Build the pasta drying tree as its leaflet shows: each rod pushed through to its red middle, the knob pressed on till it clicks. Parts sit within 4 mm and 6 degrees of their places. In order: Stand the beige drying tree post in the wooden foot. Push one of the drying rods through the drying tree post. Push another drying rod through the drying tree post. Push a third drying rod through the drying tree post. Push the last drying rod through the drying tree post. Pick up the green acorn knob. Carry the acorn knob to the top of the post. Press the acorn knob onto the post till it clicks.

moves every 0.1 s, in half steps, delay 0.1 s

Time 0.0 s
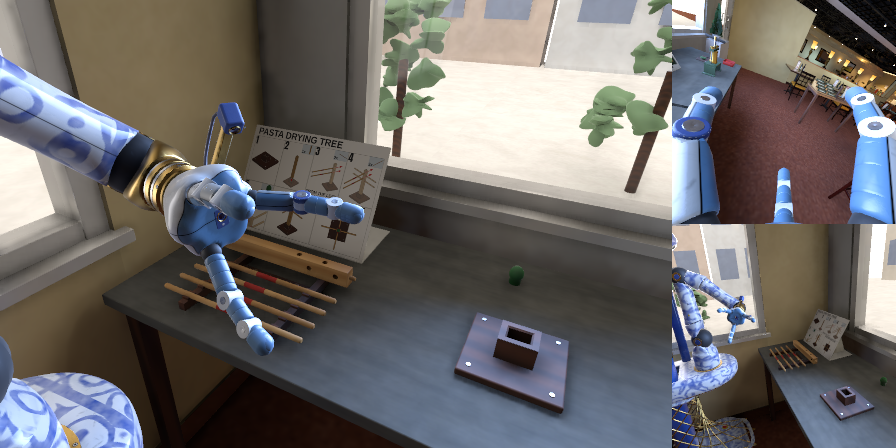C528 R494549328576507436436511424142t500418647i571541647m429541647e401497318

hold
R502500504500498500500
R508504514500492504500
R518508534499482509500
R527514560497470514500
R533518588495456519500e492500501
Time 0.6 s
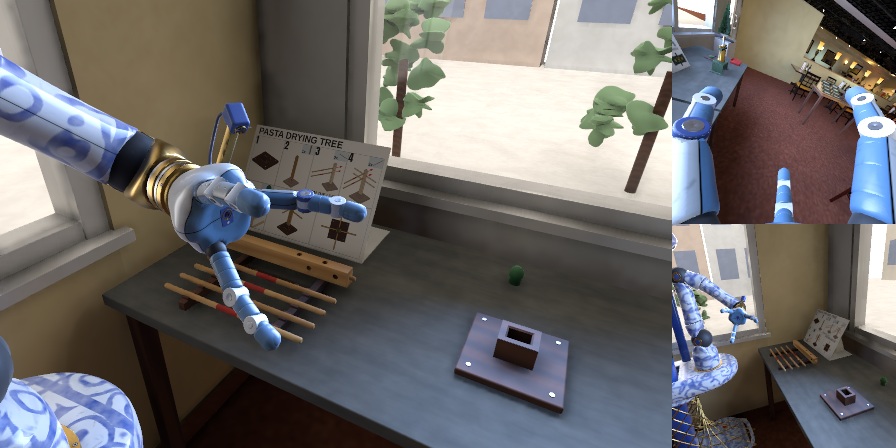C528 R496550332580510441440509420142t500418647i571541647m429541647e401497318

R532520612492444523500e485502500
R523522638487432525500e486502497
R507524662480420526500e485502495
R483524676475412523500e482502494
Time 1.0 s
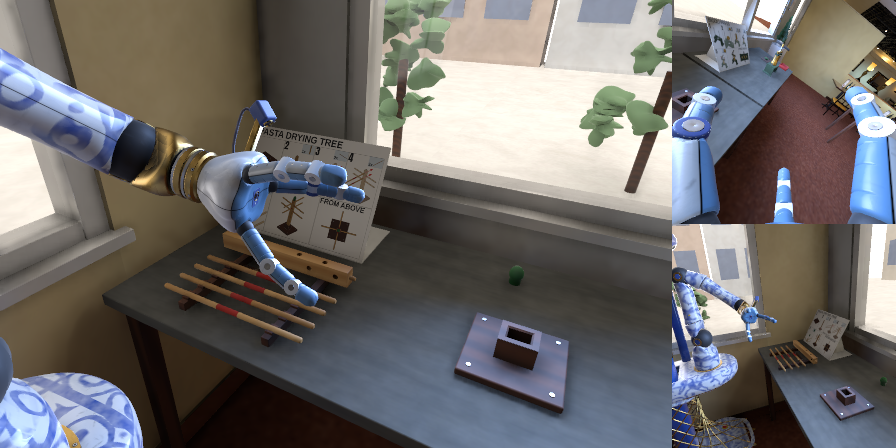C528 R503555357594522475476495403142t500418647i571541647m429541647e401497319

R453524684469404519500e481504495
R423524678468400516500e480504493
R395526663466398512500e480502493
R372528645463396509500e481502497
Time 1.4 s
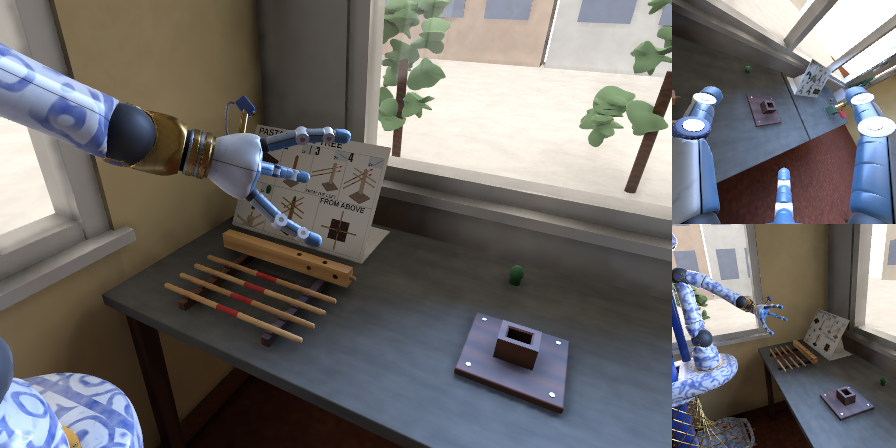C528 R494561397587537532542475413142t500418647i571541647m429541647e398498319

R360528617465400504500e483502496
R356526586468408500500e486504497
R361526556470416500500e490502496
R374520535474426500500e496500495
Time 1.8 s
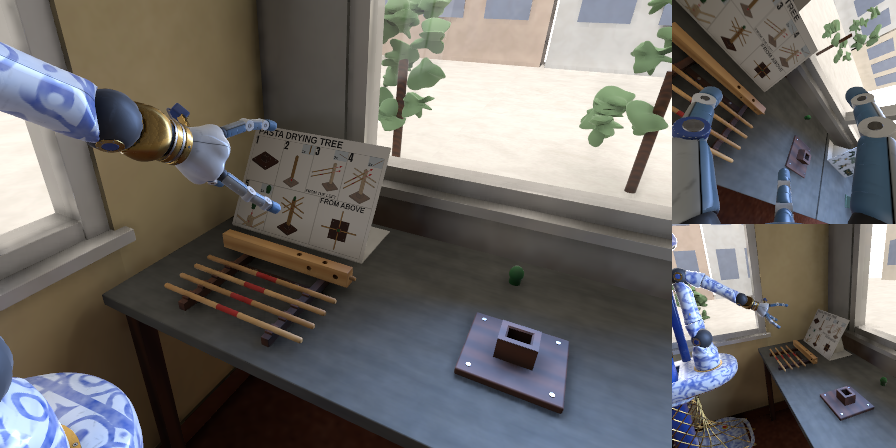C528 R464569425547554569587460472142t500418647i571541647m429541647e395498320

R396514520481438501500e497500499
R418514506485450500500e498500501
R444510502489464500500e501500502
R470506500494480502500
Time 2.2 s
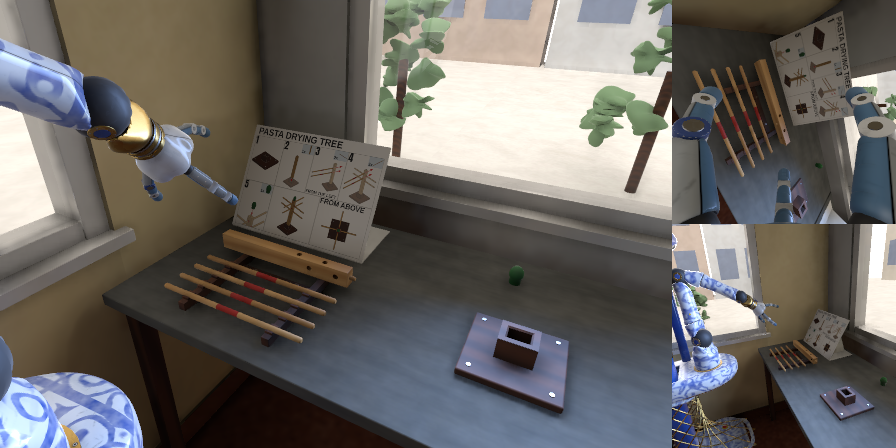C528 R440573430514565574589458520142t500418647i571541647m429541647e393499319

hold
hold
hold
B501498500
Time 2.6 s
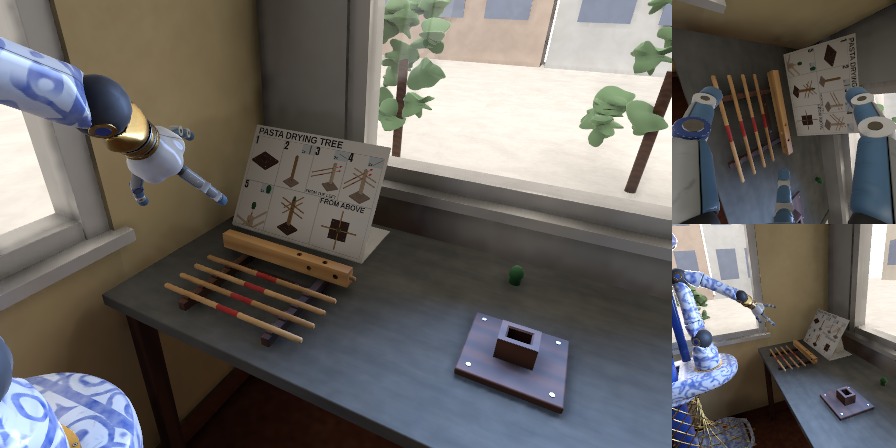C528 R436574430507567574587460529142t500418647i571541647m429541647e393499319

B503489497
B507476493
B511463490
B514453488
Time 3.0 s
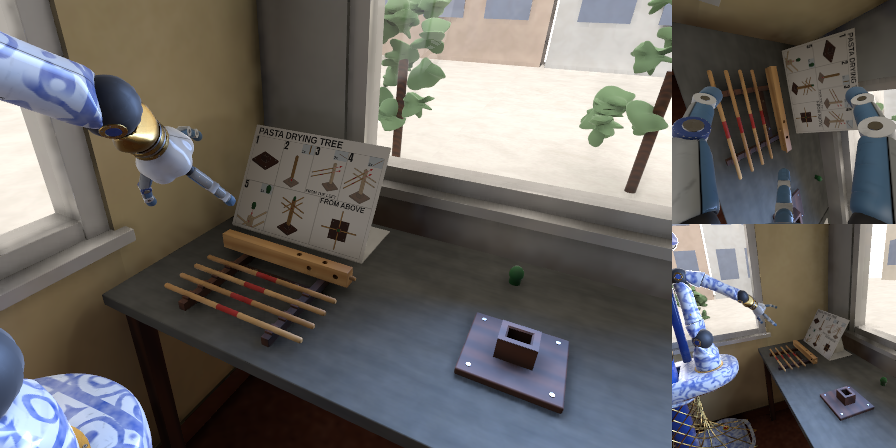C528 R442574429508567574587460528142t500418647i571541647m429541647e399499319

B515449486
B514450486
B513456488
B509468492
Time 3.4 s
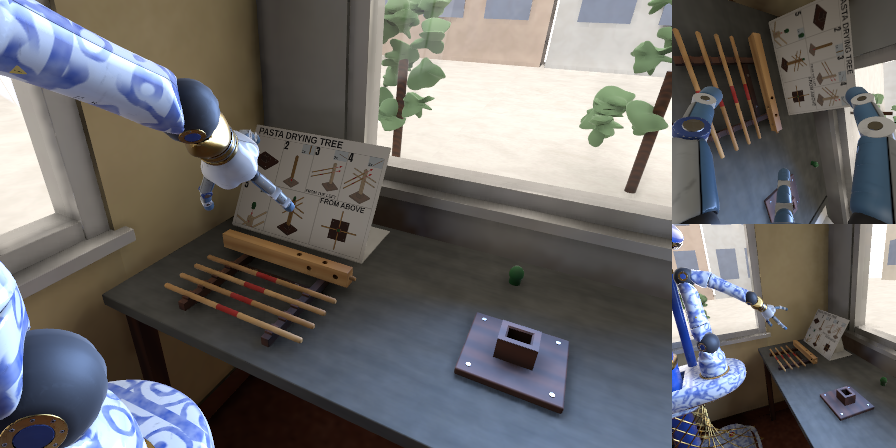C528 R469574425511567573588460524142t500418647i571541647m429541647e422499316

B505481495
hold
hold
hold
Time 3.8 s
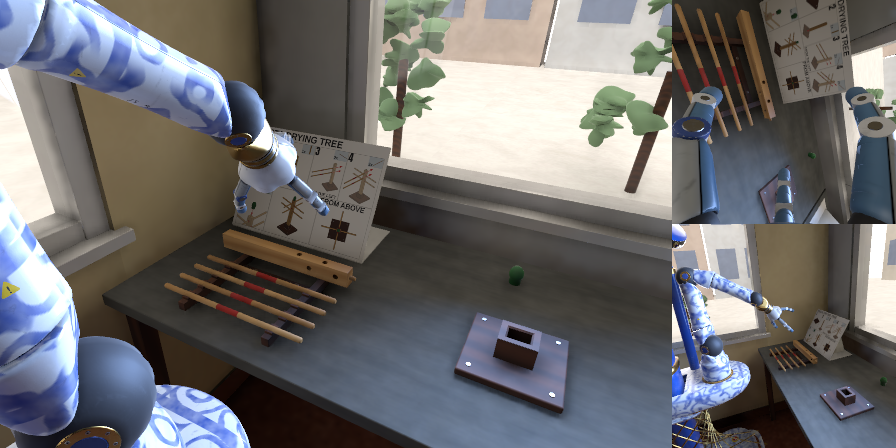C528 R481574422512567573589460523142t500418647i571541647m429541647e431499315

hold
R500498500
R500490500e500490500
R500474500e500474500
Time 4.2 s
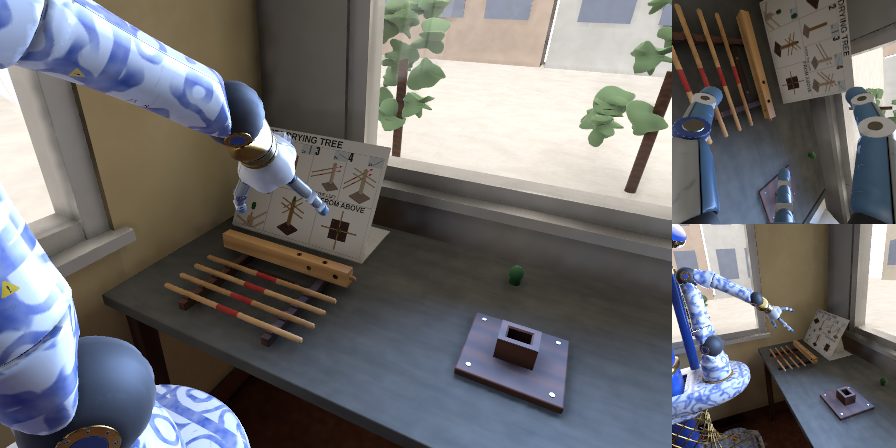C528 R481574422512567573589460523142t500418647i571541647m429541647e431499315

R500460500e500462500
R500450500e496458500
R500448500e496458500
R500458500e500458500
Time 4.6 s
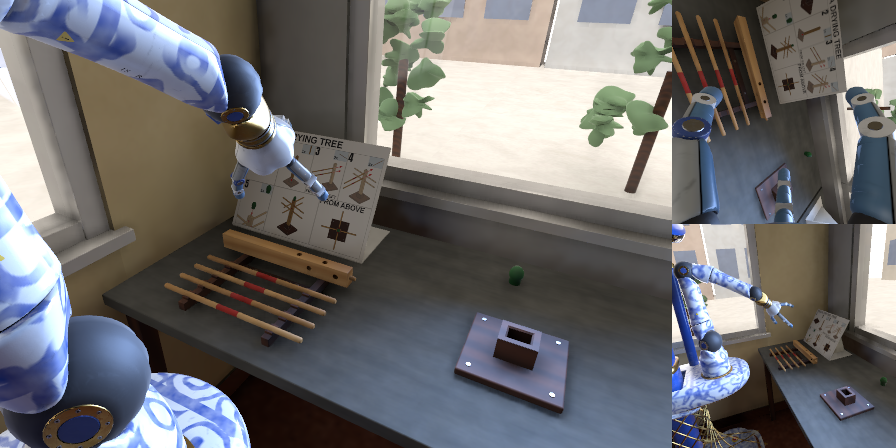C528 R481565422512567573589460523142t500418647i571541647m429541647e430491315

R500470500e507458501
R500486500e508472503
hold
hold
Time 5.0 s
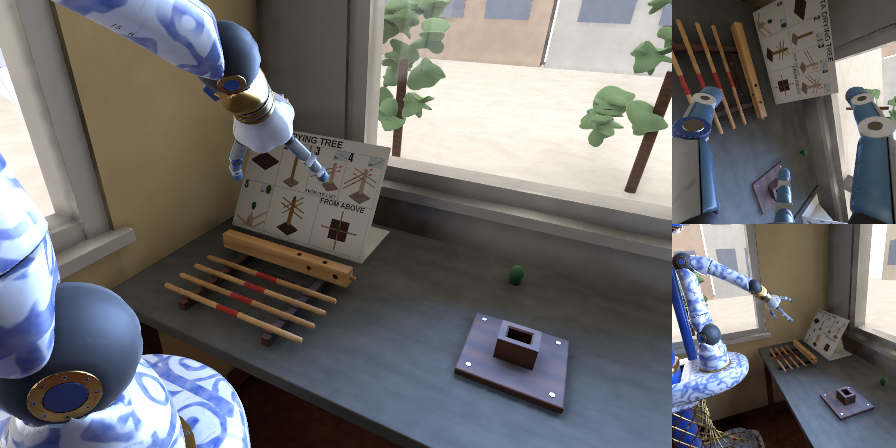C528 R481559422512567573589460523142t500418647i571541647m429541647e431483315

hold
hold
R500514511499490498500t500502500i498499500m502499500
R500532520500480496500t500508500i493496500m507496500
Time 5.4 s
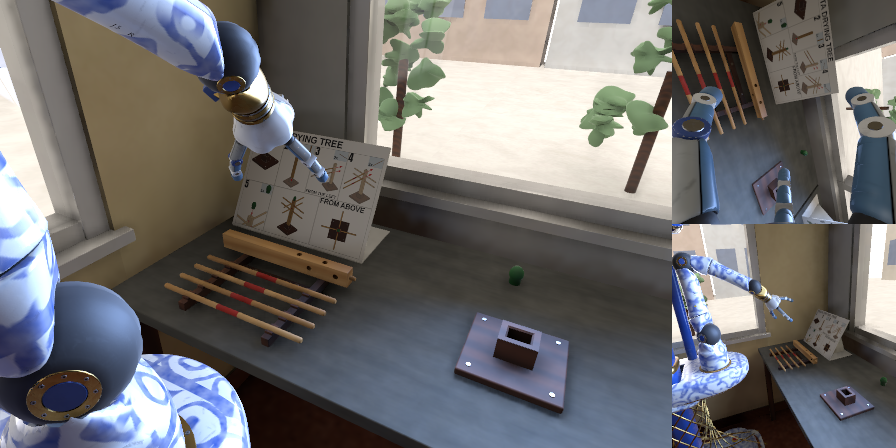C528 R481559422512567573589460523142t500418647i571541647m429541647e431483315

R499544529500472494500t500512500i490494500m510494500
R496548532501468491500t500511500i490494500m509494500
R498552536501466491500t500508500i491495500m509495500
R499552535499466492500t500506500i491495500m509495500
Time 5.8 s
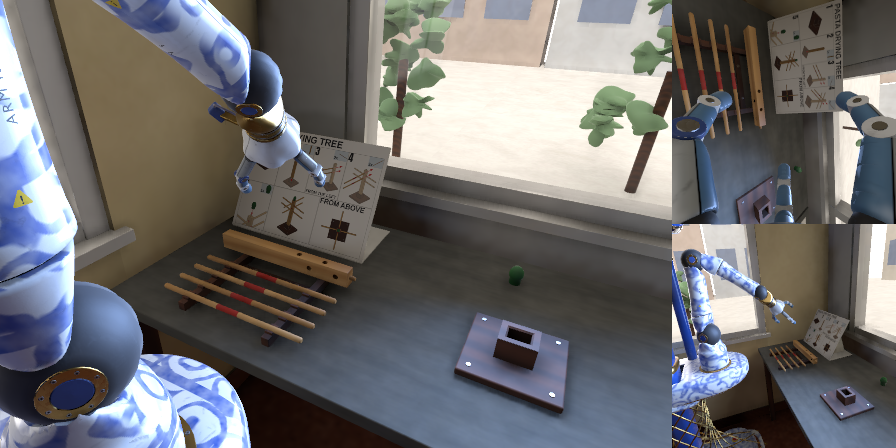C528 R480568428501567574580456540124t500430647i561535647m439535647e446482322

R499550533501466491500t500505500i491495500m509495500
R496550532501466493500t500506500i491495500m509495500
R497550534500466494500t500507500i491494500m509495500
R498552536501466491500t500508500i490494500m510495500
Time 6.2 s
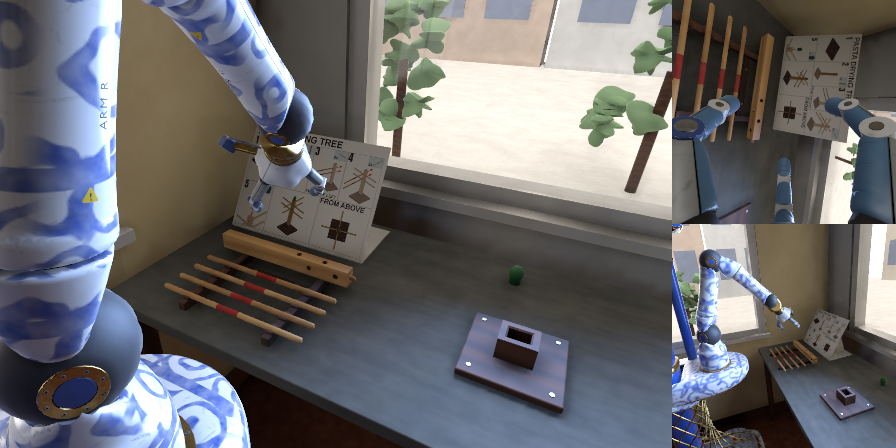C528 R479579436485567572564451559103t500438647i550529647m450529647e463484333

R498552536501466491500t500508500i490494500m510494500
R496548536501466491500t500508500i490494500m510494500
R498550536501466491500t500508500i495498500m504497500
R498550536500468494500t500508500i496498500m505497500
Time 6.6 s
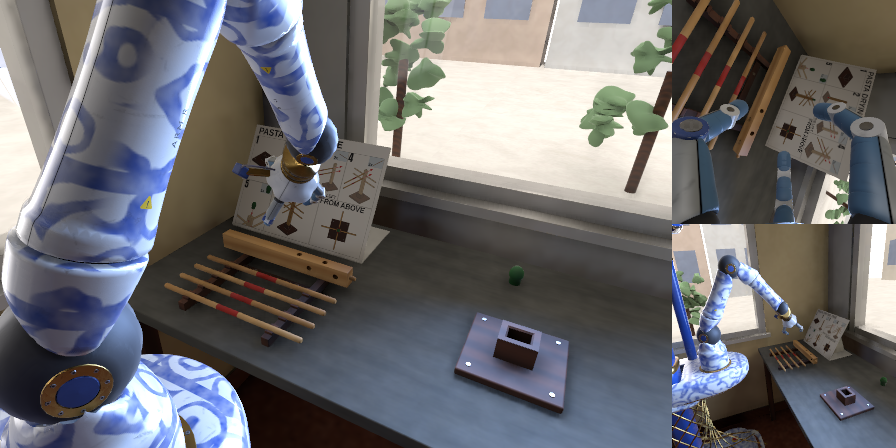C528 R478591444471569566543447573078t500448647i538522647m461522647e478492345

R498548536500468494500t500510500
R496548536501468491500t500503499i493496498m507496498
R496550536501466491500t500512497i482490494m517490494
R496552536501466491500t500501500i499499500m501500500
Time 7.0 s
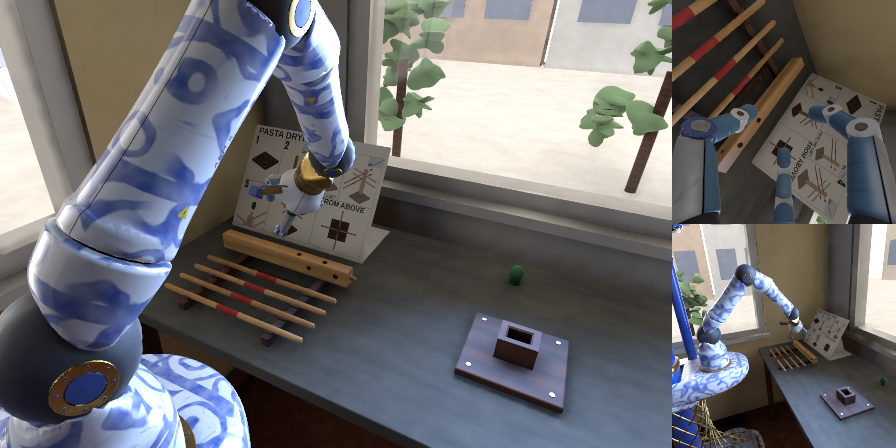C528 R477602451459571557520446582064t500458647i534519647m467519647e487502357

R496552536501468491500t500502501i506503502m495503502
R495550535501468491500t500498501
R496550536501468491500
R496550536501468491500m498501500
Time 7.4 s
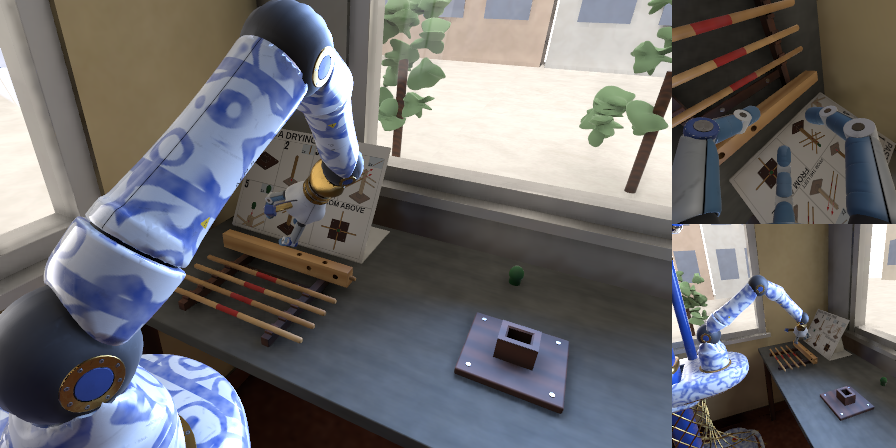C528 R476614459450574545495445584059t500461647i532519647m468518647e491515370

R496550536501468491500
R495546535501470493500
R496536528501476493500
R497528519502482495500
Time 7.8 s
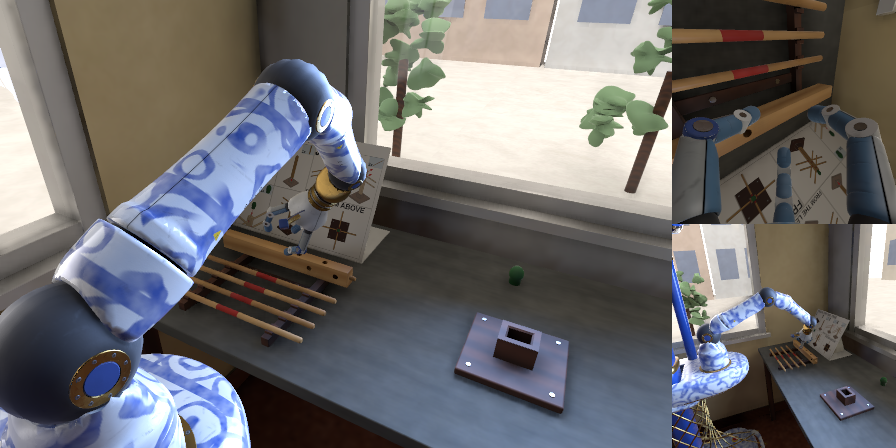C528 R475625467445577532471446579062t500461646i534519647m466519647e490531382

R498514510501490497500
R500504504
hold
hold
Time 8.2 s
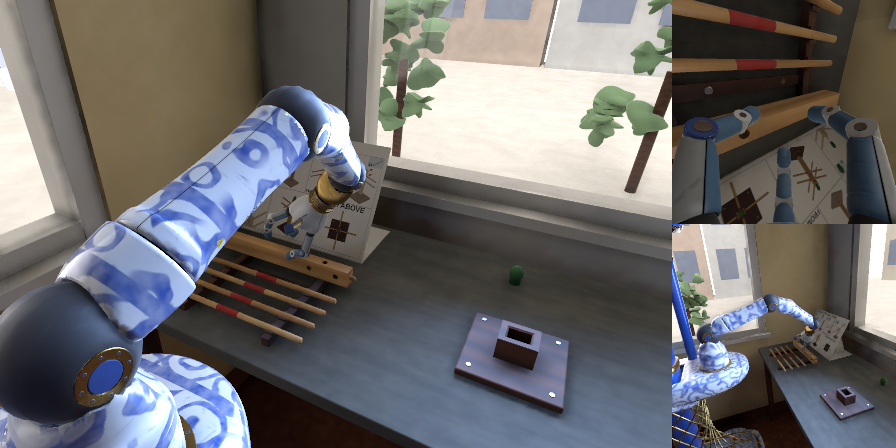C528 R474629469444578527463447576062t500461646i534519647m466519647e489537386

hold
hold
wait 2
R499530503499502498500
R495558504499504498500
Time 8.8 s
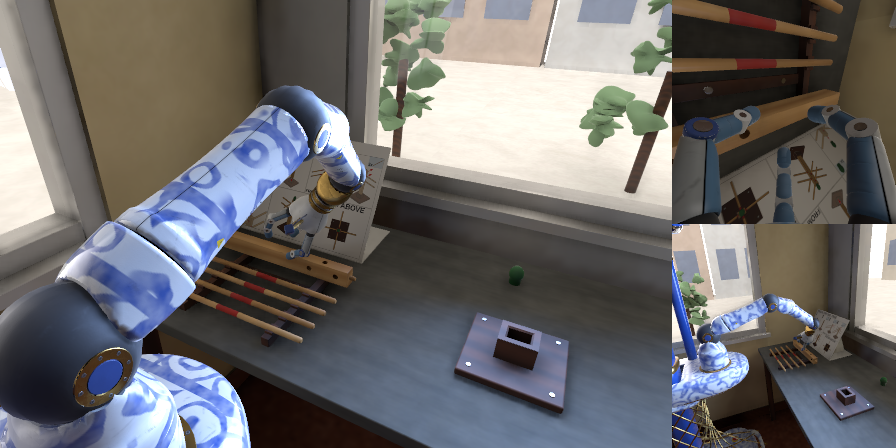C528 R475630469444578528463447576062t500461646i534519647m466519647e489537385

R490558506
R488542507
R491524504
hold
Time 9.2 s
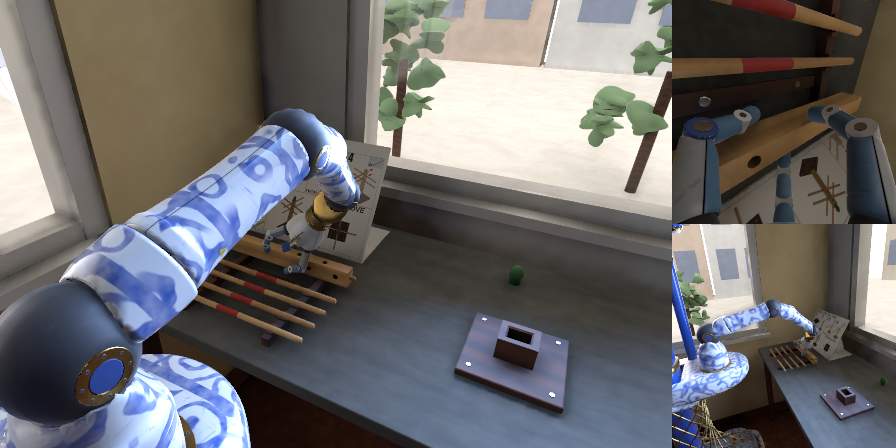C528 R472641471445579528464447577062t500461646i534519647m466519647e489545388

hold
hold
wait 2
Rt500511500i491495500m509495502
Rm508496502
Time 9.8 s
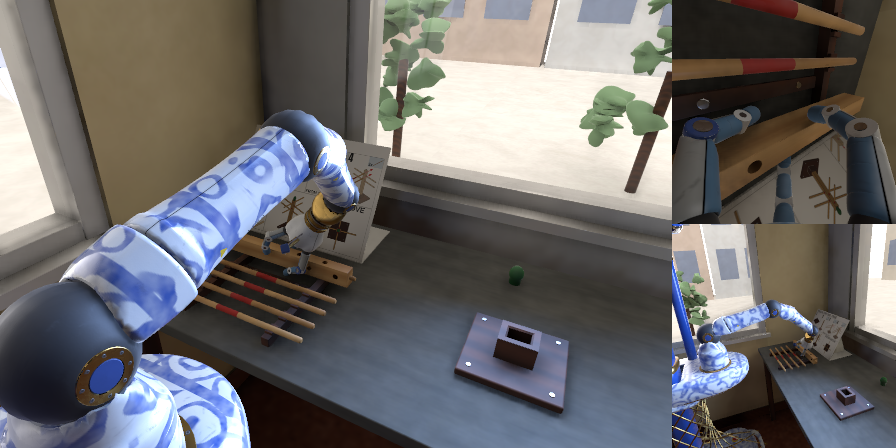C528 R472642471445579528464447577062t500461646i534519647m466519647e489545389

Rm509495501
Rm511494499
Rm511493498
Rt500502500m511493498
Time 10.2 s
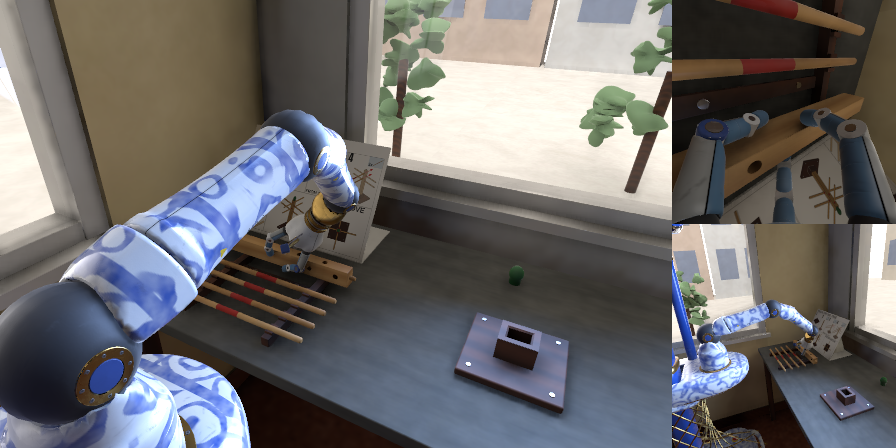C528 R472642471445579528464447577041t500471647i525515647m476514648e489545389

Ri498500499m512493497
Rt500503500i497500499m512493497
Ri496500499
Rt500504499i495500499
Rt500505498i494500499m511493496
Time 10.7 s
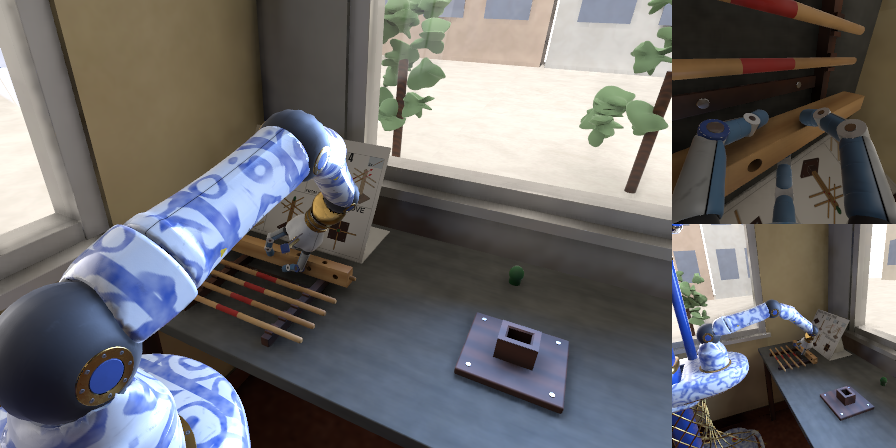C528 R472642471445579528464447577039t500471647i525514647m479513650e489545388

hold
R500496500
R500478500
R502456499
R514432492498500496500
R528418484496500491500
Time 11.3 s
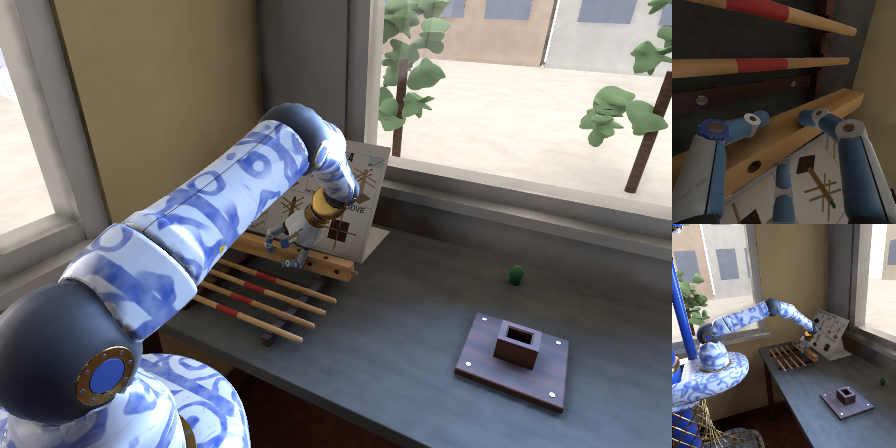C528 R472637471445579528464447577038t500472647i524513647m478512650e489542388

R547422472493500483500
R562432461488498477500
R570438455487498473500
R573442457487498473500
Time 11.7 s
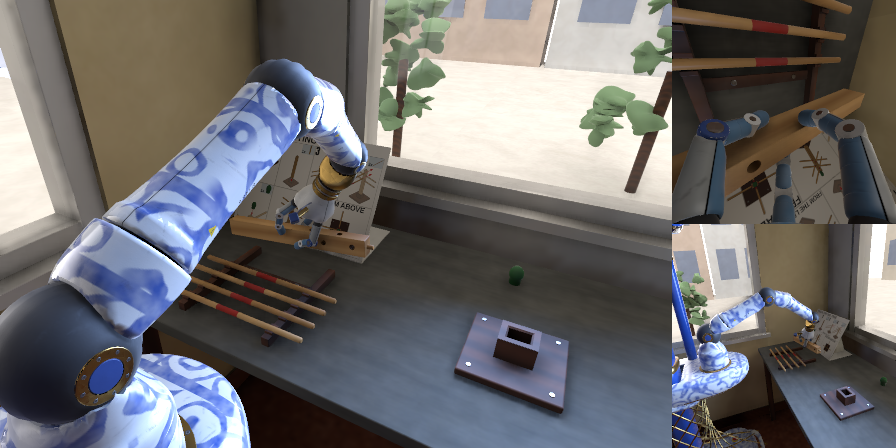C528 R482622465455586524458456579038t500472647i524513647m478512650e486528382

R575446456487498473500
R575446456487498473500
R576446453486500471500
R576448453486500471500
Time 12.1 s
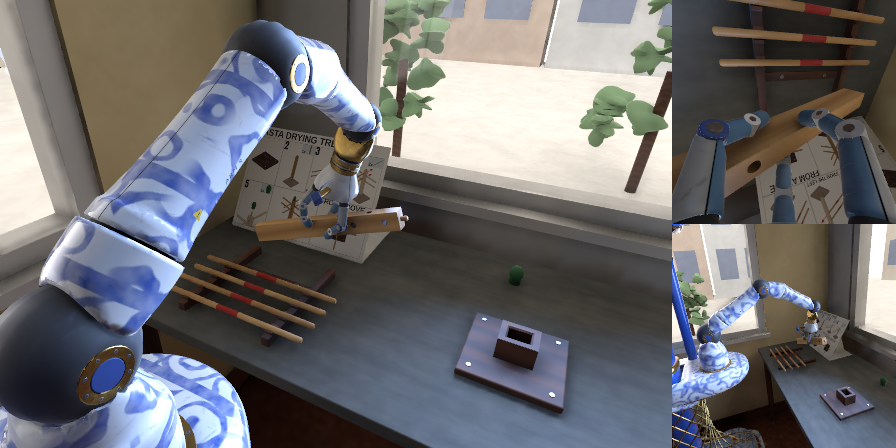C528 R499610454473595515450473582038t500472647i524513647m478512650e483518378

R577450455486498471500
R578454454486498471500e482482492
R578456452485498469500
R579458452485500469500
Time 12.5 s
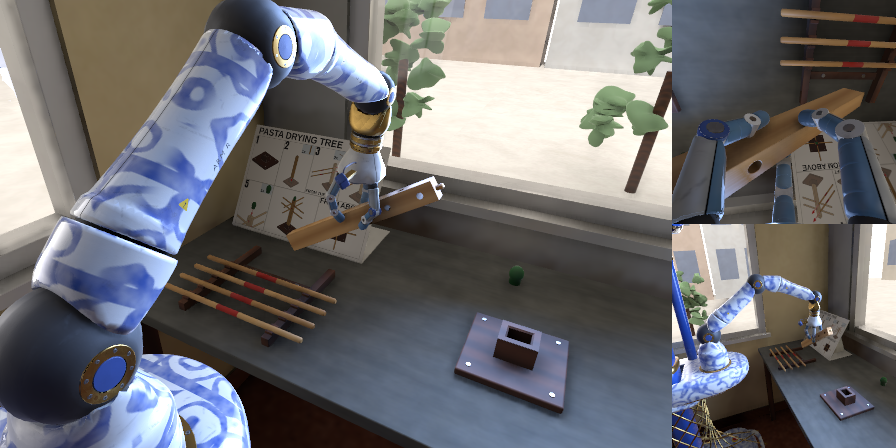C528 R516600444493600505446492584038t500472647i525513647m478512650e480512374

R581462451485500469500
R582468453485498469500
R582470453485498469500
R583472450484500468500
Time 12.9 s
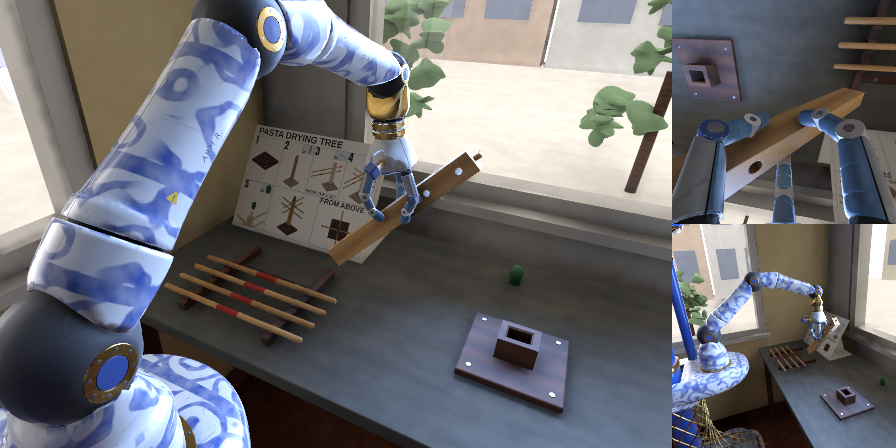C528 R534592433515599494446514583038t500473646i525513647m478513650e478509373

R585476449484500468500
R585480449484498468500
R583484450486498467500
R583486450486498467500
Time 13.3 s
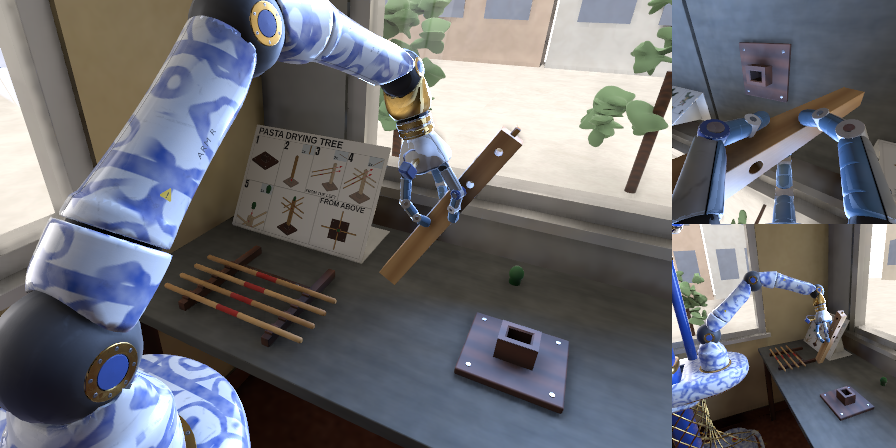C528 R553587421537591483450535579038t500473646i525513647m478513650e478509372

R585488449484498468500
R587490449484500468500
R585492449486500467500
R578492452487498469500
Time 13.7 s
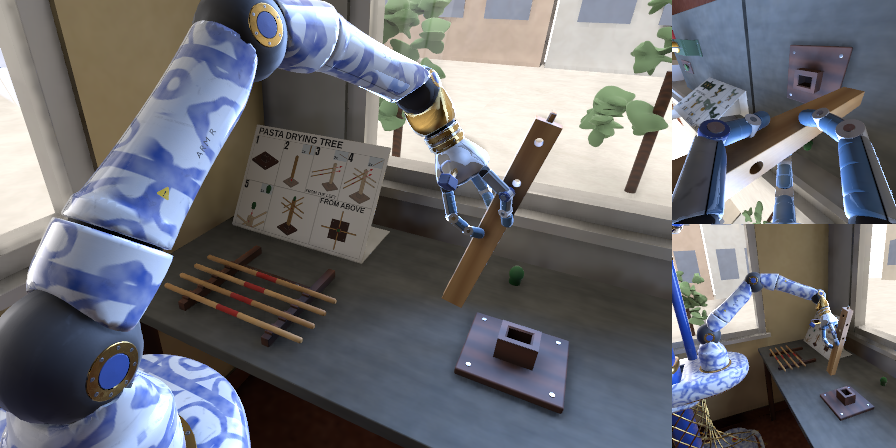C528 R572584409557578474460554574038t500473646i525513647m478513650e478511374

R565492460487498473500
R549492471490498480500
R526496485495500487500
R508498494
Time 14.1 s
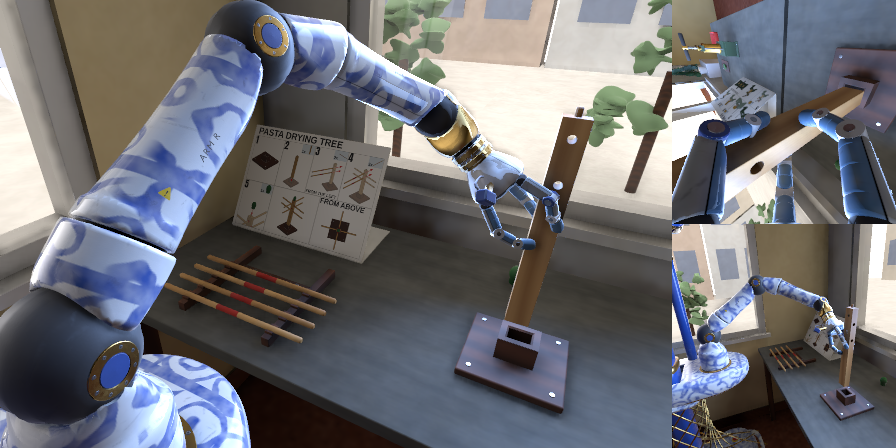C528 R587583400570564468470567568038t500473646i525513647m479514650e480514376

hold
R500498500
hold
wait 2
R497510497504502498500
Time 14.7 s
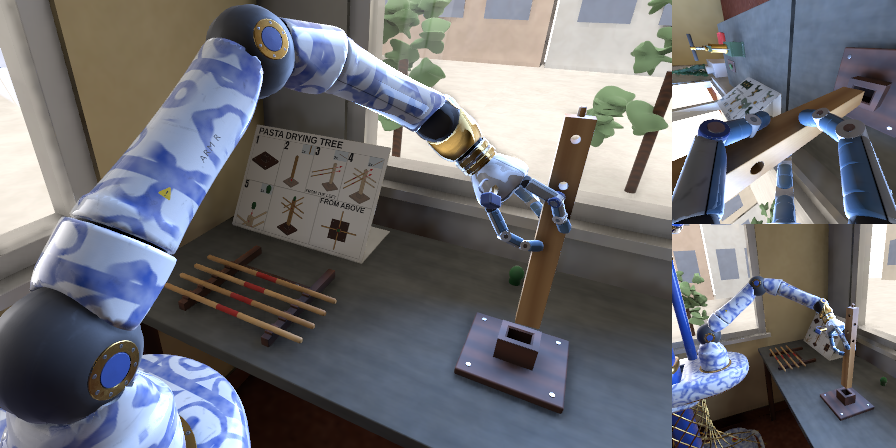C528 R588582400572562467472568568038t500473646i525513647m479514650e480515377

R496522495506504498500
R494528496507506497500
R494530496508508499500e494514516
R497530497e497516514
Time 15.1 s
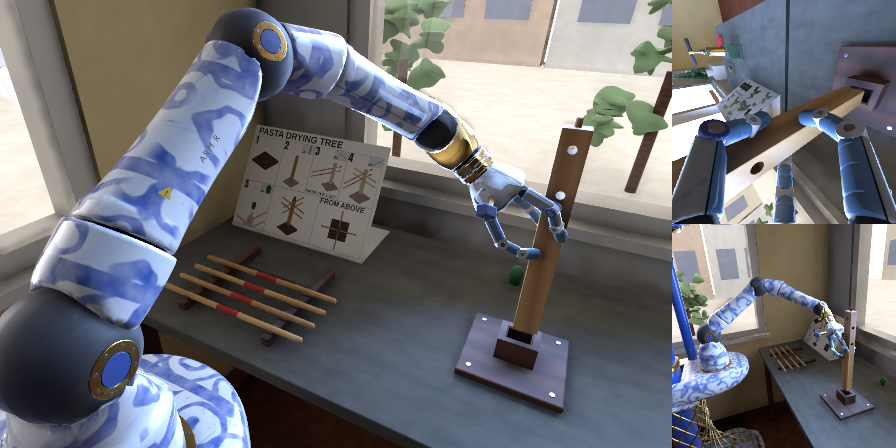C528 R587587399572562467475566571038t500473646i525513647m479514650e479516378

R497530499502502499500
R497532499
R498530501
R500532500
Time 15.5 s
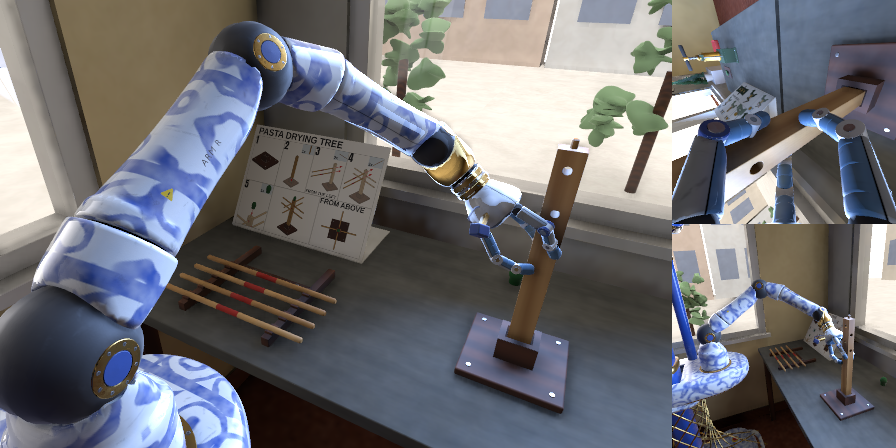C528 R587594398571562467478565573038t500473646i525513647m479514650e479520381

R500530500
R499526498
R499520498
R500516500
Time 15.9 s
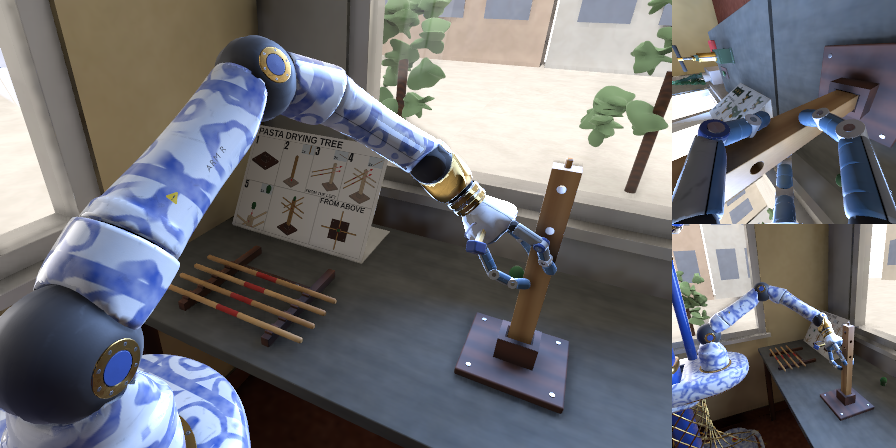C528 R587601398571562467478565573038t500473646i525513647m479514650e479523383

R498512501
R498506501
hold
hold
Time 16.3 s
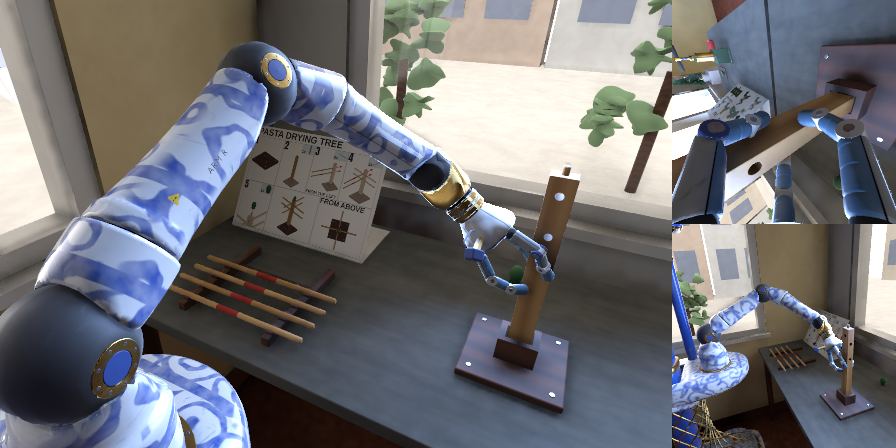C528 R587604399571562467478565573037t500473646i524512647m478512650e480525384

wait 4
Rt500499500i500501500m506497498
Rt500499500i499500500m501500500
R498500501i501501500m499501500
R493494503t500499500i501502500m499501500
R474476511t500498500i502502500m499501499
R452460520t500497500i503502500m498501499
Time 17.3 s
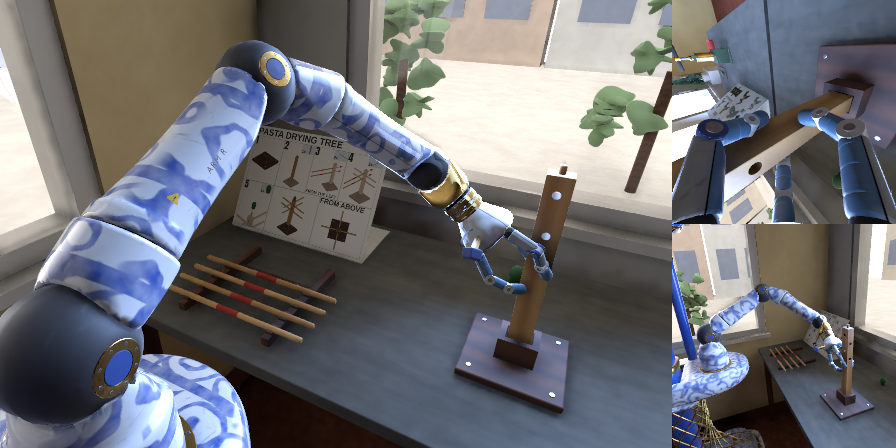C528 R585603399571562467477565573041t500471646i525513647m475513650e479525384

R426460526505504502500t500494500i505504500m494504498
R409470527513506505500t500496500i503503500m493504498
R403494521519508509500t500499500i501502500m496503498
R400514516524512512500m499501498
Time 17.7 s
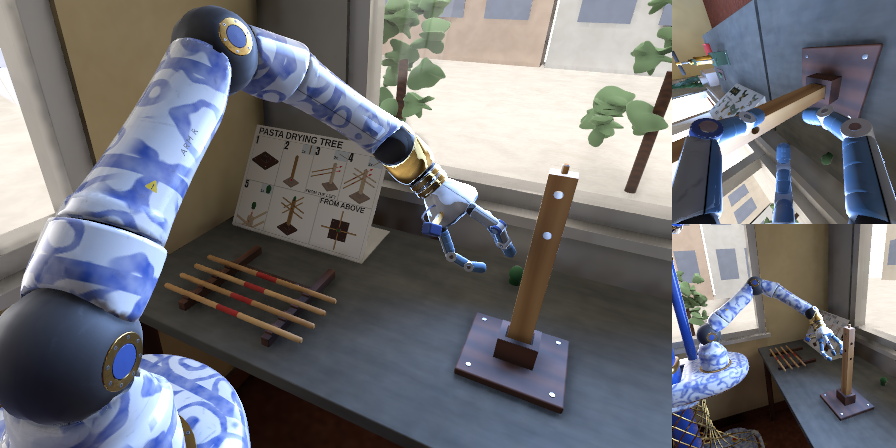C528 R568595405569566470478559578052t500466646i529516647m470517648e469516382

R398526515530514514500m501500499
R398528515530514514500
R396528515530514514500m501500500
R398530515530514514500
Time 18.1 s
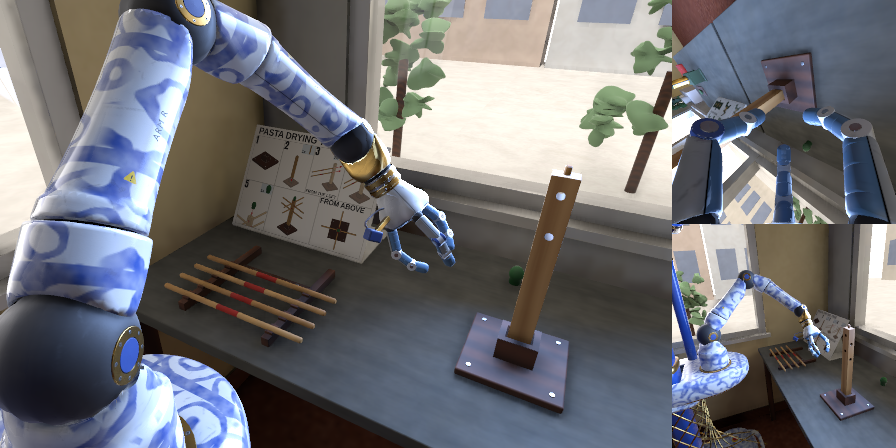C528 R546601409561576479482539590051t500467646i529516647m470517647e459507377

R398530515530514514500
R395530514530512514500
R397528513530512514500
R399528512530514516500
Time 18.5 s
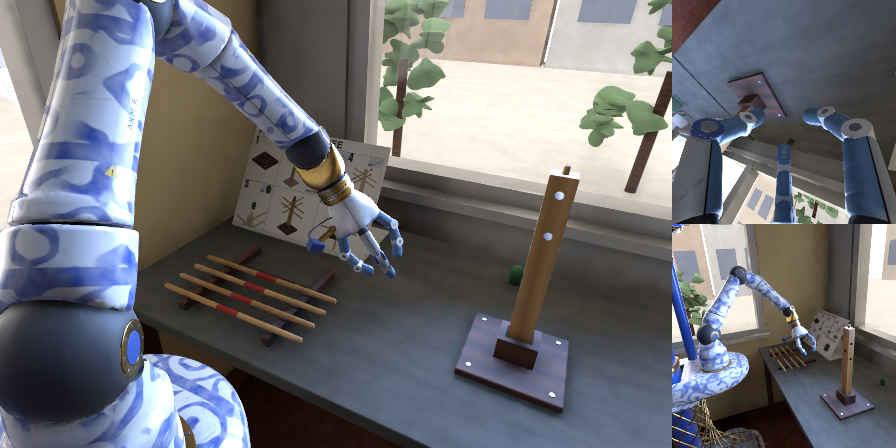C528 R523608413553584493488516598051t500467646i529516647m471517647e450502372

R400528514530512514500
R400528514530512514500
R397530513528512514500
R399530512528512514500
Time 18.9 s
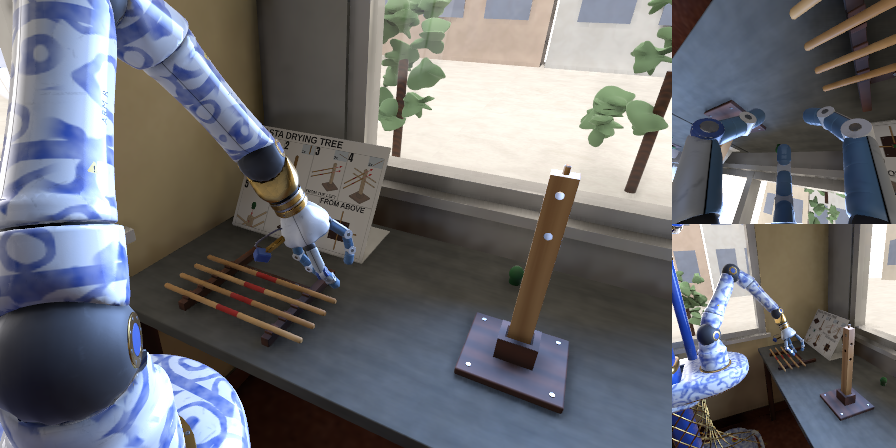C528 R500614417545589508498492600051t500467646i529516647m471517647e441498367

R399528512530512514500
R397528513530512514500
R397530513530512514500
R397530513530512514500
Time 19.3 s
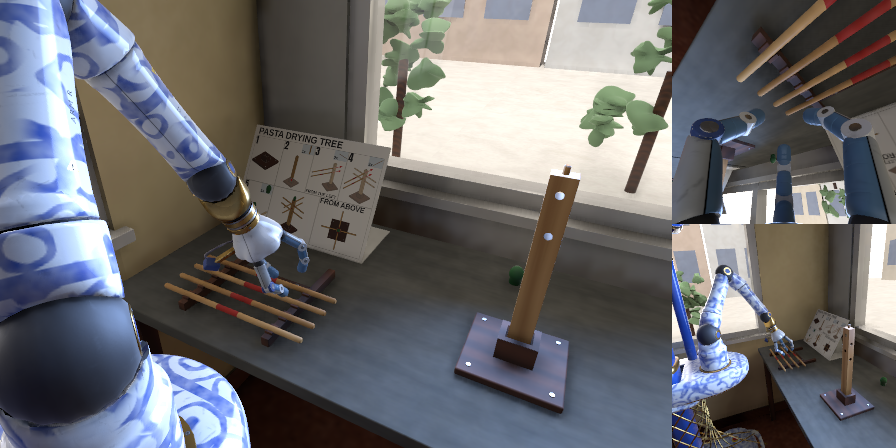C528 R478621420539589524509471595050t500467646i529516647m471517647e428499365

R397530513529512512500
R400528514529512512500
R399530512531512511500
R401530511531510511500
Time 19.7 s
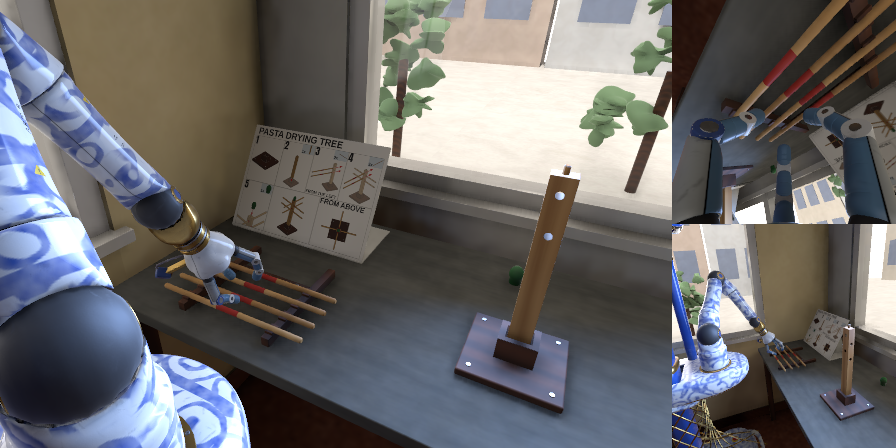C528 R455628424535585540521451585050t500467646i529516647m471517647e410505362

R399528512529510512500
R403528512527510513500
R422524511524508510500
R442518507518506508500
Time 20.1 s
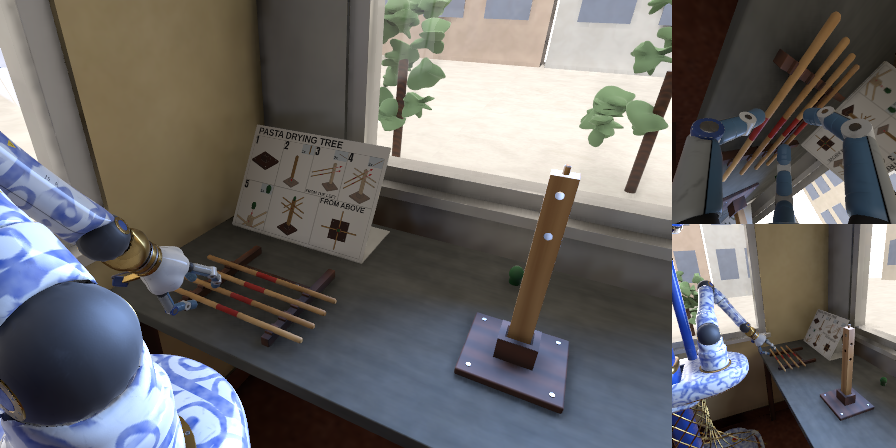C528 R433634427532577555532437570050t500467646i529516647m471517647e390517354

R467508505
R489502500503500501500
hold
hold
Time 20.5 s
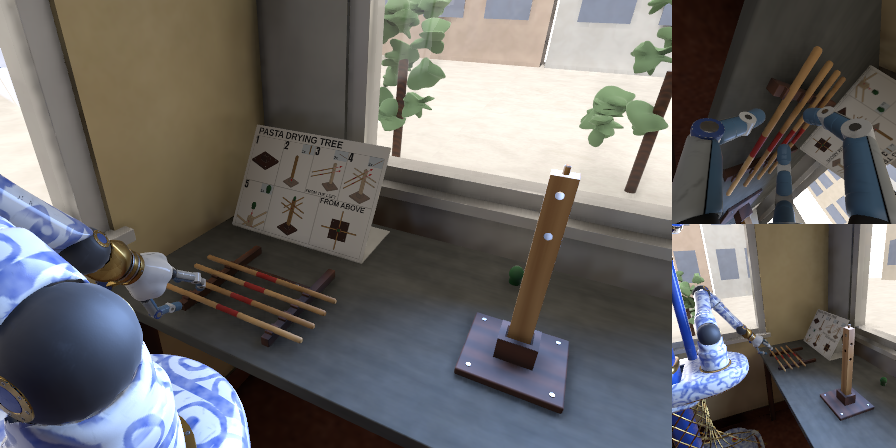C528 R427635428532574559535433565050t500467646i529516647m471517647e382524349

hold
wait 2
R513522516t500505500i496498500m505497500
R524544531499502498500
R521546530t500505500i496498500m505497500
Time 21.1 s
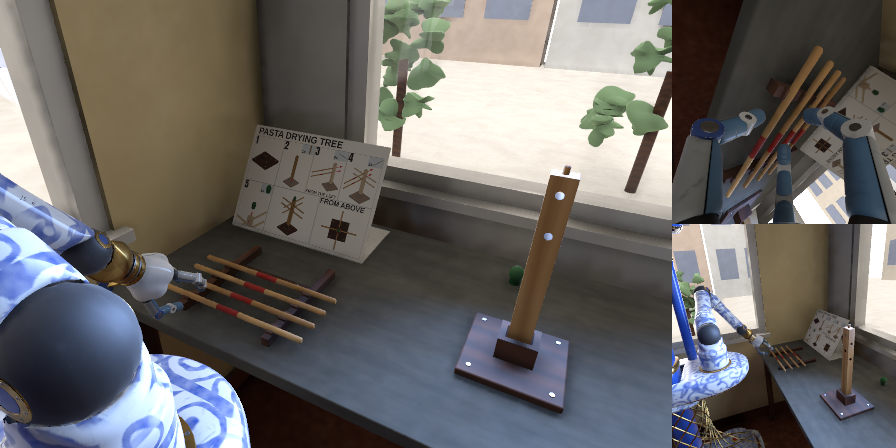C528 R429637430532574559535433565048t500468646i528516647m472516647e383525352

R512536519t500505500i496498500m505497500
R506520510i496498500
Rt500501500i497499499m503498499
Rt500507498i491495497m509494496
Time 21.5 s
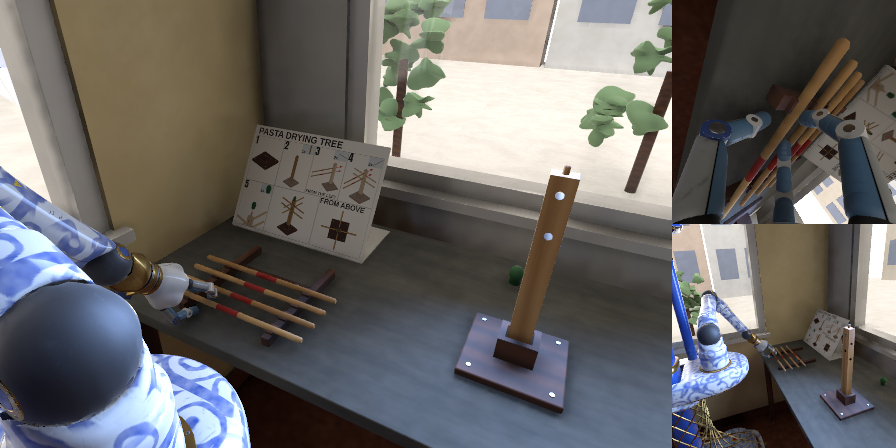C528 R432645434533574558535433565035t500475646i523513647m478513647e383532360

Rt500501499i498499499m502499499
Rt500505499i494496498m506496498
Rt500497502i502501502m496501502
Rt500498501i503501502
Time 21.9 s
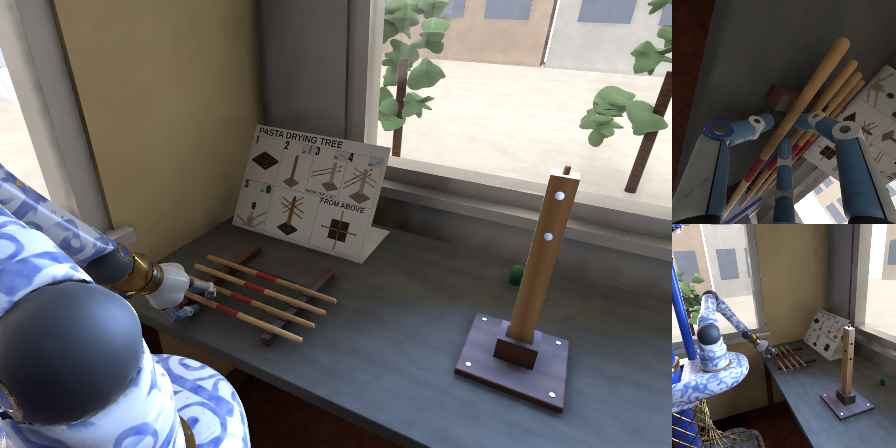C528 R432645435533574558535433565027t500478645i519511645m482511645e383532360

Rt500497501i504501502m495502502
Rm496501501
Ri501500500m499500500
Rt500507501
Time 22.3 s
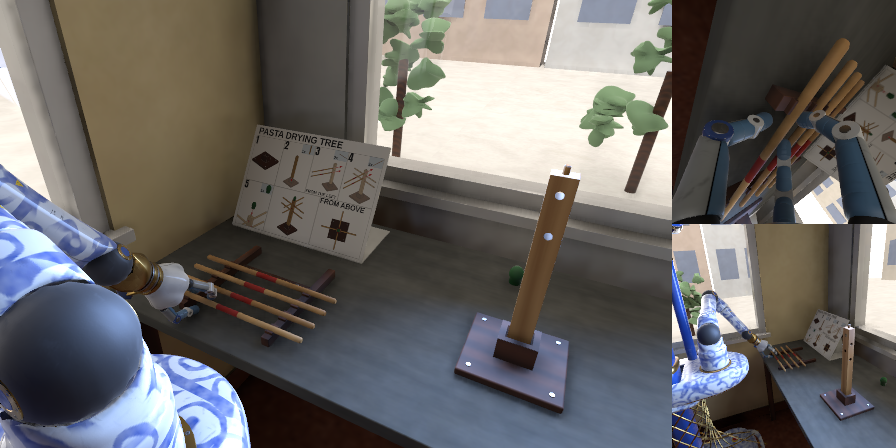C528 R432645434533574558535433565033t500476647i521512647m478513647e383532360

Rt500511498
Rt500512498
Rt500513496
Rt500512496
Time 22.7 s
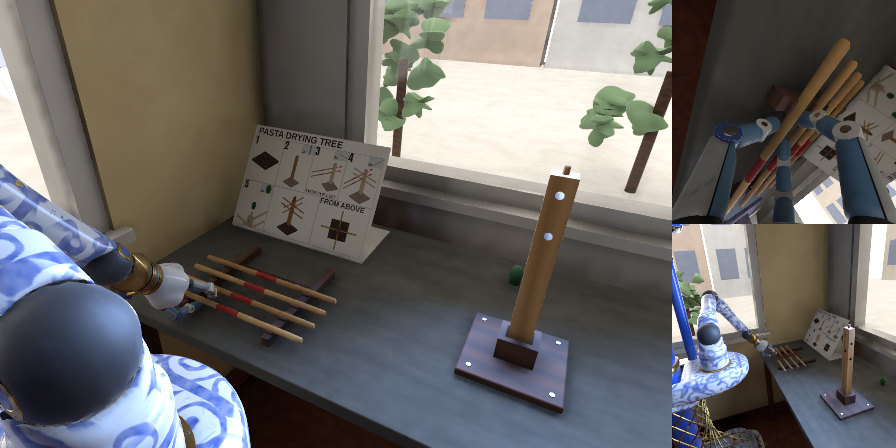C528 R432645434533574558535433565026t500487646i521513647m478513647e383532360

Rt500512496
Rt500512495
Rt500512494
Ri500495499m501496499
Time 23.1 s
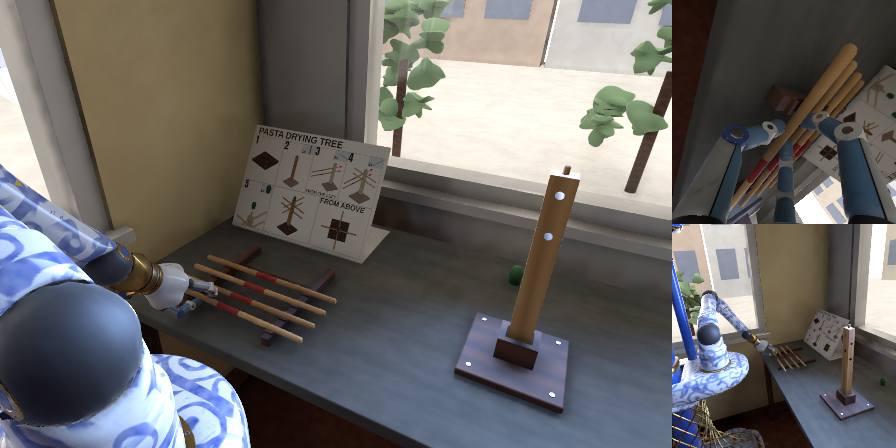C528 R432645434533574558535433565025t500493645i521517647m478516648e383532360

Rt500510495i499493499
Rt500509496
hold
hold
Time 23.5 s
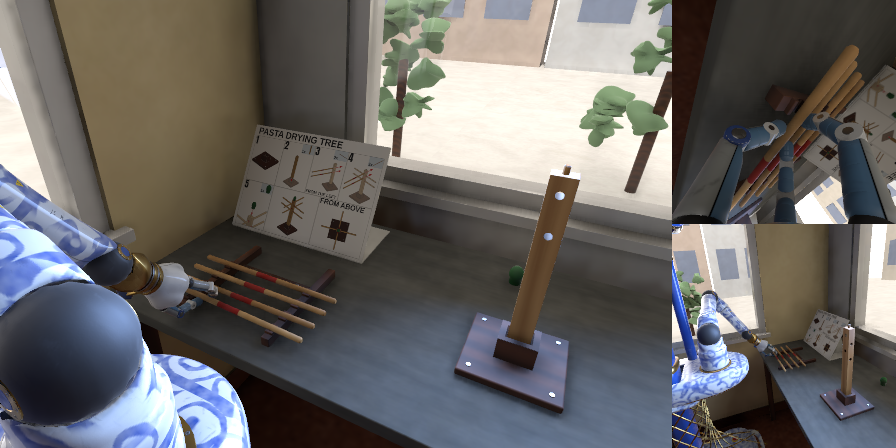C528 R432645434533574558535433565025t500494645i521518647m478517648e383532360

R500478496
R501452493
R517434489
R537426491
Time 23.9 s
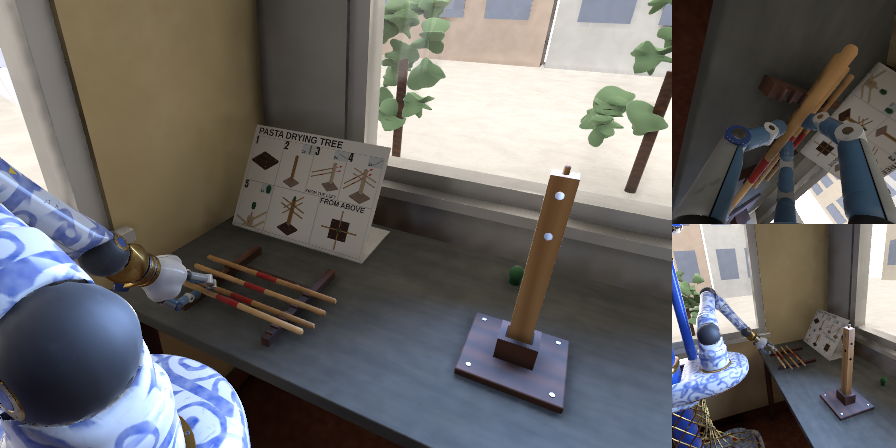C528 R432638433532574559535433565025t500494645i521518647m478517648e384527357

R565436495501500497500
R586452499
R597458503501502497500
R600462501
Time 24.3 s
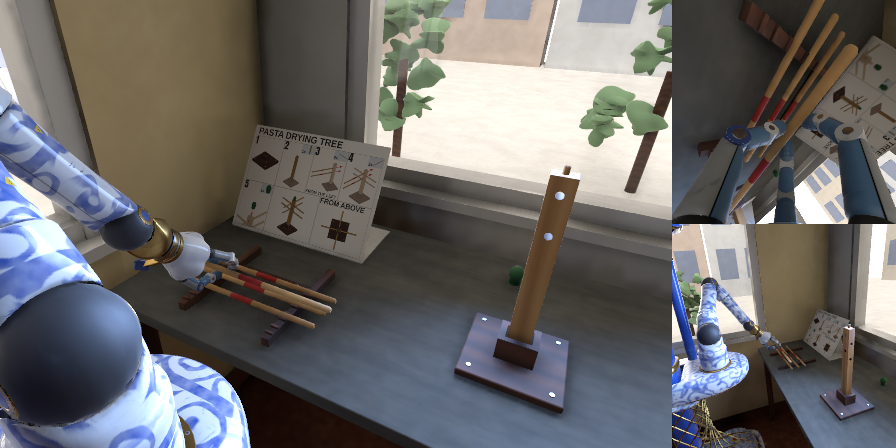C528 R448625432533574559535432565025t500495645i521518647m478517648e396513358

R598462500
R598462500501500497500
R600462501503500497500
R600464501
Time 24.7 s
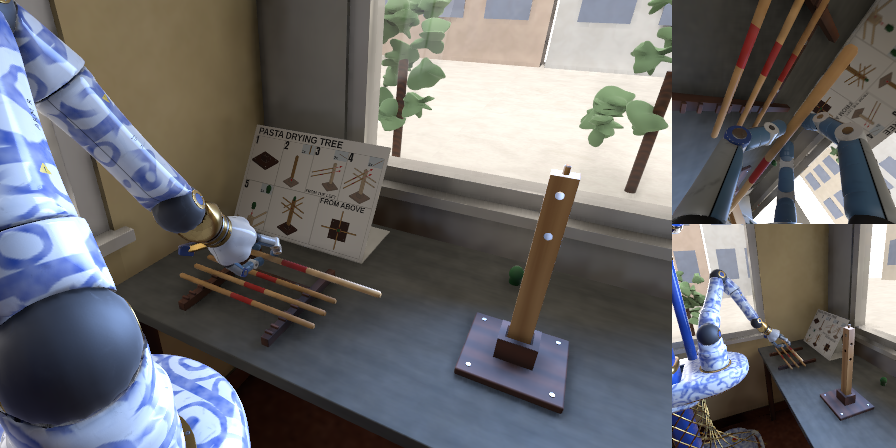C528 R469617432534573559534432565025t500495645i521518647m478517648e414504363

R600462501502502499500
R598462500
R598462500501500497500
R598462502501500497500
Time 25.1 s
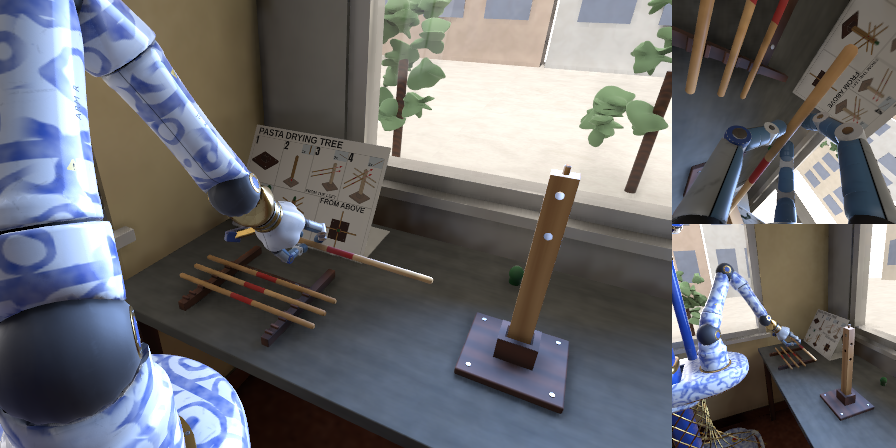C528 R491609432535572560534431564025t500495645i521518647m478517648e433497364

R596462501
R591464501502502499500e566488486
R574470500e547494489
R556478500501500497500
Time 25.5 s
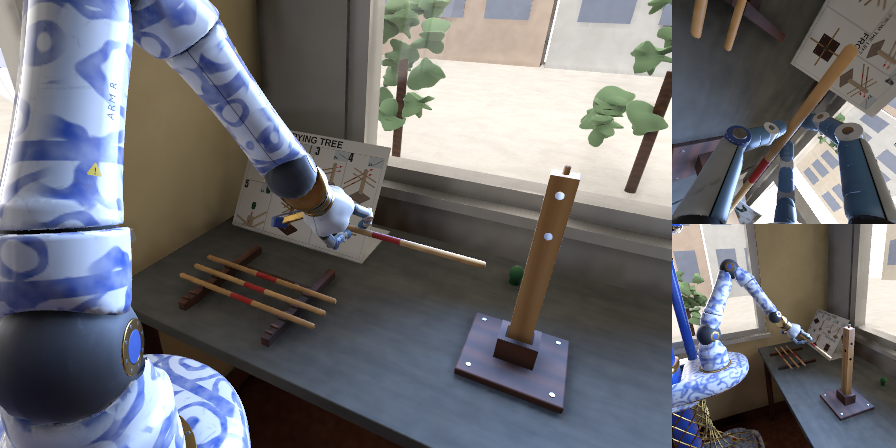C528 R512601432536571561534430563025t500495645i521518647m478517648e450493360

R532488500
R509496501
hold
hold
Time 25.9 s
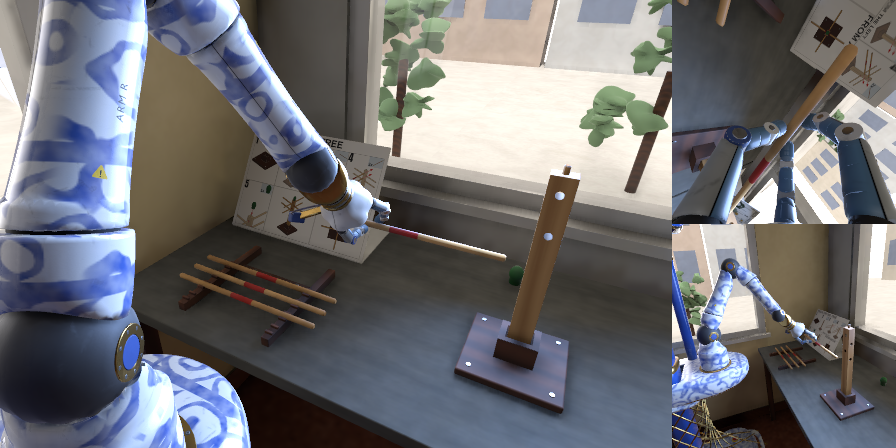C528 R518599432536571561533429563025t500495645i521518647m478517648e455493359

hold
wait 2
R511488500501498502500
R519476499
R523472497501498502500
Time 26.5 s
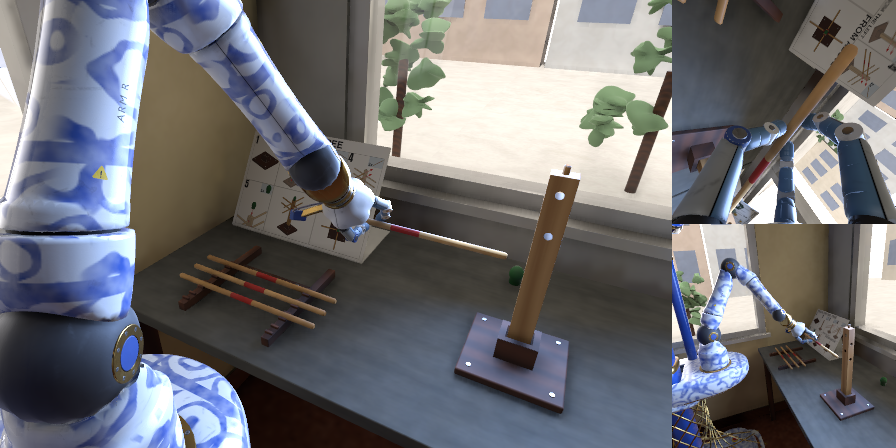C528 R519597432536571561533429563025t500495645i521518647m478517648e456492358

R521476498
R521484498
R518494497500498500500
R511498500
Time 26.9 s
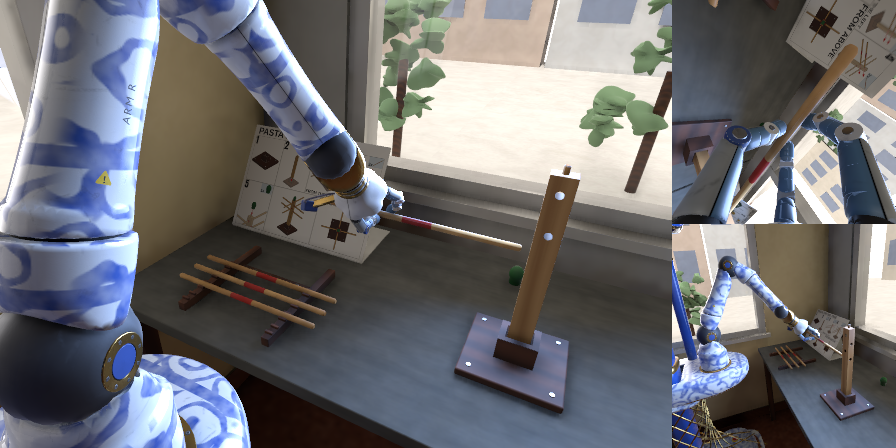C528 R523593432535571562533429563025t500495645i521518647m478517648e460490353

hold
hold
hold
R506500498
R509500496500502500500
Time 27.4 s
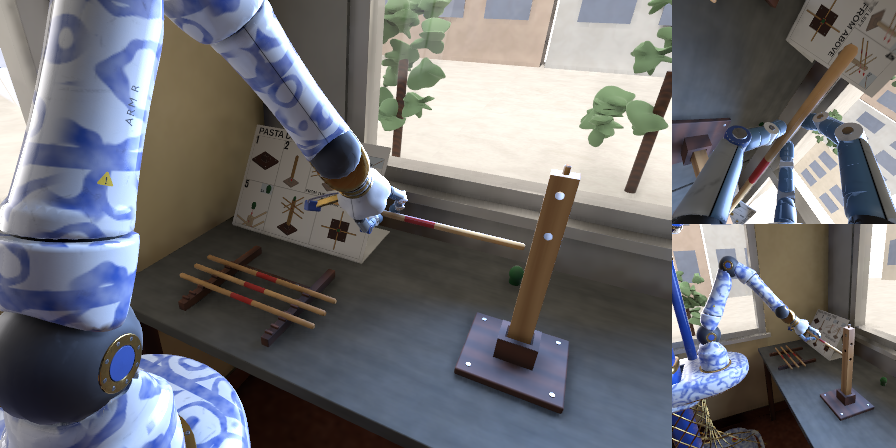C528 R524593432534571562532429563025t500495645i521518647m478517648e462490353

R510500498
R508500499
R509500496
R508498494
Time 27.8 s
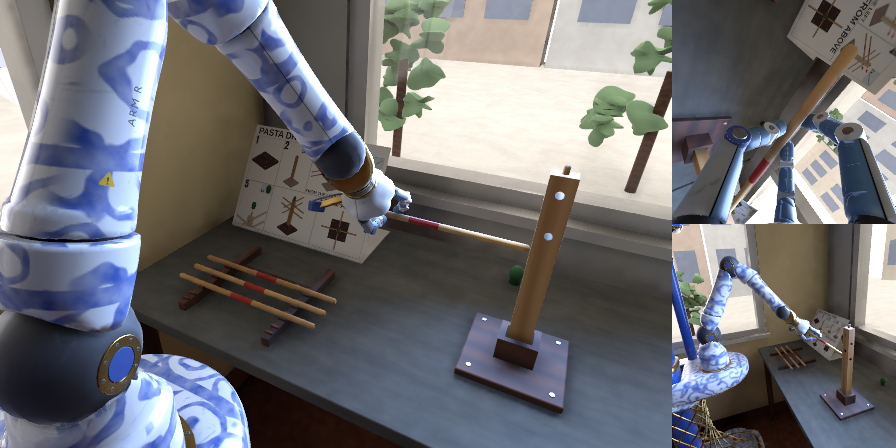C528 R526593431535571562533429563025t500495645i521518647m478517648e463491353

R508498494
R507500495
hold
R502500499
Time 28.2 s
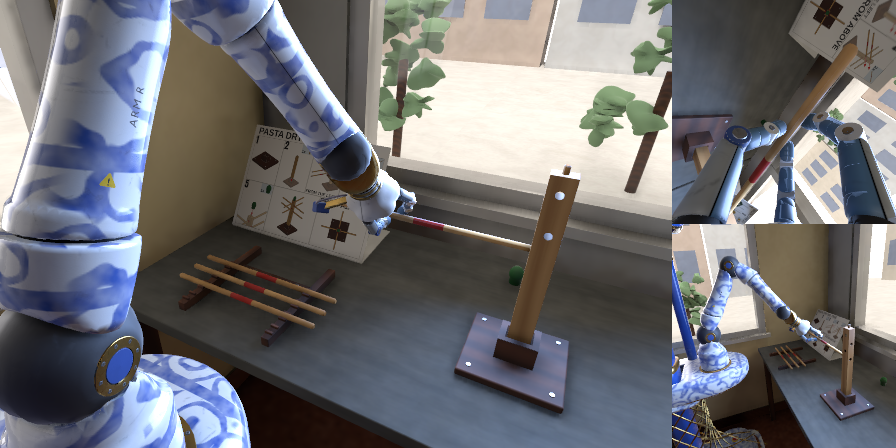C528 R528593430535571562533429562025t500495645i521518647m478517648e464491353

hold
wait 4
R512498493
R525498487
R535500481
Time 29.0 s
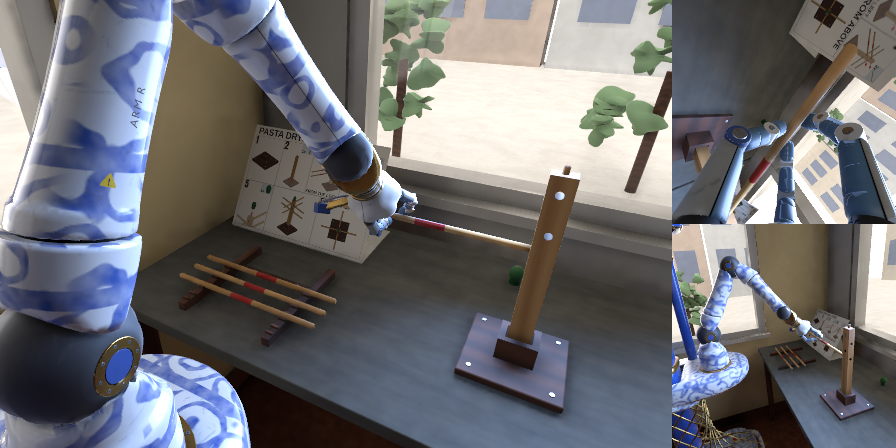C528 R529593429535571562533429562025t500495645i521518647m478517648e464491352

R545500477
R551498472
R559500469
R560500468
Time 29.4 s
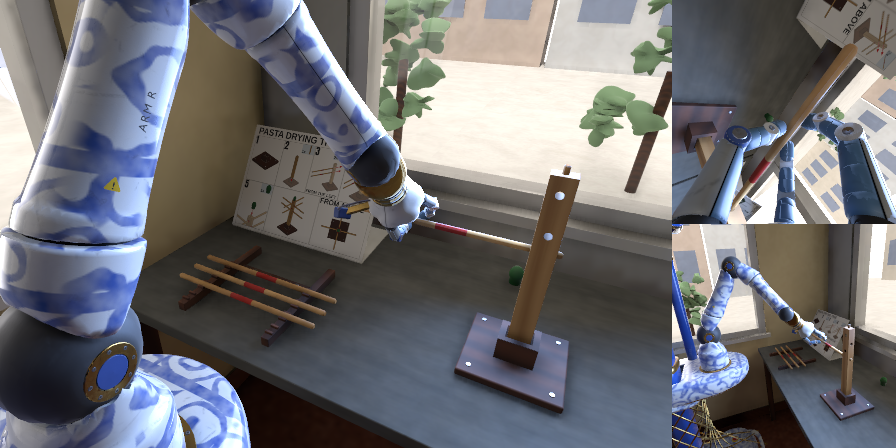C528 R539593424535571562533429562025t500495645i522517647m478517648e469492351

R560500468
R560498468
R560500468
R560498468
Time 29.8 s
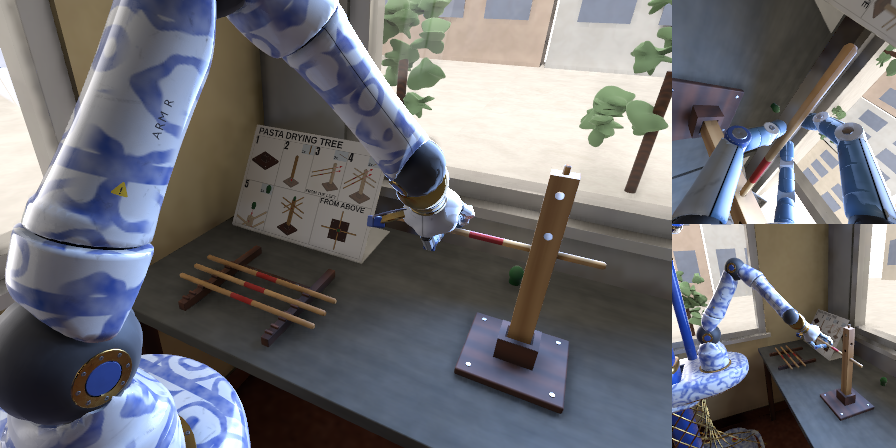C528 R552593417534571562533429563025t500495645i522517647m478517648e476494351

R559500469
R551500472
R543498478
R535498481
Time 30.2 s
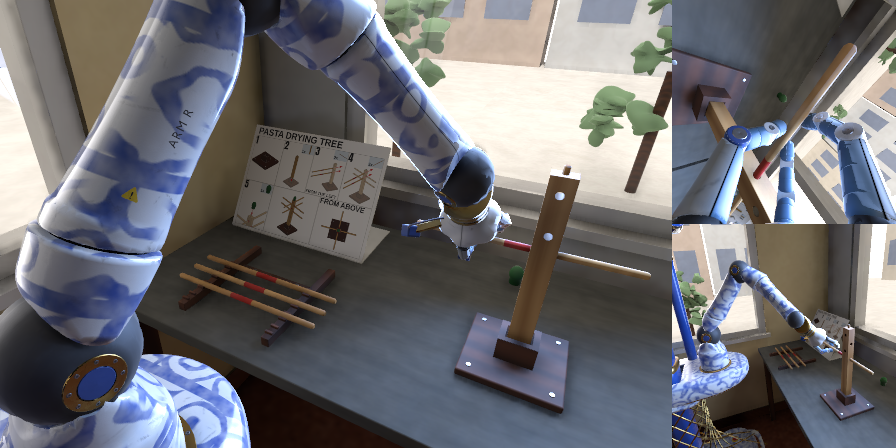C528 R564593411534571562533429563025t500495645i522517647m478518648e483497352

R524500486
R514498492
R504500498
hold
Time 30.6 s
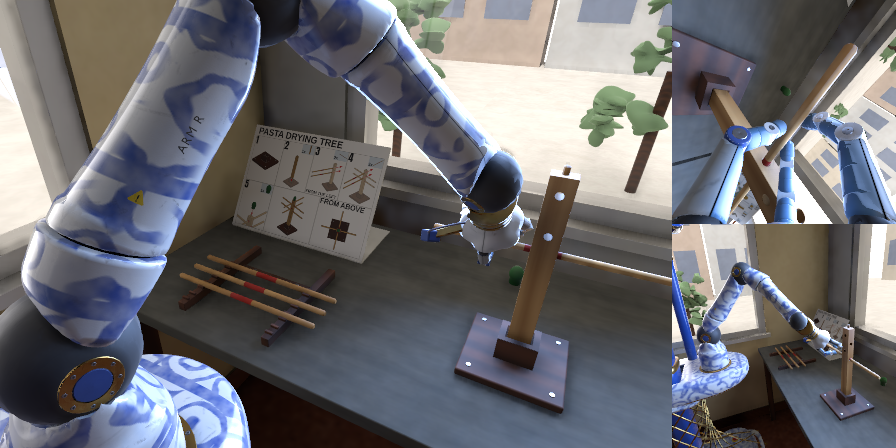C528 R570593407534571562533429562025t500495645i522517647m478518648e486499352

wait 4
R500498500t500504498i499496500m500497500
R501498502t500499500i499500500m501500500
R501496502i501500500m499500500
R501496502t500499500i502501500m498501500
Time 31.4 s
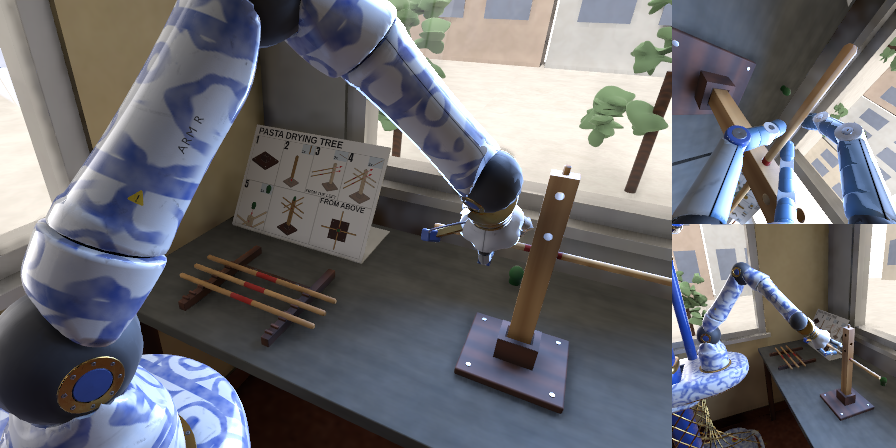C528 R570593408535571562533429562026t500494645i521518648m478518648e486499352

R501496502t500499500i503501500m497501500
R501496502t500498500i503501500m497501500
R500494500t500488500i505500499m496500499
R498490494t500485501i504498499m499497499
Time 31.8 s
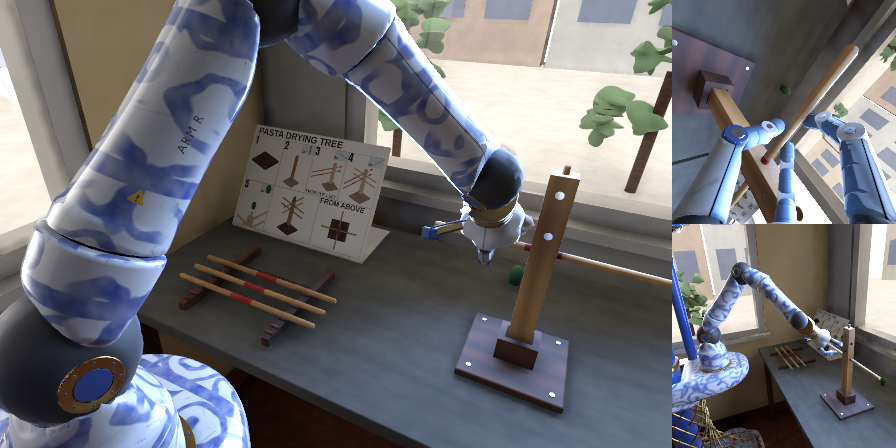C528 R570592408535571562533429562031t500491645i524519648m475519648e486499352

R489474479i501497499m501496499
R477454462i498496500m503496500
R458446452i497496500m504496500
R443454457i496497500m504497500
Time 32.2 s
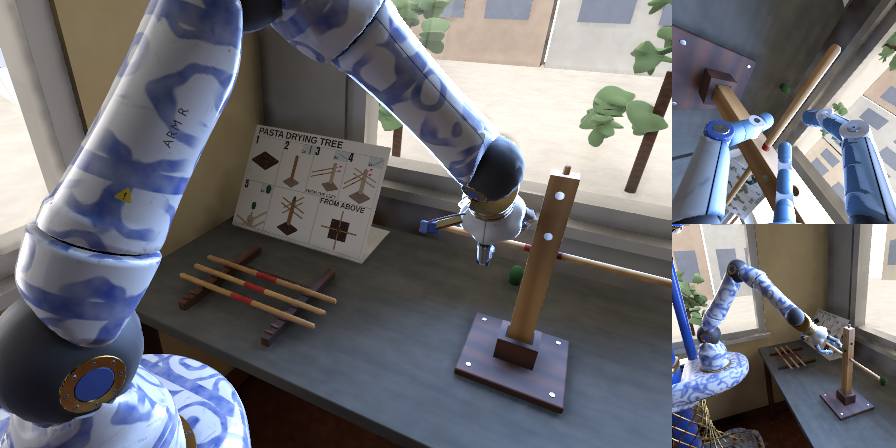C528 R568586403535570562533429562040t500477646i526516647m475516647e482495348

R428486483498500501500i496497499
R414522512i496498500
R408540528m501499500
R408540530i499499500
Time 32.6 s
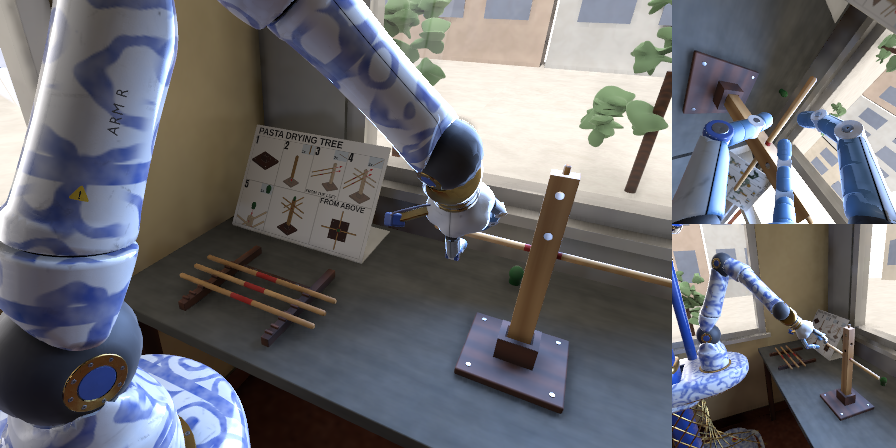C528 R552583400535570562533429562033t500476646i522513646m479513647e471488339

R408540528499500503500
R406542530
R408542530
R408542528498498501500
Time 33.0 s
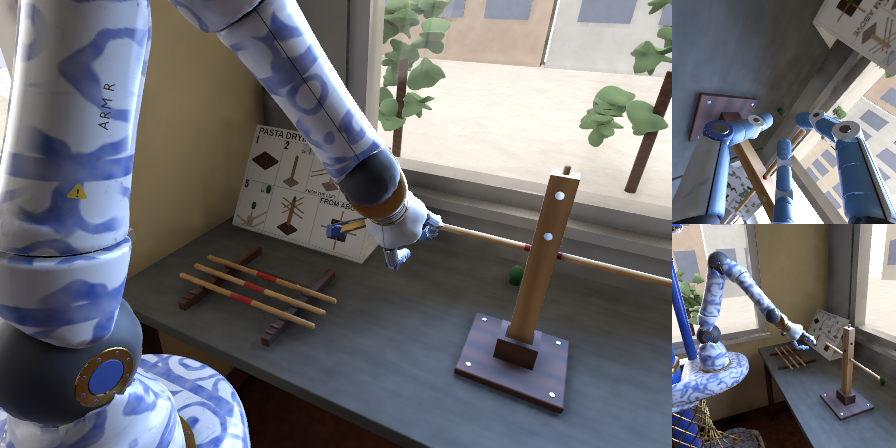C528 R532592407535571561533430563032t500476646i521512647m479512647e465486339

R408540528e465504534
R410540529499500503500
R410542529
R409542527
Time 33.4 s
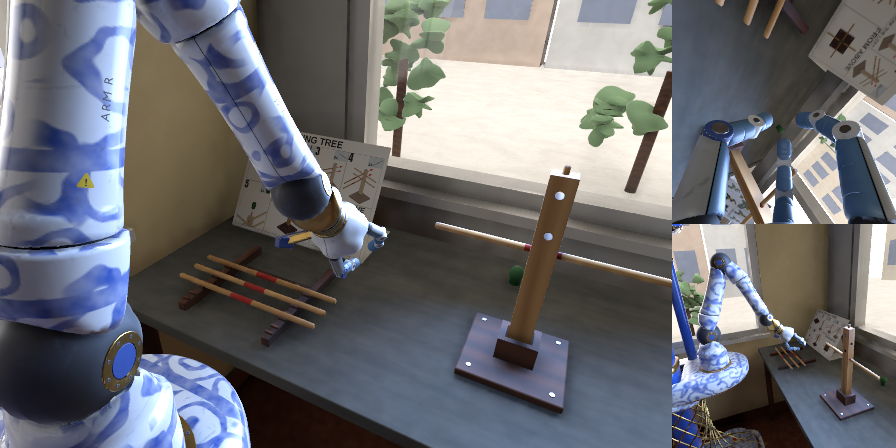C528 R511601413534572561533431564032t500476646i521512647m479512647e458487346

R409540527498502501500
R408540528
R408540528e432526544
R408540530e426530542
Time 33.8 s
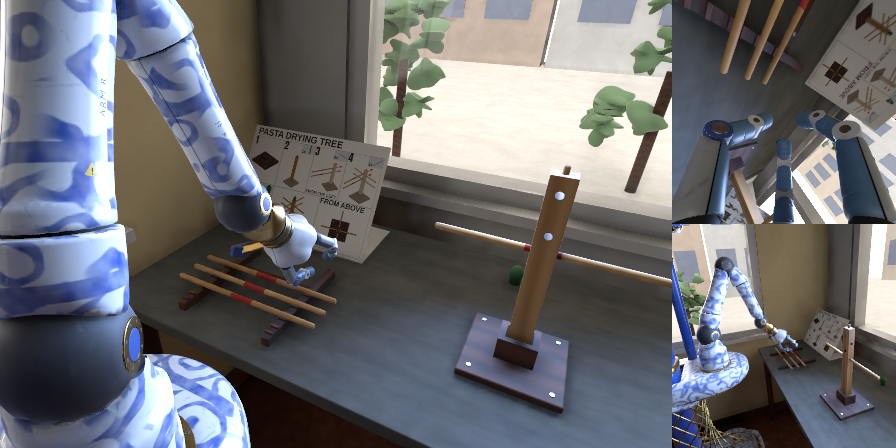C528 R491611420534573560534432564032t500476646i521512647m479512647e446491356

R410538529e428532535
R408540528499500503500e425534527
R406540529e420538522
R408540530e420540516
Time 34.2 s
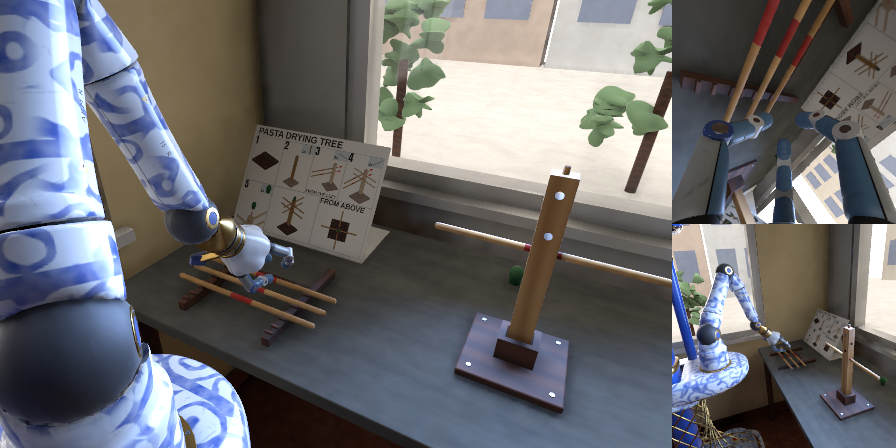C528 R471620426534573559535432564032t500476646i521512647m479512647e430498365

R408540528e419544508
R409540527498498501500e420546501
R408538528
R412536528
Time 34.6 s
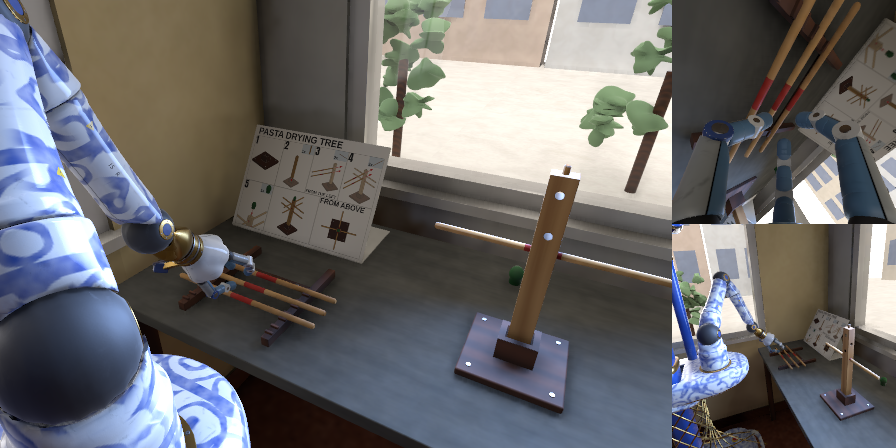C528 R451629433533574559535433565032t500476646i521512647m479512647e411508367

R429530521501500502500
R448522515
R473512509
R490504502
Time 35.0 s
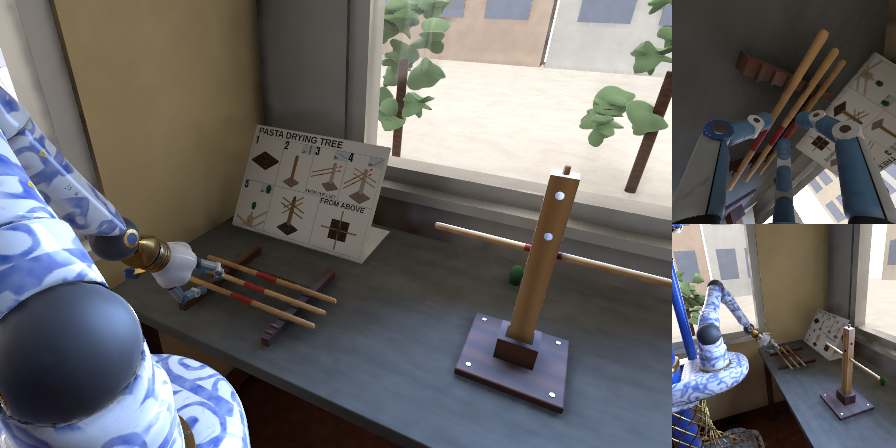C528 R435636438533574559535433565032t500476646i521512647m479512647e397518364

hold
hold
hold
hold
hold
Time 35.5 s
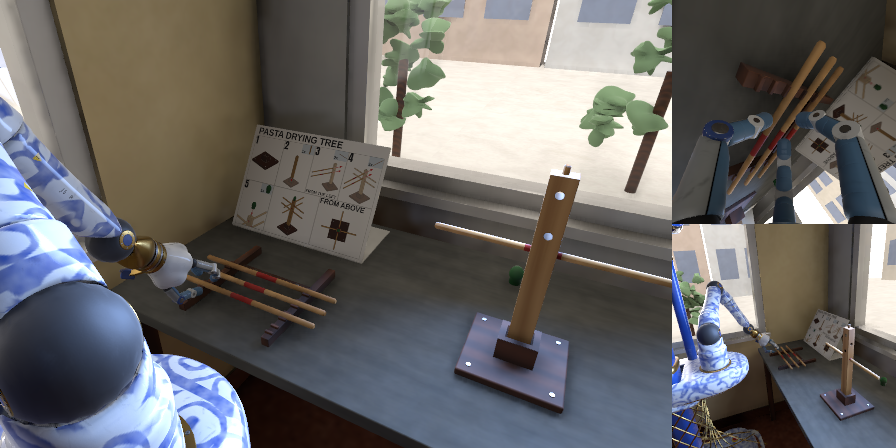C528 R434636438533574559535433565032t500476646i521512647m479512647e396519364

hold
hold
R503498501
hold
R502500499
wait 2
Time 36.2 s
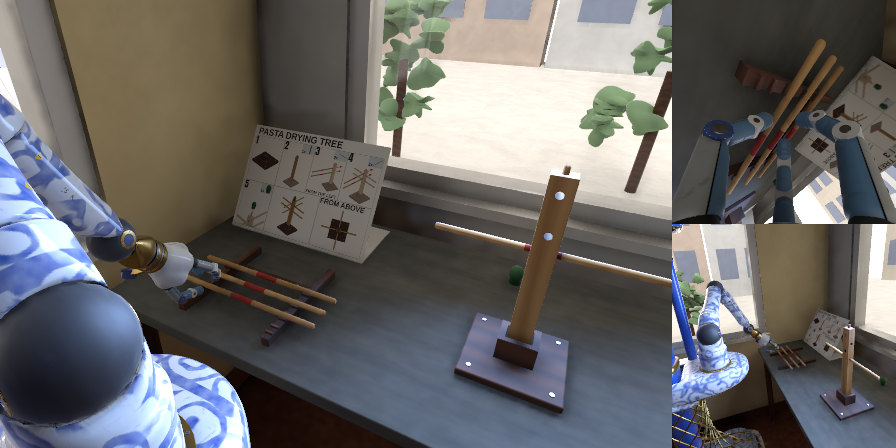C528 R434636438533574559535433565032t500476646i521512647m479512647e396519364

R507522517
R513544531
R514544529
R510532518
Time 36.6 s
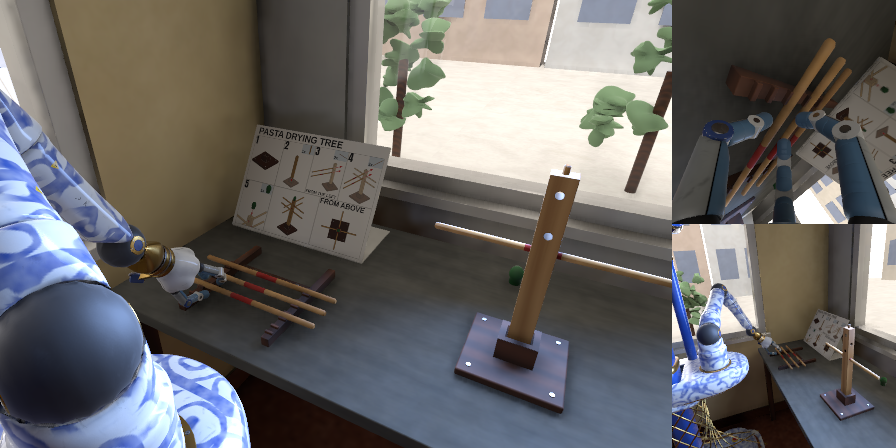C528 R436642442533574558535433565032t500476646i521512647m479512647e397523369

R505516507
hold
R500502500
hold
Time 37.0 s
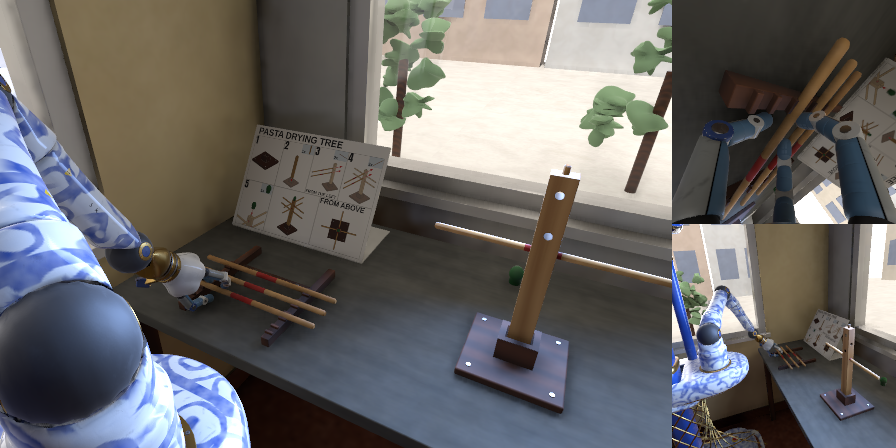C528 R437645444533574559535433565032t500476646i520513646m479512647e398527373

hold
R500500500m500499499
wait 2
Rt500507501i502499501
Rt500510499
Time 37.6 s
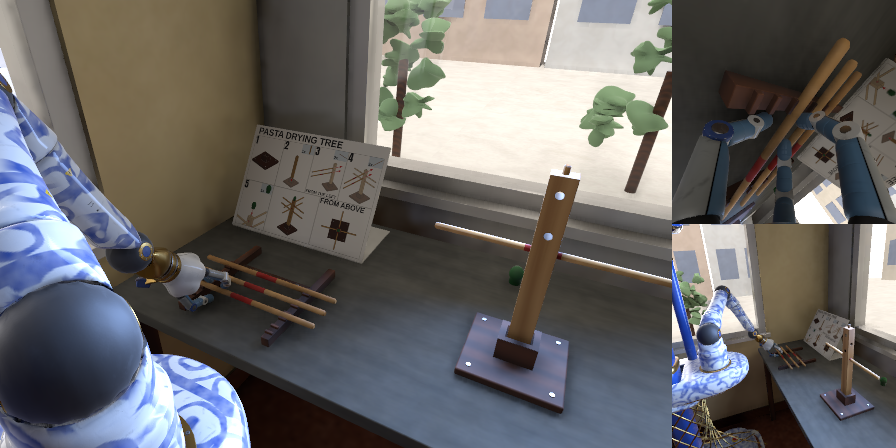C528 R437646444533574559535433565031t500476646i520513646m479512646e399527374

Rt500511498
Rt500513495m499499500
Rt500512495
Rt500512496i502498500
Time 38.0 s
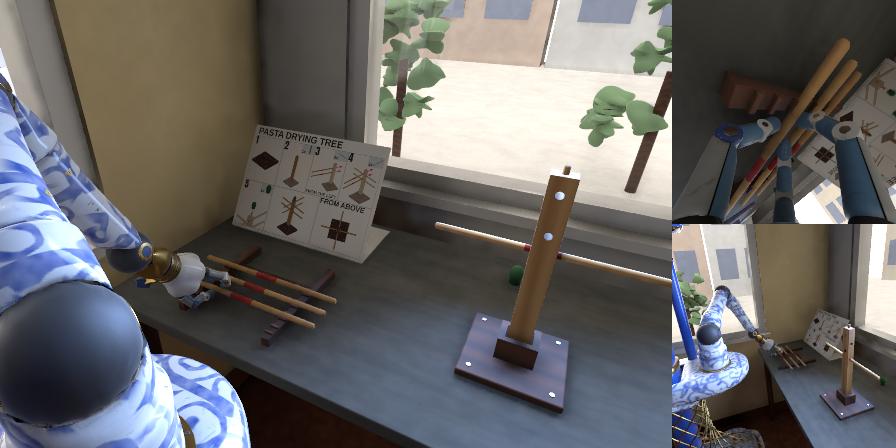C528 R437646444533574559535433565024t500488645i520513647m479513646e399527374

Ri501497500m500498500
Rt500510497
Rt500512495i500496499
Rm501496499
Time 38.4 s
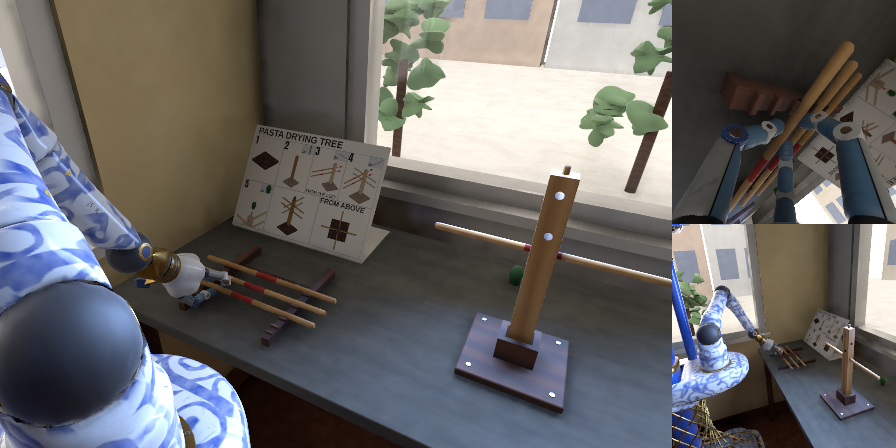C528 R437646444533574559535433565024t500492645i521515647m479515647e398527374

Ri499495499
hold
R501496502
R499480498
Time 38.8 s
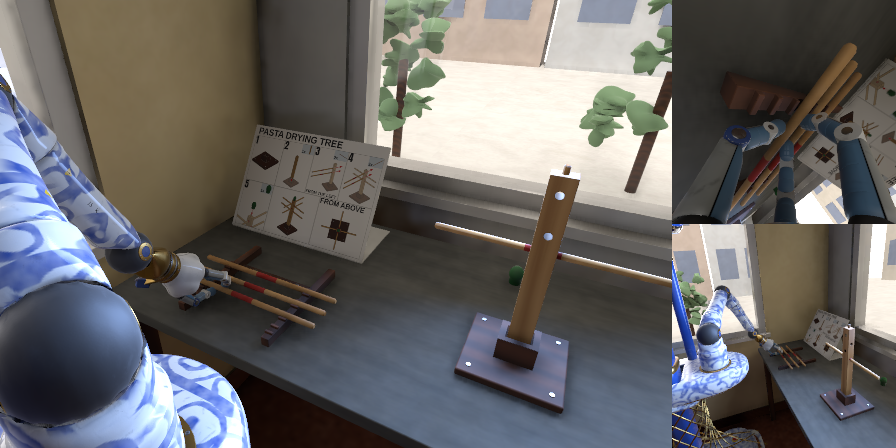C528 R437645444533574559535433565023t500494645i520517647m479516647e398527373

R500458494
R510436487
R524424486
R548426486
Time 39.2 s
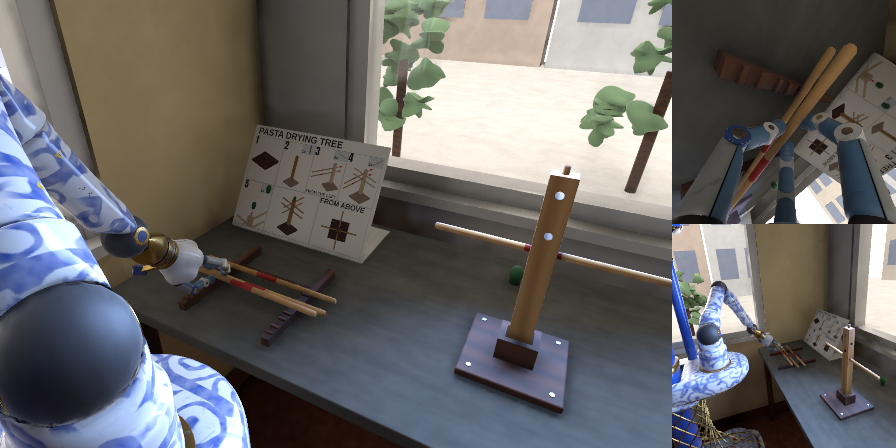C528 R438635442532574559535433565024t500494645i520517647m479517647e400520369

R570434490
R581442492501500497500
R585446491
R583448491501502497500
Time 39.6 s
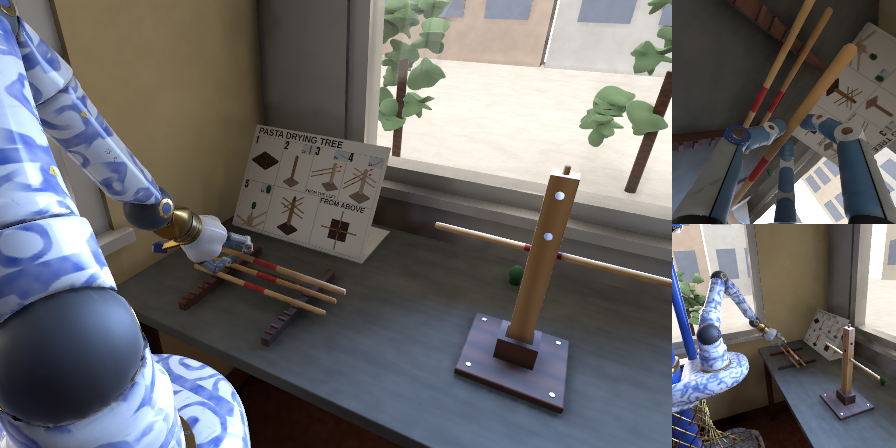C528 R453620440533574559534432565023t500494645i520517647m479517647e413505365

R586446492
R583446491
R585446491501500497500
R583446491
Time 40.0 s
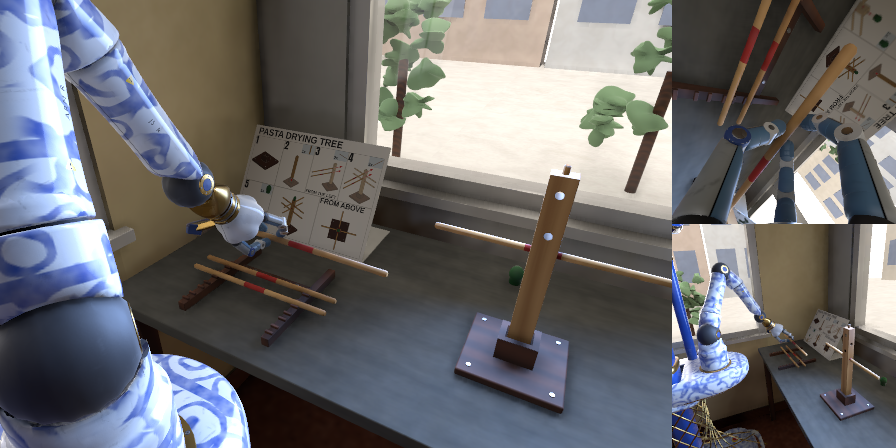C528 R472608438534573560534432564023t500494645i520517647m479517647e428496360

R585446491
R585446491502502499500
R583446491501502497500
R584444493
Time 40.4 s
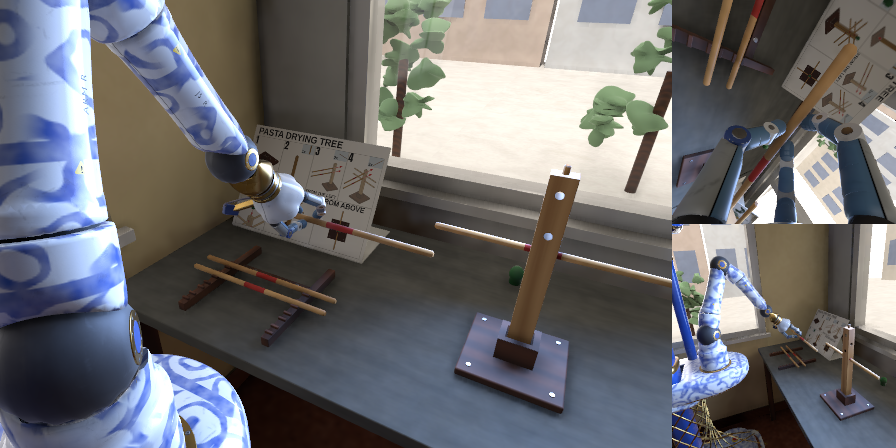C528 R490596435535572560534431563023t500494645i520517647m479517647e442489352

R583446491501500497500
R583448491
R575452493
R564458493502502499500
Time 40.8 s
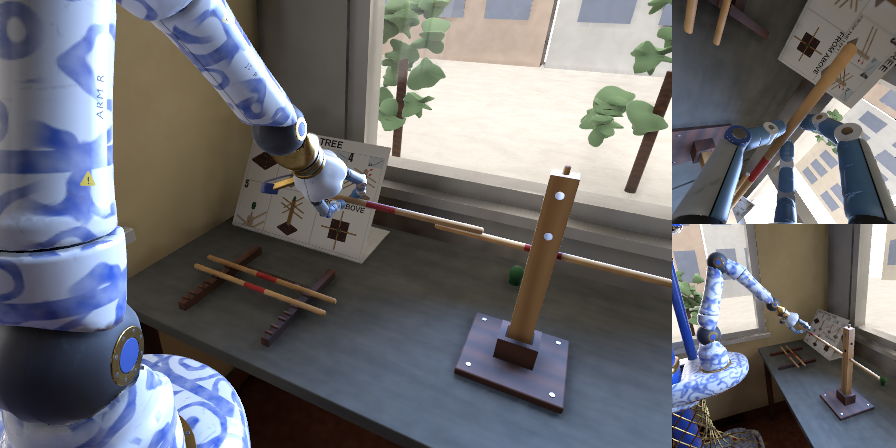C528 R508585433535571560533430563024t500494645i520517647m479517647e454486344

R550468494
R527482497
hold
R502498499
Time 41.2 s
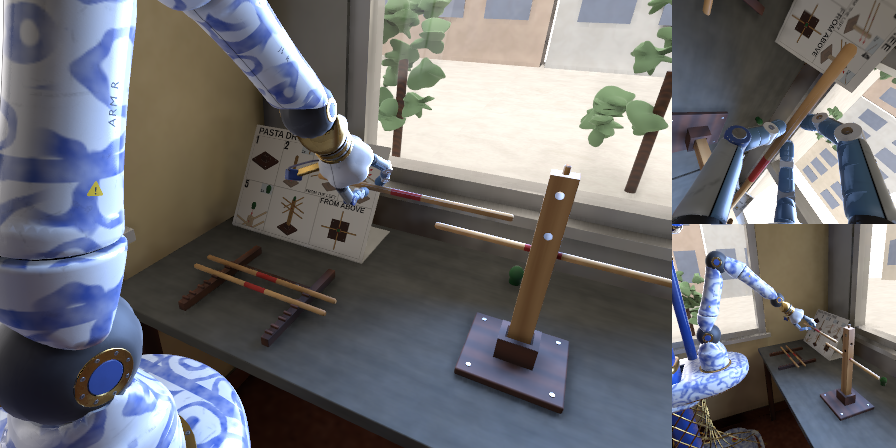C528 R517579432536571561533429563024t500494645i520517647m479517647e461485338

hold
hold
hold
hold
R513492499500498500500
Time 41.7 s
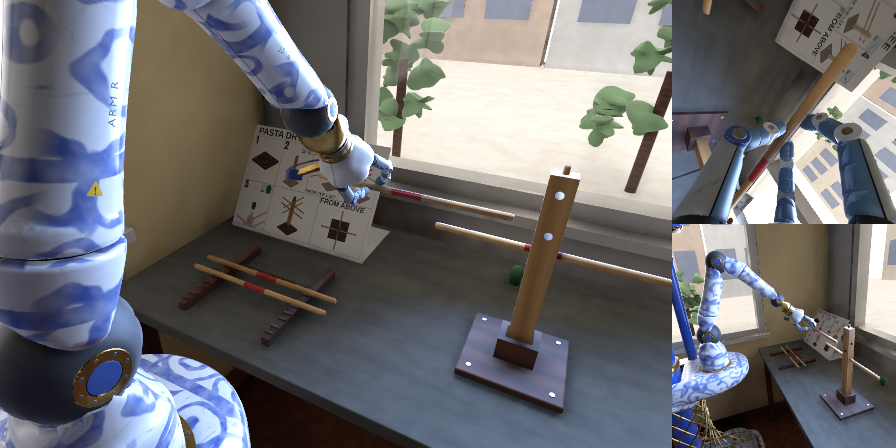C528 R517579432536571561533429562024t500494645i520517647m479517647e461485338

R523484499500496500500
R527482497
R523484499
R519490499500498500500
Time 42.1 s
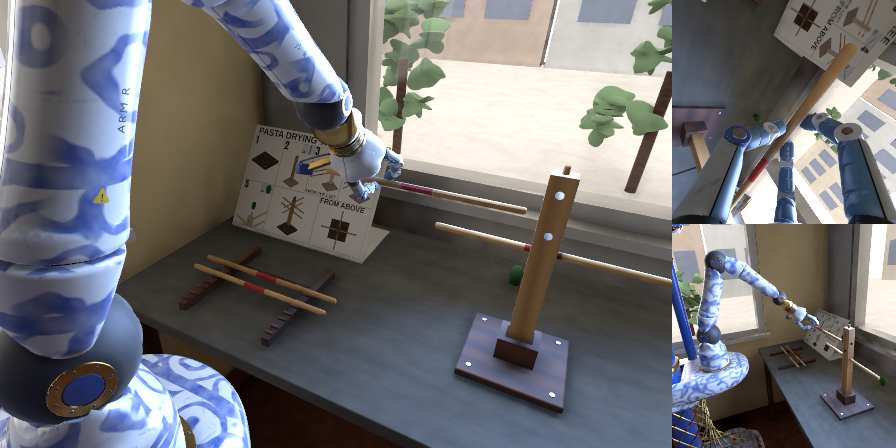C528 R522576432535571561532429563024t500494645i520517647m479517647e465485335

R519494499
hold
hold
R500500500
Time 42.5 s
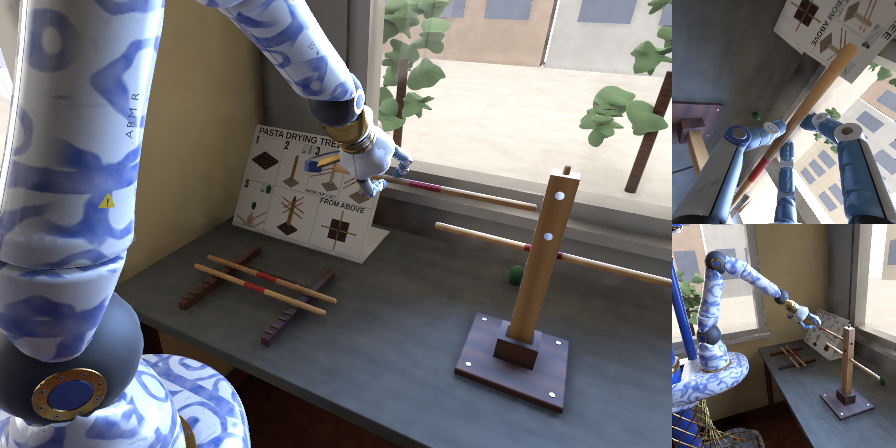C528 R525575432534571562532429563024t500494645i520517647m479517647e469486334

hold
R502500499
R504500498
R508500499
R510500498501500502500
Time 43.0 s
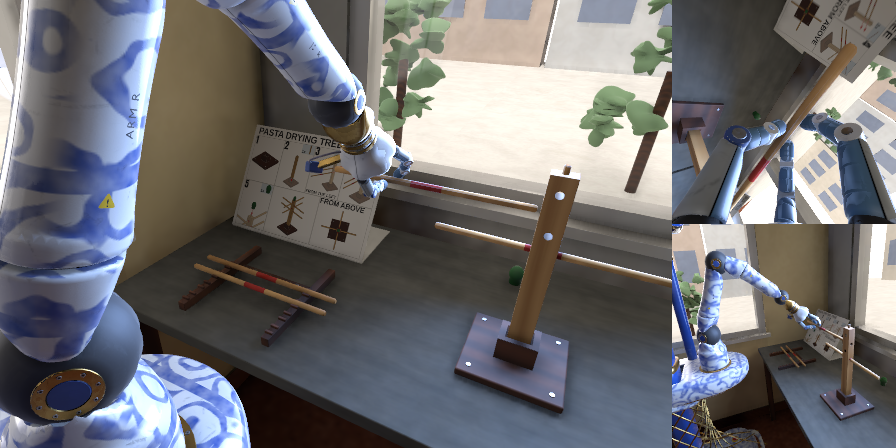C528 R525575432534571562532429563024t500494645i520517647m479517647e469486334

R510500498
R509500496
R511500495
R510500494
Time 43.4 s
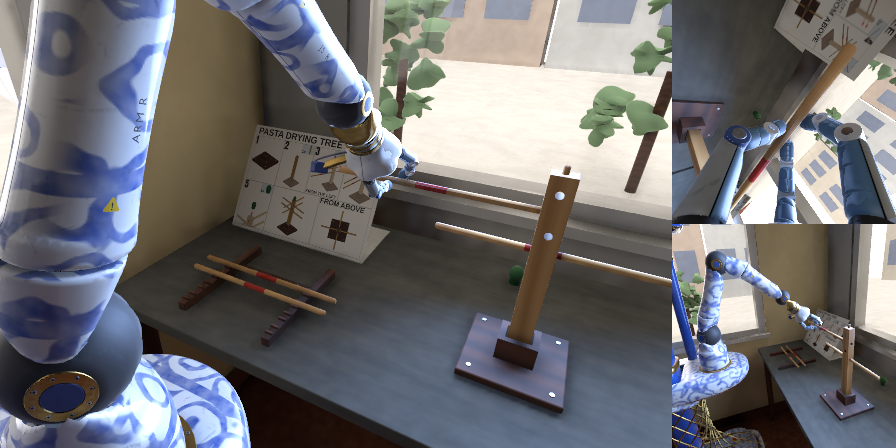C528 R527575431534571562533429563024t500494645i520517647m479517647e471486333

R508500494
hold
hold
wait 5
R512500493
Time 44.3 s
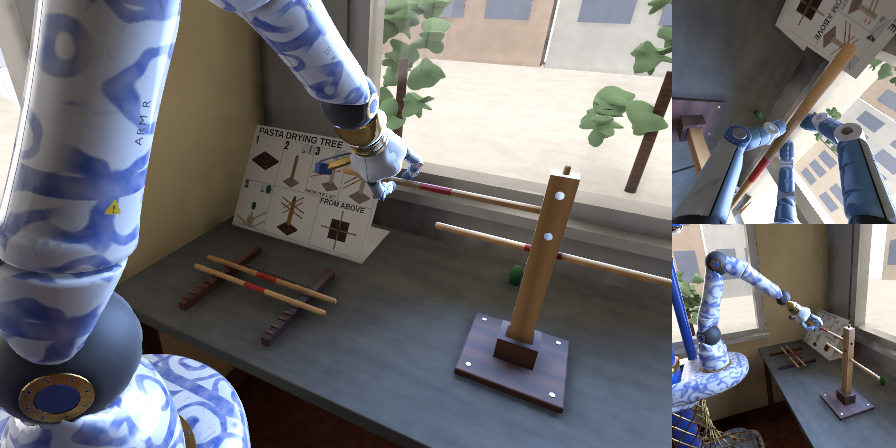C528 R529575430534571562533429563024t500494645i520517647m479517647e472486332

R525500487
R537500480
R545500477
R551500472
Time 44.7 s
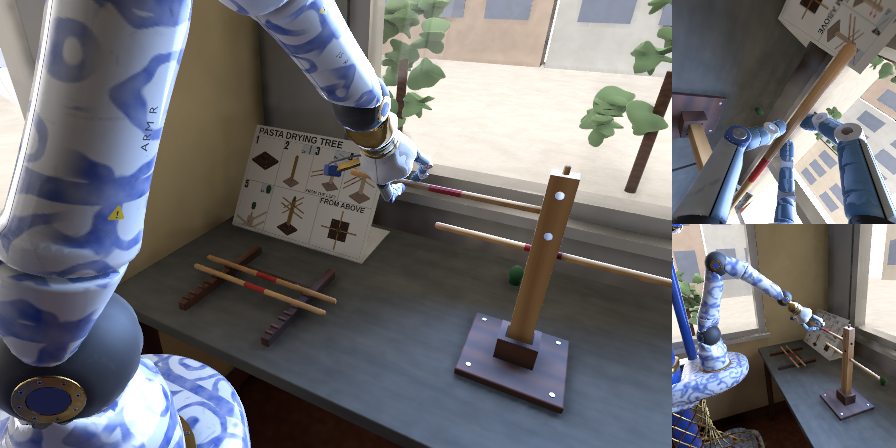C528 R534575427534571562533429563024t500494645i520517647m479517647e476487330

R557500470
R559500469
R560500468
R560500468
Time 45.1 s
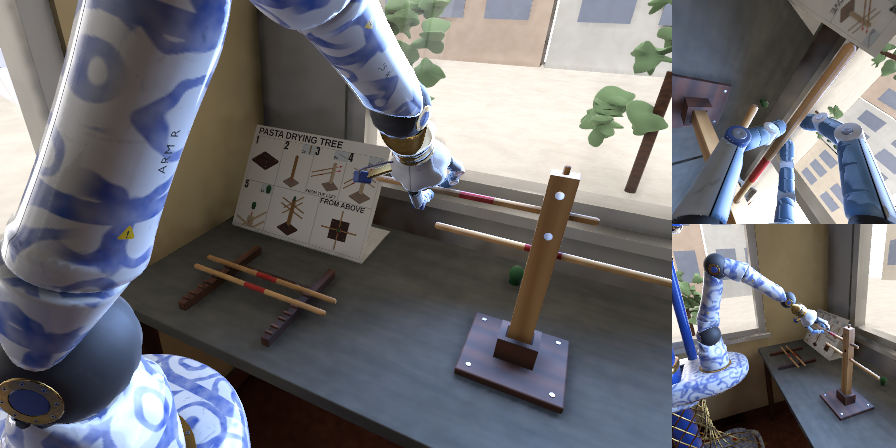C528 R546575421534571562533429563024t500494645i520517647m479517647e484490324

R560500468499502498500
R559500469
R557500470
R553500471
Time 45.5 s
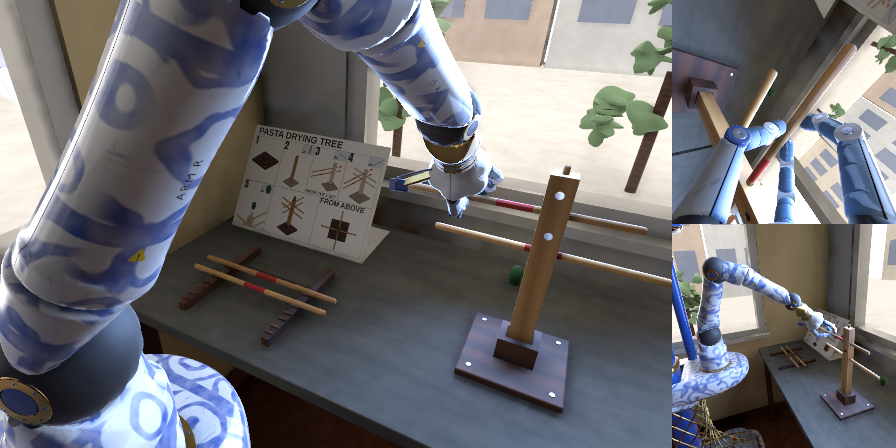C528 R559575414534571562533429563024t500494645i520517647m479517647e492494318

R542500476
R532498482
R525498487
R514500492
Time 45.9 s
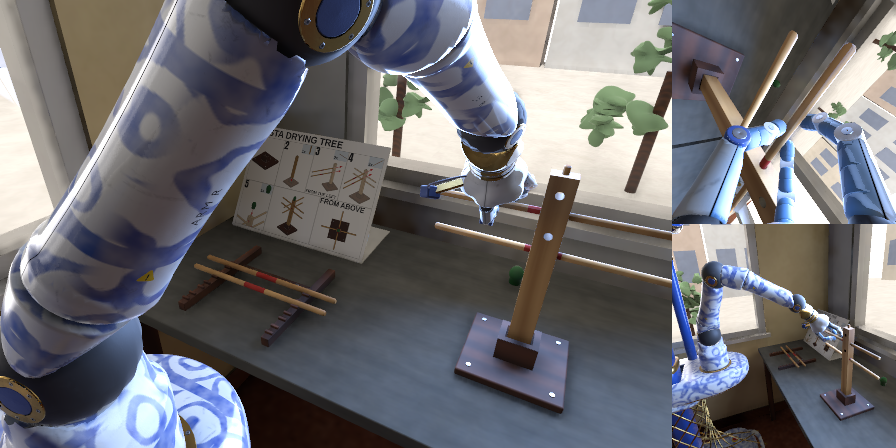C528 R569575408534571562533429563024t500494645i520517647m479517647e497498314

hold
hold
hold
hold
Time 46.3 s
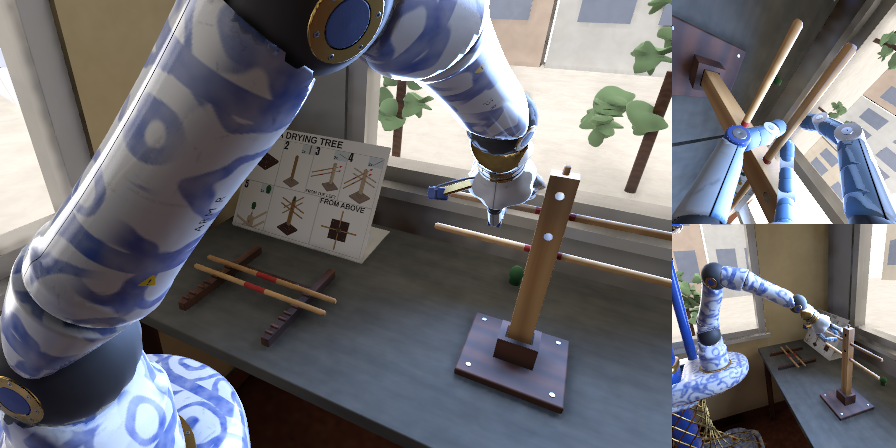C528 R570575407535571562533429563024t500494645i520517647m479517647e498498313

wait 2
R501498502t500505498i500497500m500497500
Rt500499500i499500500m501500500
R501498502i501500500m499500500
R501498502t500499500i502500500m498501500
R501498502t500499500i503501500m497501500
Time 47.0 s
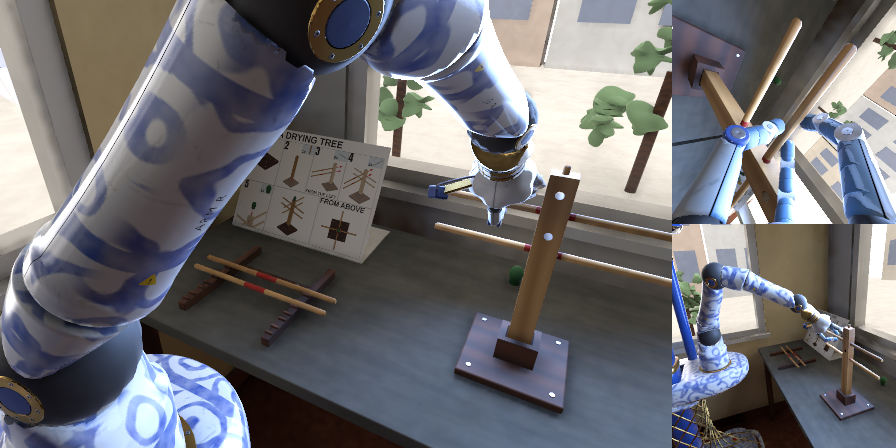C528 R571575408535571562533429563026t500492646i520518647m479518647e498498313

R501496502t500498500i504501500m497501500
R500494500t500489500i506500500m496500500
R496490495t500485500i504498499m497498499
R487474479i502497499m499497499
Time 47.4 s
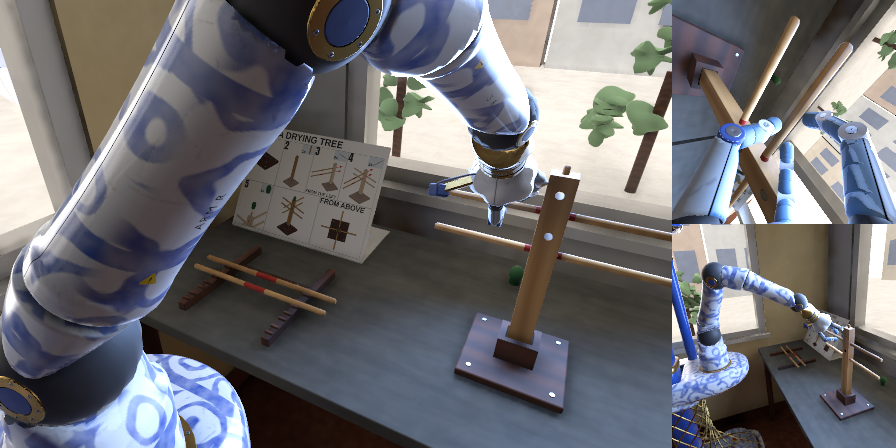C528 R571574408535571562533429563036t500485646i525519647m475518647e498498314

R478456464t500494501i499497500m502496500
R463448453i497497500m503497500
R449456456i496497500m504497500
R433490485499498503500i496497500m504497500
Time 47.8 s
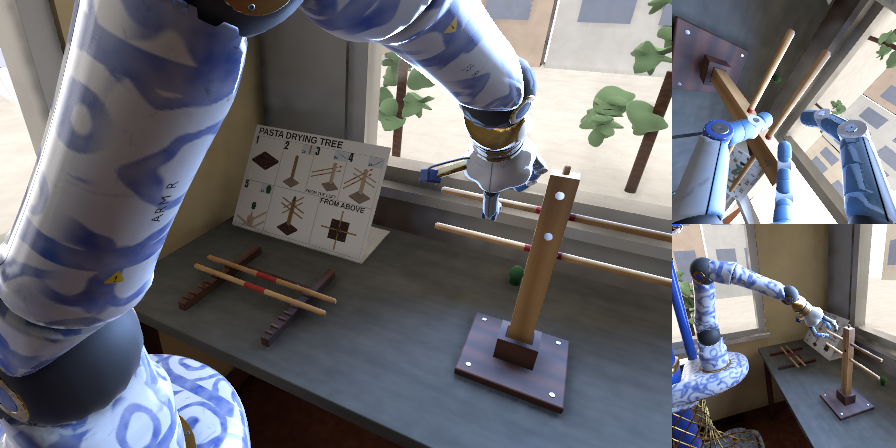C528 R564564399535570562533429562038t500476647i525515647m476514647e490493308

R423530517
R418548532i498498500m501499500
R416550533
R418548532498500501500
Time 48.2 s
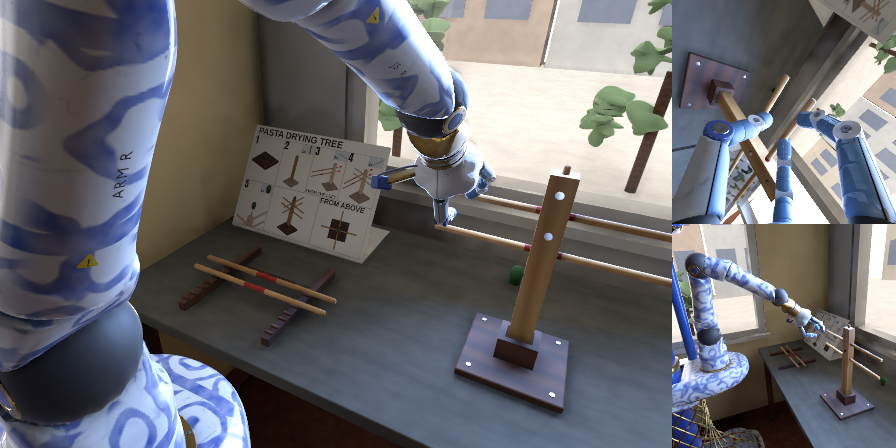C528 R547571403534571562533429563032t500476647i521512647m479512647e480488308

R419548534
R416550533
R418548532
R416548533499500503500
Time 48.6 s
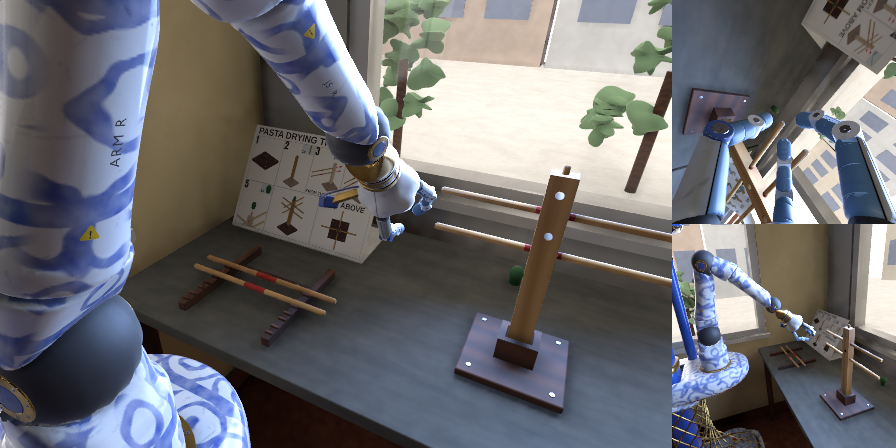C528 R529582411534571561533430563032t500476647i521512647m479512647e474486317

R417548535
R419546534
R419546534
R416548533
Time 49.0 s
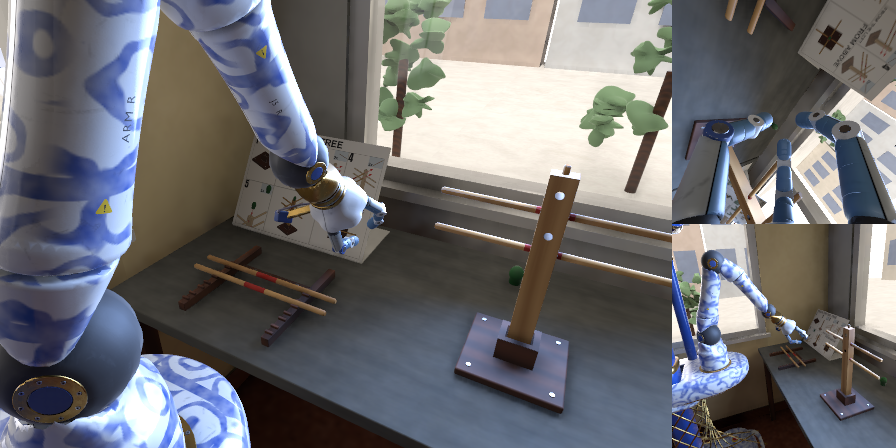C528 R511593418534572561534431563032t500476647i521512647m479512647e469485330

R416550533498500501500
R416550533
R416550533
R416550533
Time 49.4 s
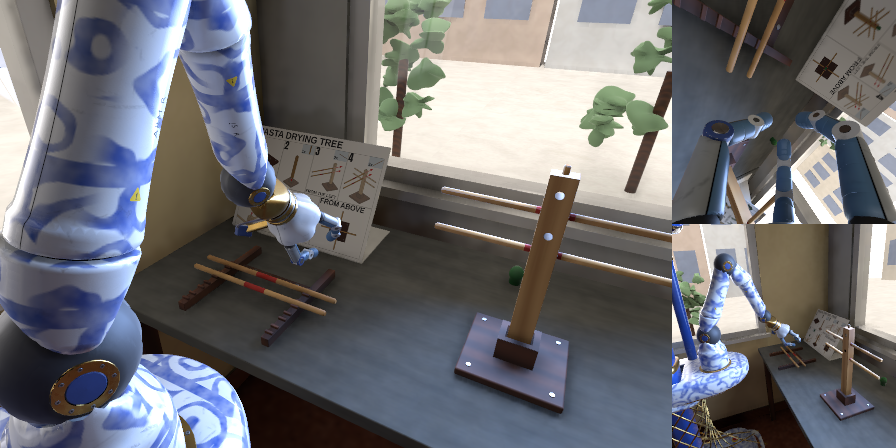C528 R492604426534573560534431564032t500476647i521512647m479512647e470488343

R416548533498500501500
R416548533
R419548534
R419550534499498503500
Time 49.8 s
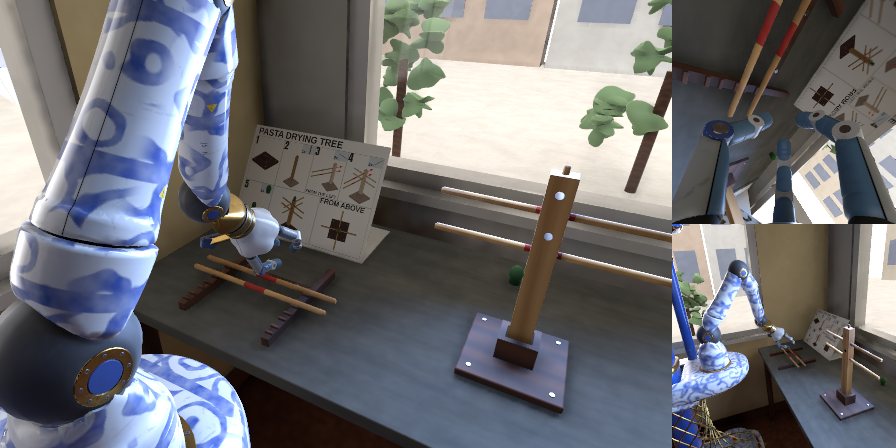C528 R474615433534573559534432565032t500476647i521512647m479512647e469496359

R416548533e486550571
R416548533
R418548532
R418548532
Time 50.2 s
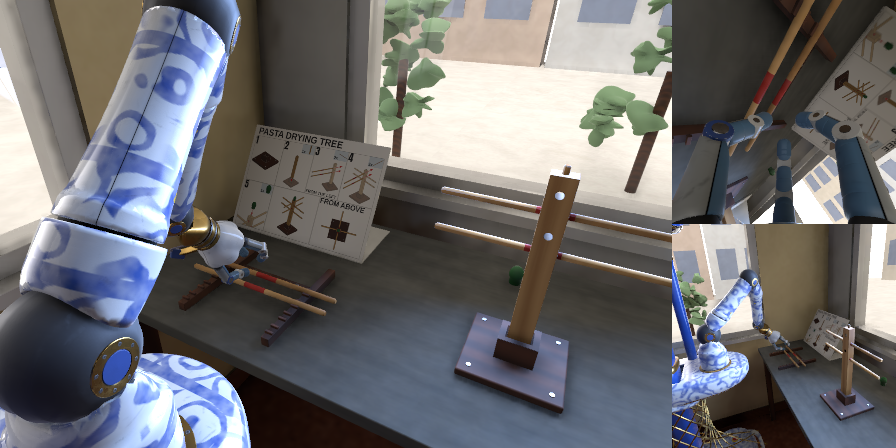C528 R456626441533574559535433565032t500476647i521512647m479512647e466507375

R424544530
R439536525501500502500
R451528518
R473514509
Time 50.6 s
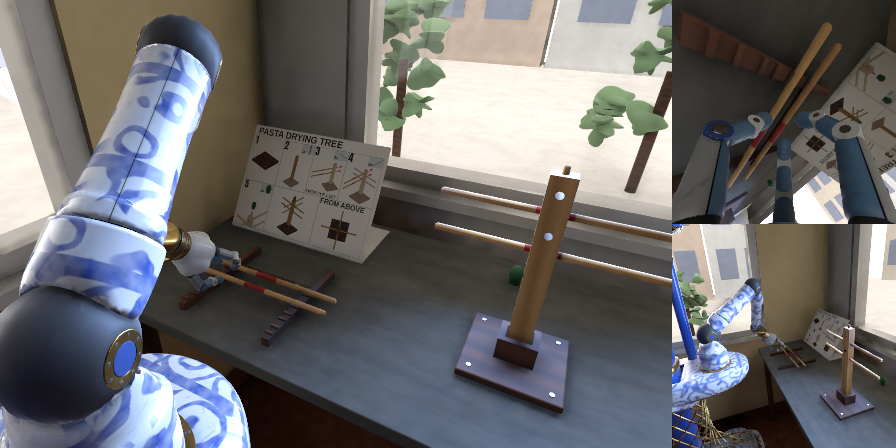C528 R441635448533574559535433565032t500476647i521512647m479512647e457518387

hold
hold
hold
R500500500
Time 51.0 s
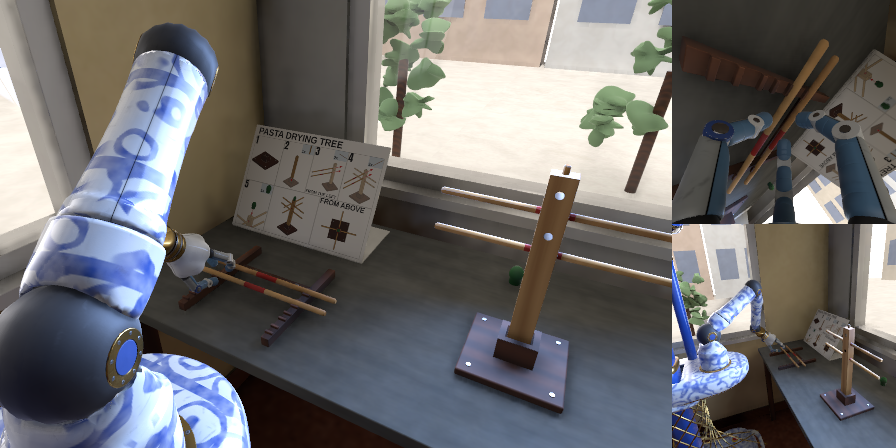C528 R439636448532574559535433565032t500476647i521512647m479512647e455520389

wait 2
R508520518e512522512
R514540533
R512542530
R506532519501500502500
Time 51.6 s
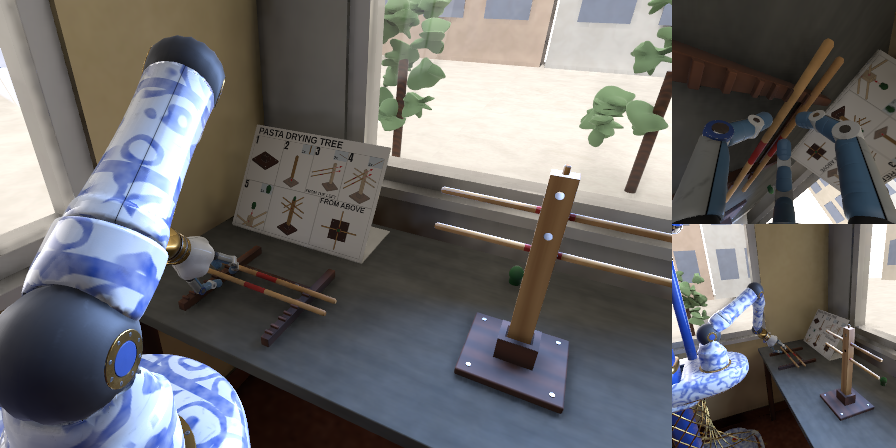C528 R441641452532574559535433565032t500476647i521512647m479512647e457525391

R504518509
hold
hold
hold
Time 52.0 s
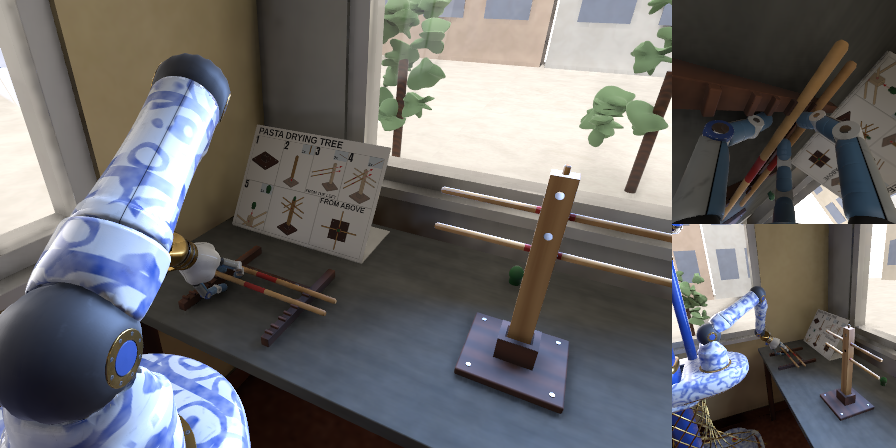C528 R441645455532574559536433565032t500476647i521512647m479512647e457529393

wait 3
Rt500508501
Rt500511498
Rt500512497
Rt500514495
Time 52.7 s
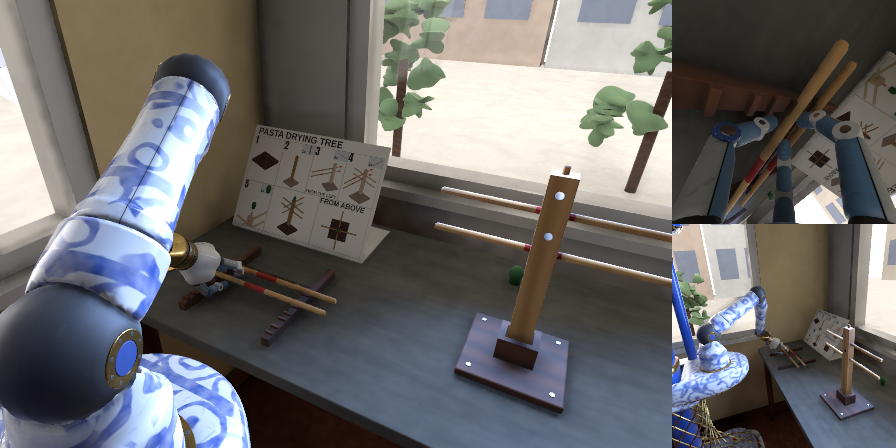C528 R441645455532574559536433565027t500485646i521512647m479512647e457529393

Rt500512496
Rt500511497
Rt500511496
Rt500512495
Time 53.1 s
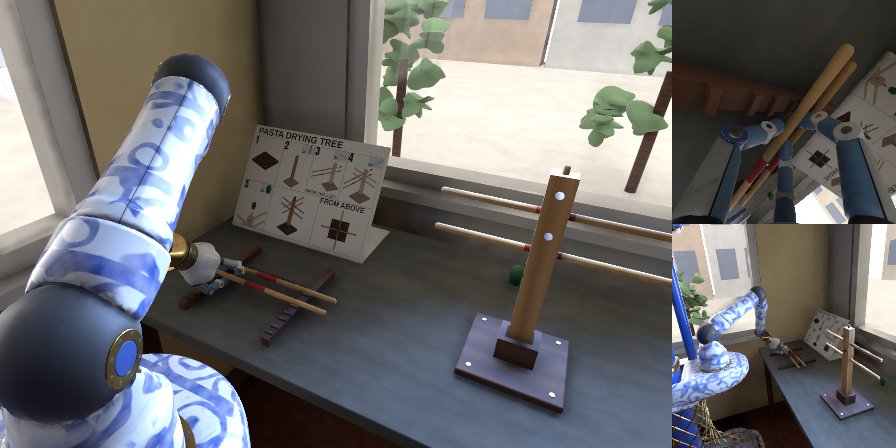C528 R441645454532574559536433565024t500492645i521515647m479515647e457529393

hold
Ri500494499m501495499
hold
hold
Re484492498
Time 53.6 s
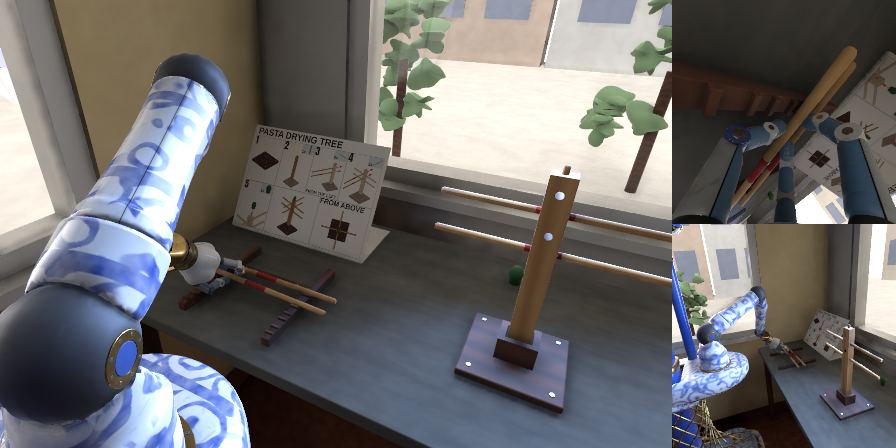C528 R441645455532574559536433565024t500494645i521517647m479517647e457529393

Re451480492
Re430474488
Re422476485
Re421482483
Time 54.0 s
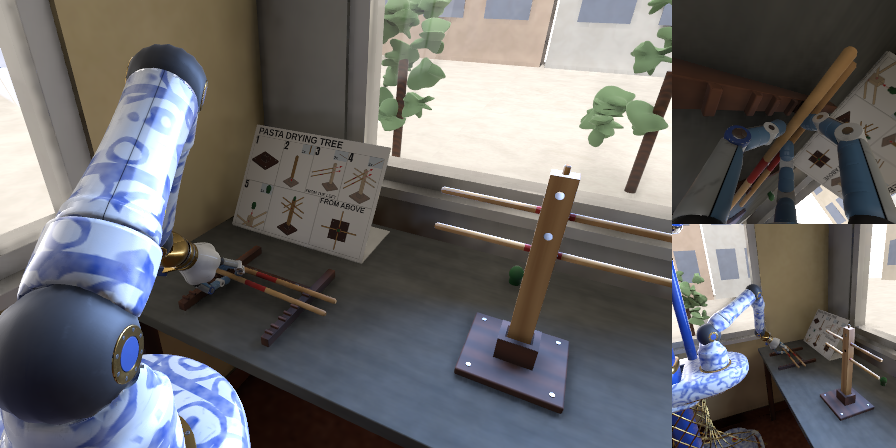C528 R441646454532574559536433565024t500494645i521517647m479517647e448526392

R498500501500500500500e421488481
Re422492480
R499486498e441486477
R498464494e471470471
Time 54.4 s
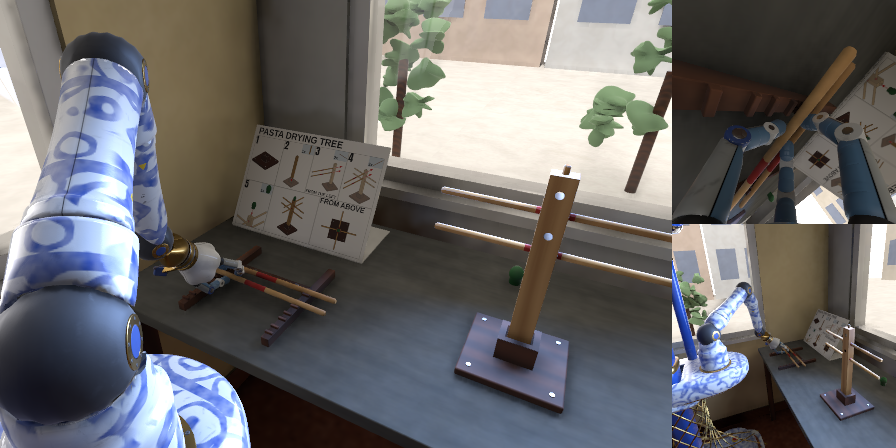C528 R441646454531574559536433565024t500494645i521517647m479517647e431523388

R506444482498498501500e498450464
R517428467494496500500e516430450
R533428449489492500500
R554446436486488502500
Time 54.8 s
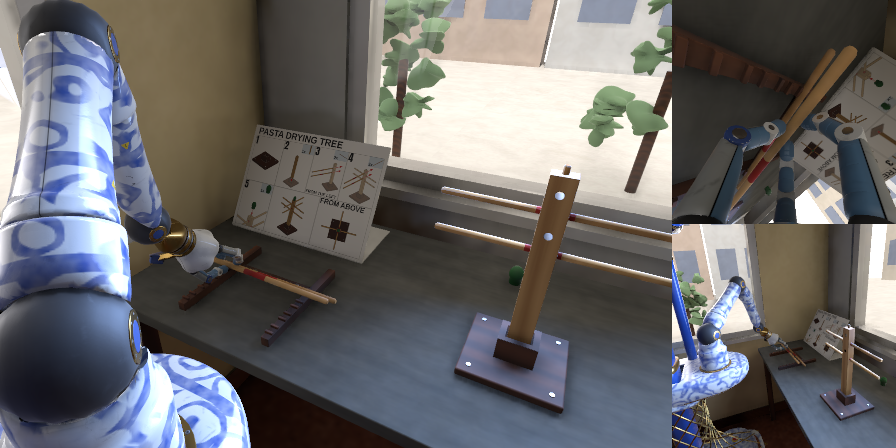C528 R442634451530575558535434567024t500494645i521517647m479517647e429512380

R566458429484486502500
R571462425482484503500
R571464425481484501500
R572466424479484502500
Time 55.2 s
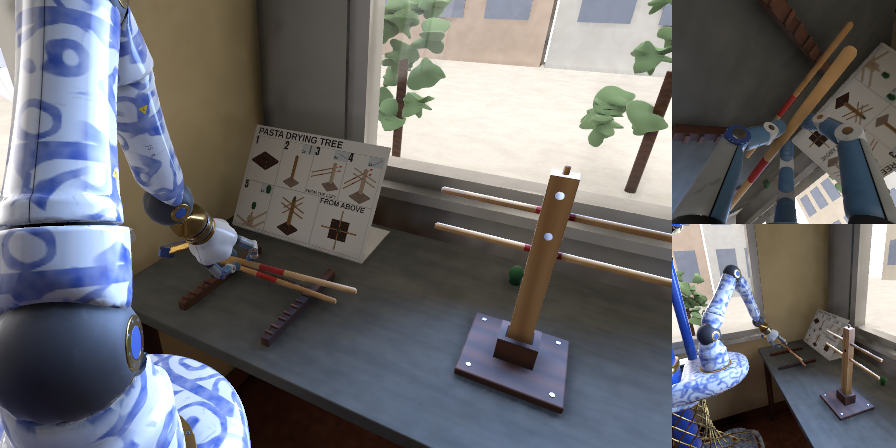C528 R455623435522582553528443577024t500494645i521517647m479517647e441498367

R571466425480484504500
R570466423482484503500
R572466422481484501500
R572466424479484502500
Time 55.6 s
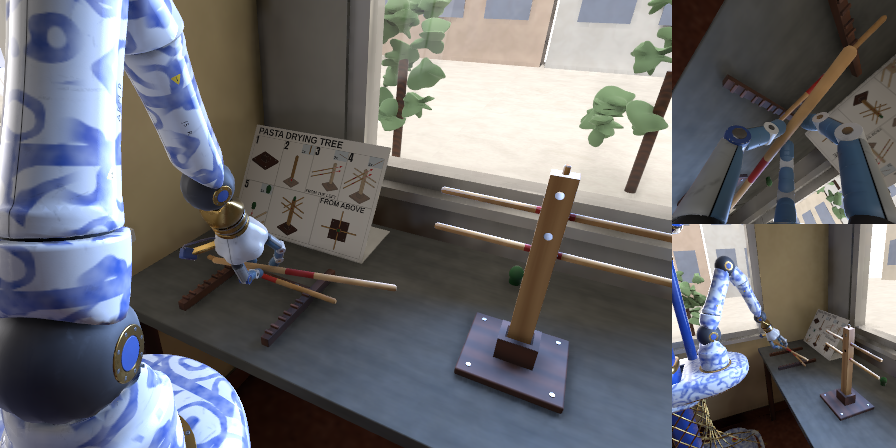C528 R469616418514589544519454587024t500494645i521517647m479517647e452489351

R569468428479484502500
R572468424481484501500
R572468424481484501500
R572466424479482502500
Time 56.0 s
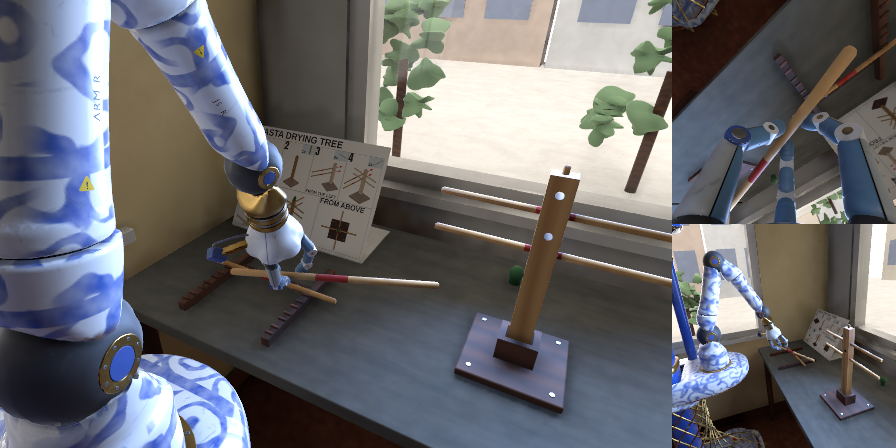C528 R484608401508594533509467594024t500494645i521517647m479517647e456484337

R571466427478480500500
R571468427477480497500
R572468429475478493500
R573468431473478492500
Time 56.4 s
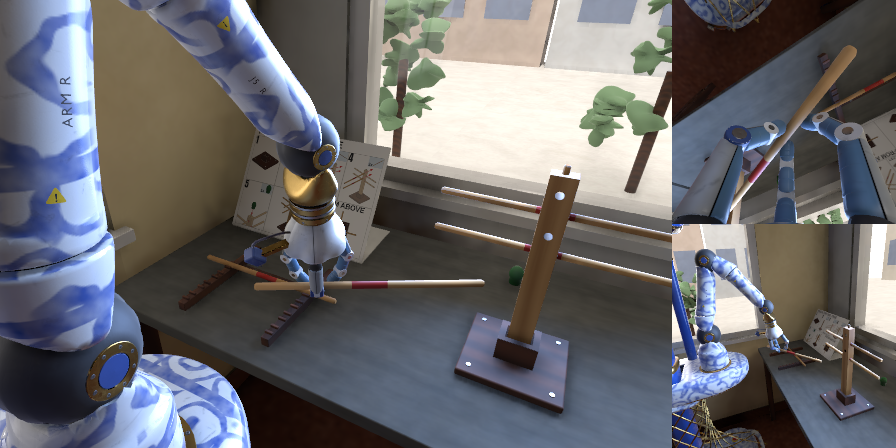C528 R499600384503598519495481598024t500494645i521517647m479517647e456483329

R571470431472476490500
R567474437474474489500
R560476442473474487500
R556480448474476485500
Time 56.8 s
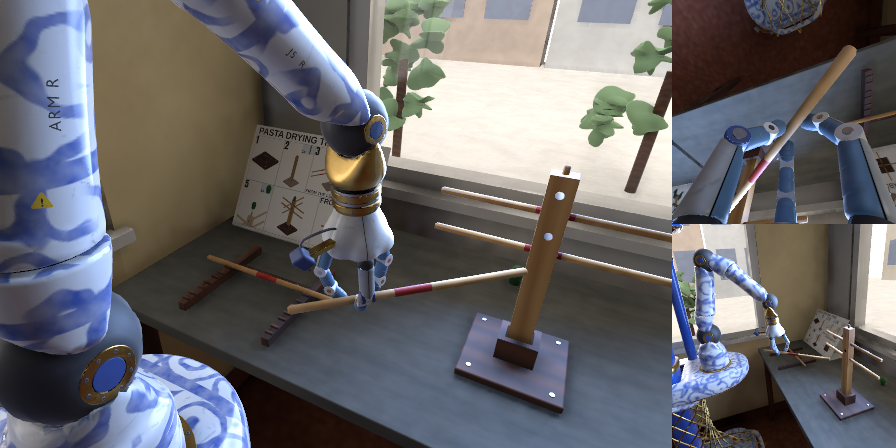C528 R514594369507600502476500597024t500494645i521517647m479517647e458483327

R552482454475476482500
R549484458475474482500
R547484461475474482500
R547484461475474482500
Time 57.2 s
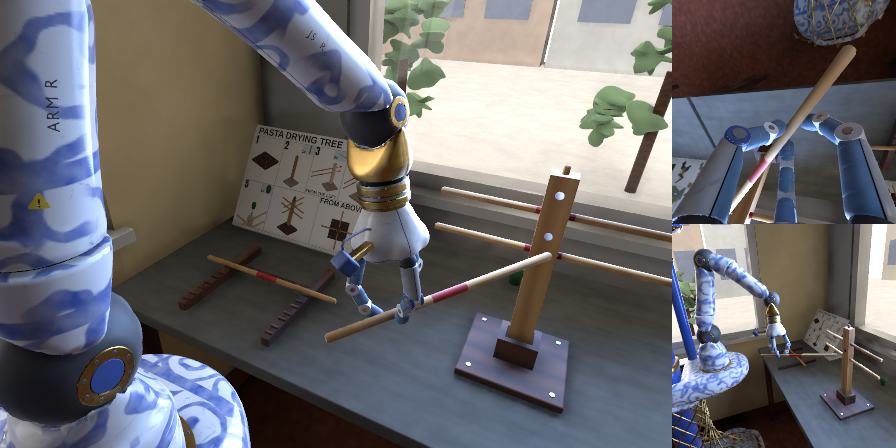C528 R525590357518597486460520589024t500494645i521517647m479517647e458483327

R547484461477474481500
R547486461477474481500
R547486461477474481500
R547486461475474482500
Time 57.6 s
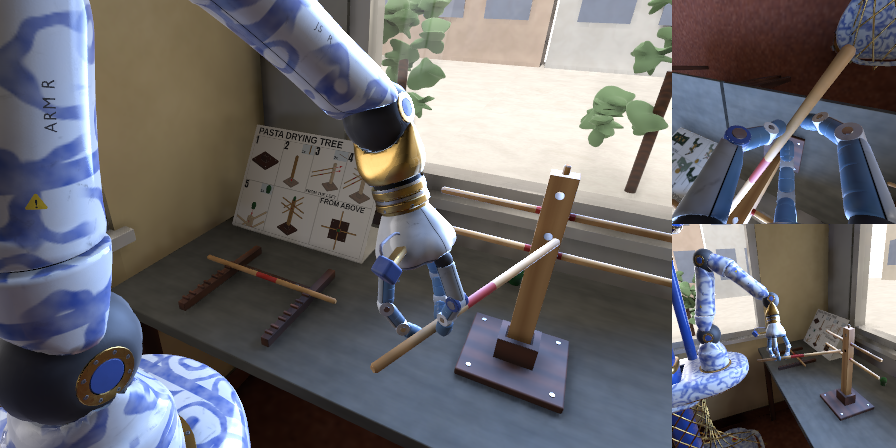C528 R536586348534591475447540575024t500494645i521517647m479517647e458483327

R545486462477474481500
R547486461477474481500
R545486462478476483500
R543486463478476483500
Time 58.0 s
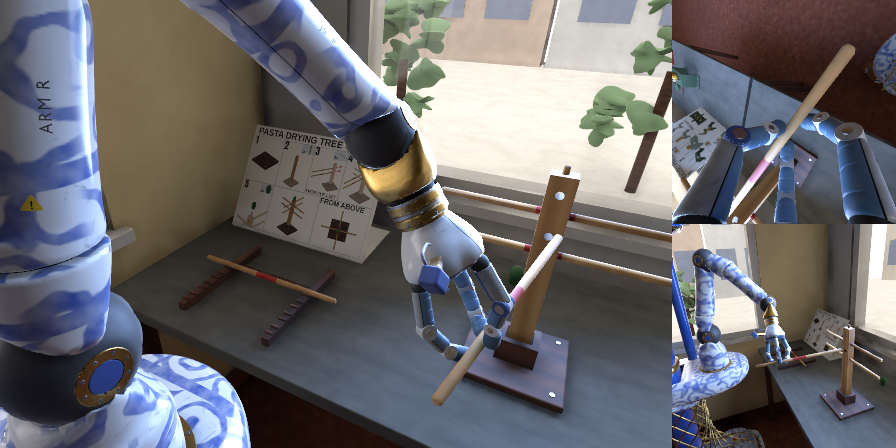C528 R546583339550581468441558555024t500494645i521517647m479517647e458483326

R538488467480476484500
R532490472484480487500
R521494483488488492500
R510496494494494496500
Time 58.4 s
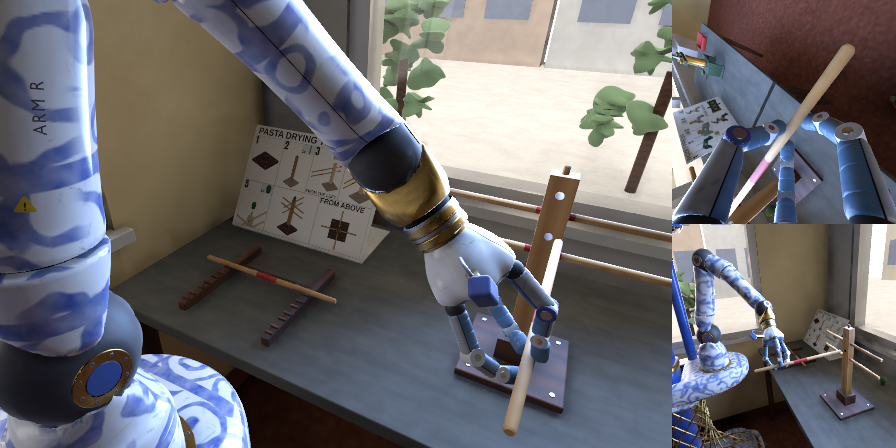C528 R554580331563570467440571536024t500494645i521517647m479517647e459483325

hold
hold
hold
hold
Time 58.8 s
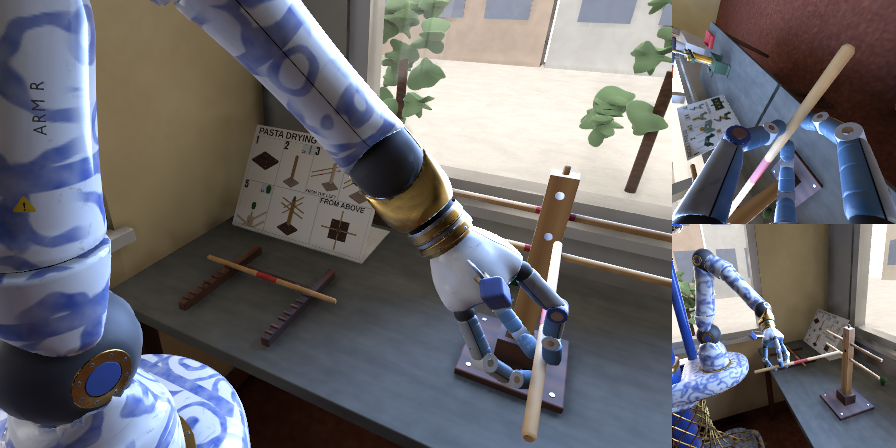C528 R556579330565568466440573533024t500494645i521517647m479517647e459483325

R500500500
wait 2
R495502513502502499500
R490504524
R492506527
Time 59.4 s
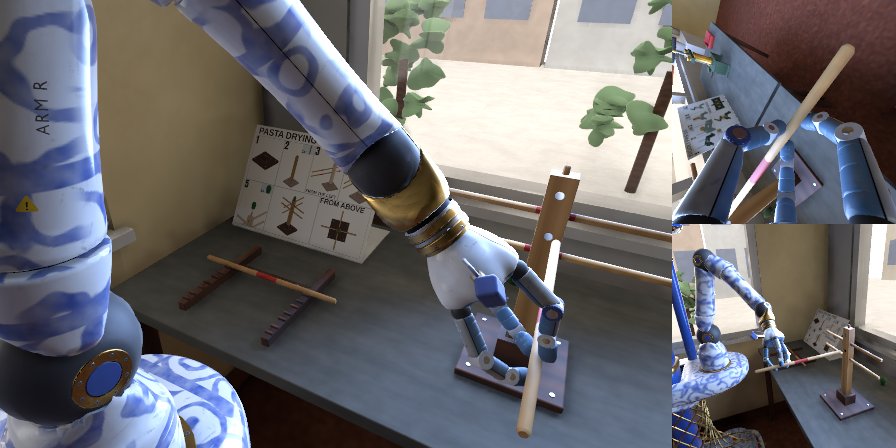C528 R555580332565568466440573534024t500494645i521517647m479517647e459483326

R495506524
R500506520
R502504516
R504502509
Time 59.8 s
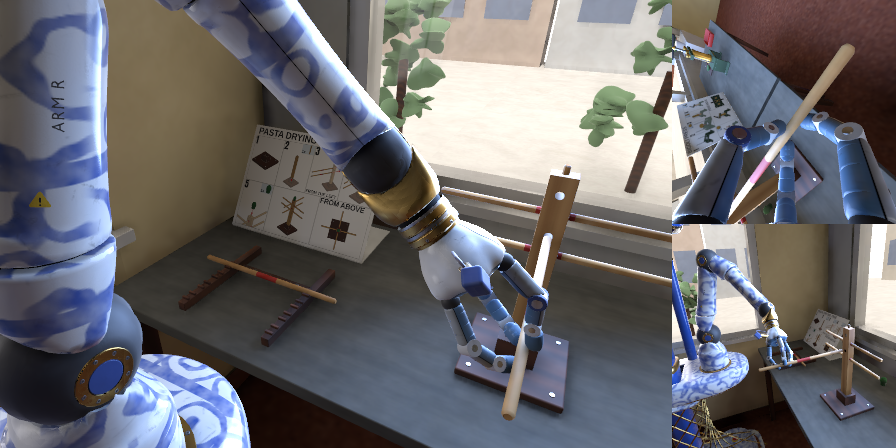C528 R554581337565568466441573534024t500494645i521517647m479517647e460483329

hold
hold
hold
R502500504500502500500
R502502506
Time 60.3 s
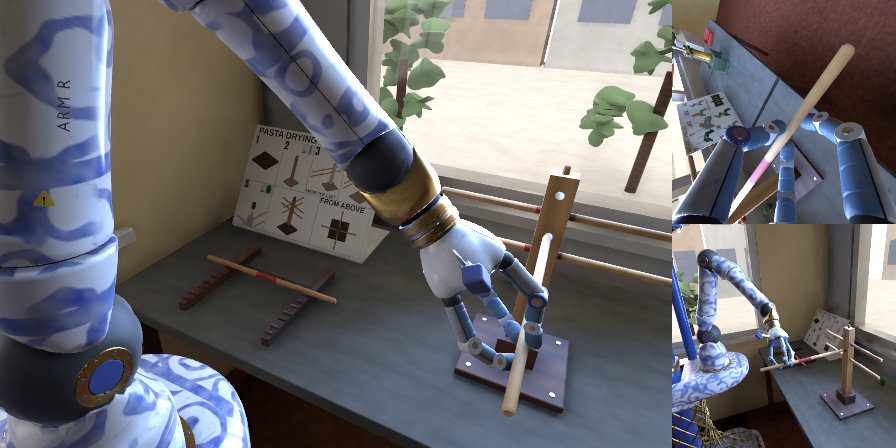C528 R555581338565568466441573534024t500494645i521517647m479517647e461483330

R503502507
R505502507
R506500508
R505500511
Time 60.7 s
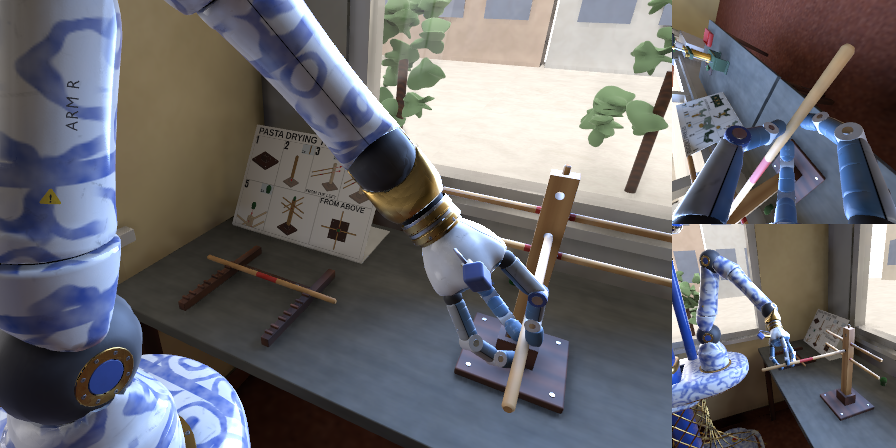C528 R556582339564568466441573534024t500494645i521517647m479517647e462484332

R505500511
R504498509
hold
hold
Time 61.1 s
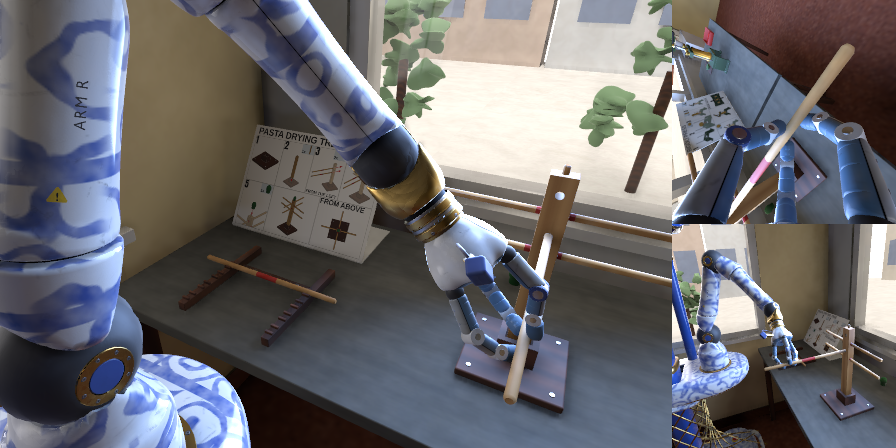C528 R557582341564568466441573534024t500494645i521517647m479517647e463484333

hold
R502500499
hold
R500500500
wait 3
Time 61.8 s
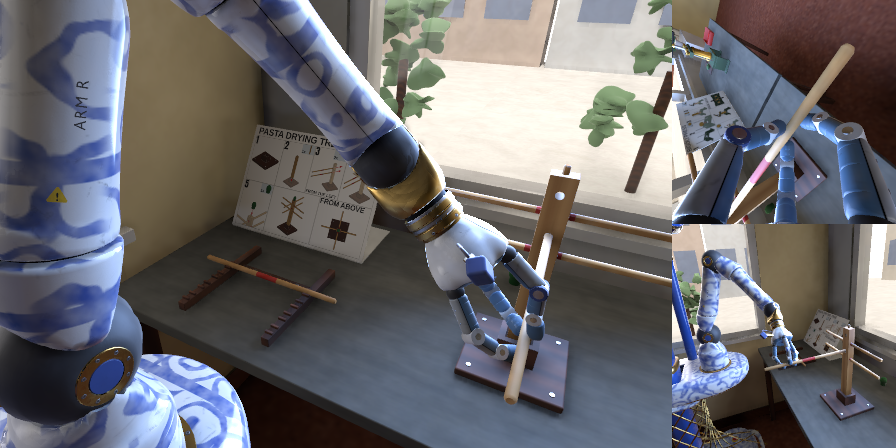C528 R557582341564568466441573534024t500494645i521517647m479517647e463484333

R508500514
R516498528
R522498543
R528500551
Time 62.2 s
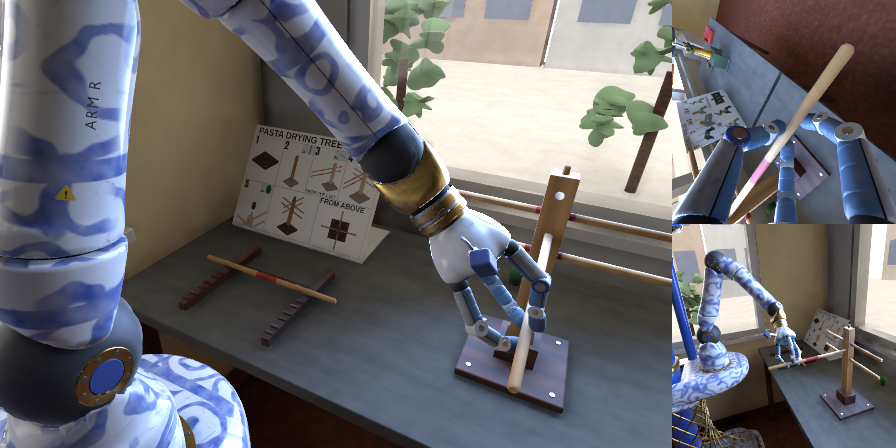C528 R559582346564568466441573534024t500494645i521517647m479517647e464485336

R531500559
R536498565
R536498565
R537498567
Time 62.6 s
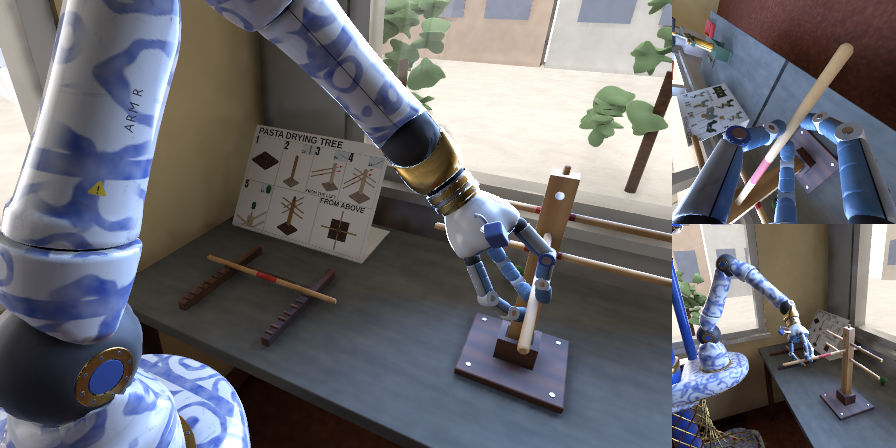C528 R567582359564569465441573534024t500494645i521517647m479517647e470489345

R534498566501498497500e522528547
R533500564
R532498560
R530498550
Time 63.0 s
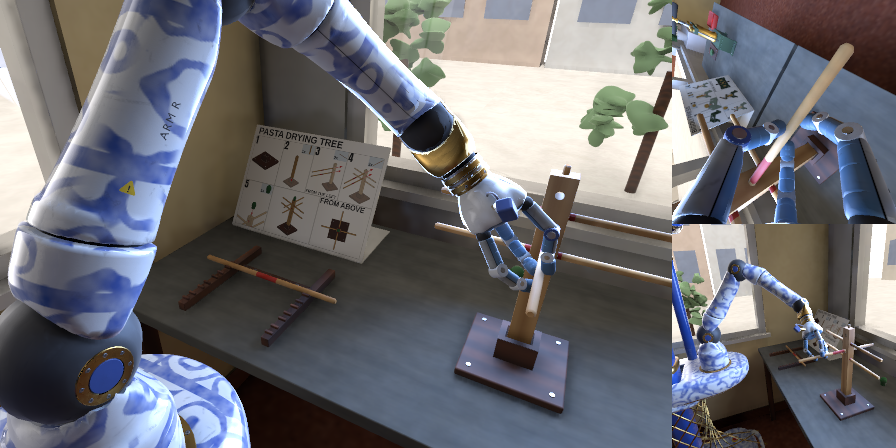C528 R574582373564568466441573534024t500494645i521517647m479517647e475495355

R521498541
R514498529
R509500516
hold
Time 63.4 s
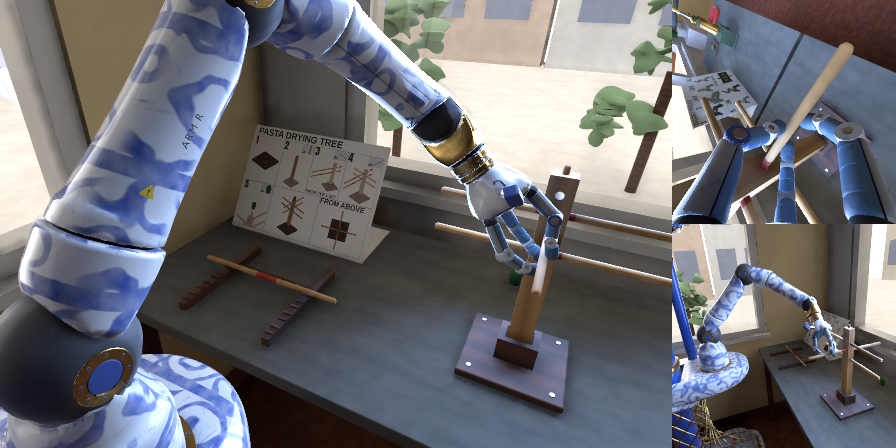C528 R579582381564568466441573534024t500494645i521517647m479518647e480500360

hold
hold
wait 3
R501500502
R502500504
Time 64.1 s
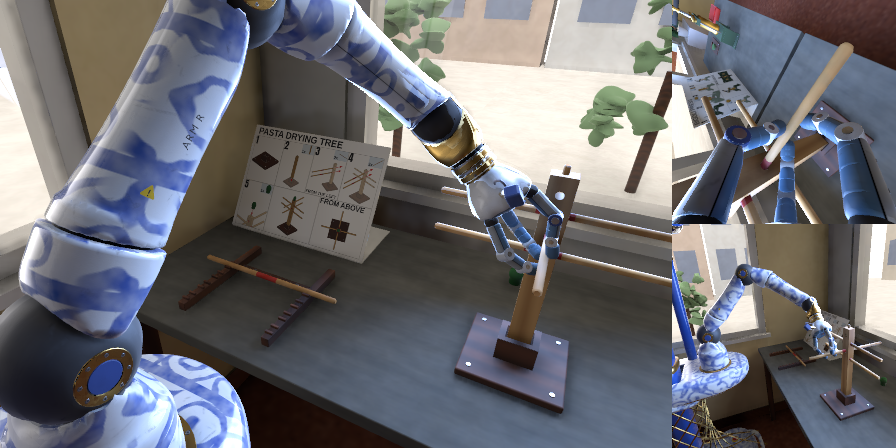C528 R579582381565568466441573534024t500494645i521517647m479518647e480500360

hold
hold
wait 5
R498500501t500505498i500497500m500497500
Rt500499500i499500500m501500500
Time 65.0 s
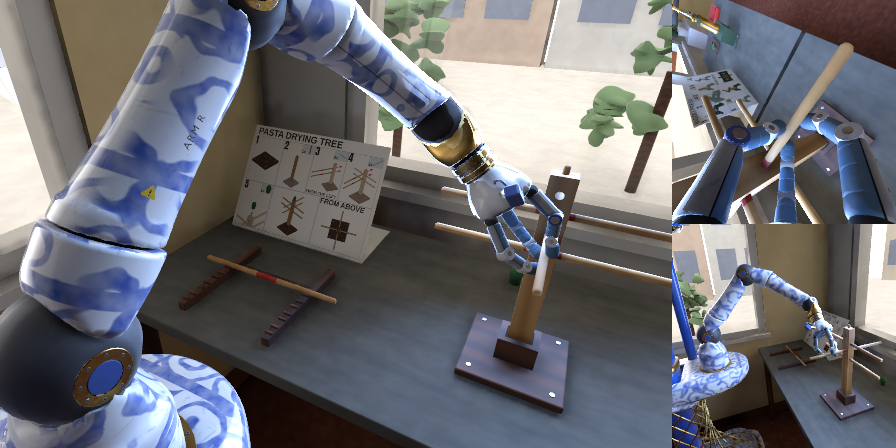C528 R579582382565568466441573534024t500494645i521517647m479518647e480501361

R498502501i501500500m499500500
R498502501t500499500i502501500m498500500
R499502503t500498500i503501500m497501500
R497502503i503501500m497501500
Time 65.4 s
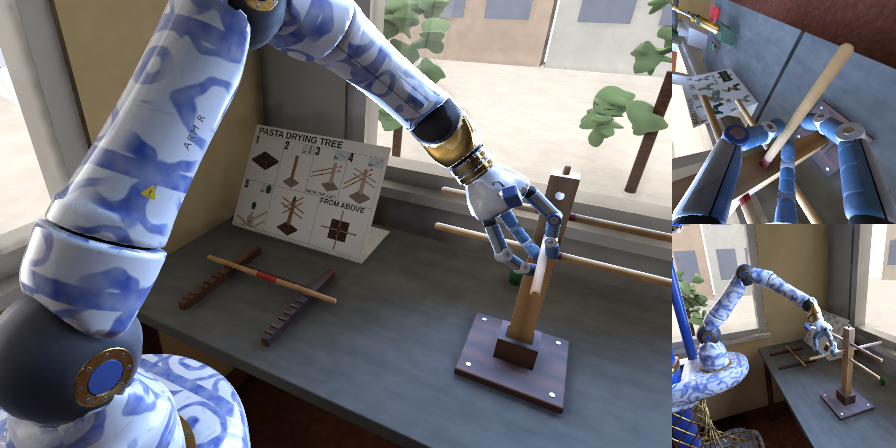C528 R579582382565568466441573534028t500492646i522518647m478519647e480501361

R494500502t500489500i505500500m495500500
R491494504t500486500i503498499m497498499
R474476511i501497499m499496499
R452458516t500494501i498497500m502496500
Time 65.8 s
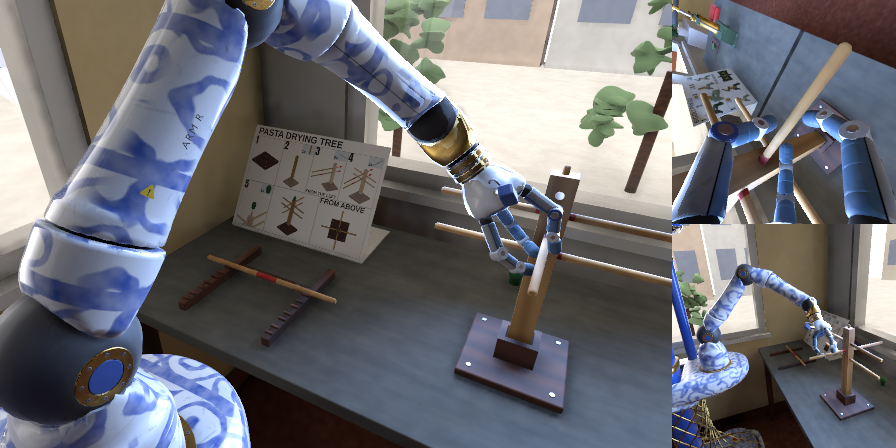C528 R577581383565568466441573534039t500480646i526517647m474518647e479500361

R433448515503504501500i497497500m503496500
R419454514506506504500i496497500m504497500
R417486524516512506500i496497500m504497500
R418518537524518510500
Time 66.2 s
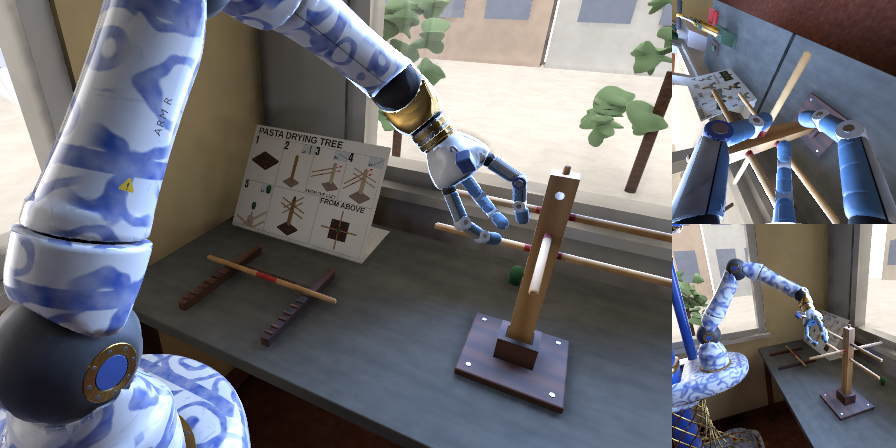C528 R562572387563570467441571539035t500476647i523514647m477513647e471494356

R423536543526522511500
R427540543528522510500
R427540543529522512500
R427540543529522512500
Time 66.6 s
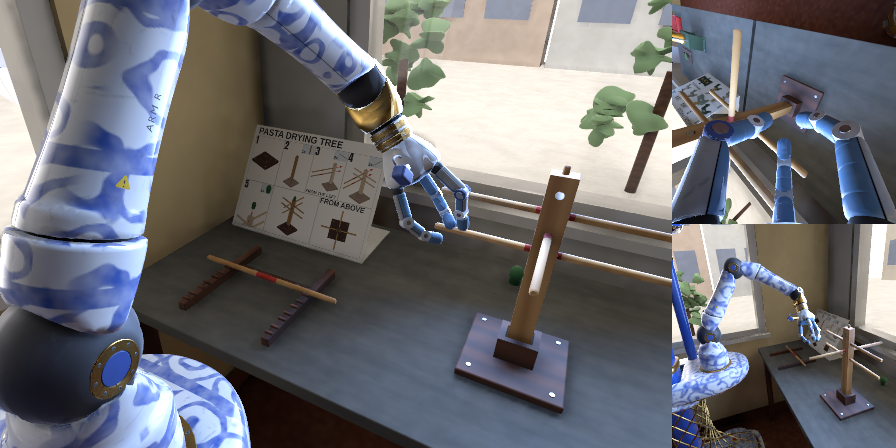C528 R545580397554580474445557561032t500476647i521512647m479512647e466493355

R427540543529522512500
R426540542529522512500
R428540541529520512500
R426540542529520512500
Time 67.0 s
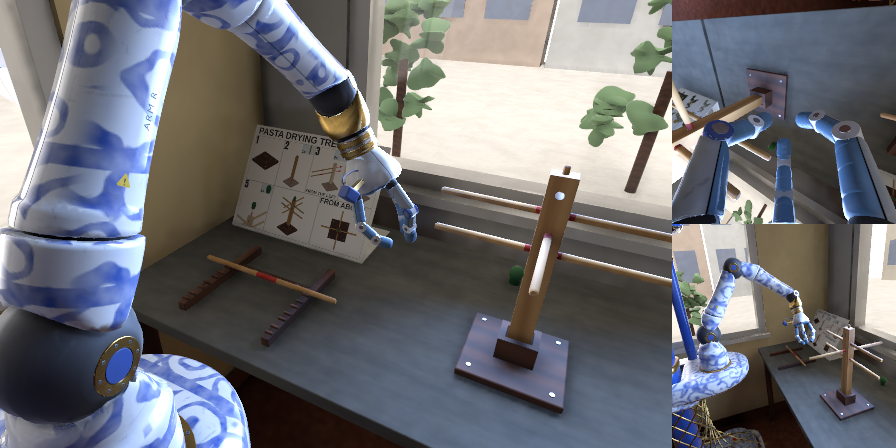C528 R528589407544588484454538580032t500476647i521512647m480512647e464493357

R426538542531522511500
R428538541530522509500
R428540541528520510500
R426540542529520512500
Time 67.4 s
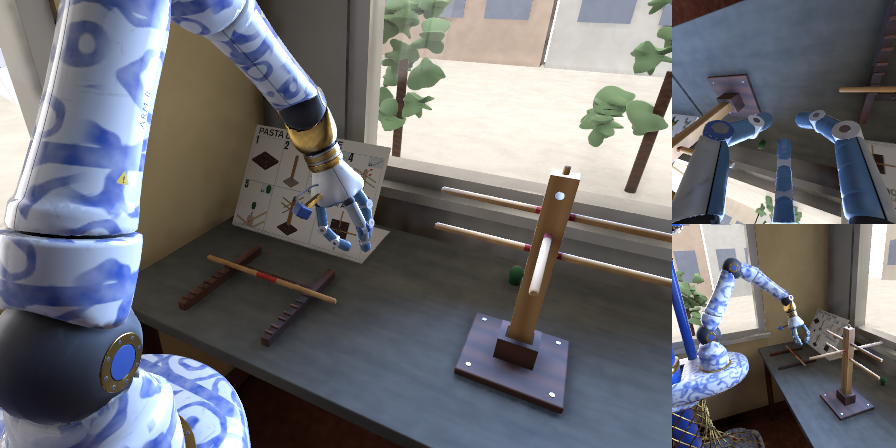C528 R512598417537593497467516593032t500476647i521512647m480512647e460493358

R428540541529520512500
R428540541529520512500
R426540542530520509500
R426540542530520509500
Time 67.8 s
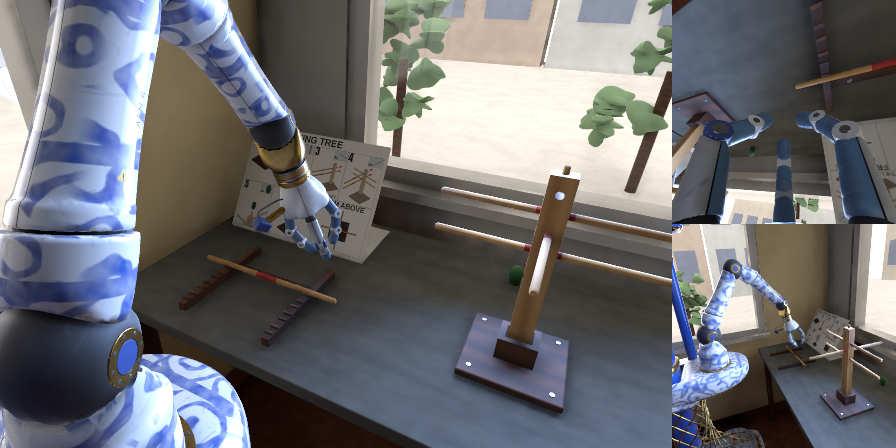C528 R496607427531594512482493598032t500476647i521512647m480512647e456494361

R426540542529520512500
R426542542529520512500
R426540542530520509500
R426540540530520509500
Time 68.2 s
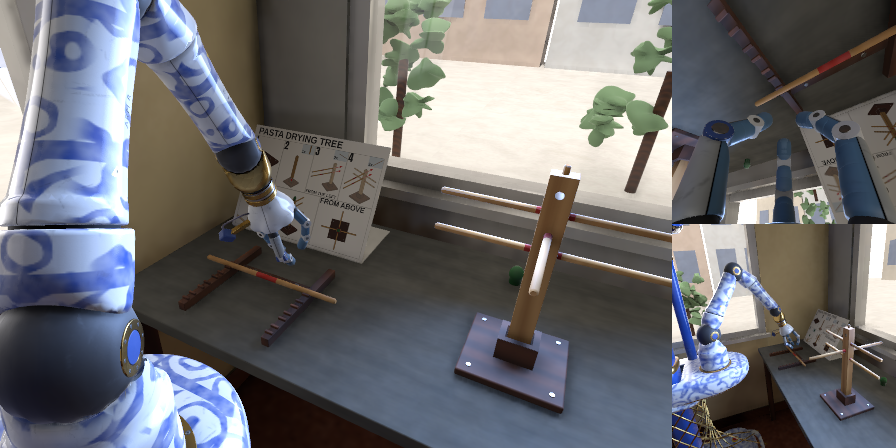C528 R480616437528592528499471596032t500476647i521512647m480512647e447497366

R426540540530520509500
R428540541530520509500
R426540542530520509500
R426542542530520509500
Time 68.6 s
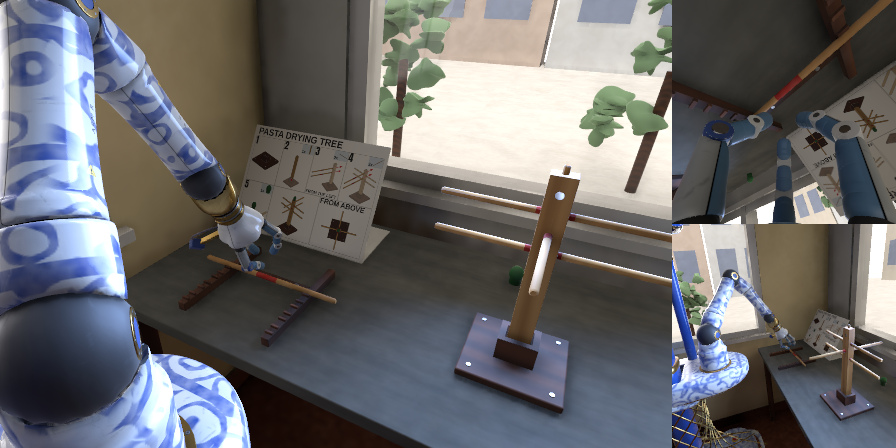C528 R463625446528586543517451586032t500476647i521512647m480512647e429505373

R428540541527520508500
R432538539527518508500
R444530532524514505500
R456524525519512503500
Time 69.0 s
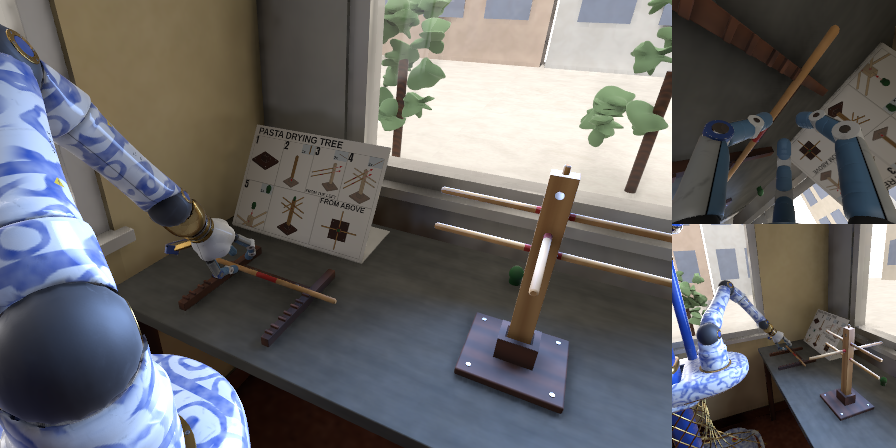C528 R448634456530578555532437571032t500476647i521512647m480512647e408519376

R476512514512506502500
hold
R500500500
R500500500500500500500
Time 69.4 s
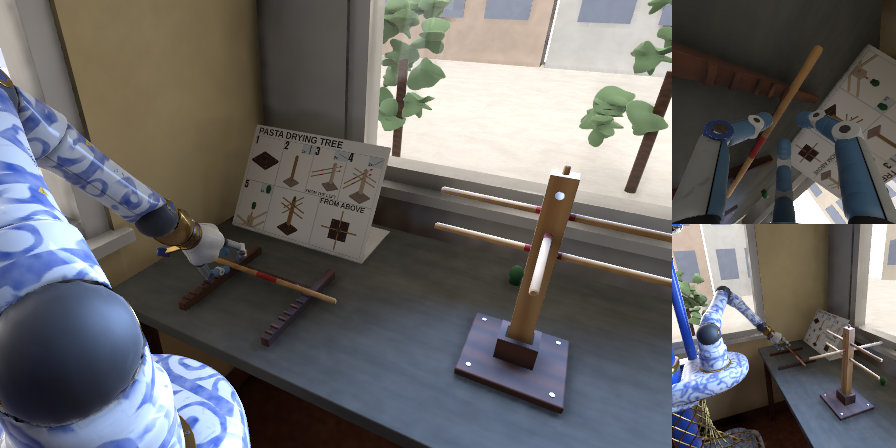C528 R444636458531574559535433565032t500476647i521512647m480512647e399527375

hold
hold
hold
R511522515
R520542528499500498500
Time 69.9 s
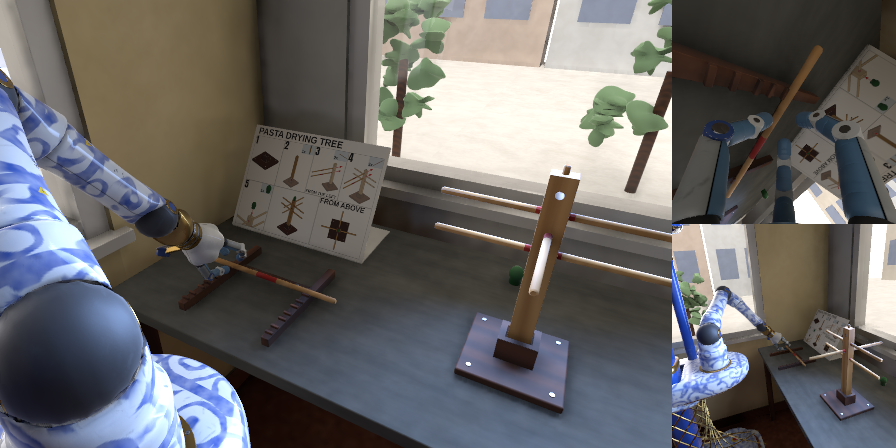C528 R444637459531574559536433565032t500476647i521512647m480512647e399527375

R520546528
R511534517
R505516507500500500500
R503506501
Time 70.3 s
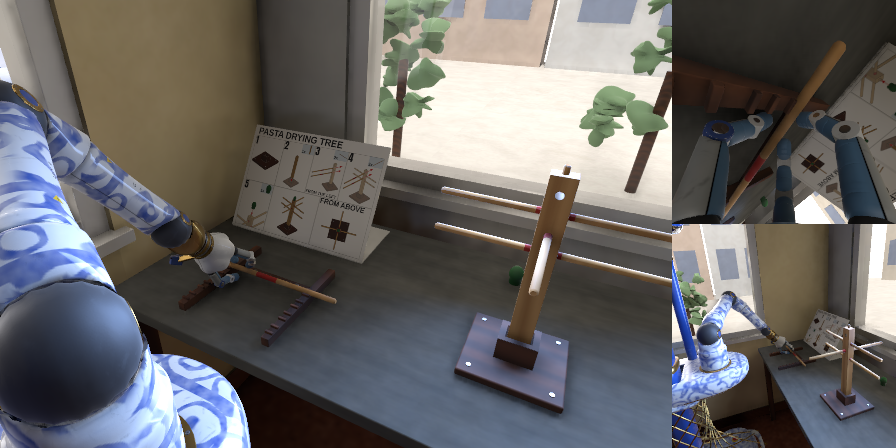C528 R448645464532574559535433565032t500476647i521513647m480512647e401536381

hold
hold
Ri500498499m499499500
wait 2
Rt500507501
Rt500511498m500499499
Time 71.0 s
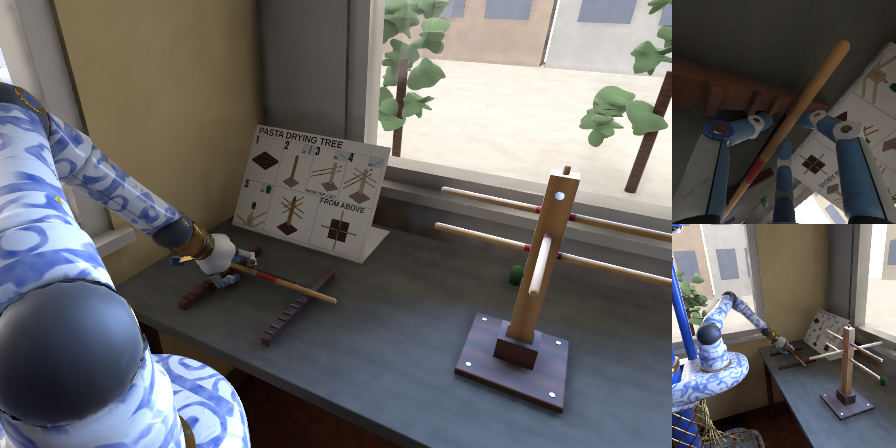C528 R448646464532574559535433565032t500477647i521513647m479512647e401536382

Rt500512497
Rt500513495
Rt500512496i499498500
hold
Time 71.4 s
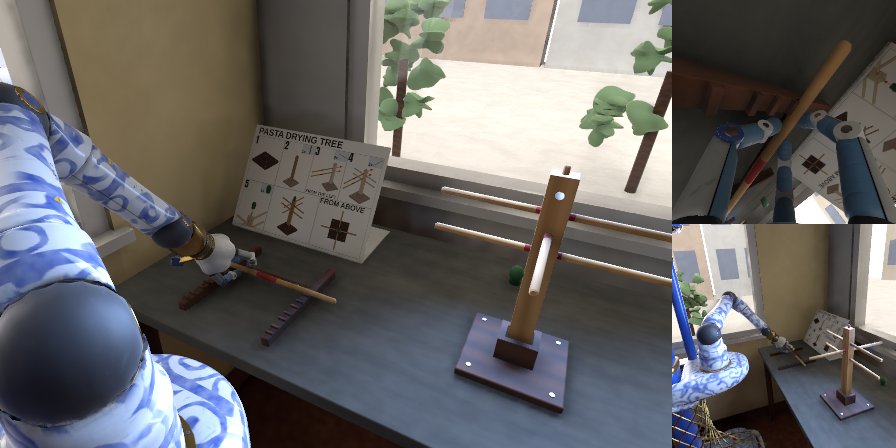C528 R448646464532574559535433565024t500489645i521513647m479513646e401536382

Rt500510498
Rt500510497i499496499
Rt500511496
Rt500511495
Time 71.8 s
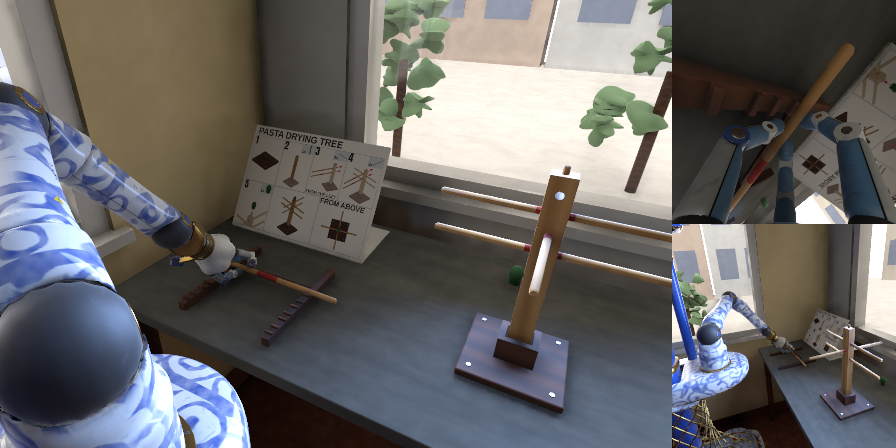C528 R448646464532574559535433565024t500492646i521516647m479515647e401536382

Ri499494499
hold
R502494499
R500476496
R500454489
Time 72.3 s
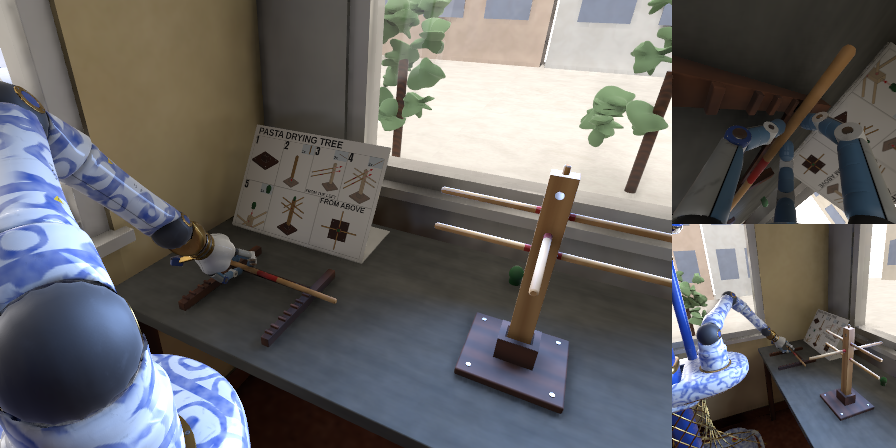C528 R448645464532574559535433565024t500493646i521517647m479516647e401536381

R507434475496498500500
R518422460494496500500
R535428444490492502500
R549440430486488502500
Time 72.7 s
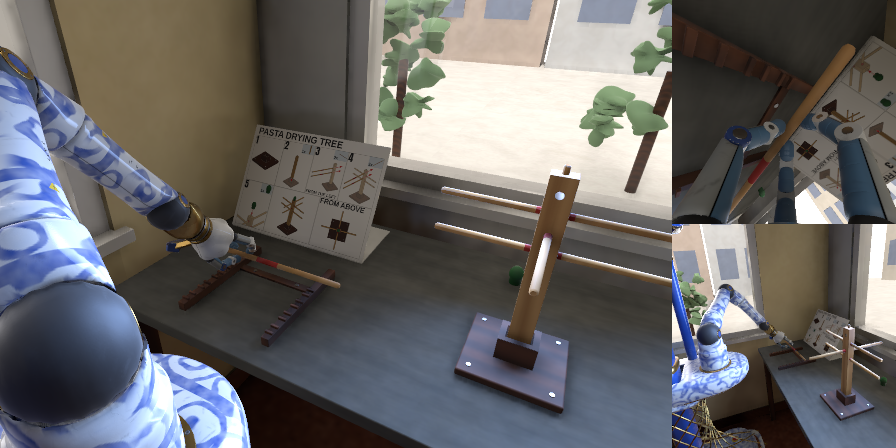C528 R449632459531575558534434567024t500494646i521517647m479517647e405522376

R557448424484486502500
R555450425482484503500
R557450424482484503500
R558452421482486503500
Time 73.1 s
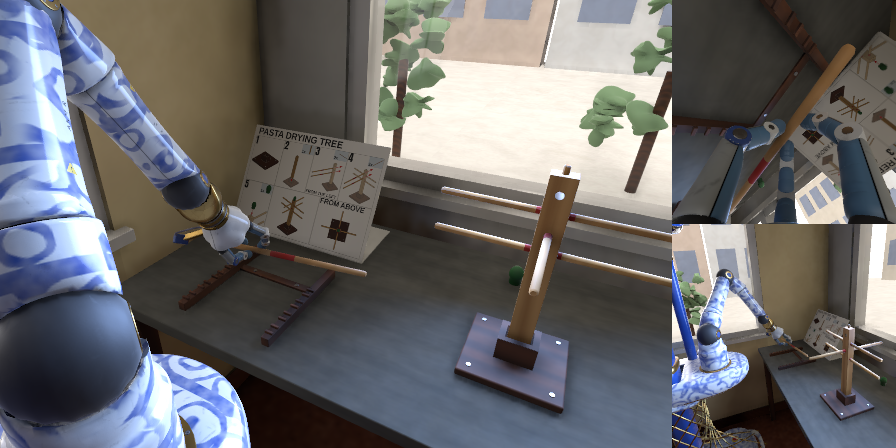C528 R460620443523582552528443577024t500494646i521517647m479517647e425502367

R556452422482486503500
R556452427482486503500
R555452429484486502500
R555452429484488502500e561472414
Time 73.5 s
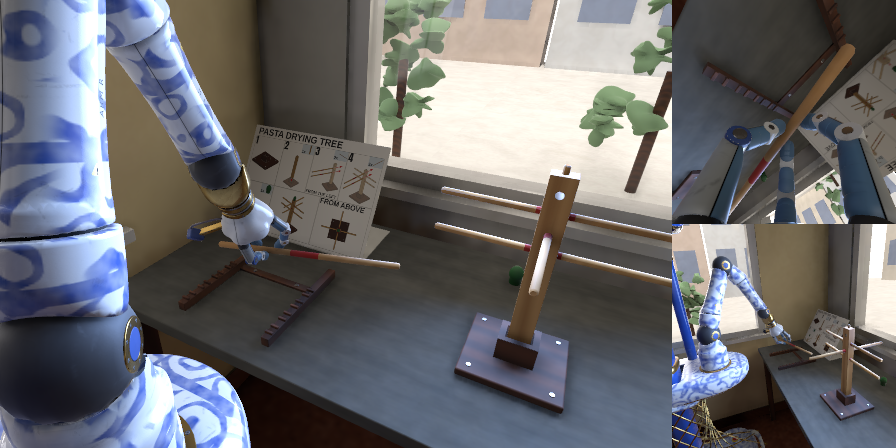C528 R472610425516588544520454586024t500494646i521517647m479517647e449488351

R554454427483486501500
R555454425482484503500
R557452424482486503500
R555452425482486503500
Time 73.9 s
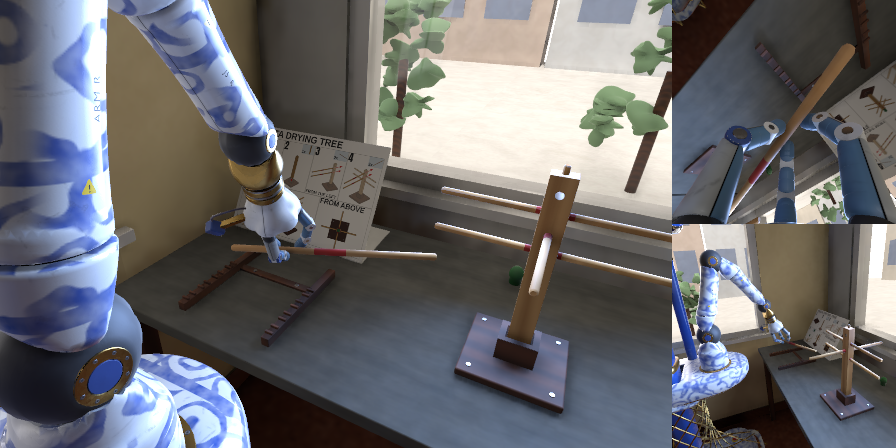C528 R483599409510593535511464593024t500494646i521517647m479517647e456483333

R553452426482484503500
R557452424482484503500
R560454425480482500500
R562454424477480497500
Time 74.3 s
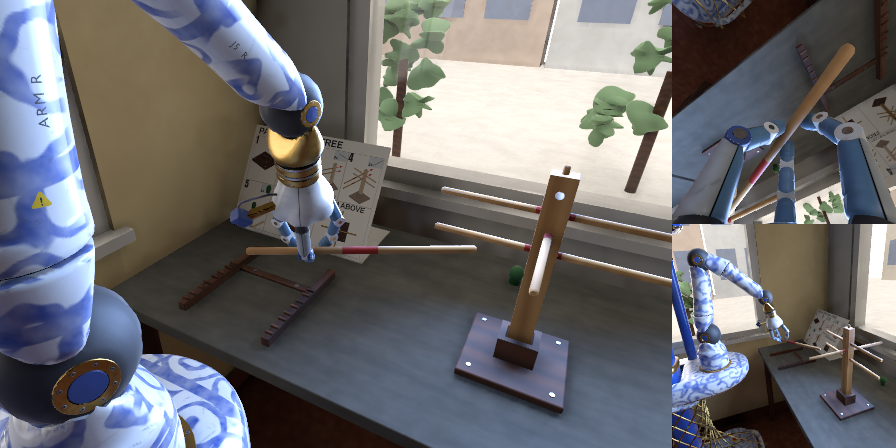C528 R495589392504597524501476597024t500494646i521517647m479517647e451482323

R562456426476480495500
R563460428475478493500
R562462431473476492500
R559466434472476490500
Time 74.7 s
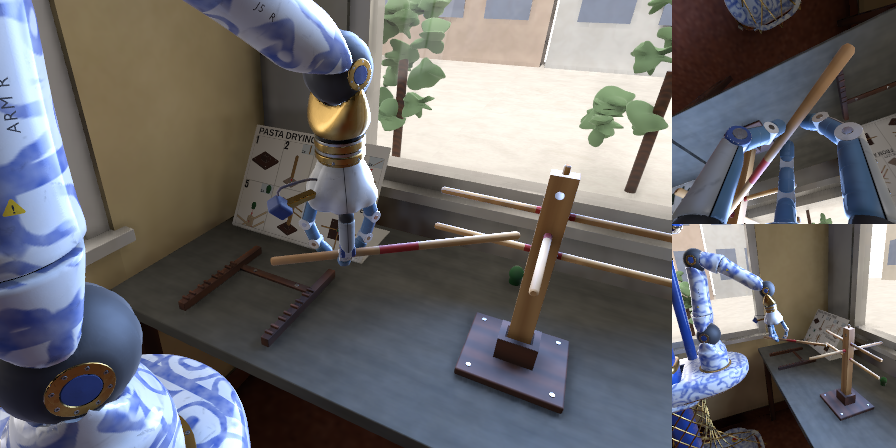C528 R508579375505599509484491598024t500494646i521517647m479517647e450482320

R556472442472476486500
R553476450474476485500
R549478456476476484500
R547482457476474484500
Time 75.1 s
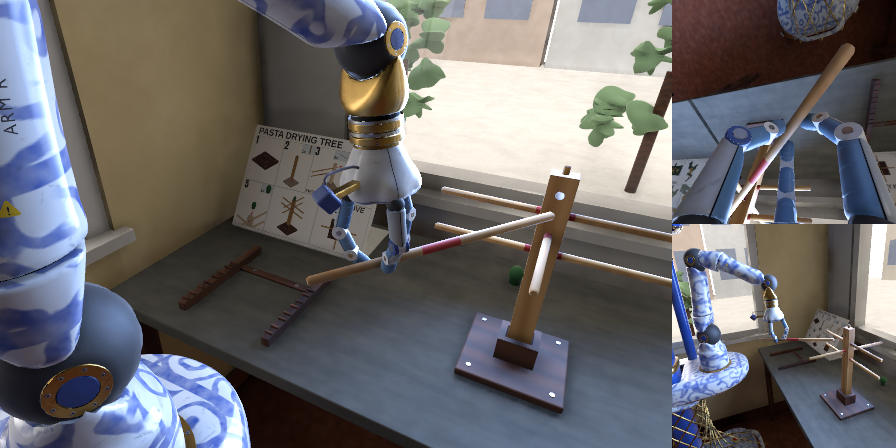C528 R520572361513599492467512593024t500494646i521517647m479517647e451482320

R546484459475474482500
R545486462477476481500
R545484462477476481500
R544484460475474482500
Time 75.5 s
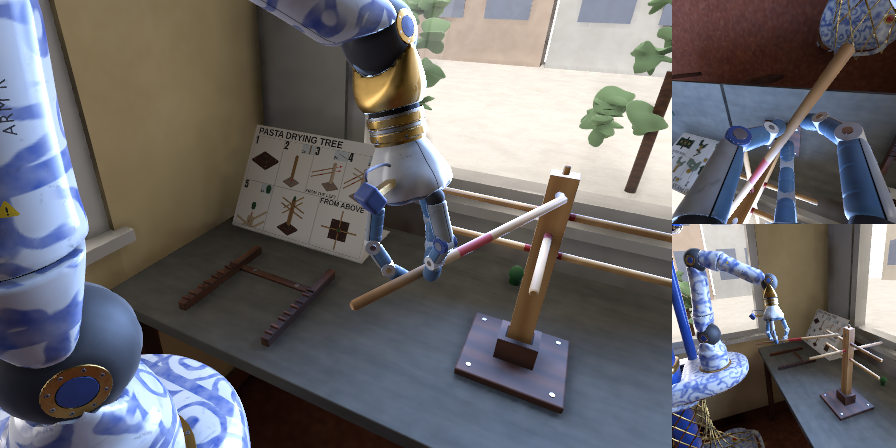C528 R531569352527594479452532582024t500494646i521517647m479517647e451482320

R544486460475474482500
R544486460478476483500
R545484462478476483500
R544484460477474481500
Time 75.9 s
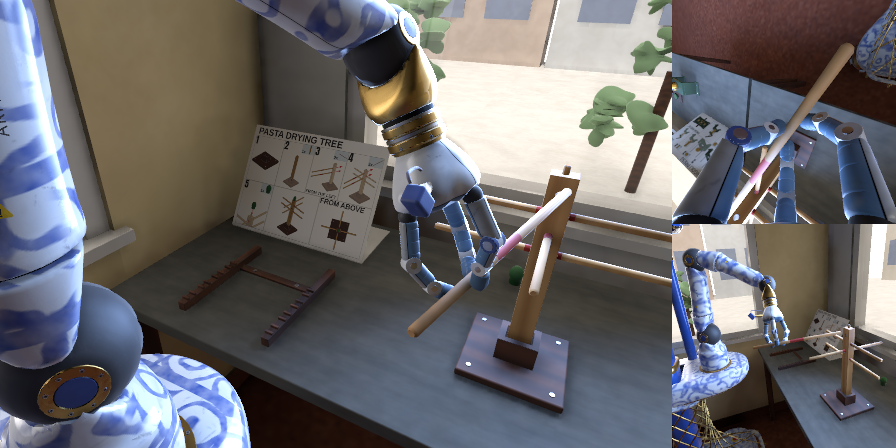C528 R541565343542586470443551565024t500494646i521517647m479517647e450482319

R544486460477474481500
R542486461478476483500
R536488467481480486500
R529490475486484488500
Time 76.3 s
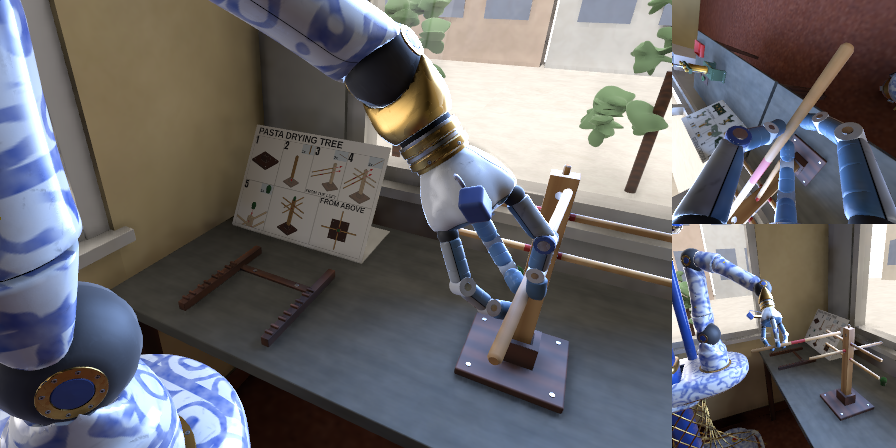C528 R551562334558574467439567543024t500494646i521517647m479517647e449482318

R517494484492490490500
R507498495496496495500
R502500499
hold
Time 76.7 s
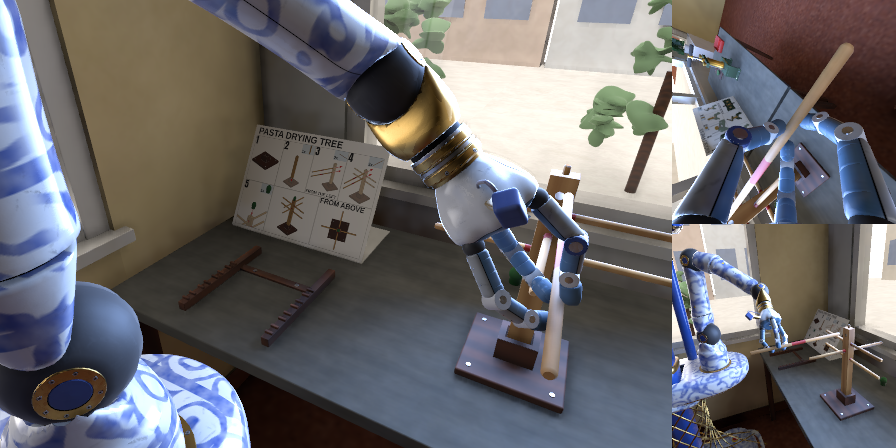C528 R555560330565568467440573533024t500494646i521517647m479517647e449482317

hold
hold
hold
R496506512
R494510526500502500500
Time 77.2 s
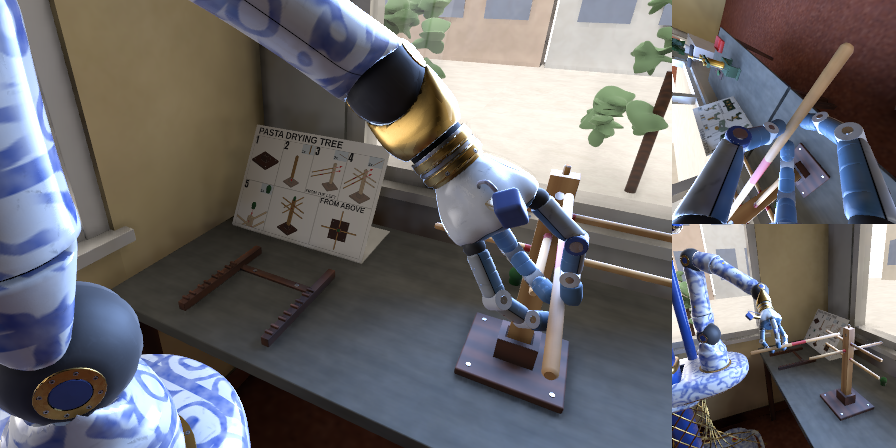C528 R555561330565568466440573533024t500494646i521517647m479517647e449482317

R493510531
R496510526500504500500
R500508522
R505506517
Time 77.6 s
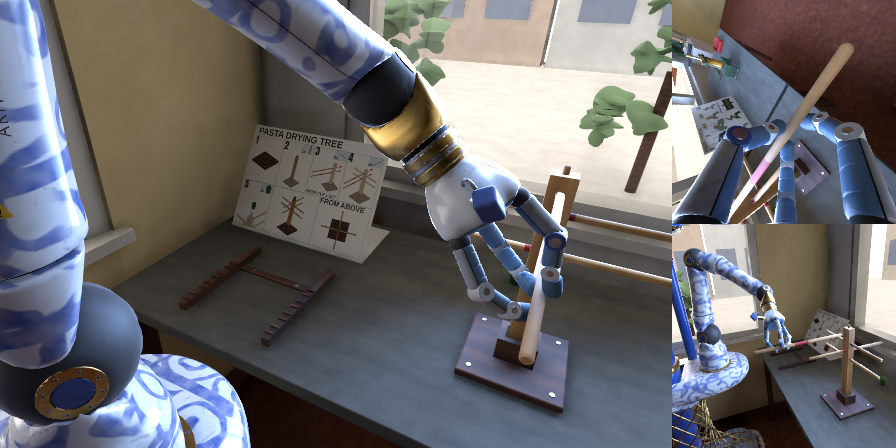C528 R554563336564568465441573534024t500494646i521517647m479517647e452482320

R504504509
hold
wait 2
R503500501
R504502505498500501500
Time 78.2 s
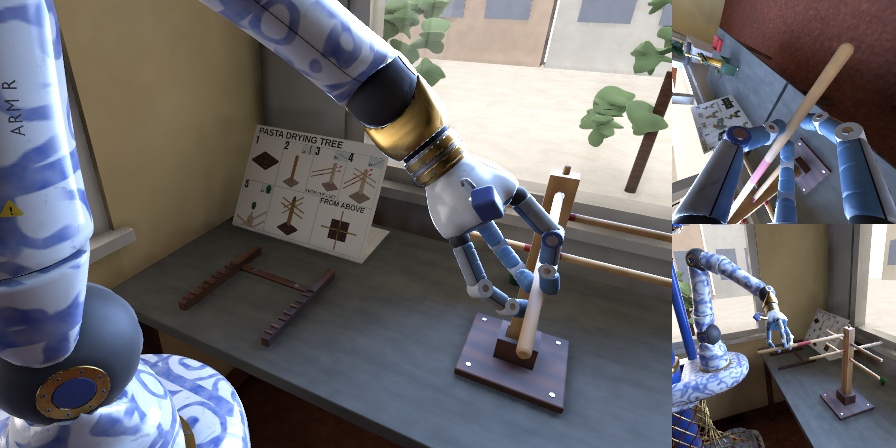C528 R554564338564568465441573534024t500494646i521517647m479517647e454482321

R505502507
R504502509
R505500511
R507500512
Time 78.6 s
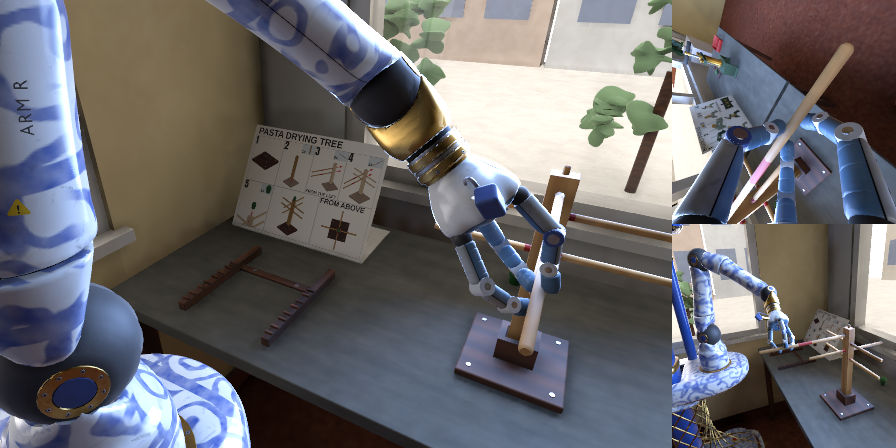C528 R555564339564568464441573534024t500494646i521517647m479517647e455482322

R506500510
R504498509
hold
hold
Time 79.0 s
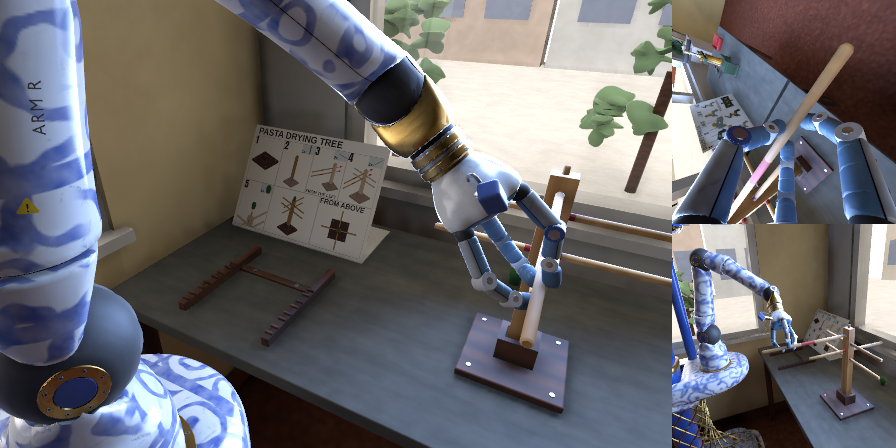C528 R557564342564568464441573534024t500494646i521517647m479517647e457482324

hold
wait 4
R508500514
R516500528
R524500542
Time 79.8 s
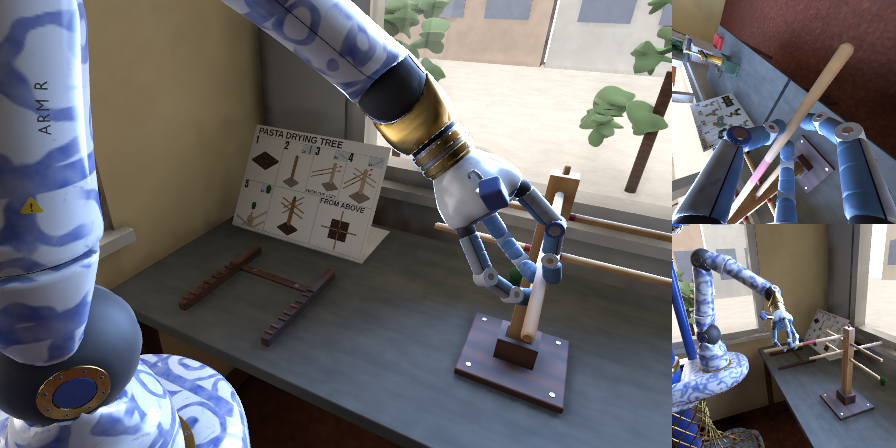C528 R558564344564568464441573534024t500494646i521517647m479517647e458482324

R528500551
R531500559
R536498565
R537498567
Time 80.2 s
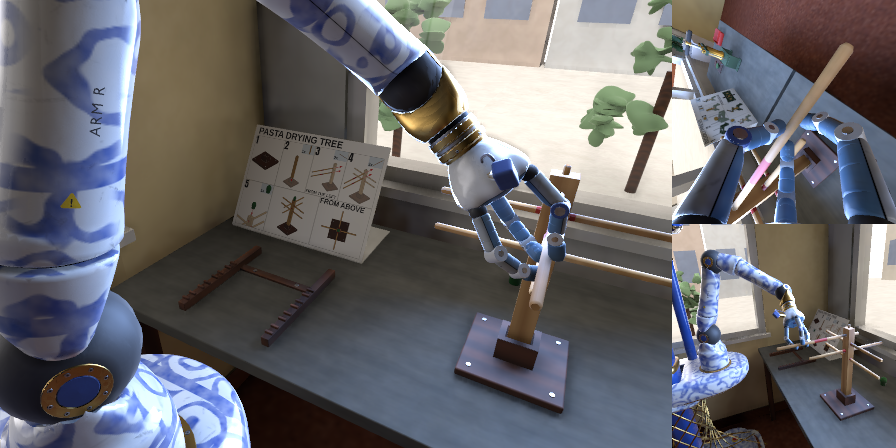C528 R564564355564568464441573534024t500494646i521517647m479517647e466485331

R535500568
R536500565
R536498565
R532498560
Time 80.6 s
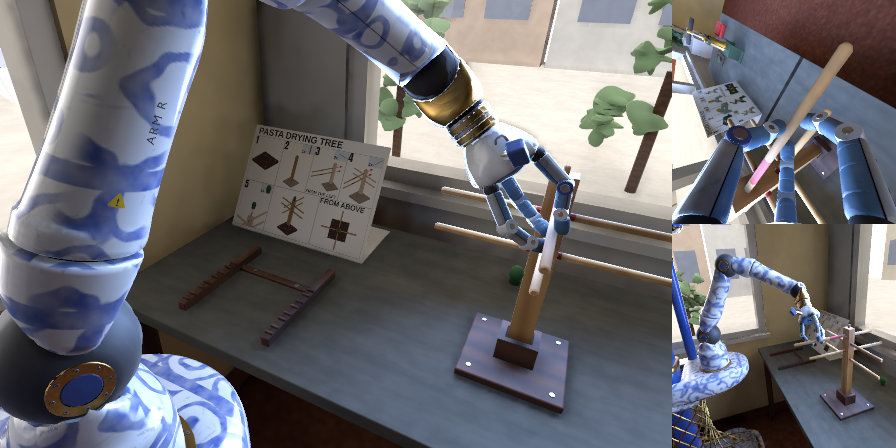C528 R573564370563568464441573534024t500494646i521516647m479517647e476490340

R528500551
R521500541
R516498528
R508498514
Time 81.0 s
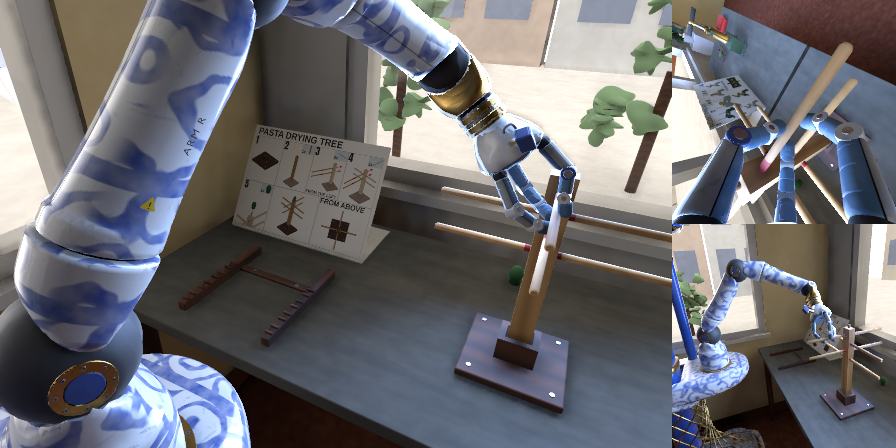C528 R578564381563568464441573534024t500494646i521516647m479517647e483495348

R502500504
hold
hold
hold
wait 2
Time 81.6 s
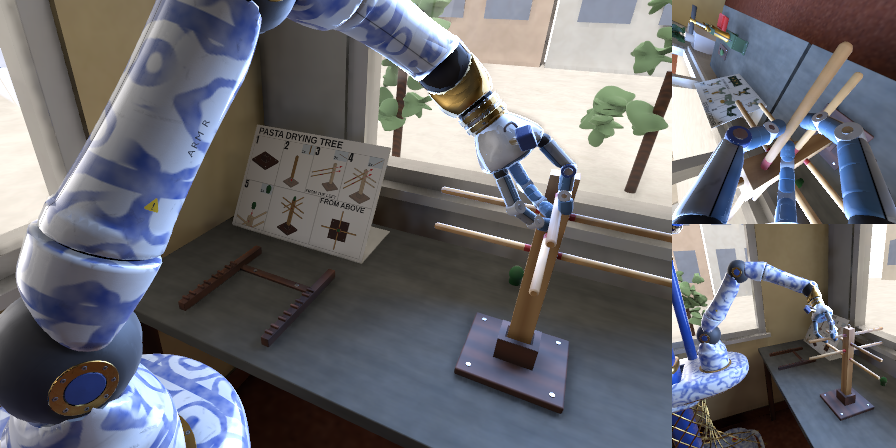C528 R579564382564568464441573534024t500494646i521516647m479518647e484496349

R501500502
R502500504
R502500504
hold
hold
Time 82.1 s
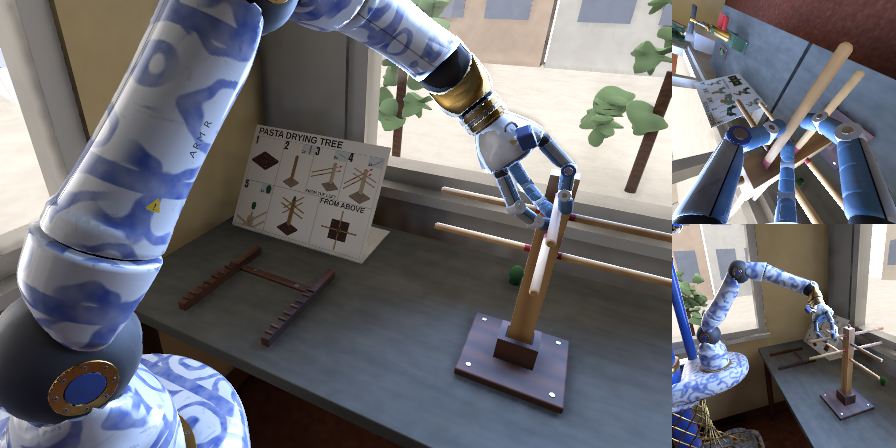C528 R579564382564568464441573534024t500494646i521516647m479518647e484497350

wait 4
Rt500505498i499497500m500497500
R498500501t500499500i499500500m501500500
R498502501i501500500m499500500
R498502501t500499500i502500500m498500500
R498502501t500498500i503501500m497501500
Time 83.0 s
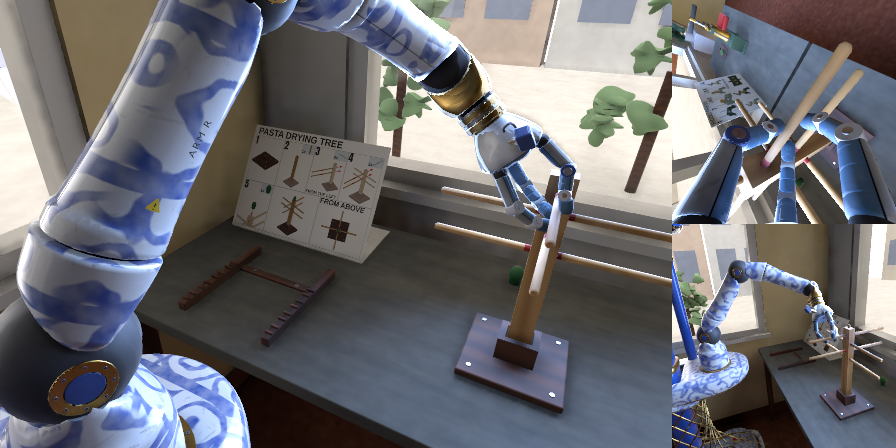C528 R579564382564568464441573534026t500492646i522517647m479518647e484497350

R496502502i503501500m497501500
R494500502t500486500i508502500m492502500
R492494506t500477500i512504499m487503500
R477478512i509502499m490502500
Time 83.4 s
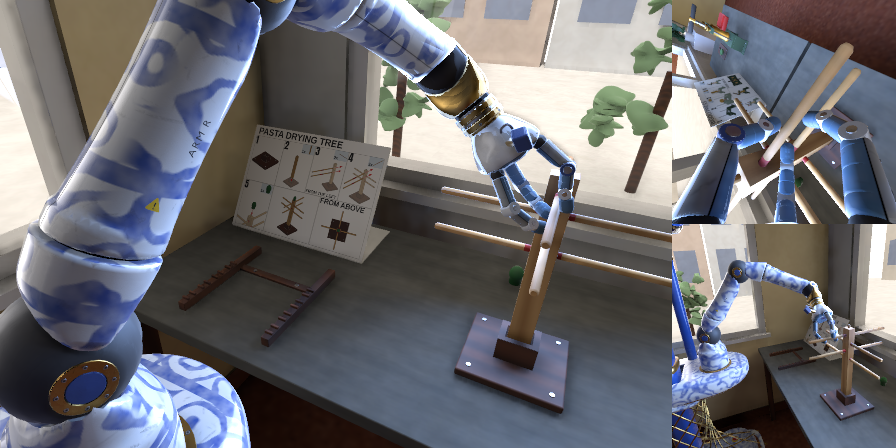C528 R578565383564568464441573534039t500483646i527519648m473520647e484496350

R459460517i504500499m495500499
R442446518t500496500i499498500m500498500
R434440514i497498500m502497500
R439446510i496497500m503497500
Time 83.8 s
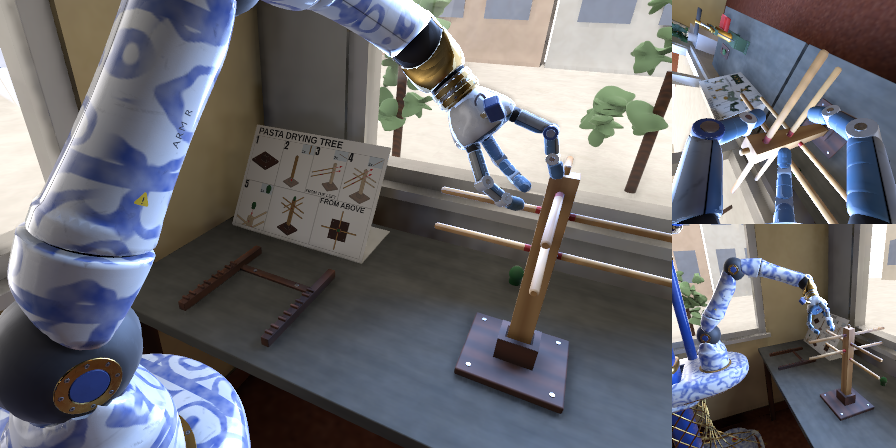C528 R568555387564568465441573534057t500467646i533519647m466520647e478493348

R449456508i496497500m504498500
R472474505m504498500
hold
R500500500
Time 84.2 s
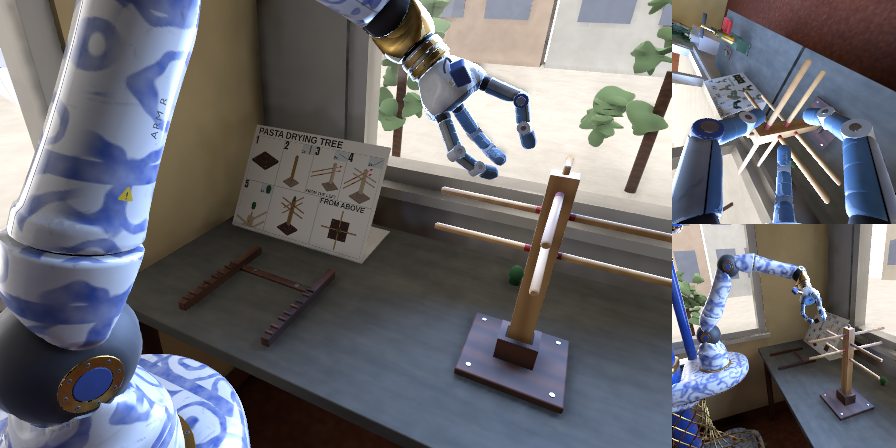C528 R559547388564568465441573534051t500467646i529516647m471517647e472490345

hold
hold
hold
B502501500
B507504499
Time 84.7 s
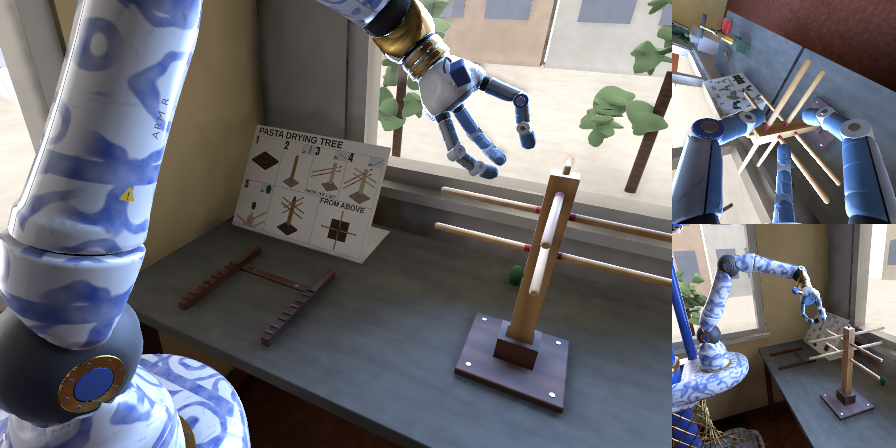C528 R559547388564568464441573534050t500467646i528516647m471517647e472490345

B514508498
B521512498
B526515497
B532519496
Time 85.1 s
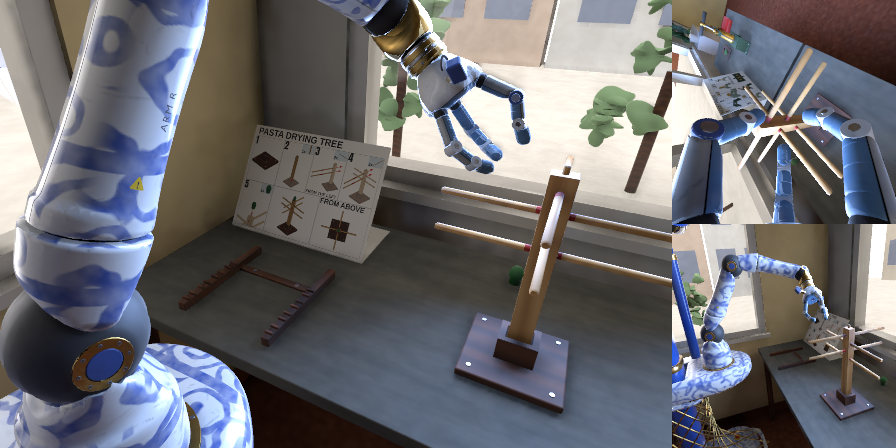C528 R559547394564568464441573534050t500467646i528516647m471517647e472490352

B536521496
B540523496
B541524496
B543525495
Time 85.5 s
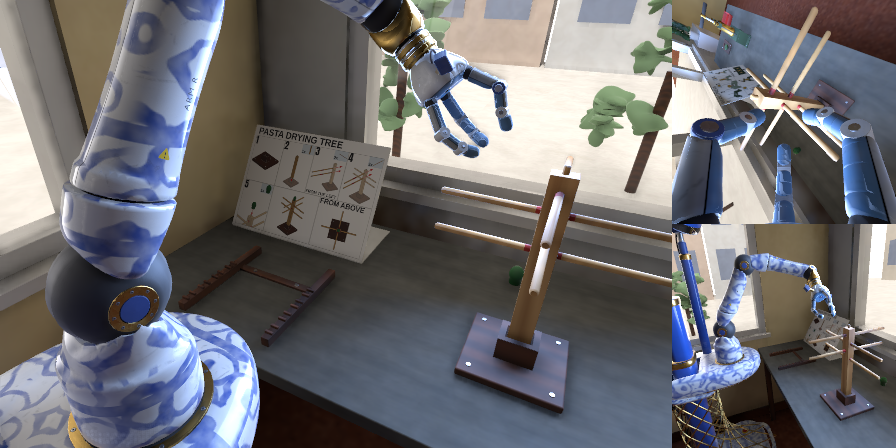C528 R559548411563568463442573535050t500467646i528516647m471517647e472490369

B541524496
B540523496
B536521496
B532518496
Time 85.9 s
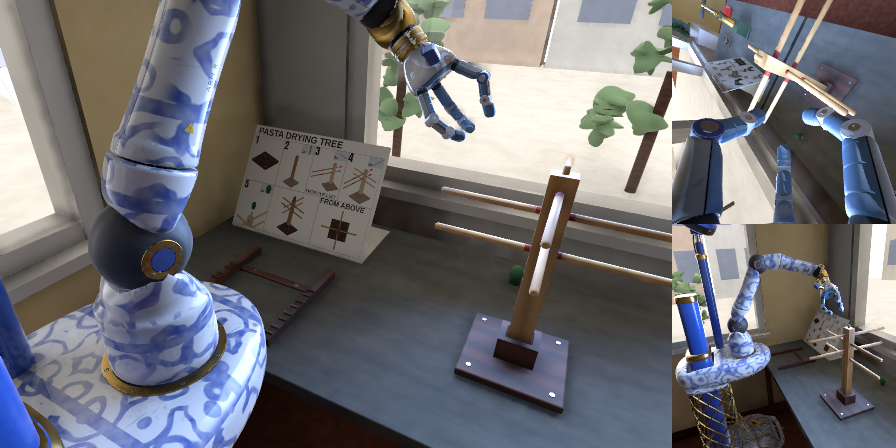C528 R560547431563568462442573536050t500467646i528516647m471517647e471490390

B527515497
B519512498
B512508499
B506503500
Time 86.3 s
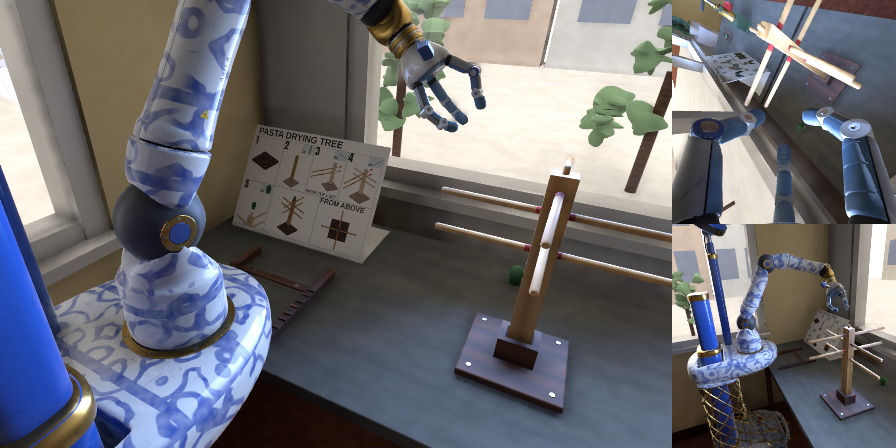C528 R560548443563568462443573536050t500467646i528516647m471517647e471490403

hold
hold
hold
hold
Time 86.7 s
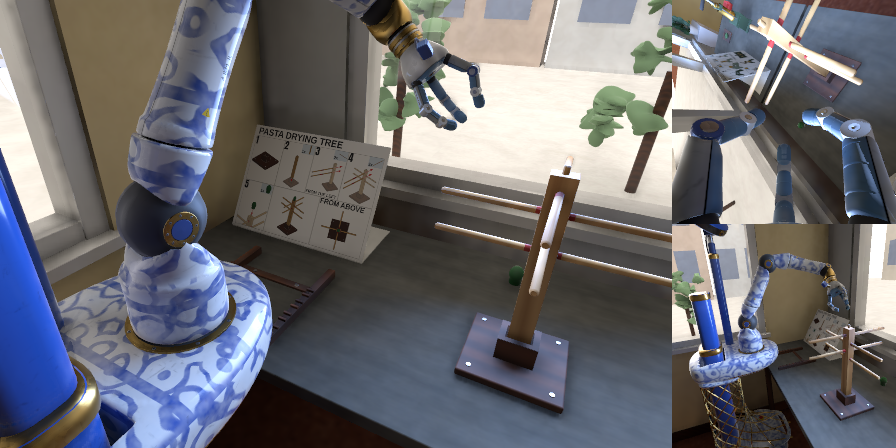C528 R560547444563568462443573536050t500467646i528516647m471517647e471490405

hold
hold
hold
R515502509499488498500
R529506518498478496500
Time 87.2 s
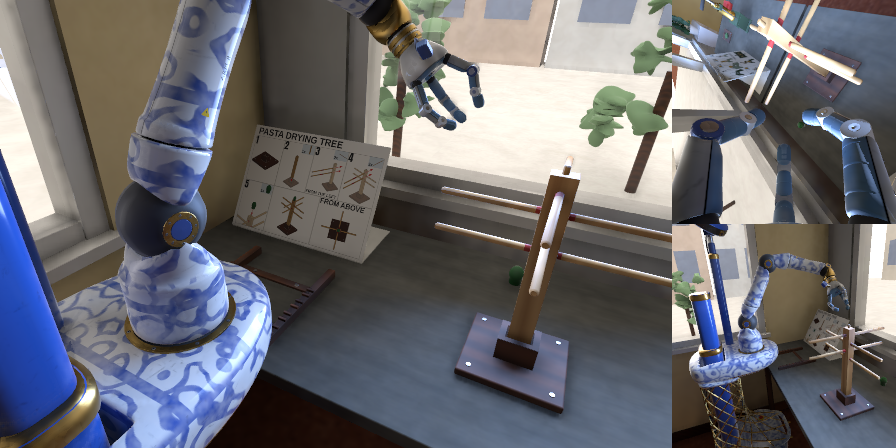C528 R560547445563568462443573536050t500467646i528516647m471517647e471490405

R540510522500470494500
R546514526500464494500
R550524527500462494500
R553538528499462492500
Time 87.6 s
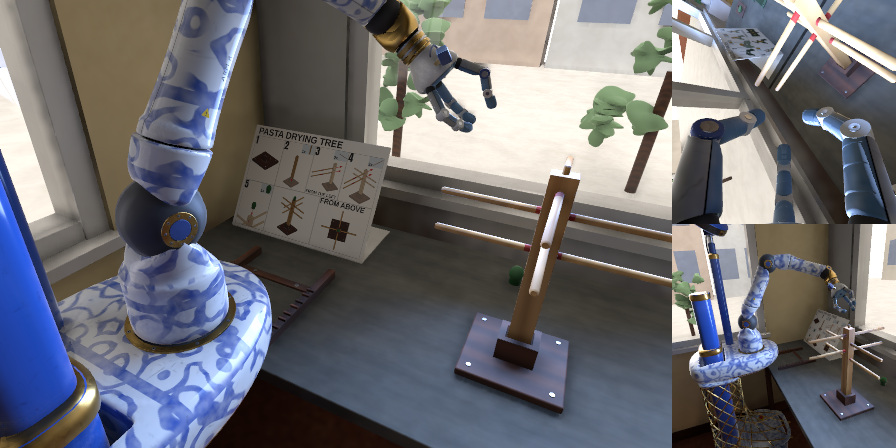C528 R569550449571565475439576523050t500467646i528516647m472517647e473490404

R556558526499464492500
R554574525500466494500
R550586520500470496500
R542596517500476496500
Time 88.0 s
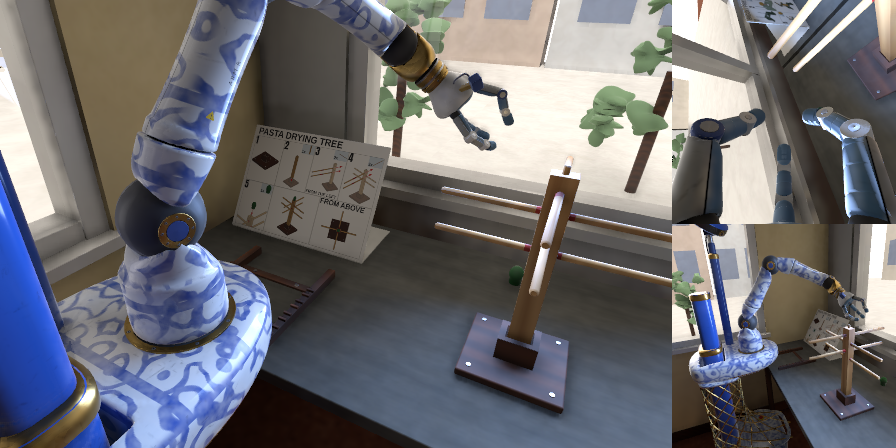C528 R581562456579562494439579505050t500467646i528516647m472517647e478493406

R536602513501484497500
R530604509501488497500
R526604504501492497500
R523606503500494500500e543550536
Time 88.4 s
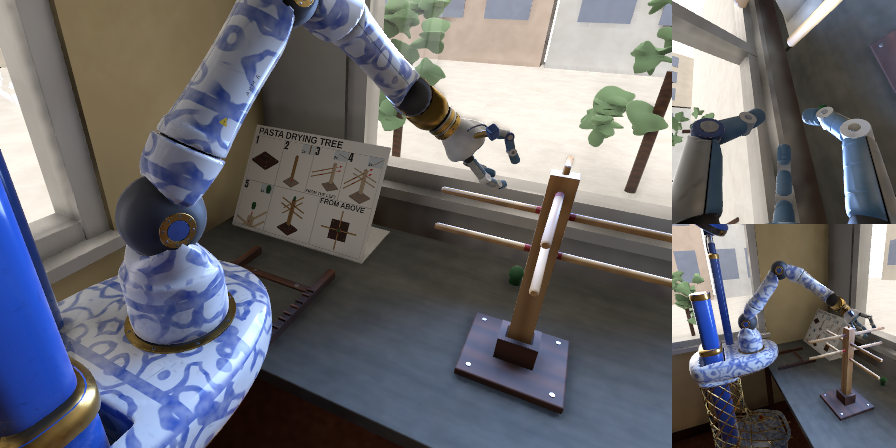C528 R590583459580560504440580497050t500467646i528516647m472517647e487500413

R521606504500496500500e547556530
R522606502501496497500
R520608502501496497500
R521606504500496500500
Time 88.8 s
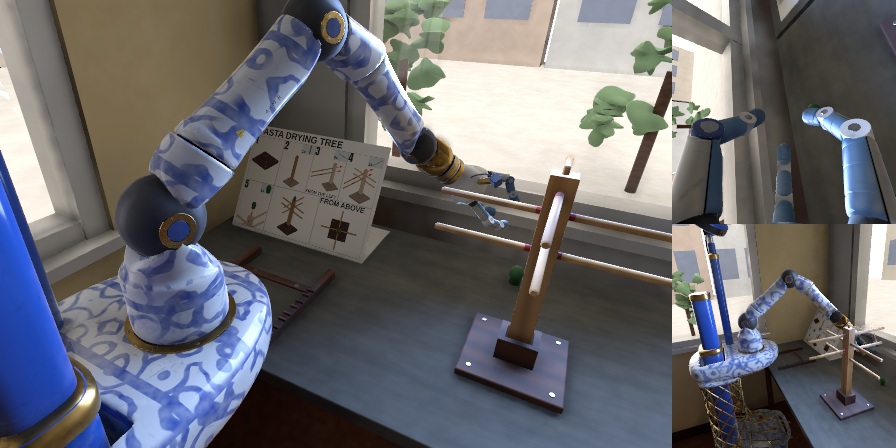C528 R595606459580559507441581495050t500467646i528516647m472517647e496513420

R523604503500496500500
R520598502502496499500
R516584502502496499500
R512562502
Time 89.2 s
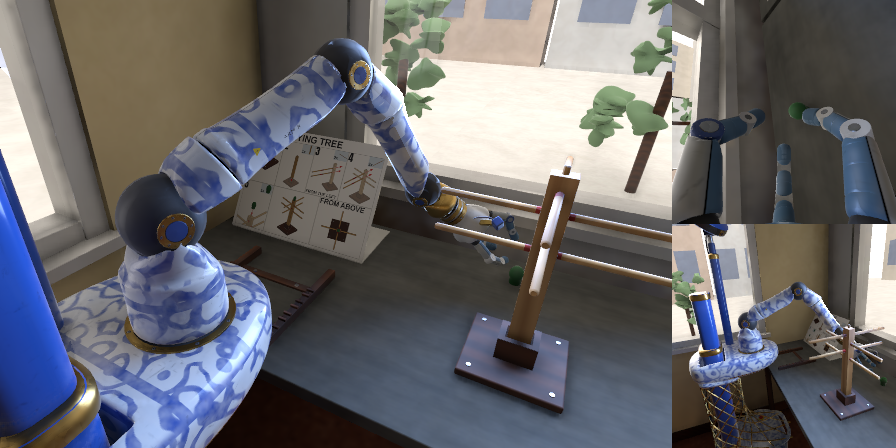C528 R599629460580559509441581493050t500467646i528516647m472517647e506529425

R507534501
R503512501499498498500
R500500500
hold
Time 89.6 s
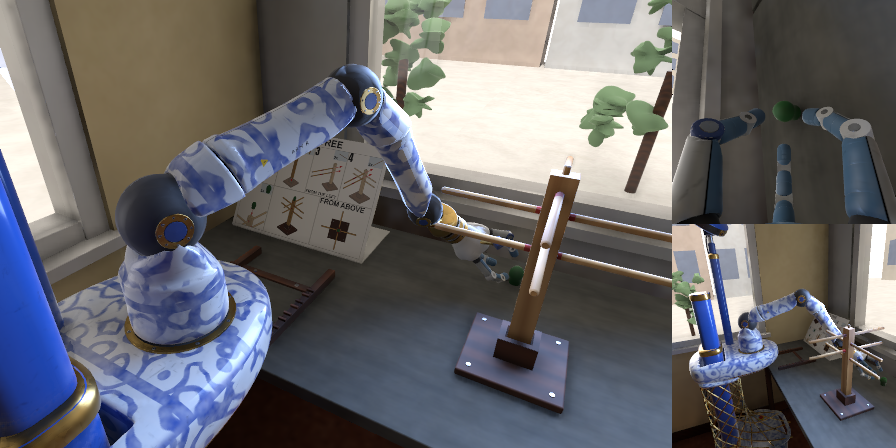C528 R601638460580559510442581493050t500467646i528516647m472517647e510536425

hold
hold
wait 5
R524516505t500501500i498499500m502499500
R545530509t500505499i493496498m507496498
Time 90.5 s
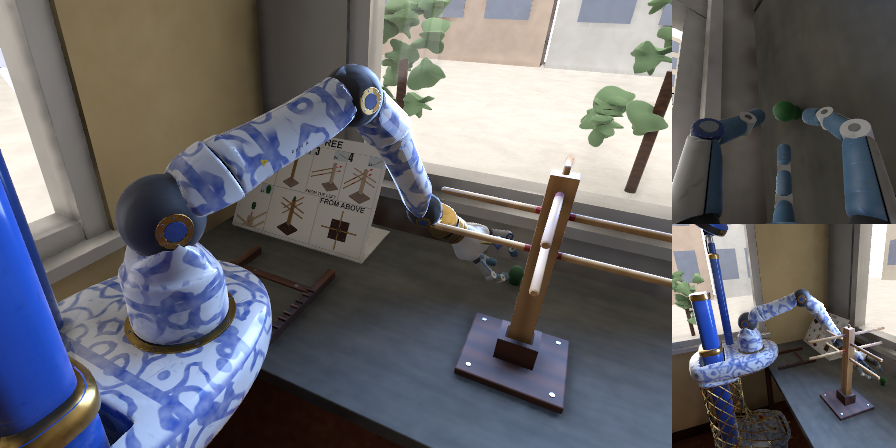C528 R602638461580559510442581492049t500467646i528516647m472516647e510536425

R545536509t500502500i498499500m502499500
R533528506t500504500i495497499m505497499
R519516503t500500501i502501501m498501501
hold
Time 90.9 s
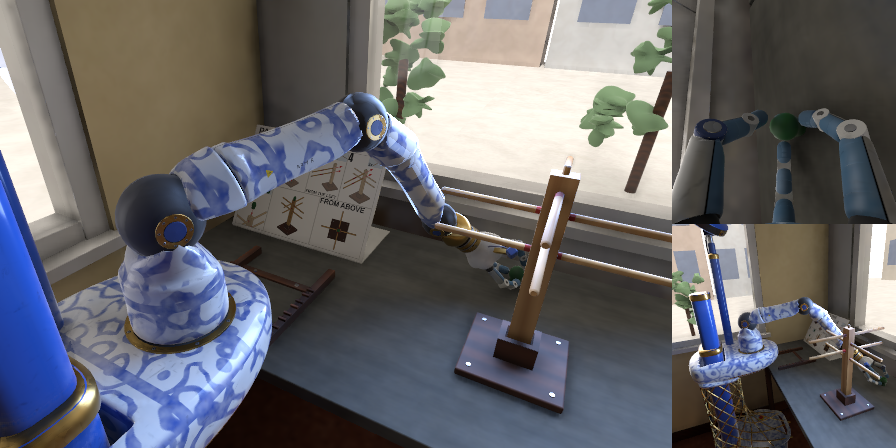C528 R610645462580559510442581492040t500471646i524513646m476514646e513547427

Rt500499500
hold
Rt500503500i497499500m503498500
Rt500505500i496498500m505497500
Rt500505500i495498500
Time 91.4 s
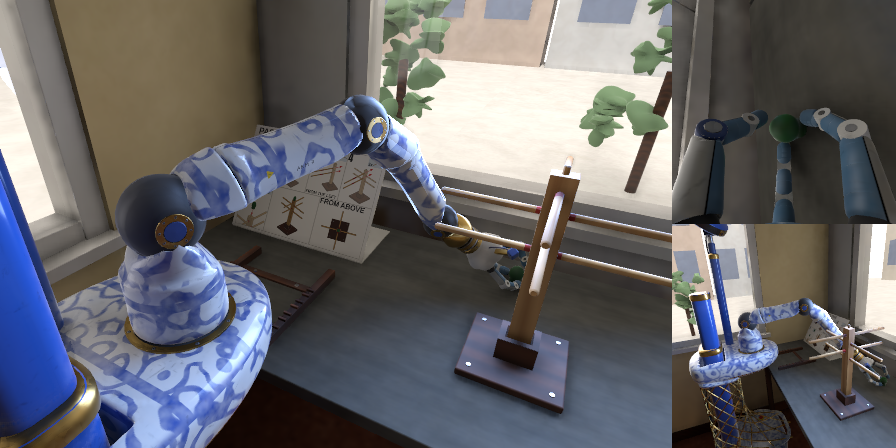C528 R611645462580559510442581492043t500471647i525515647m474515647e513548427

Rt500505500i496497500m505497500
Rt500505500i496497500m505497500
Rt500500499i500499500m505497500
Rt500502499i499499499m501499499
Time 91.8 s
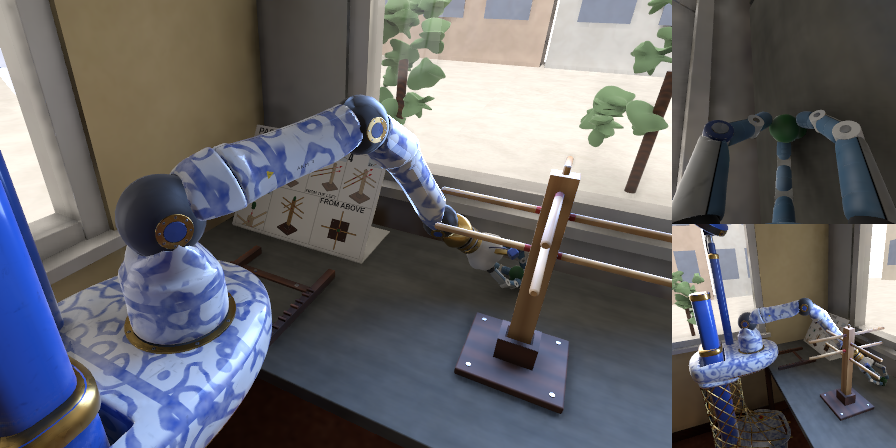C528 R611645462580559510442581492031t500476647i521512647m480511647e513548427

Rt500508497i491495496m508495496
Rt500513496i484491493m513492493
Rt500513495i484491493m514492493
hold
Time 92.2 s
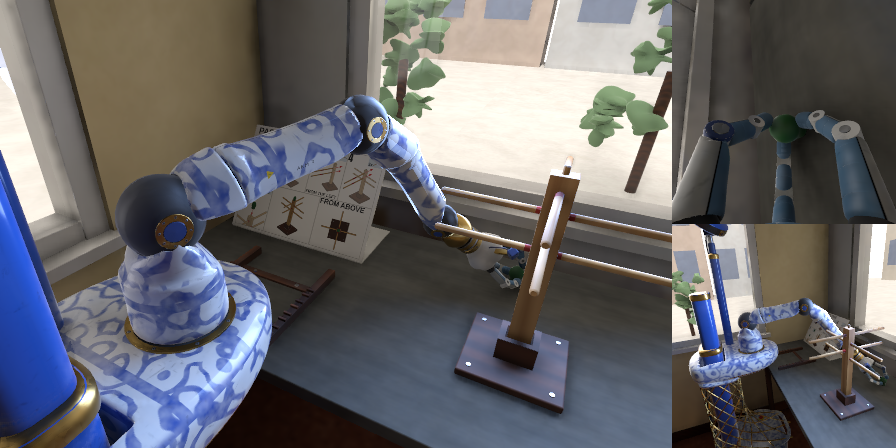C528 R611645462580559510442581492029t500477646i520512646m482510646e513548427

hold
R500478500
R497452499
R490426498
R486410497t500512495i484490492m515492492e478424488
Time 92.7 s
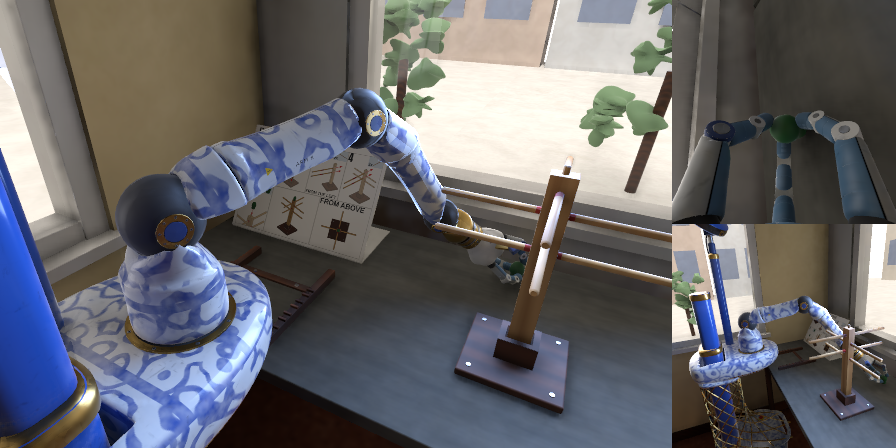C528 R610640462580559510442581492028t500478646i520512646m482510646e512544426

R479402496t500514494i482489491m517490491
R474400494t500515493i480488489m519489489
R470398495t500516493i479487489m520489489
R470398495
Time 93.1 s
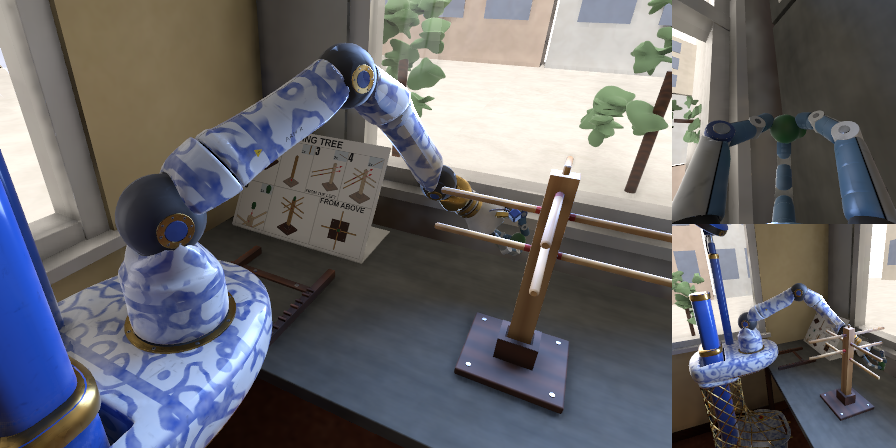C528 R606620462580558510442581492028t500478646i520512646m482510646e506526423

R470400495
R470396495
R469398493
R469398493
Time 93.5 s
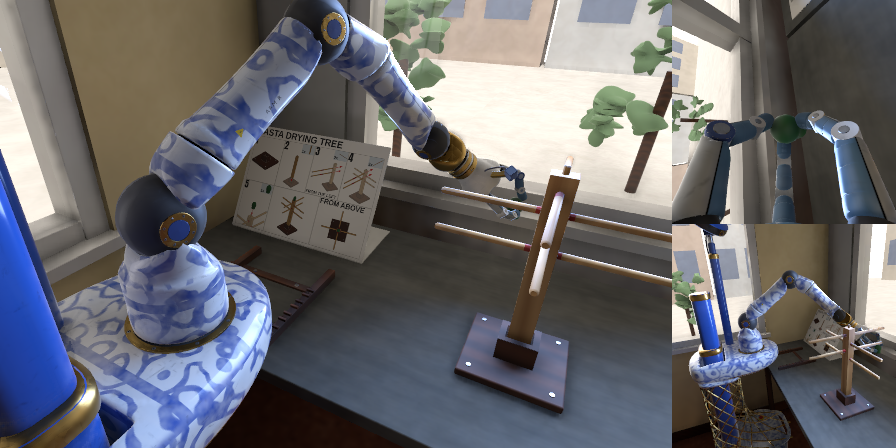C528 R599597461580558510442581492027t500478646i520512647m482510646e494510420

R469398487500500500500
R468402481
R470404469
R469408461
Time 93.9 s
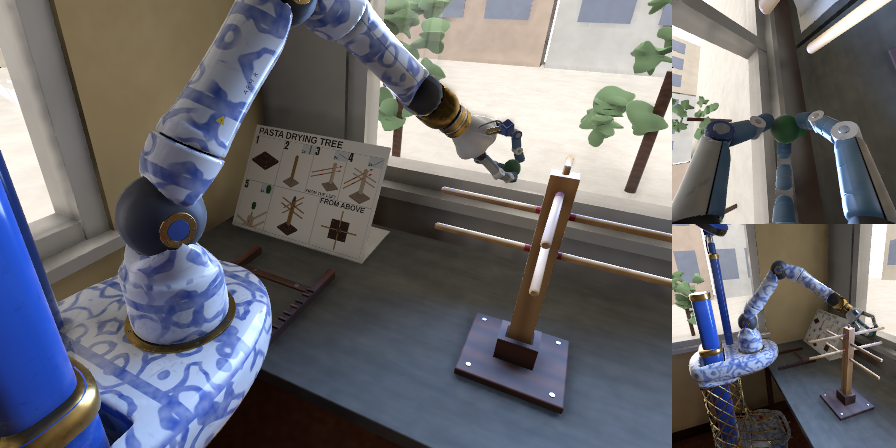C528 R592575458581558510442581492027t500478646i520512647m482510646e484498410

R468416448
R467420438
R469430426
R472442416
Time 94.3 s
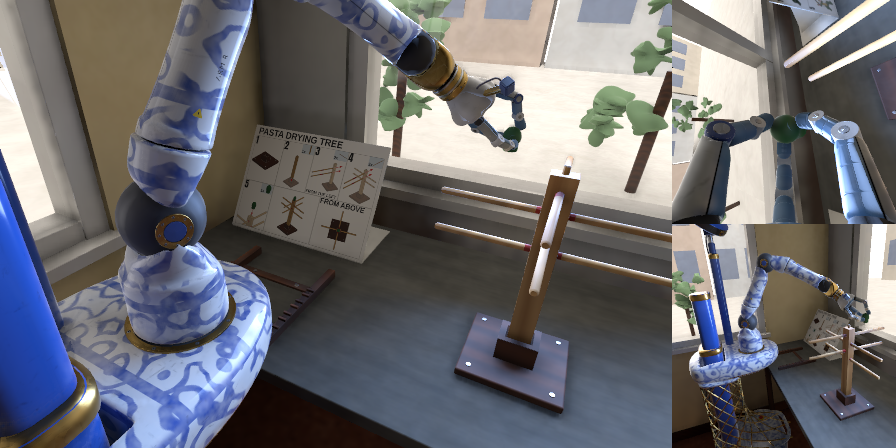C528 R585556447581558510442581492027t500478646i520512647m482510646e473488397

R476456410
R479466403
R482478399
R481486397500502500500
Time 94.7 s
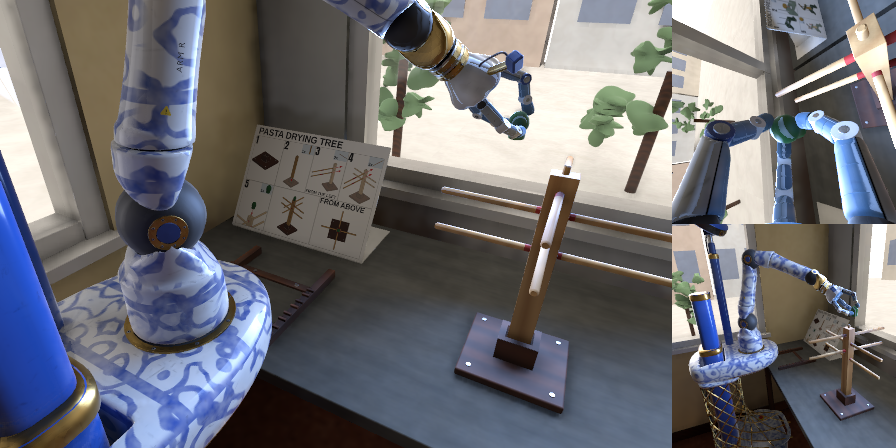C528 R579546428580559510442581492027t500478646i520512647m482510646e460483385

R484494398
R486498404t500513495i482488490m517491491
R490498420t500511496i484489492m515492493
R492498440i485490492m514493493
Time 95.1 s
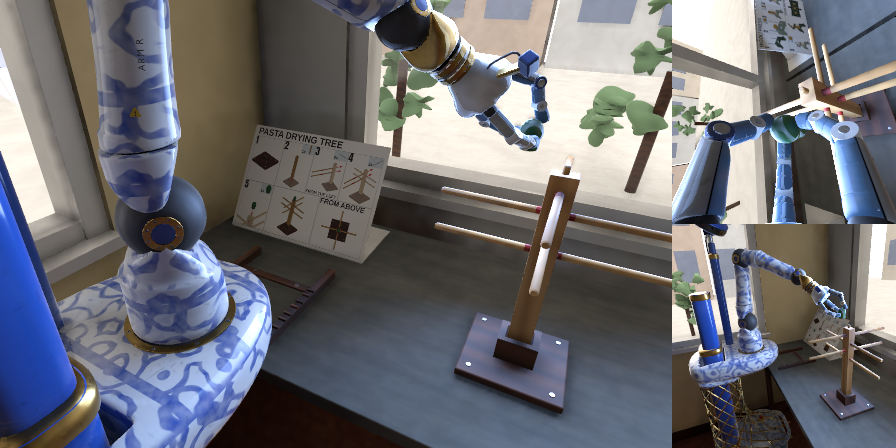C528 R575544406581558510442581493027t500478646i520512647m482511646e450482379

R497500467
hold
hold
hold
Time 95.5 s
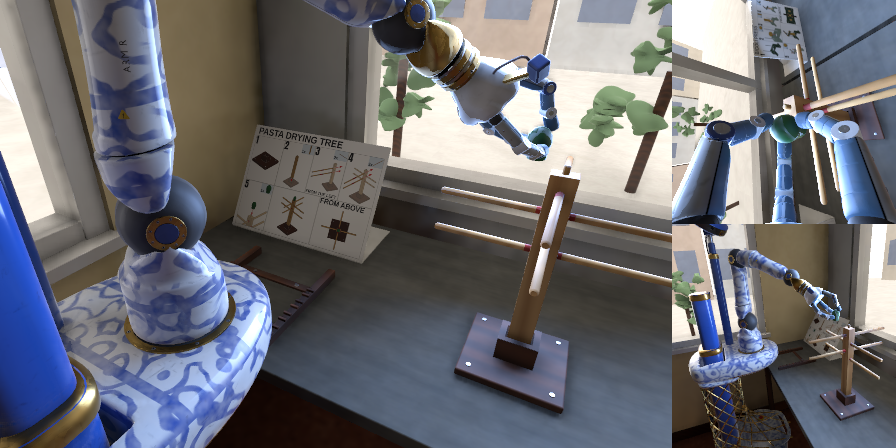C528 R574544398580559510442581493028t500478646i520511647m482511646e447482376

hold
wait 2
R515500500t500516493i478488488m519489489
R531500502499500503500t500517492i477487486m521488488
R540500503t500517492i476486486
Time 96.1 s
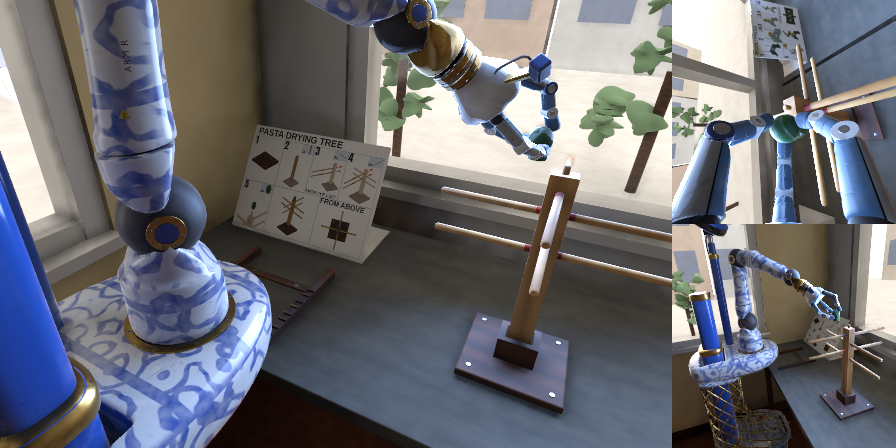C528 R575544398580559510442581493028t500478646i520511647m483511646e448482377

R538500503
R534502503498500501500
R529506503
R521510504500500500500e524504501
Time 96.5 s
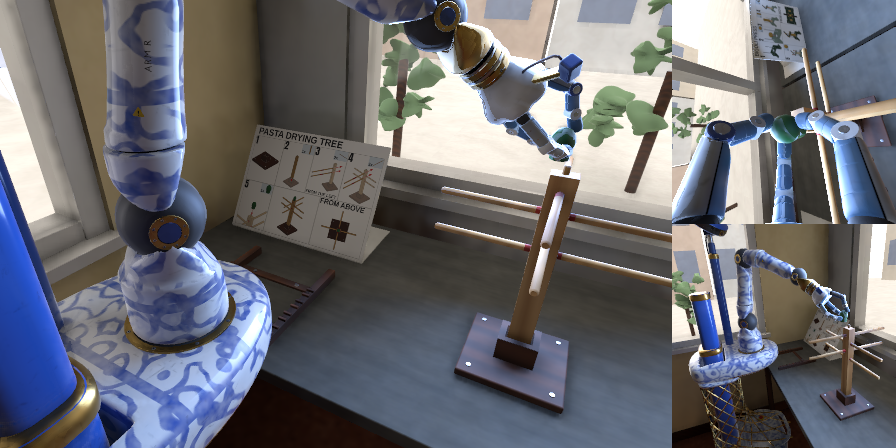C528 R583545398579561510440580492027t500479646i520512646m482511646e456482380

R513510505
R508508503t500518491i475485485m523487486
R505508507t500517492i477486486m521488487
R504508505
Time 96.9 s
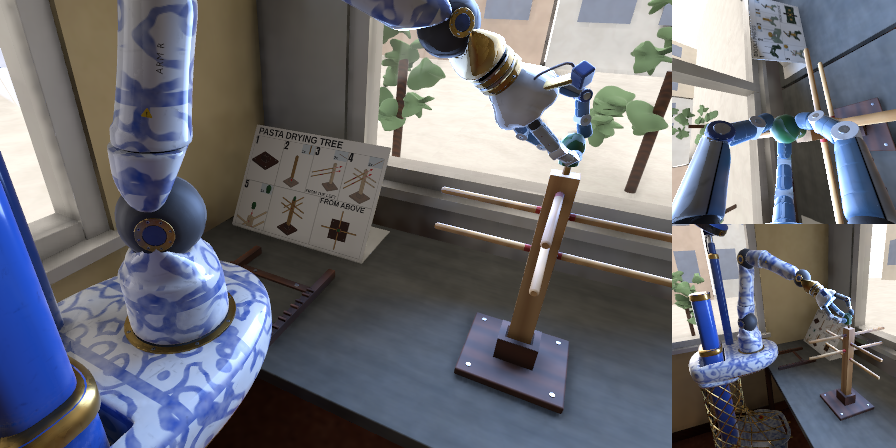C528 R587547399579561510440579492027t500479646i520512646m482511646e461483381

R503506503
R501506502
R500508500t500518492i475485485m522487487
R500510500t500521490i472484483m525486485
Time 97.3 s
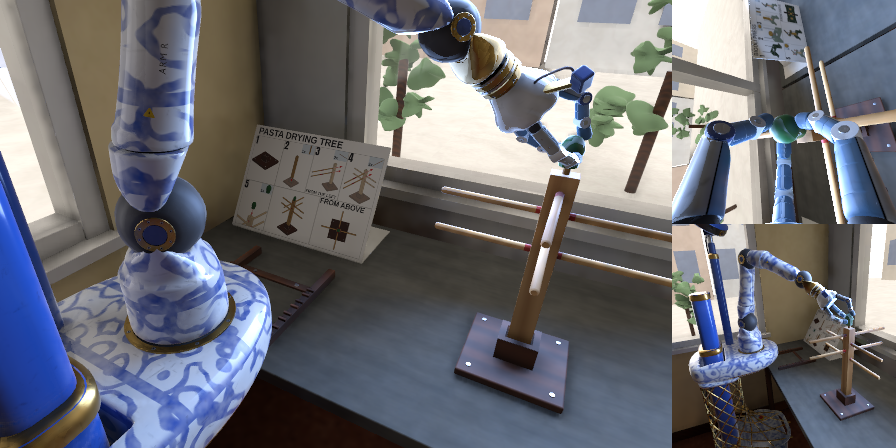C528 R587548400579560510440580492027t500478646i520511646m483510646e462483381

R500510500t500524488i470483480m528485482
Rt500526487i469483479m529485481
R500510500t500526486m529486481
hold
hold
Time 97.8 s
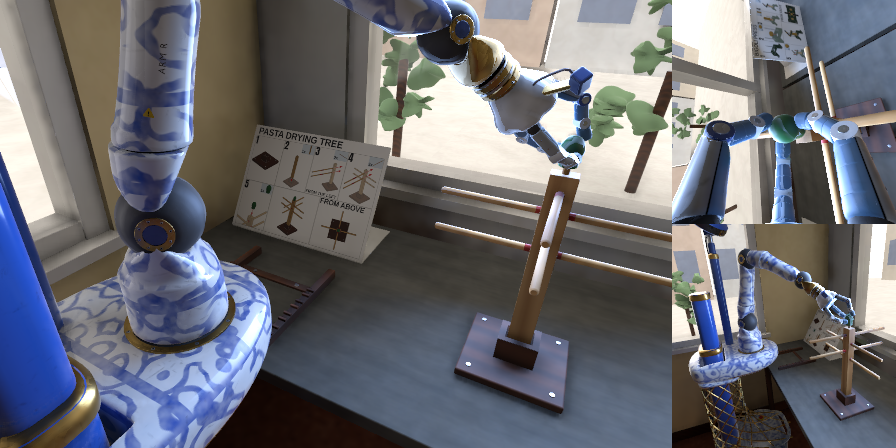C528 R587548400580560510441580492026t500478646i519510646m483509645e461483381

R493492499
R481476497501500502500
R465476493t500522489i472483481m526486484
R450488490501500497500t500517493i477486487m521489489
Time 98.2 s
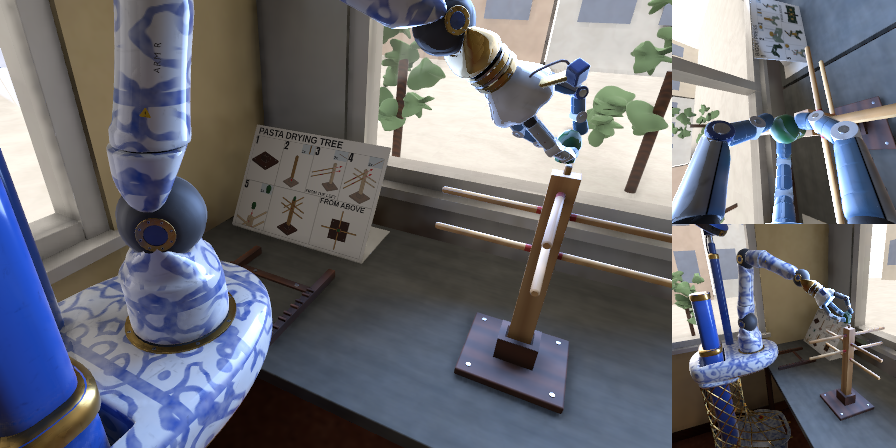C528 R584545400579560510440580492026t500479646i519511646m483510646e459483380

R449494491t500519491i476485485m522488487
R454498493499500498500
R474500496t500521489i473484482m525487484
Rt501520490i474485483m524487485
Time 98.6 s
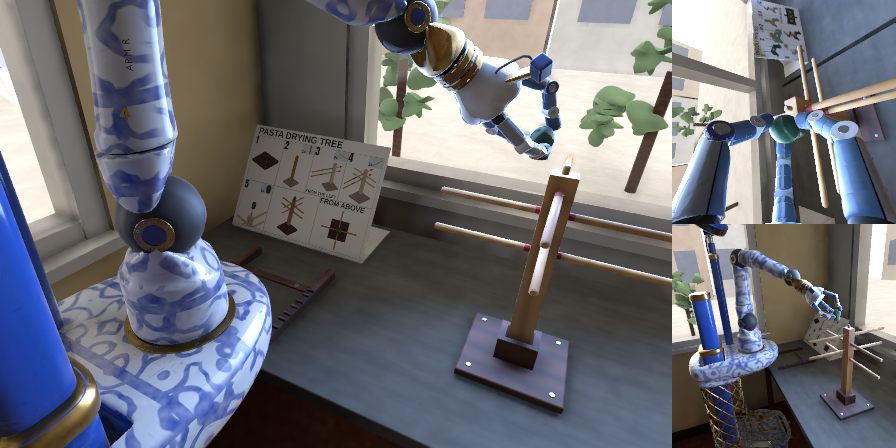C528 R574544398581558510442581492027t500478646i520511646m483510646e448482379

Rt501518492i477486486m521489488
R500500500
hold
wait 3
Re502500490
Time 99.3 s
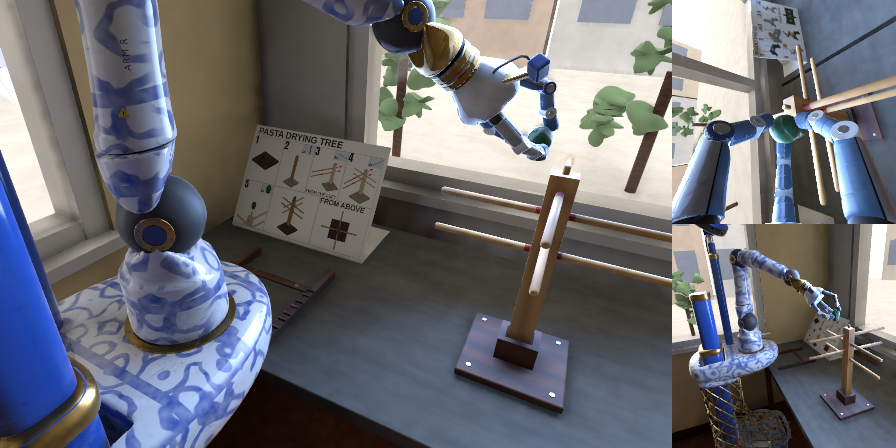C528 R574544398580559510442581492027t500478646i520511646m483510646e447482378

hold
Re503500486
hold
R500500500503500501500e504500483
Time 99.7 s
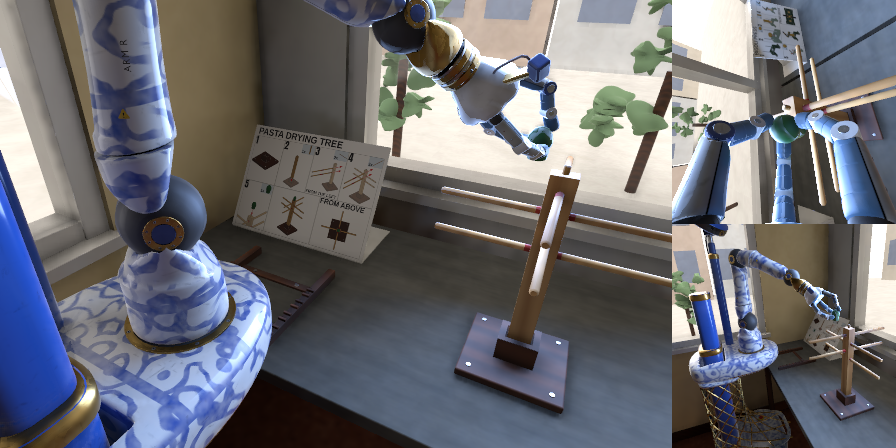C528 R574544398580559510442581492027t500478646i520511646m483510646e447482376

Re505502481
Re506502482
R500500500e504502483
Re505502481
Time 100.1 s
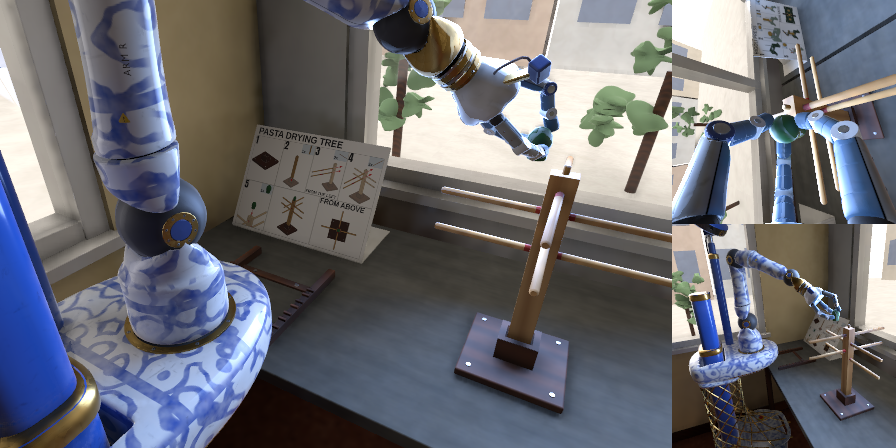C528 R574544398580559510442581493027t500478646i520511646m483510646e448482372

R500502500e506502478
Re507502475
Re508504473
Re510506468
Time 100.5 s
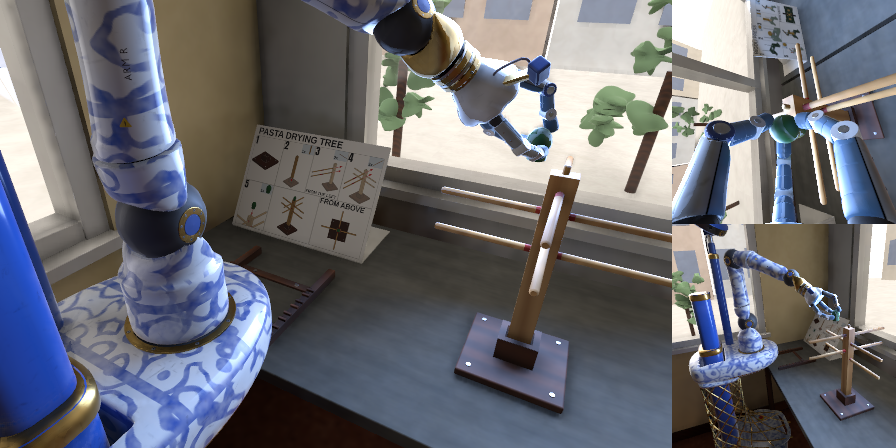C528 R574544398580559510442581493027t500478646i520511646m483510646e449482368

R501500502e515506463
R512502502500500504500e522504480
R529502501500500506500e531502502
R536502504500500506500e537502511
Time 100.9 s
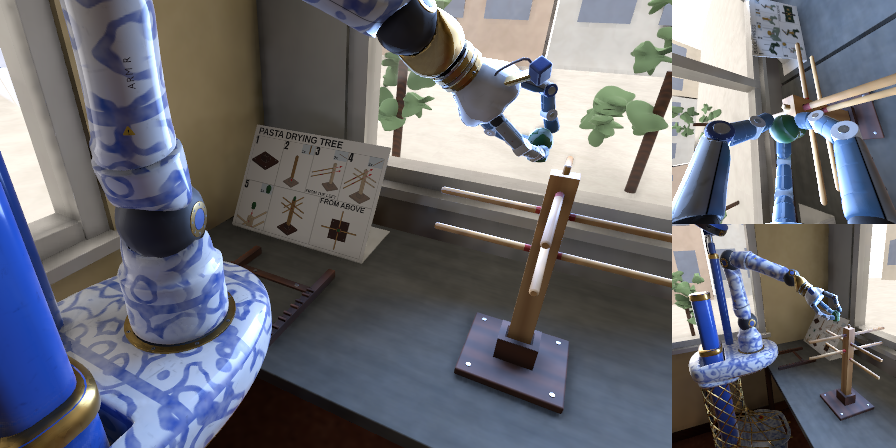C528 R575544398580560510441580493027t500478646i520511646m483510646e453483362

R538500503500500506500t501520490i474485483m524487485e541506505
R536502502500500506500t501522489i471483480m527486483e542508497
R532506504500500506500t501525487i468482477m529484480e540510492
R522508506500500504500t501525487e530508494
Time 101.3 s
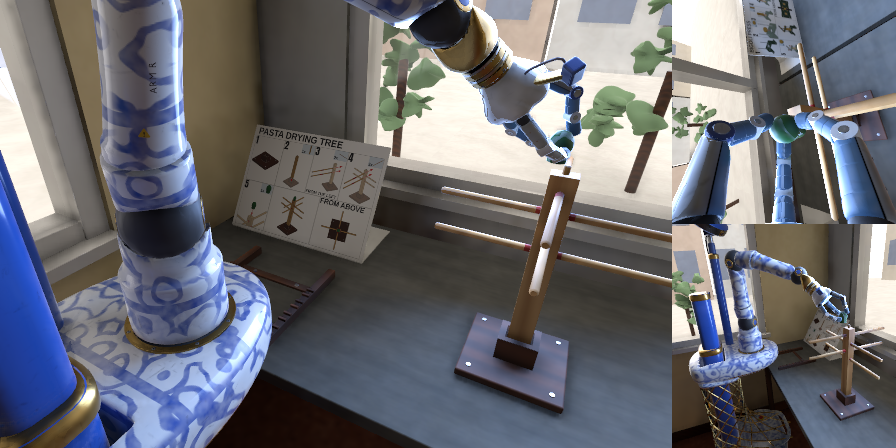C528 R583545398577564510437577493027t500478646i520511646m483510646e462485362

R514512507t501520490i473485482m524487485e520504500
R507510506t501517492i477486486m521489488e512502504
R504508505t501517492e506500504
R503510503t501520491i474485484m524488486e505500502
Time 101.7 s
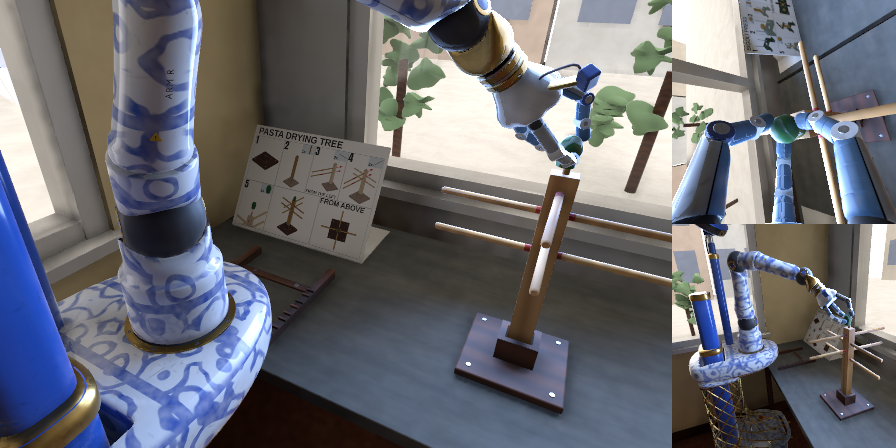C528 R586547399575565510435576493027t500478646i519511646m482510646e467486361

R503512503t501523489i471484481m527486484e505502502
R503514501t501526487i469483478m529485481e505502502
R501512502t501526486i469485479m529486481e503502501
R500514500m529487482e503500501
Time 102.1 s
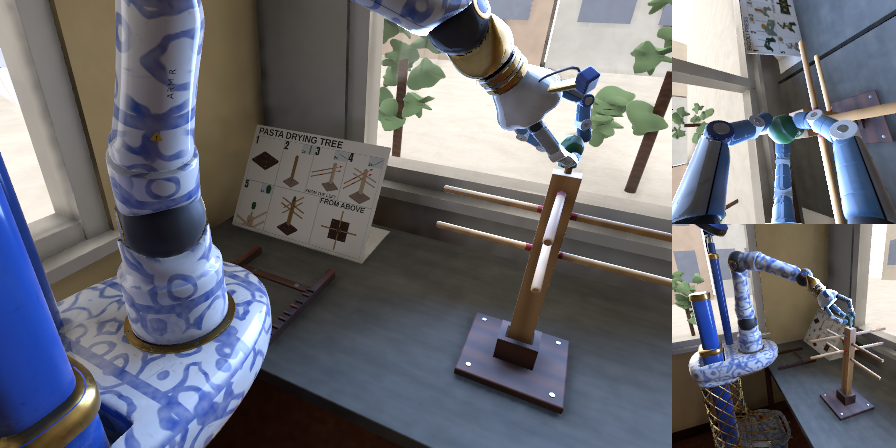C528 R587547400576564510436577493026t500477647i519509645m483508645e468486362

R501516497t501526486i469486480e504500498
R501516497e504502498
Rt500527486i470486481m529486480e504504498
hold
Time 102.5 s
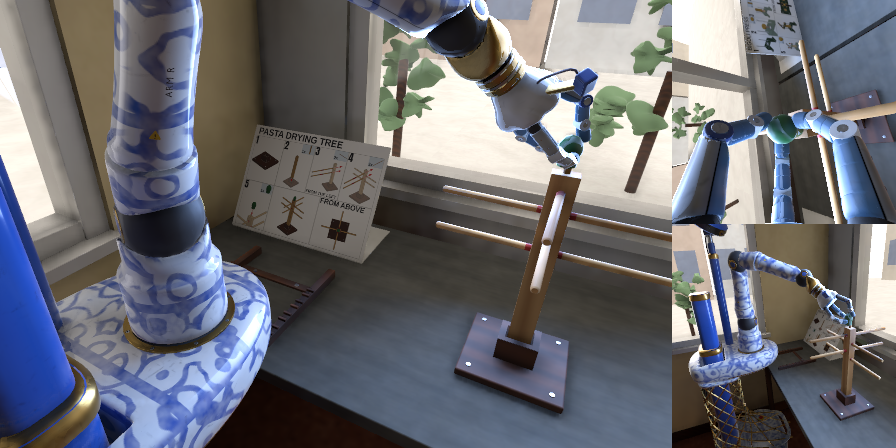C528 R586548400576564511436577493026t500476647i519508645m483507645e467486362

hold
R495496498
R485478495500500500500
R469476493500500494500
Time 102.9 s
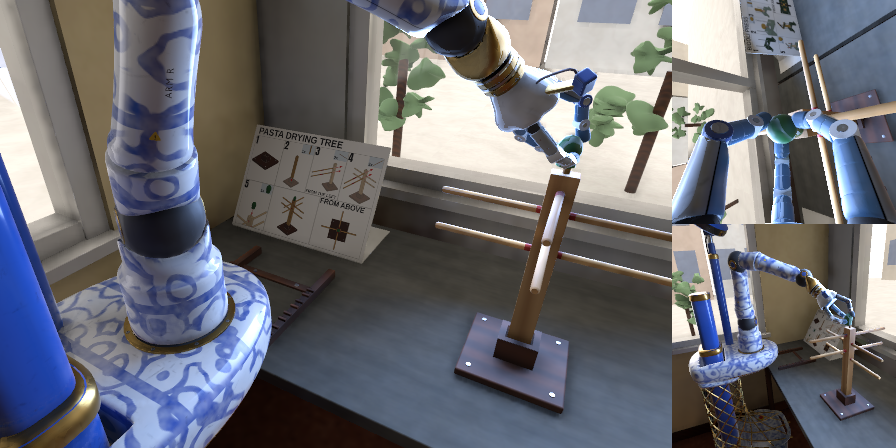C528 R586547400576564510436576493026t500476646i519508645m483508645e466486362

R453486491499500492500t500520491i476488486m523487487
R451496492499500492500t500521490i475487485m523487486
R455500491500500494500t500523489i472485482m527485482
R467498494500500496500t500525487i470483479m530483479
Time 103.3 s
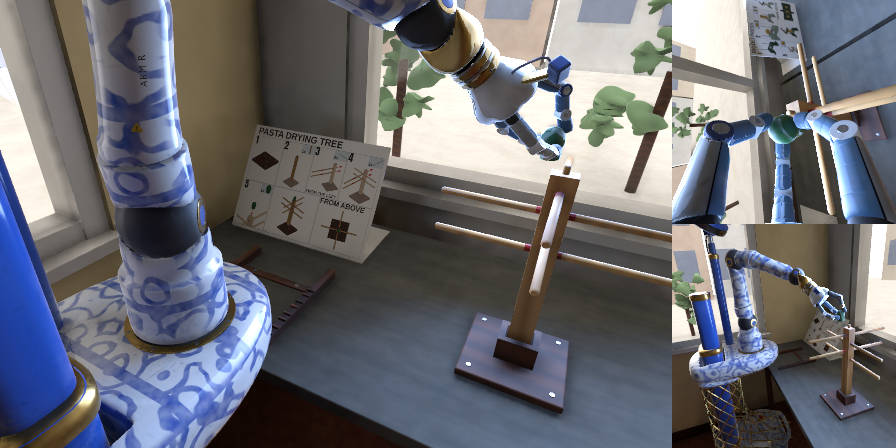C528 R578544398579560510440580493026t500477646i519509646m482509646e455483366

hold
R499500503t500521490i474486484m526486484
Rt500518492i478488487m522488487
hold
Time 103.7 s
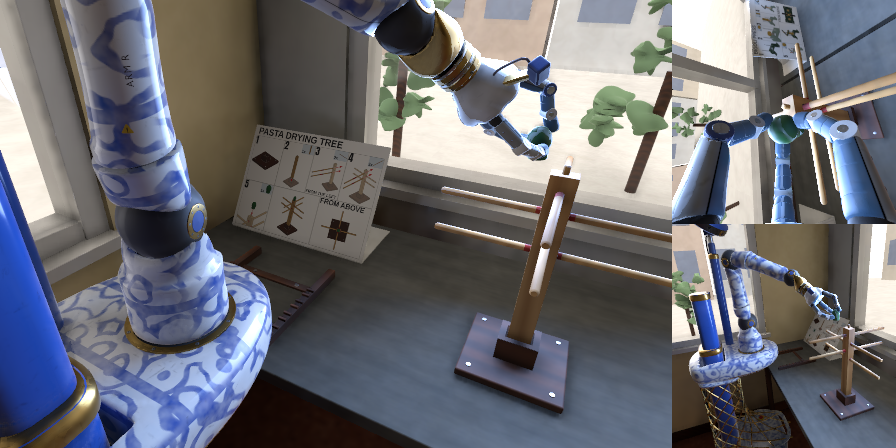C528 R574544398580559510442581493026t500477646i519509646m482509645e450483364

hold
hold
hold
R517500499502500504500
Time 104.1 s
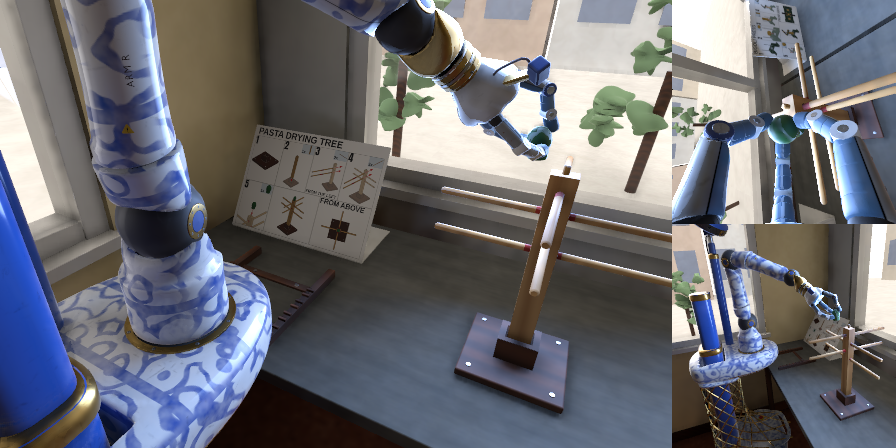C528 R574544398580559510442581493027t500477646i519509646m482509646e451483364

R535502501501500508500
R542502502499498509500t500519491i476487485m524487485
R540500503501498508500t500522490i473486483m527486483
R536502502501500508500t500524488i470484480m529484479
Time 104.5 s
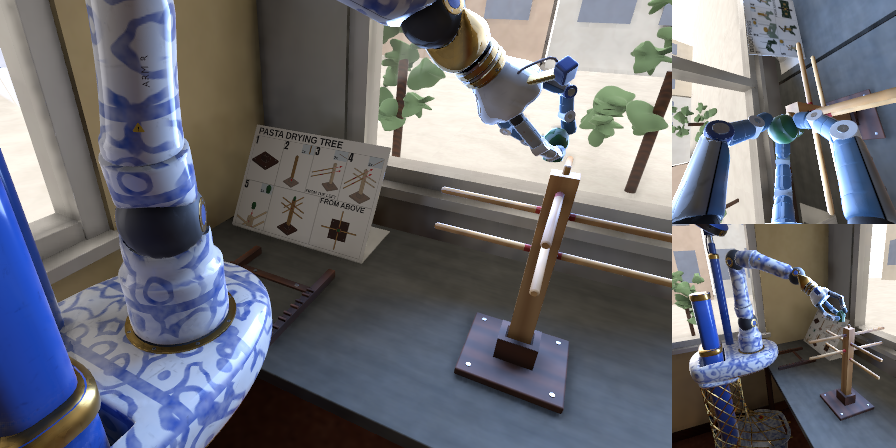C528 R581544398577563511437578493026t500477646i519509646m482509646e457483366

R531508502t500525487i469484479m530483478
R524510505501500502500
R514512507501500502500
R507510506t500522489i472485481m528485481
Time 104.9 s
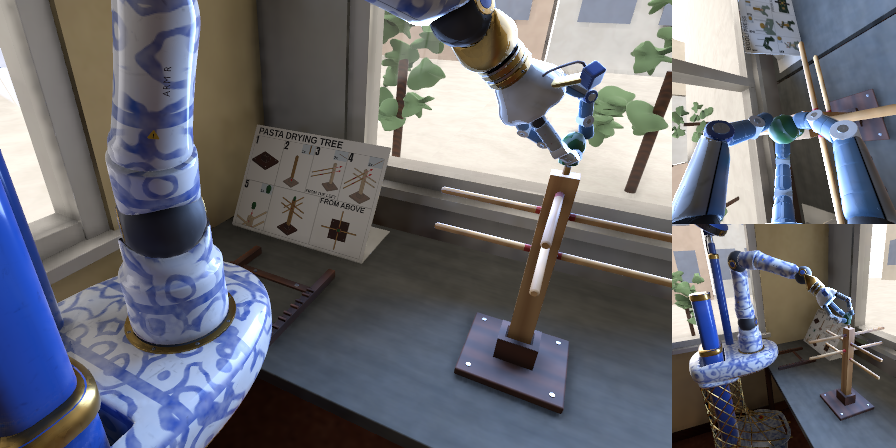C528 R587546399574566511434575494026t500477646i519509646m483508645e466485363

R504508505t500517493i477488487m522488487
R502506506
R503508503
R501510502t500521490i475487484m525487484
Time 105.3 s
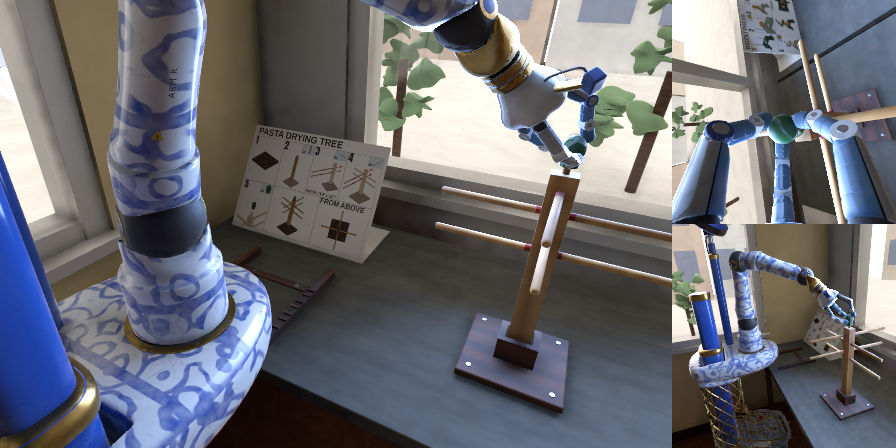C528 R588547400574566511434575494027t500476647i519509646m482508645e468486363

R500512500t500524488i472486482m528487482
R499512498t500527486i470485480m530486479
R501514497m530487480
hold
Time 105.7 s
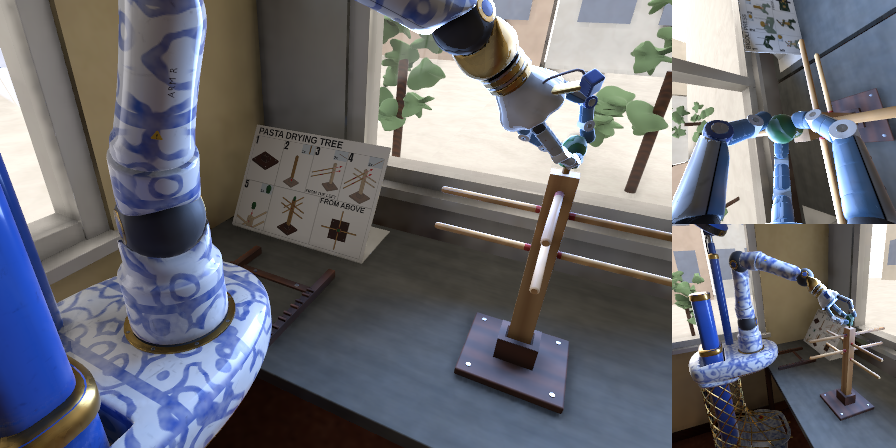C528 R588548400575565512435576494026t500475647i519507645m483506644e468486363

Rt500528486
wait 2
R490494498498502501500
R481478495499502498500
R471476497500500496500
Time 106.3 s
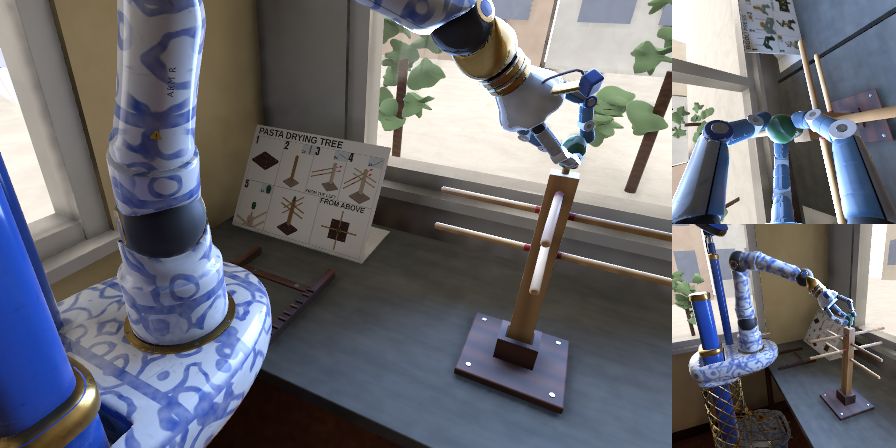C528 R587548399575565511435576494026t500476647i519508645m483507644e467485364

R463486494500500494500t500521490i476488485m523489486
R460496493497500493500t500520491i477488486m523489487
R456500494497500493500t500522489i473486483m526487484e453494491
R456498493499500492500t500526487i469484479m529484480e458498472
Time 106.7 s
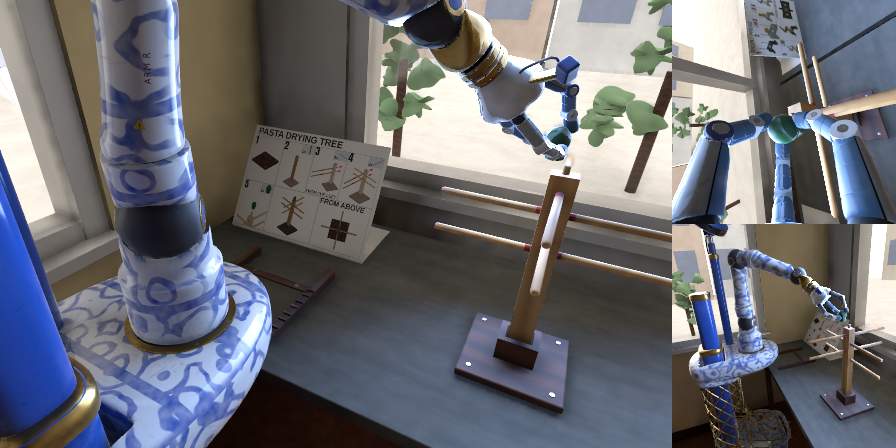C528 R579544399578562510439579493026t500477647i520508646m483508645e456483369

R472496494e473500481
Re491500495
Rt500523489i471485481m527485482
Rt500518492i477488486m522488487
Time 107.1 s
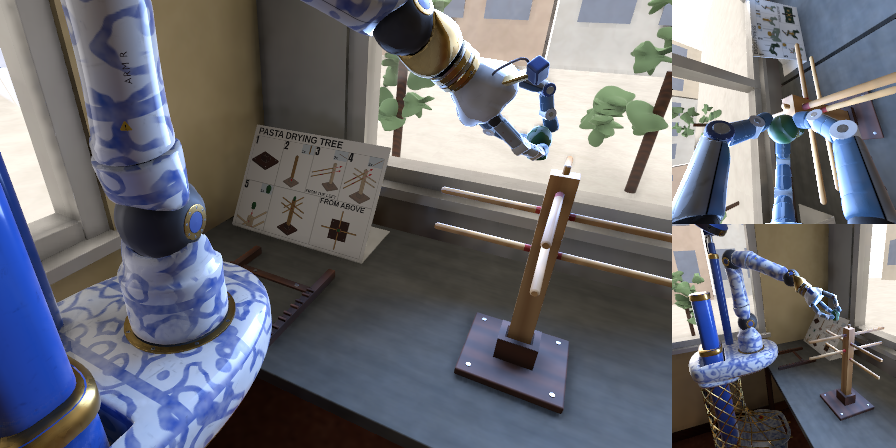C528 R573544398580559510442581493026t500477647i520509646m483509645e450483365

hold
hold
hold
R516500502501500502500
R531502502500500506500
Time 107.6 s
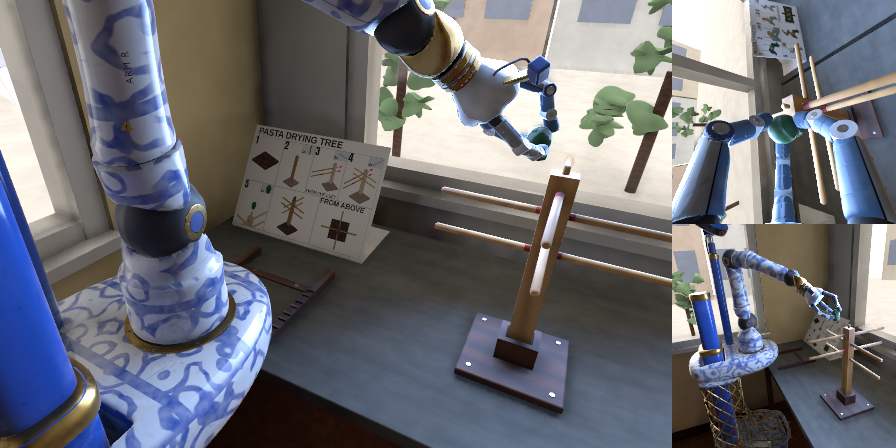C528 R574544398580559510442581493027t500477647i520509646m483509645e450483365

R538502503501500508500
R536500502502500506500t500519491i475487485m523487486
R532500504502498506500t500522489i472486482m526486483
R530504505500500506500t500524488i470485480m528484481
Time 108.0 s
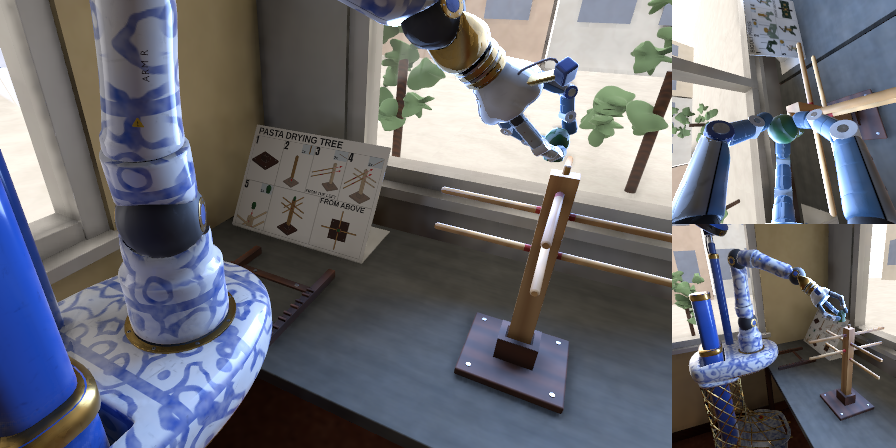C528 R581545398577563511438578494026t500477647i520509646m483509645e457483370

R526510504t500522490i472486482m526485483
R516512508t500524488i470484479m528484480
R509512507500500500500t500522490i472486482m526485483
R504510505t500518492i477488486m522488487
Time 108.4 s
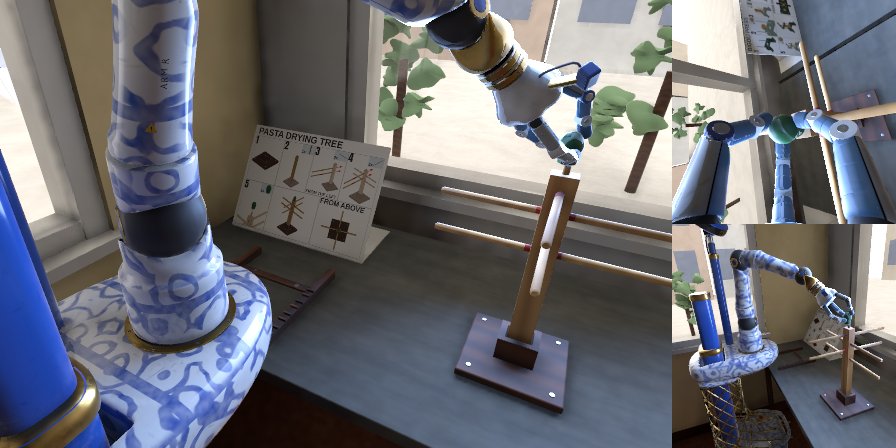C528 R586546399576565511436576494026t500477647i519509646m483508645e465484367

R503508503
R502506506
R503506503
R501506502
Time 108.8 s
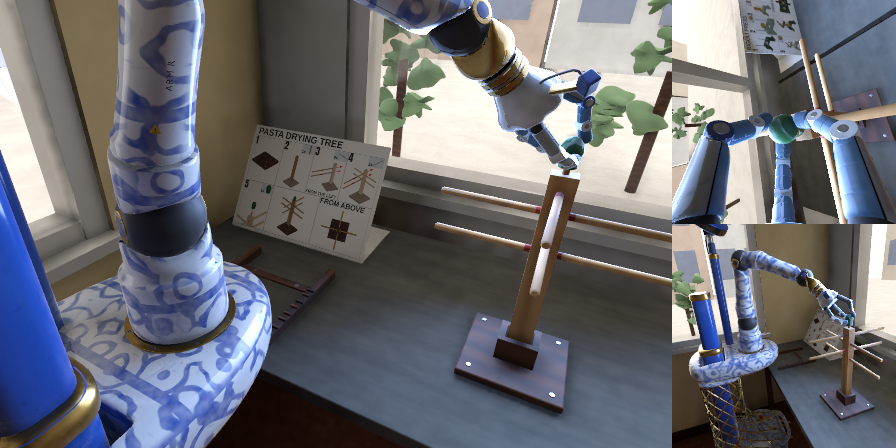C528 R587548400575565511436576494027t500477647i520509646m483509645e467485367

R499506498
R497506499
hold
hold
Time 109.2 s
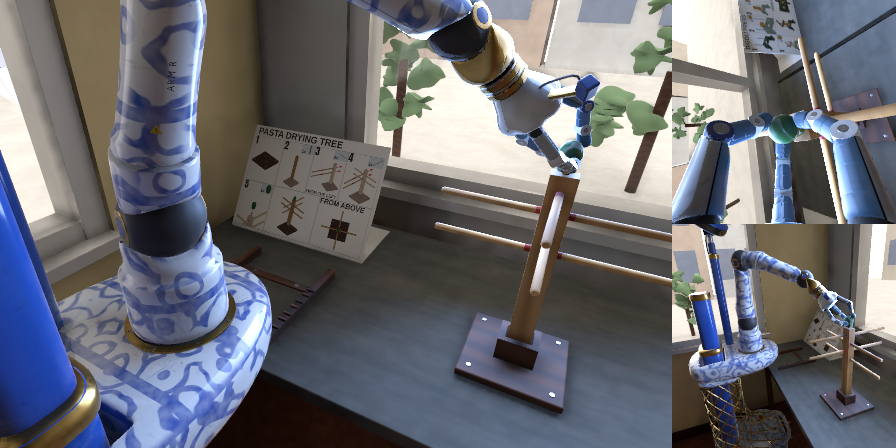C528 R587549400576565511436576494027t500477647i520509646m483509645e467485367

hold
R500504500
R500510500
R500512500
R500510500
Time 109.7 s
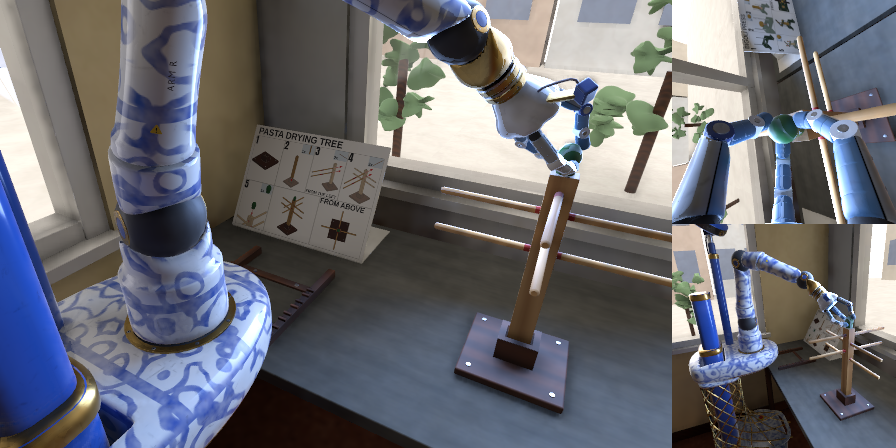C528 R587551400576565511436576494027t500477647i520509646m483508645e467485367

R500512500t500521490i473488484m524487485
R500512500t500525488i471488482m526486483
Rt500528486i468488480m528486481
hold
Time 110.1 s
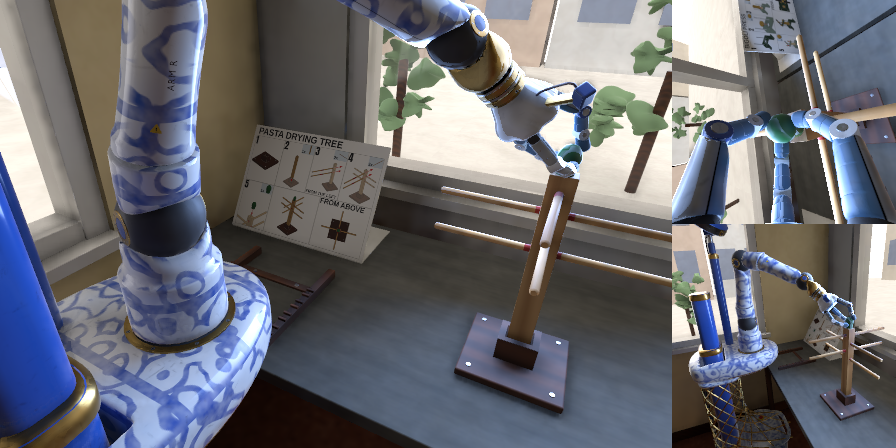C528 R587551400576564511436577494027t500475647i520506645m483506645e467485368

R502506499
R502502499
R500498500
R500496500
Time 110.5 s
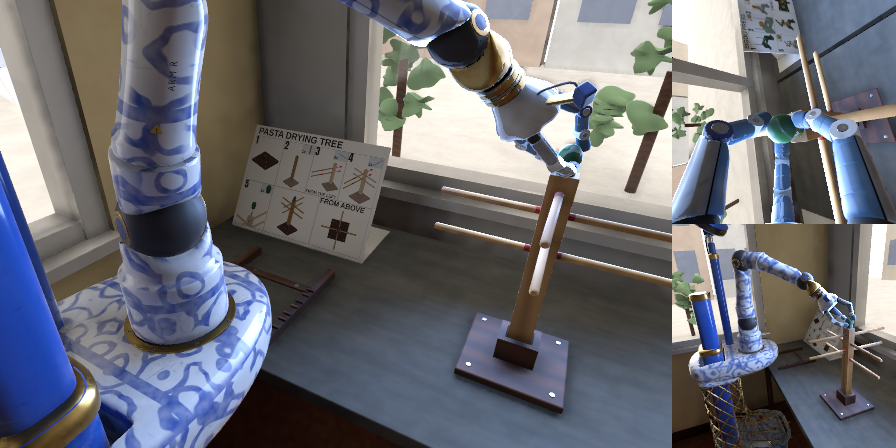C528 R587551400576564511436576494026t500476647i519507645m483507645e467485367

hold
Ri469486480m528484480
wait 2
R500496500
hold
R500496500
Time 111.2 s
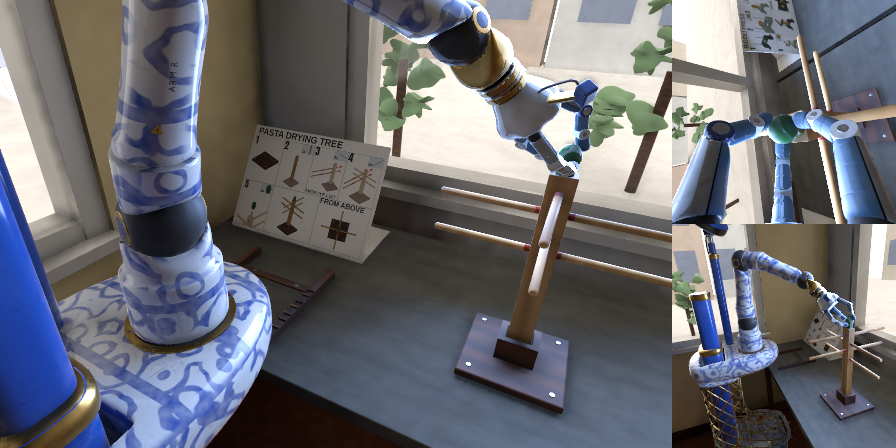C528 R587551400575565511435576494026t500477647i519508645m483508645e467485367

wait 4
R498500501t500513495i483492492m515490492
R498504501t500499500i499500500m501500500
Ri501500500m499500500
R499502498t500499500i501501500m499501500
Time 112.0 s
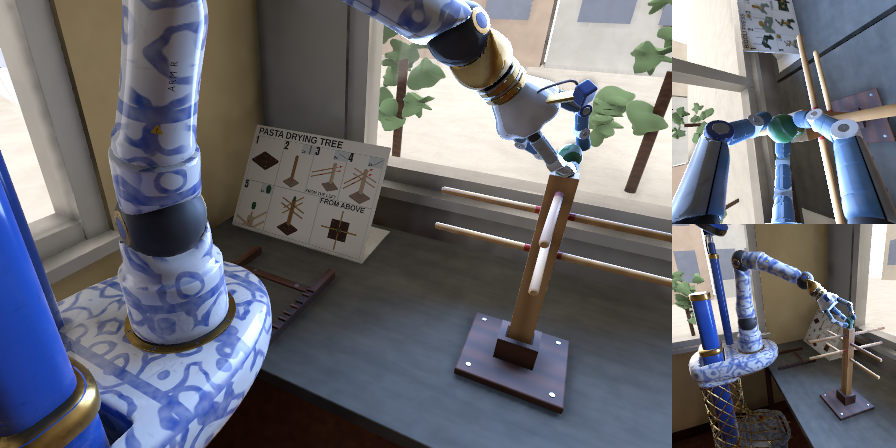C528 R587551400576565511436576494029t500475648i521508646m482509646e467485367

R497500499t500500499i501501500m499501500
R493494499t500499499i501502500m498502500
R479478496t500493499i507506500m491506500
R465464493t500487499i512509500m487509500
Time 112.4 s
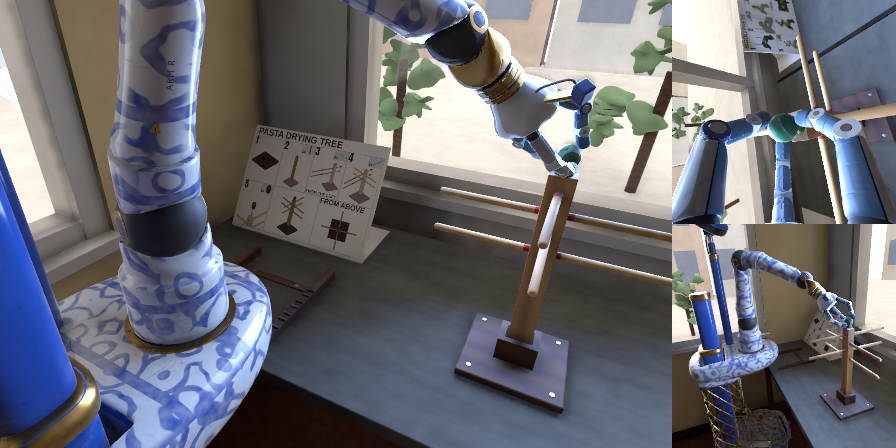C528 R586550400576565511436576494034t500473647i523510646m480510646e466485367

R460462493t500485500i514510501m485510501e447490507
R464466496t500490500m489507501e459496485
R467468494e470502458
R462460492e472506442
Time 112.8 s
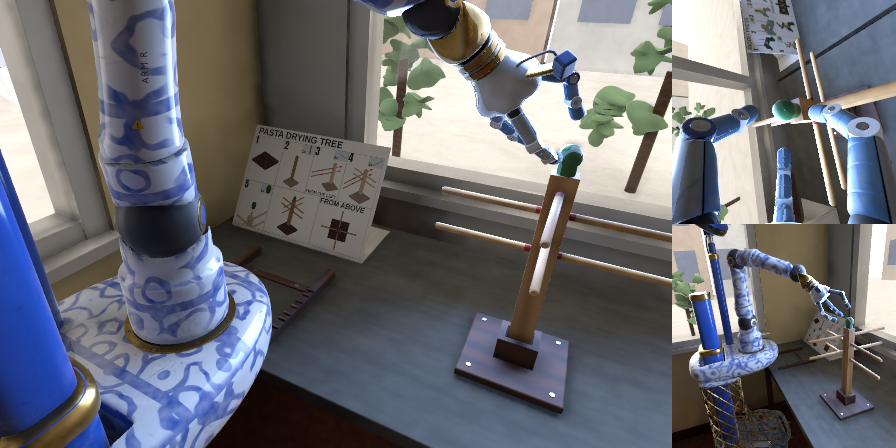C528 R578543399575565511435576494067t500458647i536520647m465520647e456483368

R454448493
R451442492
R460450493
R474466494
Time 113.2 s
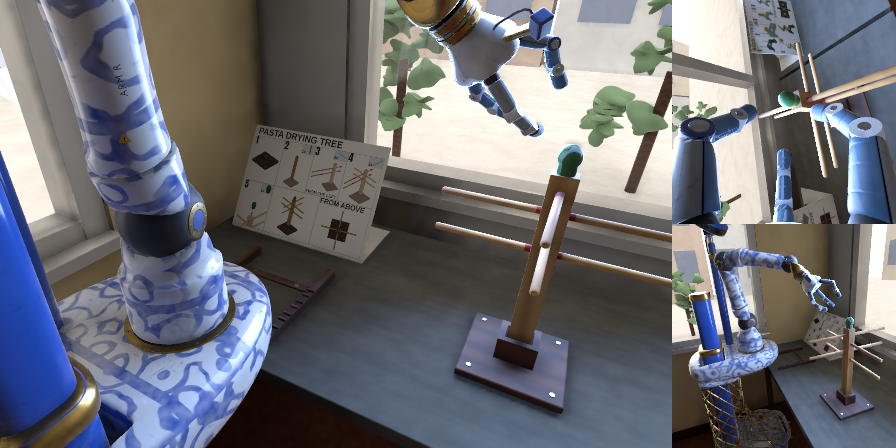C528 R568532397576565511436576494069t500457647i537521647m463521647e449485355

R488484498
R496494500
hold
R500500500
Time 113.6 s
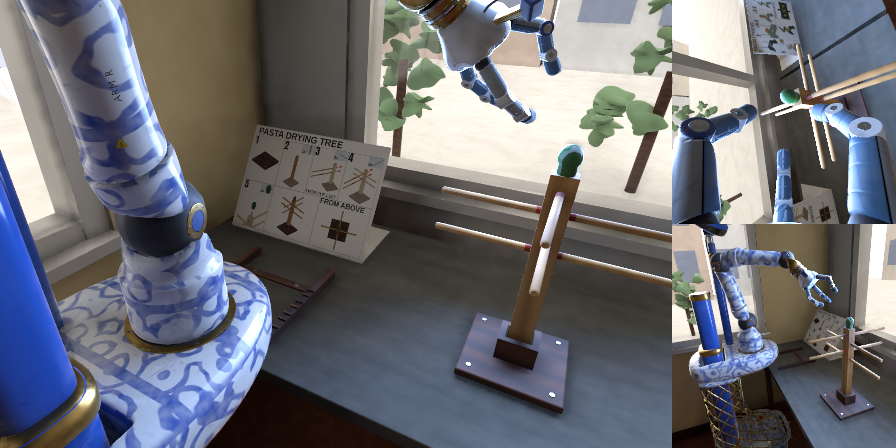C528 R565529397575565511435576494069t500457647i537521647m463521647e446486352

hold
hold
hold
hold
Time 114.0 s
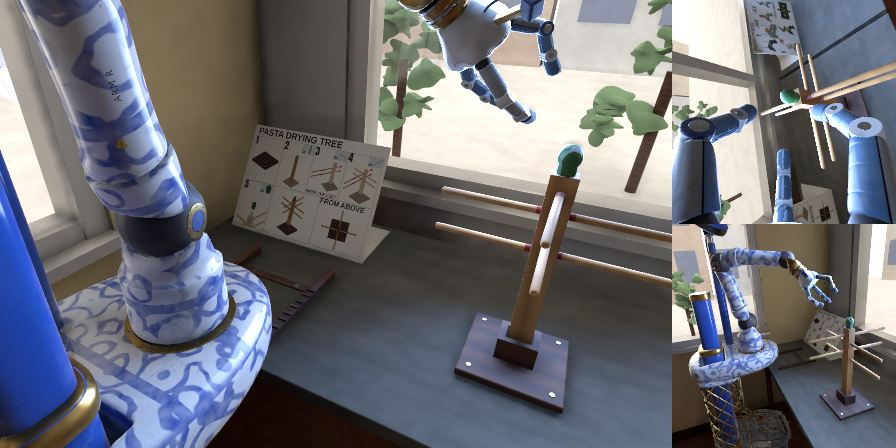C528 R565529397575565511435576494069t500457647i537521647m463521647e446486352

hold
hold
hold
hold
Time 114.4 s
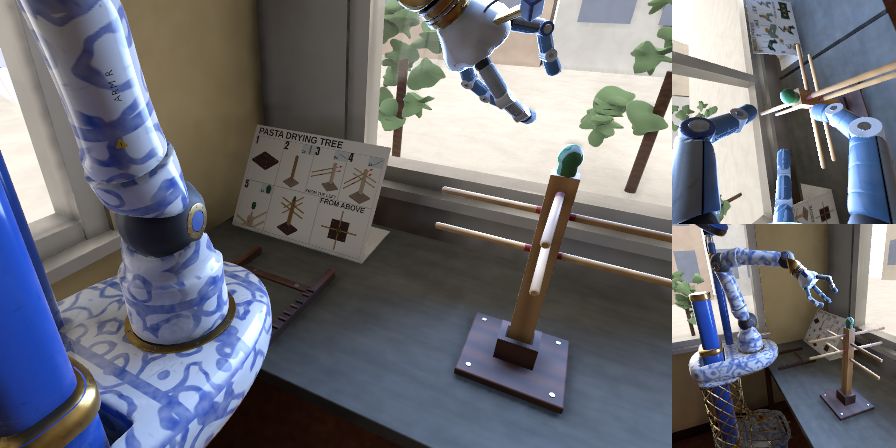C528 R565529397575565511435576494069t500457647i537521647m463521647e446486352

done
